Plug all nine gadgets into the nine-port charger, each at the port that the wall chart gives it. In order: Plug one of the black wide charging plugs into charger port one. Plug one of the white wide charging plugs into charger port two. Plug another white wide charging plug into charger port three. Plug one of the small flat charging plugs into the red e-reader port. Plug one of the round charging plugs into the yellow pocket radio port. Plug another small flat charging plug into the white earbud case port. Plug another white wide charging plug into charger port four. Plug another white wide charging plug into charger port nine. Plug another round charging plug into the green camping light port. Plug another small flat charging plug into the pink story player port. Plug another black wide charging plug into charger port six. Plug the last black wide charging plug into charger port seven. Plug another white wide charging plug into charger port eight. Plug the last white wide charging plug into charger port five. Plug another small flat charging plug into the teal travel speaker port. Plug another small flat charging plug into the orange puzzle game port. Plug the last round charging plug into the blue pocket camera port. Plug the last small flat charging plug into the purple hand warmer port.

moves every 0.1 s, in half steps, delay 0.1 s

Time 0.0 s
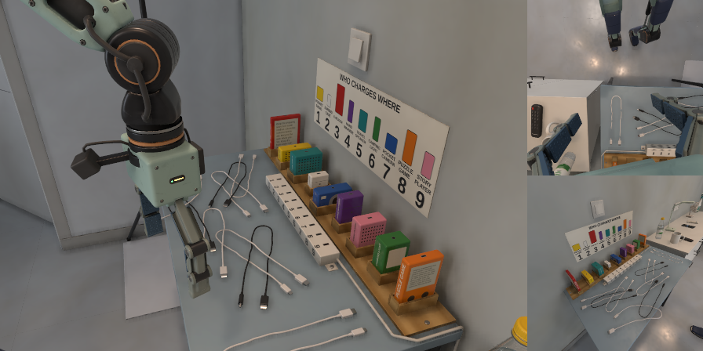C530 R467600357500600501442500582138e397477352

hold
B501501499
B504505497
B509509494
B514514490
B518518487
B522523484
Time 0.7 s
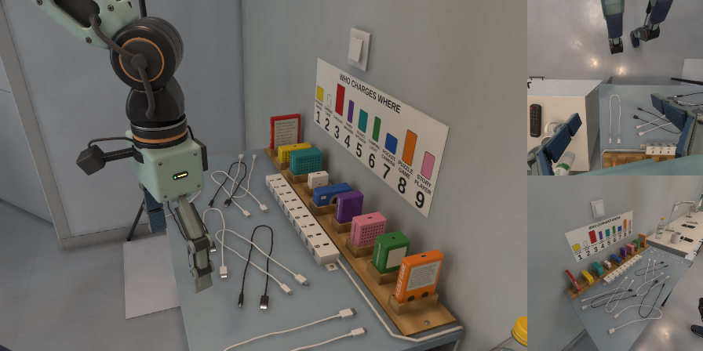C530 R468600360501600501444500583138e398477356

B525526482
B528529480
B530531478
B533534476
B535535475
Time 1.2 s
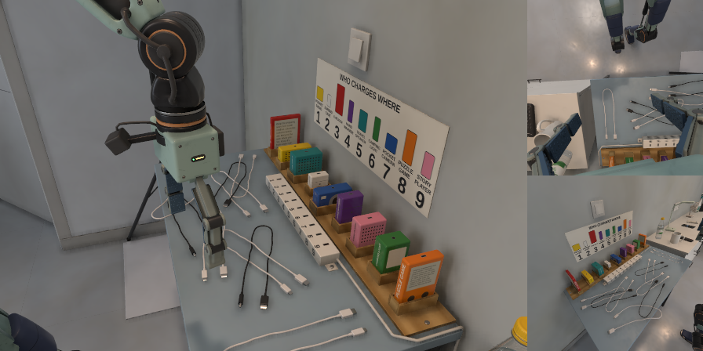C530 R472600372501600501450500587138e402477373

B536536475
B535536475
B535536474
B534535475
B534534476
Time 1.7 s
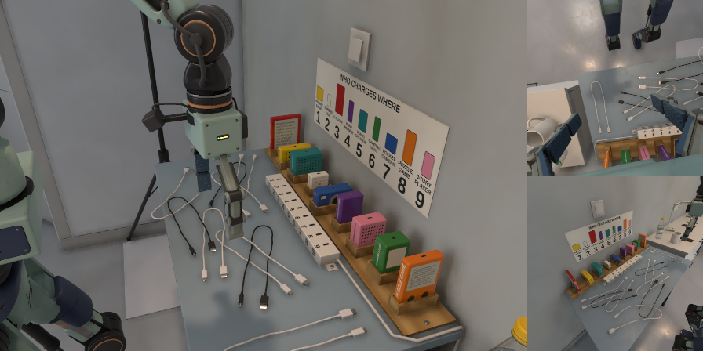C530 R479600387501600501458500591138e410477396

B532532478
B529530479
B526527481
B522523484
B519519486
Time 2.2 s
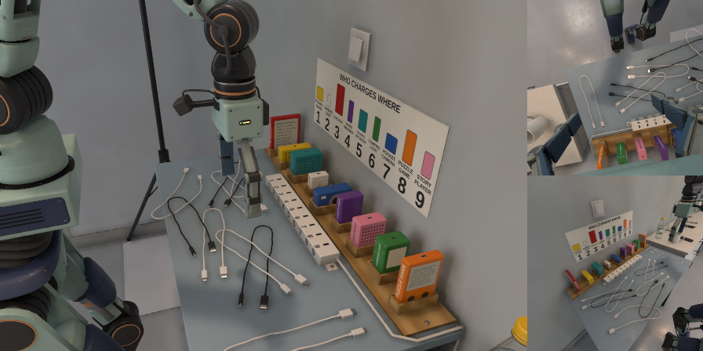C530 R487600401501600500466500594138e418477415

B514515489
B510511493
B506506496
hold
hold
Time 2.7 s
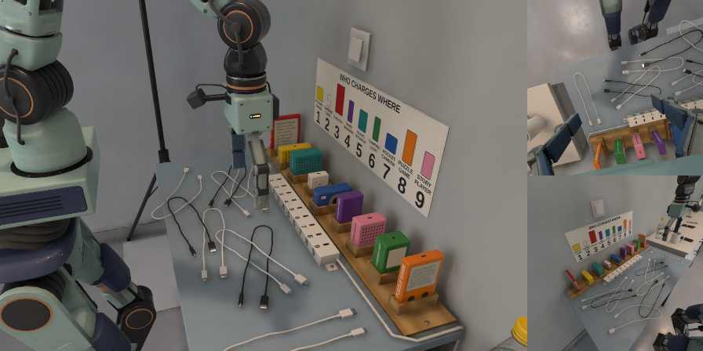C530 R491600407501600500470500595138e423477423

hold
hold
hold
hold
E495501
E477505
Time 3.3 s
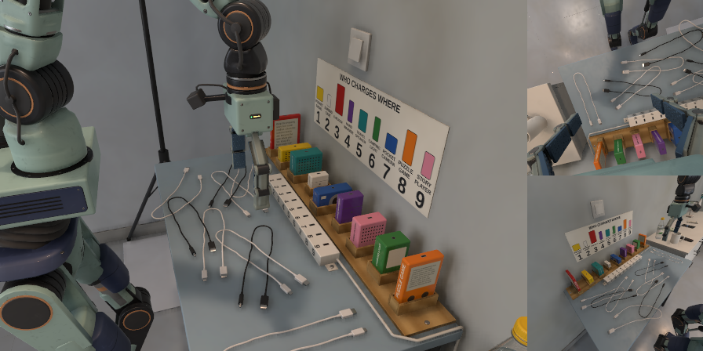C530 R491600407501600500470500595138e423477423

E456510
E445513
E455511
hold
hold
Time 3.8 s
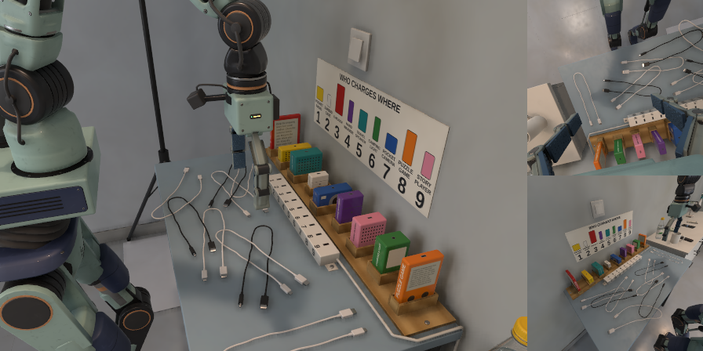C530 R491600407501600500470500595138e423477423

hold
hold
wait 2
R503502510
R505508525500498502500
R506522541497492506500
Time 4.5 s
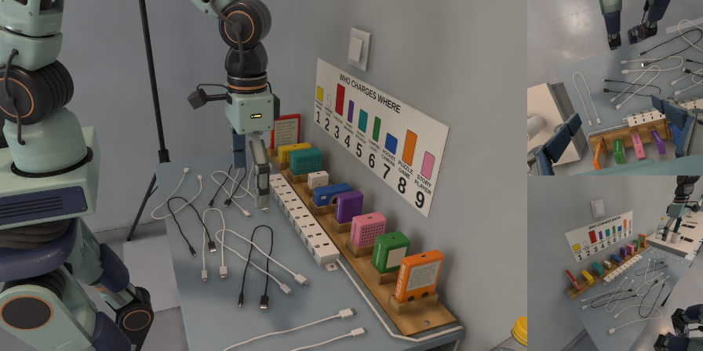C530 R491600408501600501470500595138e423477423

R506538555495486511489
R506550569494482515500
R505556581492478519474
R503554583490474519500
R501552583488472519478
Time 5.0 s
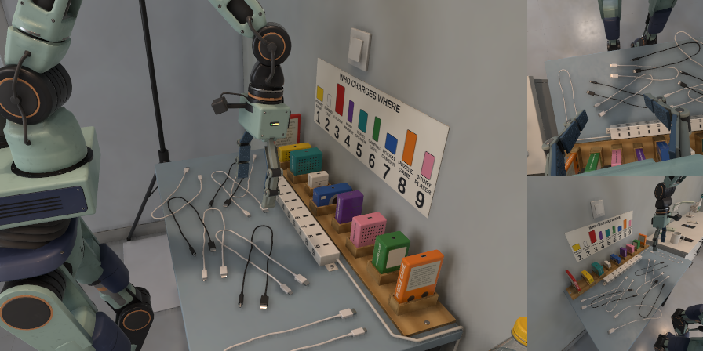C530 R493612426487599494455500589111e435482429

R497548578488472519500
R495546578486474519474
R494542576486474517500
R494540574484474516475
R492538574482474516500
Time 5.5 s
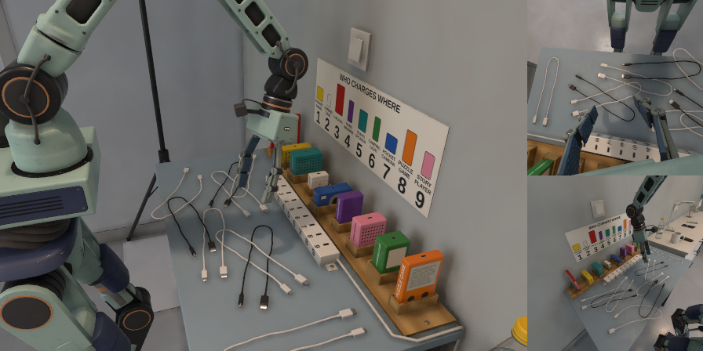C530 R492623445475594478435500576079e451495444

R490538575482472516473
R487536577482472514500
R487536577480474514475
R485534579481476512500
R481534582481474512488
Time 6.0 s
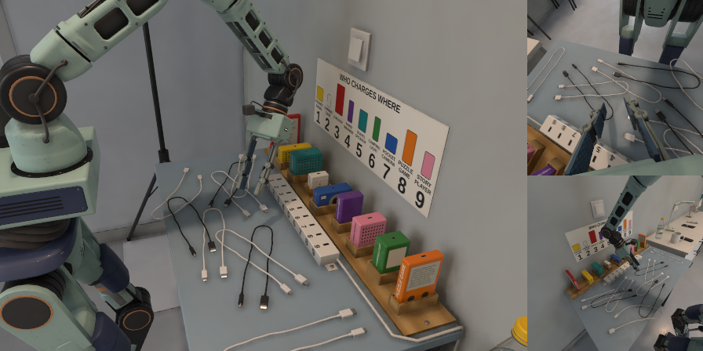C530 R489634466469584455418501557041e458513465

R478532586479474512500
R476534590477476511500
R472532591479478510500
R468528589481480508500
R467524577485484506500
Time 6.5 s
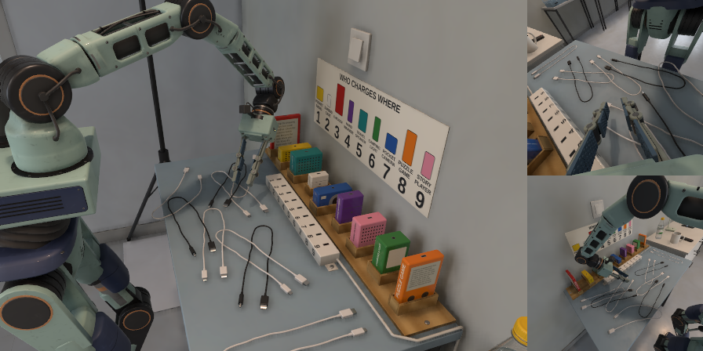C530 R481643492474567431406500535029e455538488

R473522557489488505500
R480518534
R486516517
R493512505500500500500
hold
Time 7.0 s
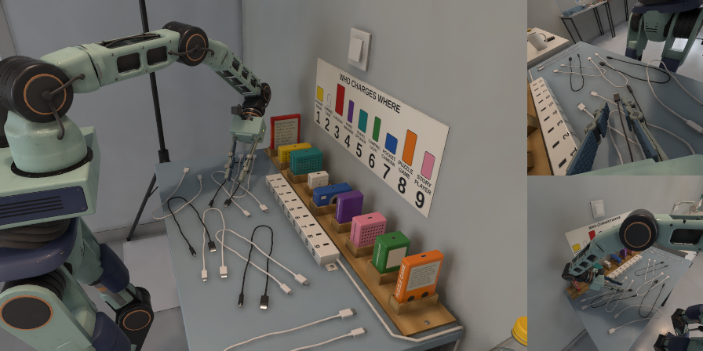C530 R475648504477561424404500529029e449556498

hold
R500500498
hold
hold
hold
R496504485
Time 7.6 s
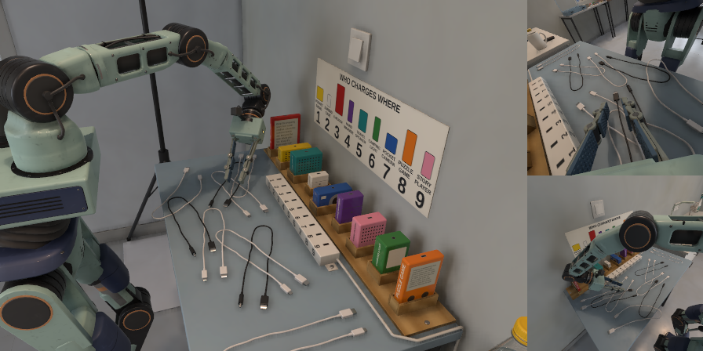C530 R475649504477561424404500529029e449556498

R489508471500502500500
R486510460502502500500
R485512456502502500500
R483516454502504500500
R485520458502504502500
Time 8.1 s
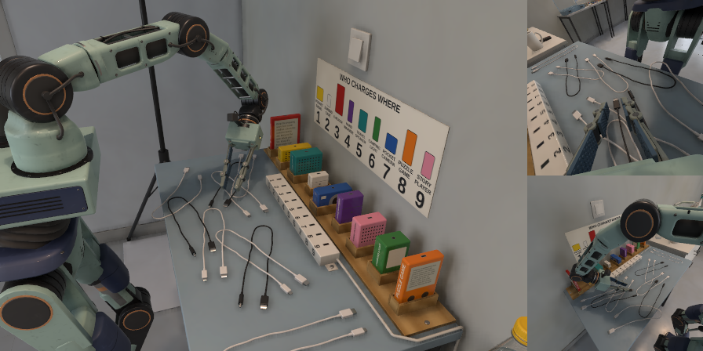C530 R472651496477562425404500530029e450549496

R489522469
R494522481500502500500
R497518490
R498514496
R500508500
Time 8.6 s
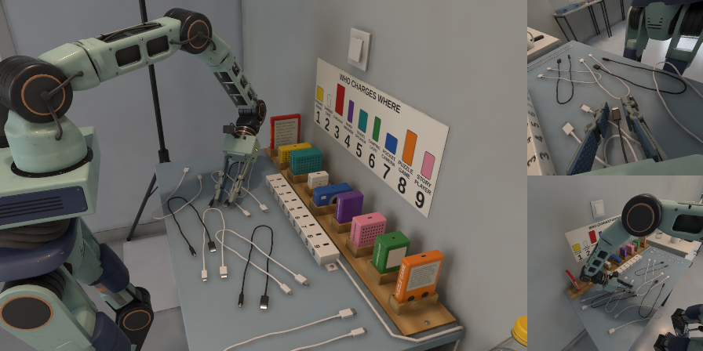C530 R470657488474562426405499532029e452548494

hold
R501500508
R504500515
R504500517
R504500515
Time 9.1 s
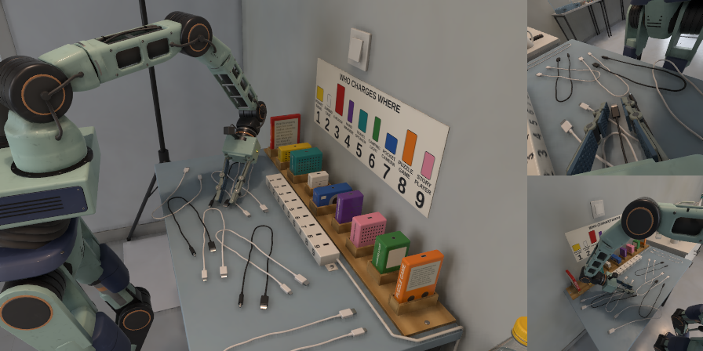C530 R470658490474562426405499532029e452550494

R505500511
R503500508
R501500506
hold
hold
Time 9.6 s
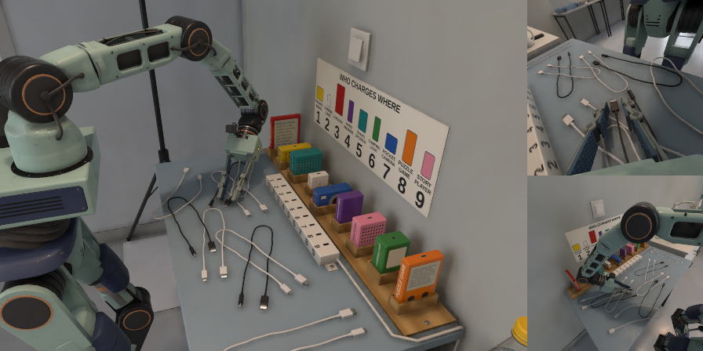C530 R471657492474562426405499532029e452552495

R500500500500500500471
hold
hold
hold
hold
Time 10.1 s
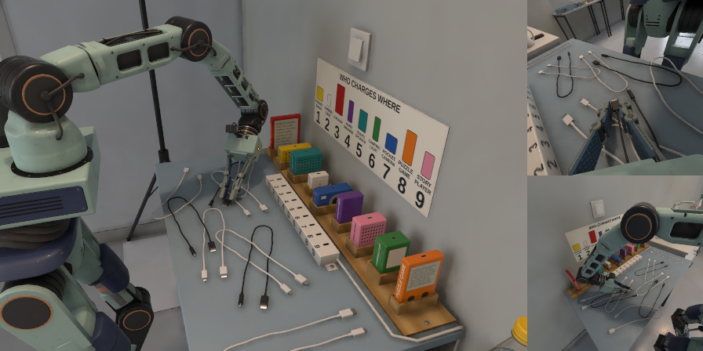C530 R471658493474562426405499532015e452552495

hold
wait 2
R500486500
R502468500
R504448500506496503500
R508436501514494504500
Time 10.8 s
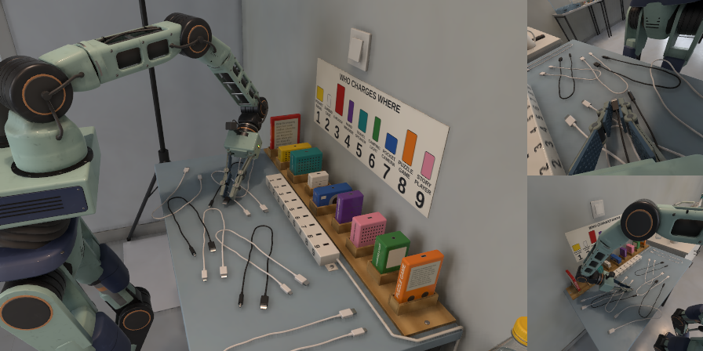C530 R471654493475562426405499532015e451549495

R522430504521492506500
R535432508527490507500
R545440511531490508500
R547450511533490508500
R545456511535492508500
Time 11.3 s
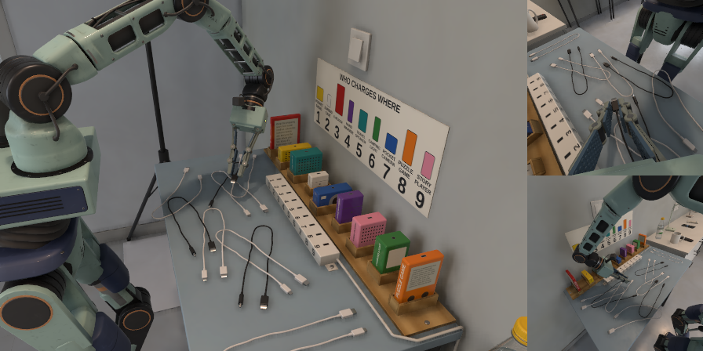C530 R478637494477576439403489522015e453527485

R541458513536492506500
R539460512534494504500
R537462512534494504500
R535464512536494506500
R535464512536494504500
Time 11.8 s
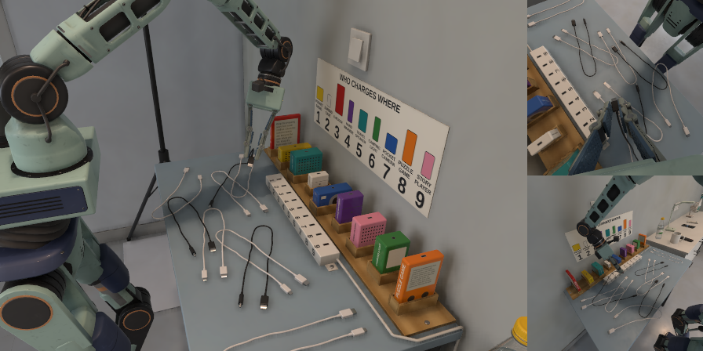C530 R490625498477591465403479509015e456513469

R535466512536494502500
R535466514536494502500
R535468514536494502500
R537472514536496500500
R540486517536494500500
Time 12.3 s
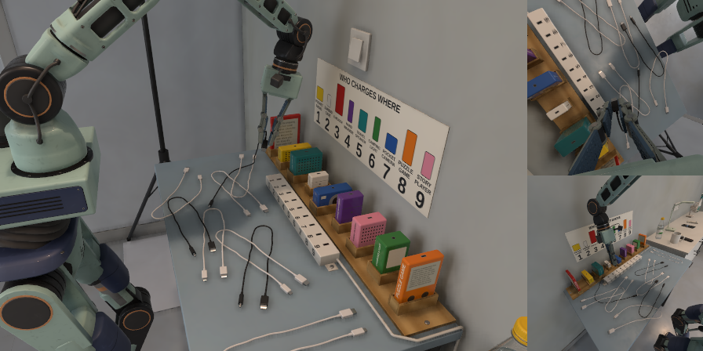C530 R499615501476597495403476495015e458506453

R542502517536494498500
R533526514534494498500
R519544508534494498500
R511554505537492496500
R508558505537492494500
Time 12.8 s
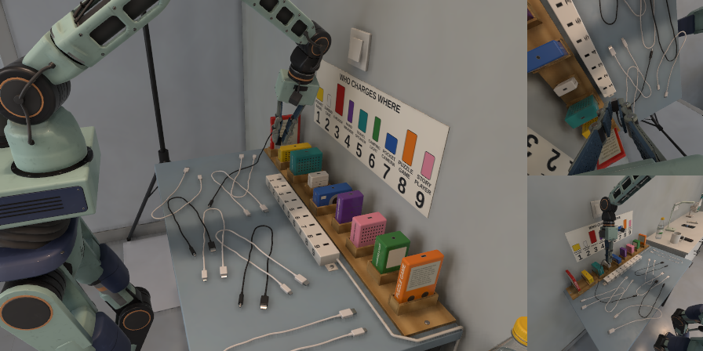C530 R508617505477595523403480483015e465510440

R502564504535492494500
R500566504533490494500
R498564502527492497500
R498558500516496498500
R498544500
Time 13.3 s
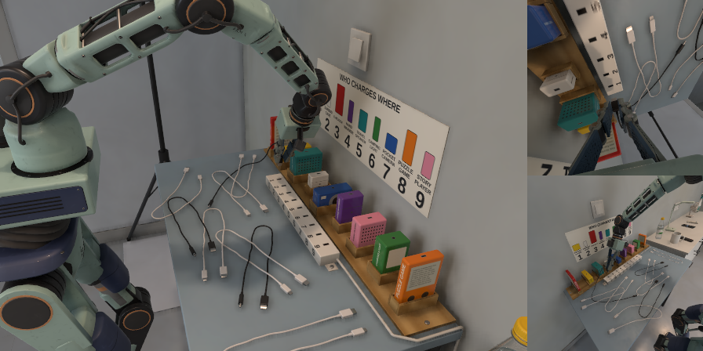C530 R510635506478583551405493470015e474524423

R498530500502500498500
R500518500
R500508500
R500502500
hold
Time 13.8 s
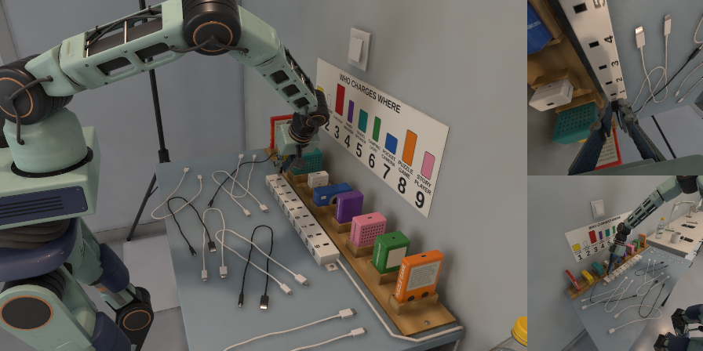C530 R510642506478582554405495469015e476530421

hold
hold
hold
hold
hold
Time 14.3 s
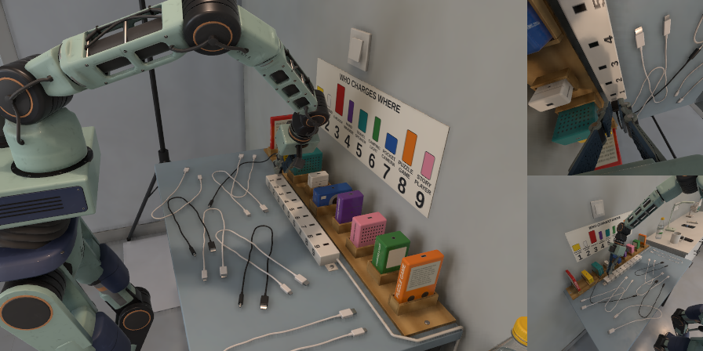C530 R510642506478582554405495469015e476530421

hold
hold
hold
hold
R498506500498498498500
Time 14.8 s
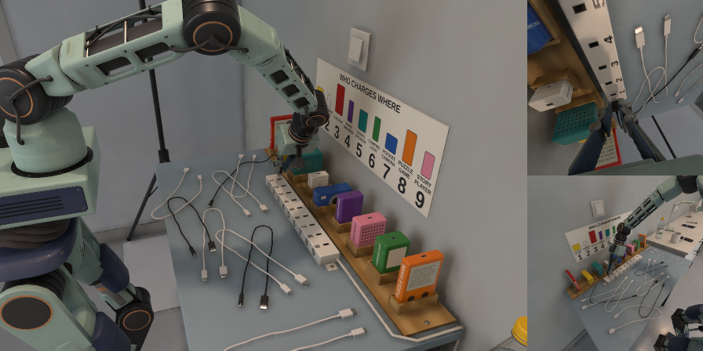C530 R510642506478582554405495469015e476530421

R498512502
R498512502
R500510500
R500508500
R500510500
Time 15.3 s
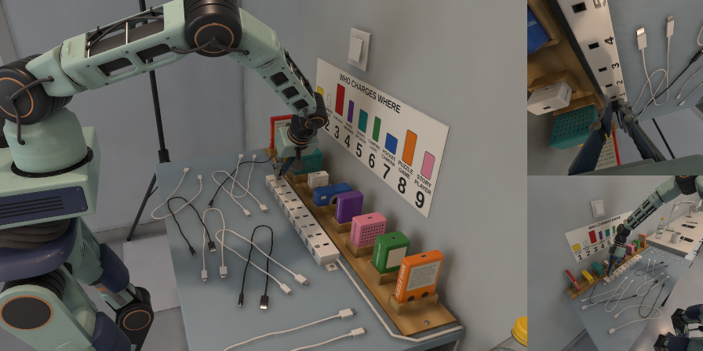C530 R510644506479582553405496469015e476531422

R500512500
R500514500
R500518500498500500500
R500520500
R498524500
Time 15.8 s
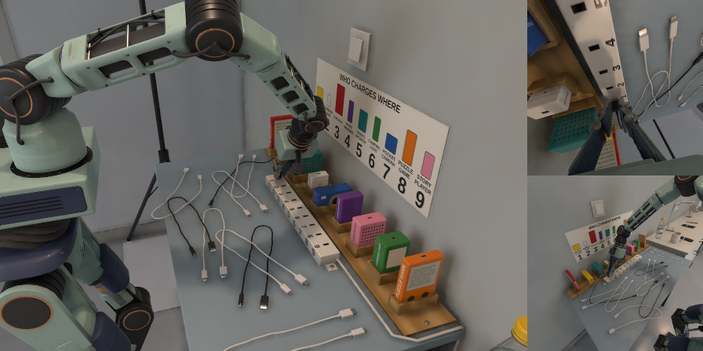C530 R510646506479582553405496468015e477533422

R498526498
hold
hold
R498514500
hold
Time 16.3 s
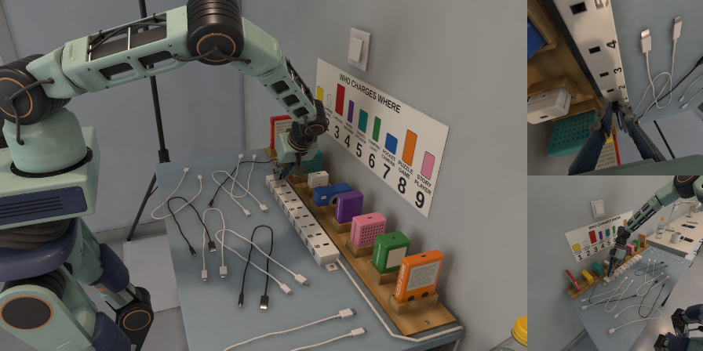C530 R510648506479582554405496469015e477534422

hold
R498510500
R498506500
R498500500
R498496500
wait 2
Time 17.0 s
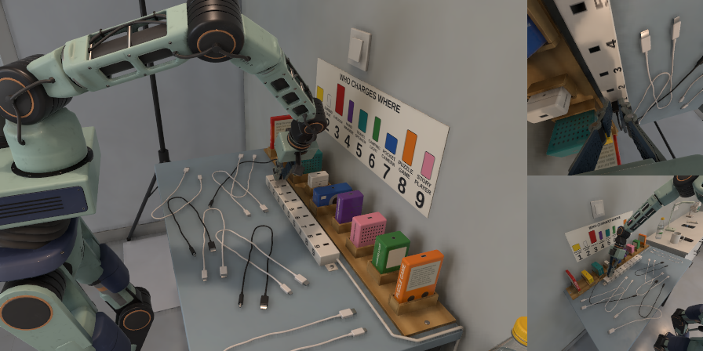C530 R510648506479583552405496469015e477533422

R498496498500500500514
hold
hold
hold
R502494496
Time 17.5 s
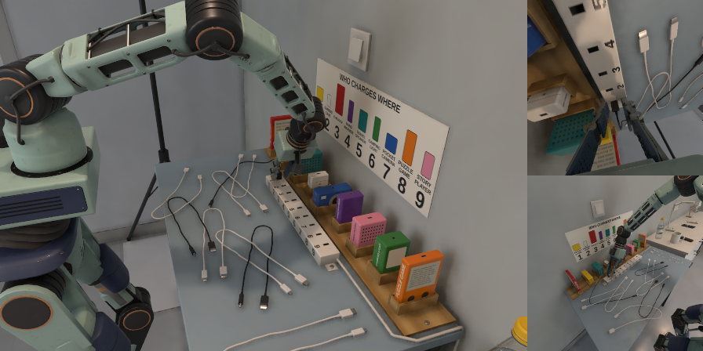C530 R509647506479583552405496469029e477532422

R505482489
R510466479498500500500
R513454469496498500500
R514450465486498498500
R514454467474496495500
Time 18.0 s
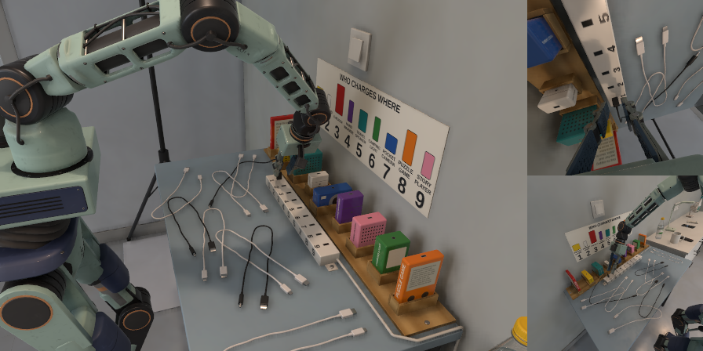C530 R511640502479584551405496468029e475527420

R513458471467496492500
R513464473463496492500
R509468477463494490500
R497474488463494490500
R486486498463496490500
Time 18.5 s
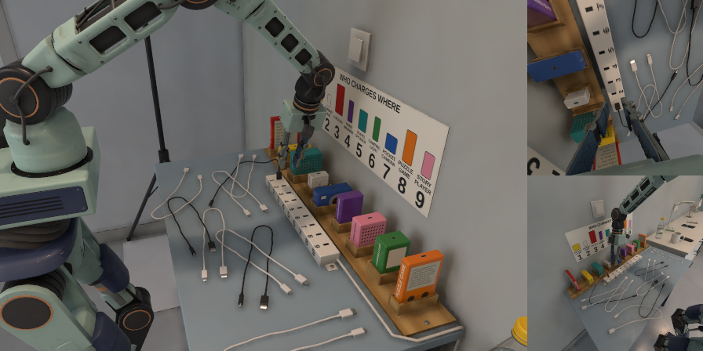C530 R514630494484596524406493467029e467513434

R477498511463496488500
R470506517463494488500
R468506521463494488500
R468506521463494486500
R470506521465494486500
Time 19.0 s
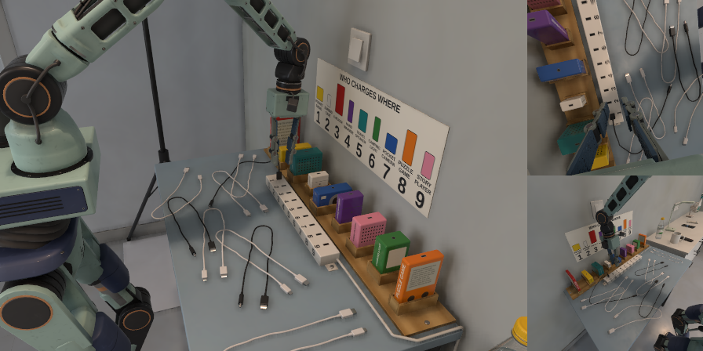C530 R508629496494599491407491465029e459508455

R468504519465494486500
R466504518466494484500
R462504518466494484500
R462504518466492484500
R462506516468492484500
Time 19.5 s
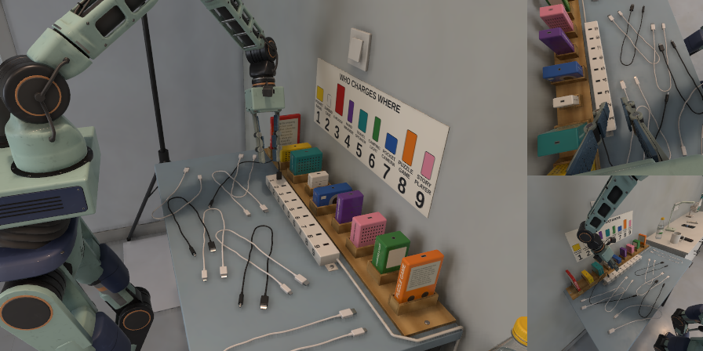C530 R498630501509591460407492463029e449512477

R458508515468494482500
R456514511468492480500
R457524505468492480500
R469536492470492481500
R486550480470490481500
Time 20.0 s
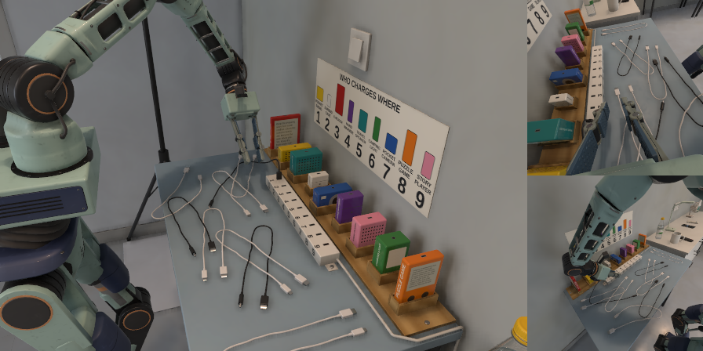C530 R487634504526572436409496458029e437522496

R497558473472492481500
R505556472479494486500
R511544475487494491500
R510534481
R505522491
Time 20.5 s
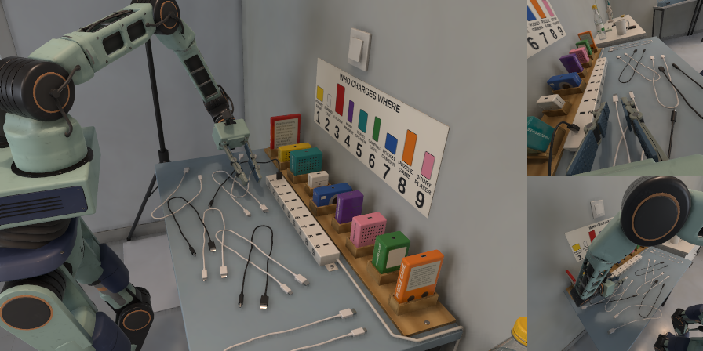C530 R486648498540551424412499453029e432541506

R503510494
R500504498
hold
hold
R500500500
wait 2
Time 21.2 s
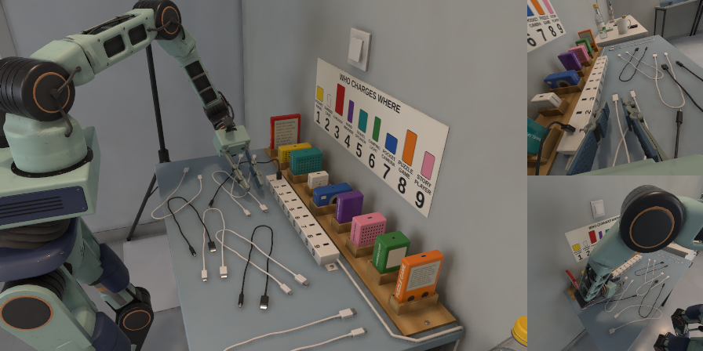C530 R487651496541551424412499453029e432543507

R507502489500502500500
R512504479
R517508470500504500500
R520510466500506500500
R520516464500508500500
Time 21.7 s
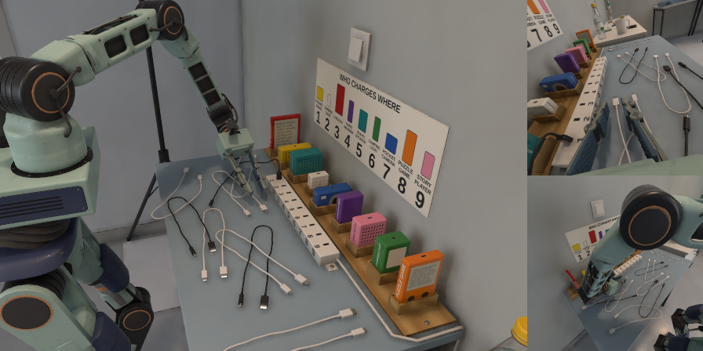C530 R490652491539551423411499455029e434543506

R518520468500508500500
R512522479
R508520487
R503516494
R500510498
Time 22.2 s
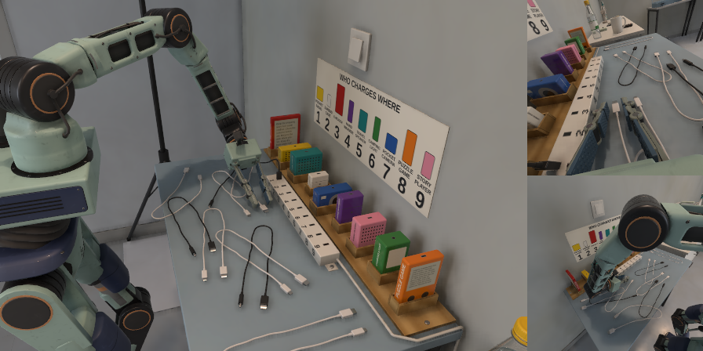C530 R494657485535551421409499459029e439548504

R500506500
hold
hold
R500500500500500500471
hold
hold
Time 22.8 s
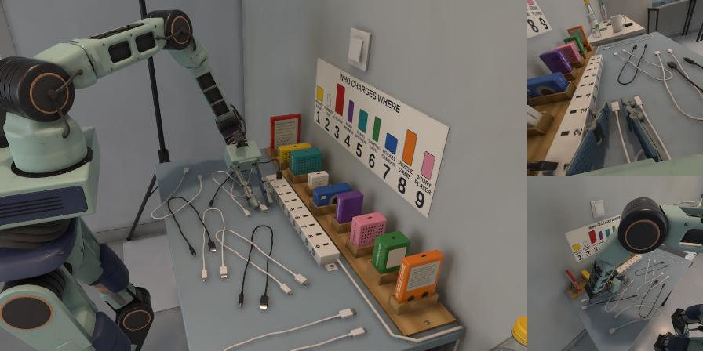C530 R494658485535551421409499459029e439549504

hold
hold
hold
hold
hold
R500486500
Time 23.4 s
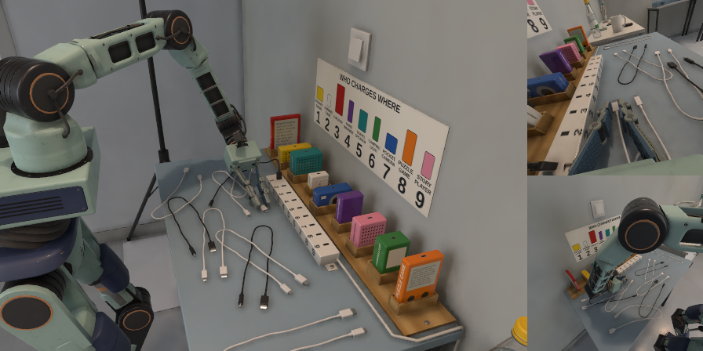C530 R494658485535551421409499459015e439549504

R500468500502500500500
R500448500506502503500
R500436500511504507500
R498428500521506514500
R498424498526510517500
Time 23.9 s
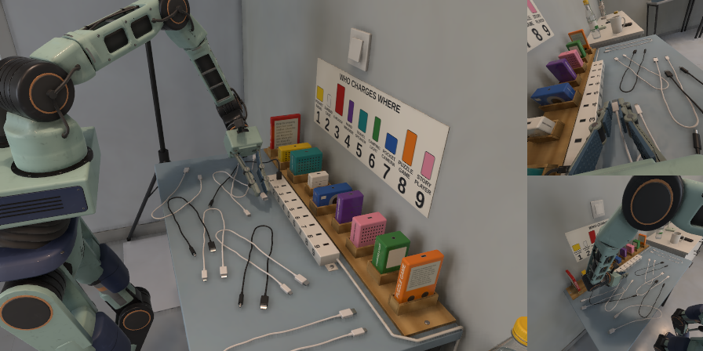C530 R494646485533557425409499460015e439537501

R498424498528510517500
R498430498530510519500
R500434498530510517500
R500436496530508517500
R498438496530508515500
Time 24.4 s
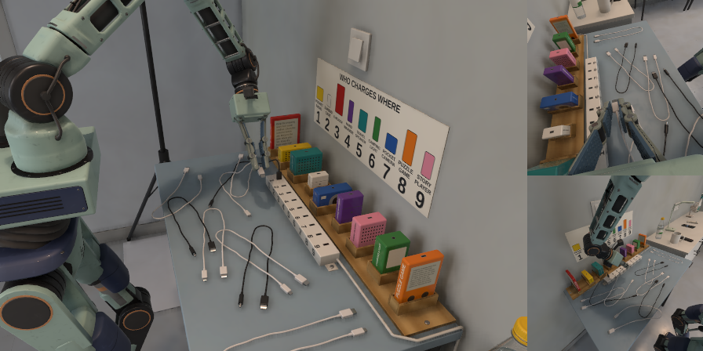C530 R493626485516580443406495466015e442509482

R501440494532508516500
R503440492532508516500
R505440491533506514500
R507442491533506512500
R513446489533506512500
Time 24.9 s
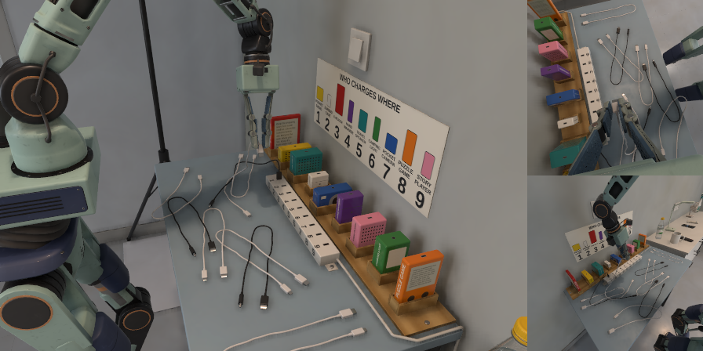C530 R494610483502595470405493469015e440492459

R530468497533506512500
R547494509535504512500
R552520524535504510500
R547534533535504508500
R538546538536502506500
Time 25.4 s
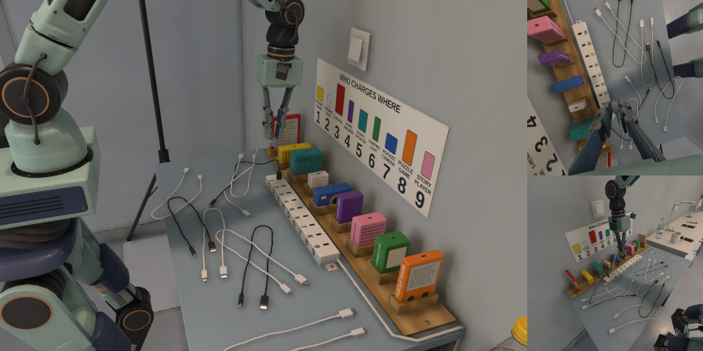C530 R504606485492600501405492471015e445491445

R532556538536502506500
R526566535536502506500
R521576532538500504500
R511590523538498502500
R506596515534498502500
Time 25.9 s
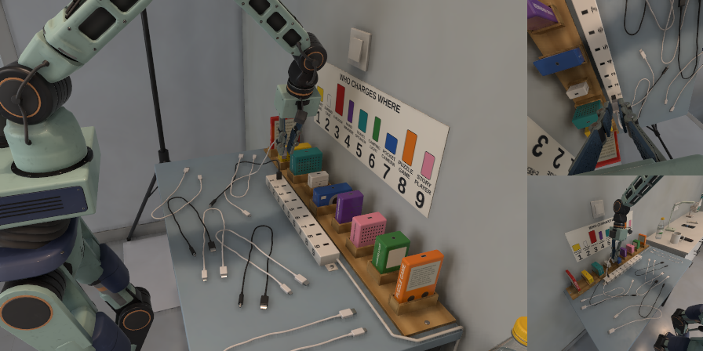C530 R511621494486594530405496470015e461504435

R501586508526500503500
R500570504516500502500
R496550504
R498532502
R498518500
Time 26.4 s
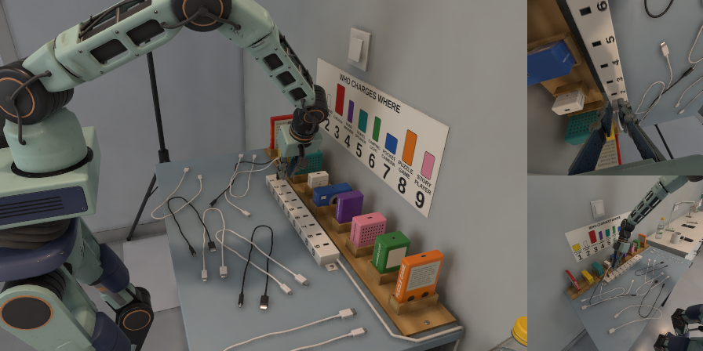C530 R513641496484586549405501469015e472521424

R500510500
hold
hold
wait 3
R498502500
R498504500
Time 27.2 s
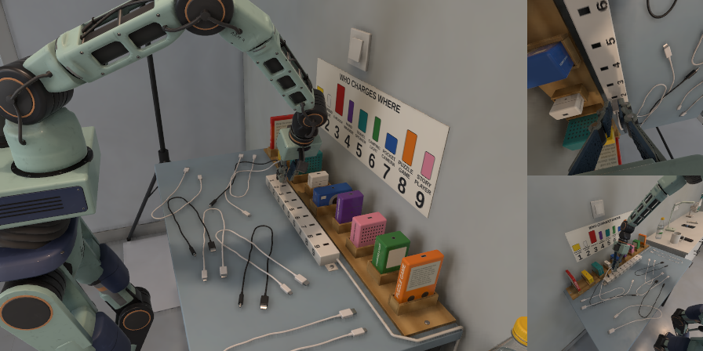C530 R513643496485586548405501469015e473523424

R498506500
R500508500
R500510500
R500510500
R500512500
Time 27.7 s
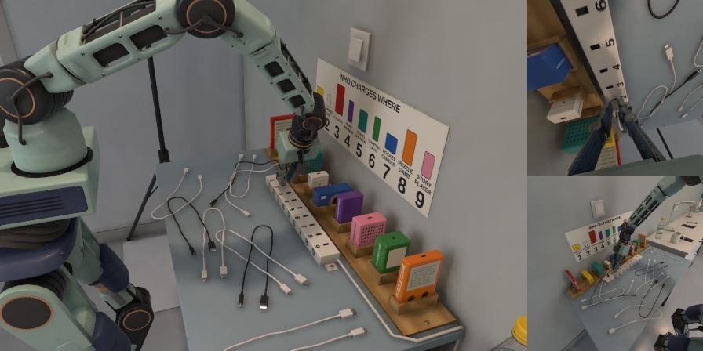C530 R512645496484586548405500469015e474524424

R500514500
R500516500
R500520500
R498522500
R498524500
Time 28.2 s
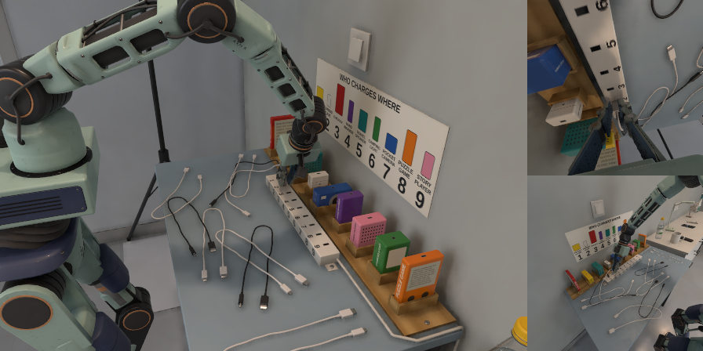C530 R513647496485586549405501469015e474526424

hold
hold
R498512500
R498506500
R498500500
R498496500
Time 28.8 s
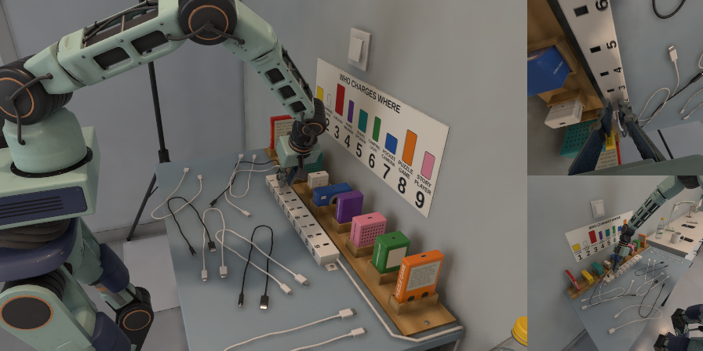C530 R513648496485586549405501469015e475526423

hold
hold
R498496500500500500514
hold
hold
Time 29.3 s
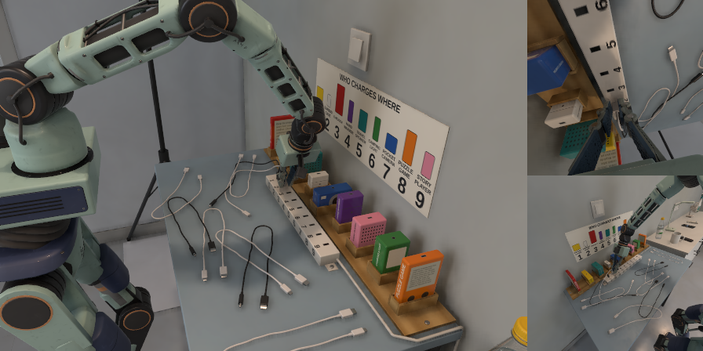C530 R513648496485586548405501469015e474525424

hold
hold
hold
R502494496
R505482489
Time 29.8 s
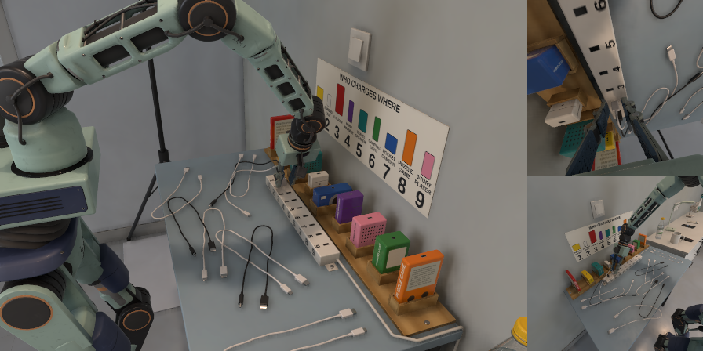C530 R512647496485586548405501469029e474525424

R506462481
R509446475500498498500
R512430481501496490500
R515416496498494480500
R508424521497490473500
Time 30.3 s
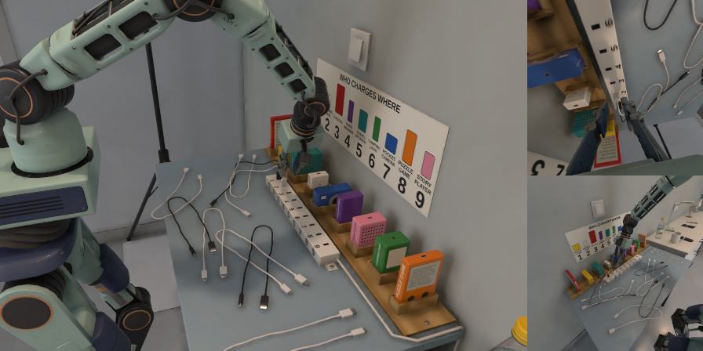C530 R514636492487587548405504468029e470517420

R497450548495484471500
R487476559491480471500
R482488556491478471500
R477496548491478471500
R477500542491478473500
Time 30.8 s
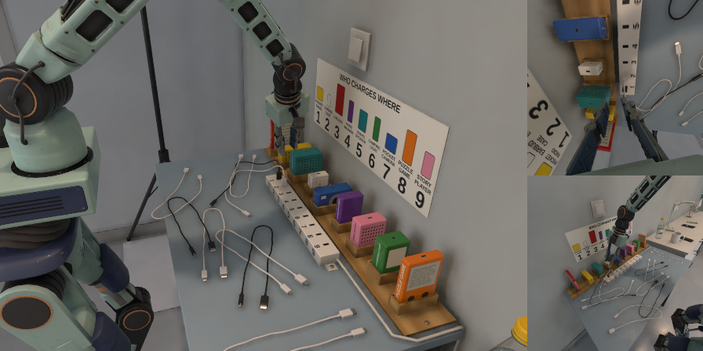C530 R512623504506591542417528451029e460503429

R477502540491476475500
R478502534491476475500
R479504530491476475500
R479504526491476475500
R479506526491474475500
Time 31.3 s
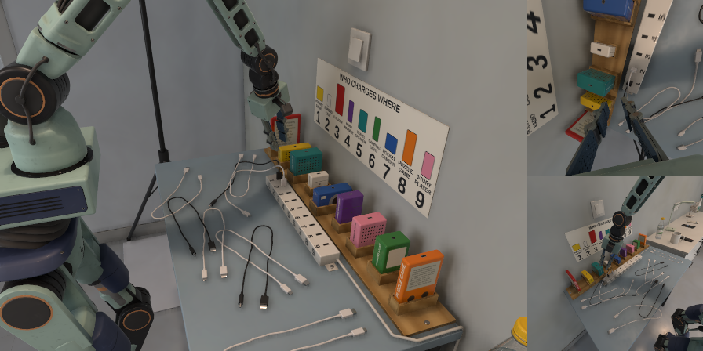C530 R507624513518591537437540434029e453497442

R479506524492474477500
R479506522492474477500
R480504520492474477500
R479504522492474477500
R480506520492472477500
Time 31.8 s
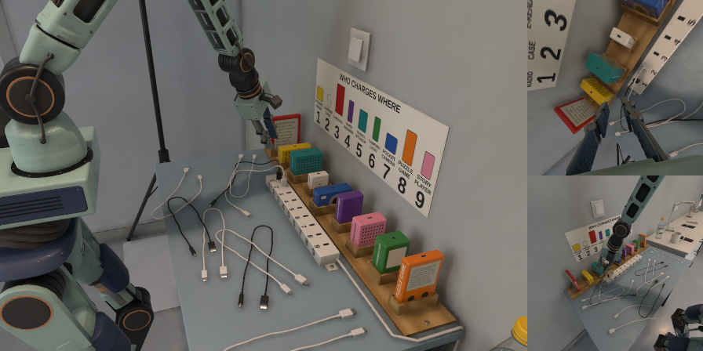C530 R500626520530588537468546417029e445494454

R480508518492472477500
R482506518494472477500
R482506518494472479500
R480506516494472479500
R480508516496472477500e476506538
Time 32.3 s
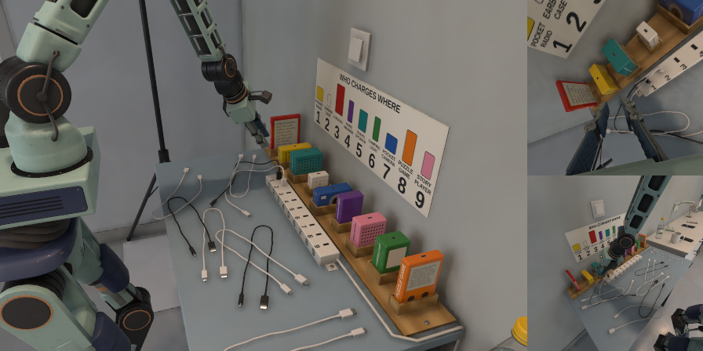C530 R495628525538583541501544410029e436493467

R480508514496472477500e480510532
R482510514496470479500e482512532
R480510516498470480500e487514531
R480510516498470480500
R480510514498470480500
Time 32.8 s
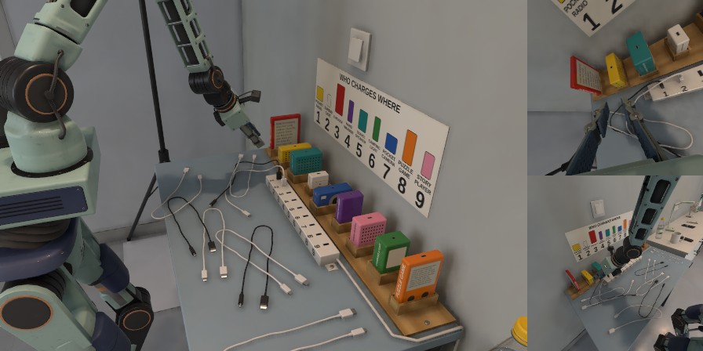C530 R490630529542576550535538414029e431496476

R482510514500470480500
R482512514500470482500
R483514512500470482500
R482512514502468482500
R482514514502468482500
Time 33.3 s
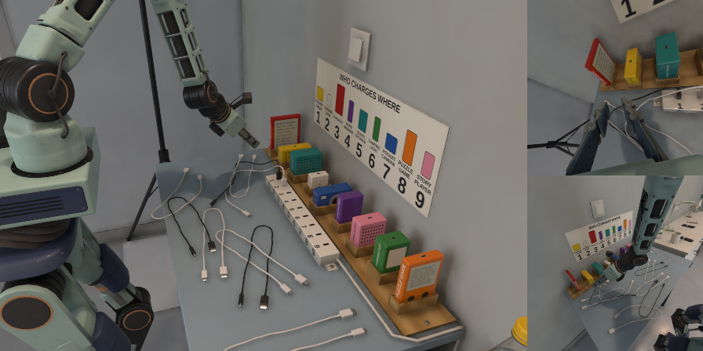C530 R485633532540569560561529427029e430501483

R483514512502470482500
R484516514504468482500
R484518514504468484500
R486518515504468484500
R486518515506468485500
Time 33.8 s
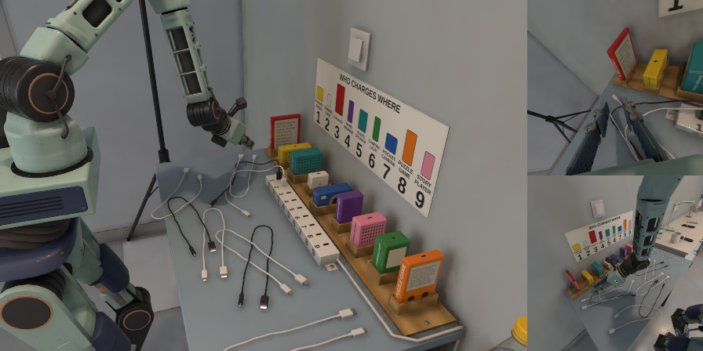C530 R481637536530562573584518449029e435510488

R489522513506468485500
R492522515508468487500
R492524515508466487500
R492526515508466487500
R494526515507470489500
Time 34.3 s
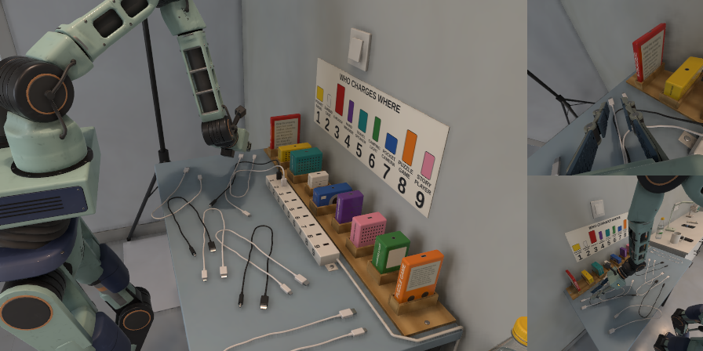C530 R478643541513553584598506481029e442522492

R496522514505476491500
R499520512503484494500
R499520512
R499518510
R499512506
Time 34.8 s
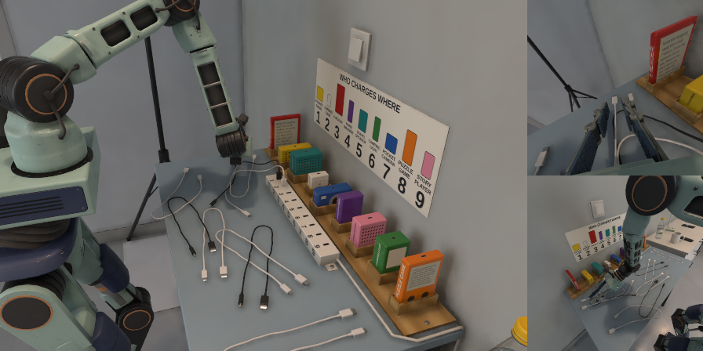C530 R477649545502550587600500497029e446532493

hold
hold
hold
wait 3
R499502510
R498504522502502498500
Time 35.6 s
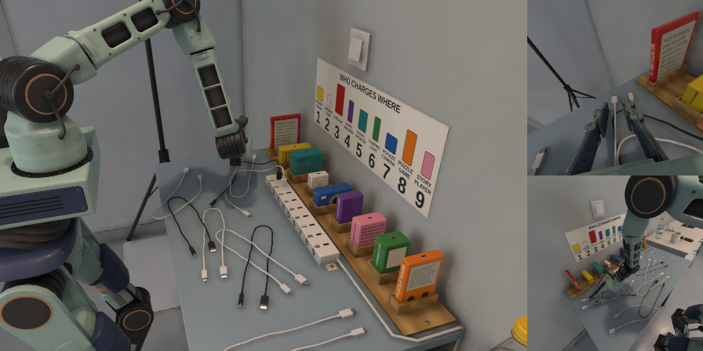C530 R477650545502550587600500497029e446533494

R496508534500506498500
R496512538500508500500e475512523
R496516538500508500500e464522534
R499522530500508498500e460526538
R500520522500506498500e471528529
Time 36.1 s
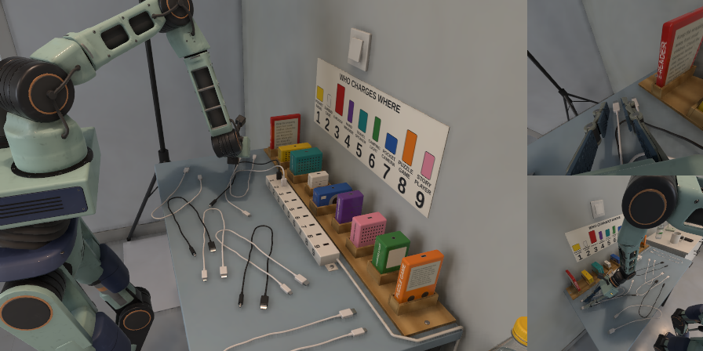C530 R476653553507549587600500492029e441536499

R501520512e480524520
R502514504
R500510502
R500504500
hold
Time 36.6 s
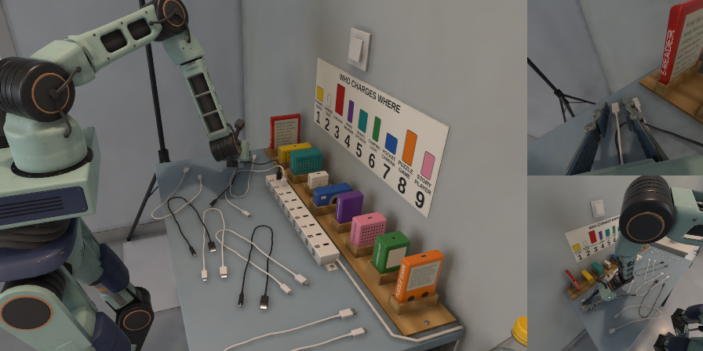C530 R476657557509549587599499490029e437542504

hold
R500500500500500500471
hold
hold
hold
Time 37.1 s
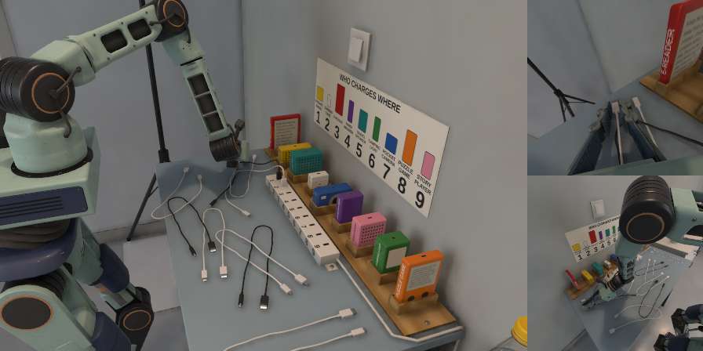C530 R476658557509549587599499490016e437542504

hold
hold
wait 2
R500484500
R500468500500502500500
R502456496500508502500
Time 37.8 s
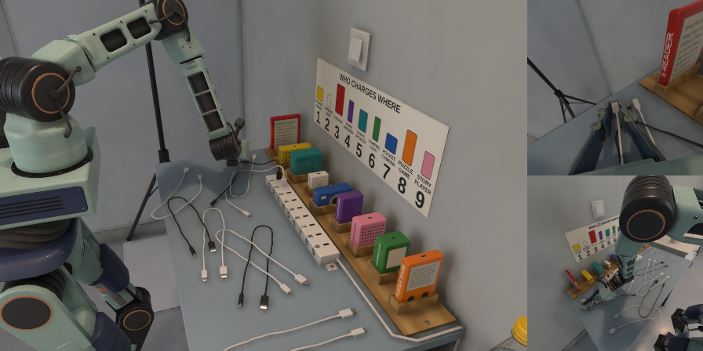C530 R476655557510549587599499489015e437541503

R507454495500516504500
R513452489497526506500
R518456484497532506500
R520460480497536508500
R525466477497536510500
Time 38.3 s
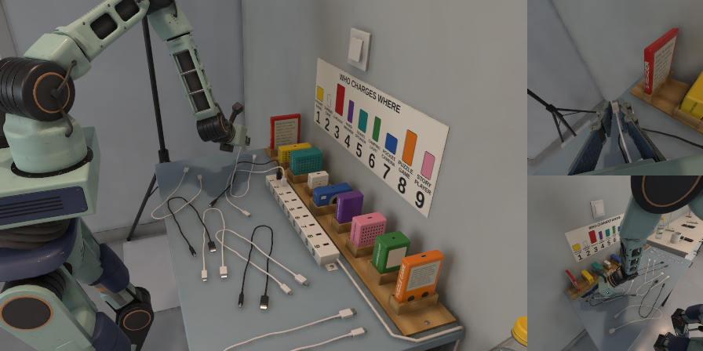C530 R479643554525551582595504468015e431527501

R525472475497536510500
R525476473497536512500
R525478473497536512500
R525480473496536514500
R523482472496536514500
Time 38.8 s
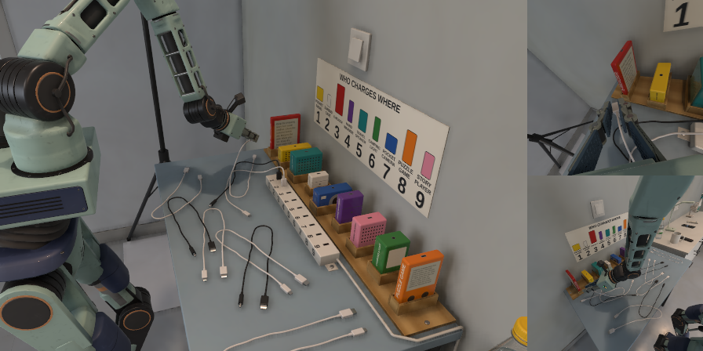C530 R486636546545558568578512439015e425515498

R523484472496534516500
R523486472498532516500
R523486470498534516500
R521486470498532518500
R521486472498532518500
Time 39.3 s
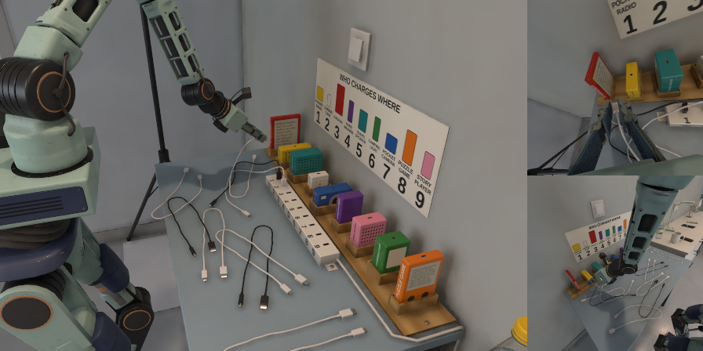C530 R492632538554567551552521417015e421506493

R523488470500532520500
R521488472500532520500
R519488470500532520500
R519488470502530520500
R519490470504530523500
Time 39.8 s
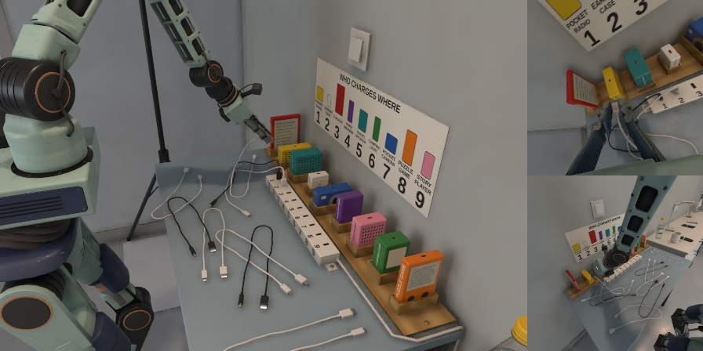C530 R498629530553577535521528406015e421499487

R521490470503530525500
R519490472501528524500
R519490470504528523500
R518490468506528523500
R518490468505526525500
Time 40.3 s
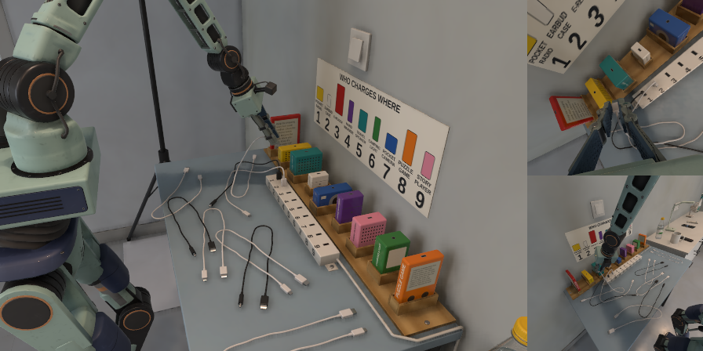C530 R503626522543587524488532406015e428495478

R518490468505526525500
R518490468505528527500
R518490468507526527500e530500469
R518490466507526525500e530502469
R518492464507526525500e532502467
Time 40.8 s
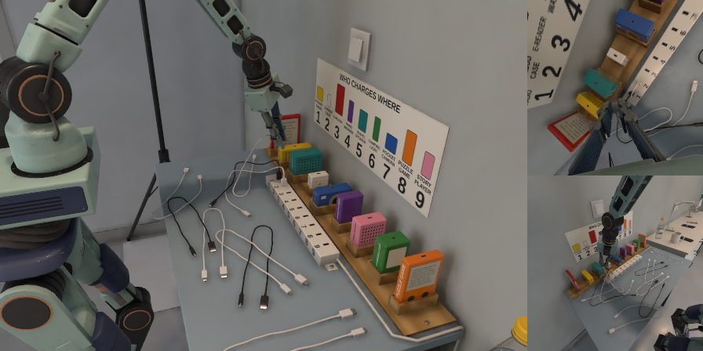C530 R508623513526594520457530415015e436494468

R516492464509526525500
R516492464509526525500
R517492460509526525500
R517492458511526525500
R515496455511524525500
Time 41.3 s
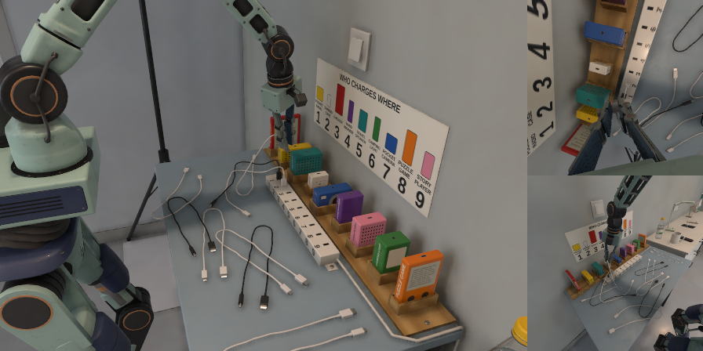C530 R512621504511597523434524429015e445496459

R515500453511524525500
R511508453511526523500
R507522453513526524500
R505538458513526524500
R501556472513526524500e547546475
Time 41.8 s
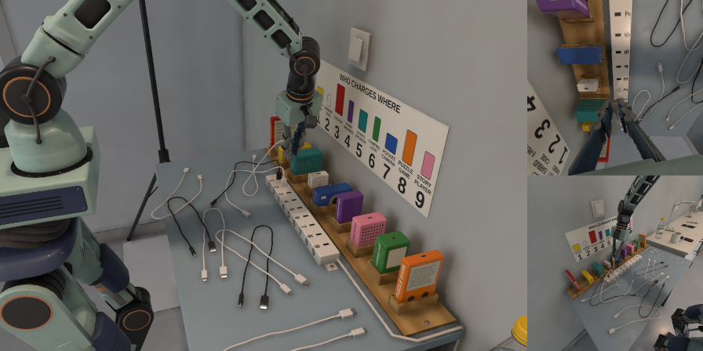C530 R515622492495594533415513450015e455500449

R498568484514524522500e549554479
R497568492510518517500
R498560496507512511500
R500546498504506504500
R500532500
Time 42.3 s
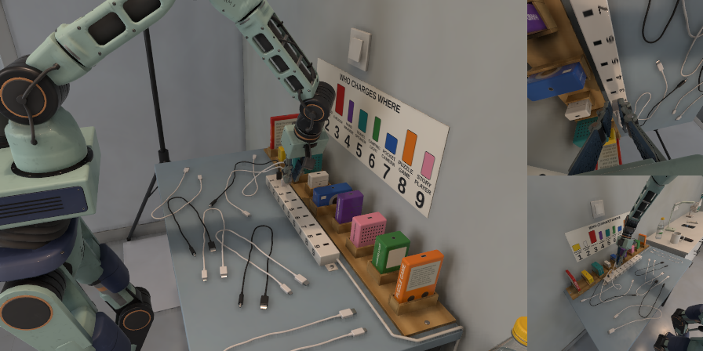C530 R515640487485588545405501468015e467513443

R500516500
R500506500
hold
R500502500
hold
hold
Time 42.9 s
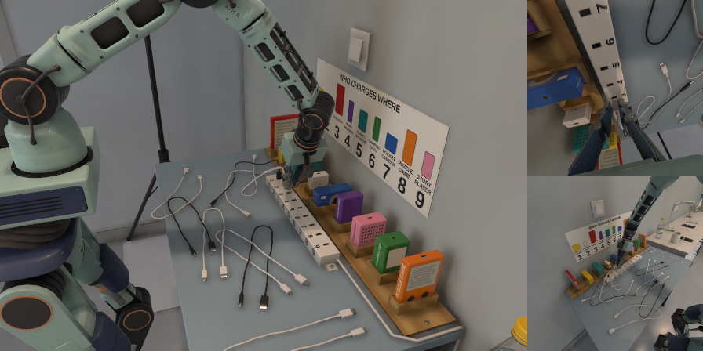C530 R516643487486588546405501468015e469517442

hold
R498502500
R498506500
R500508500
R500508500
R500508500
R500510500
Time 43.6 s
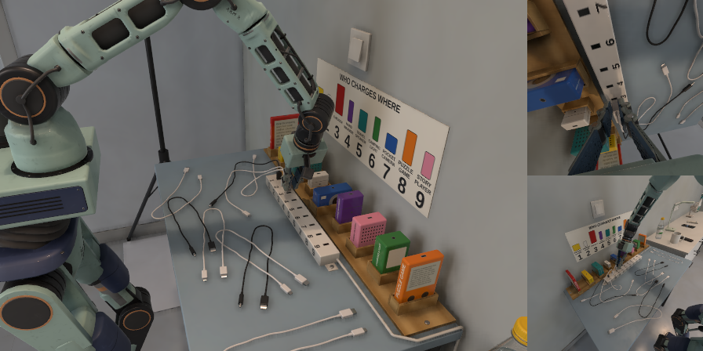C530 R515645487486588546405501468015e469518442

R502512500
R500512500
R500516500498500498500
R498520500
R500520500
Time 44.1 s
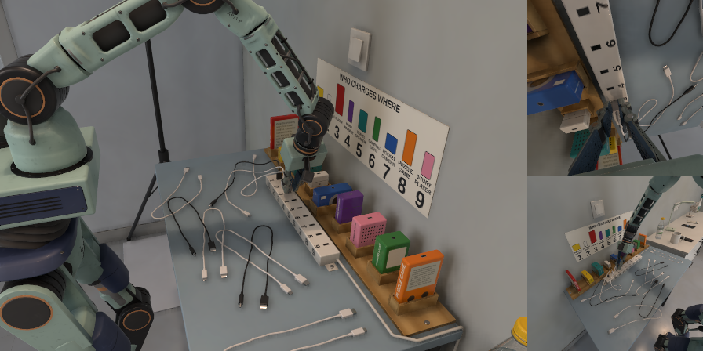C530 R515647487486588546405502468015e470519442

R500524500
hold
hold
R498510500
R498506500
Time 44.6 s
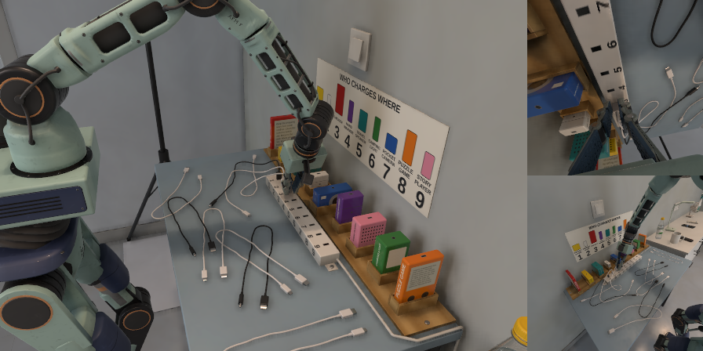C530 R516648487486588546405502468015e471520442

R498500500
R498496500
hold
hold
R498496498500500502514
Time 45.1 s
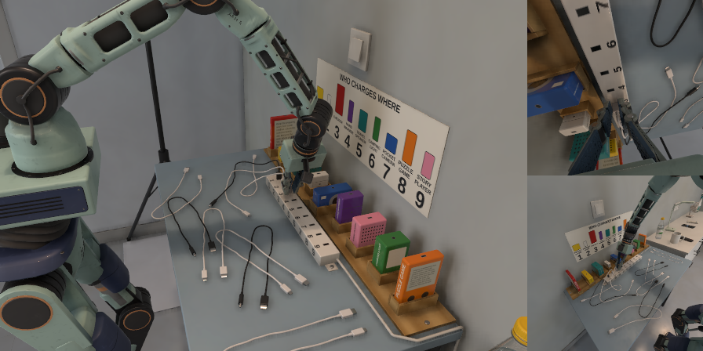C530 R516648487487588545405502468015e470519442

hold
hold
hold
hold
hold
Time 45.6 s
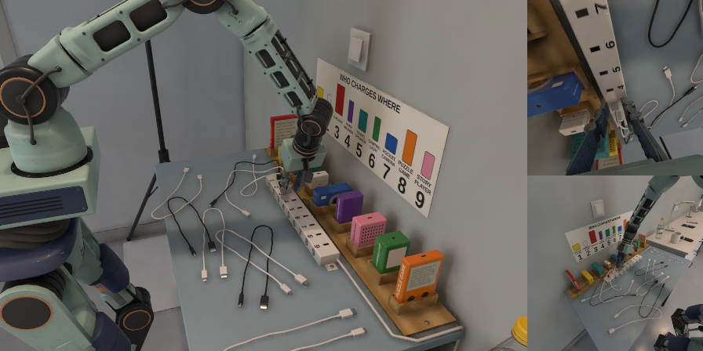C530 R515647487486588545405501468029e470519442

R502494498
R503480490
R506462481500500498500
R509446473498498496500e479462494
R511436471495492491500e470454503
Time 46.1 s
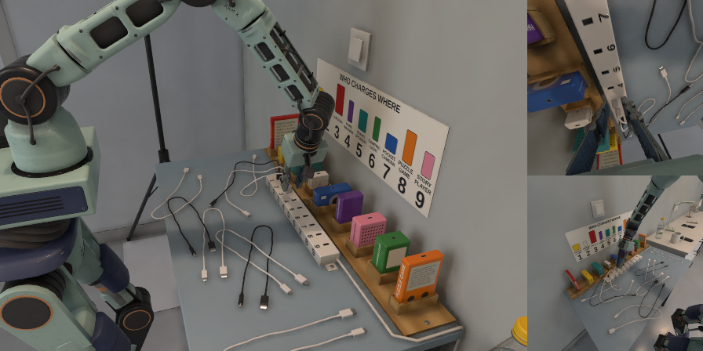C530 R516642484487588545405502468029e468516441

R509432473490484485500
R508436483484480478500
R504442500483478476500
R498456520483476476500
R490476533485476476500
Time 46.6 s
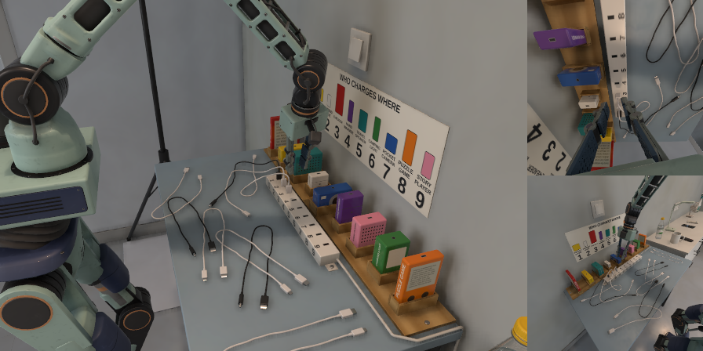C530 R518625480497594533413514452029e457501444

R487492541485476476500
R485502541487478476500
R486506539487478476500
R486506535487476474500
R486506535487474474500
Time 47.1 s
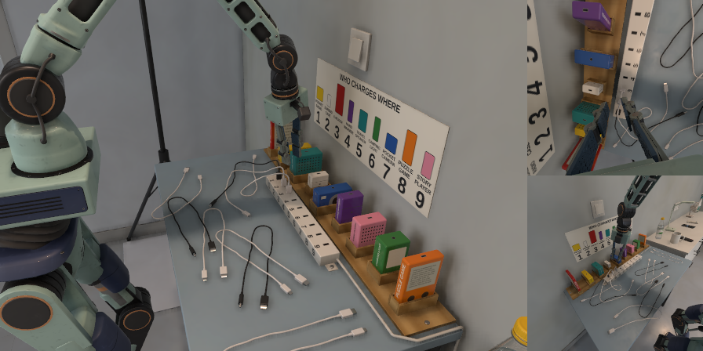C530 R514624491514597521430524433029e447495453

R486508533489476477500
R486508533489476477500
R487506531489474475500
R485506530491474475497
R485508528491474477500
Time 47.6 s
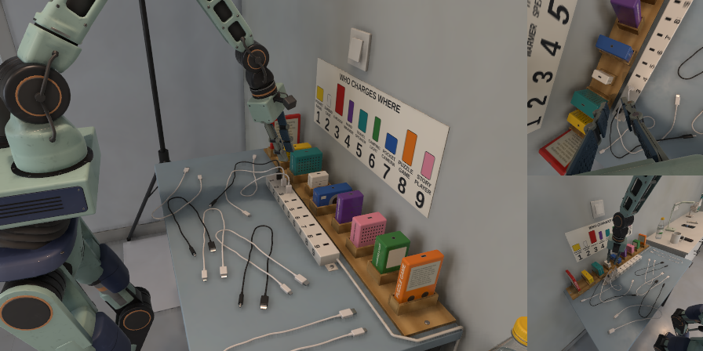C530 R510626500532593516455530416029e439493463

R485508527491474477500
R485508527492474477500
R487506527492472477500
R485506527492472477500
R485506527494472477500
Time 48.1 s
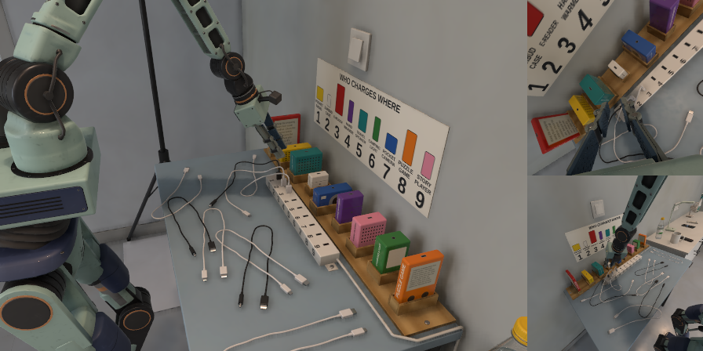C530 R506628507547586519485529406026e431494473

R485508527496472479500e487510525
R485508525496472479500e494512521
R485508527496470479500
R483508526496468479500
R485508525498470480500
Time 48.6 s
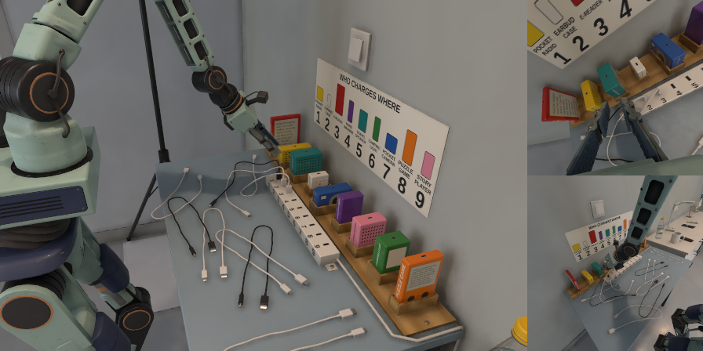C530 R502630514557576531517525405026e427497481

R485508525498468482500
R483510524498468482500
R483508524500468482500
R481508524500468484500
R483508524500466486500
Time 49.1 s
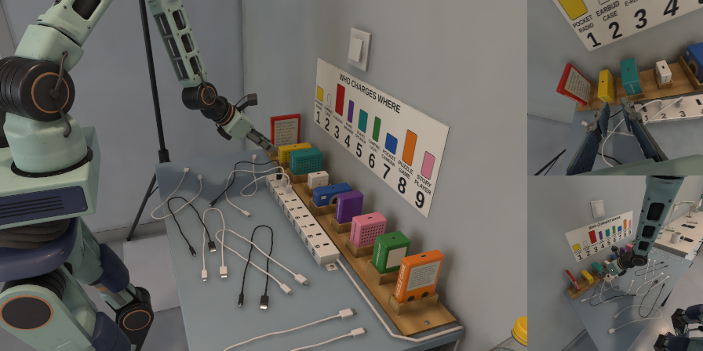C530 R498632521558566547548518414026e427502486

R483510524502466486500
R483512524502466486500
R483512524504466486500
R483512524503464488500
R483514524503464490500
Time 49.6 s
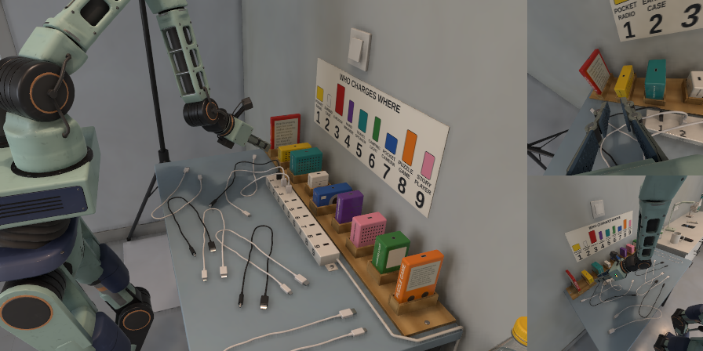C530 R493635527549558565575510434026e433510490

R483516524503466490500
R483518524503464490500
R485520525503464490500
R489522523503464492500
R489526523503464494500
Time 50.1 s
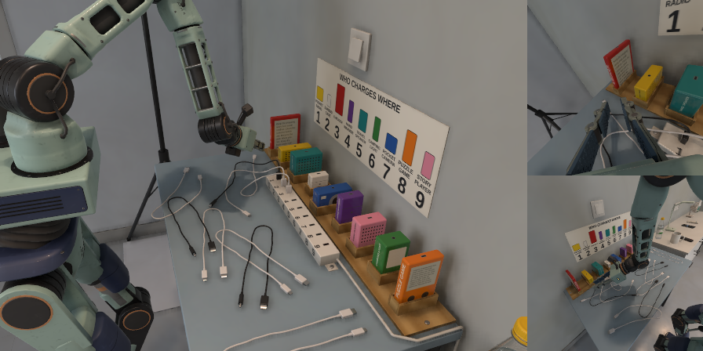C530 R489639534532553579592504460026e440519492

R491530523504464496500
R494530521504466496500
R496528516502472496500
R498524514500482498500
R500524514
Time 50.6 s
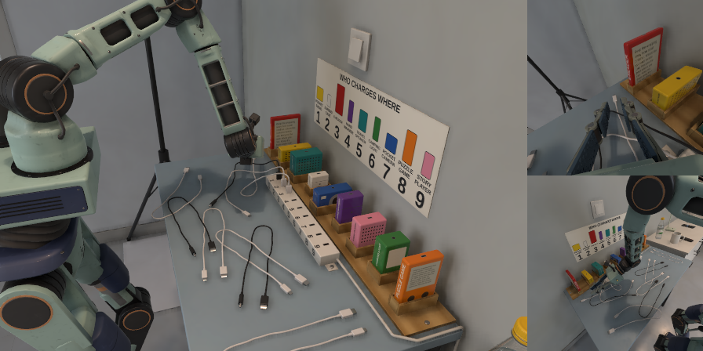C530 R487647540507549587600500492026e448532492

R501518512
R499510506
hold
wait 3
R500502500
hold
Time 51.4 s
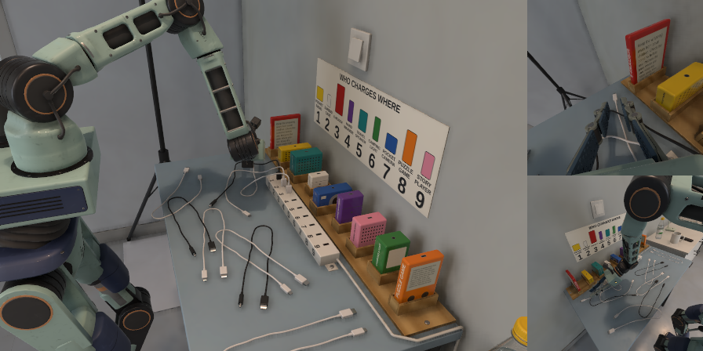C530 R487650542506550587600500493026e449536493

hold
hold
R501500512
R501504526
R500508536
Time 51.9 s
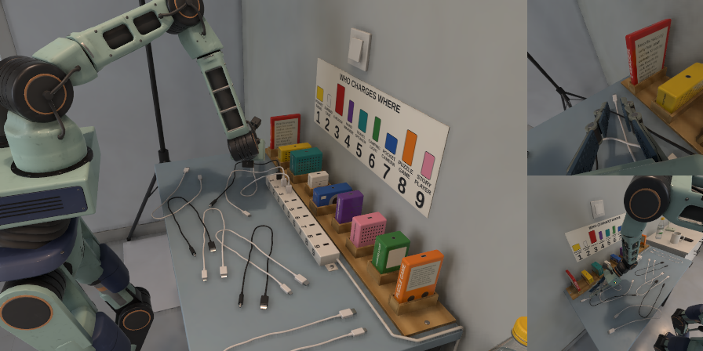C530 R487650544506549587600500493026e449536493

R500510540
R500516540
R502520536
R503522527
R500520514
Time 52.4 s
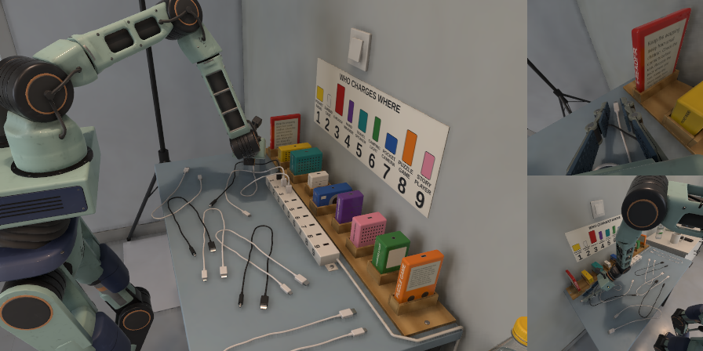C530 R488654553506550587600500494026e447540496

R499516506
R500510502
hold
R500502500
R500500500500500500474
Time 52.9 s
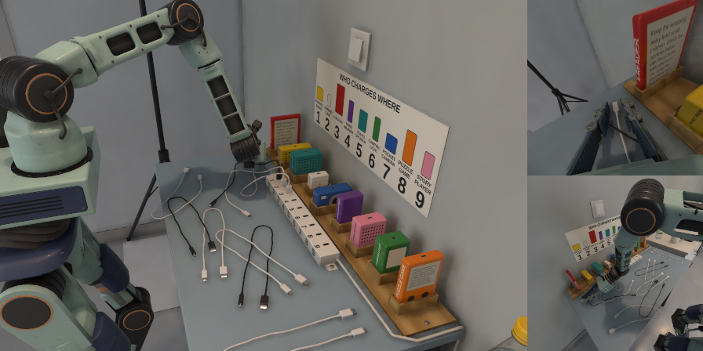C530 R488658555506550587600500493026e447543497

hold
hold
R500500500
hold
hold
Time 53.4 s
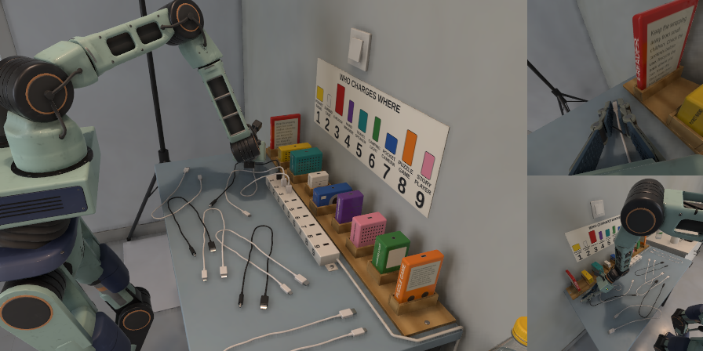C530 R488658555506550587600500493011e447543497

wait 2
R492490513
R483482528
R473482541
R473486543
R480482534
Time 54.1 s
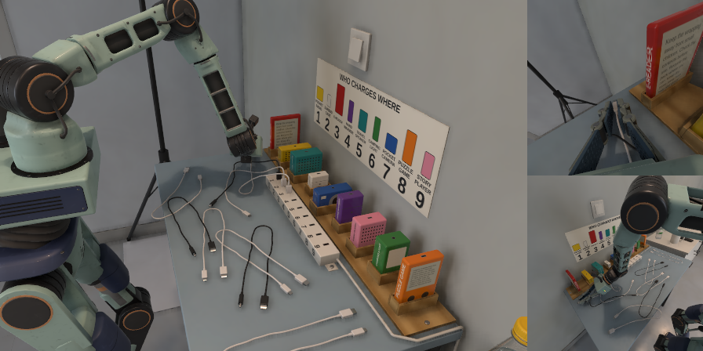C530 R484655561506550587600500493011e444541499

R485472523
R481458526502500500500
R474448535500502500500
R467446547498508502500
R462450552497516506500
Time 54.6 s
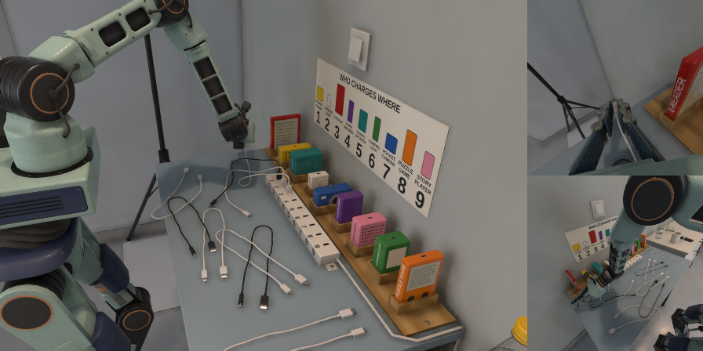C530 R479646569506549587600500493011e437532500

R466458551497524510500
R469468543494528513500
R472474539494530515500
R474476537494532517500
R476478534496532520500
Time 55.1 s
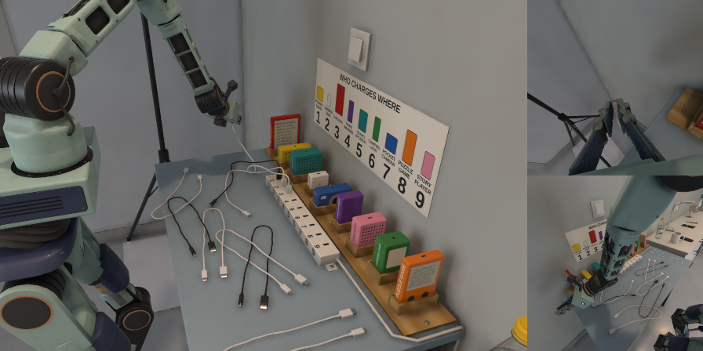C530 R469635582519554582595510471011e423519502

R478480532496532520500
R478480532496530520500
R480480532498528520500
R484478532498528522500
R487478531498528522500
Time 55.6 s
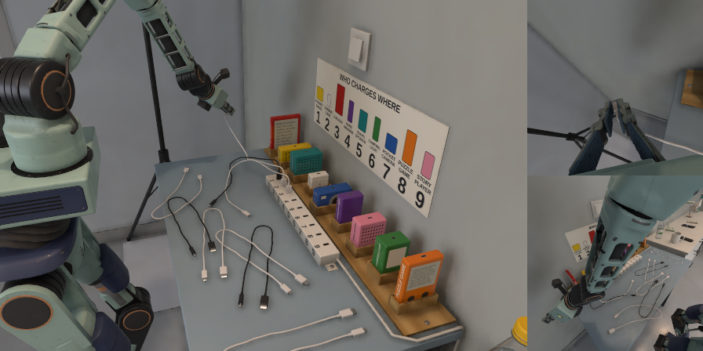C530 R463630591530562572580525445011e413513502

R493474527497528524500
R498472522499528524500
R511472513499526524500
R520474504499526524500
R527476495499526526500
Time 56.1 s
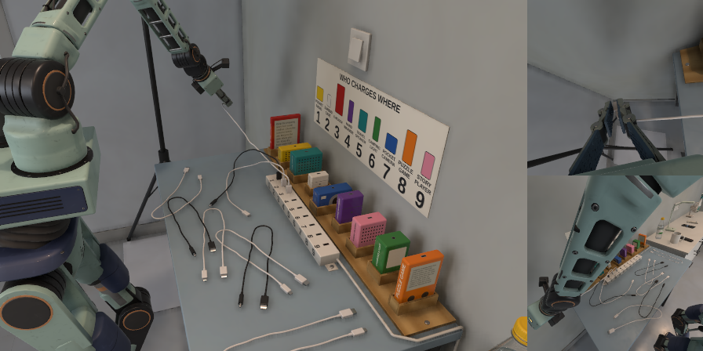C530 R462623597533571563555540427011e410510500

R529482489501524526500
R530484485501524526500
R530486485499524526500
R528488483499524526500
R530490483501524526500
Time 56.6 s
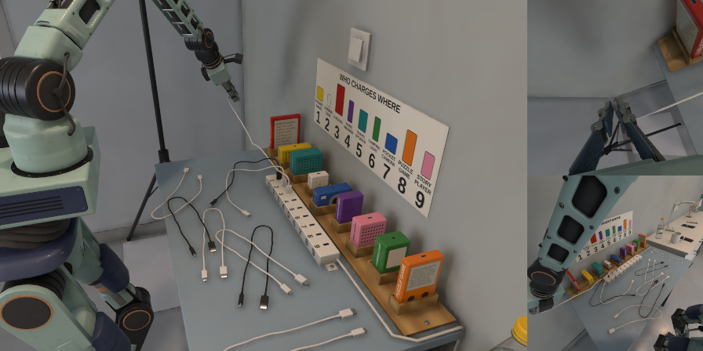C530 R469618594528579555525549417011e420507495

R530492481501524528500
R528492481501524528500e530502485
R528492481501524528500e525504489
R528492481501524528500e530506487
R528494479499524526500e532506485
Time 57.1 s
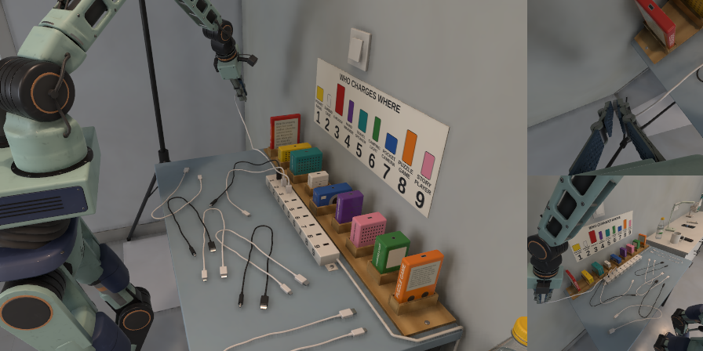C530 R477615590519584550492552415011e429508491

R528494479501524526500e532508485
R528492479501524526500
R531494477501524528500
R531494477499524528500
R531494477499524526500
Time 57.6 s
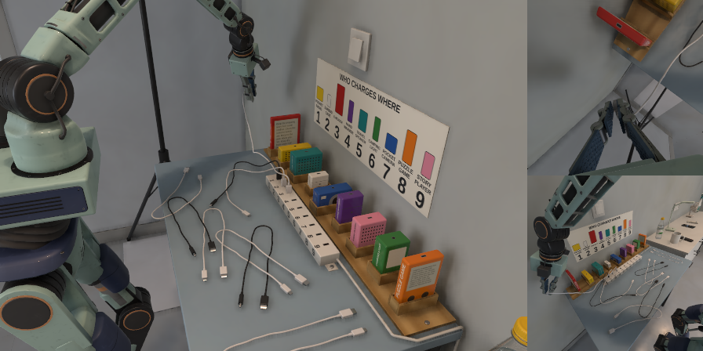C530 R485613584507588548460546421011e437510487

R531494477501524526500
R531494477501526526500
R533496475499526526500
R533494475499526524500
R535496474499526524500
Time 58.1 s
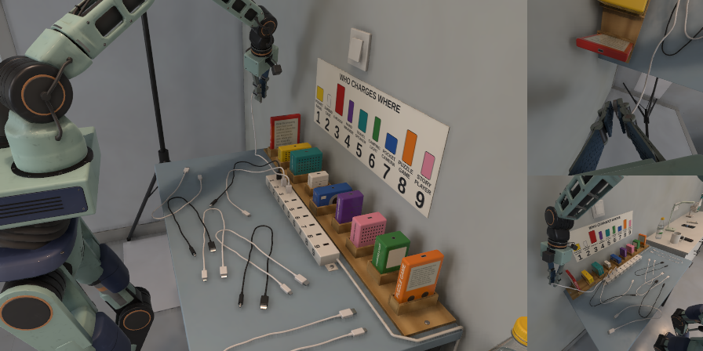C530 R494611577496588547432532434011e445514484

R538496470499526524500
R538496470499526524500
R540498468497528524500
R542500466497528524500
R544502465498526522500
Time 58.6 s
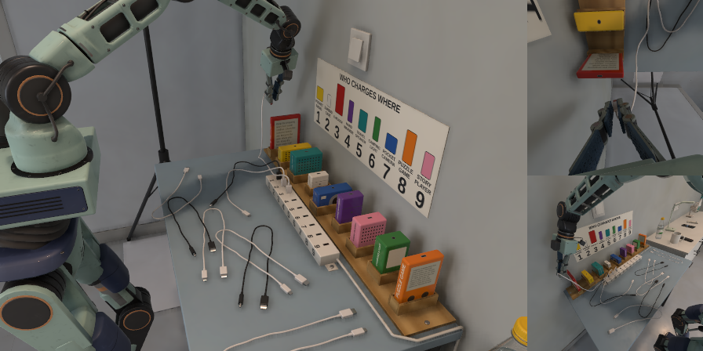C530 R504610569488587548413513453011e452519480

R544504465498520516500
R538510468499514510500
R527516479
R515520490
R504514496
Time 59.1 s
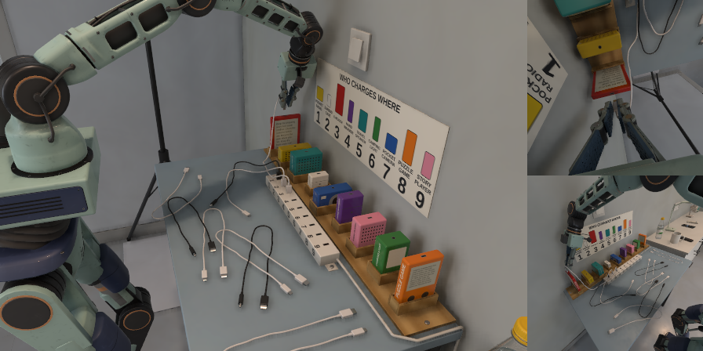C530 R515612561484586549405501468011e459526476

R500508500
R500502500
hold
hold
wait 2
R500502500498502502500
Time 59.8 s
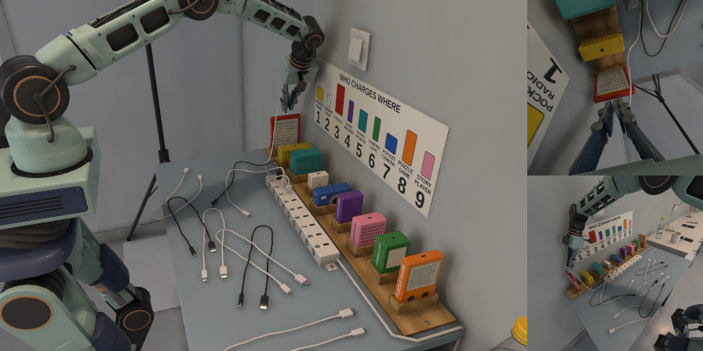C530 R515614561484586549405501468011e459527476

R500504502496502502500
R500506502
R500508500
R502508498
R500510500
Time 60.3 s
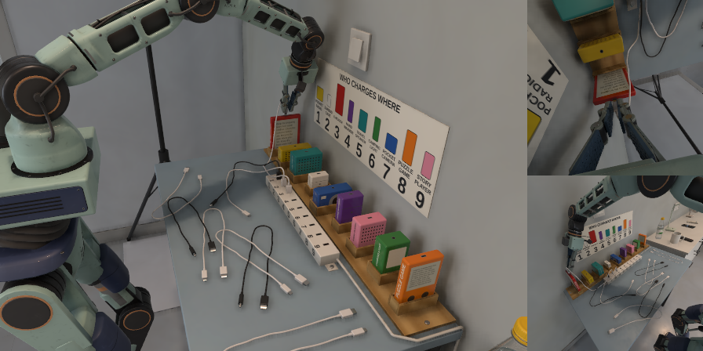C530 R515616561484587548405500469011e459528477

R500512500
R500516500
R500518500
R500522500
R500526498
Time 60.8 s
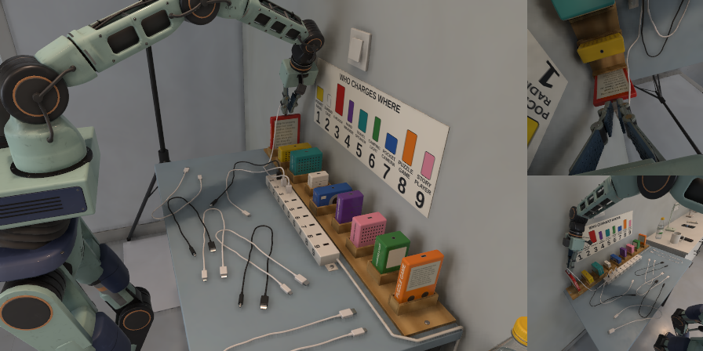C530 R515617561484586549405500469011e460529477

R500528498
hold
hold
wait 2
R500512500
R500506500
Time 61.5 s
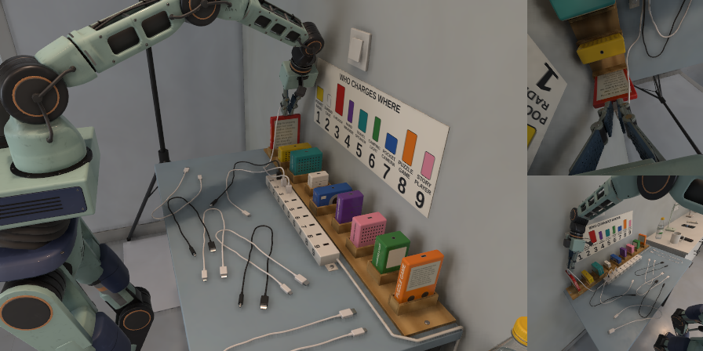C530 R515618561484586549405500469011e460530477

R500500500
R500496500
hold
hold
hold
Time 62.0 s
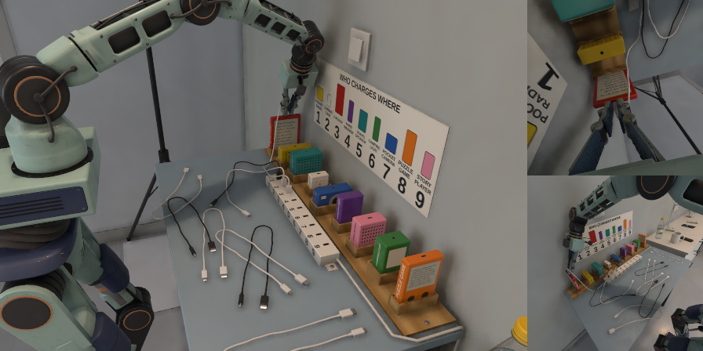C530 R515618561484587548405500469011e460529477

R500498500500500500518
hold
hold
hold
R500498498
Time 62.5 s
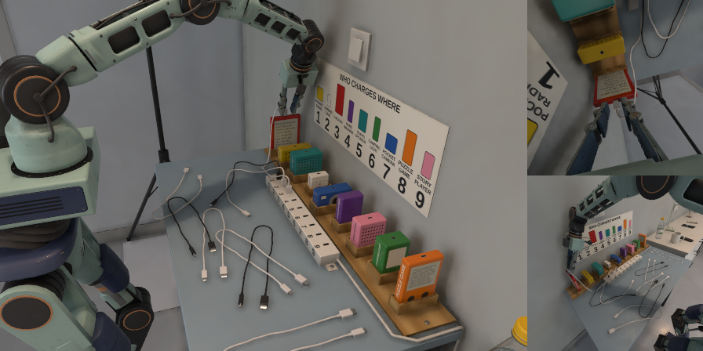C530 R515617561484587547405500469029e460529477

R499488490
R497482475
R489490458498500502500e488458483
R476504445494502503500
R468516440483508504500
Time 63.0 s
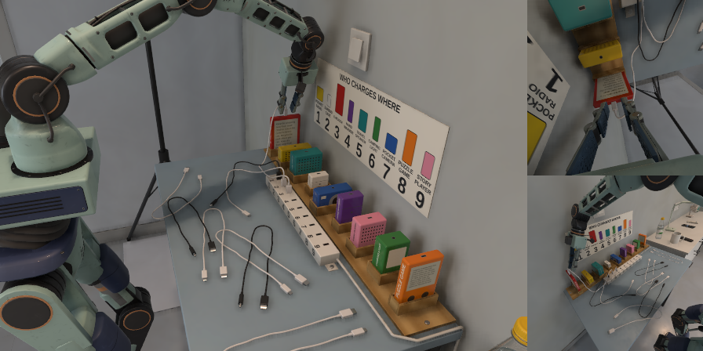C530 R514615556484587547405500469029e459523475

R466524442471512505500
R467526450467514508500
R469526456465514508497
R471526456465512506497
R468524460465512506500
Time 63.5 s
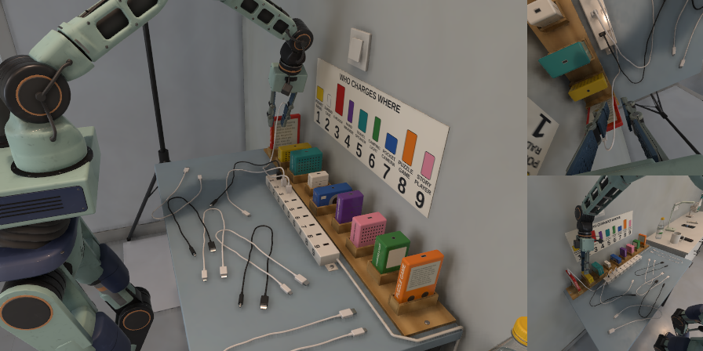C530 R507620542483594530403489479029e452517478

R470524460465512506500
R472524463465512506500
R474522465465510504500
R472522465465510504500
R472522465465512504500
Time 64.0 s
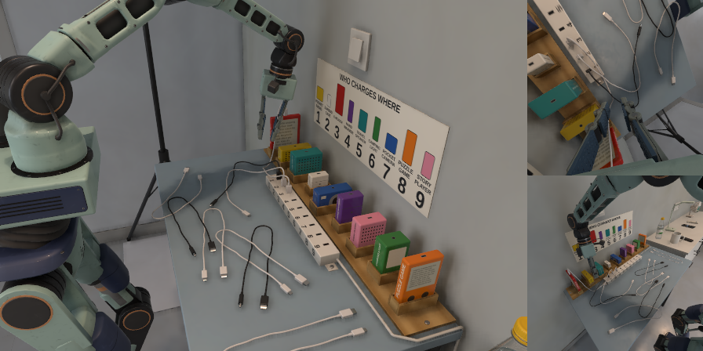C530 R498627531480598502402480496026e447521487

R472520465465512504497
R470520464465510504500
R470520464466510502500
R470520464466510500500
R466520462464512500500
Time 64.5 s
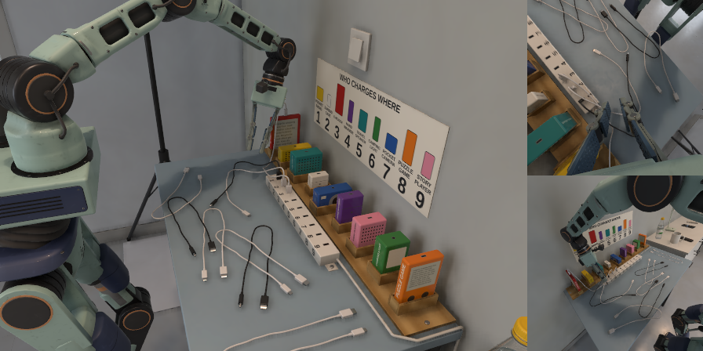C530 R491633522475593473403477513023e444531495

R464520462466512500500e487548531
R462520464466512500500
R456518461466512500500
R454516465466514498500
R452512477466514496500
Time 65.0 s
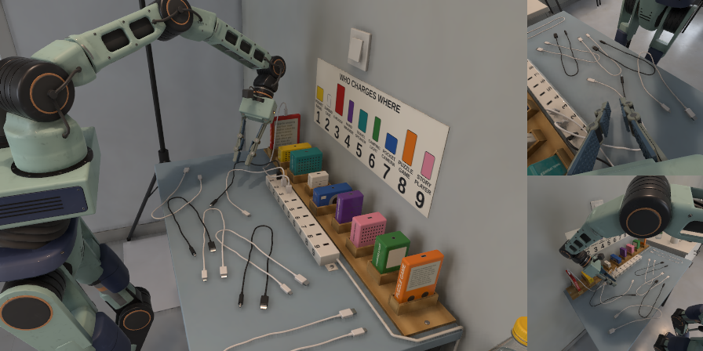C530 R479639510469578445406485532023e440542502

R455516489468514496500
R469532489474512497500
R484544484482508498500
R492538483490504499500
R493526489498502500500
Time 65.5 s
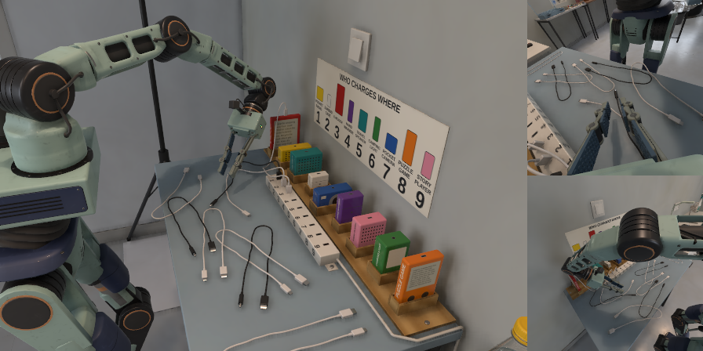C530 R470646505465563431410498544023e438556505

R497516494
hold
hold
R500500500
hold
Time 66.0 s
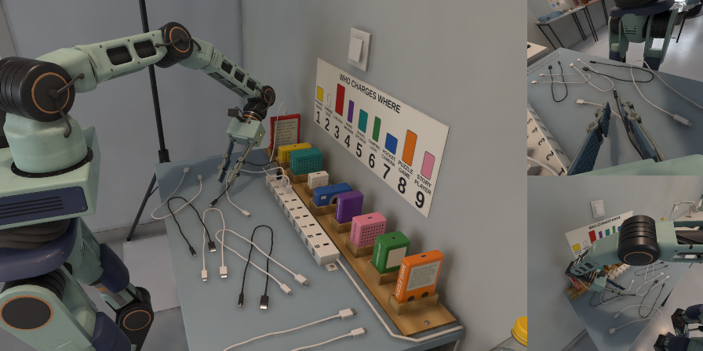C530 R469650504464562430411499545023e438558505

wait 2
R495502489
R489506477
R481508468500498500500
R480510466
R480514466500498500500
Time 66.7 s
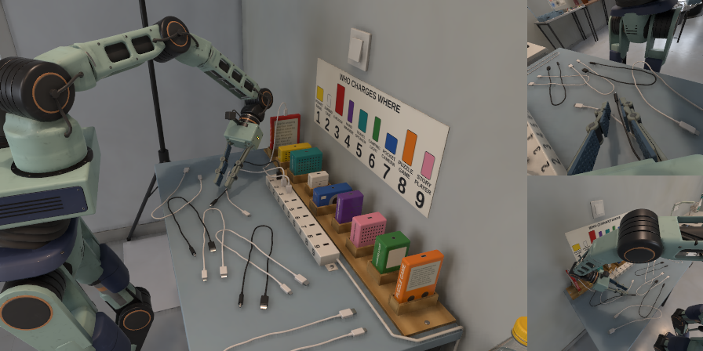C530 R467651499464562430410499545023e436554506

R480520466e481488508
R487522474500498500500
R494522485
R497518494
R498510498
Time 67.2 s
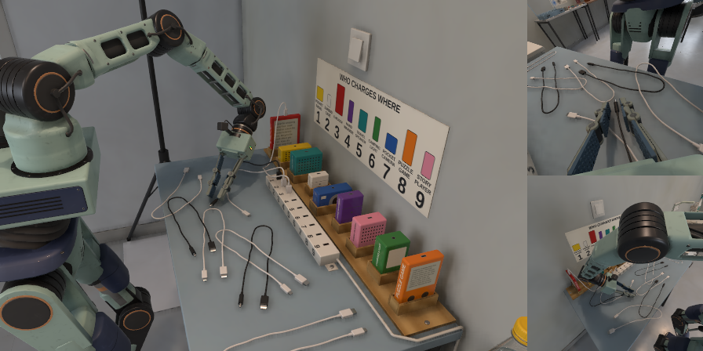C530 R462656492465562430410499543023e433552508

R500504500
hold
R500500500500500500477
hold
hold
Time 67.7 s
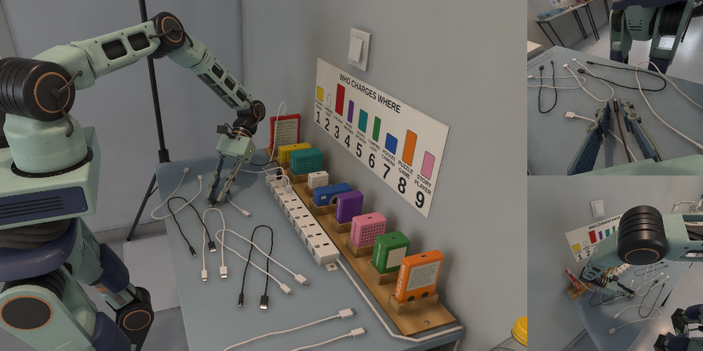C530 R462658491465562430410499543022e433553508

hold
hold
hold
hold
hold
R500486502
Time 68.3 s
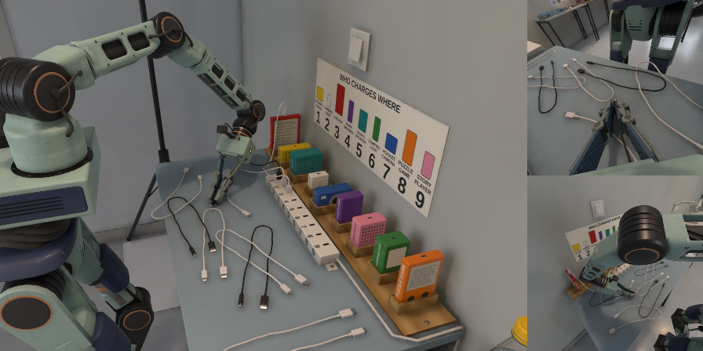C530 R462658491465562430410499543008e433553508

R503470506
R510458519504498496500
R518454536511496495500
R530456554519494490500
R537462563528492487500
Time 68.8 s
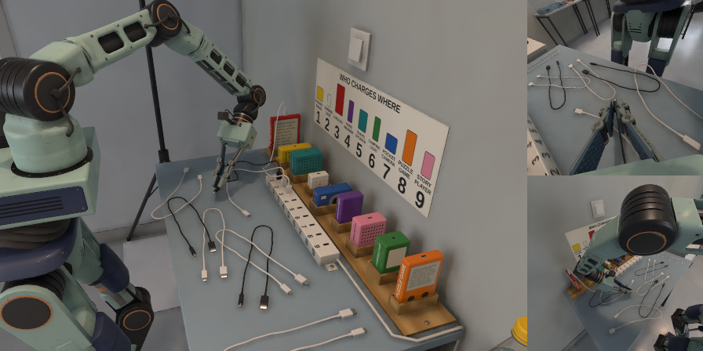C530 R465648497469567433409499541008e432546507

R539466563532492485500
R538472559532494485500
R538474555532494487500
R538476553532494487500
R537476546532496487500e492450481
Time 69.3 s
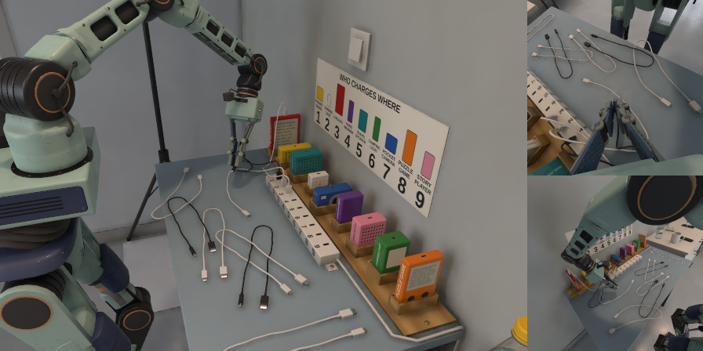C530 R476640513483587454406500535008e430530504

R537476544534496488500e492450479
R538476542534498488500
R540476543534498488500
R540476541534500488500
R538476536534500488500
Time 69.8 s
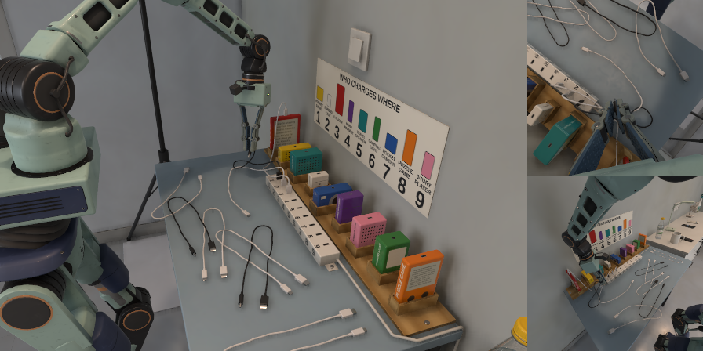C530 R486633526494598483406500533008e430517497

R540476535534500488500
R542474535534502488500
R543472533534504488500
R545472531534504488500
R547472527534504488500
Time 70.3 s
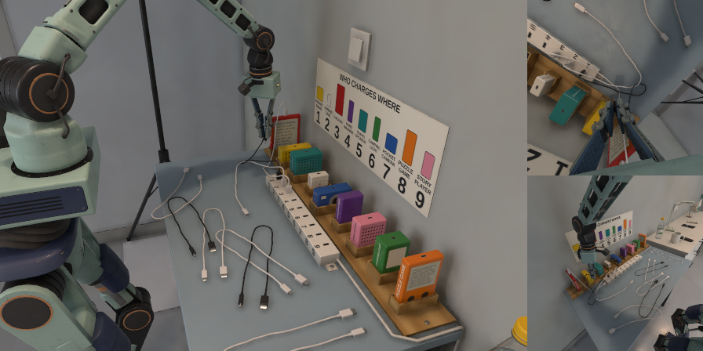C530 R498626535506599514406501535008e433507487

R550472524534504488500
R556470520534506488500
R561476515534506488500
R560502505534508488500
R553530496531508489500e579520424
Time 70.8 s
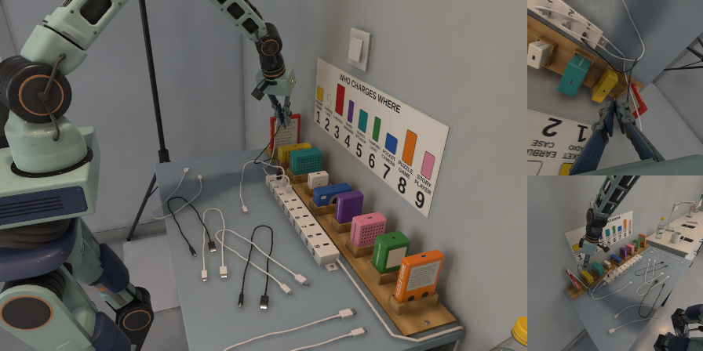C530 R511619540518590539408501540008e442502474

R535548494523506491500
R515554496515504494500
R502546498
R498530500
R498518502
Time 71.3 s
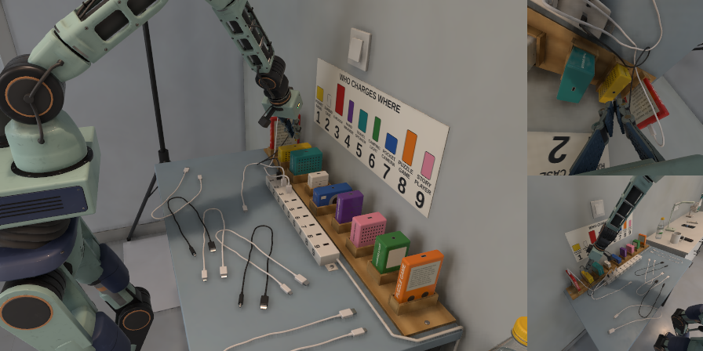C530 R520630539527580553411500545008e460510458

hold
R500504500
R500502500502500500500
hold
hold
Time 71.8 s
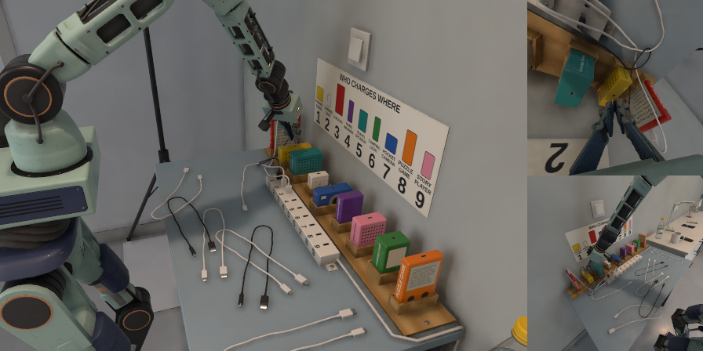C530 R519632539527580554411499545008e462512457

hold
R498502500
R498506500498500500500
R500506500
R500506500
R500508498
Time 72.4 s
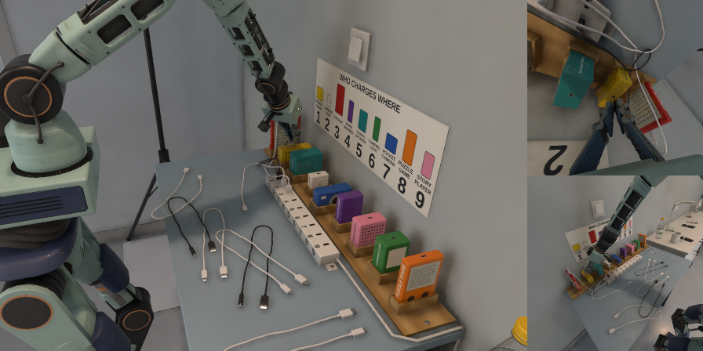C530 R519633540527580553411500545008e462513457

R500510500
R500512500
R498514498
R498518498500500502500
R498522498
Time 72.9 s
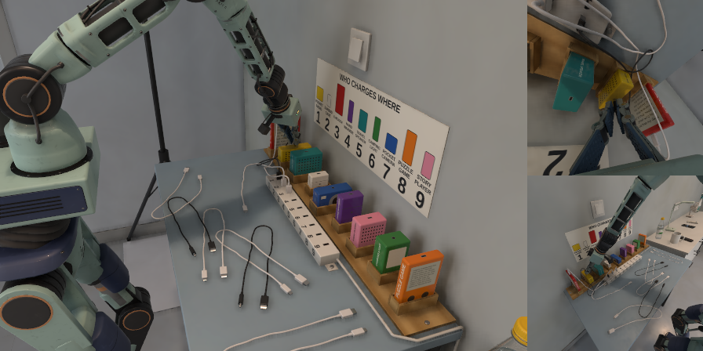C530 R519635539527580554411500545008e464515455

R498526498
R496530498
R496530496
hold
hold
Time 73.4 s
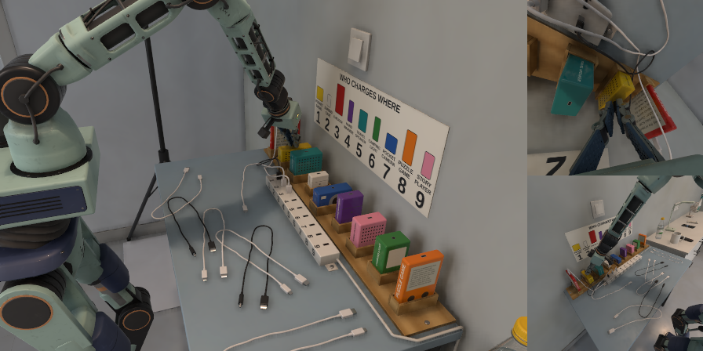C530 R519637539527579555411500545008e466517453

R498514498
R500506500
R500500502
R500496500
hold
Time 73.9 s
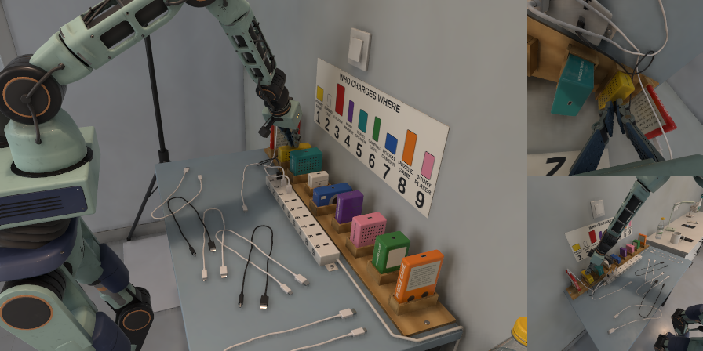C530 R519637539526580554411499545008e465516456

hold
hold
R500500502
R500502500500500500520
hold
R500502500
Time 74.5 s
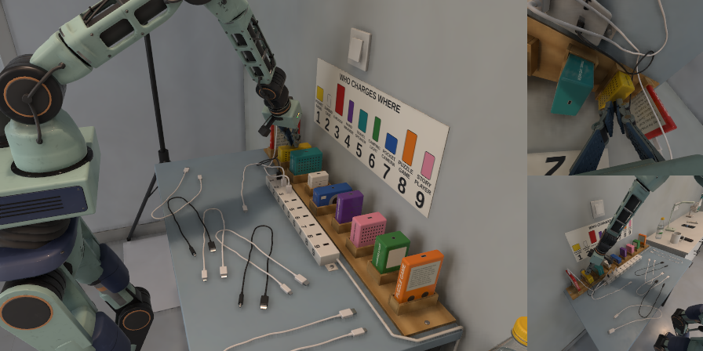C530 R519637539526581553411499545009e464515457

hold
hold
hold
R498498498
R495488491
R492474483
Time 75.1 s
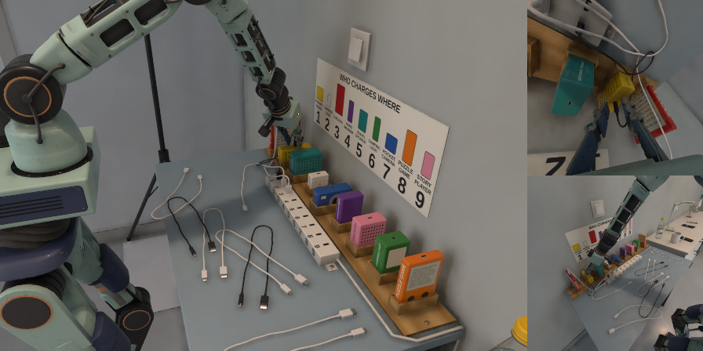C530 R519637539526581553411499545028e464515456

R487456472
R482444462498496500500
R475428451496490502500
R472418443491484505500e425422502
R468414440485480506500e414426517
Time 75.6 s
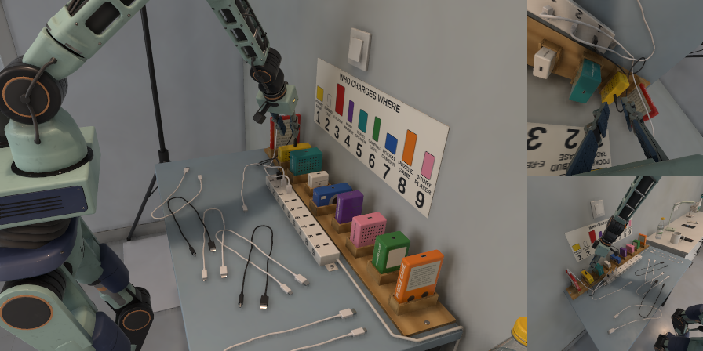C530 R514622529523582553409500540028e457503450

R466414442479478506500
R464418440473478505500
R460424439471478505500
R458432443467480504500
R458444447466482502500
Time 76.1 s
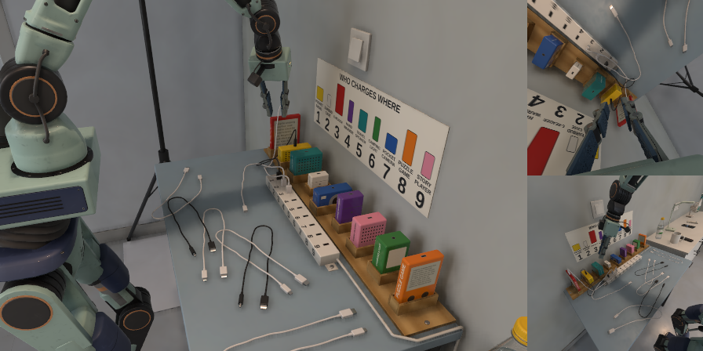C530 R504600513511592538402503521028e435486452

R451462452464484502500
R447482456463484504500
R447508468462486502500
R452532481462488500497
R459548491462488500500
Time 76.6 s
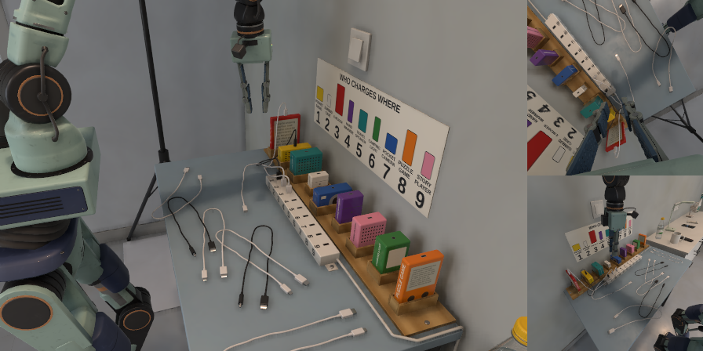C530 R490595502506599508400506505028e423481454

R468554496462488500500
R476556501462490500500
R479554504462492500500
R481556504462490498500
R483556506464490498500
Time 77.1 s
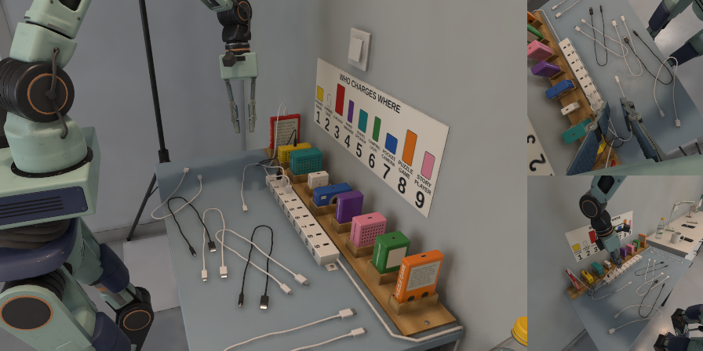C530 R483608501507597477400506495025e424489472

R485556506464492498500
R489556505464492496500
R489558505464492496500
R491558505464492496500e491590578
R494560503464492496500
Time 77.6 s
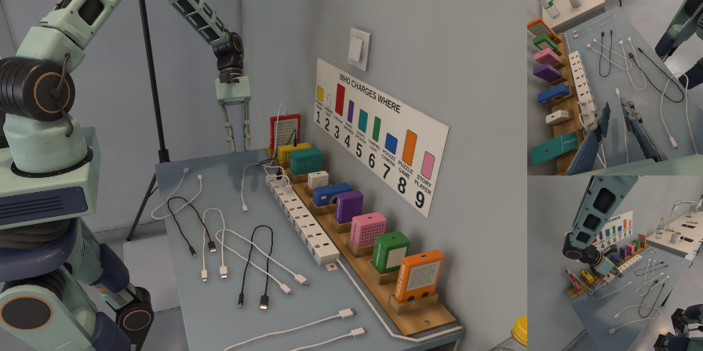C530 R479624503512583446401504485025e425508493

R494562501462490496500
R496566500464490496500
R498566498466492496500
R503560492470494497500
R505550489478494496500
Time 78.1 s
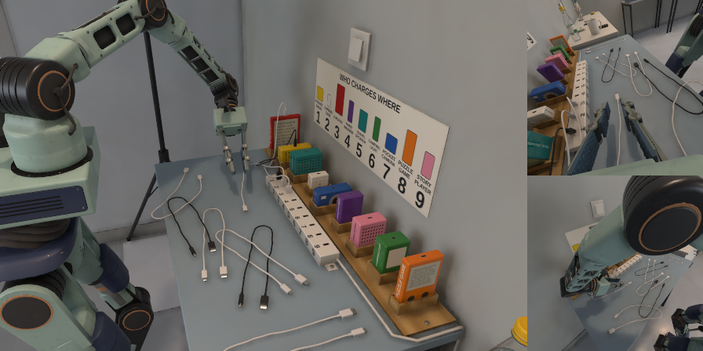C530 R478643503519557420403500476025e424539509

R506538487490496497500
R503528488498498500500
R503516492
hold
hold
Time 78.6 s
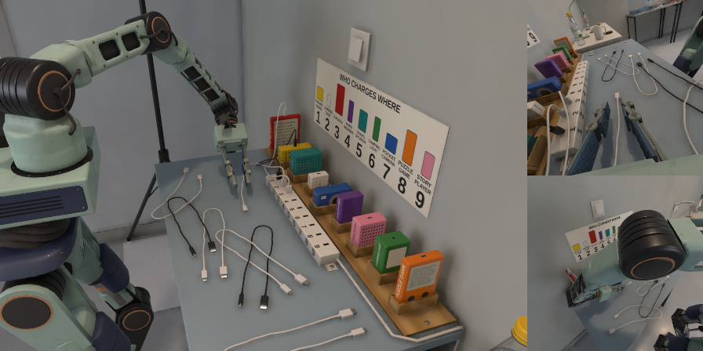C530 R479651500522551417403499474025e424552512

R500500500
hold
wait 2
R504502486
R505504472500502500500
R508506461500504500500
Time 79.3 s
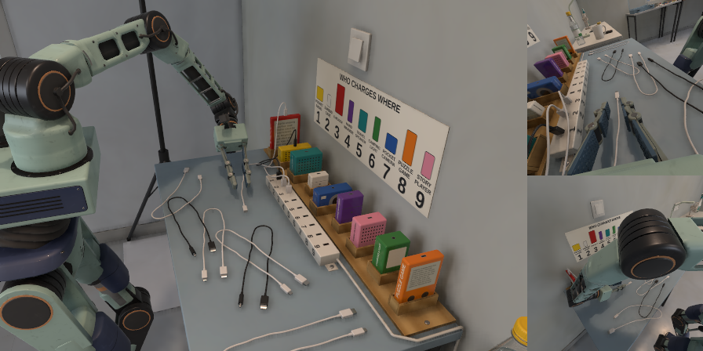C530 R479651499522551417403499474025e424551512

R509510457500506500500
R509514457498506500500
R506518460498506500500
R505522470500504500500
R504522482
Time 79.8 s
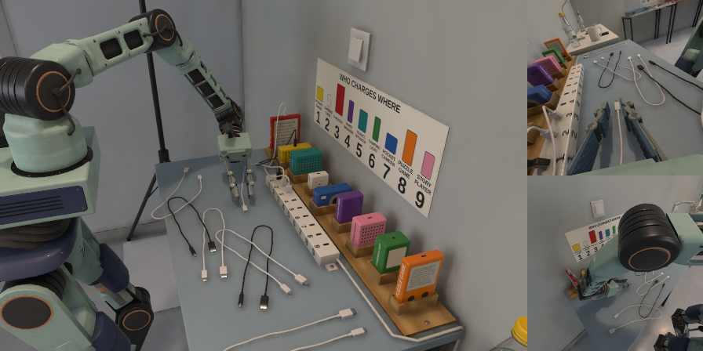C530 R481654488518550415402499479025e428551510

R501516492
R500512498
hold
hold
R500500500500500500474
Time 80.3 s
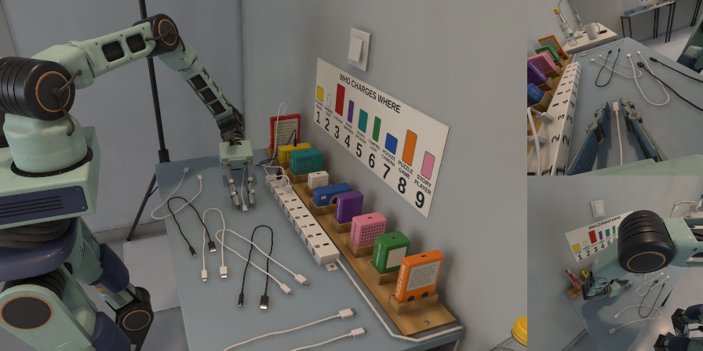C530 R482658485517551415402499479025e429553510

hold
hold
hold
hold
hold
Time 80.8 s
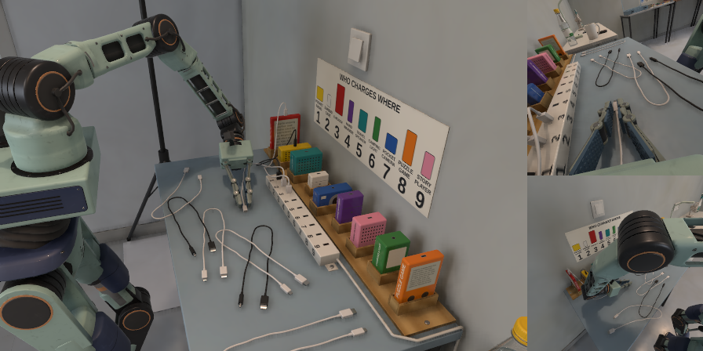C530 R482658485517551415402499479011e429553510

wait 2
R500484500
R500468500
R500450502506500505500
R498436502511502509500
R502426504521502514500
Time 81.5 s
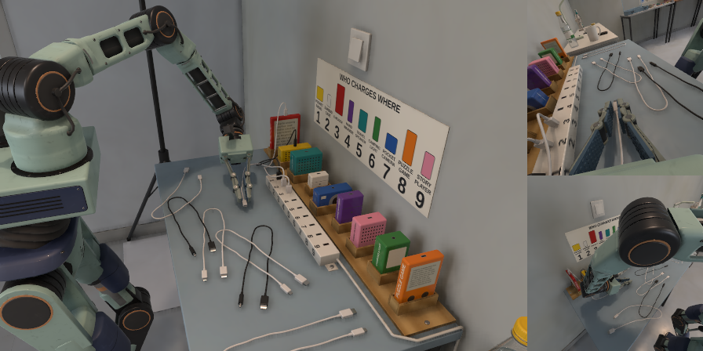C530 R482652485517552416402499479011e429546509

R506426505526504519500e513390453
R513432506528504519500
R521440508530504517500
R529448511532504516500
R535458510533504514500
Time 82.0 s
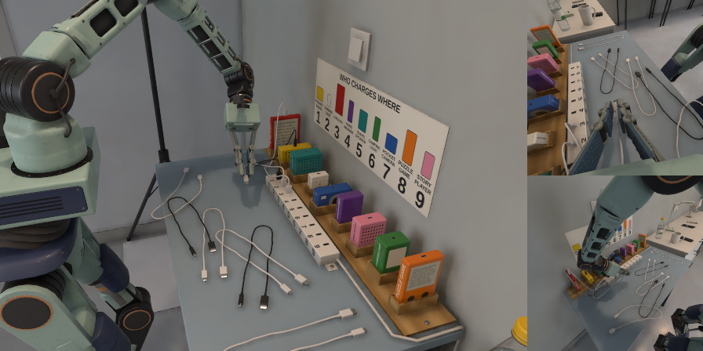C530 R484633487506573432403489479011e433519496

R539468510533504514500
R543474509533504512500
R547480509535502510500
R545486509535502510500
R545492509535504508500
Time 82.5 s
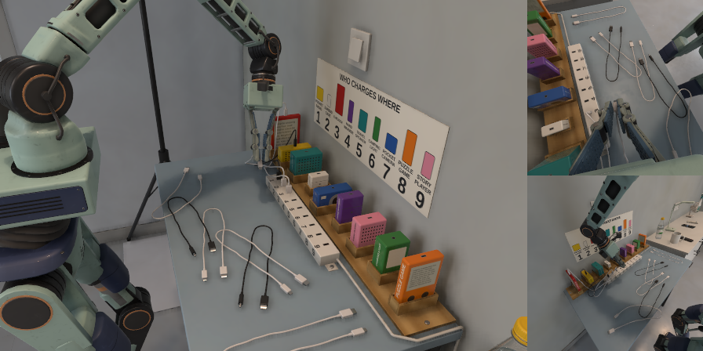C530 R495624490495590458404484478011e442507480

R547494509535504508500
R547496509536502506500
R547500509536500504500
R547502507536500504500
R547504507536502504500
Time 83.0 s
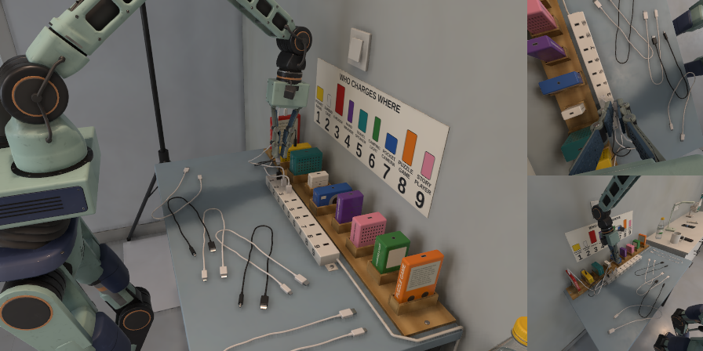C530 R508623493488599489404486475011e452506464

R547506507538502502500
R547508507538500502500
R549510508536498502500
R551514508536498502500
R553518508536500500500
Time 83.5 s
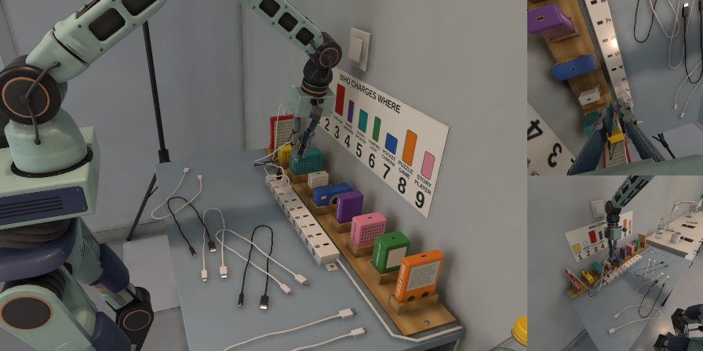C530 R522624495485596522405492471011e464511448

R553522508536500500500
R547528507526498499500
R542532505516498500500
R526528505508500499500
R512524501
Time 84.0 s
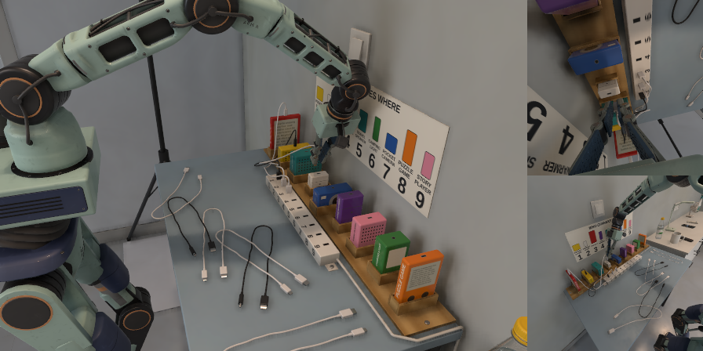C530 R536630496484587546405500468011e474527437

R504516500
hold
R500502500
hold
hold
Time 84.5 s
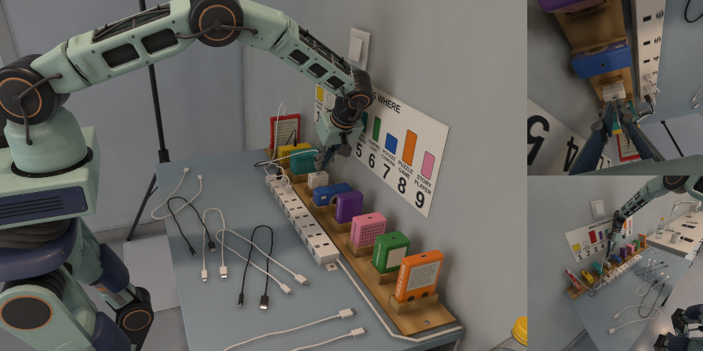C530 R537633497485587548405501469011e476530437

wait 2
R500504500
R500508502
R500508502
R500506500
R500508500
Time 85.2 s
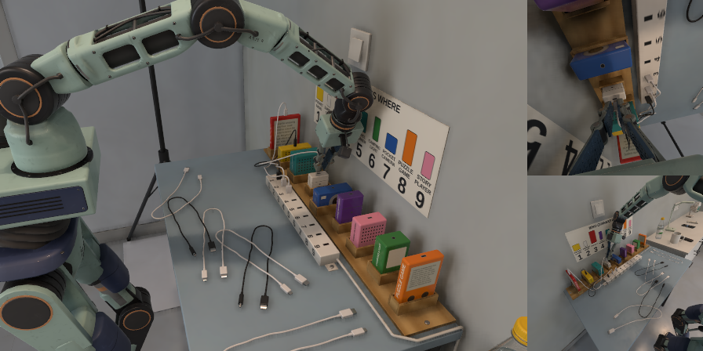C530 R537635497485587548405501469011e476531437

R500510500e503506508
R500512500
R498516500
R498520500
R498524500
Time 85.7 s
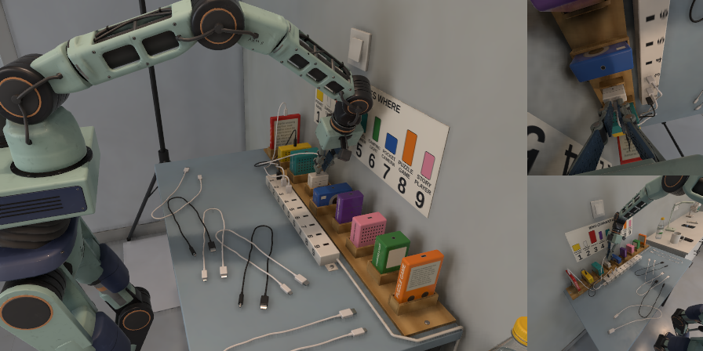C530 R537636497485586548405501469011e476532437

R498526500
R498526500
hold
hold
R498514500
R498506500
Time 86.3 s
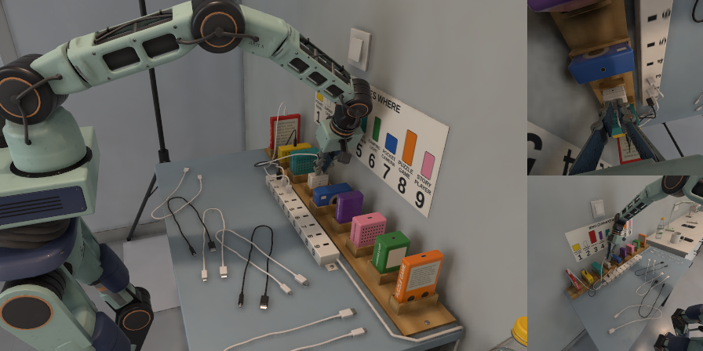C530 R537637497485586549405502469011e477533437

R498500500
R498496500
hold
R500496502
hold
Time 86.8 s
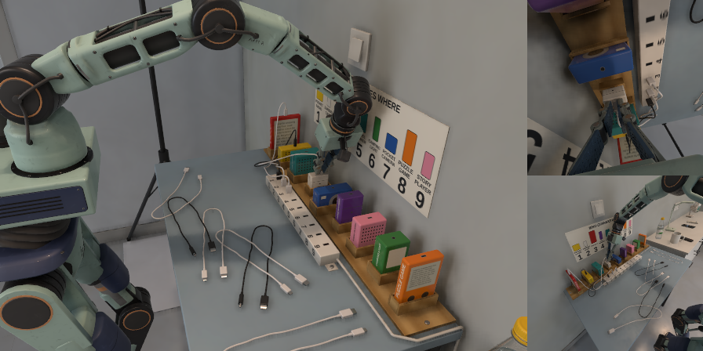C530 R537637497485587548405501469011e476532437

hold
R500502500
R500506500500500502518
hold
hold
hold
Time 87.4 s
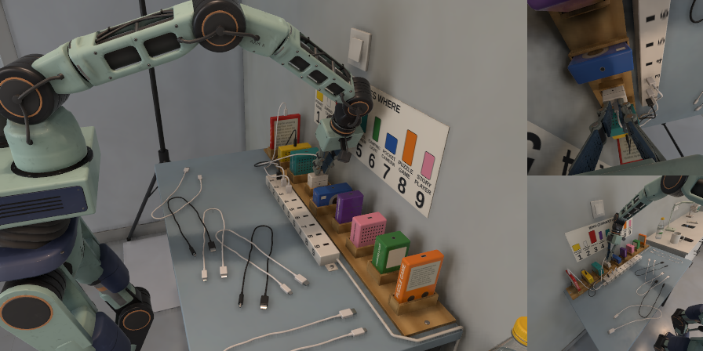C530 R537638497484587547405500468019e477533438

R500498498
R501488490
R500476480
R494470461498500500500
R485468440496500502500
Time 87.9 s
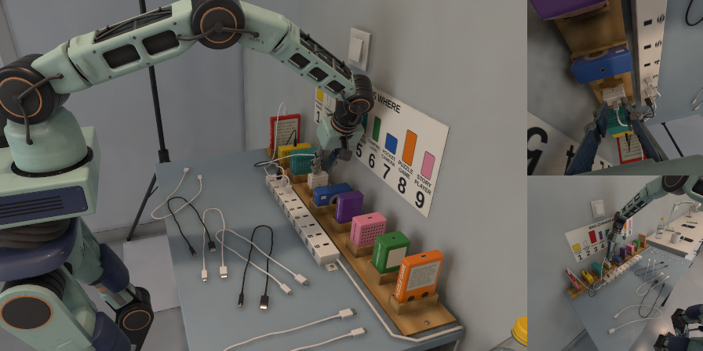C530 R537635495485587547405500469029e476531436

R471470420486500502500
R460474409473500505500
R454480408465500506500
R452484410463500504500
R451486416461500504500
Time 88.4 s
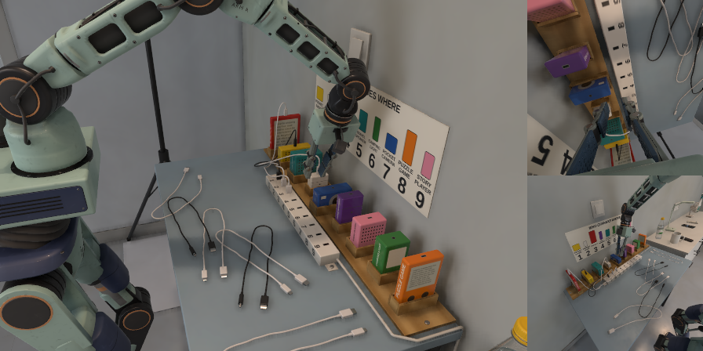C530 R529628474483593532405493470029e469516433

R450486424462498502500
R449488430462498500500
R447490434460498498500
R446490440460498498500
R446490446460496496500
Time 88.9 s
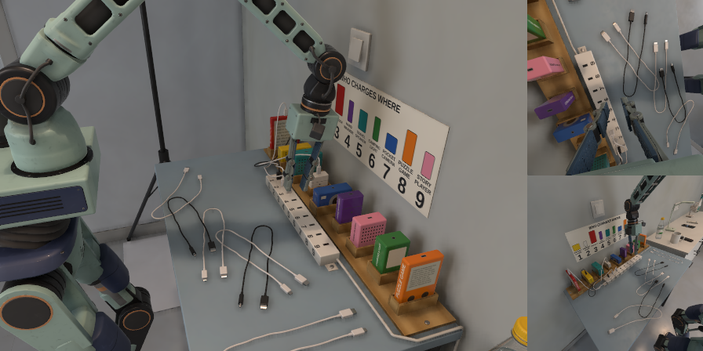C530 R515625453483599499405484474029e459502440

R441492449460496494500e456472555
R439494453463498492500e453476559
R438494463463498492500e453482559
R435496471463498492500
R430500480461498490500
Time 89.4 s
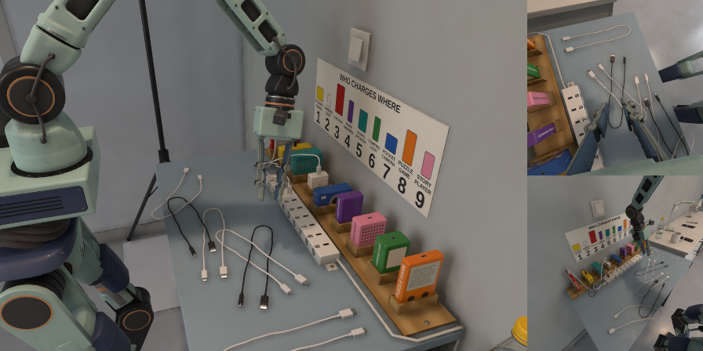C530 R498623440490593465404481478029e446494454

R428506492463500488500
R431514508463500486500
R434522519463500486500
R443536524466500484500
R453552523466502482500
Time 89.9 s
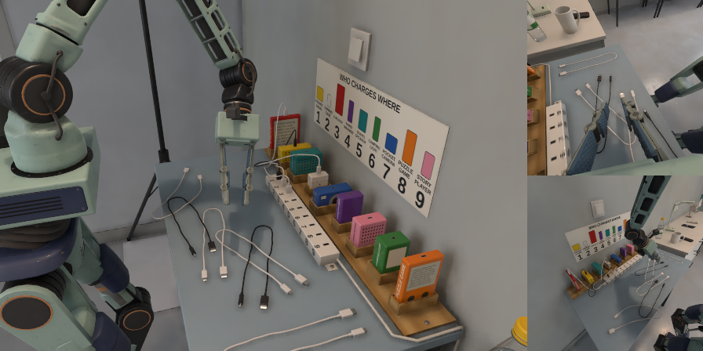C530 R479626439500577436402486483029e435497474

R469570509466502482500
R483580492468502484500
R494574479475504487500
R501560474483502488500
R503542476
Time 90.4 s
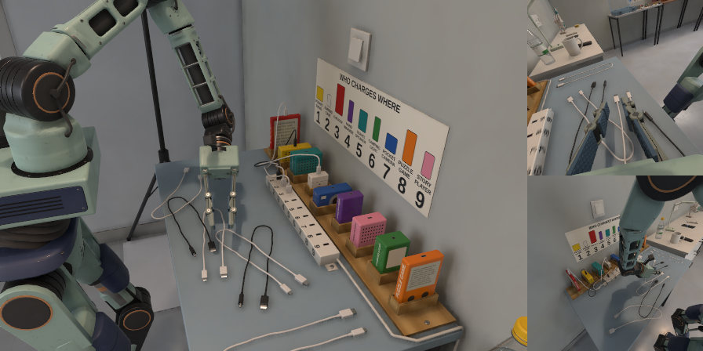C530 R472642440508555417401496488029e432526500

R502528484500500498500
R501514492
R500506496
hold
hold
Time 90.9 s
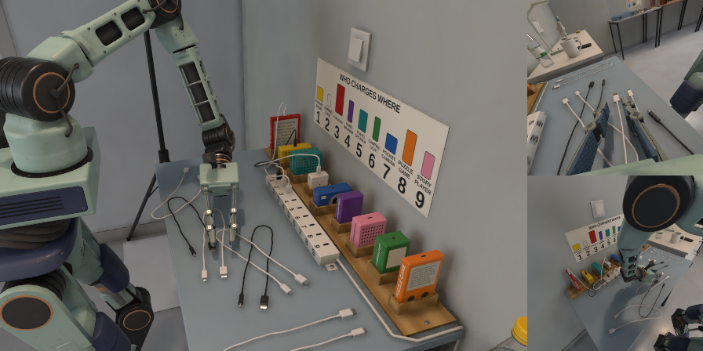C530 R472651435509551414401500489029e434534503

hold
hold
hold
R499502490
R500504478
R502508466500498502500e499514506
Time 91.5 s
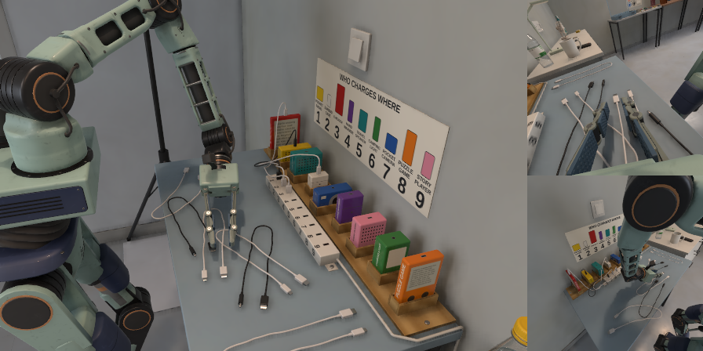C530 R472651434509551414401500489029e434534503

R502510462498496502500e499520508
R502514462498494500500e504522504
R504520466e504522504
R502522478e501524506
R501520488500498500500e504520504
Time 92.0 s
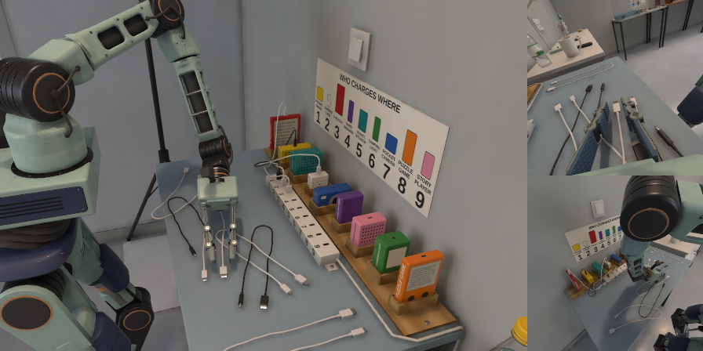C530 R473655425512550414401499486029e435540504

R501516494
R500510498
R500506500
R500502502
hold
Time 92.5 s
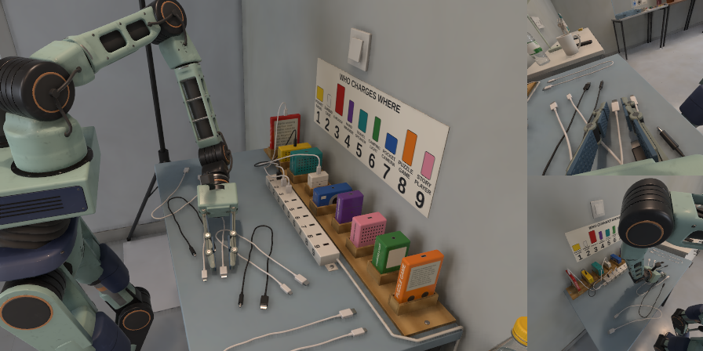C530 R473659423512550414401499485029e436544505

R500500500500500500471
R500500500
hold
hold
hold
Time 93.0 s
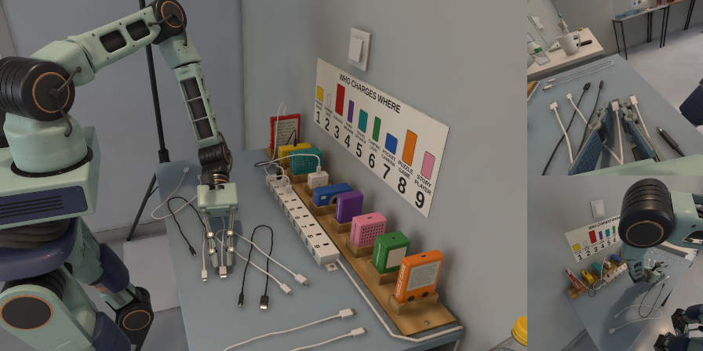C530 R473659423512550414401499485015e436544505

hold
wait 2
R500484500
R502468500502500500500
R504450504508502503500
R505436509511502507500
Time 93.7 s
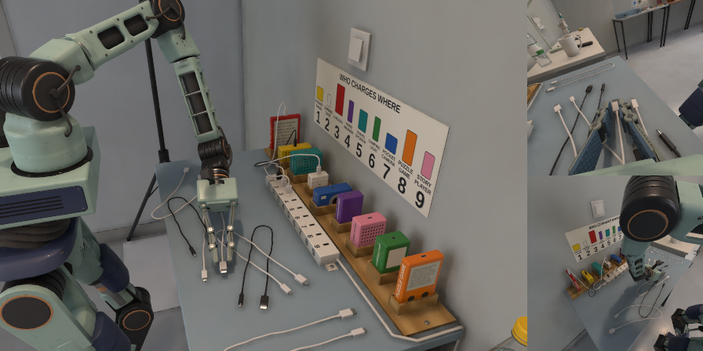C530 R473654423512552415401499485015e435540504

R508426515521504510500
R514422522527504513500
R521430527531504513500
R525438531533504514500
R527446531533504514500
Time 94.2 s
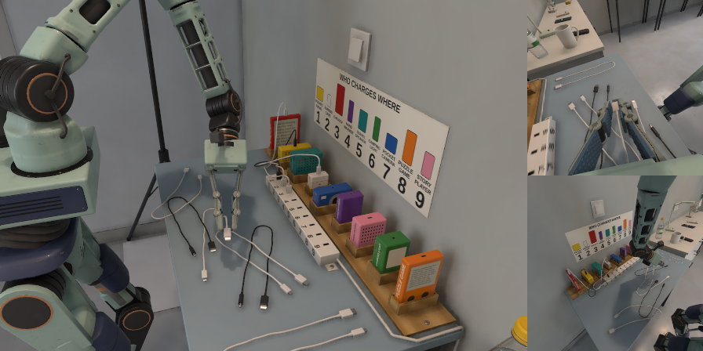C530 R476636429505569428401493486015e437508485

R528454535533504512500
R530462538533504510500
R534466542535502510500
R536472542535502508500
R537480544535502508500
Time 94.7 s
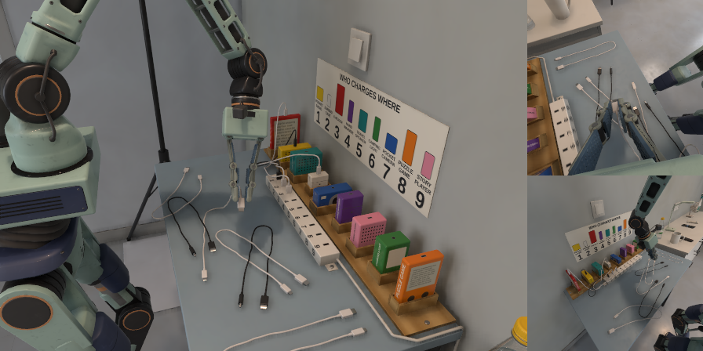C530 R486622440495589456402487485015e437491461

R539486547536500506500
R539492547538500506500
R539498547538500504500
R539506547536500504500
R539512547536498504500
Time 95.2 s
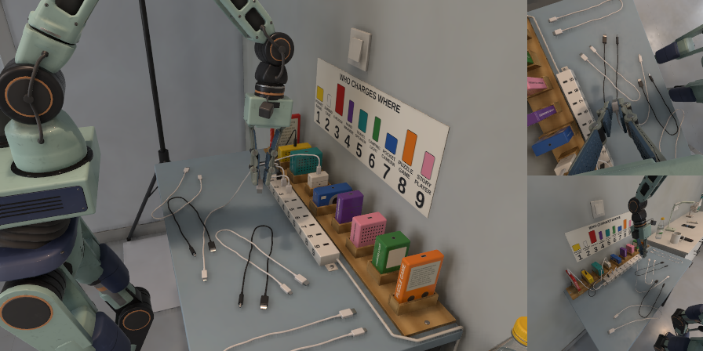C530 R496619452490599487403487481015e442489447

R541518547538498502500
R539522545538498502500e541528460
R539528545536496502500
R539534547536496500500
R539540545536496500500
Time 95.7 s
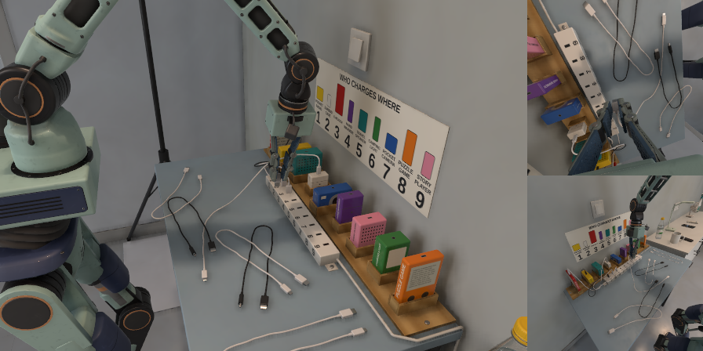C530 R507624465487597520404492474015e453496437

R539550545538496500500
R539558545536494500500
R532558538526496499500
R523554529516498500500
R512544517
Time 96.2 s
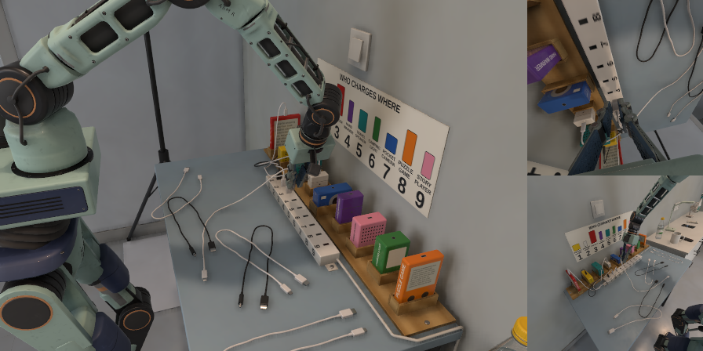C530 R518637476485587546405500469015e468513424

R505532507
R500518502
R498508502500500500500
R498504500
hold
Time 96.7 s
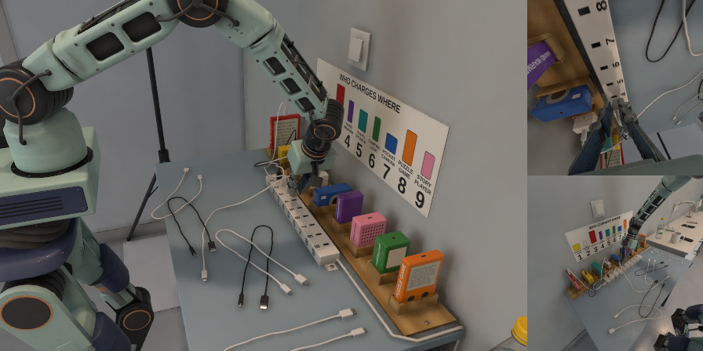C530 R519643478485587548405501469015e472520424

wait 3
R502502500
R502504500
R500506500498500500500
R500508500
R500508500
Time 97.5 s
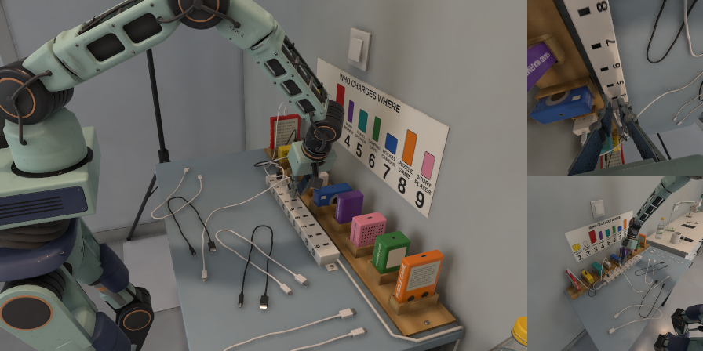C530 R519644477485587547405500469015e472521424

R500510500
R500512500
R498514500
R500516500
R500520502
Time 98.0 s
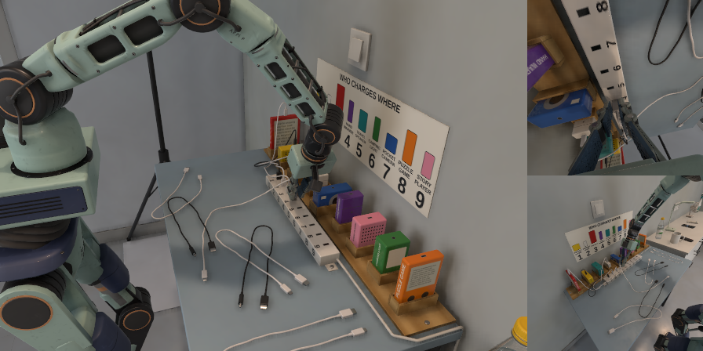C530 R519646477485587547405501469015e473522424

R500522502
R500524502
R500518502
hold
hold
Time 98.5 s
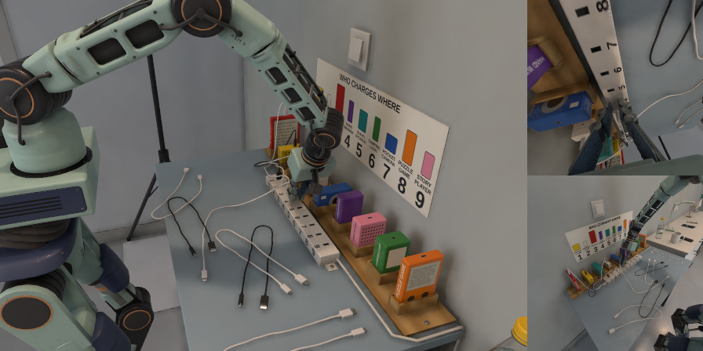C530 R519648477485586548405501468015e474524423

R500512502
R500506502
R500500502
R500496500
hold
hold
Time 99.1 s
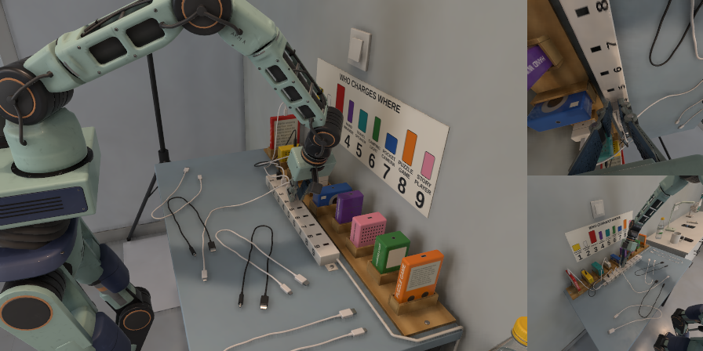C530 R519648478485587547405500469015e473523424

R500496500500500500514
hold
hold
hold
R500494496
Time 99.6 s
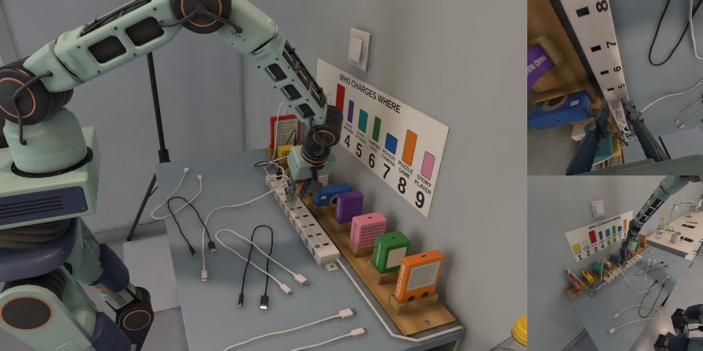C530 R519647478485587547405500469029e473523424

R503480490
R506464481
R507452471500498496500
R508444465497498488500
R504442464494496477500e455428491
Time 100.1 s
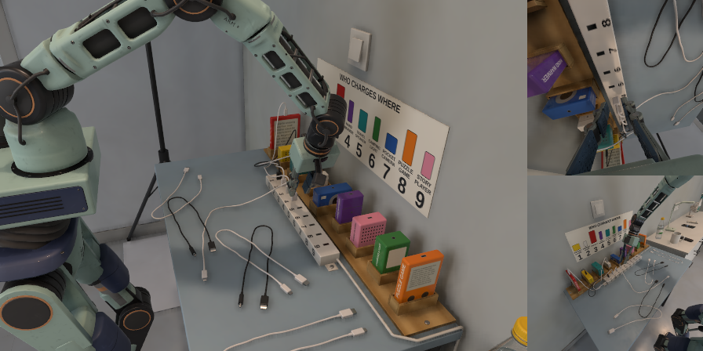C530 R520638472487588547405503468029e470518422

R500446464491496469500
R496452463488498466500
R490458461484498466500
R484466460481500468500
R478476459481502470500
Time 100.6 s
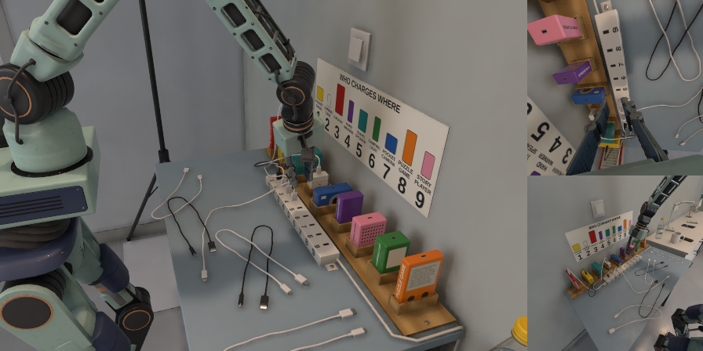C530 R519625462513592536411527464029e455498419

R476482459479504472500
R474492459477504473500
R472500461473504475500
R470506462470506477500
R472510465470506481500
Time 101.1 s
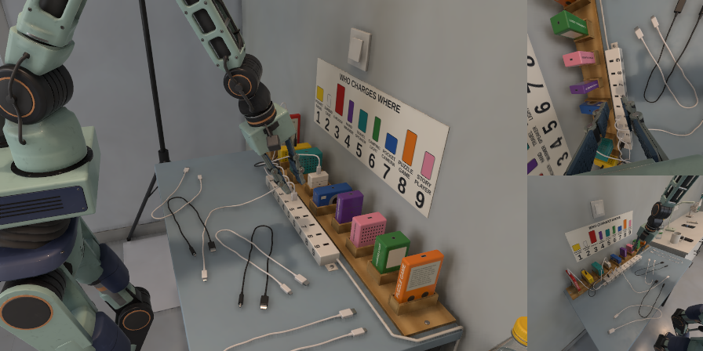C530 R512623451539591515418541460029e441486425

R474514465468506482500e478500610
R478518465466506484500e483514617
R478522465463506486500e488528625
R479526468463506488500e492540630
R483526470461504490500e491554632
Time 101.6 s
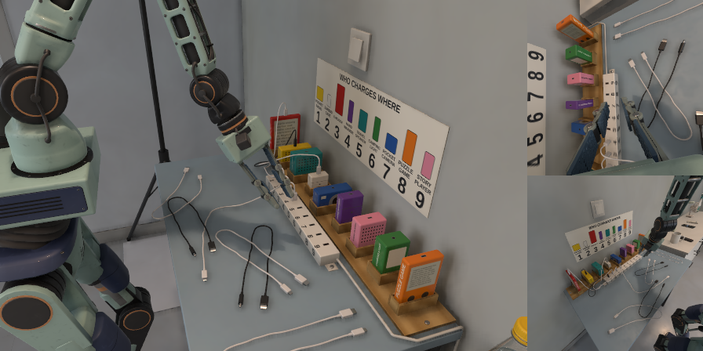C530 R505627441552584487423541451029e436486452

R487528470461502492500
R489530473460502494500
R491534475460500496500
R494534477462498496500
R498536478462498498500e468616611
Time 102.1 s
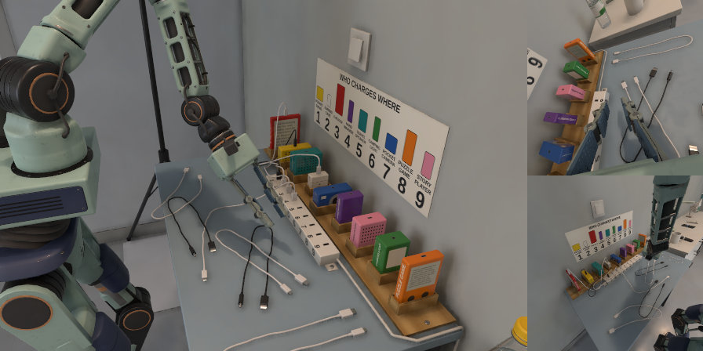C530 R501636434557571458424526440029e433505485

R502538478462498500500e460628602
R504540478462496500500e456640590
R508540481468494500500
R510536483473496503500
R509530487482498502500
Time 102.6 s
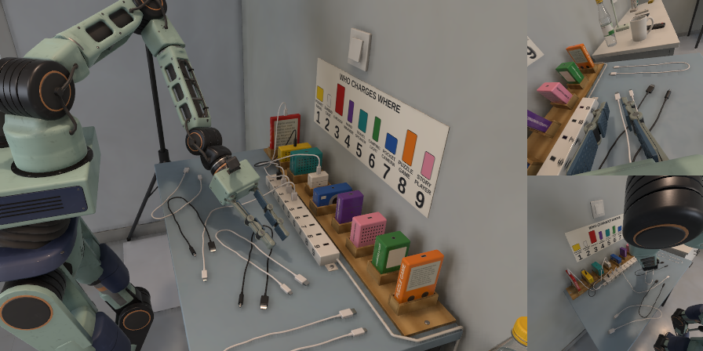C530 R502646427559554440427505432029e424538509

R509528489492498501500
R507520493
R504510496
R502504498
hold
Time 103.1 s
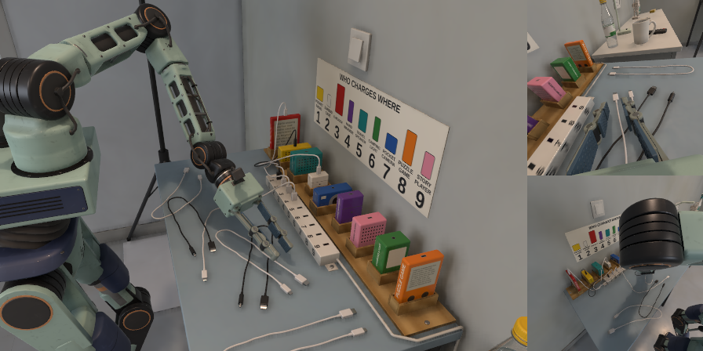C530 R504651425559551437427500432029e424549511

R500500500
hold
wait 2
R507502491
R516504482
R525508475
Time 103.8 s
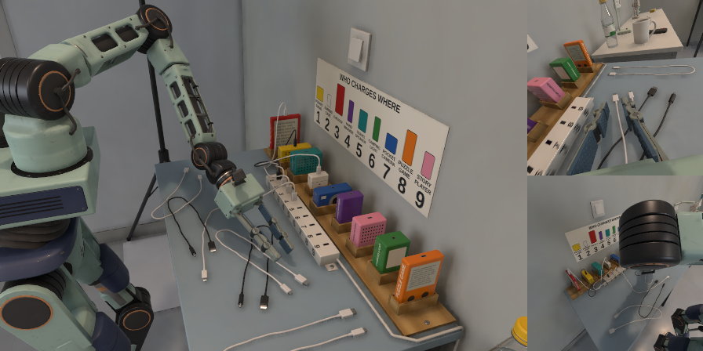C530 R505652424559551437427500432029e425550511

R527510471500502500500
R527514471
R525518475
R518520482
R509522491
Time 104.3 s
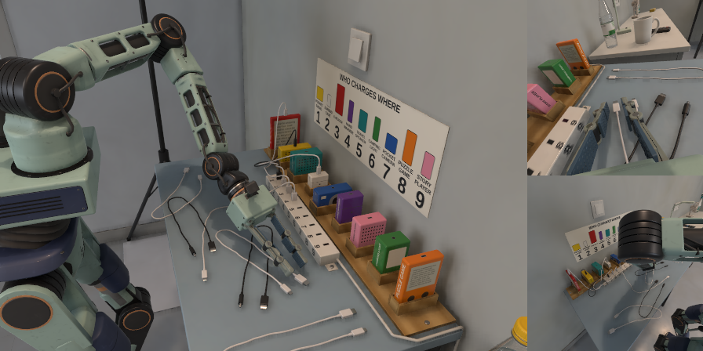C530 R512655416558551436426500432029e434555507

R503518494
R502510500
hold
R500502500
R500500500500502500471
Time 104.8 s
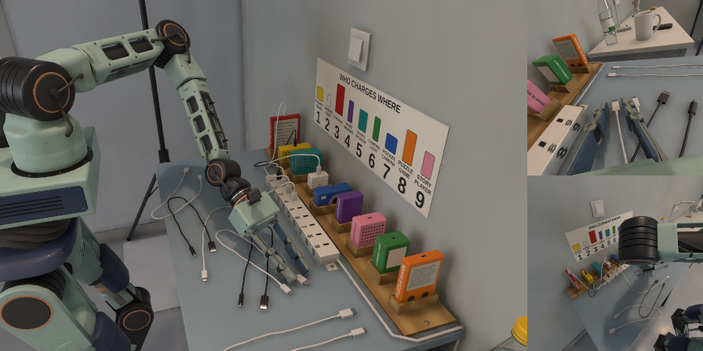C530 R513659416558551437426500432029e436558506

R500500500
R500500500500500500500
hold
hold
hold
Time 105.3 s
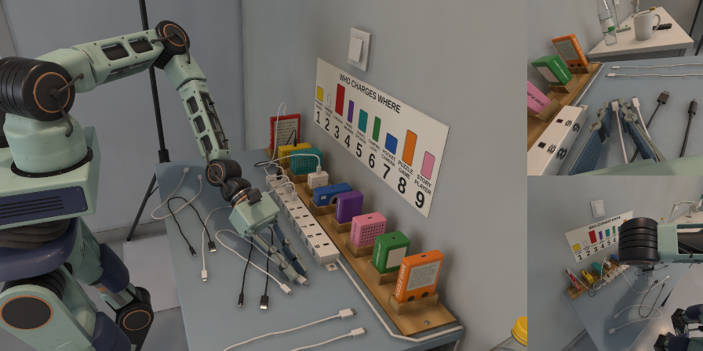C530 R513659415558551436426500433015e436558506

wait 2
R500486500
R500470500502500500500
R500462500508502501500
R500462500516504502500
R500468500524506505500
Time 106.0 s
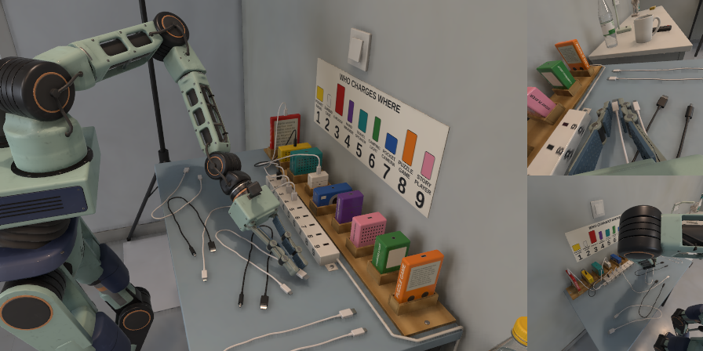C530 R513653416558552437426502433015e437551505

R502472500531508508500
R504476500535508510500
R506478501537506510500
R506480503535504512500
R508480503535504512500
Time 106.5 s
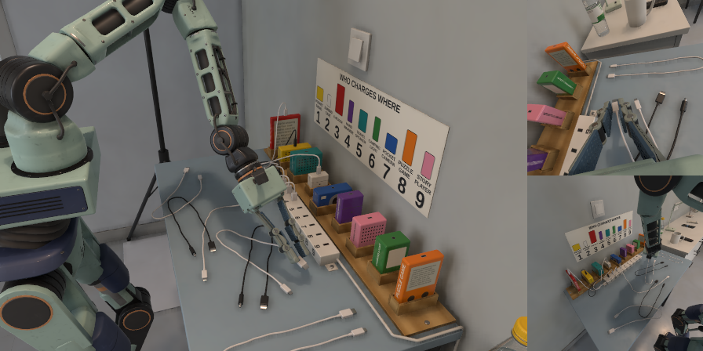C530 R514646416550572452421515440015e450520483

R509482505535504514500
R513484506535504514500
R515486508534504516500
R515488508534502518500
R515488510534500518500
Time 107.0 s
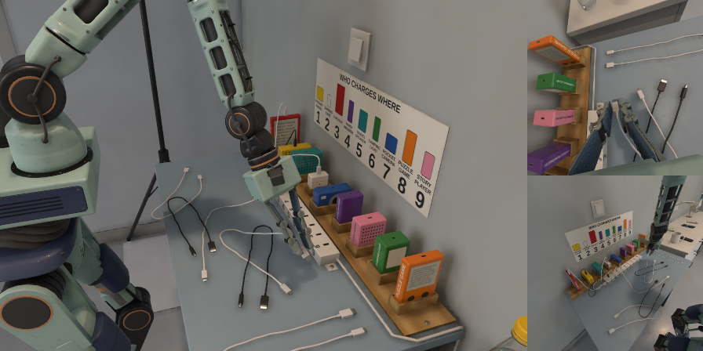C530 R517641418538589475417522449015e454501453

R517490510534500518500
R519492512532502520500
R519494512532502520500e517512437
R519496514532502520500
R519496514532502522500
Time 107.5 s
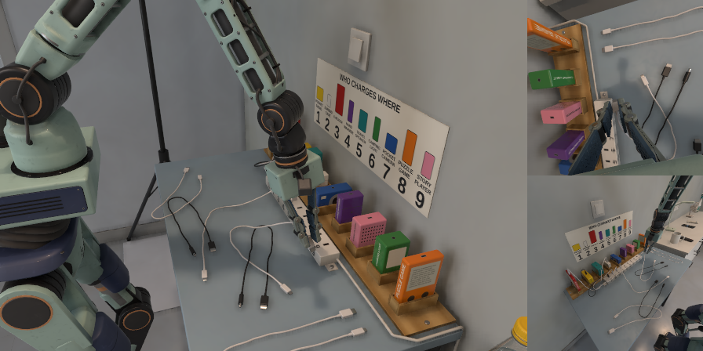C530 R522638420522598503412521457015e456498430

R521498514530502523500
R522500517530502523500
R522500517528502523500
R522500517528504523500
R524502519525506525500
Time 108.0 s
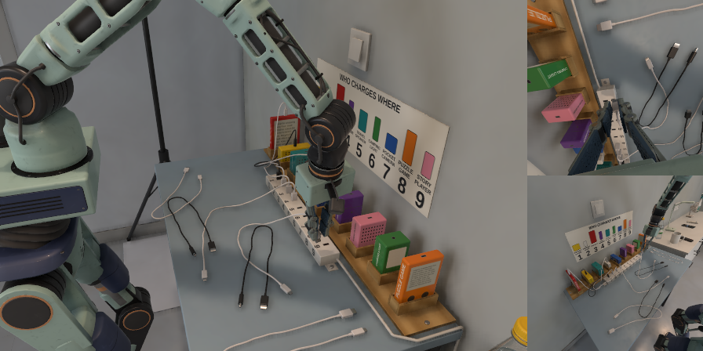C530 R527636424503596528408513463015e465510419

R526508519523506525500
R524516521518504518500
R520524518513504509500
R515528512
R508526505502502500500
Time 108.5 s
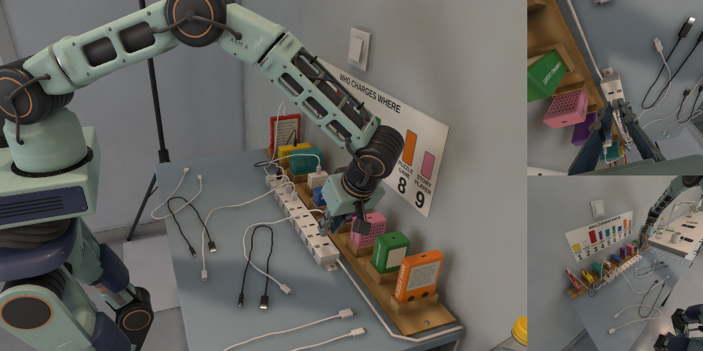C530 R534639429485587548405501468015e475529413

R502518500
hold
R500502500
hold
hold
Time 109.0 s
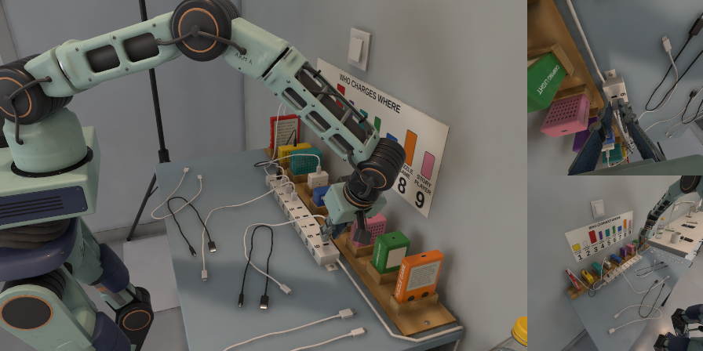C530 R535643430485586549405501469015e476533413

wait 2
R500504500498498500500
R500506500
R500506500
R500506500
R500508500
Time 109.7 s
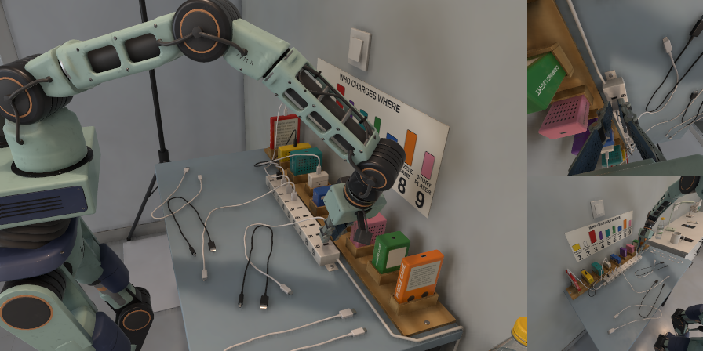C530 R535644430485587548405501468015e476533413

R500510500
R500512500
R500514500
R500518500
R500520500
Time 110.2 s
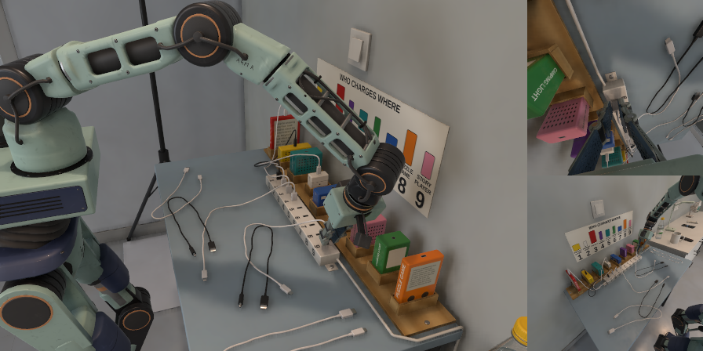C530 R535646430485586548405501468015e476535413

R500522500
R500526500
hold
hold
R498512500
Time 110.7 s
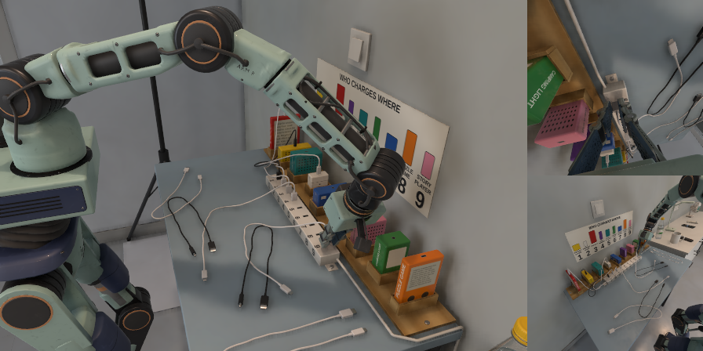C530 R535648430485586549405501468015e477537412

R498506500
R498500500
R500496500
hold
R500496500
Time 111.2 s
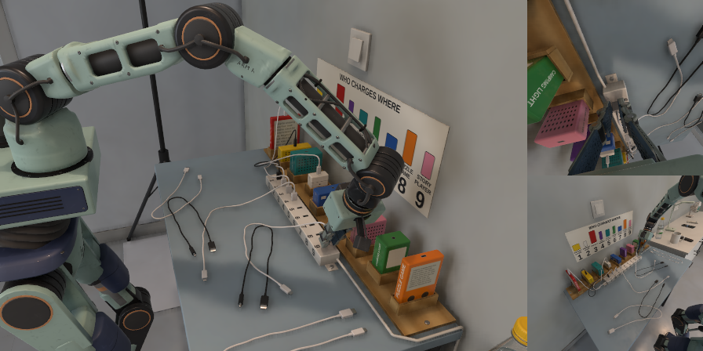C530 R535647430485587548405501468015e477535413

hold
hold
R500496500500500500514
hold
hold
hold
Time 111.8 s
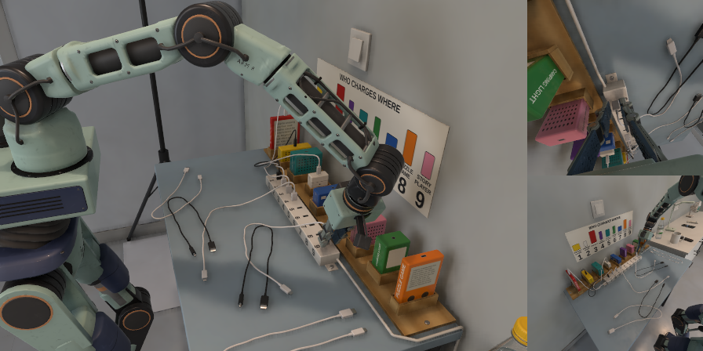C530 R535647430485587547405501468026e476535413

hold
hold
R500494496
R503480490e498492504
R504462480
R505446472
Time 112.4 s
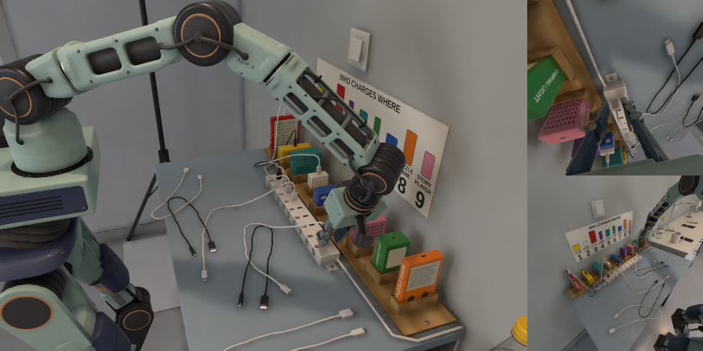C530 R535645429485587548405501468029e476534413

R500428466498502500500
R488414464492502501500
R473404469484504500500
R458404477478506498500
R447408486472508497500
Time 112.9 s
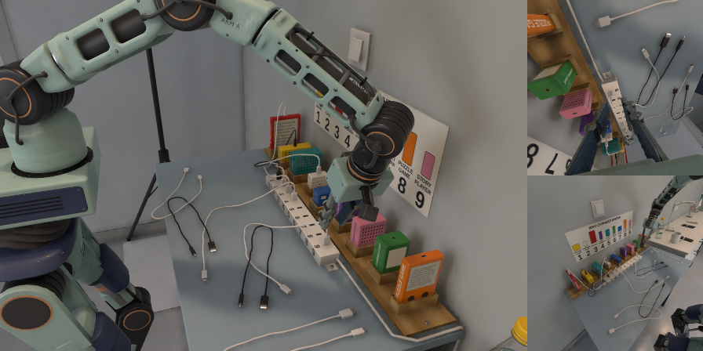C530 R533625420486590542405499470029e470519413

R438412495468510498500e424394568
R433420505466510500497
R430428512464508500500
R428436518462508500500
R427444526462508500500
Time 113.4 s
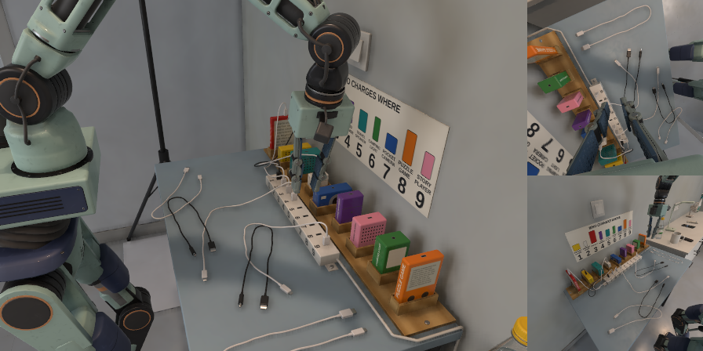C530 R516602420492598516402495480026e448491429

R428454532462508500500
R429466538464506500500
R433486545464506500500
R436510549462508500500
R449536543462506500497
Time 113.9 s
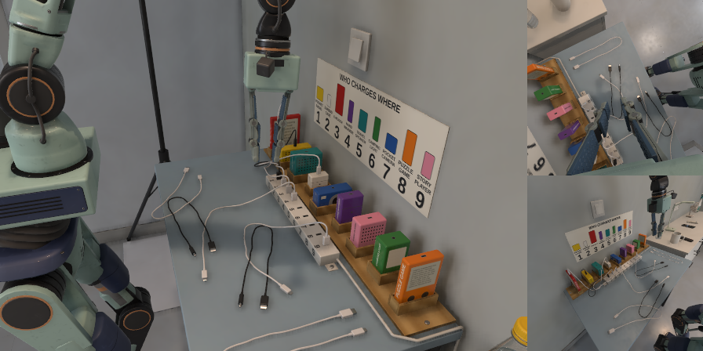C530 R498592428494599486401492488026e425479441

R466560530462506498500
R478576514462506498500
R488584501464506498500
R493586487464504496500
R499588476464504496500e549584600
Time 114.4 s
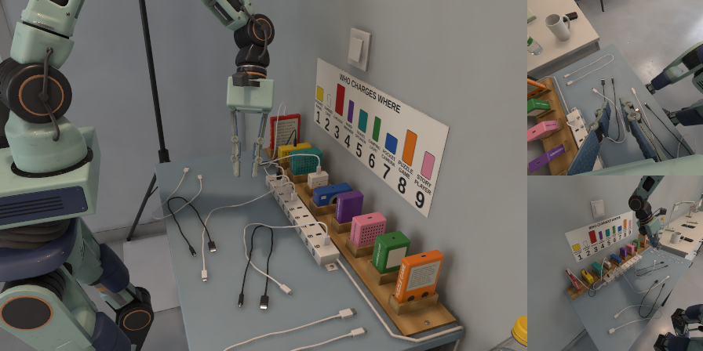C530 R487608435494586450400492499023e430486460

R500588468464504496500
R500590462464504494500
R499592454466502494500
R499590452468502494500
R499580454472502495500
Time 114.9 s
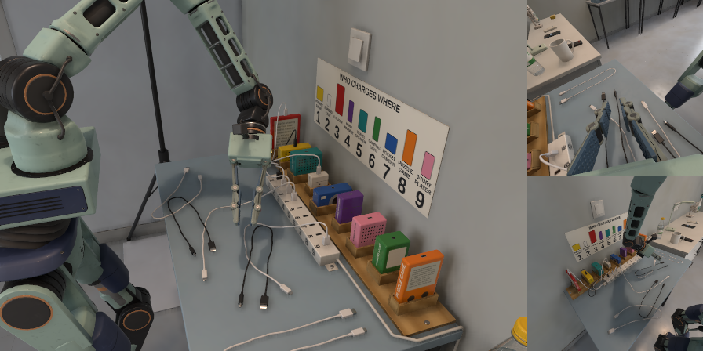C530 R487633426494564424400496505023e444515485

R498566460480500498500
R497550470488500497500
R498534480
R499520488500498500500
R501510494
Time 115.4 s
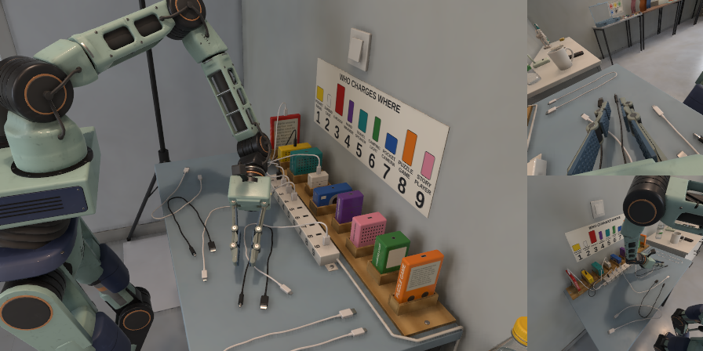C530 R486650416494550414400500507023e450539493

hold
hold
hold
hold
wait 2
R497502488
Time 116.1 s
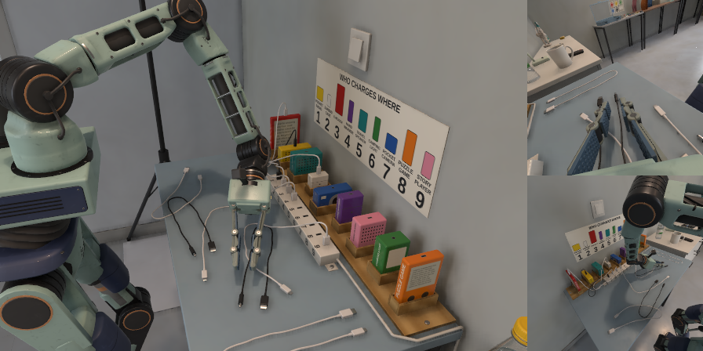C530 R486651415494551414400500506023e450540493

R497504473
R496508463
R496510461
R494514461
R496518463500502500500e510524497
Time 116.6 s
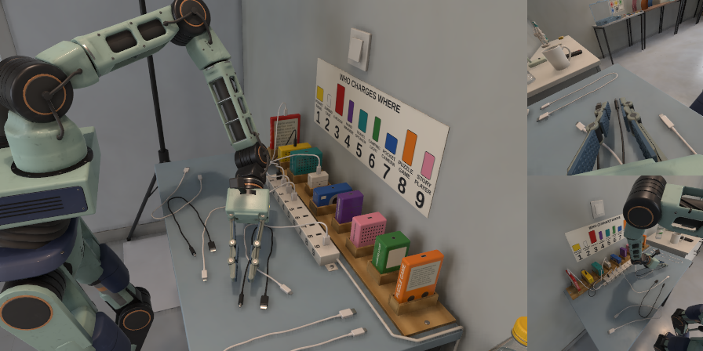C530 R485653407494551414400500507023e452542492

R497522473e510526497
R500522486
R499518494
R500510498
hold
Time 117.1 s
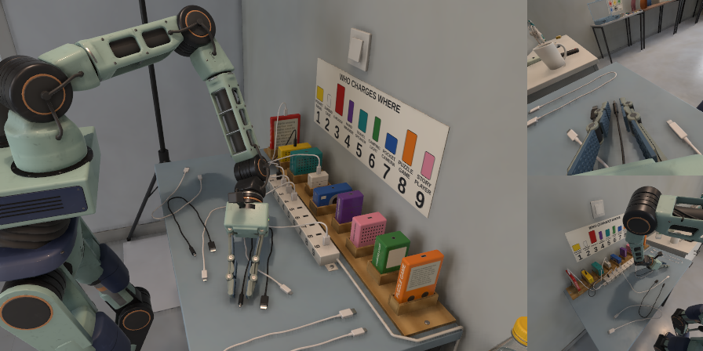C530 R485658402493551414400500508023e455548491

R500502502
R500500502500500500477
R500500500
hold
hold
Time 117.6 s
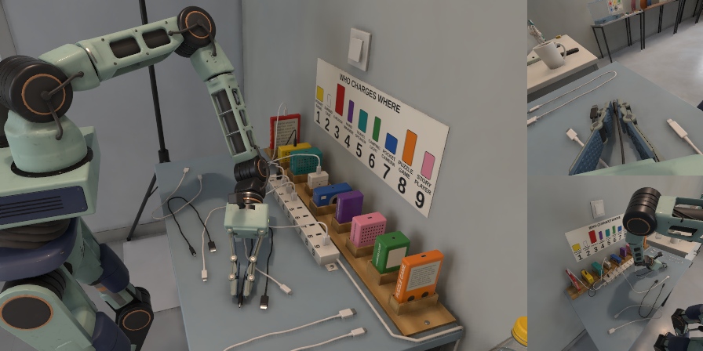C530 R485659402493551414400500508009e455548491

hold
hold
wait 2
R502486500
R504468502502500500500
R511452509506500499500
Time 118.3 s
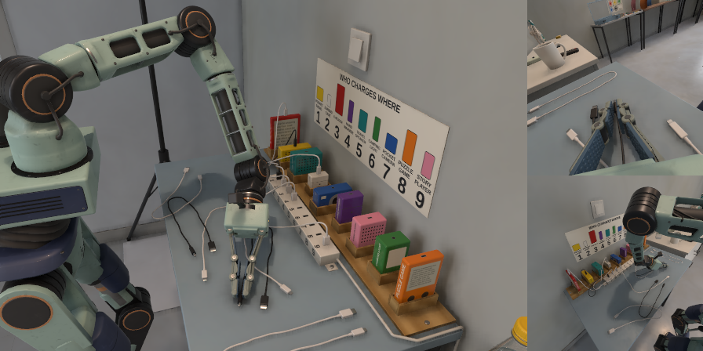C530 R485658402493551414400500507008e455547491

R524444519512504497500
R545442531521508496500
R558444539529510495500
R562452539533510496500
R564460537535508494500
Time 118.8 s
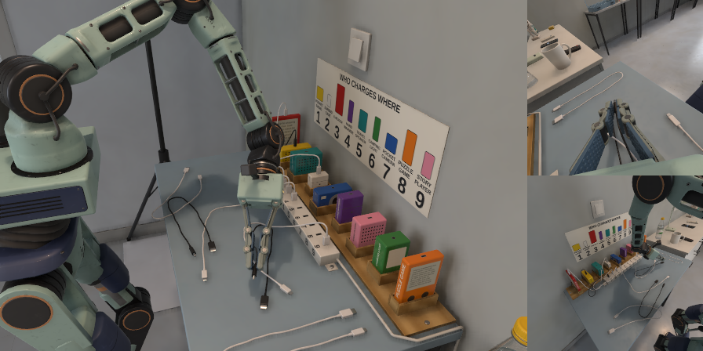C530 R494643408492564423401501512008e455526481

R561466533535508494500
R559470531535510494500
R557474529533510492500
R557476527533510492500
R557476527535508492500
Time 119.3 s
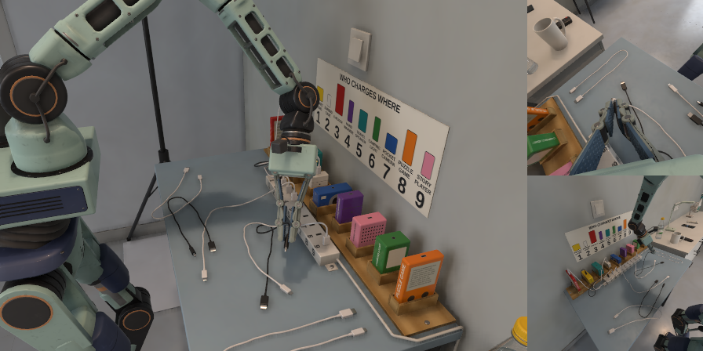C530 R509634417491583445402502520008e458510461

R556476522535508492500
R556478520535508490500
R556480520535508490500
R557480516536508488500
R557480514534510488500
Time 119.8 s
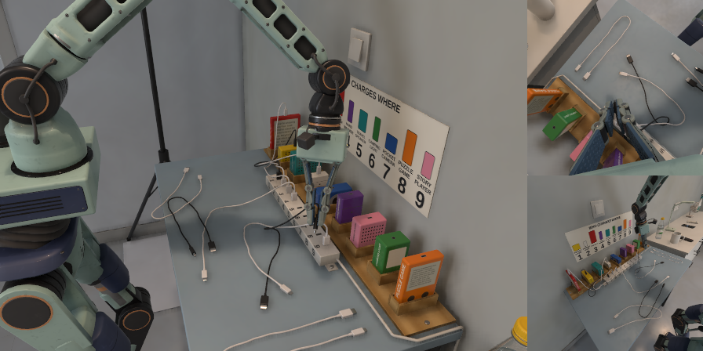C530 R525627424495597475404502528008e460505443

R559480511533508490500e510506443
R559482509533508490500e512512443
R562482503536508488500e513516437
R565482497536508486500e513522433
R564484489534508488500e516530429
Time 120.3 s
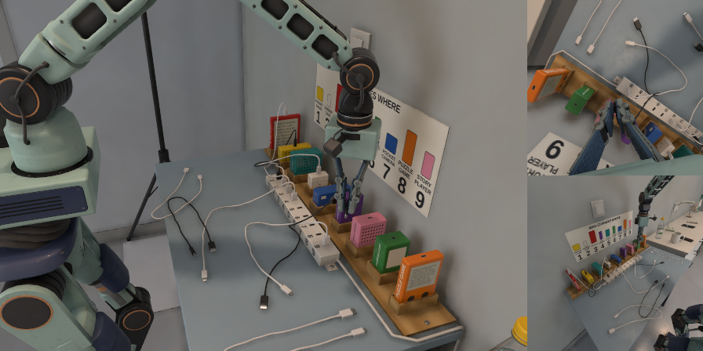C530 R543620427505599509407502537008e464507426

R566486481534508488500e518540426
R564494463534506486500e517548421
R556504446532506485500
R536518446525506489500
R519528454517504494500
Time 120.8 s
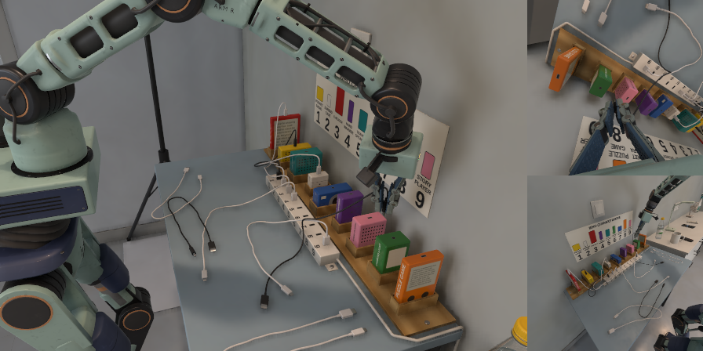C530 R559617420517592535409500543008e468519407

R507532471
R503528488
R500518498
hold
R500504500
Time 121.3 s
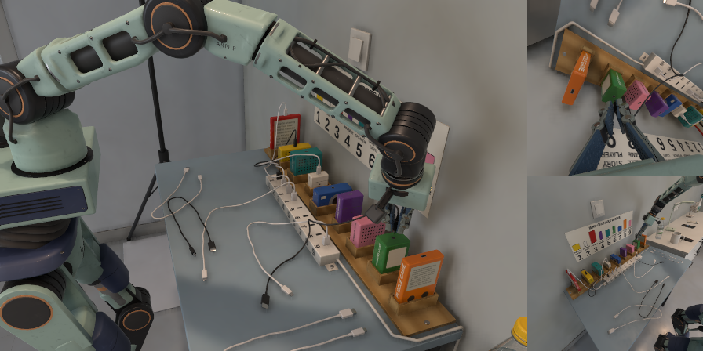C530 R563624412521587544410499544008e470527399

R500502500
hold
hold
hold
hold
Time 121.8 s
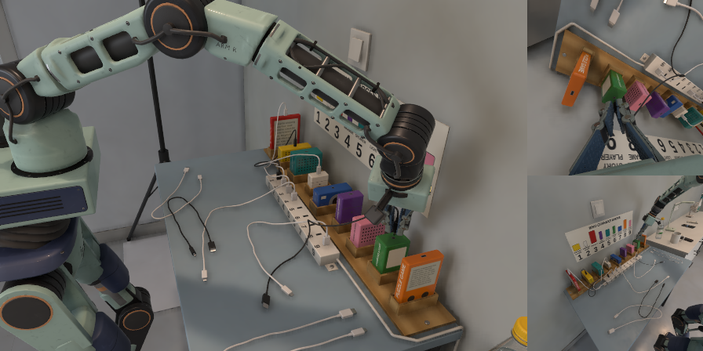C530 R563624412521587544411499545008e470527399

hold
hold
hold
hold
hold
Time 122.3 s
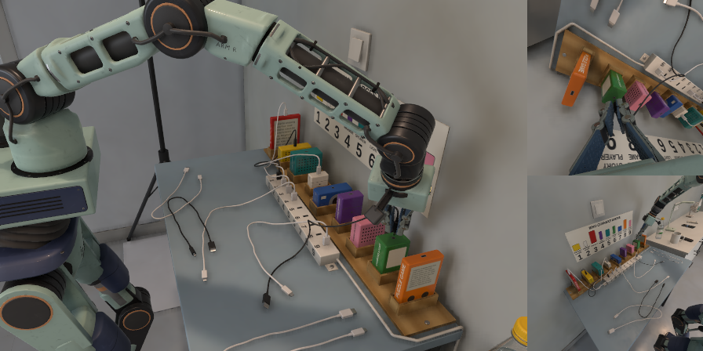C530 R563624412521587544411499545008e470527399

hold
hold
hold
hold
hold
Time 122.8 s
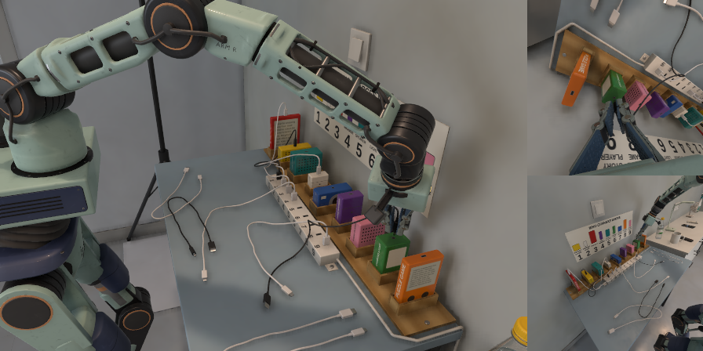C530 R563624412521587544411499545008e470527399

hold
hold
hold
hold
R500502500500500498500
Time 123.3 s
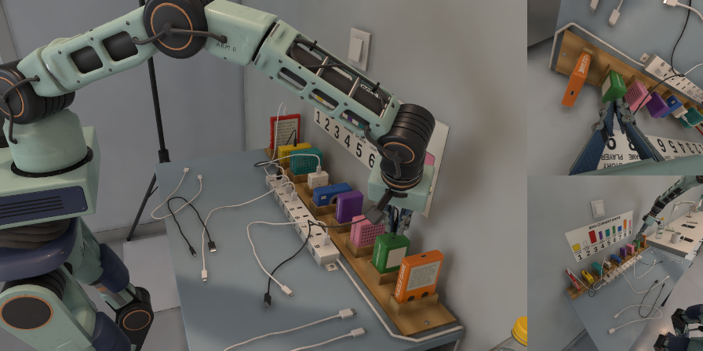C530 R563624412521587544411499545008e470527399

R500504500
R500504500
R500506500
R500510500
R500510500
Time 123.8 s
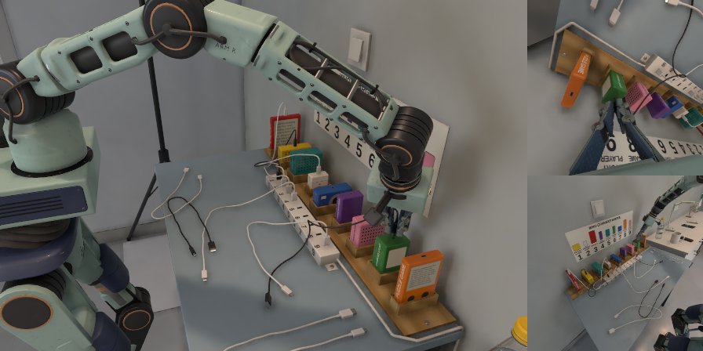C530 R563625412522587544411500545008e470527399

R500510498
R498514498
R498518498
R498522496
R498526496
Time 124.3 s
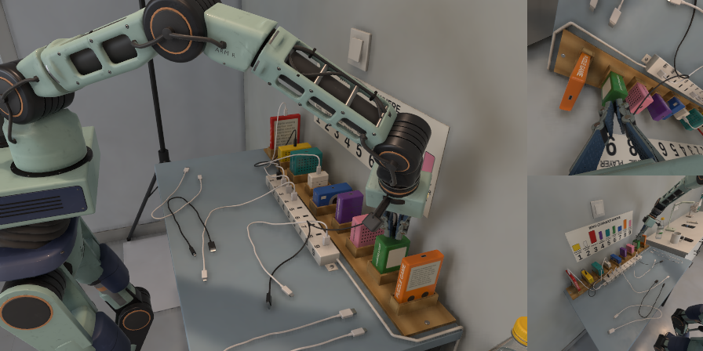C530 R563627412523587545410501545008e470528398

R498530496
R498530498
hold
hold
R498514500
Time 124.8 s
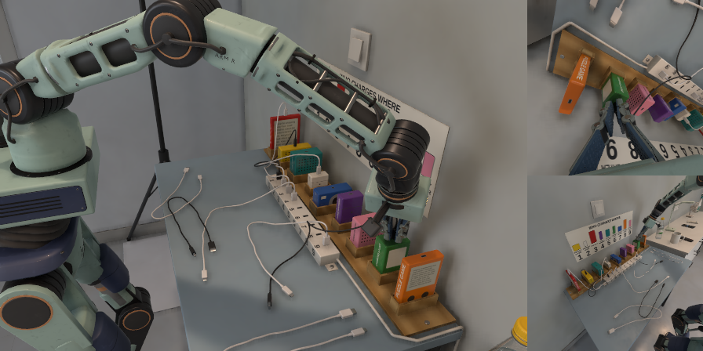C530 R563629411523586545411501545008e471530397

R500506502
R500500502
R500496502
hold
hold
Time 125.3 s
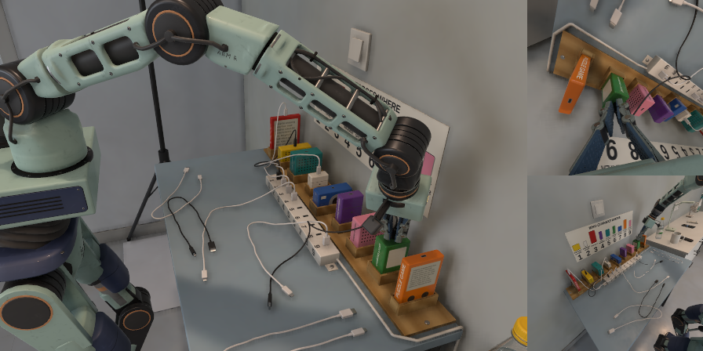C530 R563629411522587544411500545008e470529398

hold
R500498500500500500520
hold
hold
hold
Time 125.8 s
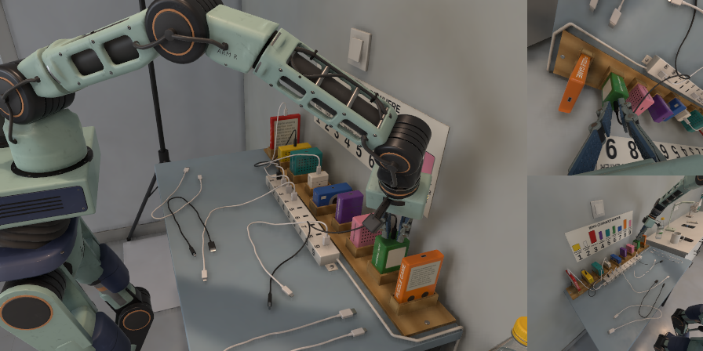C530 R563628412522587544411500545022e470529399

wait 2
R500498498
R497486494
R494472485
R489454477
R483438470498498500500
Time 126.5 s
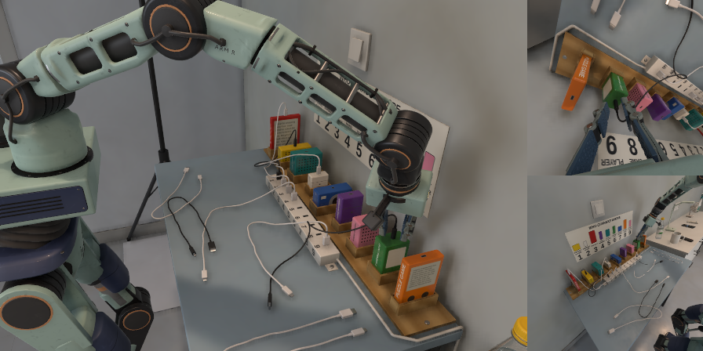C530 R562625410522587544411500545028e469527398

R476422463490496499500
R473412457484492500500
R467406456480490500500
R462408460476490501500
R451408466474488501500
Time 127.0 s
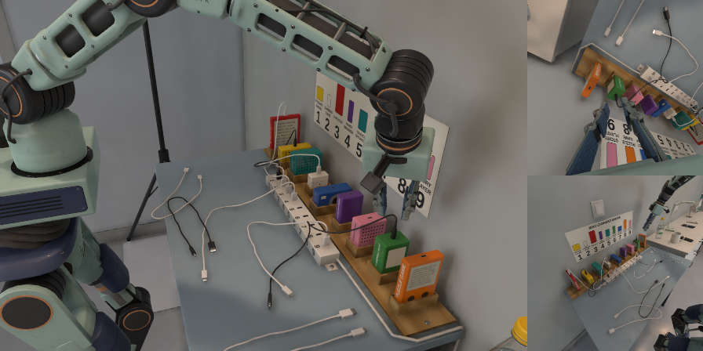C530 R555604400521591535409506540028e461512399

R444410476472486501500
R431420486470486503500
R422432499470486503500
R412448514467486504500
R408464528465486504500
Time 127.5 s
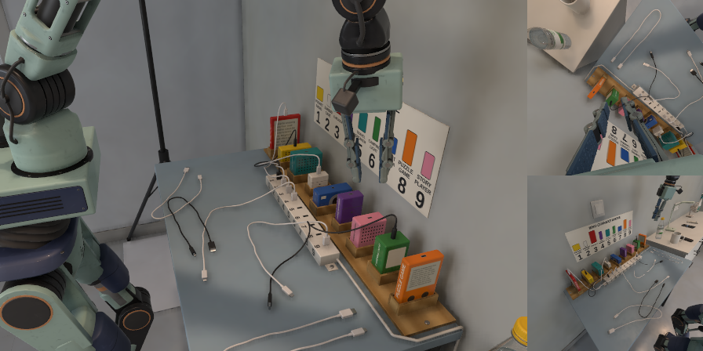C530 R539582394519597512405515526028e444490410

R413486539465486504500
R417502545465484504497
R422516548465484504500
R428524552465484504500
R436534553466484502500
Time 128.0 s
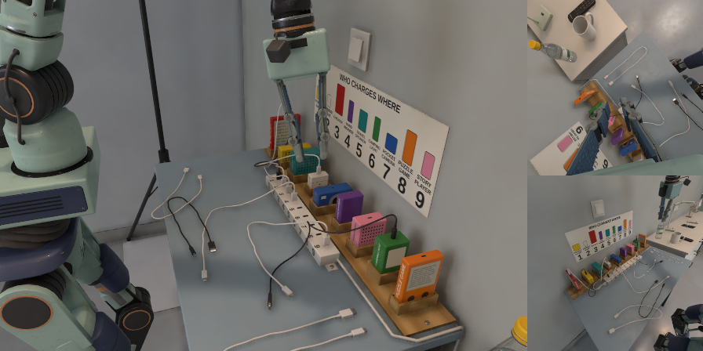C530 R515579404517597483402519507025e423477425

R440542552466484502500
R444550550468482502500
R451554547468482502500
R455562545468482502500
R459570544468482500500
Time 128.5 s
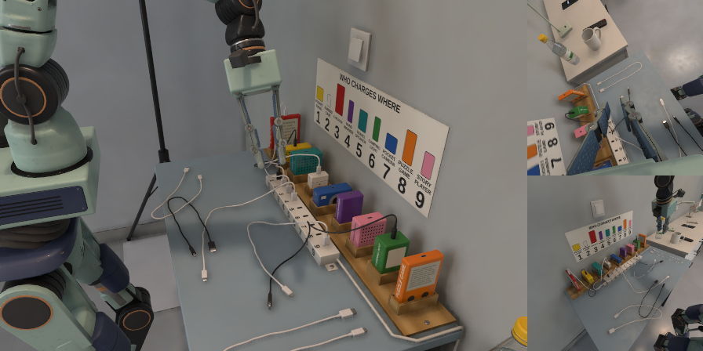C530 R499591418521587456402517486025e417475434

R468576537470480499500
R476582532472480499500
R483590524472478499500
R494596515472476497500
R504600502474476497500
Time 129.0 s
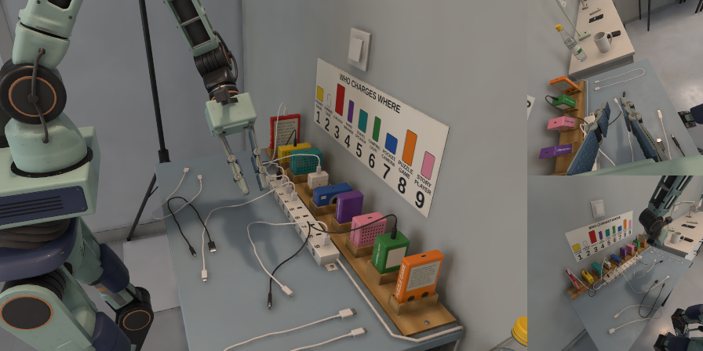C530 R491612427532571437407510463025e433485452

R513602491474476497500
R522600480478476496500
R525594473482478496500
R525578471486482496500
R523562474490488497500
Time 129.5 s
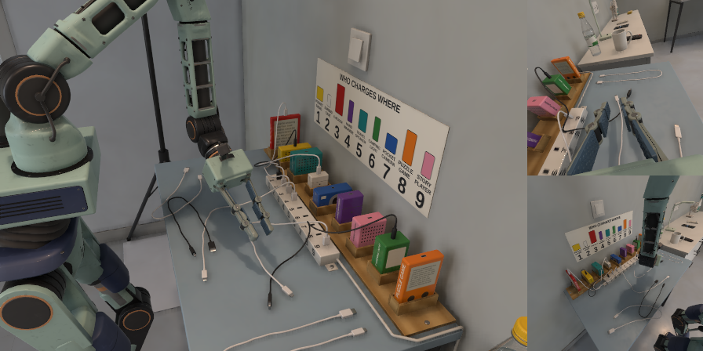C530 R494640424549554431418502443025e453515475

R516542482496494498500
R510526485
R505514491
hold
hold
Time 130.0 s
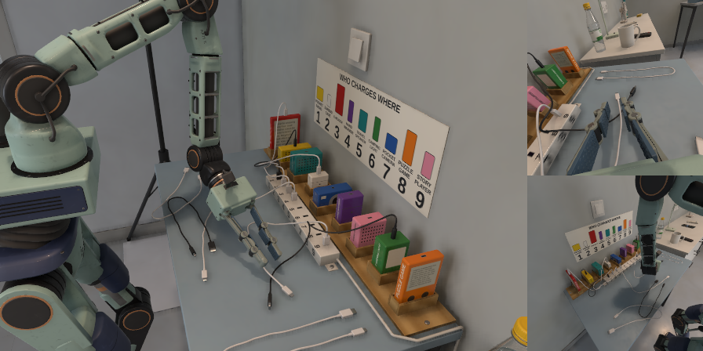C530 R498650419553550432421500439025e459529479

R500500500
hold
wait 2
R507502489500498500500
R515504477
R518508468
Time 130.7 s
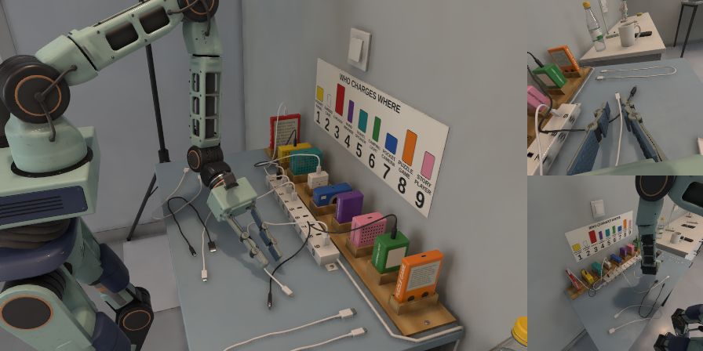C530 R499651419553550432421500438025e459529478

R520510462500498500500
R520514464
R520518468500498502500
R515520477
R509520489500498500500
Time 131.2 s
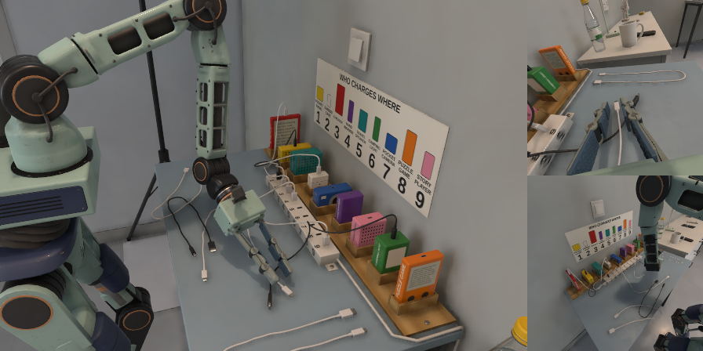C530 R504655409554550433422500437025e464534474

R503516494
R500510496
hold
R500502500
R500502502502500500474
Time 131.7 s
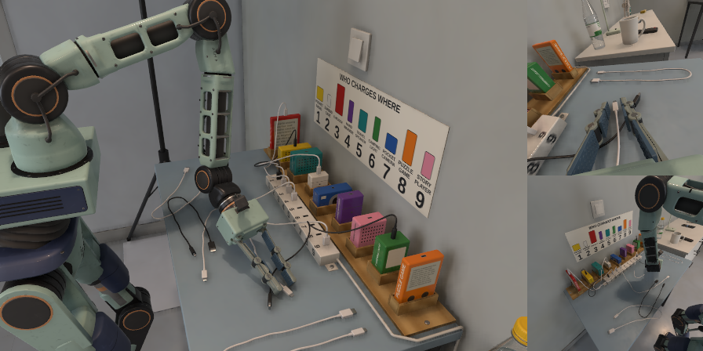C530 R506658407555550433423500436025e466537473

hold
R500500500500500500500
hold
hold
hold
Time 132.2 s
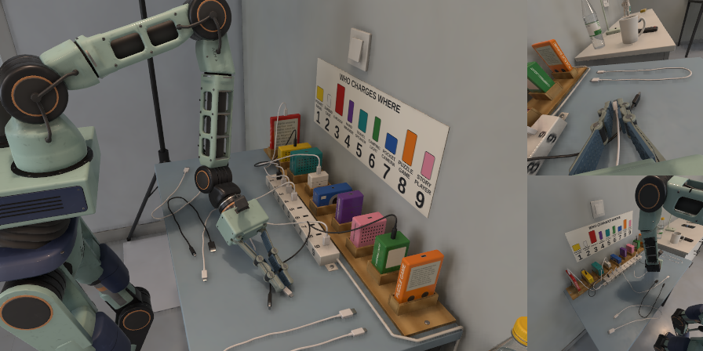C530 R506658407555551433423500437011e466537473

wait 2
R500484502
R496468504
R487462511502508496500
R480462518503516492500
R475466525505524491500
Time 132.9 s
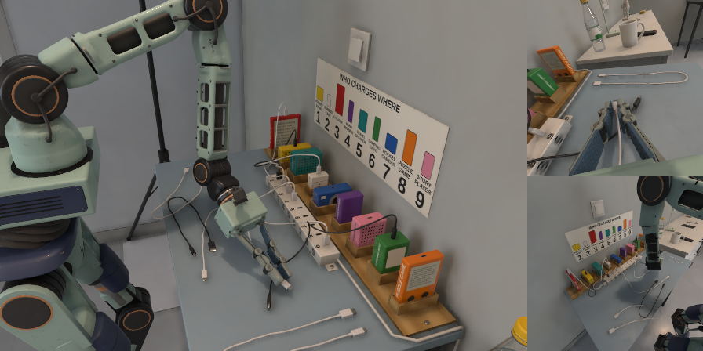C530 R504653408554551433422502438011e464532473

R471472529508530487500
R470476531508532485500
R470480531508532485500
R470484531510532483500
R473486529510532483500
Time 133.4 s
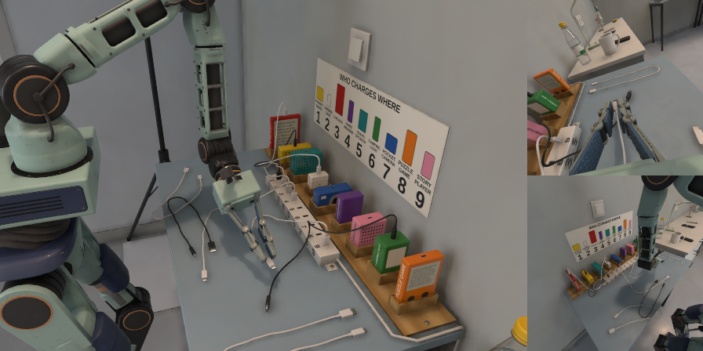C530 R497645416541550424409515461011e459523475

R475486529510532483500
R475486529512532483500
R475486529512530483500
R477488530512530483500
R479490530512530483500
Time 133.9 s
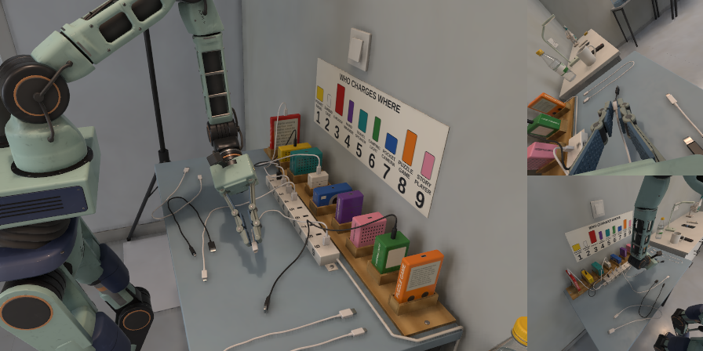C530 R489641425526553419406533492011e456518474

R481488530512530481500
R481488530512528481500
R481488530512528481500
R483490530514528479500
R484490532514528479500
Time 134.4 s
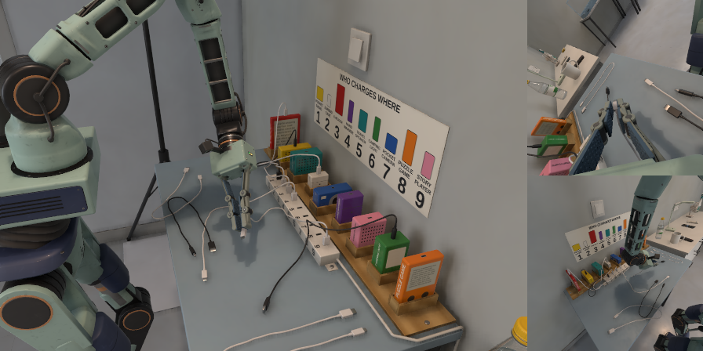C530 R484638432514558420414547519011e453513473

R486488533514528481500
R488486533514528481500
R490486531514526479500
R492488533515526477500
R496486534514526479500
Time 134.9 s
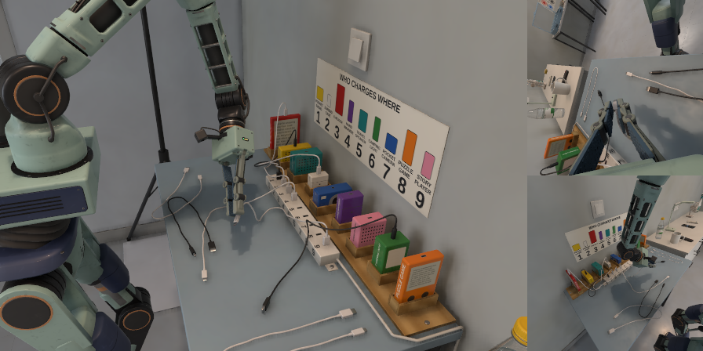C530 R480634442506568427435558549011e449507471

R500484532514526479500
R507484531514526479500
R513484530515526477500
R521486527515526477500
R526486523514526479500
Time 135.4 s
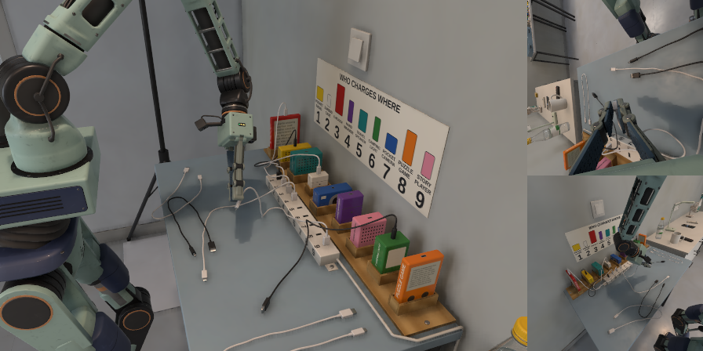C530 R481630451503576435462561570011e445501468

R530486519512526479500
R535486514513526477500
R535488510515526477500
R538490506515526477500
R540490504513524477500
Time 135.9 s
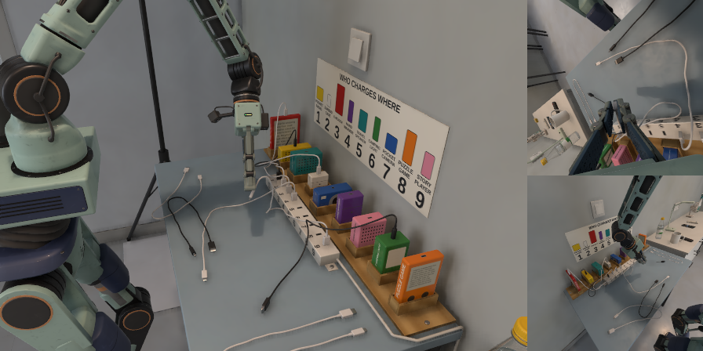C530 R489626456504583445494555583011e443497465

R540492502513524477500
R542492501513526477500
R542492499513526477500e504496486
R543492497513526477500
R545492495513526477500
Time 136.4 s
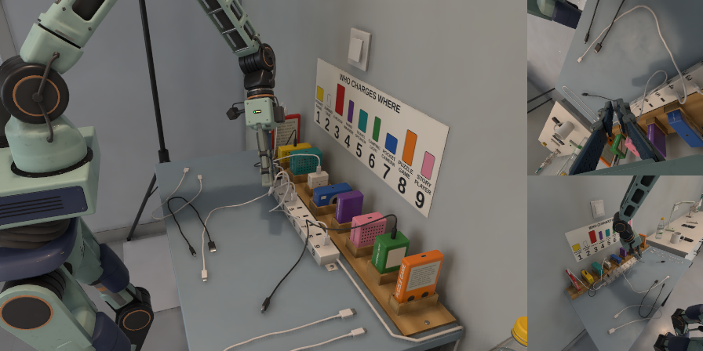C530 R500624456510588453526543587011e443496462

R547494493512528479500
R547494493510528479500
R549494489510528479500
R549496489510528479500
R554496488508530481500
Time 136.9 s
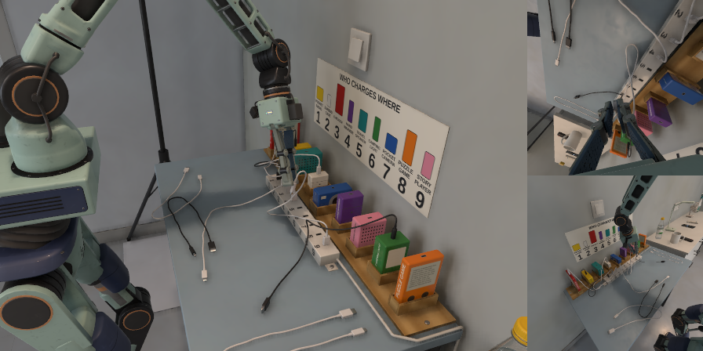C530 R513622455516590460555526580011e445496461

R556496486508530481500
R560496485506532481500
R563496481506532483500
R567498479504532484500
R571500476502532486500
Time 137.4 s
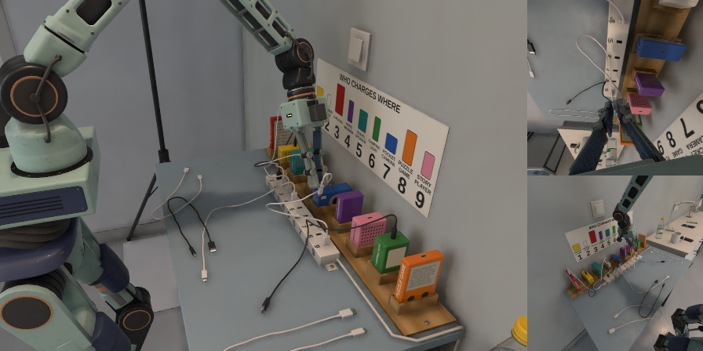C530 R529621450519590461579509560011e451502461

R582504473500534486500
R586506469499532488500
R576512470497522492500
R559518476497514494500
R536522488
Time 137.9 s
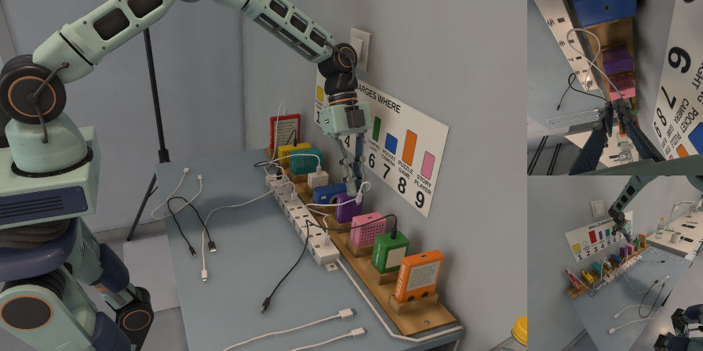C530 R548622444516588456593501536011e464518461

R517522494
R506514499
R502508500
hold
hold
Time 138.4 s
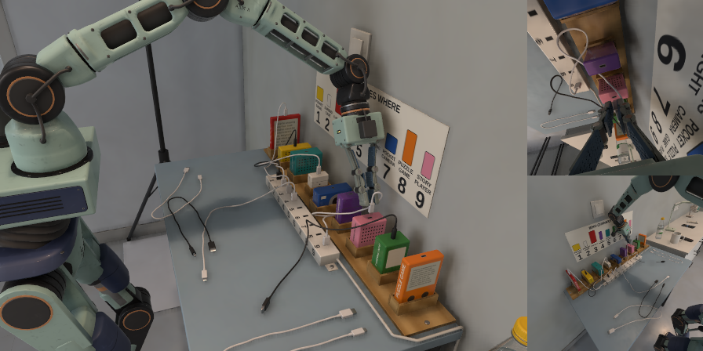C530 R555627441516587454595500532011e468525460

hold
hold
hold
hold
hold
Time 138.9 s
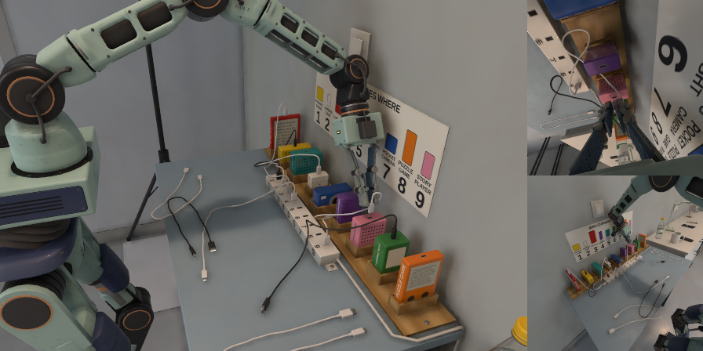C530 R555627441516588454595500532011e468525460

R502502500502500502500
R502504500
R502506500
R500508500500502500500
R500510500
R500510498
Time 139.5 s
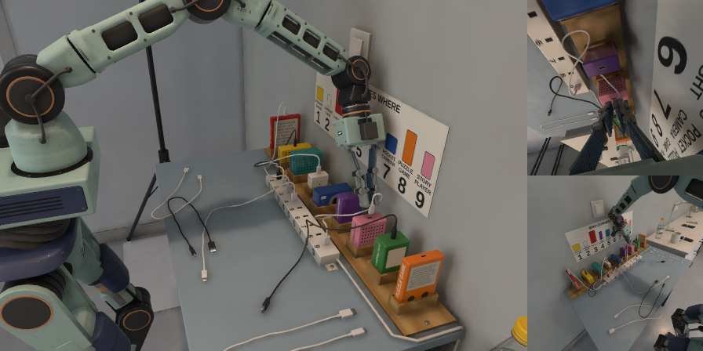C530 R556628441515588455595500531011e469527460

R500510500
R500514500
R500518500
R500522498
R500524498
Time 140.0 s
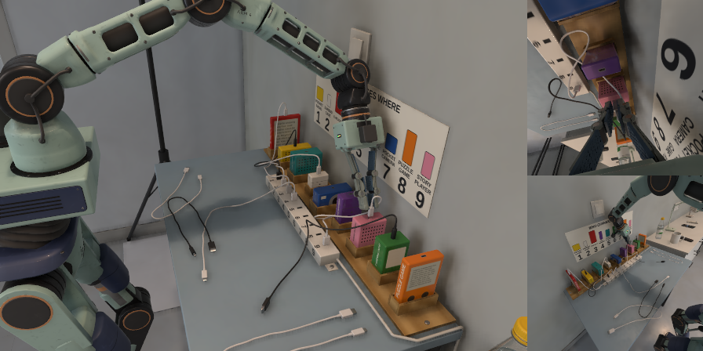C530 R556630441515588454595500531011e469528460

R500524500
hold
hold
R500512500
R500506500
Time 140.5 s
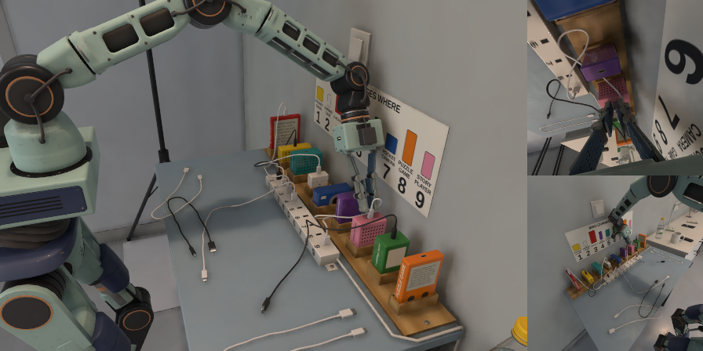C530 R556631441515587454595500531011e469529461

R500500500
R500496500
hold
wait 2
R500500500
R500502500500500500518
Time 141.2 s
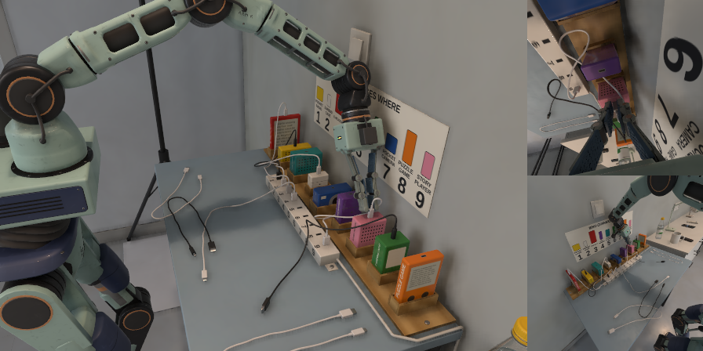C530 R556631441514588455595500531011e469528460

hold
R500502500
hold
R498498502
R495488508
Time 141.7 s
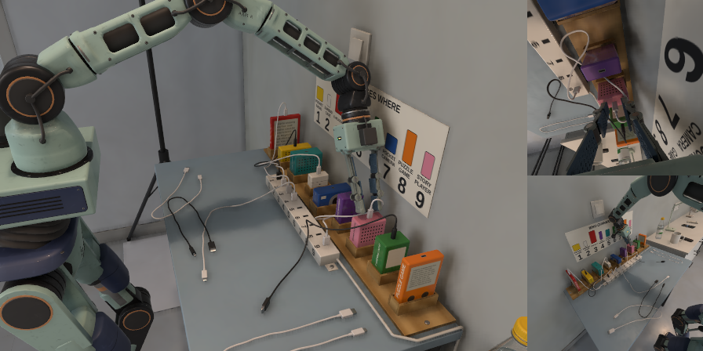C530 R556631441514588455595500531029e469528460

R487476513
R466472516500496502500
R448476516501492506500e470446503
R440482513503484512500e471444491
R441490509502476518500e475450485
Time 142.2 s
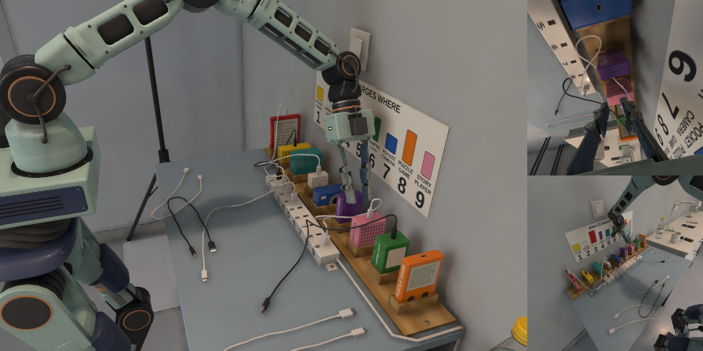C530 R549626444514588456594502534029e464520461

R443496506502472522500
R447498502503472525500
R450500500503472527500
R452500501503472527497
R452502501503472527500
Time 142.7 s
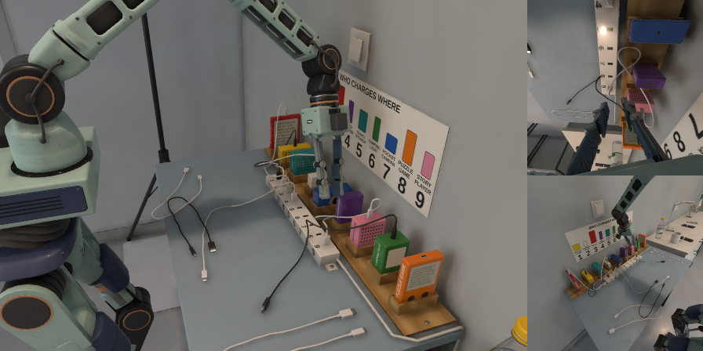C530 R534624446508592461580517557029e459509457

R454502499501472524500
R456504499501474526500
R456502499503474527500
R458502497503474527500
R458504495501474526500
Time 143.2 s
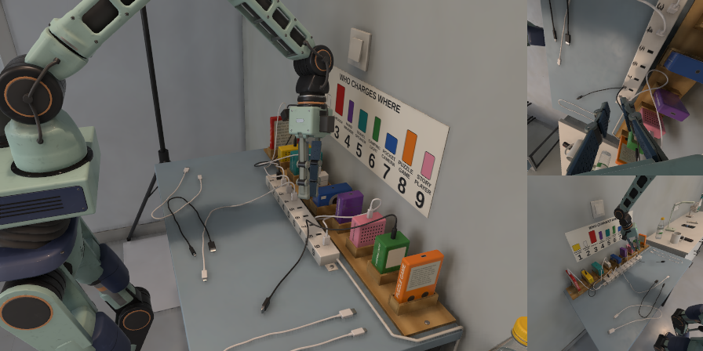C530 R521625446496593463556532576026e458505452

R458506495501474528500
R458506495501474528500
R458506493501474528500
R460506494501476528500
R461506492501476526500
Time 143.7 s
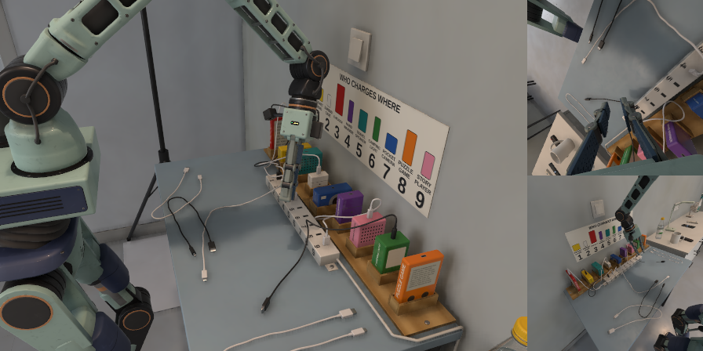C530 R510626445483591462525542587026e459505449

R461506492503476527497
R461508490503476528500
R461508488501474528500
R461510486501474528500
R462512484501476526500
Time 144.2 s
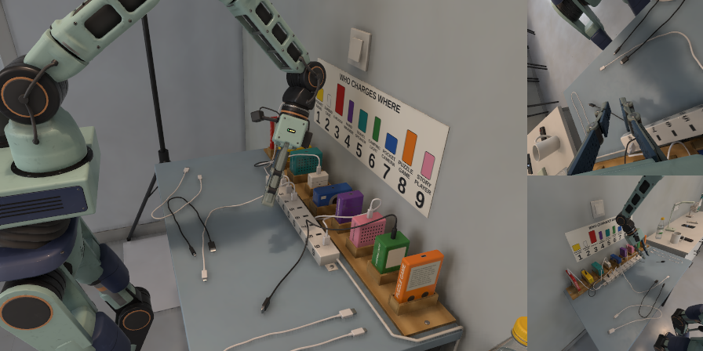C530 R499628442470585457493542590023e462508447

R464514480501476526500
R466516476501474526500
R471518471501474528497e517522488
R477520467501474526497
R490522461503474527497
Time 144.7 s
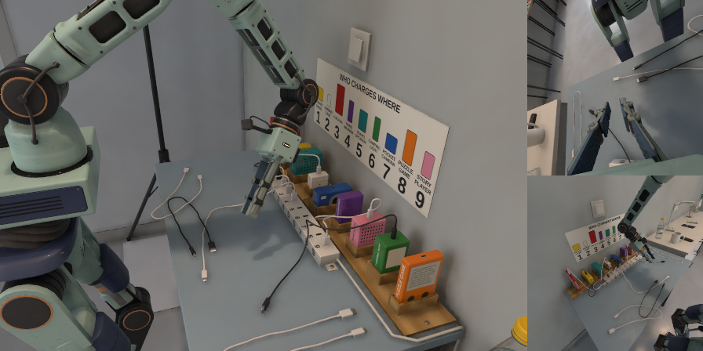C530 R489632436461577450461535585023e465512445

R498524460503474527500
R511524457503474525500
R521524456503472525500
R529524457504470523500
R537524458504470523500
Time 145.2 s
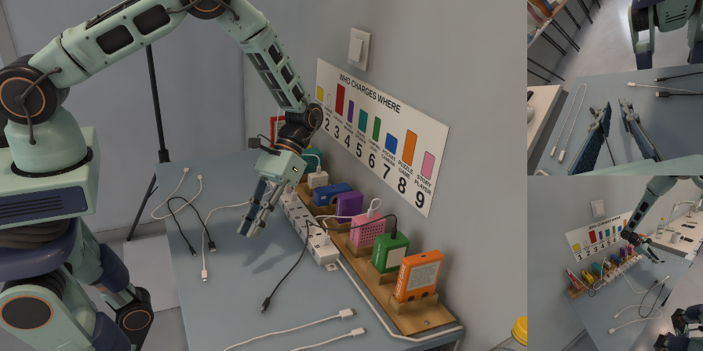C530 R490638424457569442434520572020e471522442

R545524457504470523500
R549526455504470521500
R547526461504474517500
R540524466503482510500
R527524475502490504500
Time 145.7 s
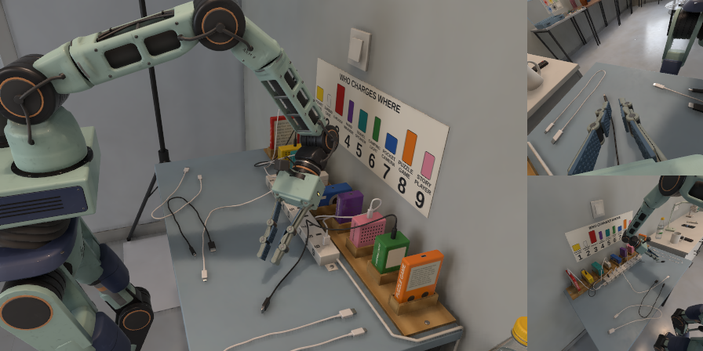C530 R502645413460563433415502552020e477534440

R514522483
R503514492
R500506496
hold
hold
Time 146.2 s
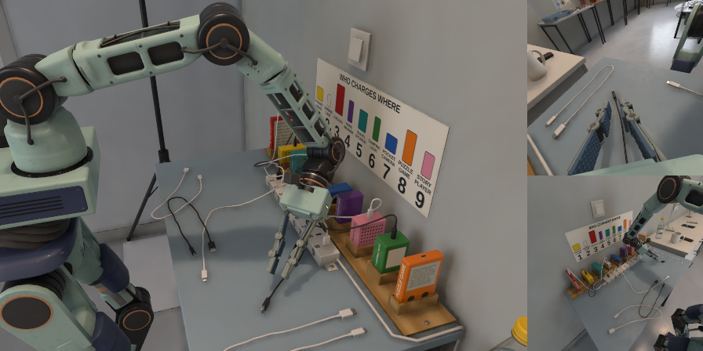C530 R506650409462562432413500549020e479539439

hold
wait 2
R493502491500498500500
R488504483500496500500
R483508472500494500500
R481512468500492500500
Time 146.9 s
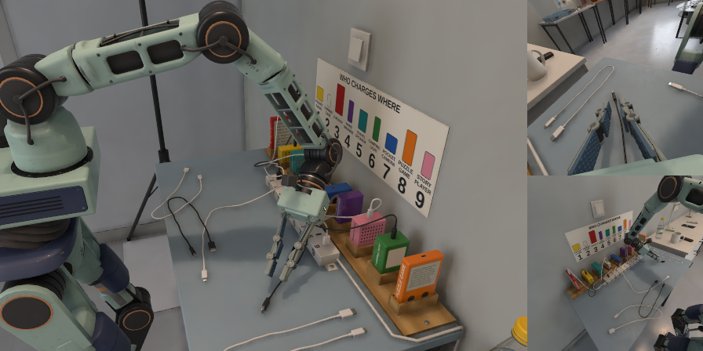C530 R504650407463562431412500547020e478538438

R481518468500490502500e500494484
R485520470500490502500
R490522479500494500500
R493520489
R496516496
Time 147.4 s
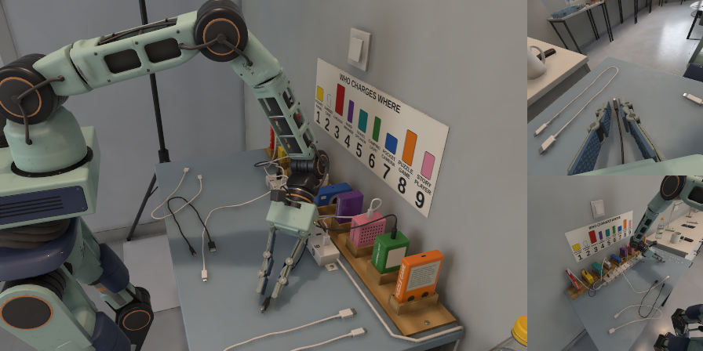C530 R500655399468562428408499540020e478537435

R500510498
hold
R500502500
R500502500500500500480
hold
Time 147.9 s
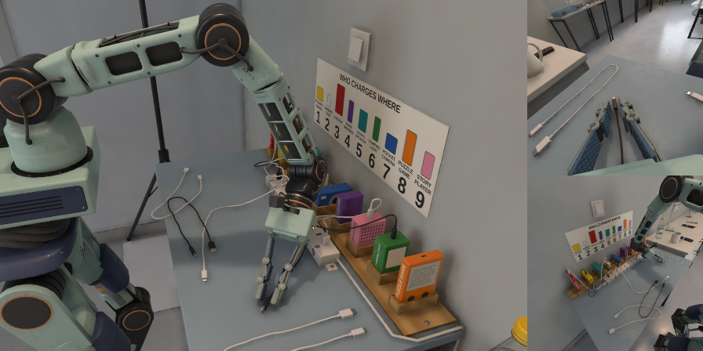C530 R500658398468562428408500540020e479539435

hold
hold
hold
hold
R500484502
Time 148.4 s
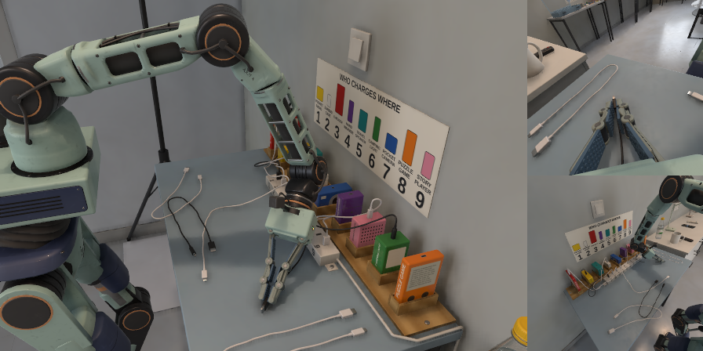C530 R500658398468562428409500540007e479539435

R500468502
R500458504504504496500
R501456508509508491500
R504456515516512486500
R505458525520514480500
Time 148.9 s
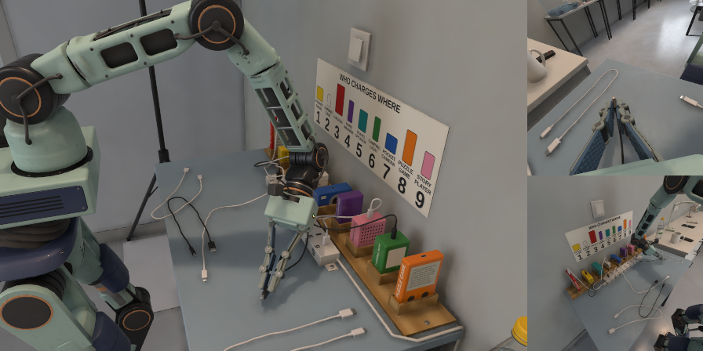C530 R500650399469566431409502542007e476530434

R509466531523516478500
R508474535523516478500
R510482535523516478500
R510486537523514478500
R510490537525514479500
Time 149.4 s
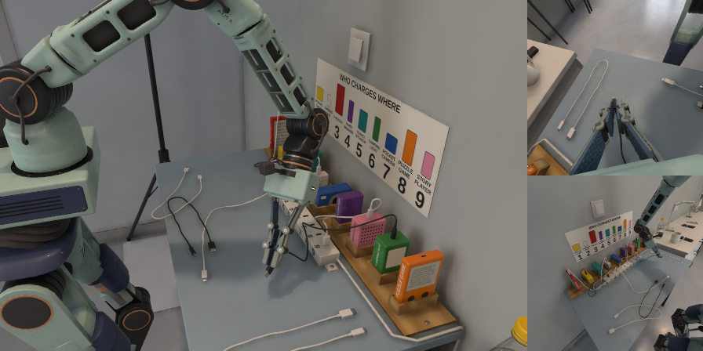C530 R502641408476583450418510556007e468513427

R512492538525514477500
R512492538525514477500
R510494537525512477500
R510496537525512479500
R512496538525512479500
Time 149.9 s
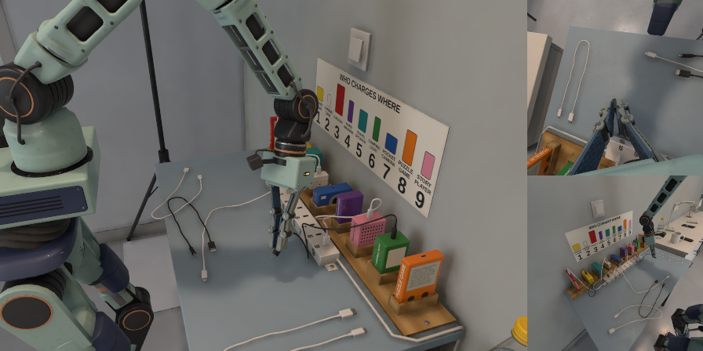C530 R505638418491596472428513568007e460503421

R512496538525512477500
R512498540523512476500
R512498540523514476500
R513498542525514477500
R513496542525512477500
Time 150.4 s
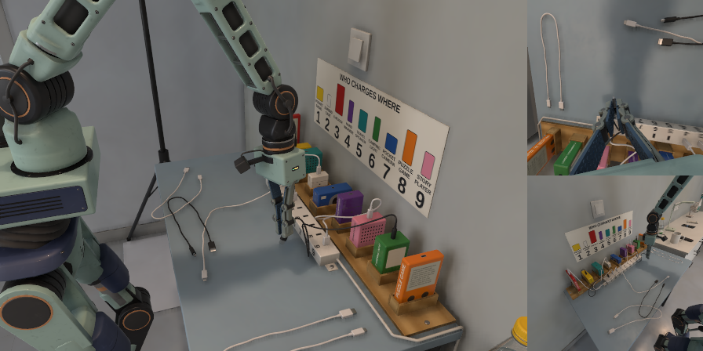C530 R509638429510599494439511579007e454496418

R513498542523512476500
R515500544521514476500
R515500548521514476500
R516500552521516476500
R520500557519516476500
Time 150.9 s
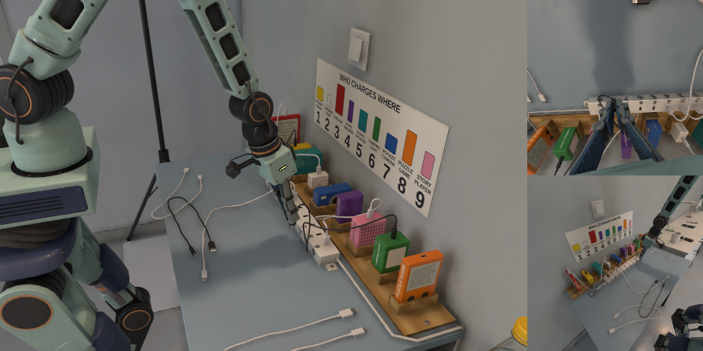C530 R513637441533594511452506588007e451494421

R523502565517518476500
R526504569515518475500
R525512561510514481500
R521522549505508489500
R513526530503504494500
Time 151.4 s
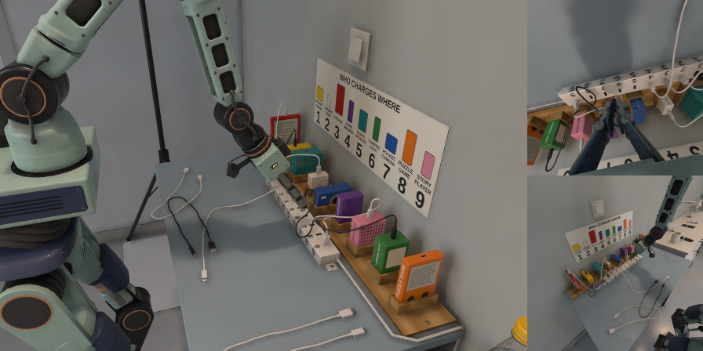C530 R519638457554582518467501594007e454498441

R505524513
R500516502
R498508500
hold
hold
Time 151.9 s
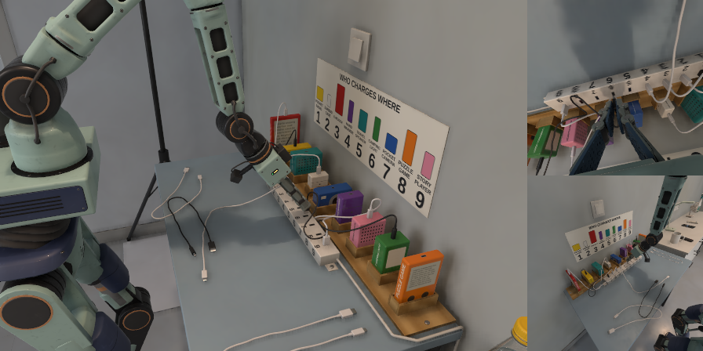C530 R520644461556581518469500595007e458503447

hold
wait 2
R502504498
R502506498502500502500
R500506498
R500506500
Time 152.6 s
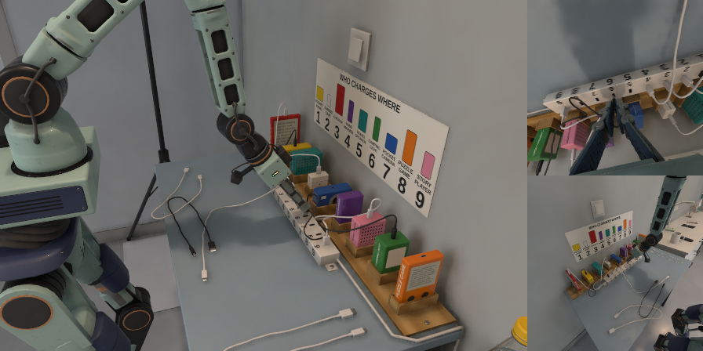C530 R521645461555581519469499595007e458503446

R500508502
R502510502
R500512500
R500514500
R500520500
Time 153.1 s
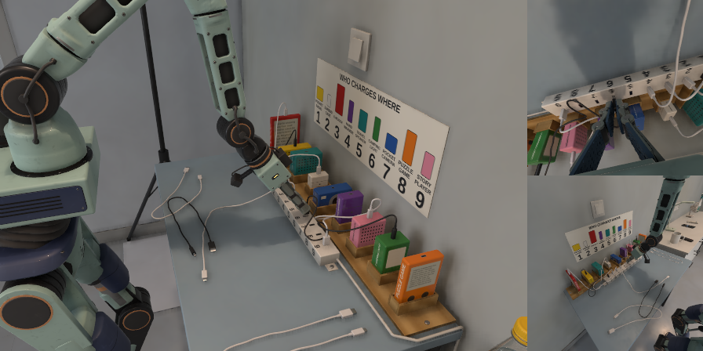C530 R521646461556581519469499595007e460505446

R500522500
R500524500
R500524500
R500520500
hold
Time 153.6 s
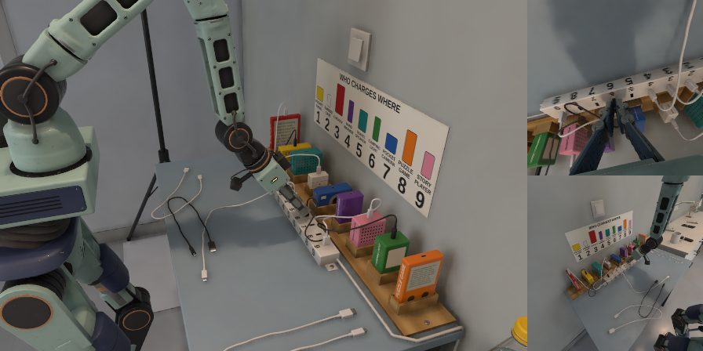C530 R520648461557580520469499595007e461507447

hold
R500514500
R500506500
R500502500
R500498500
R500496500
hold
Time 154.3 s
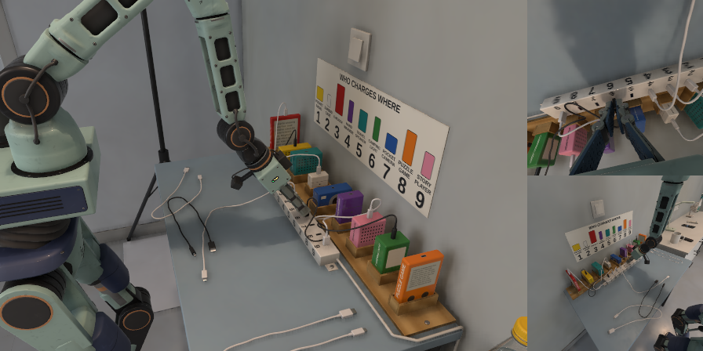C530 R521648461555581519469499595007e461506446

hold
R500498500500500500522
hold
hold
hold
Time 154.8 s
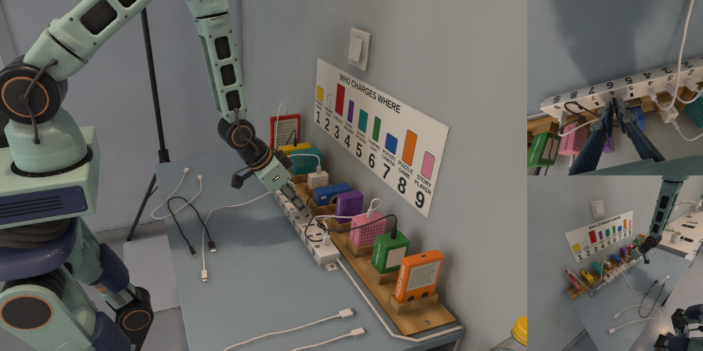C530 R521647461555581519469499595016e460506446

hold
hold
R494494497
R487482494
R479466492498498500500
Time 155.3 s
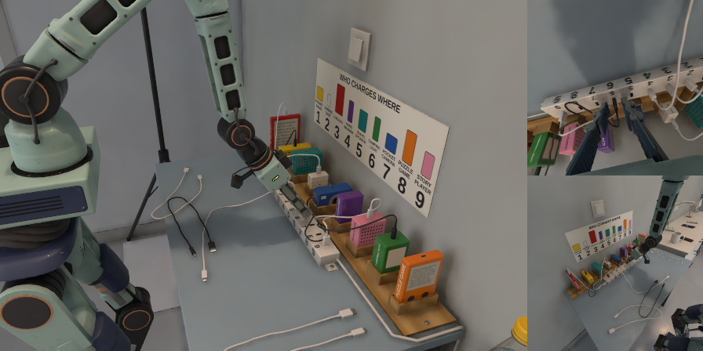C530 R520647461555581519469499595029e460505446

R469456490496496502500
R467456490491492505500
R471464491485484510500
R475472493478478516500
R477474493476478515500
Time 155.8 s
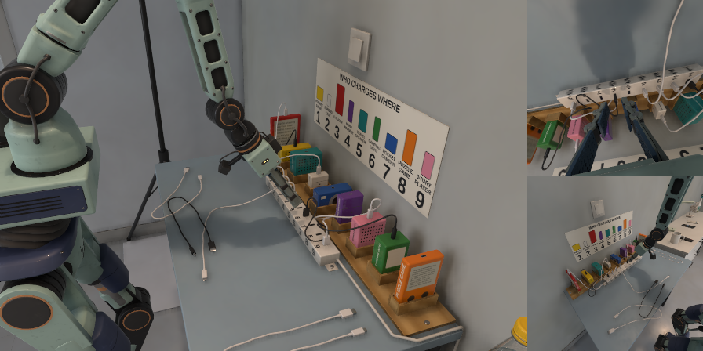C530 R512637459551585517462504592029e450494444

R477476493476478515500
R477480493476478515500
R477482493474480515500
R476484495474480515500
R474484497474480515500
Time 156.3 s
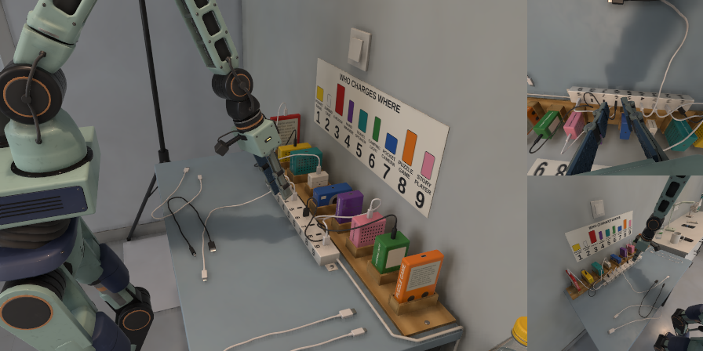C530 R506631457535593505442517580029e441488445

R472488495474480515500
R472492497474480515500
R472496497474480515500e496504516
R472498497474482515500
R470502499472482515500
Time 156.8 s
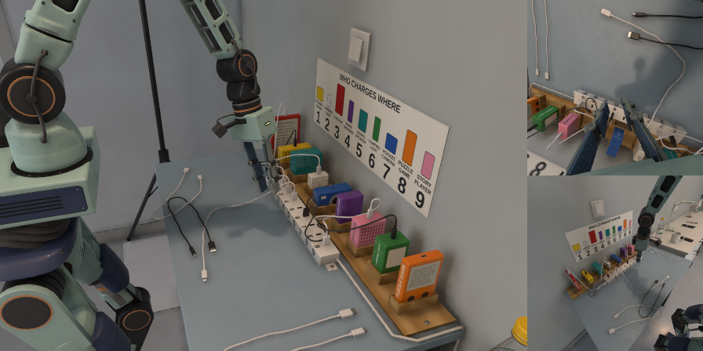C530 R499628456523597490427524563029e437486449

R472504501472480515500
R472508501472482515500
R474510501472482515500
R474512501472480513500
R476514501472480513500
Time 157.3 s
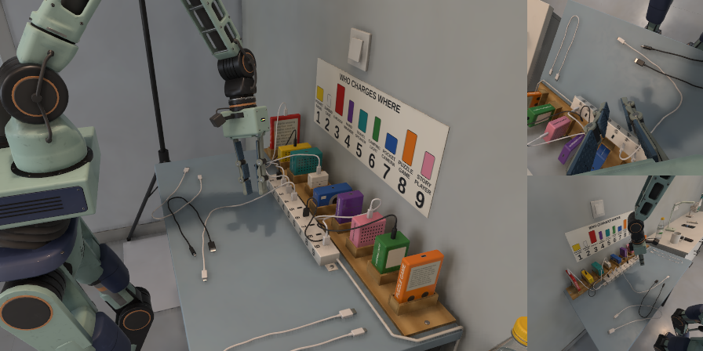C530 R490629456513593466412527540029e439490458

R474516501472482513500
R473518505472482513500
R473518505472480513500
R473518503472480513500
R473520503472480513500
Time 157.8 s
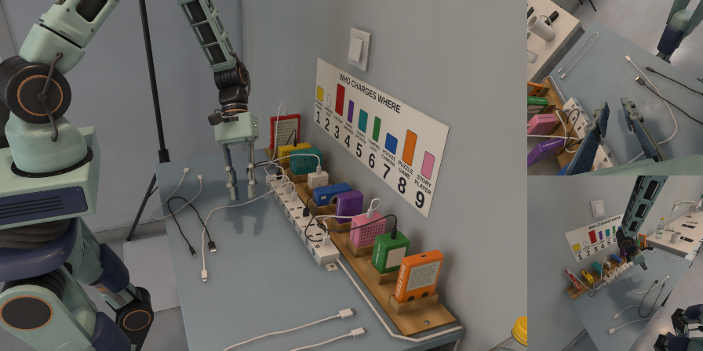C530 R484633456510584447404523519029e441499471

R473524505473480511500
R471524507475480511500
R469526507475480511500
R467528506473478509500
R461532508473476509500
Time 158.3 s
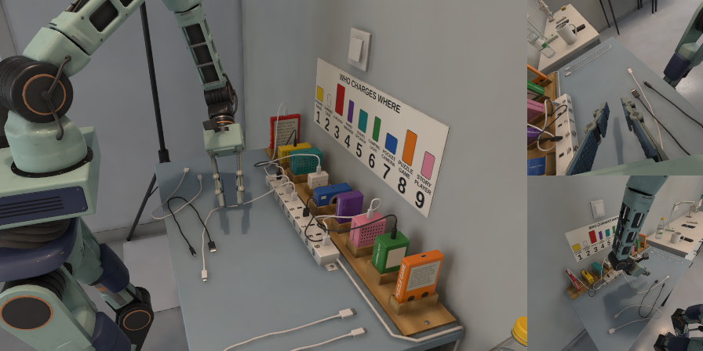C530 R475640458514568428401512493029e441512485

R455534511475476509500
R453532509479478508500
R451526505483482506500
R458520499490488503500
R475516493
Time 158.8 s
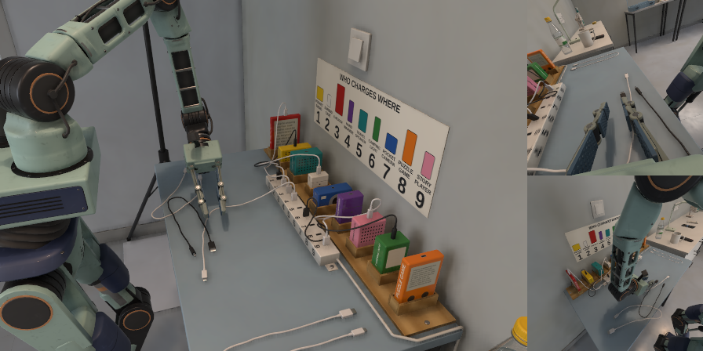C530 R463648460525552418404501471029e434527499

R489512491
R497508494500500502500
hold
hold
hold
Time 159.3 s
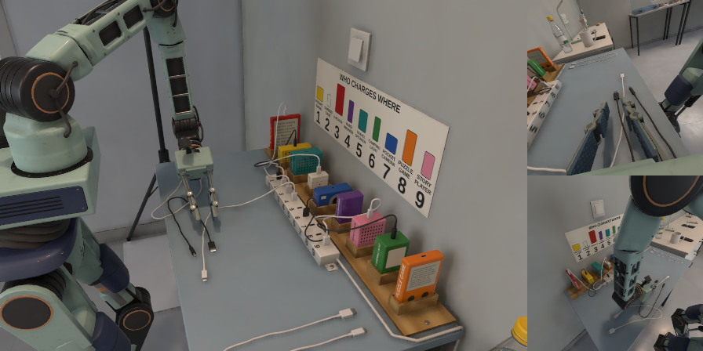C530 R459651458527551418405499469029e433529502

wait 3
R506500487
R509502471
R512504461
R515506457500502500500
R517506454
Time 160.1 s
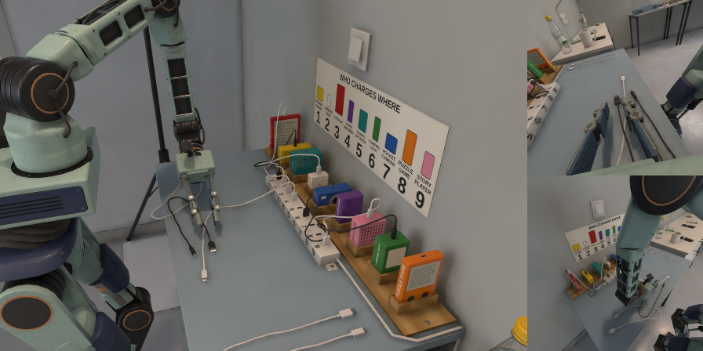C530 R461651453527551418405499469029e434529501

R517508454
R515512455
R513516459500502498500
R509518471
R506518483
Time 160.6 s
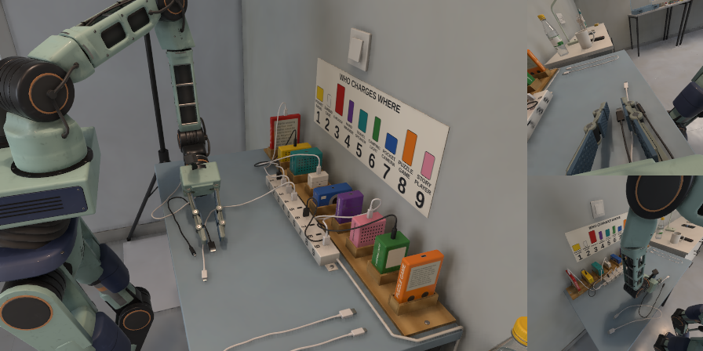C530 R465655441526551418405500470029e439532499

R503516492
R500512498
R500506502
R500502504
R497500512
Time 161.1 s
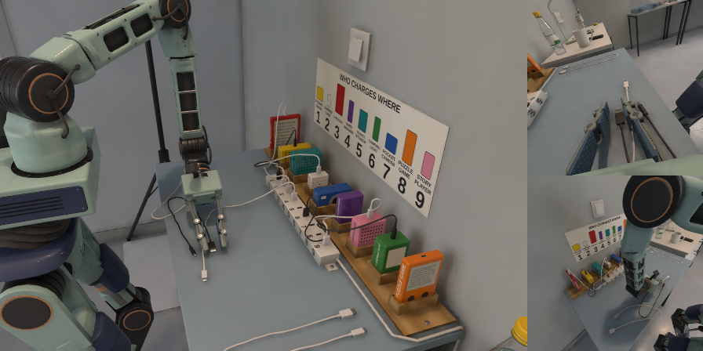C530 R466658438526550417404500470029e440536500

R494500519
R494500521
R494500519
R494500517
R496500514
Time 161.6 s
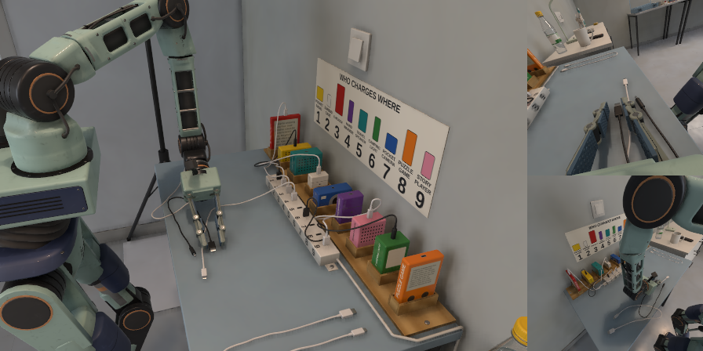C530 R465658443526550418405500470029e438536501

R499500508
R500500504
hold
hold
R498500500500500500471
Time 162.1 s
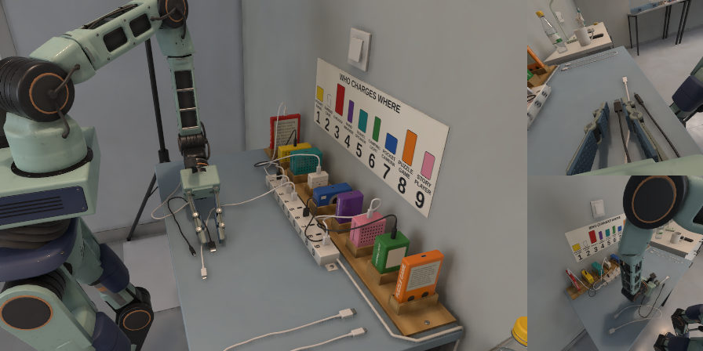C530 R464658445526551418405500470029e438536501

hold
R500500500
hold
hold
hold
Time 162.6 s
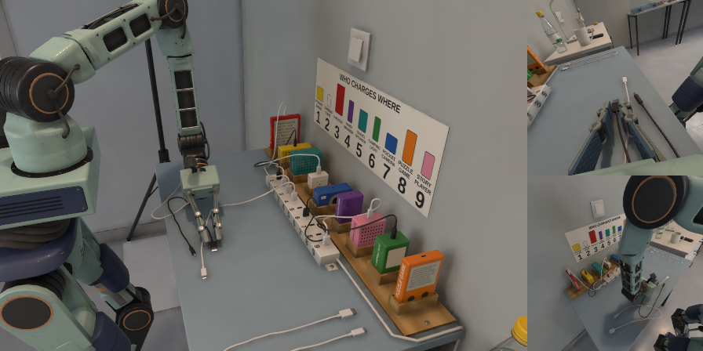C530 R464658445526551418405500470015e438536501

hold
hold
R500486500
R500468500
R504450500506500503500
R508434501509502505500
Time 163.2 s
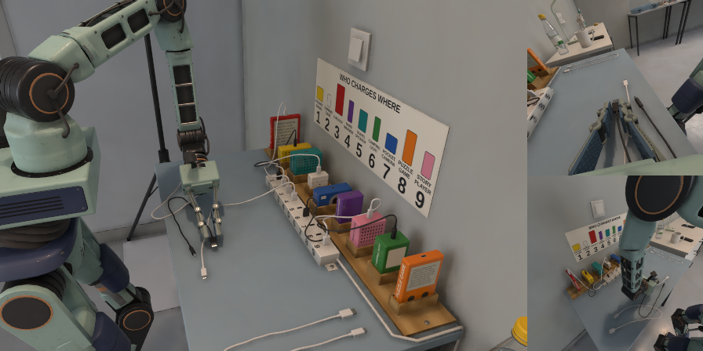C530 R464653445526551418405500470015e437532500

R518420502517504510500
R526410503525506513500
R534410504529506513500
R540418502531506513500
R546426505531504513500
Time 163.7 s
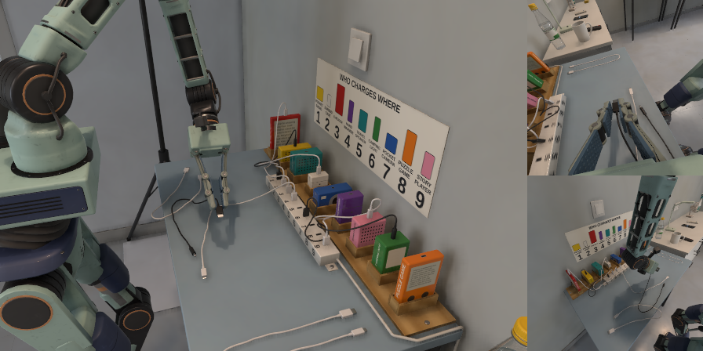C530 R471631446517570431404497473015e437502479

R550432504533504512500
R552440504533504510500
R556446504533504510500
R560452503533502510500
R562458503533502510500
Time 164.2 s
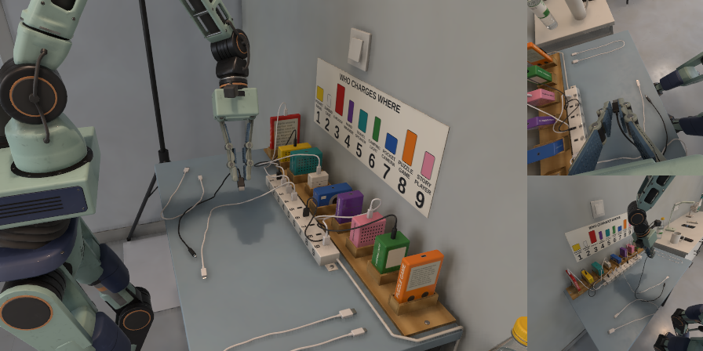C530 R485613447507589456403495475015e432484451

R564466503535502510500
R568474504535500508500
R572484502536500506500
R572494502536500506500
R574508500536500506500
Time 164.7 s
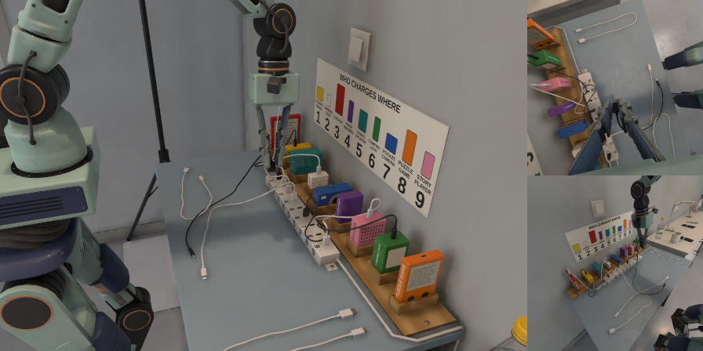C530 R504606448499599487403496474015e437484437

R572522500536498506500
R568538502536498506500
R562550503536498506500
R550566502536498506500
R540580502536498504500
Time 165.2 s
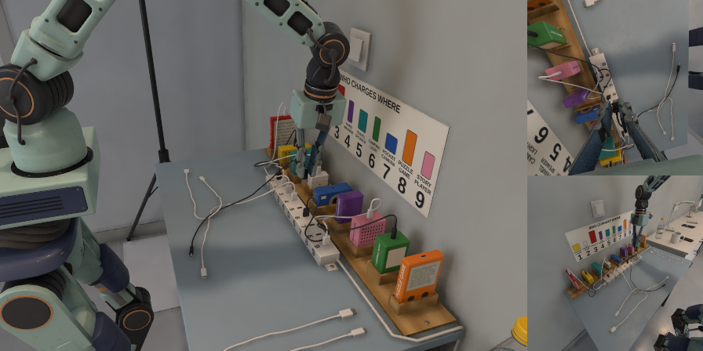C530 R523614449492598520404498472015e454496423

R528594503536496504500
R518598502532496504500
R508588503524498503500
R500570504514498502500
R496550502
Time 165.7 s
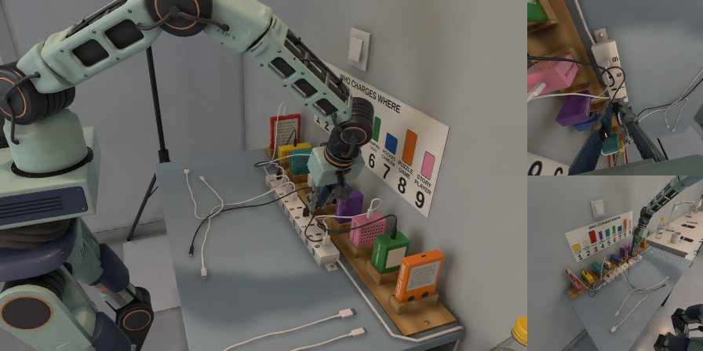C530 R529637449487588545405502469015e469520406

R498534502
R498520500
R498510500500500500500
hold
hold
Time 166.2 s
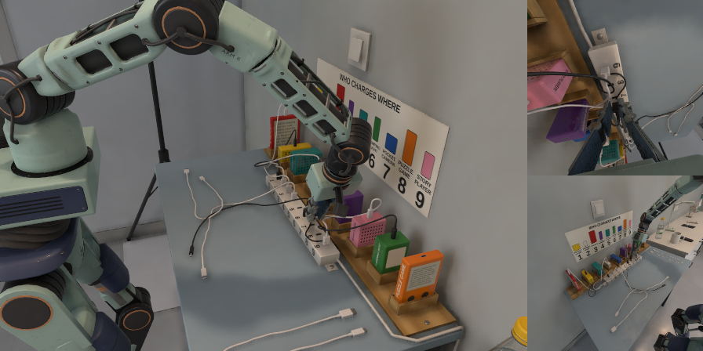C530 R529643449487588546405503469015e471526404

hold
hold
hold
hold
hold
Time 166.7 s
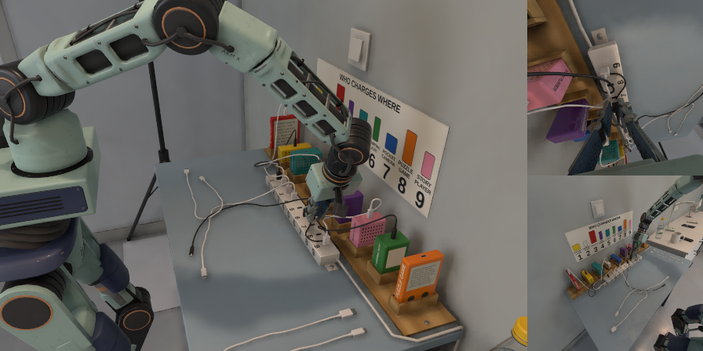C530 R529643449487588546405503469015e471526404

hold
hold
hold
hold
hold
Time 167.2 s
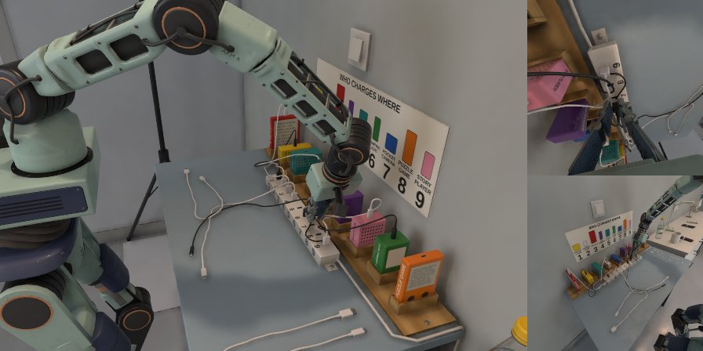C530 R529643449487588546405503469015e471526404

hold
hold
R500486500
R498472502
R489476505
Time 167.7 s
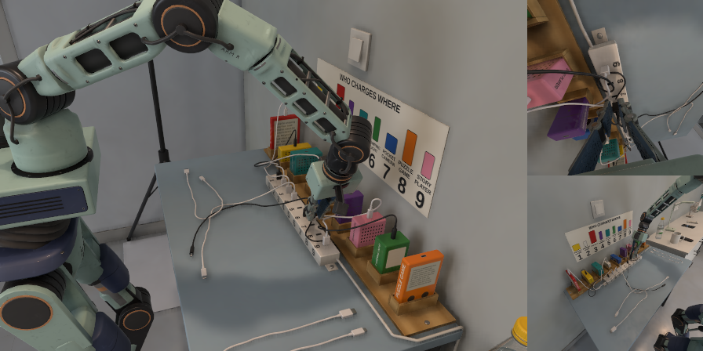C530 R529641449487588546405503469015e471525404

R479492508
R479508510
R481514508
R490522503
R500526498
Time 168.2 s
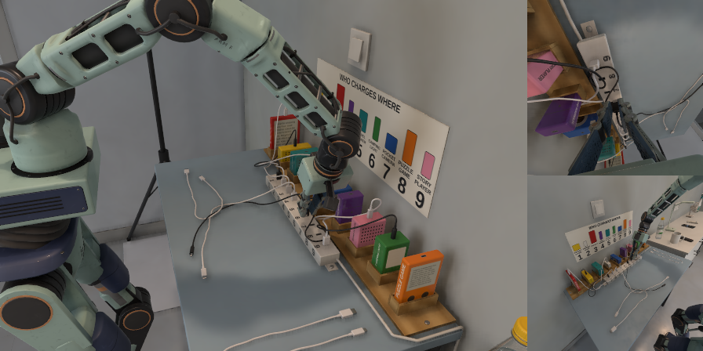C530 R524641451487588546405503469015e469522404

R511518495
R519508494
R521502492
R521500490
hold
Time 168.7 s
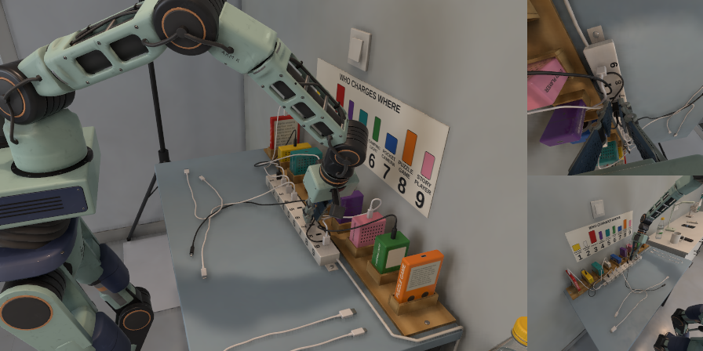C530 R528645449487588546405502468015e471526404

hold
hold
hold
hold
R502500500
R502502500
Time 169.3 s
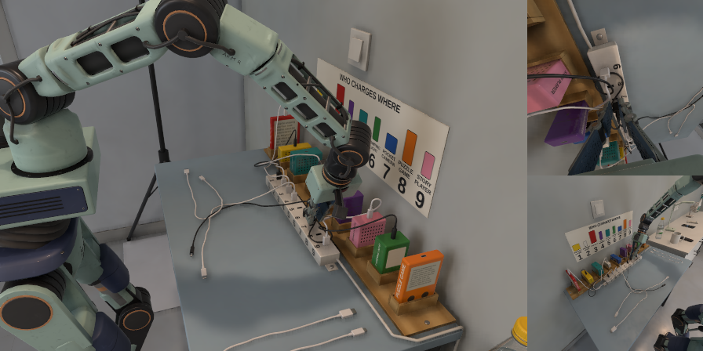C530 R529645449487588546405503469015e472527404

R502506500
R500510500
R500512500
R500516500
R500520500
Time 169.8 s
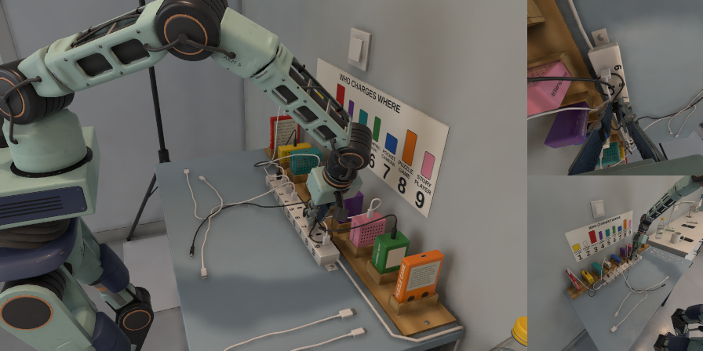C530 R529645449487587547405503468015e472528404

R500526500
R500524500
R500524500
hold
hold
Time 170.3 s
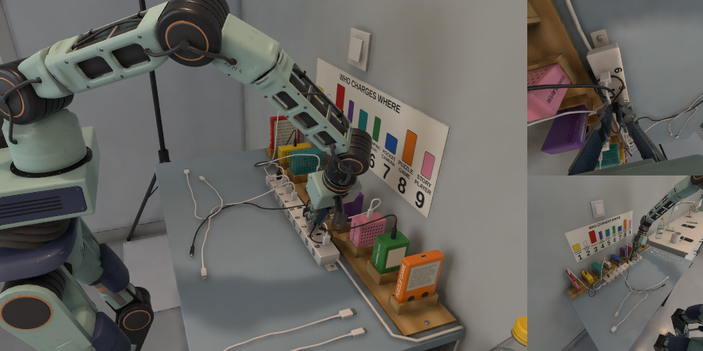C530 R529648449487587548405503468015e473530403

R502512500
R502506500
R502502500
R502498500
R502496500
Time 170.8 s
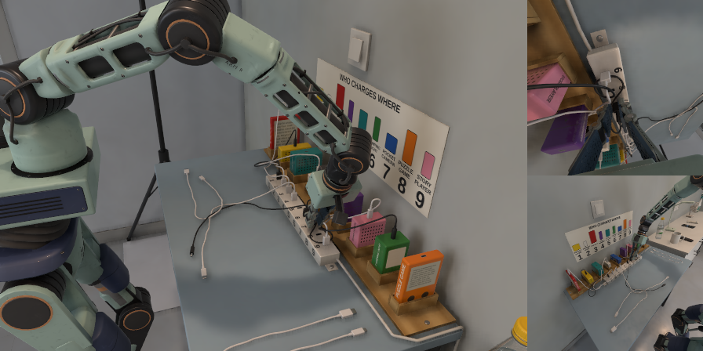C530 R529648449487587547405502468015e473530404

hold
hold
R502496500500500498514
hold
hold
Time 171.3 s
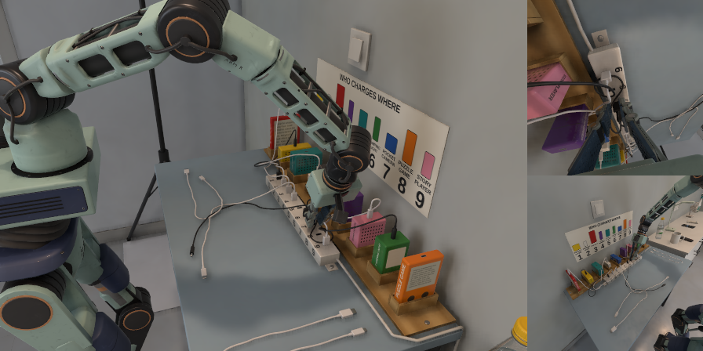C530 R529647449487588546405503468023e472529404

R498502500
R498494496
R501482490
R506466483
R507450473500500496500
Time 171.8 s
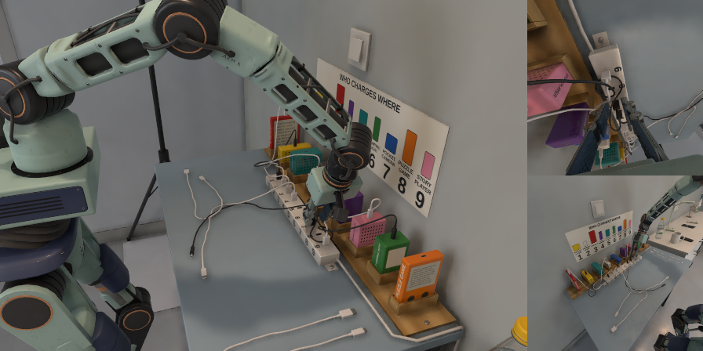C530 R529645448487588546405503468029e472528403

R506440468497500488500
R504438468492498477500
R501442470489498471500
R495446471485496468500
R485452472483494468500
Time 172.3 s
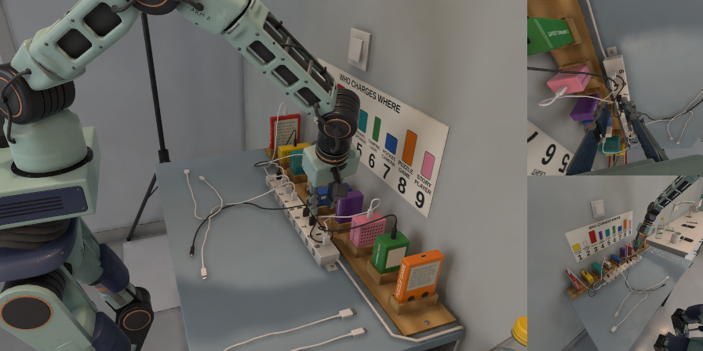C530 R530630440501591542407516467029e462512400

R477458475483494470500
R468470476481494472500
R462484476477494473500
R460496477477492475500
R462506476474492477500
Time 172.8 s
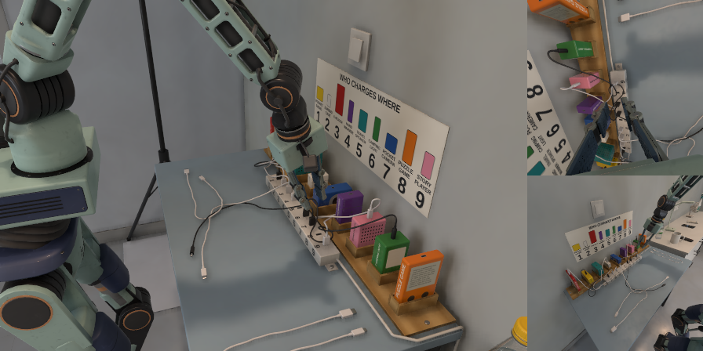C530 R522621432528593524418536456029e445493404

R465514472472492479500
R469518472472490481500
R475520473472490481500
R479522470472488483500
R483522468472488483500e517506568
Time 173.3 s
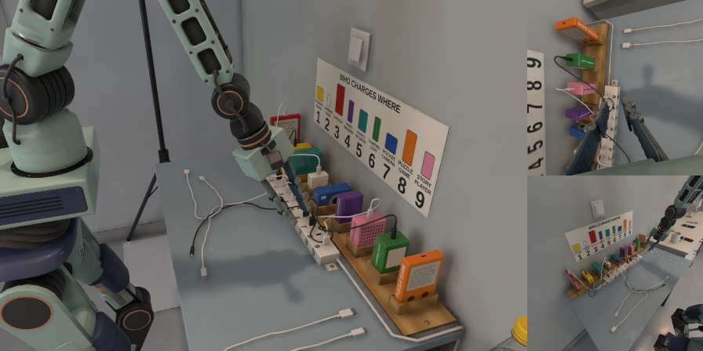C530 R513625425546589504430539440029e440486417

R488522466470488485500e523514561
R490522465470486485500e530520554
R494522465470484485500
R496522465471482487500
R498522464473480487500
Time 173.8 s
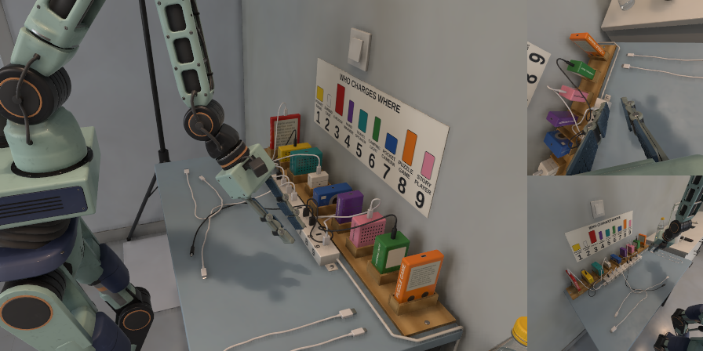C530 R510631416559580489446529421029e447490431

R498522464473478487500
R500522466475478487500
R504520466477476485500
R504520464479474486500
R506520464481474488500e549562495
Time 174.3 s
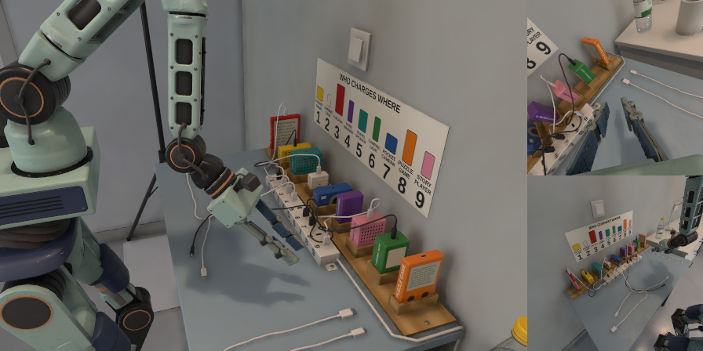C530 R511637406572568486467515407029e459502434

R510518467483472488500e548568503
R510518467485470488500e546574499
R510518463487468489500e542574483
R512518463489466489500
R514518463493468489500
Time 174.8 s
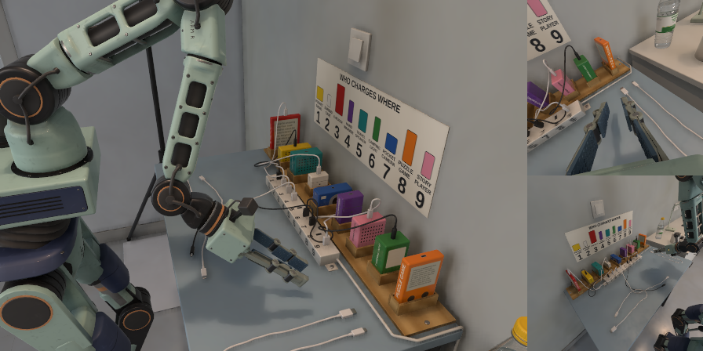C530 R513642396581558499496503400029e472520432

R514518461497466490500
R516520462499466490500
R516520464501470490500
R517518470503474492500
R515516475502484496500
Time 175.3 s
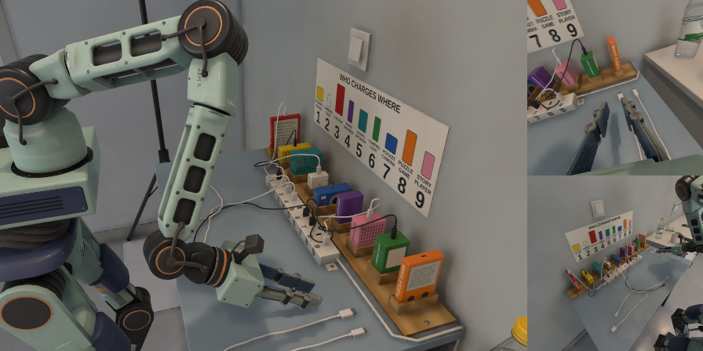C530 R518647386583550523526500404029e478537416

R514516483500494500500
R511512491
R506508497
R504504498
hold
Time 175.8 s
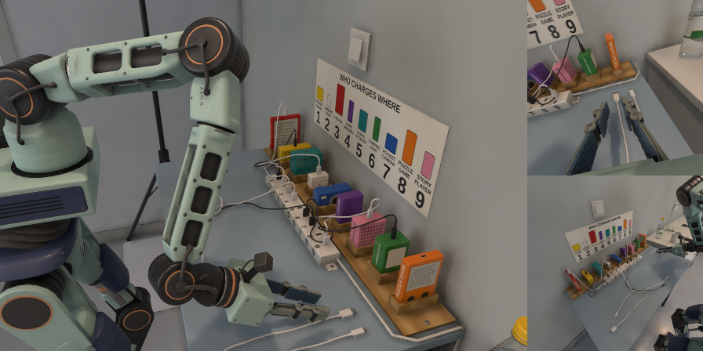C530 R521650383582549527531500405029e478543410

hold
hold
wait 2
R512502503
R523504509
R533508512
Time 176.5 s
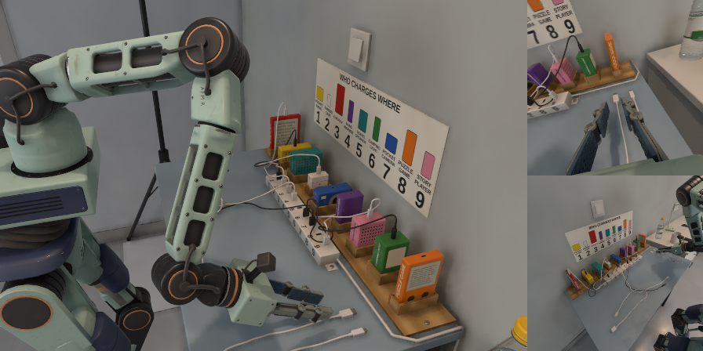C530 R523650383583549527531500405029e478543411

R539510512500500498500
R539514512
R535520510
R523522507
R514522504
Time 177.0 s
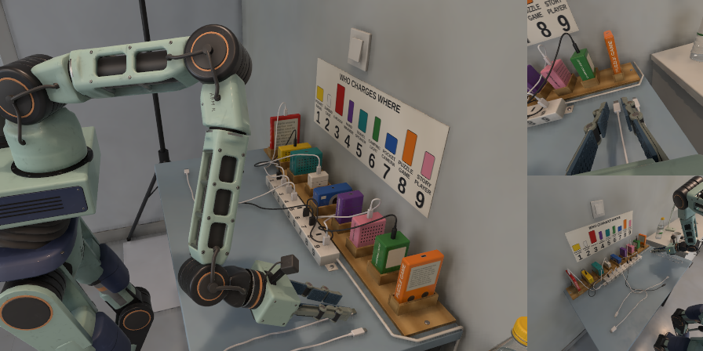C530 R533654387583549528531500405029e479546413

R506516503498500500500
R502510500
R500504500
hold
R500500500500500500471
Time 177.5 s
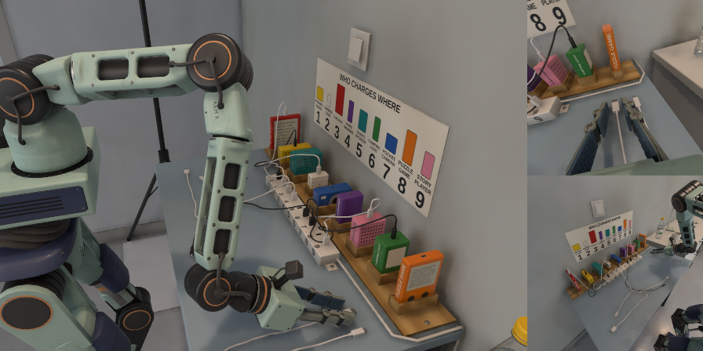C530 R534658387583549527531500405029e480549414

hold
hold
hold
hold
hold
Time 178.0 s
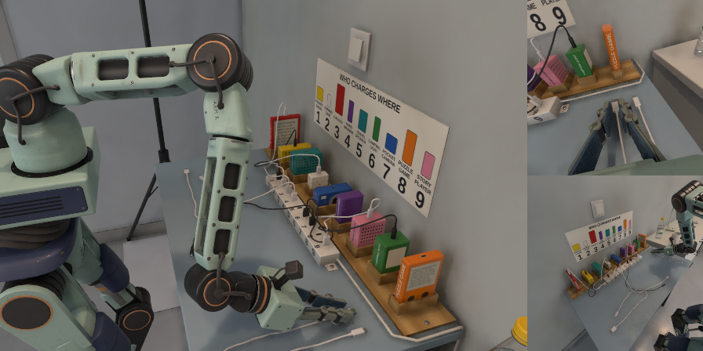C530 R534658387583549527531500405015e480549414

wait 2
R500484500
R498468502500502500500
R491450507498508502500
R486440515497514506500
R475440525495522509500
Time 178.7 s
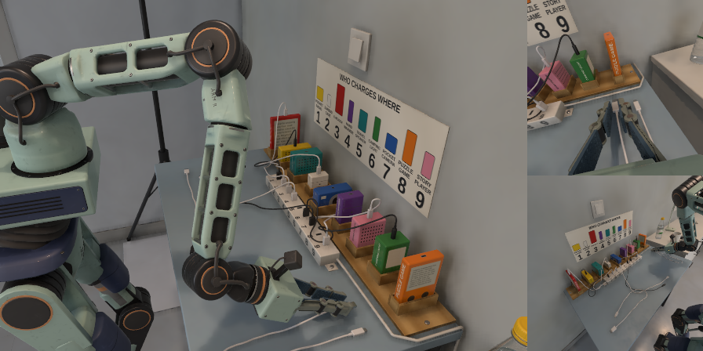C530 R533651387583549525529499404015e479542416

R464446536494530513500
R457456542496534518500
R457466542500534518500
R459474540502532518500
R460478538504530521500
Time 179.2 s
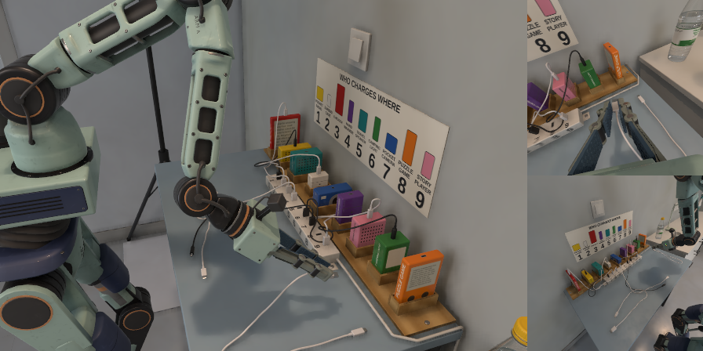C530 R523638397579561501503498400015e470518437

R460480538506530523500e434424547
R462482538508530523500e434430537
R464484538509528523500e435436527
R466486536509528523500e438444515
R466486536511528525500
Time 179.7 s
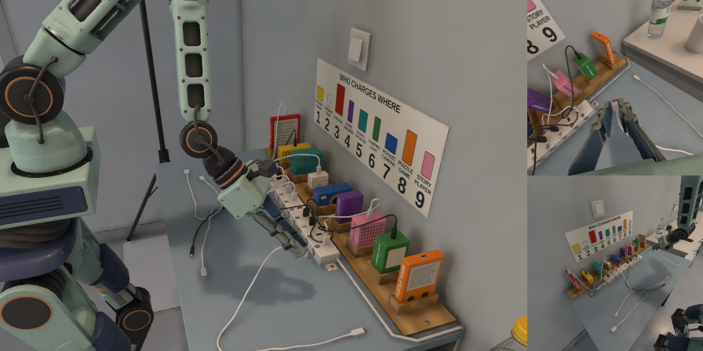C530 R513633406566574487478502402015e453499449

R466486536513526526500
R468486537515524524500
R470486535517524524500
R470488535517524524500
R470488537518522522500
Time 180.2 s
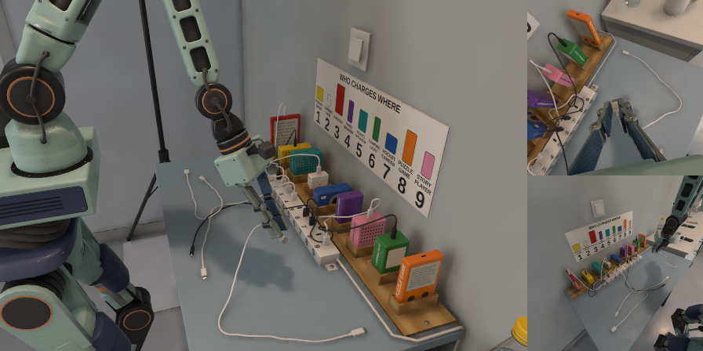C530 R503629417540590484452506413015e440487445

R472486537520522522500
R474486537521522525500
R479486540524520523500
R485486543524520523500
R504488537524520523500e519508472
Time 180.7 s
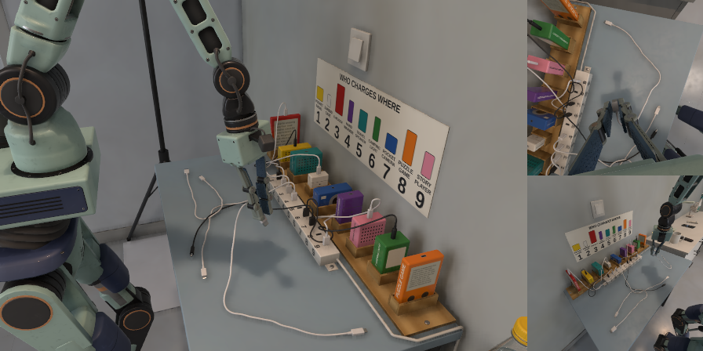C530 R495625428518598495433508426015e435483433

R525496529524520521500
R542508517524520521500
R550516506524522521500
R552522500526522519500
R551526498526522517500
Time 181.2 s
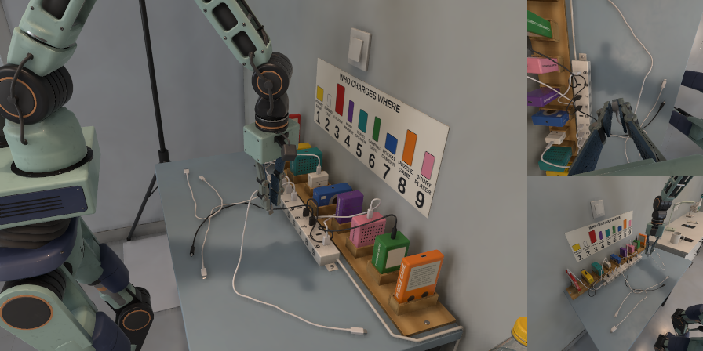C530 R502624435498599515419507442015e446489425

R550532500524522517500
R550540502524522517500
R552548506524522517500
R551554510523520515500
R547552511517516510500
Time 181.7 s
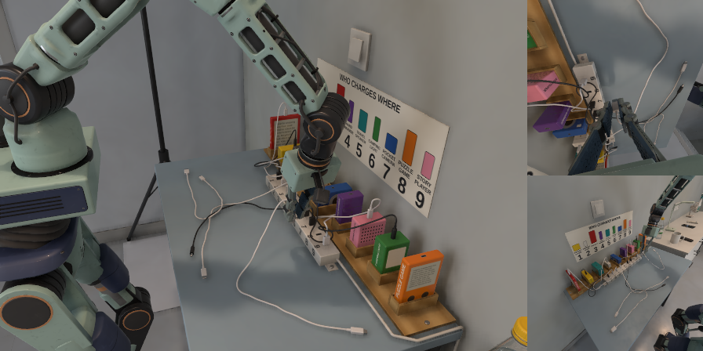C530 R515632435487592536409503459015e463509412

R539544512510510503500
R533528510
R531514511
R527506511
R523504509
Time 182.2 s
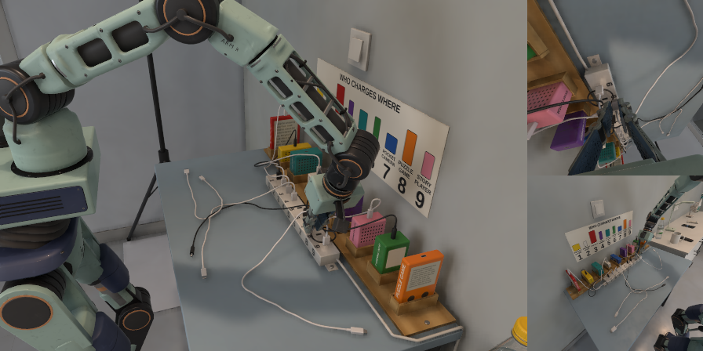C530 R527643438485586548405501468015e472525409

R519502506
R515502506
R510502503
hold
hold
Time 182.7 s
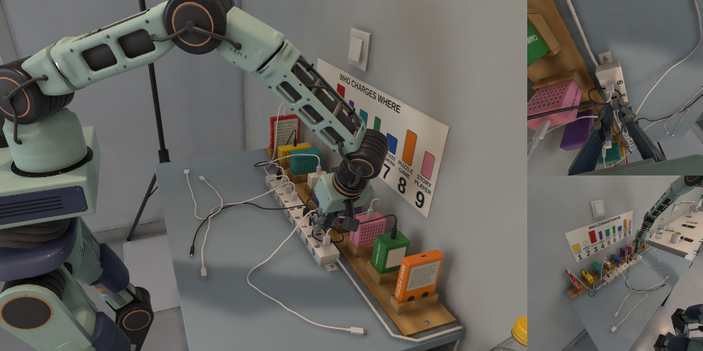C530 R532644440485587548405501468015e474528411

hold
hold
R502504498
R502506498500500502500
R500508500
R500510500
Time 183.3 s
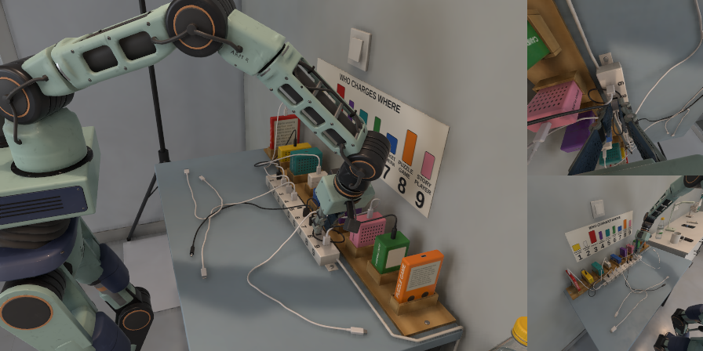C530 R532645439485586548405501468015e474529411

R500512500
R500514500
R500518500
R500522500
R500524500
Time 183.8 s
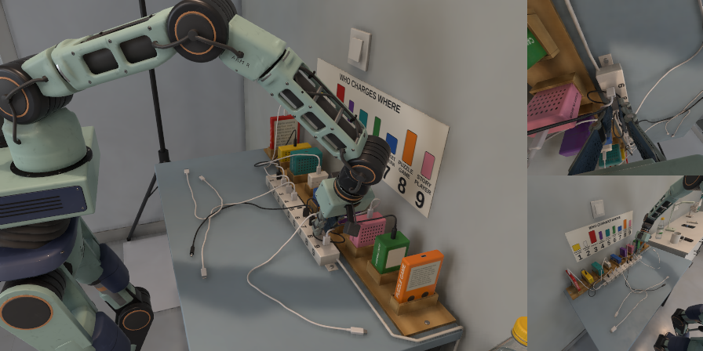C530 R532646439484586548405501468015e475531410

R500526500
hold
hold
R500512500
R500506500
R500500500
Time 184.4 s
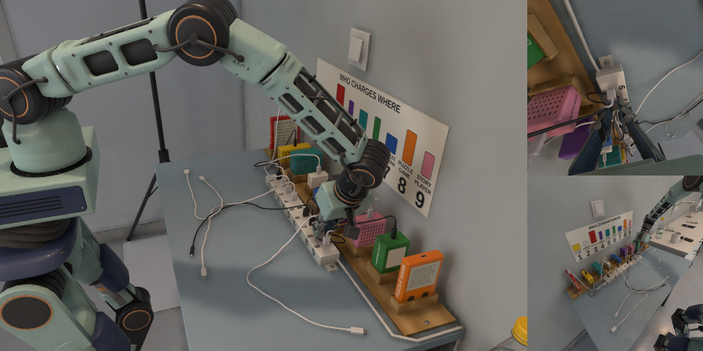C530 R532648439484586549405501468015e475533410

R500496500
hold
hold
R500496500500500500514
hold
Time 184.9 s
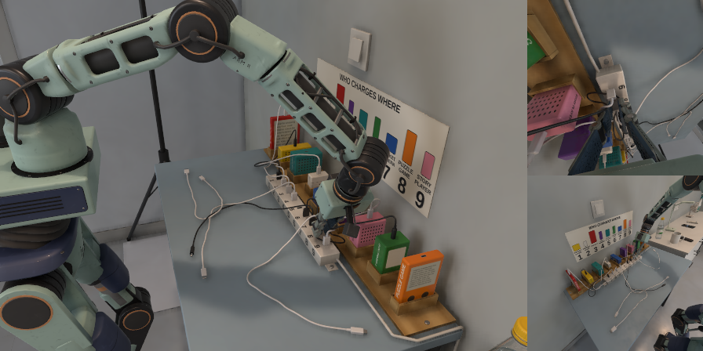C530 R532648440485587548405501468015e475531411

hold
hold
R502494496
R503480490e495488506
R499462490
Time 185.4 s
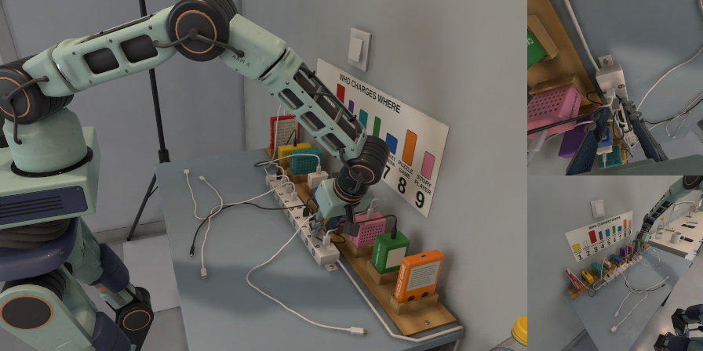C530 R532647439485587548405501468029e475531410

R490444499
R476434515500504504500
R460434538499508510500
R452442551498512518500
R450452555497518526500
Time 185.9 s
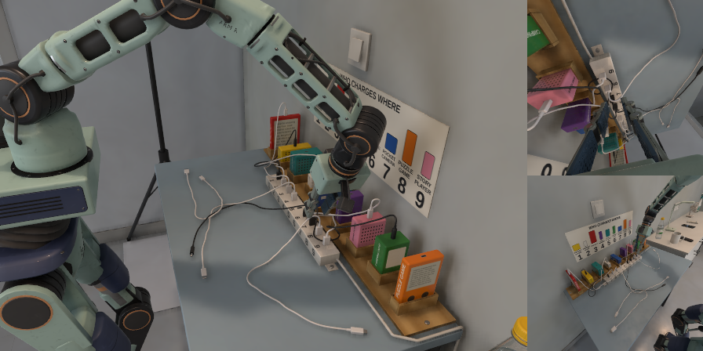C530 R528634440485587548404499471029e469518413

R452462553497520530500
R454468551496520532500
R458472548494522532500
R461476546494522532500
R461476546495520530500
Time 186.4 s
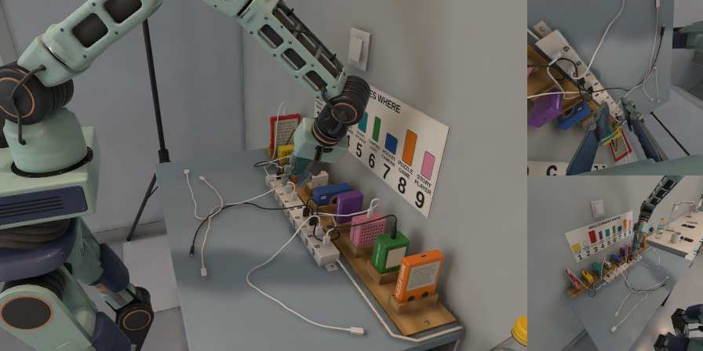C530 R514621456471582549405472491029e465510422

R461480544493518529500
R461480542490518531500
R461482540489520531500
R463482540489520529500
R463484540489518529500
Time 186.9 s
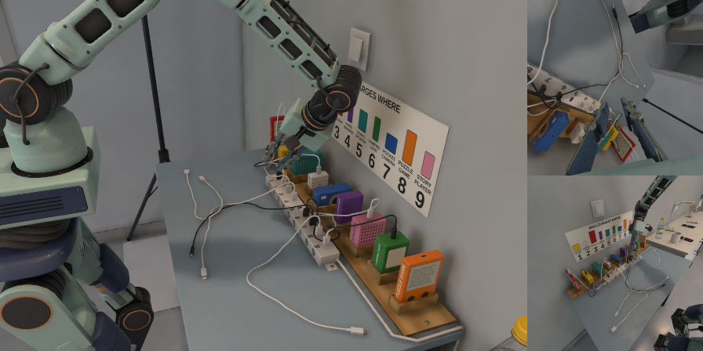C530 R503616468457576549417446512029e464508429

R464486538489518529500
R464488538487518529500e499502530
R464486538487518529500e498502532
R466488538487518529500
R466490536485520528500
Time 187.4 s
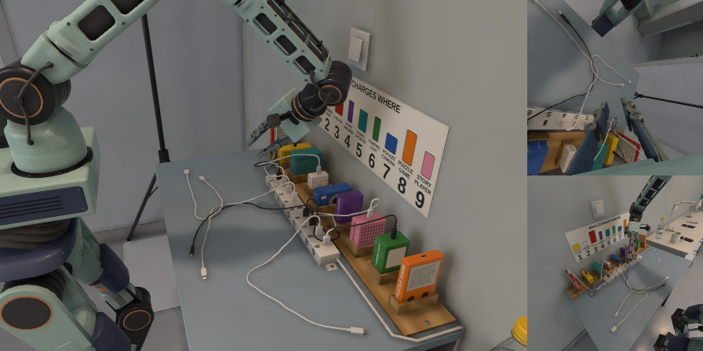C530 R494612477447570549435430530029e464508436

R466490536485520527500
R464488538485518527500
R466490536485518527500
R466494536485518527500
R464494536483520528500
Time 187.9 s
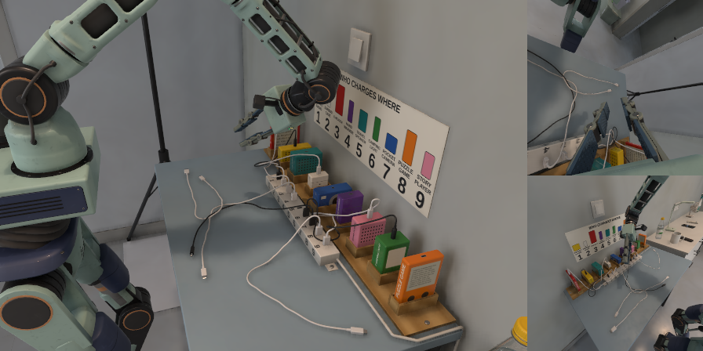C530 R484609488439562549462422550029e463508442

R464494536483520526500
R466494534483520524500
R464496534483520524500
R464498534483520524500
R464498536483522524500
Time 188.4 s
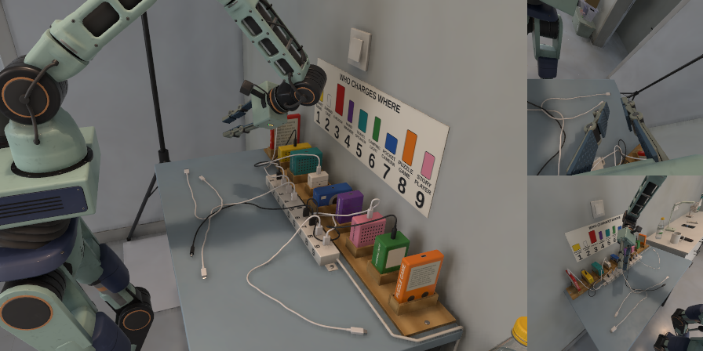C530 R474607499434553552495427568029e461507447

R464500534481522524500
R462502534481522524500
R462504534483522522500
R462504534484524520500
R460508534484524520500
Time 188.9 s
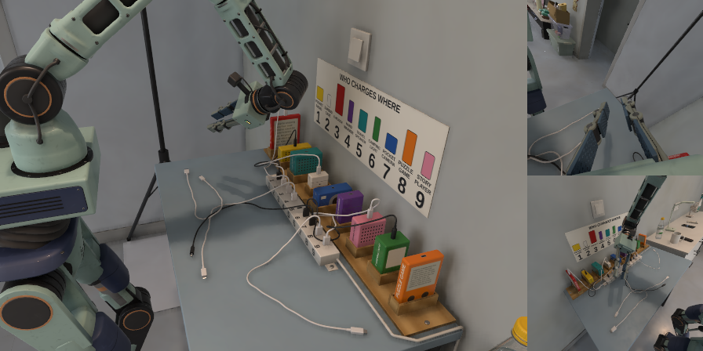C530 R464607507433548557523441577029e458506452

R460512532484526520500
R460516530484526520500e486492519
R459520528484526520500
R459526526484528518500
R461532522484528516500
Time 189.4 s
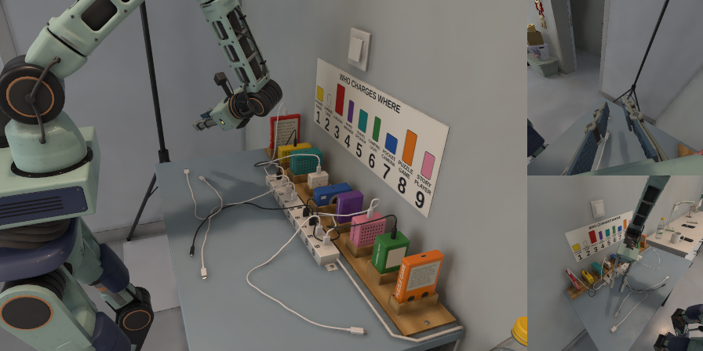C530 R452611517439544566554462575029e455504456

R462540516484528516500
R467548508486530517500
R472554501486530515500
R479558492487532513500
R485562486489532513500
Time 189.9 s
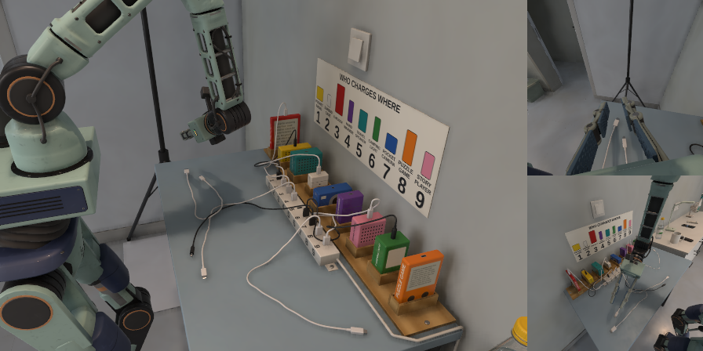C530 R443623520451545575578483561029e457507458

R492566483489532513500e532546504
R496572479489534511500e534554504
R498568484491530507500
R499560490493526505500
R500548500496516504500
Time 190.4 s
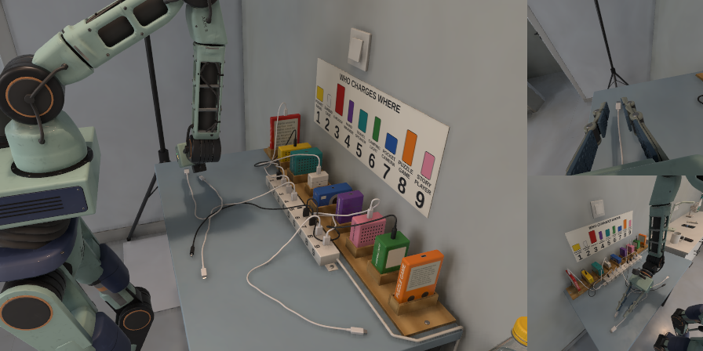C530 R441642516470549582594497535029e466520458

R497536506498508502500
R499522508
R499510506
hold
hold
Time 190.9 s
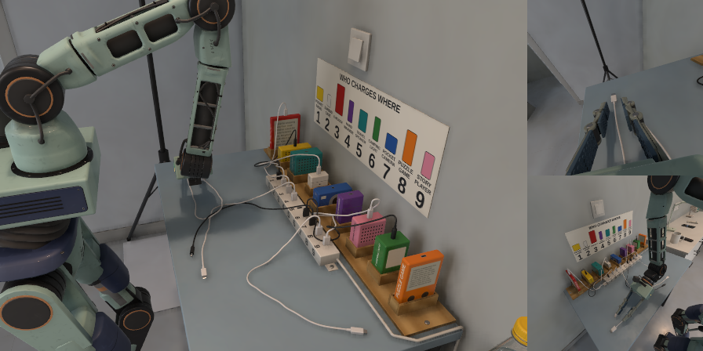C530 R441650517476549584596500528029e470529460

hold
hold
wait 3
R495502509
R490504521500502500500
R485508530500506500500
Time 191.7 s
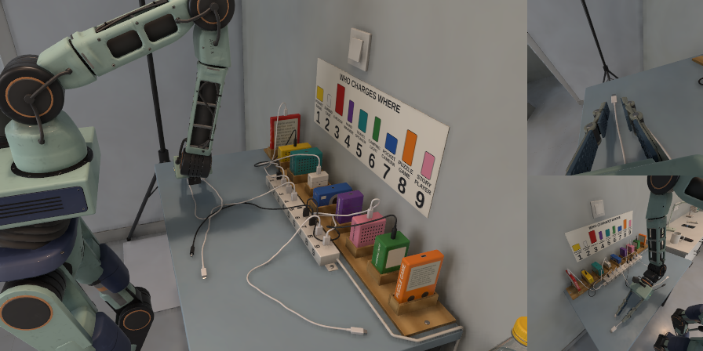C530 R440650518476550584596499528029e469529460

R482512534500508500500
R482516536500508500500
R488520533500508500500
R491522523500506500500
R495520511
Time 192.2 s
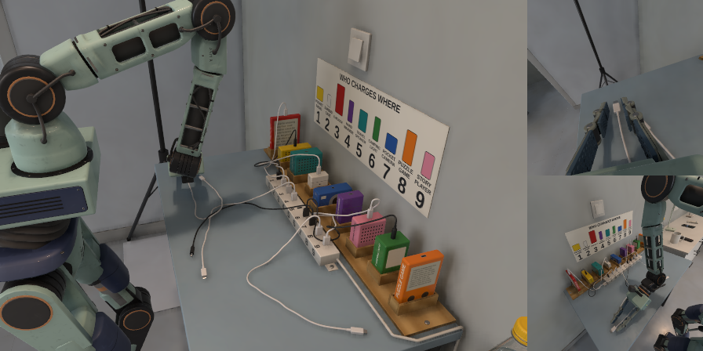C530 R436655528482549585598500521029e469534466

R497516506
R500510504
R500506500
hold
hold
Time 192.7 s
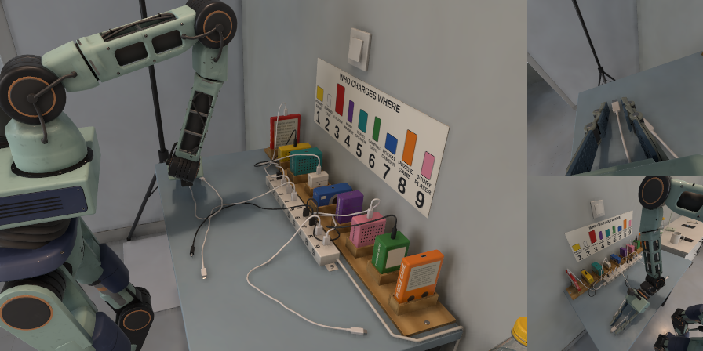C530 R435658529483549585598500520029e469538468

R500500500500500500471
hold
hold
hold
R500500500
hold
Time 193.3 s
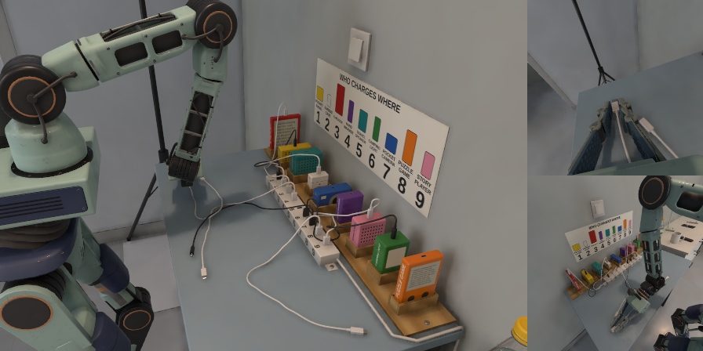C530 R435658529483549585598500520015e469538468

hold
hold
R500486500
R500468498498500500500
R503448494496500500500
R506434487494498499500
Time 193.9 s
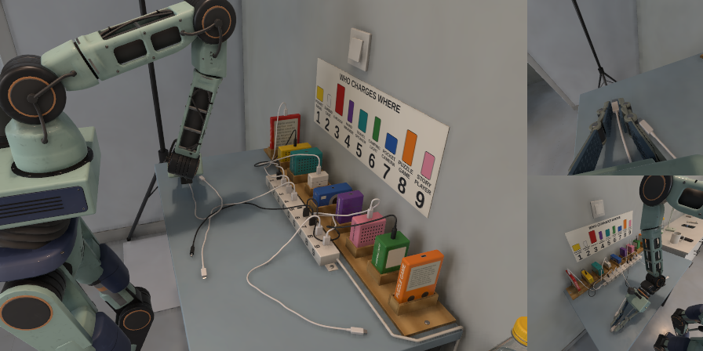C530 R435654529483550585598500520015e468535467

R513424469490496501500
R521420452484494500500
R529424437482494500500
R534432429480494502500
R541440424478494502500
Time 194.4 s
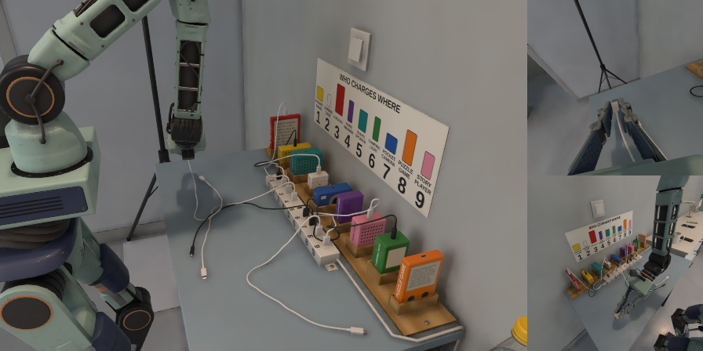C530 R440634518480560578597502523015e456505457

R547446423476494497500
R551450421472494497500
R553454423470494497500
R557456424470492495500
R561456424469492492500
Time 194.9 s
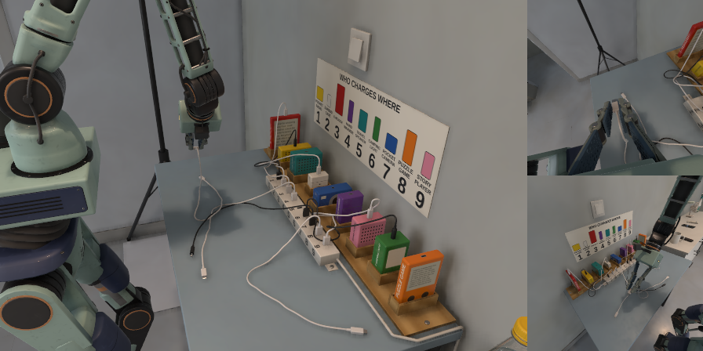C530 R452619497478576561596506527015e436485445

R567460425467494492500
R570462429467494492500
R576464432465494490500
R582466437463494490500
R587470445463496488500
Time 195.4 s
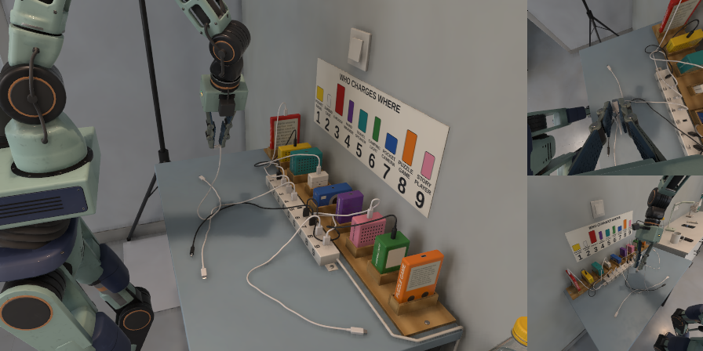C530 R469608478482592535595507531015e424479443

R592476454463496486500
R597484464465496486500
R599492479465496486500
R601508497463498486500e540542571
R597524513464498484500e543554583
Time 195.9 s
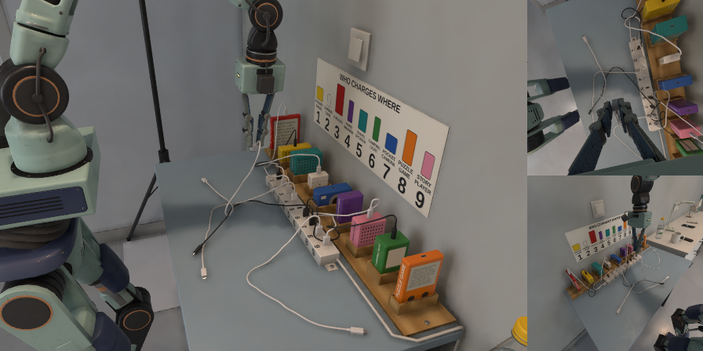C530 R494602467492600504595506532015e429482451

R588546526466498482500e542564591
R573564532468498482500
R553582532468498484500
R539594530468498484500
R524600523472498485500
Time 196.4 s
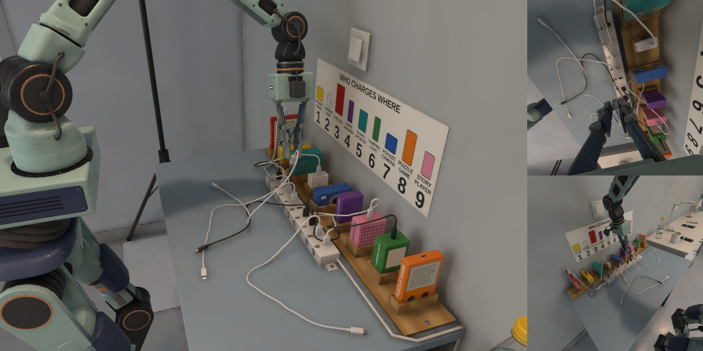C530 R514613472504597476595504531015e440501474

R514600516475498485500
R507588507481498488500
R502574502489498493500
R500552500
R500534500
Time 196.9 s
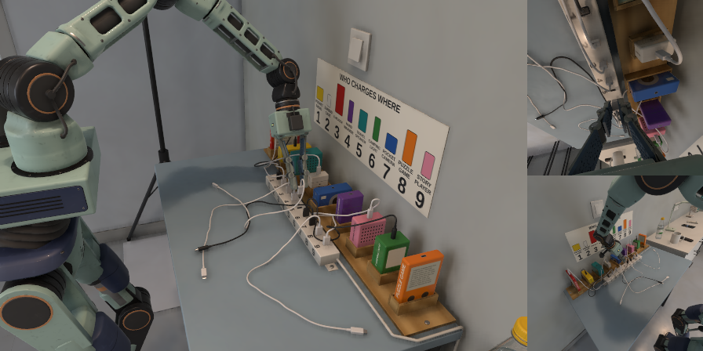C530 R519640476515588454595501531015e442523492

R500518502
hold
R500502500
hold
hold
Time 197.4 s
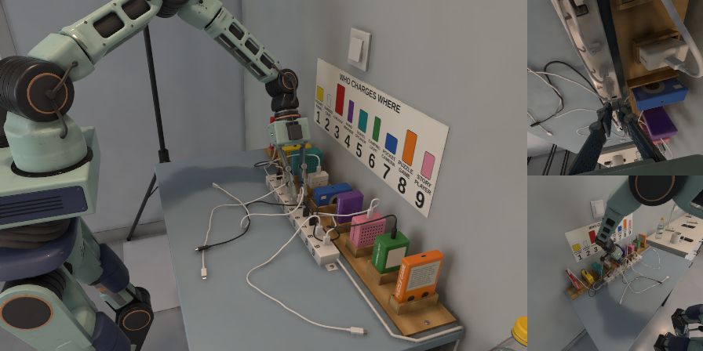C530 R519644476515588454595500531015e443526493

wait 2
R500502500498500500500
R500506500
R500508500
R500508500
R500508500
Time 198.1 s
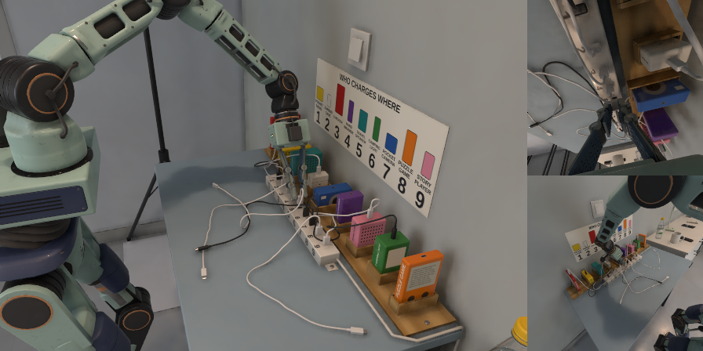C530 R519645476515587453595500531015e443528494

R500510500
R500512500
R498514500
R500518500
R500520500
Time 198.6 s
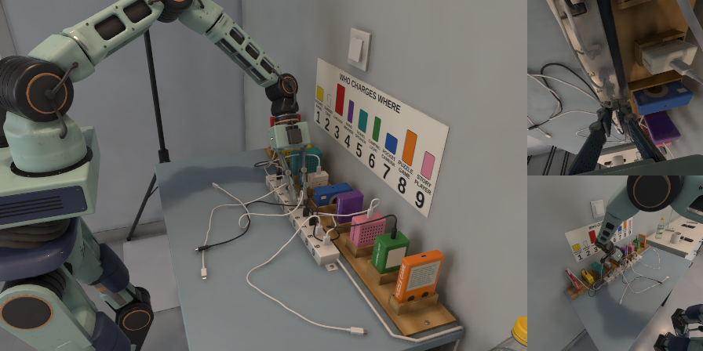C530 R519647476515587453595500531015e444529494

R500522500
R500524500
hold
R500516500
hold
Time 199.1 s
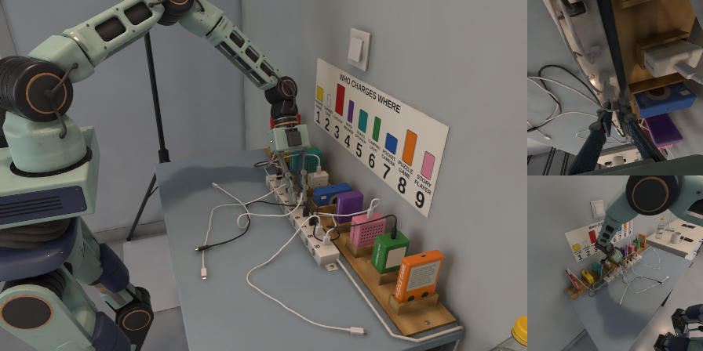C530 R519649476515587452595500531015e444531495

hold
R500512500
R500506500
R500502500
R500498500
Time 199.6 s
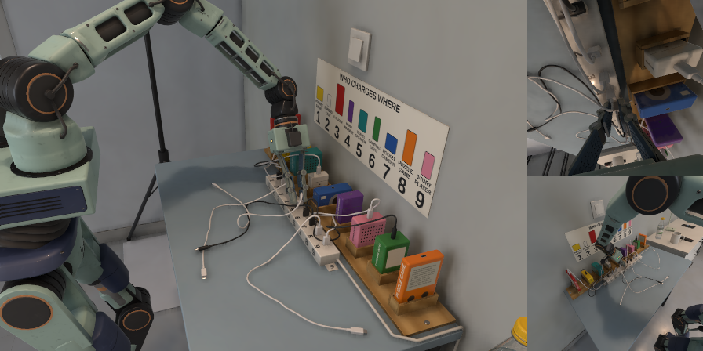C530 R519649476515587453595500531015e444530495

R500496500
hold
hold
hold
R500496502500500500514
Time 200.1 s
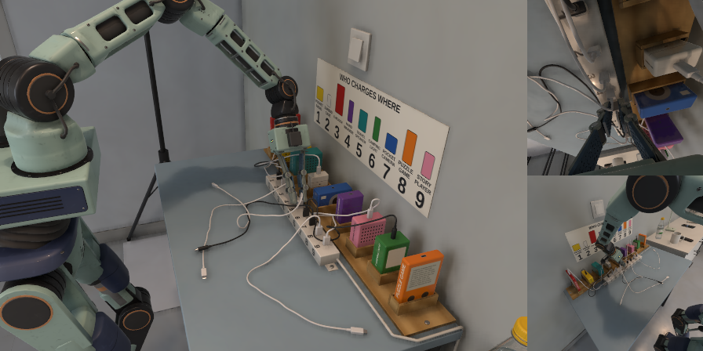C530 R519649476515587454595500531015e444530494

hold
hold
hold
hold
R498490504
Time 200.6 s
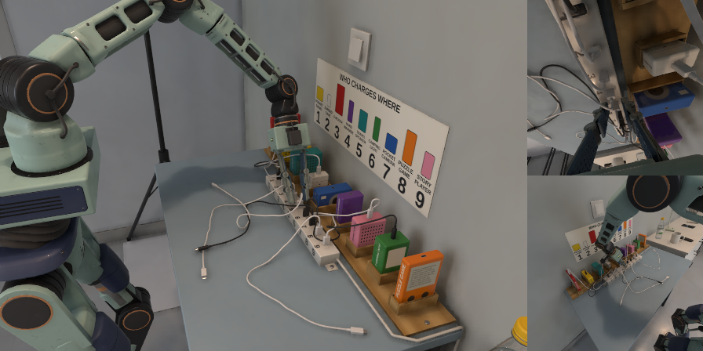C530 R519648476515587454595500531029e444529494

R495478511
R493460523
R490446531
R488428539504498502500
R483418544509496507500
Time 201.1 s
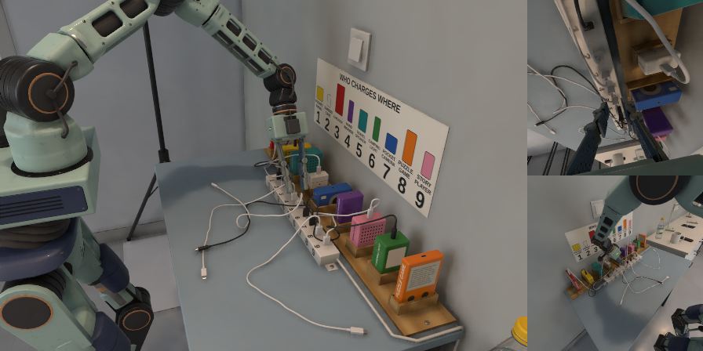C530 R517640481515587454595500532029e440524494

R481420544519494512500
R483426542526492517497
R484432538528492519500
R482438538528492519500
R480446538530492519500
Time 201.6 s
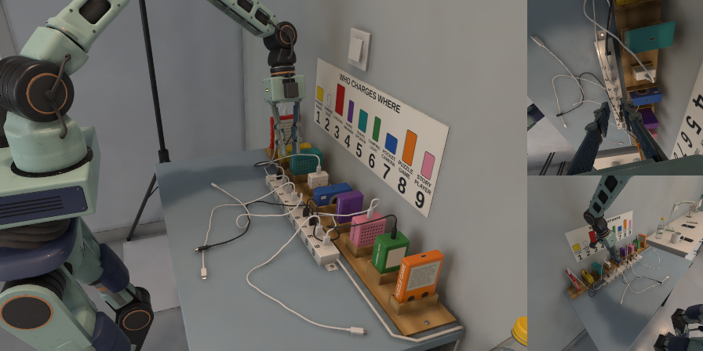C530 R512619493508596472592504538026e438507484

R478448536530492519500
R472454533530492519500
R464462532530492519497
R457484525530492519500
R450510515530492519497
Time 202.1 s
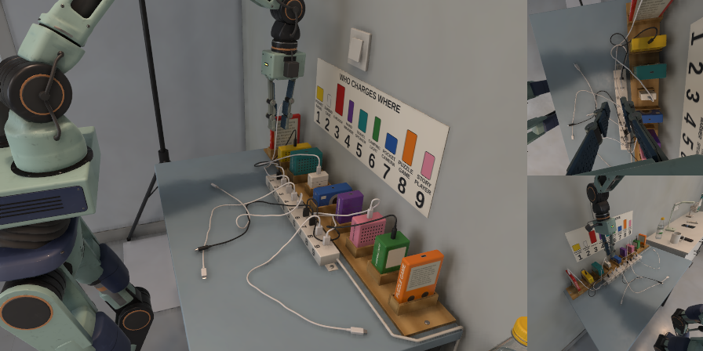C530 R505605502492600499588507548025e439497470

R451534503530492521500
R456544495530492519500
R461554490530490519500
R465556486530490519500
R468558484530492519500
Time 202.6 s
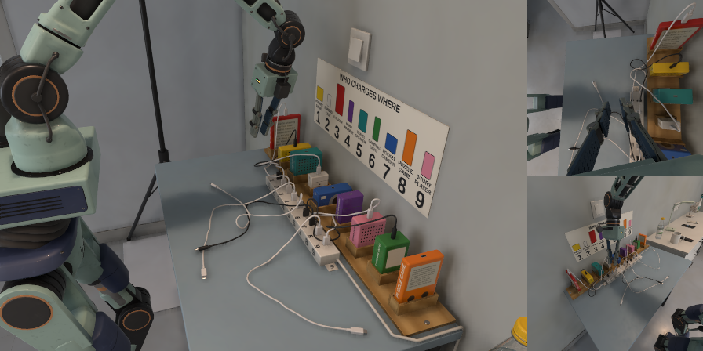C530 R493613503474593524582508557022e446496460

R466560484530492519497
R464564484530492519500
R464568482530490519500
R462572484530490517500
R455578487530490517500
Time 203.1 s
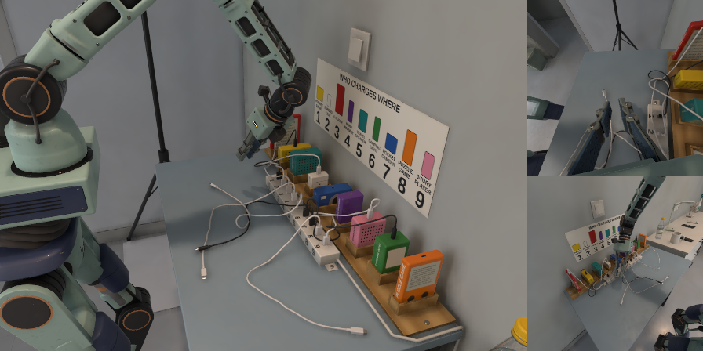C530 R484630499456577545575505566019e462509449

R458570497525492515500
R465556508517494510500
R474540513509498505500
R485528510
R493516505
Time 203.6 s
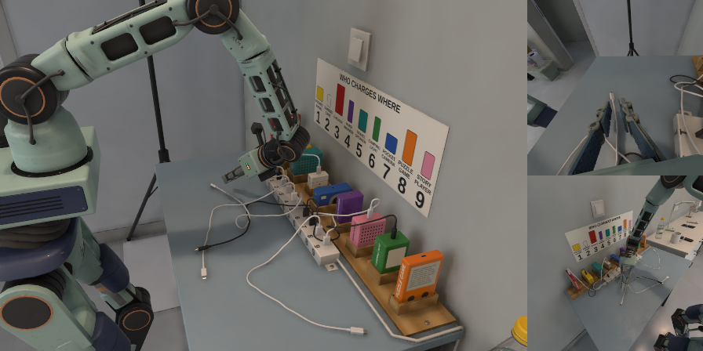C530 R474647499444561556570499571019e474528442

R498508504
hold
hold
hold
hold
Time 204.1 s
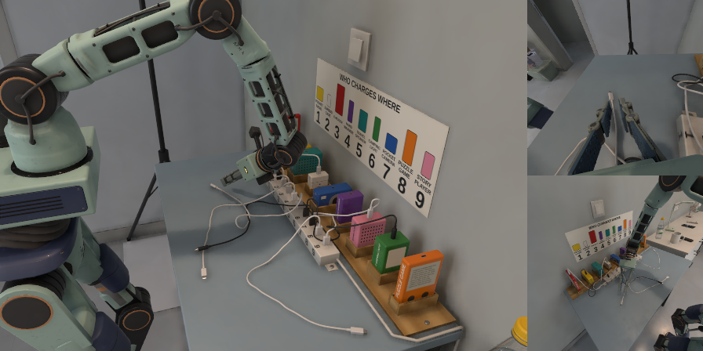C530 R473649500444561556571499571019e475529443

hold
hold
hold
hold
hold
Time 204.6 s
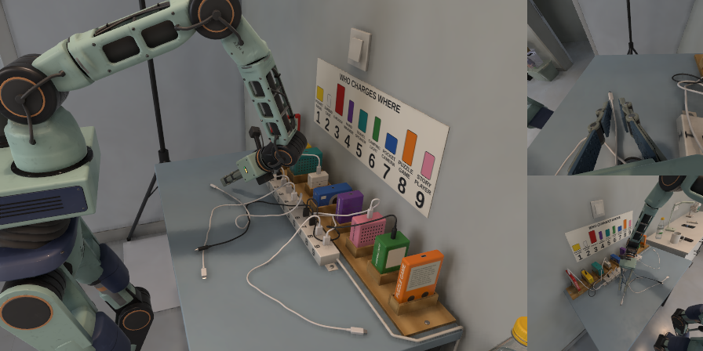C530 R473649500444561556571499571019e475529443

hold
R489504505500498500507
R479506512
R470508517
R468512521
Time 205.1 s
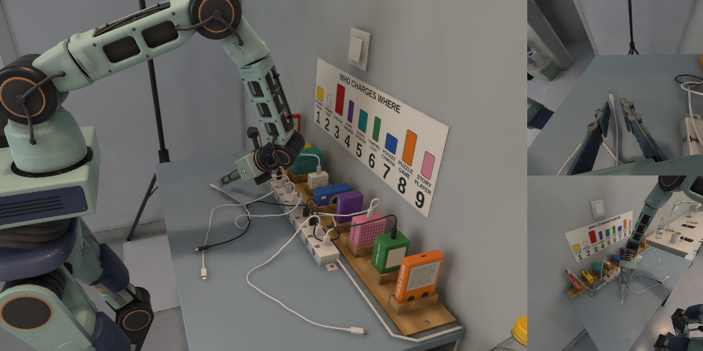C530 R471650501444561556570499571026e474529444

R468518521
R470522519500498500500
R480522514
R489520509
R496516504
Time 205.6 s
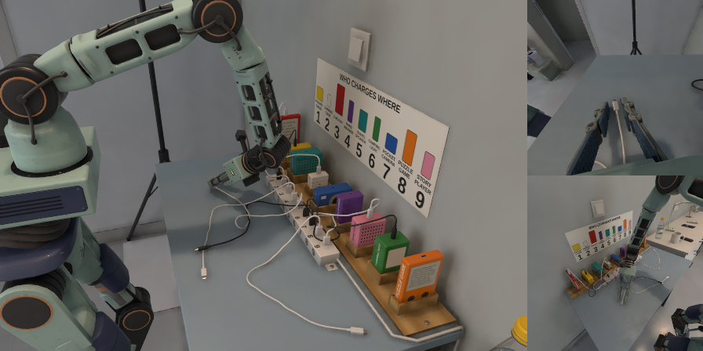C530 R463654506443561555569499572026e475532446

R498510500
R500506500
hold
hold
R502500500500500500474
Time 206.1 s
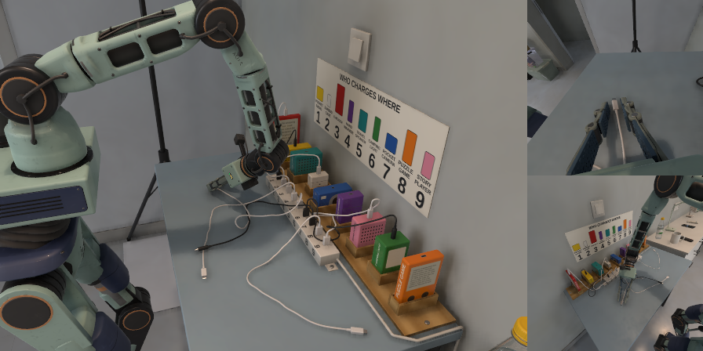C530 R462657507443561555569499572026e475534447

hold
R500500500
hold
hold
hold
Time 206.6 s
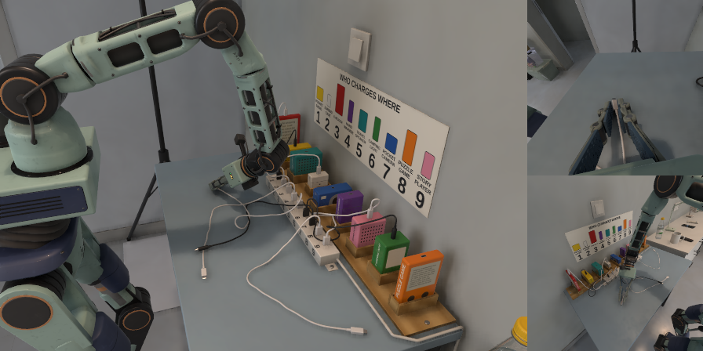C530 R462657507443561555569499572012e475534447

hold
hold
R500486500
R500468500498500498500
R504448496494500495500
R507434491489498495500
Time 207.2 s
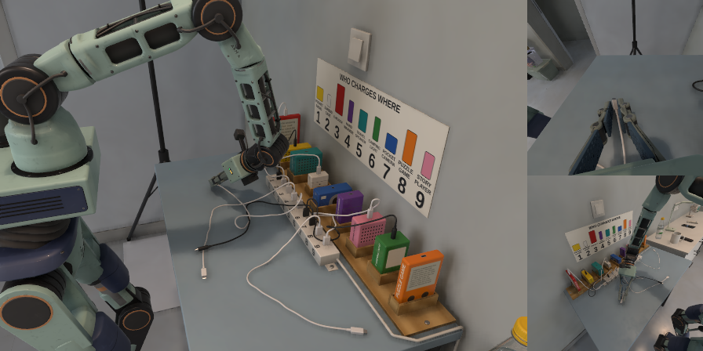C530 R462652507444562555570499572012e474530446

R516420486481496490500
R522412484474496483500
R526416485472496481500
R532422485472494481500
R536430486472494481500
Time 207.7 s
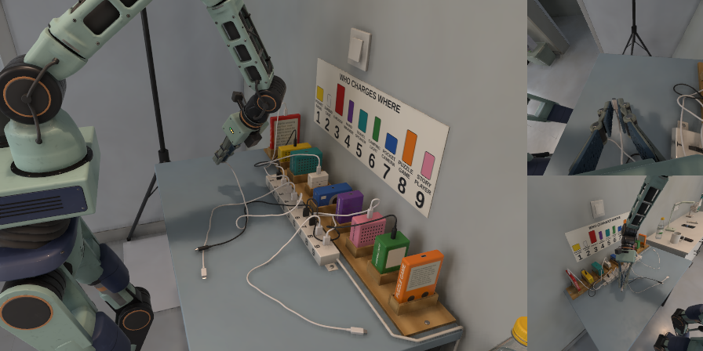C530 R468631503453579539568504573012e458505452

R539436490472494479500
R541440494472494477500
R545446497473494475500
R550452502473496475500
R554456504475496473500
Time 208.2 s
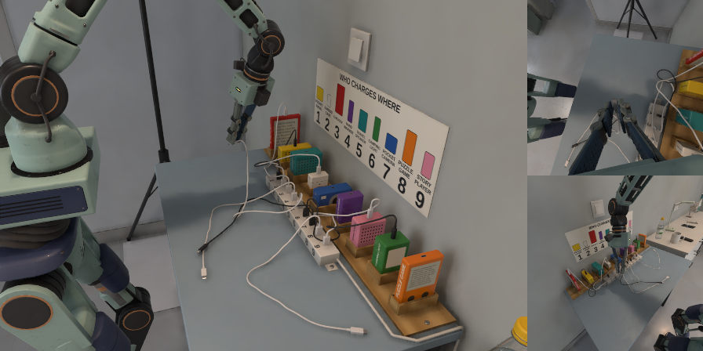C530 R479614501471594515566508575012e441492459

R557462510475494473500
R559470515477496473500
R560480519477496471500
R562488523477496471500
R561496529477496469500
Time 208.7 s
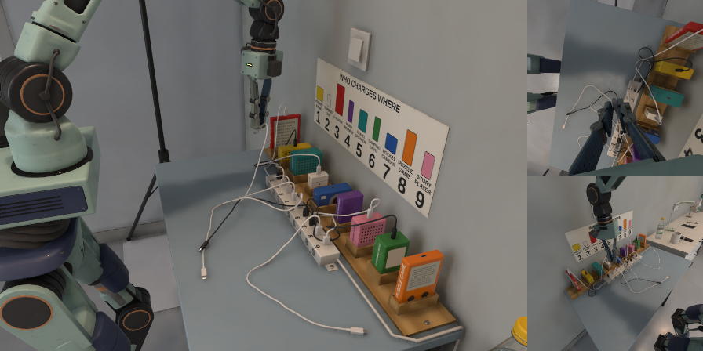C530 R494606504495600493565509575012e433492468

R561506531479496470500
R561512533479496470500
R559520535481498470500
R558528539481498468500
R556536542481496468500
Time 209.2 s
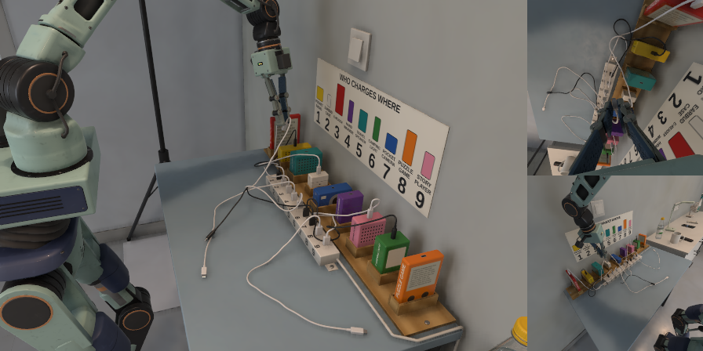C530 R509608512519595476566506575012e432502484

R555548544481498468500
R551558544483498468500
R540560537489498477500
R525554525494498485500
R515544512497498492500
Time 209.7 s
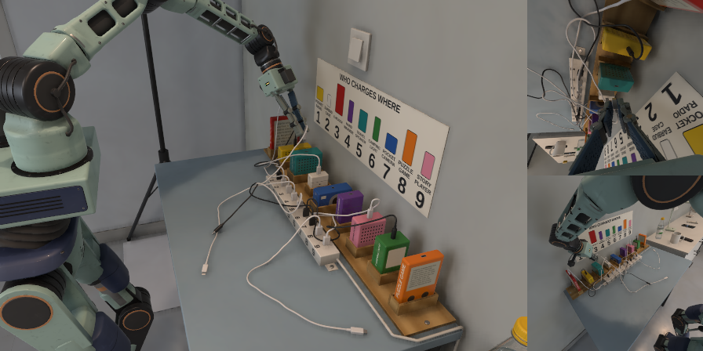C530 R523622524544581461566501575012e431525501

R506532505
R502518502
R500508500
hold
hold
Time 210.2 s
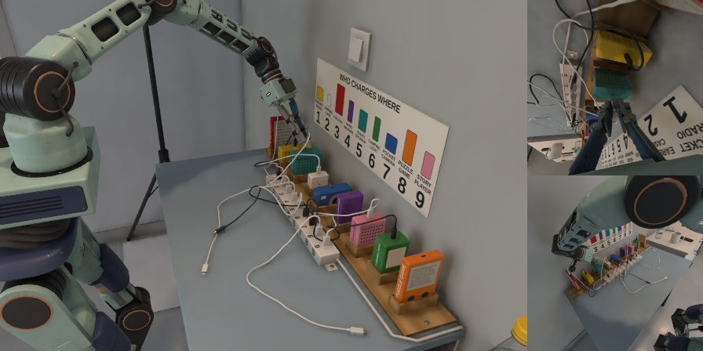C530 R525628525546580461566499575012e431532504

hold
hold
hold
hold
hold
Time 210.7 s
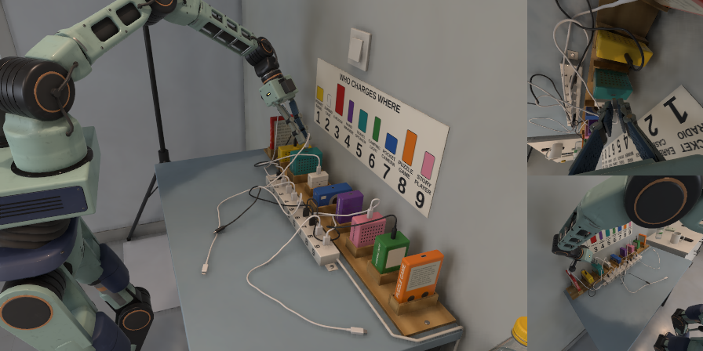C530 R525628525546580461566500575012e431532504

R500504500500508500500
R500508500500514500500
R502510500500512500500
R502508500
R500508500
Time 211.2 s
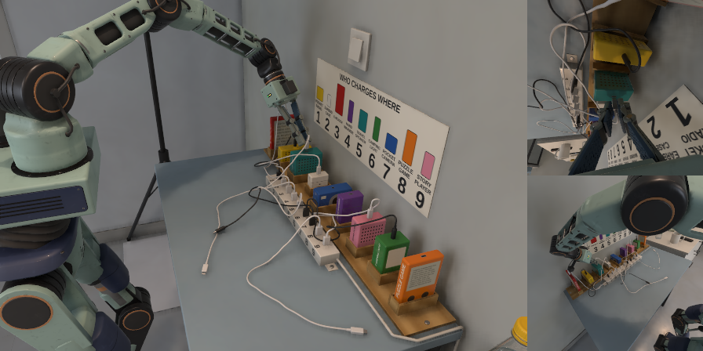C530 R525629525543580457571500570012e433536504

R500510502
R500512500
R500516500
R500520500
R498526500
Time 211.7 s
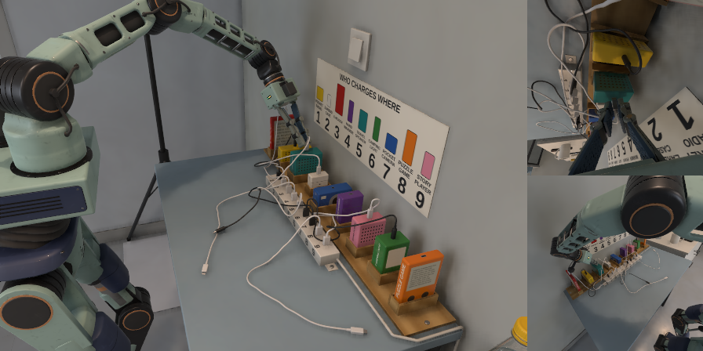C530 R525630525543579457571499570012e434538504

R498526500
R496528502
hold
hold
hold
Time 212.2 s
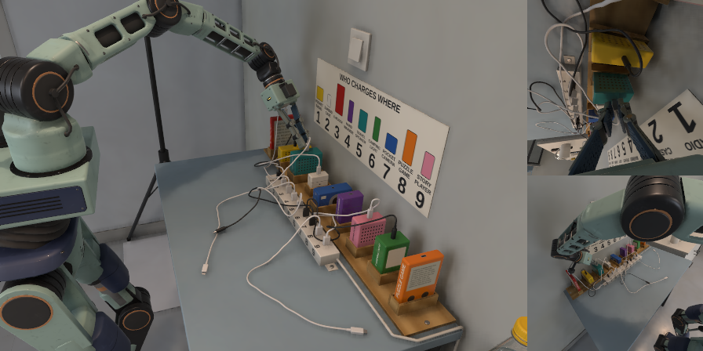C530 R525631525544578456571499570012e434539505

R496516500
R496508500
R496502500
R498498500
R498496500
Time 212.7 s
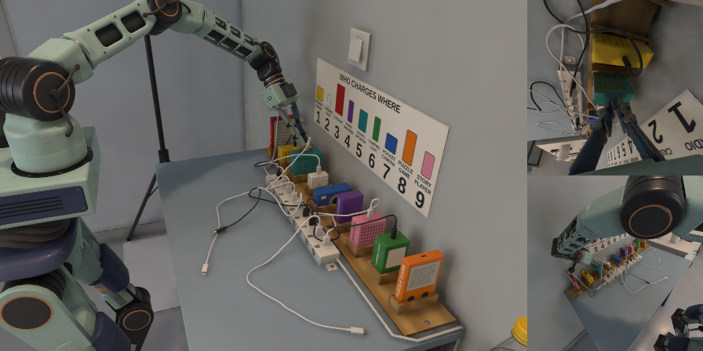C530 R525631525543579457571499570012e434538504

hold
hold
hold
R500500500500502500500
R500502500500504500500
R500506500500500500500
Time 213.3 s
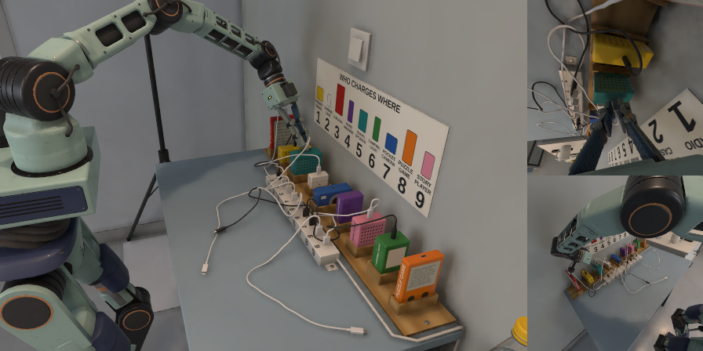C530 R525631525542580457571499570012e434538504

R498508498500492500500
R498510498500488502500
R498510498500488502500
R498512498500488502500
R498512498500490502500
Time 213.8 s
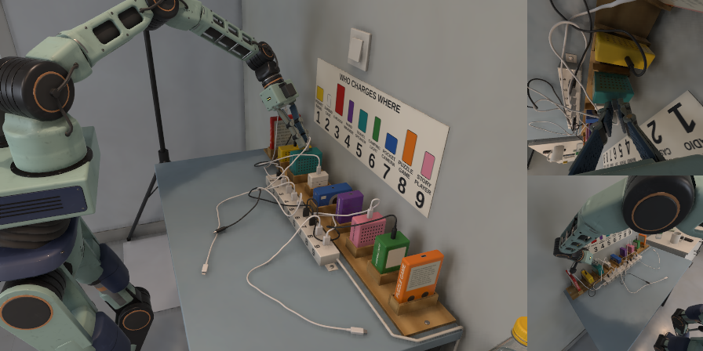C530 R525631525546580461566499575012e432535504

R498514500500498502500
R498516500500506502500
R500518500500508502500
R500522500
R500522500502502504500
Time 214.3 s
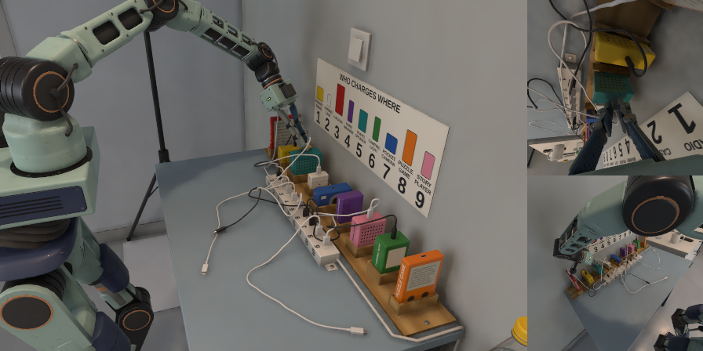C530 R525631525546579459567499574012e432536505

hold
hold
hold
R496510502502502502500
R496502504502506502500
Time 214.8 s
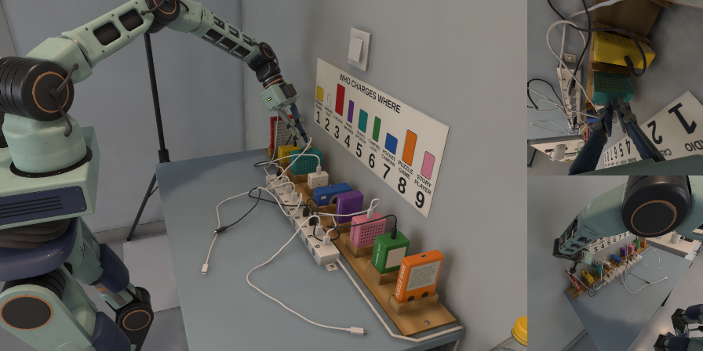C530 R525631524545579459568499573012e433537505

R496500504502510502500
R498500502502512502500
R500502502500512502500
R500504502500512502500
R500506502500512500500
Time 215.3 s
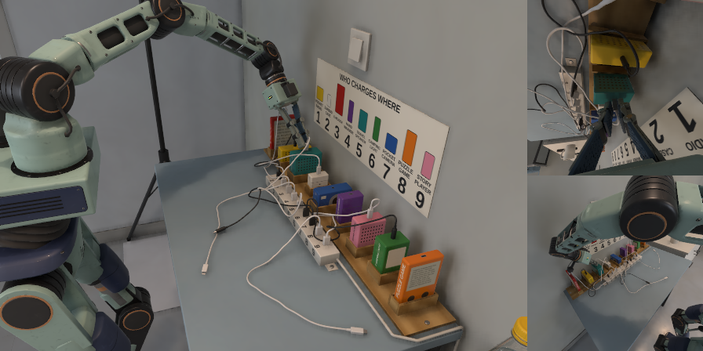C530 R525631525540580455575500566012e435540504

R500508502502510500500
R500508504502512500500
R500510504502512500500
R498512502500502500500
R498514502502492502500
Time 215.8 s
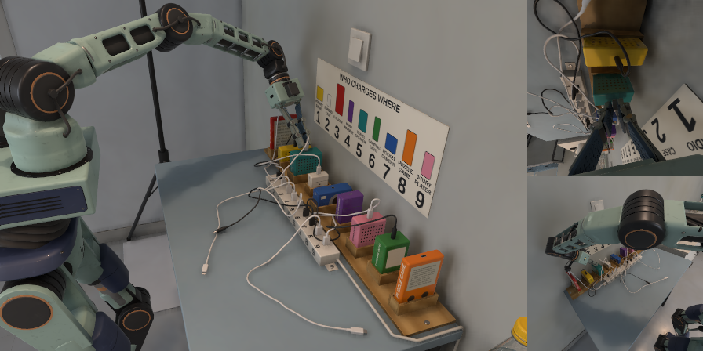C530 R525631525536579450582499558012e439548503

R498516502502492502500
R498516502502494502500
hold
R498516502
hold
hold
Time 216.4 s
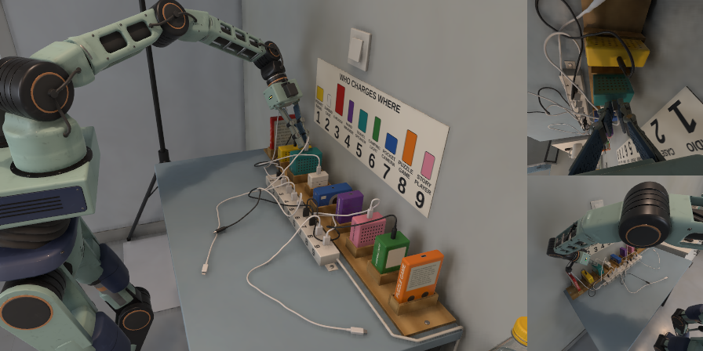C530 R525631525538579452579499562012e437545504

R498518502502502502500
hold
R500520500502504504500
R500520500502504504500
R500522500502504504500
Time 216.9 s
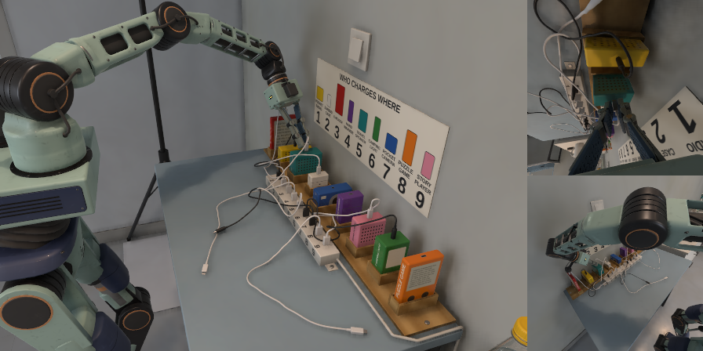C530 R525632525538579451580499560012e438547504

R500522500504504502500
R500522500504504502500
R500522500502504504500
R498522500502500504500
hold
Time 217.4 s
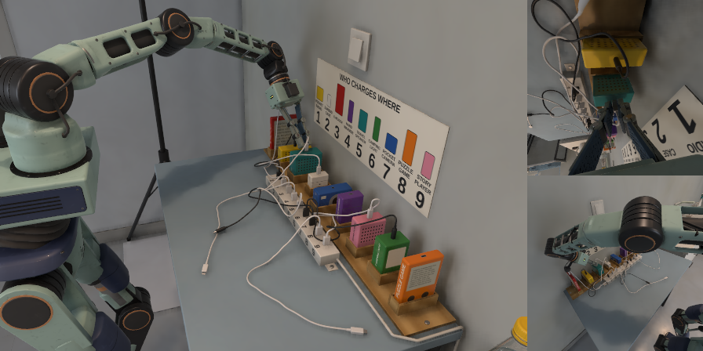C530 R525632526535579449583499556012e440550503

R498522500504496502500
R498522500502496504500
R498520500502496504500
hold
hold
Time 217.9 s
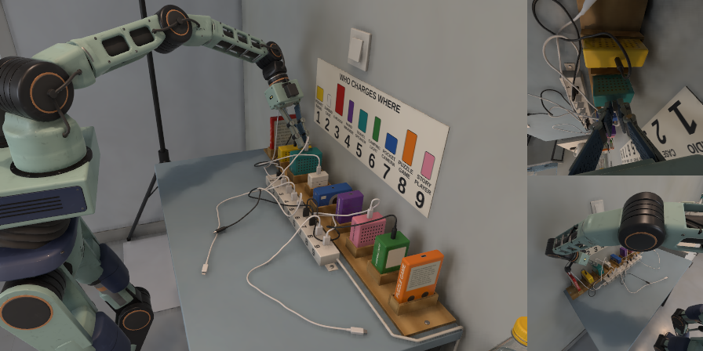C530 R525632525536579450581499558012e439549504

R500514500502500504500
R500510498502504504500
R502508498502508502500
R502508500502510500500
R502508500502510500500
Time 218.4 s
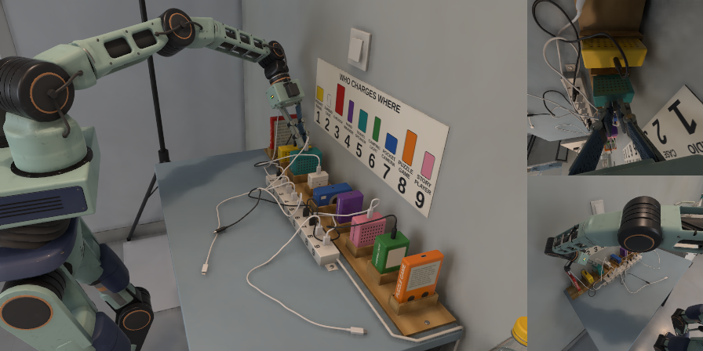C530 R525632525534579449584500555012e441550503

R502508500502510502500
R502508500500512502500
R502510500500510500500
R500512498
hold
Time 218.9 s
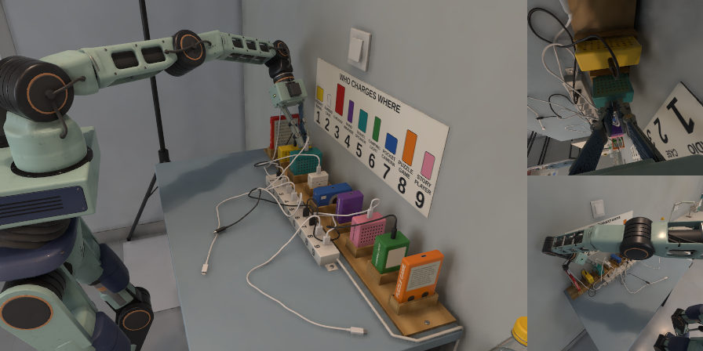C530 R526632526529579447588499547011e447562500

R500516500
R500516500500498502500
hold
hold
R500516500502502504500
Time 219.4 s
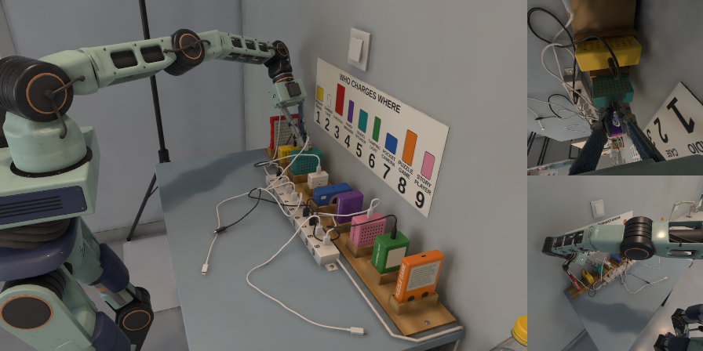C530 R526632526530579447588499547011e446562500

R500514498502504502500
R500514498502504502500
R498514496
R498516496
R498516496500502502500
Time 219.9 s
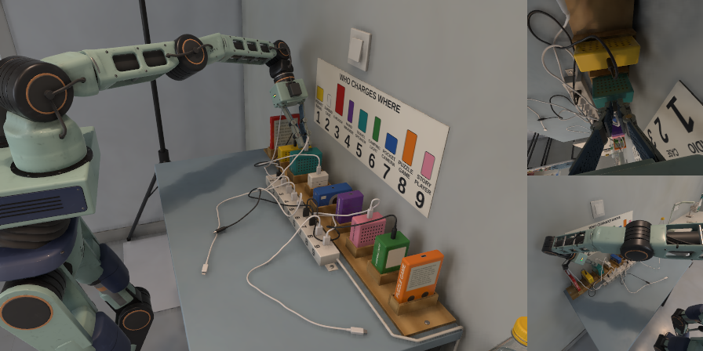C530 R526632526528580447589499545011e448564499

R499518494
hold
hold
R499518494500502504500
hold
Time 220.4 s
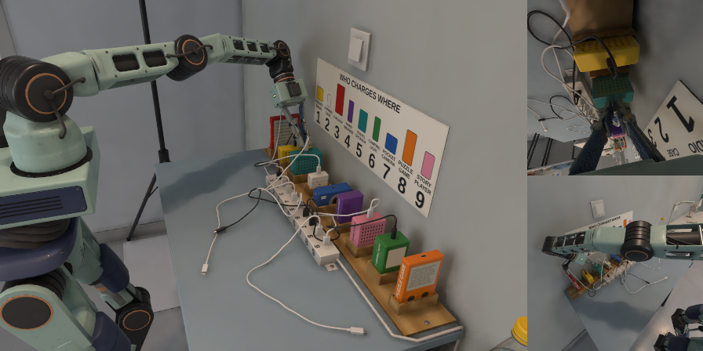C530 R526632526528579446590498545011e448565498

hold
hold
R498512496
R496506498
R496502500
R496498500
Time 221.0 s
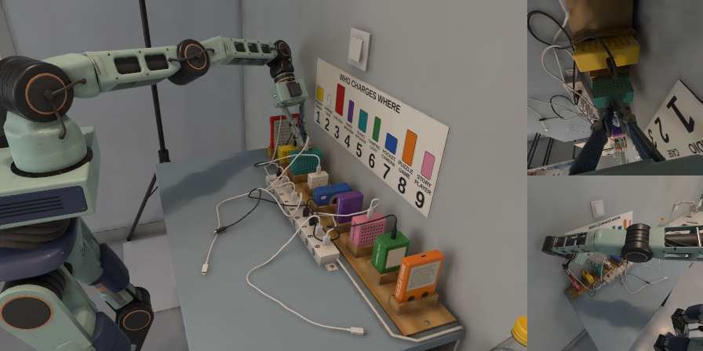C530 R526632525527580446590499544011e449567497

R496496498e496490504
R498492498e496484504
R498490500e496486502
R500488500
hold
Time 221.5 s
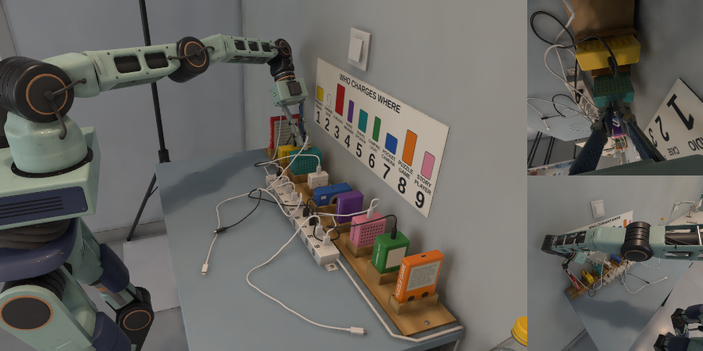C530 R525631525526580446590500544011e449565498

R500498500
hold
hold
hold
R500500498
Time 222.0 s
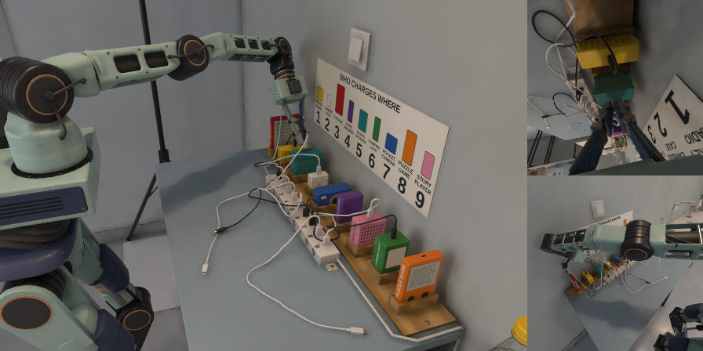C530 R525630525526580446590500544011e449564498

R497500494 B502502500
R493498489 B505504500
R492498485 B507506500
R490500481 B509507500
R486500478 B509508500
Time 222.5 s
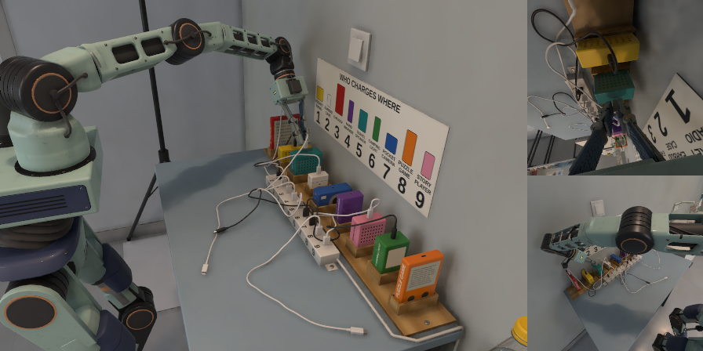C530 R525630525527580446590500544011e446554503

R486500480 B509509500
R488498481 B509508500
R490498485 B508506500
R493500487 B505504500
B502502500
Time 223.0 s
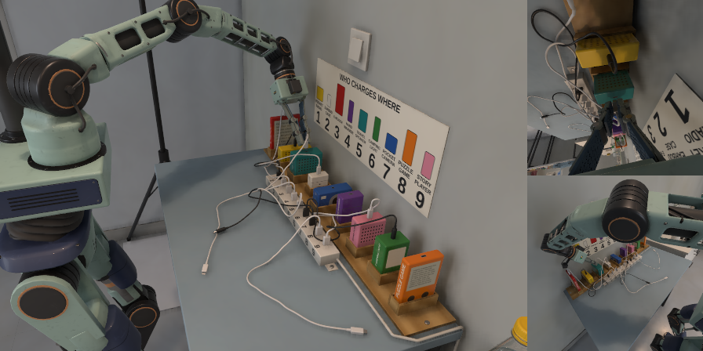C530 R525630525527580446590500544011e444543509

hold
hold
R504500500502510500500
R506500503504516502500
R506504503502512502500
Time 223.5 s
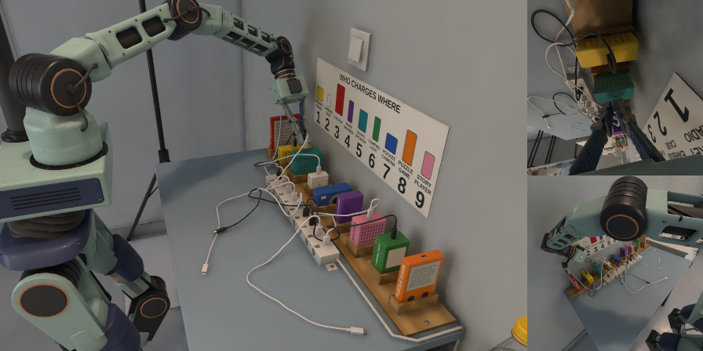C530 R525629525525580446591499541011e445543510

hold
R498504500
R500506500
R500508500
R500510500
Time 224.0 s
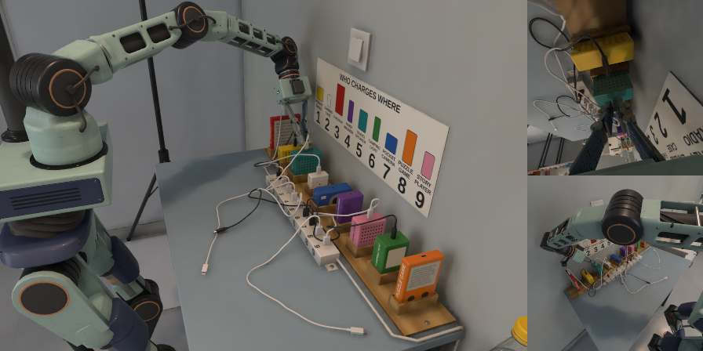C530 R526630525522581445593500537011e448547509

R500512502
R500514500
R500520500
R500524500
R498524500
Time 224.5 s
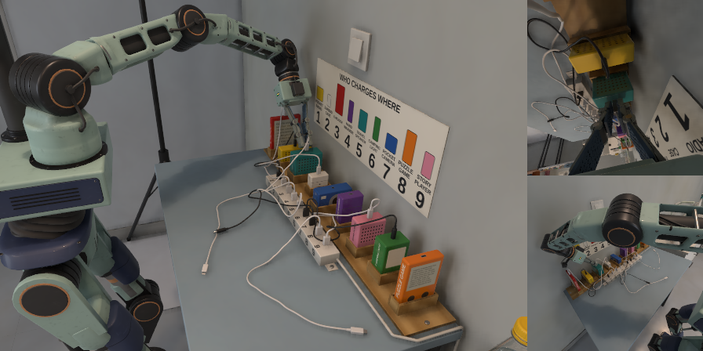C530 R526632526522580445593499537011e449549509

R498524500
hold
hold
R498512500
R498506500
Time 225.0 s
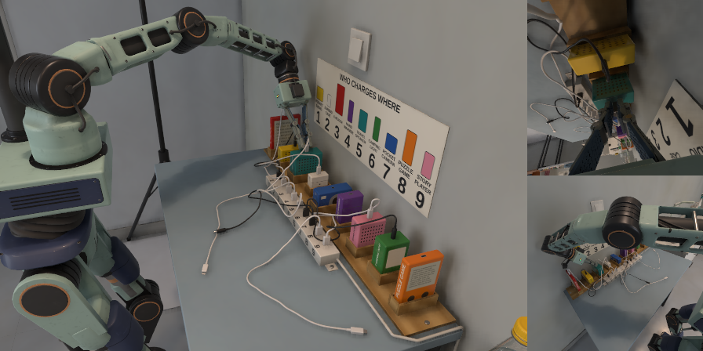C530 R526633526523580444593499537011e449550509

R498500500
R498496500
hold
hold
R500496500
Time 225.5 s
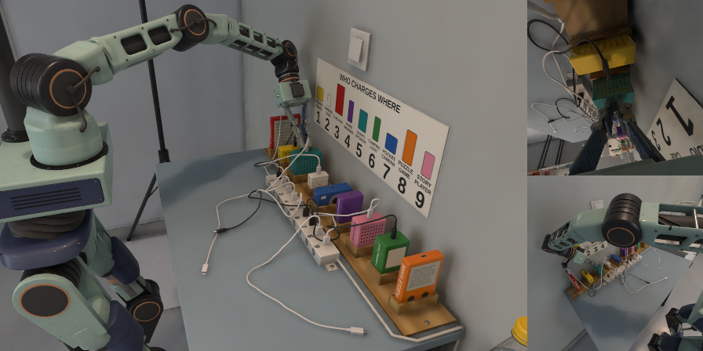C530 R526633526522581445593500537011e448549509

hold
R500496500500500500518
hold
hold
hold
hold
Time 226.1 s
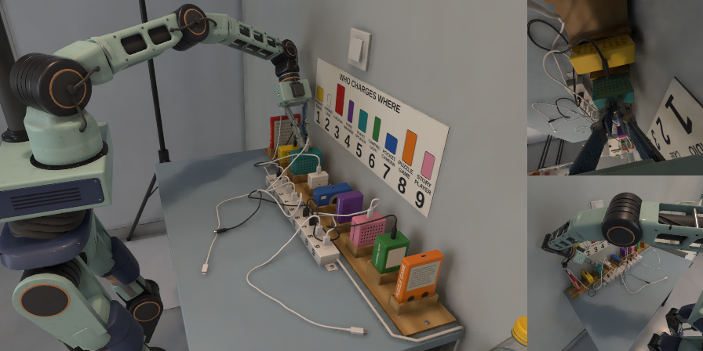C530 R526632526521581445593500537011e449548509

hold
R500502500
hold
R500500500
R497488508
R492474517
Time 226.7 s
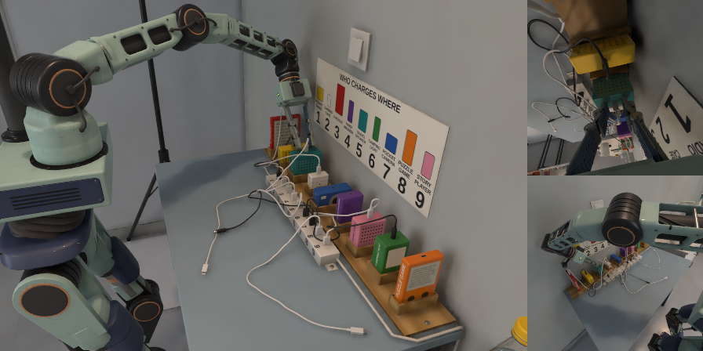C530 R526632526521581445593500537029e449548509

R489456525502500500500
R485444523504502500500
R487436494510506499500
R488436462518508498500
R491444433524510499500
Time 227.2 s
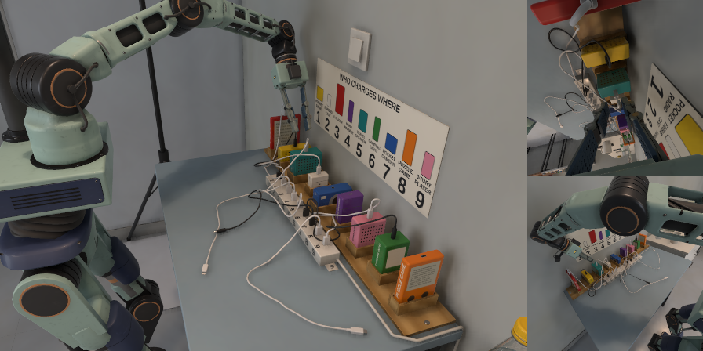C530 R523618528521584449594497534029e446540509

R494464413526512499500
R497480401528514499500
R495490397530516499500
R495494399530516499500
R497498403530518499500
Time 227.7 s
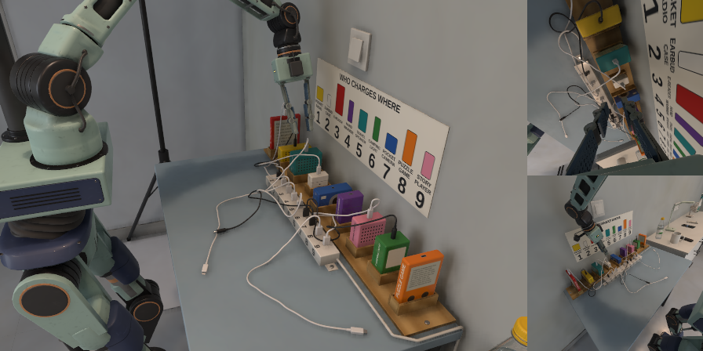C530 R522611503518594471597488520029e439506493

R498500409530520499500
R498502411530520499500
R495502415530520499500
R495502417528520499497
R497504419528522499500
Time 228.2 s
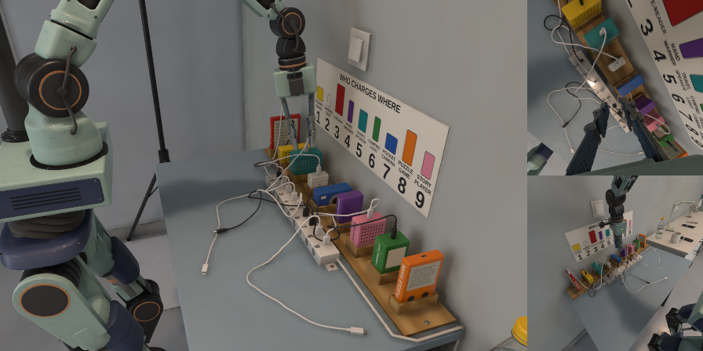C530 R521611479517599497599483498029e440491470

R498504423528524499500
R496504425526524499500
R496506425527524497500
R496508427525526497500
R496506427525526497500
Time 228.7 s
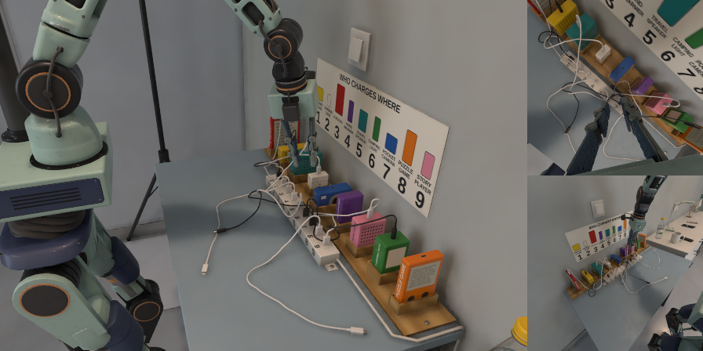C530 R521612458521596517595485472026e442485450

R496506429525526495500
R494508429523528494500
R494508431521528494500
R495508433521528494500
R495510433519528492500
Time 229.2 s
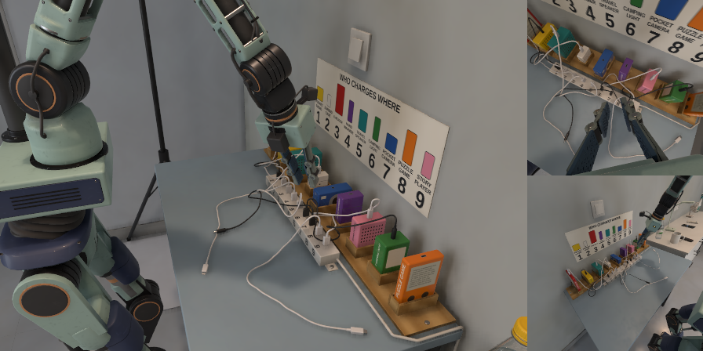C530 R519614439532590531583489446026e442484432

R495510433519528492500
R496510431517530490500
R494512431517532490500
R493512433515532490500
R493512433513530489500
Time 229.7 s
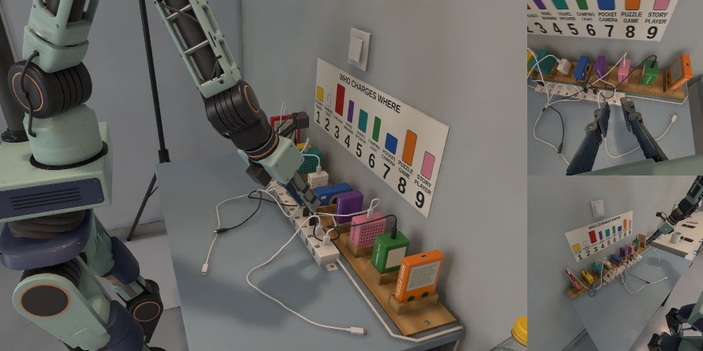C530 R518617420549581534564494423026e441486417

R493514435511530487500
R493516433511532487500
R493520433511532487500
R494522431509532487500
R494528431508532485500
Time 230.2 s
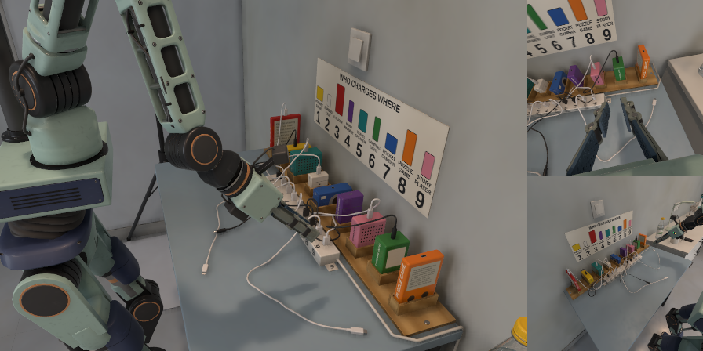C530 R516621401566570526538498407026e442490404

R495532435506532485500
R499542439506532485500
R504552444504532484500
R515564453502534484500
R528572469500532484500
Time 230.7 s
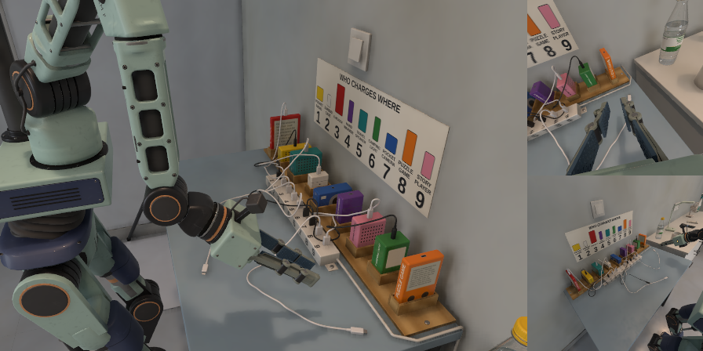C530 R516633384581558507508500400026e449503392

R530570483500528486500
R529560491499522488500
R524544499499514492500
R520532502
R514518502
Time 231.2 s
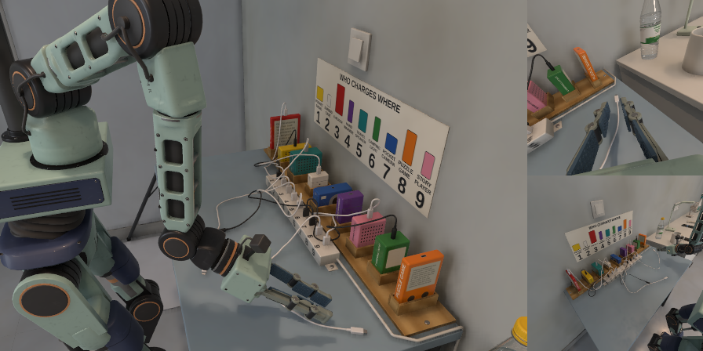C530 R524648380586549490488500401026e463525387

R506508501
hold
hold
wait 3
R512502499
R523504496500502500500
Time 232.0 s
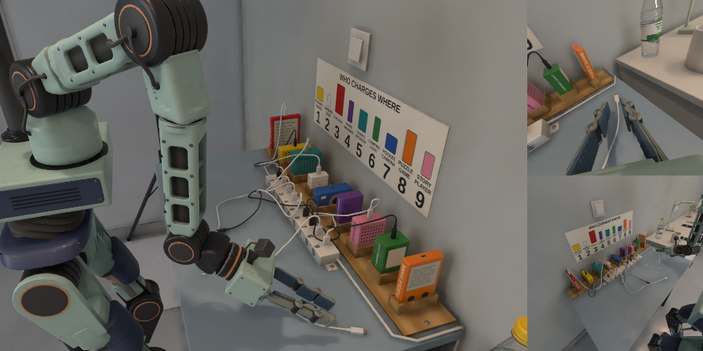C530 R525650380586549490488500401026e464528387

R533508496
R539510494500502500500
R537516496500504500500
R533520496
R521522496
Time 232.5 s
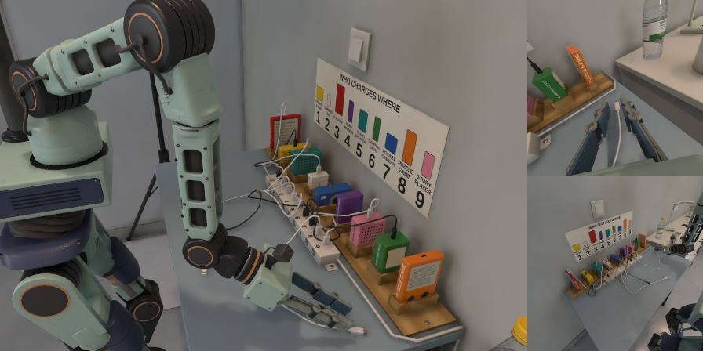C530 R534653379586549488486500401026e467531389

R512520497
R504516498
R502510500
hold
hold
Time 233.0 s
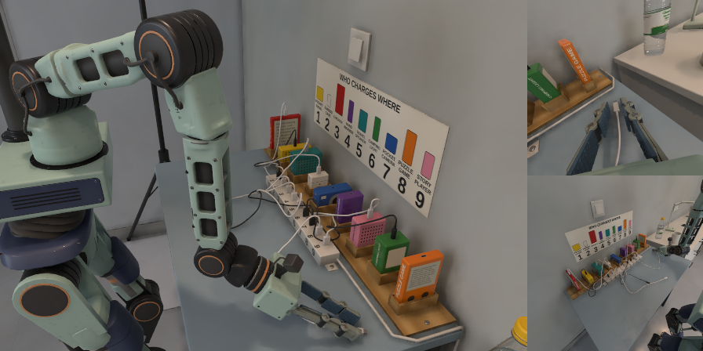C530 R537657379586549487485500401026e469536389

hold
R500500500500502500474
hold
R500500500
hold
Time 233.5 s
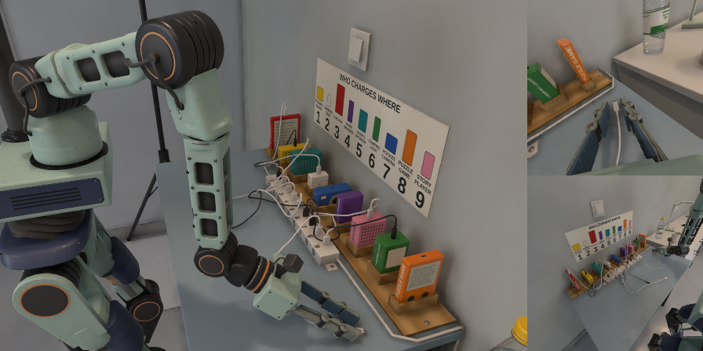C530 R537657379586549487485500401026e469536389

hold
hold
hold
hold
hold
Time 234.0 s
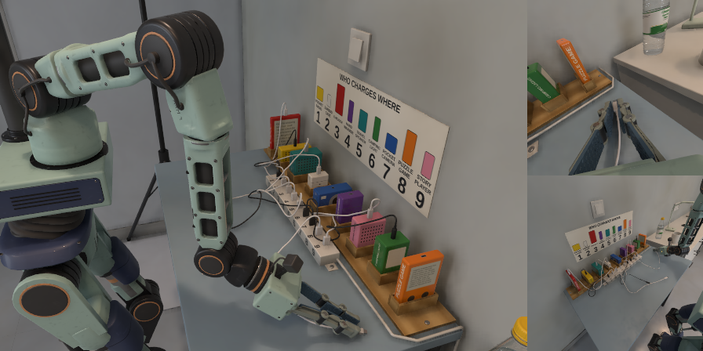C530 R537657379586549487485500401011e469536389

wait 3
R500484500
R500468500500498500500
R498448502500492502500
R498432500500486504500
R496418504499478506500
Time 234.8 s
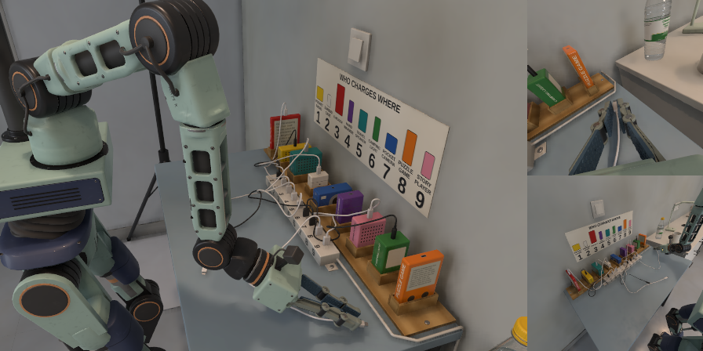C530 R537651379586550489487500401011e467529390

R489414505499470510500
R485420506497466512500
R483428506492464513500
R483440510490466515500
R481444510488468515500
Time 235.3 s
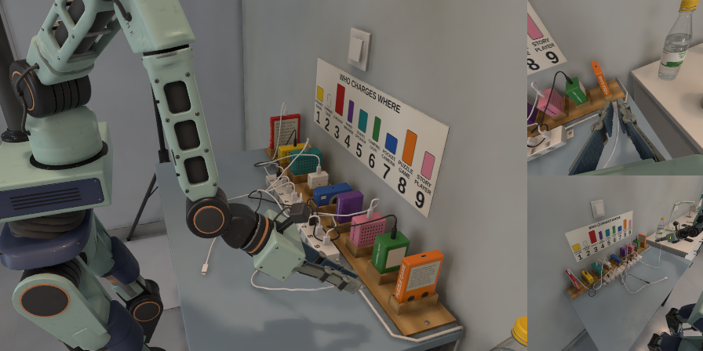C530 R534629381581557509514496401011e453507392

R483448510486468515500e458452517
R483454510486470517500
R483458512484472516500
R484460514482472516500
R488462517482472516500
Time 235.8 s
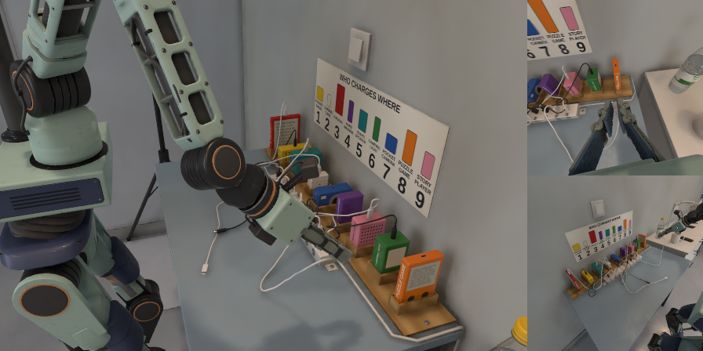C530 R529616384568570522542487410011e443494398

R492464517482472516500
R498466520480474516500
R504470523480474516500
R514476522478474516500
R522484521478474516500
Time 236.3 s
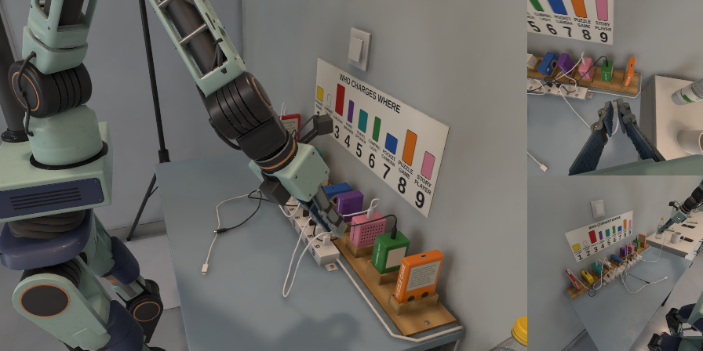C530 R527607388552582523563481425011e441487411

R528490519476476515500
R532494516476476515500
R533498512476476515500
R533502510476476513500
R533504510475476511500
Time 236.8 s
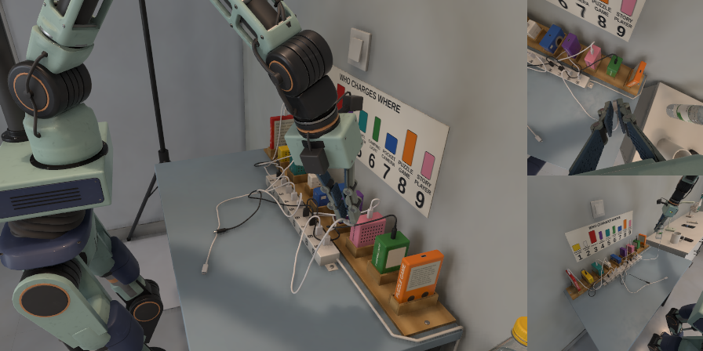C530 R534603393533594513583478449011e449489422

R533504508475478511500
R533506508474478513500
R536506506475476511500
R536508506475476511500
R534508506475476511500
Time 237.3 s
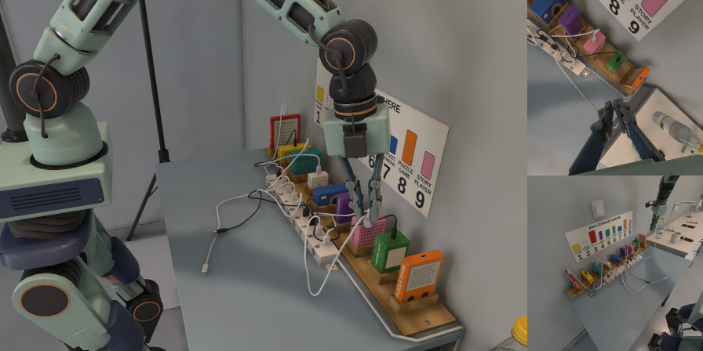C530 R543605396520598497594480474011e459496431

R536508506475476509500
R538508504475476509500
R536510502473476509500
R538512504473476507500
R540514504475474507500
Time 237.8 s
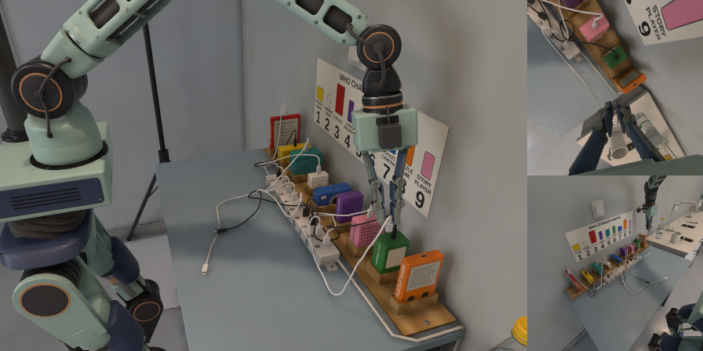C530 R553607397513596477599486501011e468506440

R540514504475474507500
R542518503475474507500
R542518503475476505500
R540524502481480504500
R536526502488488501500
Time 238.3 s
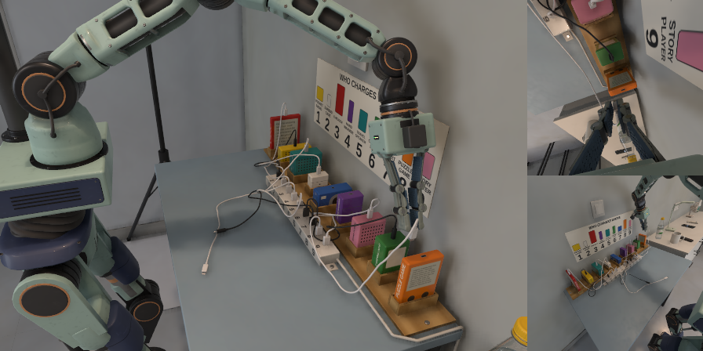C530 R564612398514590458597497526011e475518448

R526528501494494499500
R514524502
R504516500
R500508500
hold
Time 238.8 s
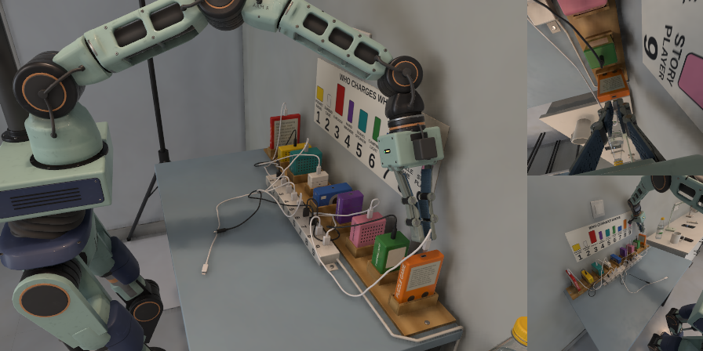C530 R570618398516587454595499532011e479526449

hold
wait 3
R500502500
R500504500
R500506500
R500506500
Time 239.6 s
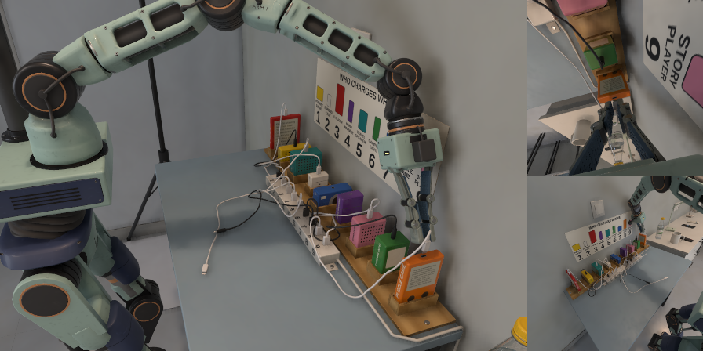C530 R570619398516587454595499532011e479527449

R500508500
R500510500
R500512500
R498514500
R498518500
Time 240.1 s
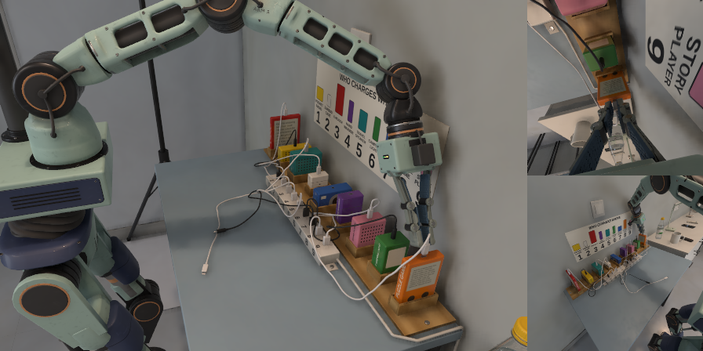C530 R570621398516587454595499532011e479528449

R500522500
R500524500
R498524500
R498524500
hold
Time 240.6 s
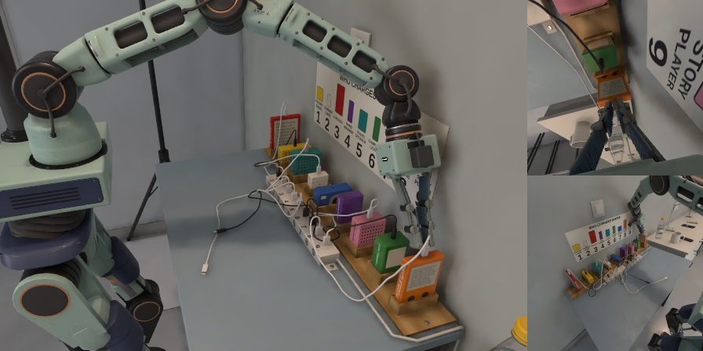C530 R570623398517587453595498532011e479529450

hold
R498512500
R498506500
R498500500
R498496500
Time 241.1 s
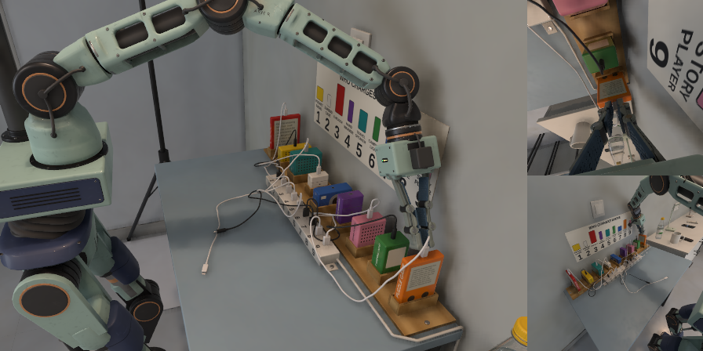C530 R570623398517587454595499532011e479528450

hold
hold
hold
R502498500500500500518
hold
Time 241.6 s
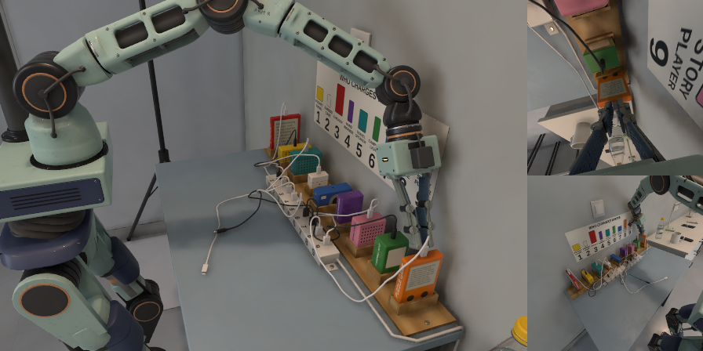C530 R570622398516588454595499532011e479528449

R500498500
hold
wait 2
R498494504
R493482509
R480470518500498500500
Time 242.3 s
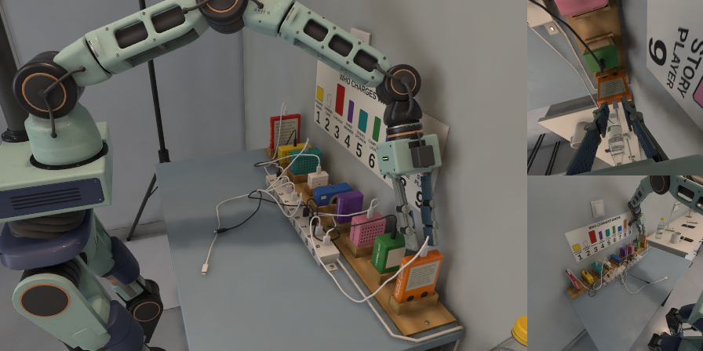C530 R570622398516588454595499532029e479527449

R459464526502496502500
R440464530503490508500
R428470532506482517500
R424478532508476523500
R426484528509474527500
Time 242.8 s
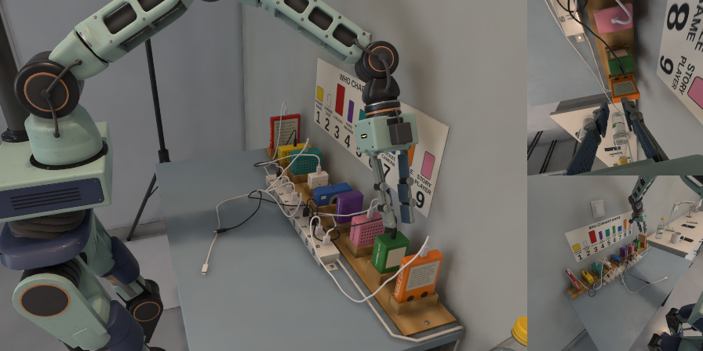C530 R557613405515589458592503540029e470512453

R430490528509474527500
R435494527511474527500
R437496527511474527500
R439498525511476527500
R441500528509476529497
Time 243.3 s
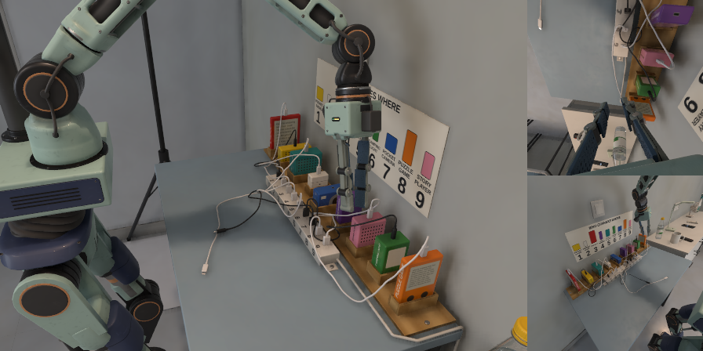C530 R539610413503595468576518562029e461500449

R443502528509476529500
R445504528511476529500
R447504526511478527500
R449506528511478527500
R448506530511476527500
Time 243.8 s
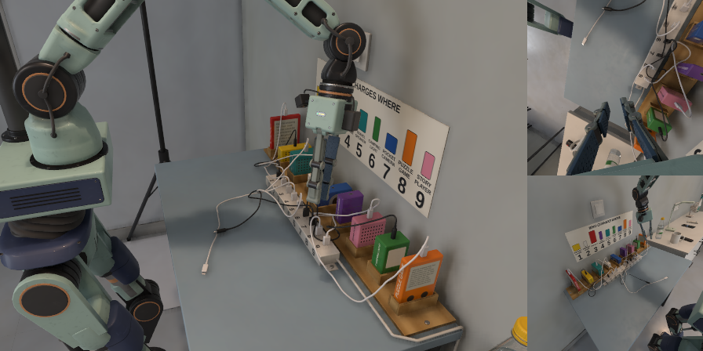C530 R523610420486596475553529580026e459497447

R448510530511476529500
R448512530511478527500
R450514533511478527500
R450514535511476527500
R452518535511476527497
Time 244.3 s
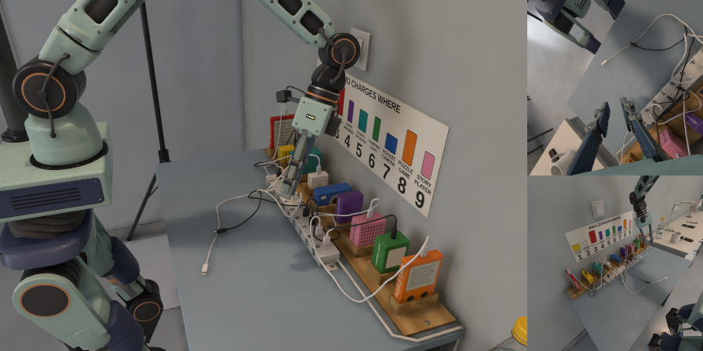C530 R510612428469593479529530591026e460499446

R452520535511476525500
R453524539511476525500
R453528541511476525500
R455532543511474523500
R457536544511474523500
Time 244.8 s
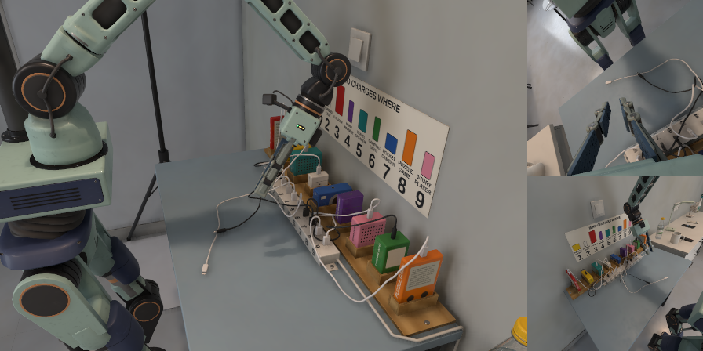C530 R497618438452585479500524597023e464503449

R460542548511474523500e525536513
R464548552512472521500
R470558555514472520500
R475570560514472518500
R482572552511474513500
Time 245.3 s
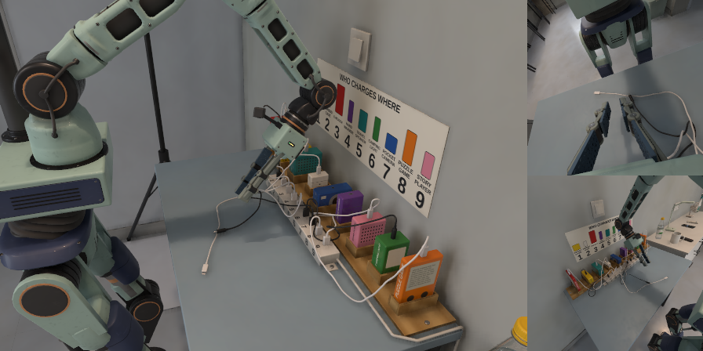C530 R485631453440575473468509594023e471514454

R489566541509478509500
R495552526508488505500
R497538510504496502500
R498522502
R498512500
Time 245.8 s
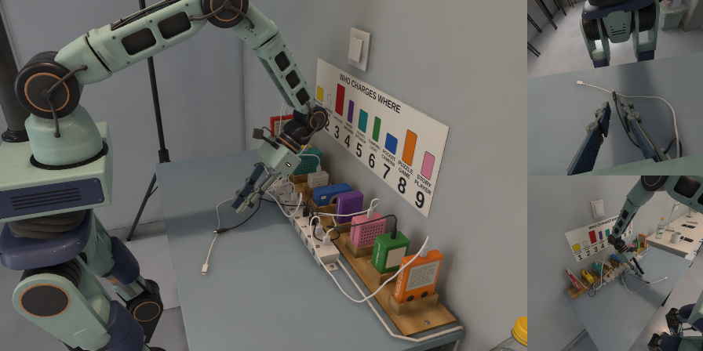C530 R482647462438572468453499588023e477528461

R500504500500500498500
hold
hold
hold
hold
hold
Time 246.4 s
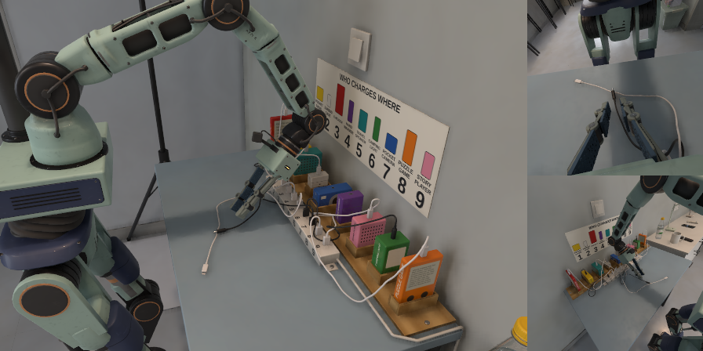C530 R482649462439572468453499588023e477529461

R491504495
R481508488
R474510483500502500500
R470514481500504500500
R470520481
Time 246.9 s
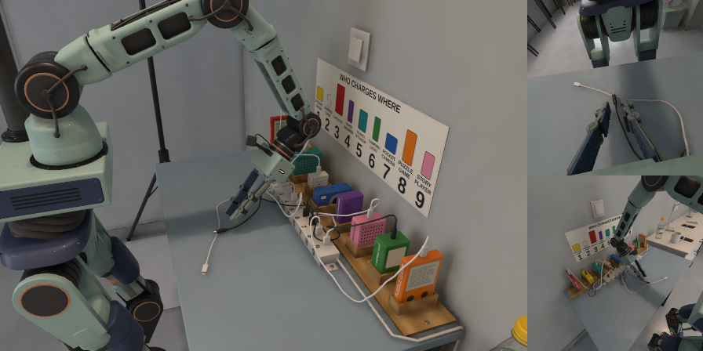C530 R478650460439572469453499588023e476528460

R474524483500502500500
R481524488500502500500
R489520493
R494514497
R498510500
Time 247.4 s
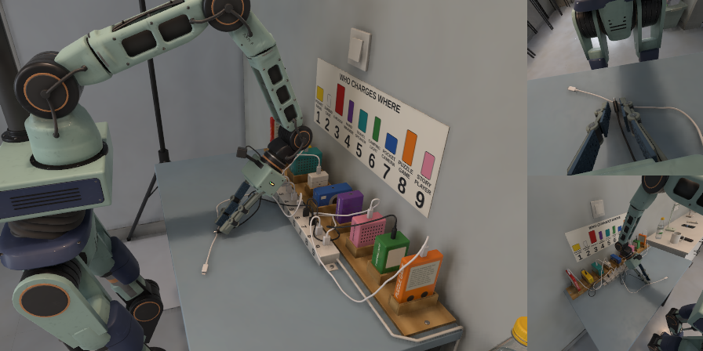C530 R472656456438572470455499589023e477529459

hold
hold
R500502500500500500477
hold
hold
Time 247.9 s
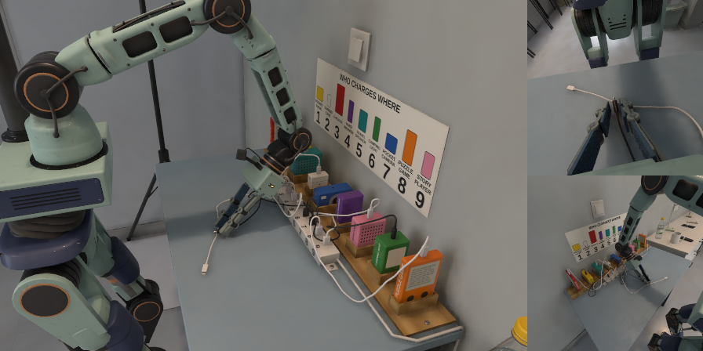C530 R472657456438572470455499589017e478530459

hold
hold
hold
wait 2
R500484502
R502468502
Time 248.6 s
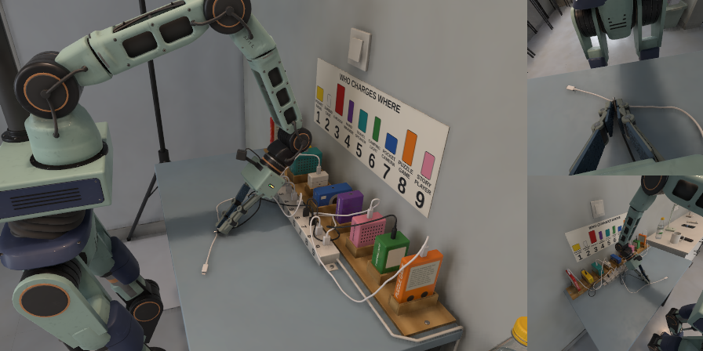C530 R472657456438572470455499589008e478530459

R502454500501498492500
R502448498502496484500
R506446499505494474500
R510448499508494469500
R516450500508492467500
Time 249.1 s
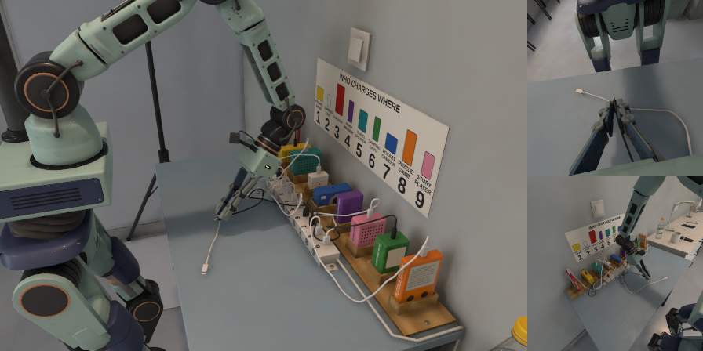C530 R473647456445578469453502588008e470514458

R522454498508492467500
R530460501508492467500
R534466502508490465500
R538472504508488467500
R542476507510488467500
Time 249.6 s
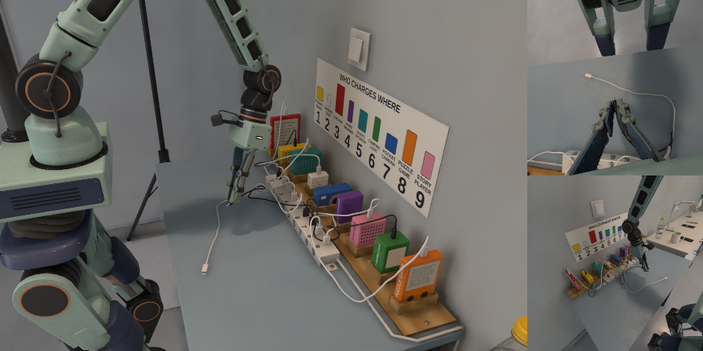C530 R480634456479594473448512585008e452494456

R544480507512488467500
R544482507514486467500
R545484509513486469500
R547486509513486469500
R549486511515484470500
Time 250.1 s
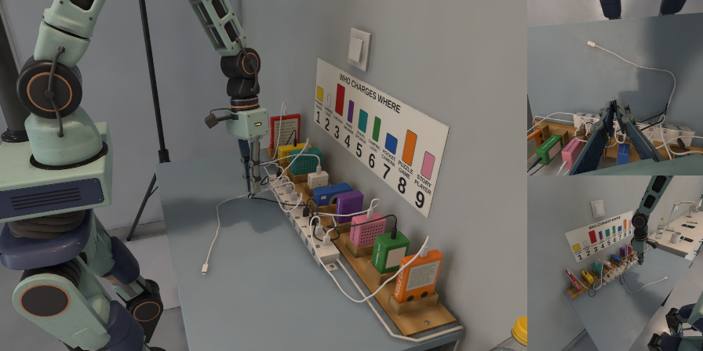C530 R492628458512598484443520580008e441485454

R547488513517482472500
R547488513519480474500
R549490515521480474500
R551490516521480476500
R551492516522478480500
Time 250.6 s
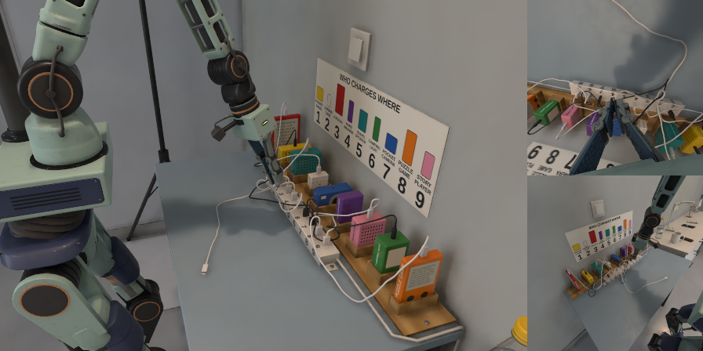C530 R505625462538592505436523573008e438483452

R554494518524476483500e538514452
R556494518526476485500
R554496520527476489500
R556494520529478491500
R560498523531476493500
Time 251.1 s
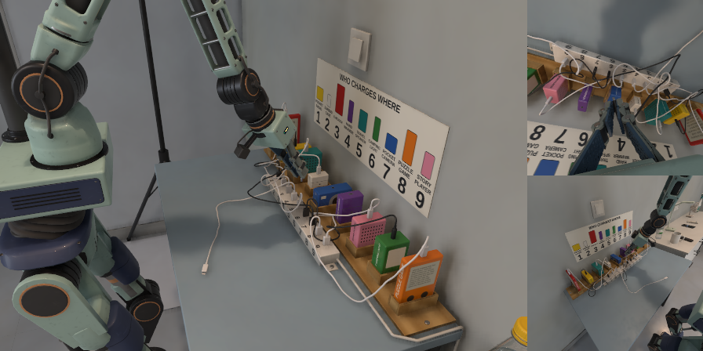C530 R519623467548581533424519563008e448488439

R564502525530476497500e562552451
R566510523530478501500
R564520525530480503500
R548534519522486502500
R533542514514492502500
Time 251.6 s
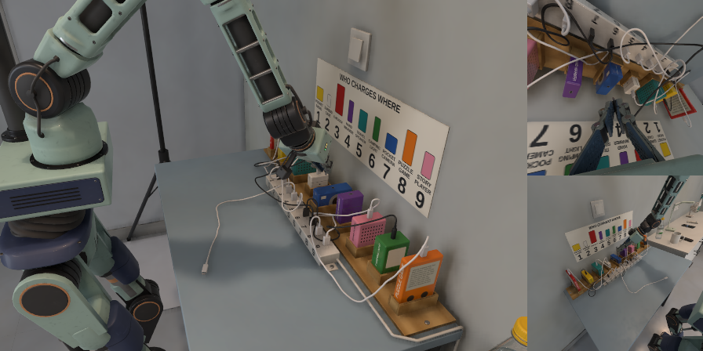C530 R536625473538567564413503548008e464503427

R517538506506496501500
R508530501
R502518500
R500508500
hold
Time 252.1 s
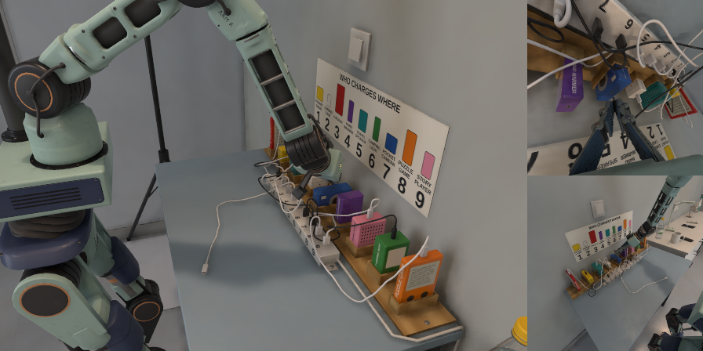C530 R541633475534563570410499544008e472514425

hold
hold
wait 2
R500504500502502498500
R500506502
R500508502
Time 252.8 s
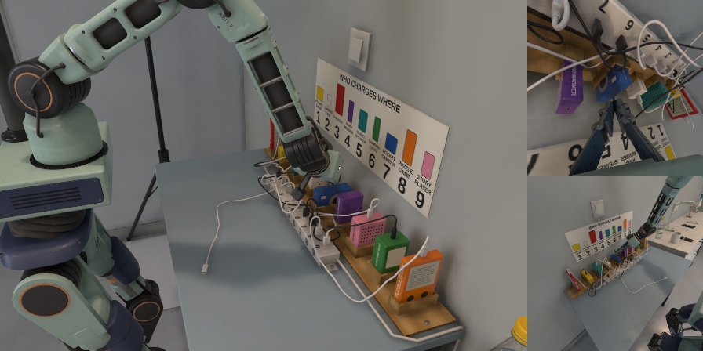C530 R541634475535563569411500545008e473514424

R500508500
R500508500
R500510500
R500512500
R498514498
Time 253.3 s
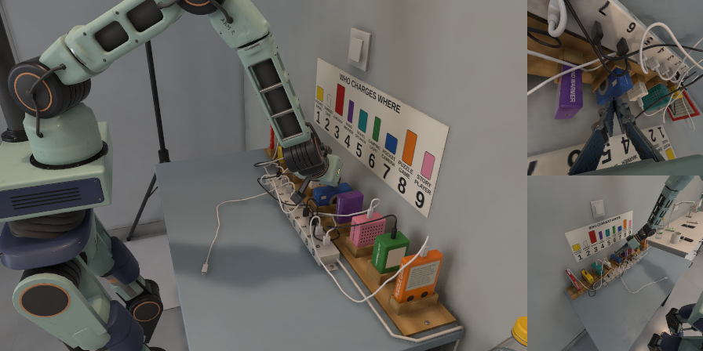C530 R541636475535562570411500545008e474516424

R498516496
R498520496
R498524496
R496526496
R498524498
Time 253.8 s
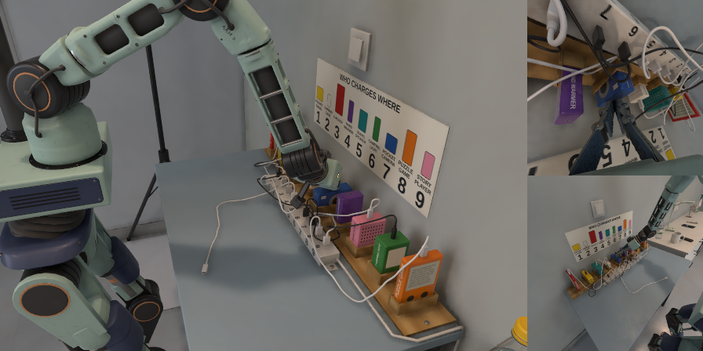C530 R541638475536561571411500545008e475519423

hold
hold
R498512498
R500506500
R500500500
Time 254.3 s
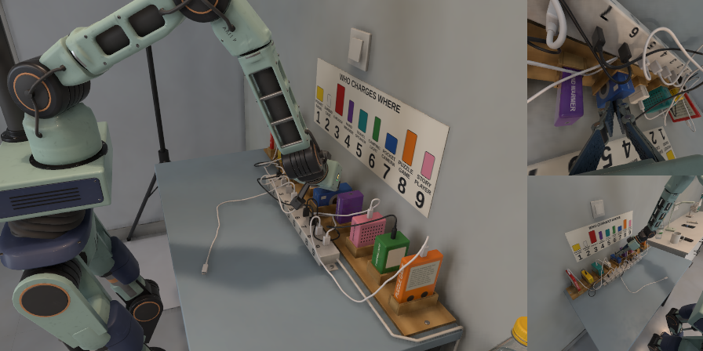C530 R541639475536561570411500545008e475519423

R500496500
hold
hold
hold
R500500500
R500502500500500498520
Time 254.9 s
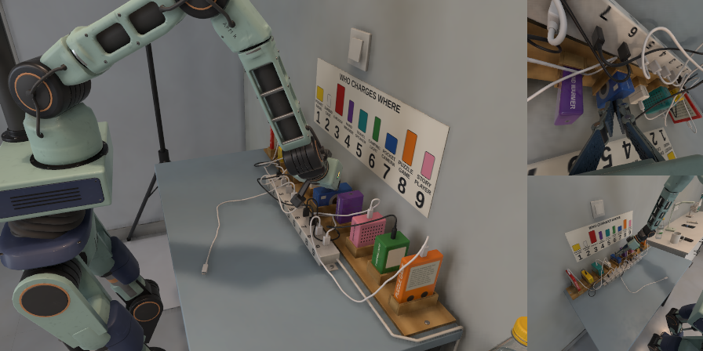C530 R541638475535563569411500545008e474518424

hold
hold
hold
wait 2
R498502500
R493494491
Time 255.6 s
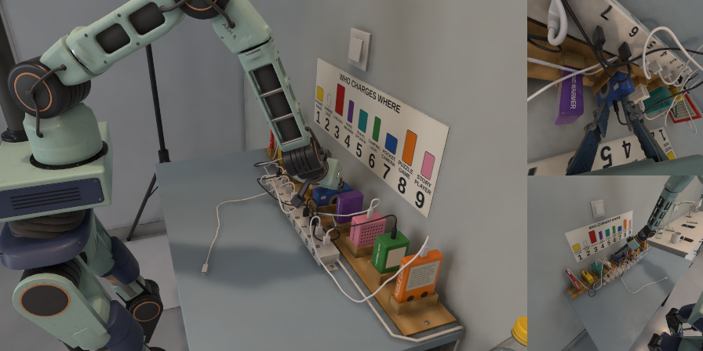C530 R541638475536562570411501545028e474518423

R488482479
R484466464
R477458451496502498500
R470450440487508492500
R469444436477514485500
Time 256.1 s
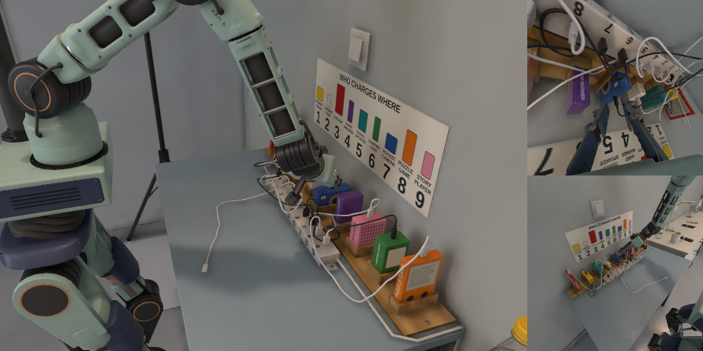C530 R537632468537563568411502546029e470511421

R469442438473516485500
R468448440473518489500
R468452442471518493500
R466454444468518496500
R466456448470518499500
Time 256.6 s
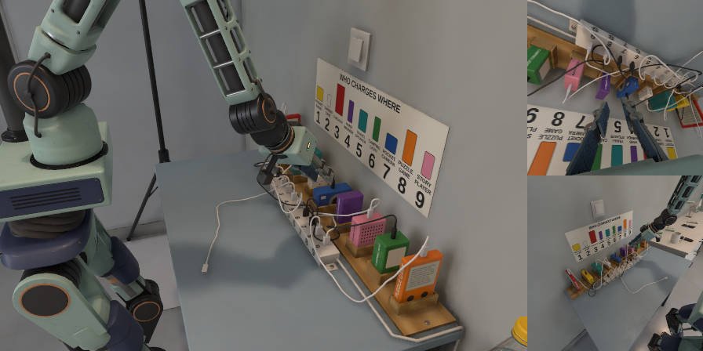C530 R529619452552570548420522556029e450490424

R463460450470518503500
R459466451469516507500
R453472456469516509500
R445482466468514513500
R440494475468512517500
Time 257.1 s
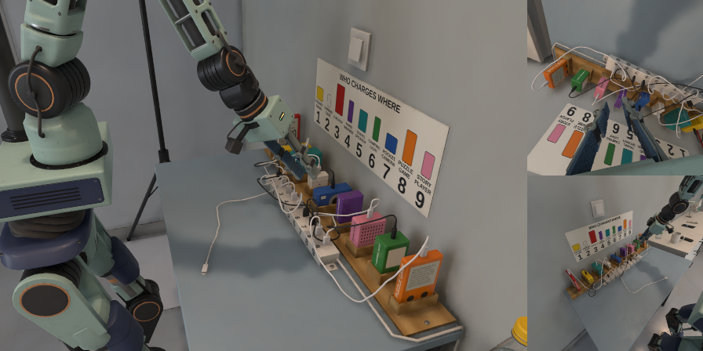C530 R517607437556582514429539559029e429478433

R443510488468510519500
R444522498470508519497
R449530504470506519500
R453532509470506521500
R456534511471504523500
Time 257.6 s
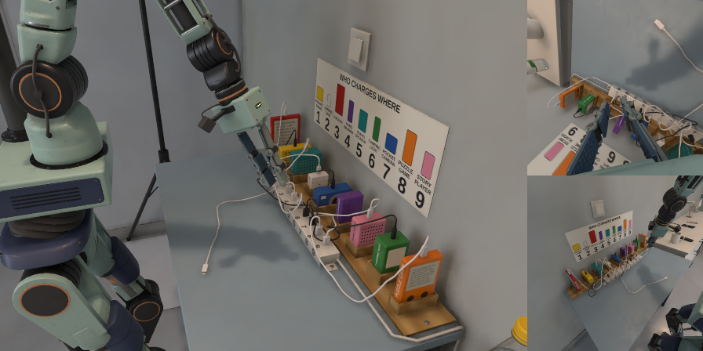C530 R501610434542589485428543554026e423475439

R460536512473502523500
R460536512473498525500
R462534514471498525500
R462534512473496523500e551534546
R465534510473496523500e551536546
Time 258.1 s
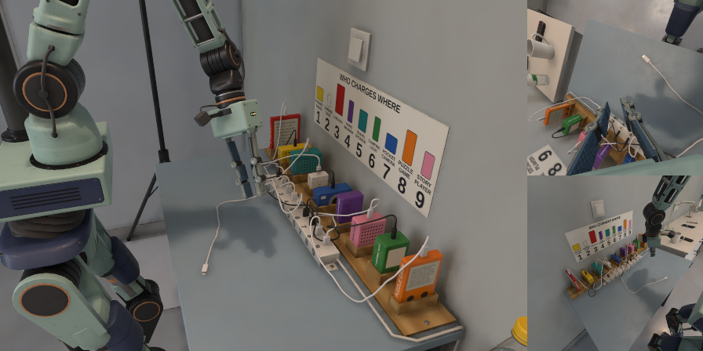C530 R491619437524590463420540544026e436481447

R465532510473494523500
R467534510475492523500
R467534510475492523500
R467534508475492523500
R467534508475490523500
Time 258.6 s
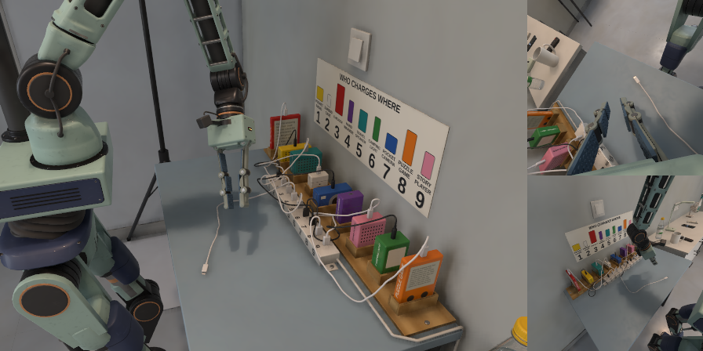C530 R481628440508581442410530530026e450493459

R467536506475490523500
R465536504475488523500
R465538504475486521500
R466540502477486522500
R466542500477486522500
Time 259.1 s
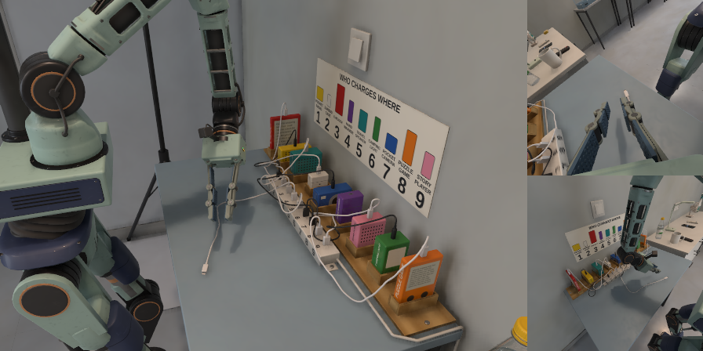C530 R471639441498564423402513514026e461510474

R472540495482488518500
R481534492487492513500
R487528489493496507500
R493524489
R499514492
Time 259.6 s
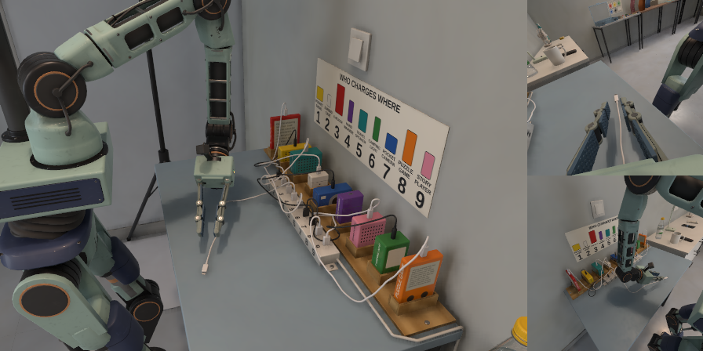C530 R464649440497550414400500504026e465528484

R500506496
R500502498
hold
hold
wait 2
R499502488
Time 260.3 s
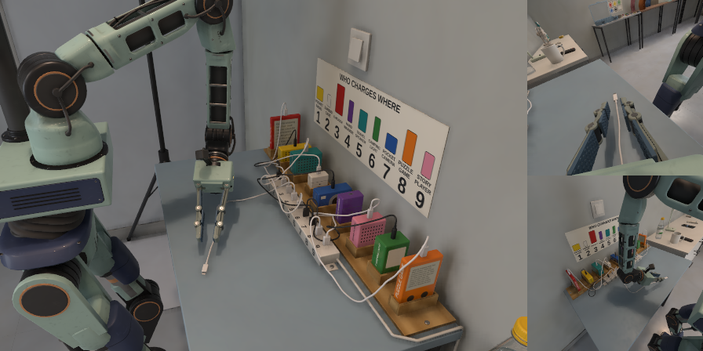C530 R464651439497551414400500504026e466529484

R499504476
R500508466
R498510460500502500500
R499514458
R498520462500502500500
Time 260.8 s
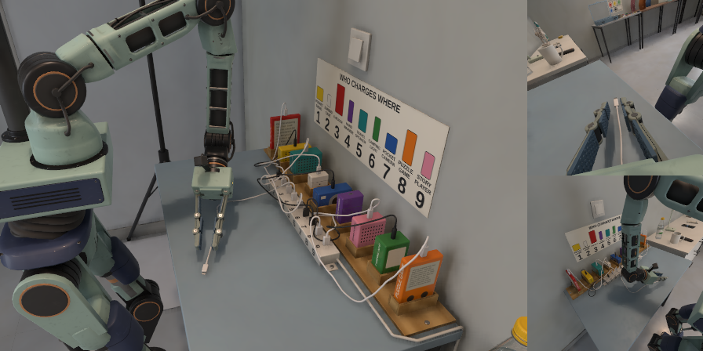C530 R464652432496551414400500504026e468530482

R499522476
R500520486
R501516494
R500510498
hold
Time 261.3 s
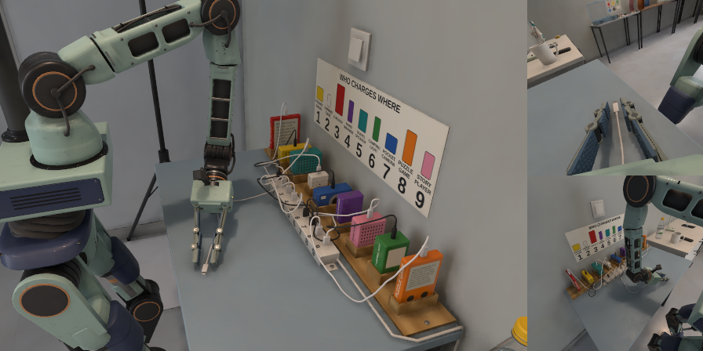C530 R464658426495550414400500505026e470535481

R500502500
R500500500500500500474
hold
hold
hold
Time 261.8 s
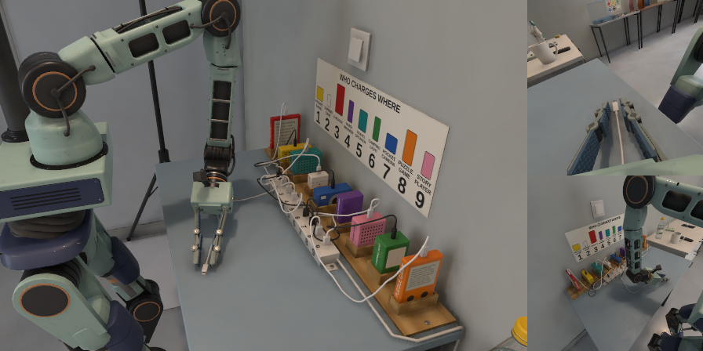C530 R463658426496550414400500505019e470536481

hold
hold
hold
hold
R500486500
R500468500e498468484
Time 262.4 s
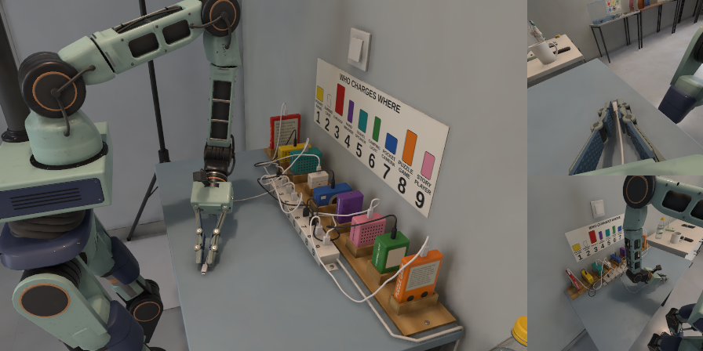C530 R463658426496550414400500505011e470535481

R500450502506500501500e489438475
R499436506510500501500e477414467
R499418512518498502500e463388450
R502406516524496503500
R508402519528496505500
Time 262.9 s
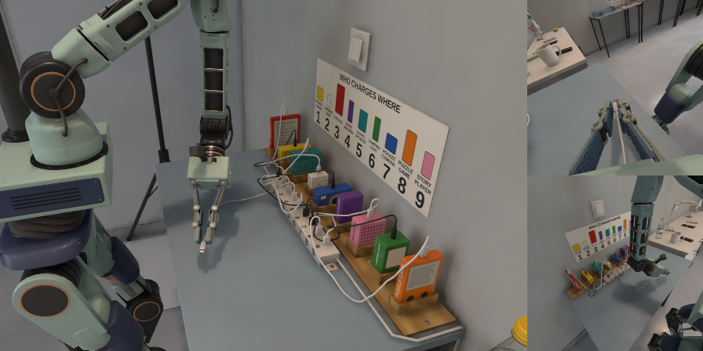C530 R463643427497558418400499504011e465516473

R514404522532498506500
R523410527534498506500
R529418527534496506500
R539426528534496506500
R547434529534496504500
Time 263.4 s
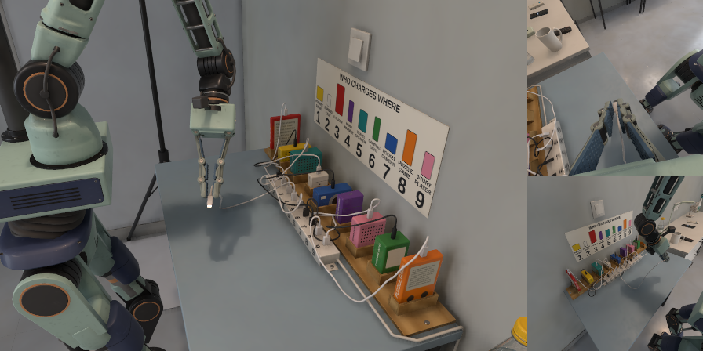C530 R469616434497581442400495497011e440484450

R555444528534496504500
R561450529534496506500
R569460528534496506500
R574472524536496504500
R576482523536494504500
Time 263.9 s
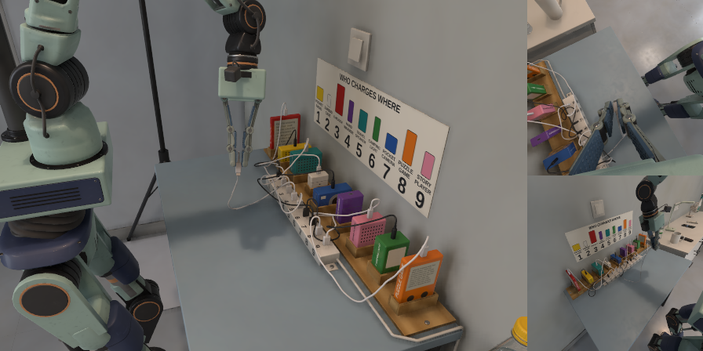C530 R484602441495594467401492492011e428477439

R580488523534494502500
R582498521534494502500
R582506519536494502500
R585514517536492504500
R585518515534492504500
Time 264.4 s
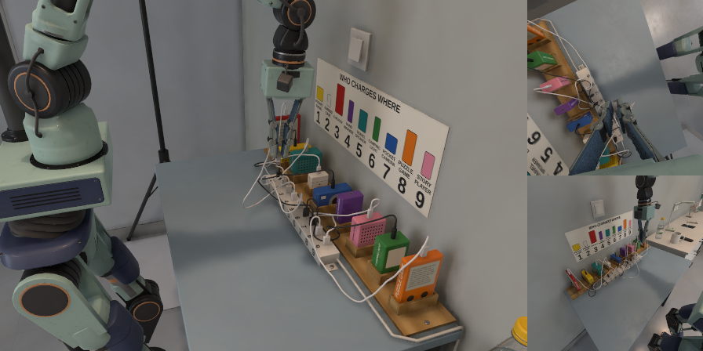C530 R508600448492600503402493483011e439482430

R589526516534492502500
R591532516534494500500
R591540514534492502500
R589546512532492502500
R587552512530492499500
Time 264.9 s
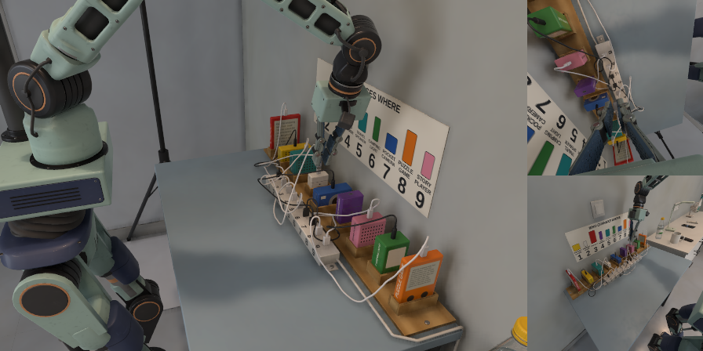C530 R530606452488595530403496474011e461501417

R583556509526494499500
R566554507518496500500
R546548505510498499500
R528538503
R514528502
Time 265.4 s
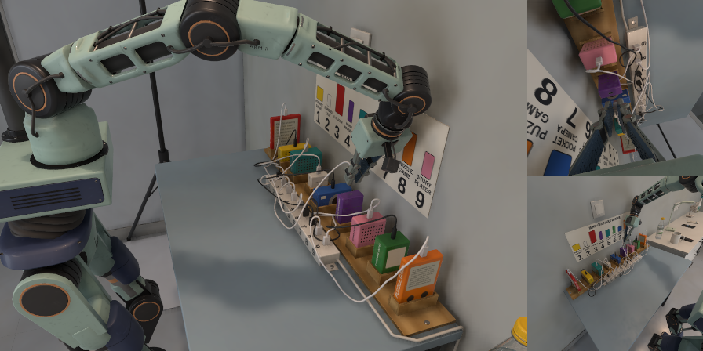C530 R550620453485586548405501468011e478530413

R504518502
R500508500
hold
hold
R500500500
hold
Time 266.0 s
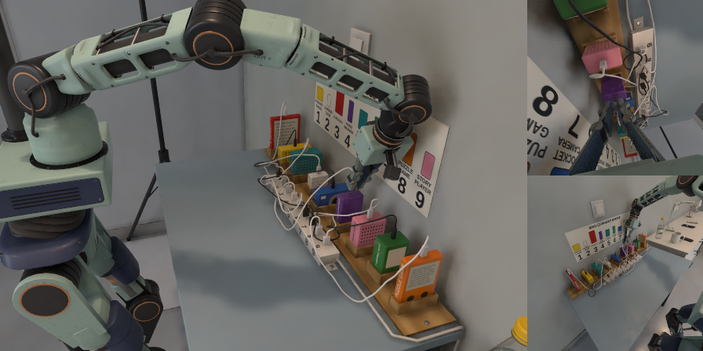C530 R552624453485586548405501469011e479534413

hold
R500504502
R500508502500498500500
R500508502
R500508500
R500508500
R500510500
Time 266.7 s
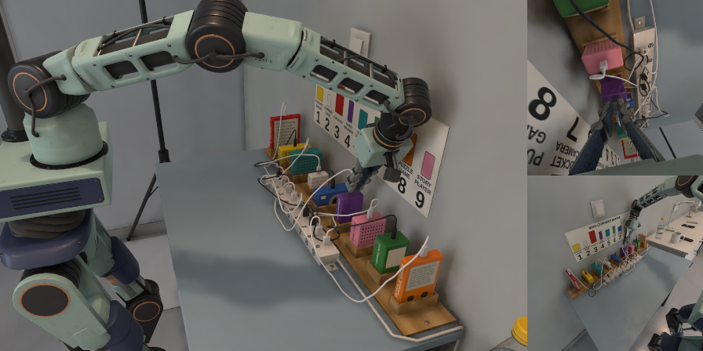C530 R552625454485586548405501468011e480535414

R500512500
R500516500
R500518500
R500522500
R500524500
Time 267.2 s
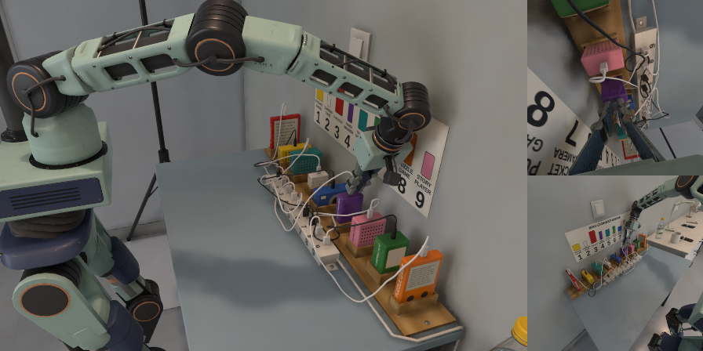C530 R552627454485586549405502468011e480537414

R500526500
hold
hold
R500512500
R500506500
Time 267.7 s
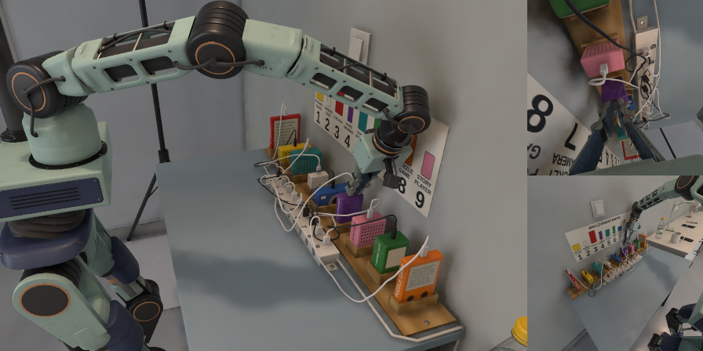C530 R552628454485586549405502468011e481538413

R500500500
R500496500
hold
hold
hold
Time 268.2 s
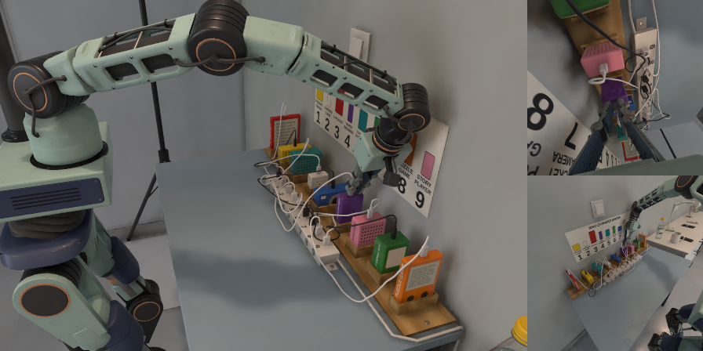C530 R552628454485586548405501468011e480536414

R500500500
R500502500500500500518
hold
hold
hold
R500498498
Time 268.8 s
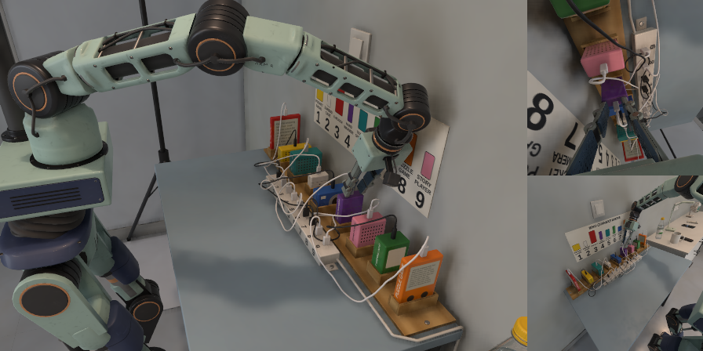C530 R552628454485586548405501468029e480536414

R504478486
R507456475
R509442471
R509438473500500502511
R509434477
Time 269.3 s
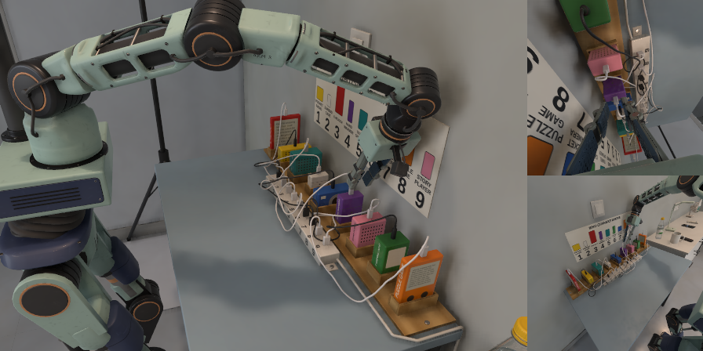C530 R553618449485586548405502468029e479534413

R506430479500500500520
R506424481
R506426483
R503456490
hold
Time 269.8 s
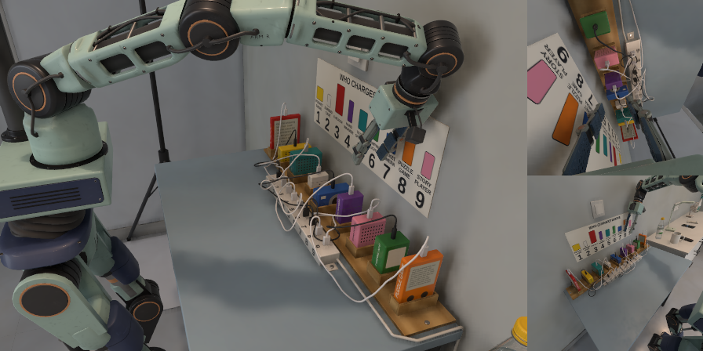C530 R555599443485587548405502468049e478530413

hold
hold
R500500500
hold
hold
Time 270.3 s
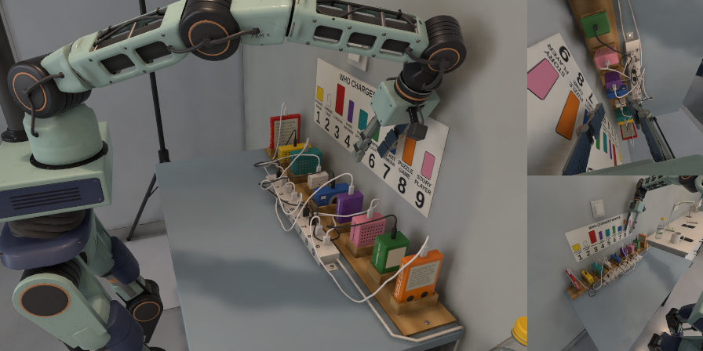C530 R555598443485586548405501468049e478530413

hold
hold
hold
hold
hold
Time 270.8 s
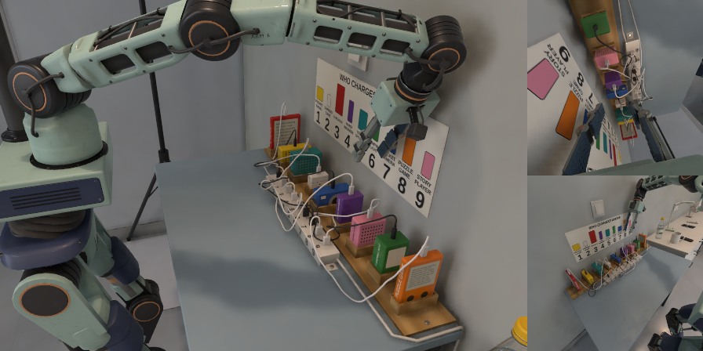C530 R555598443485586548405501468049e478530413

done
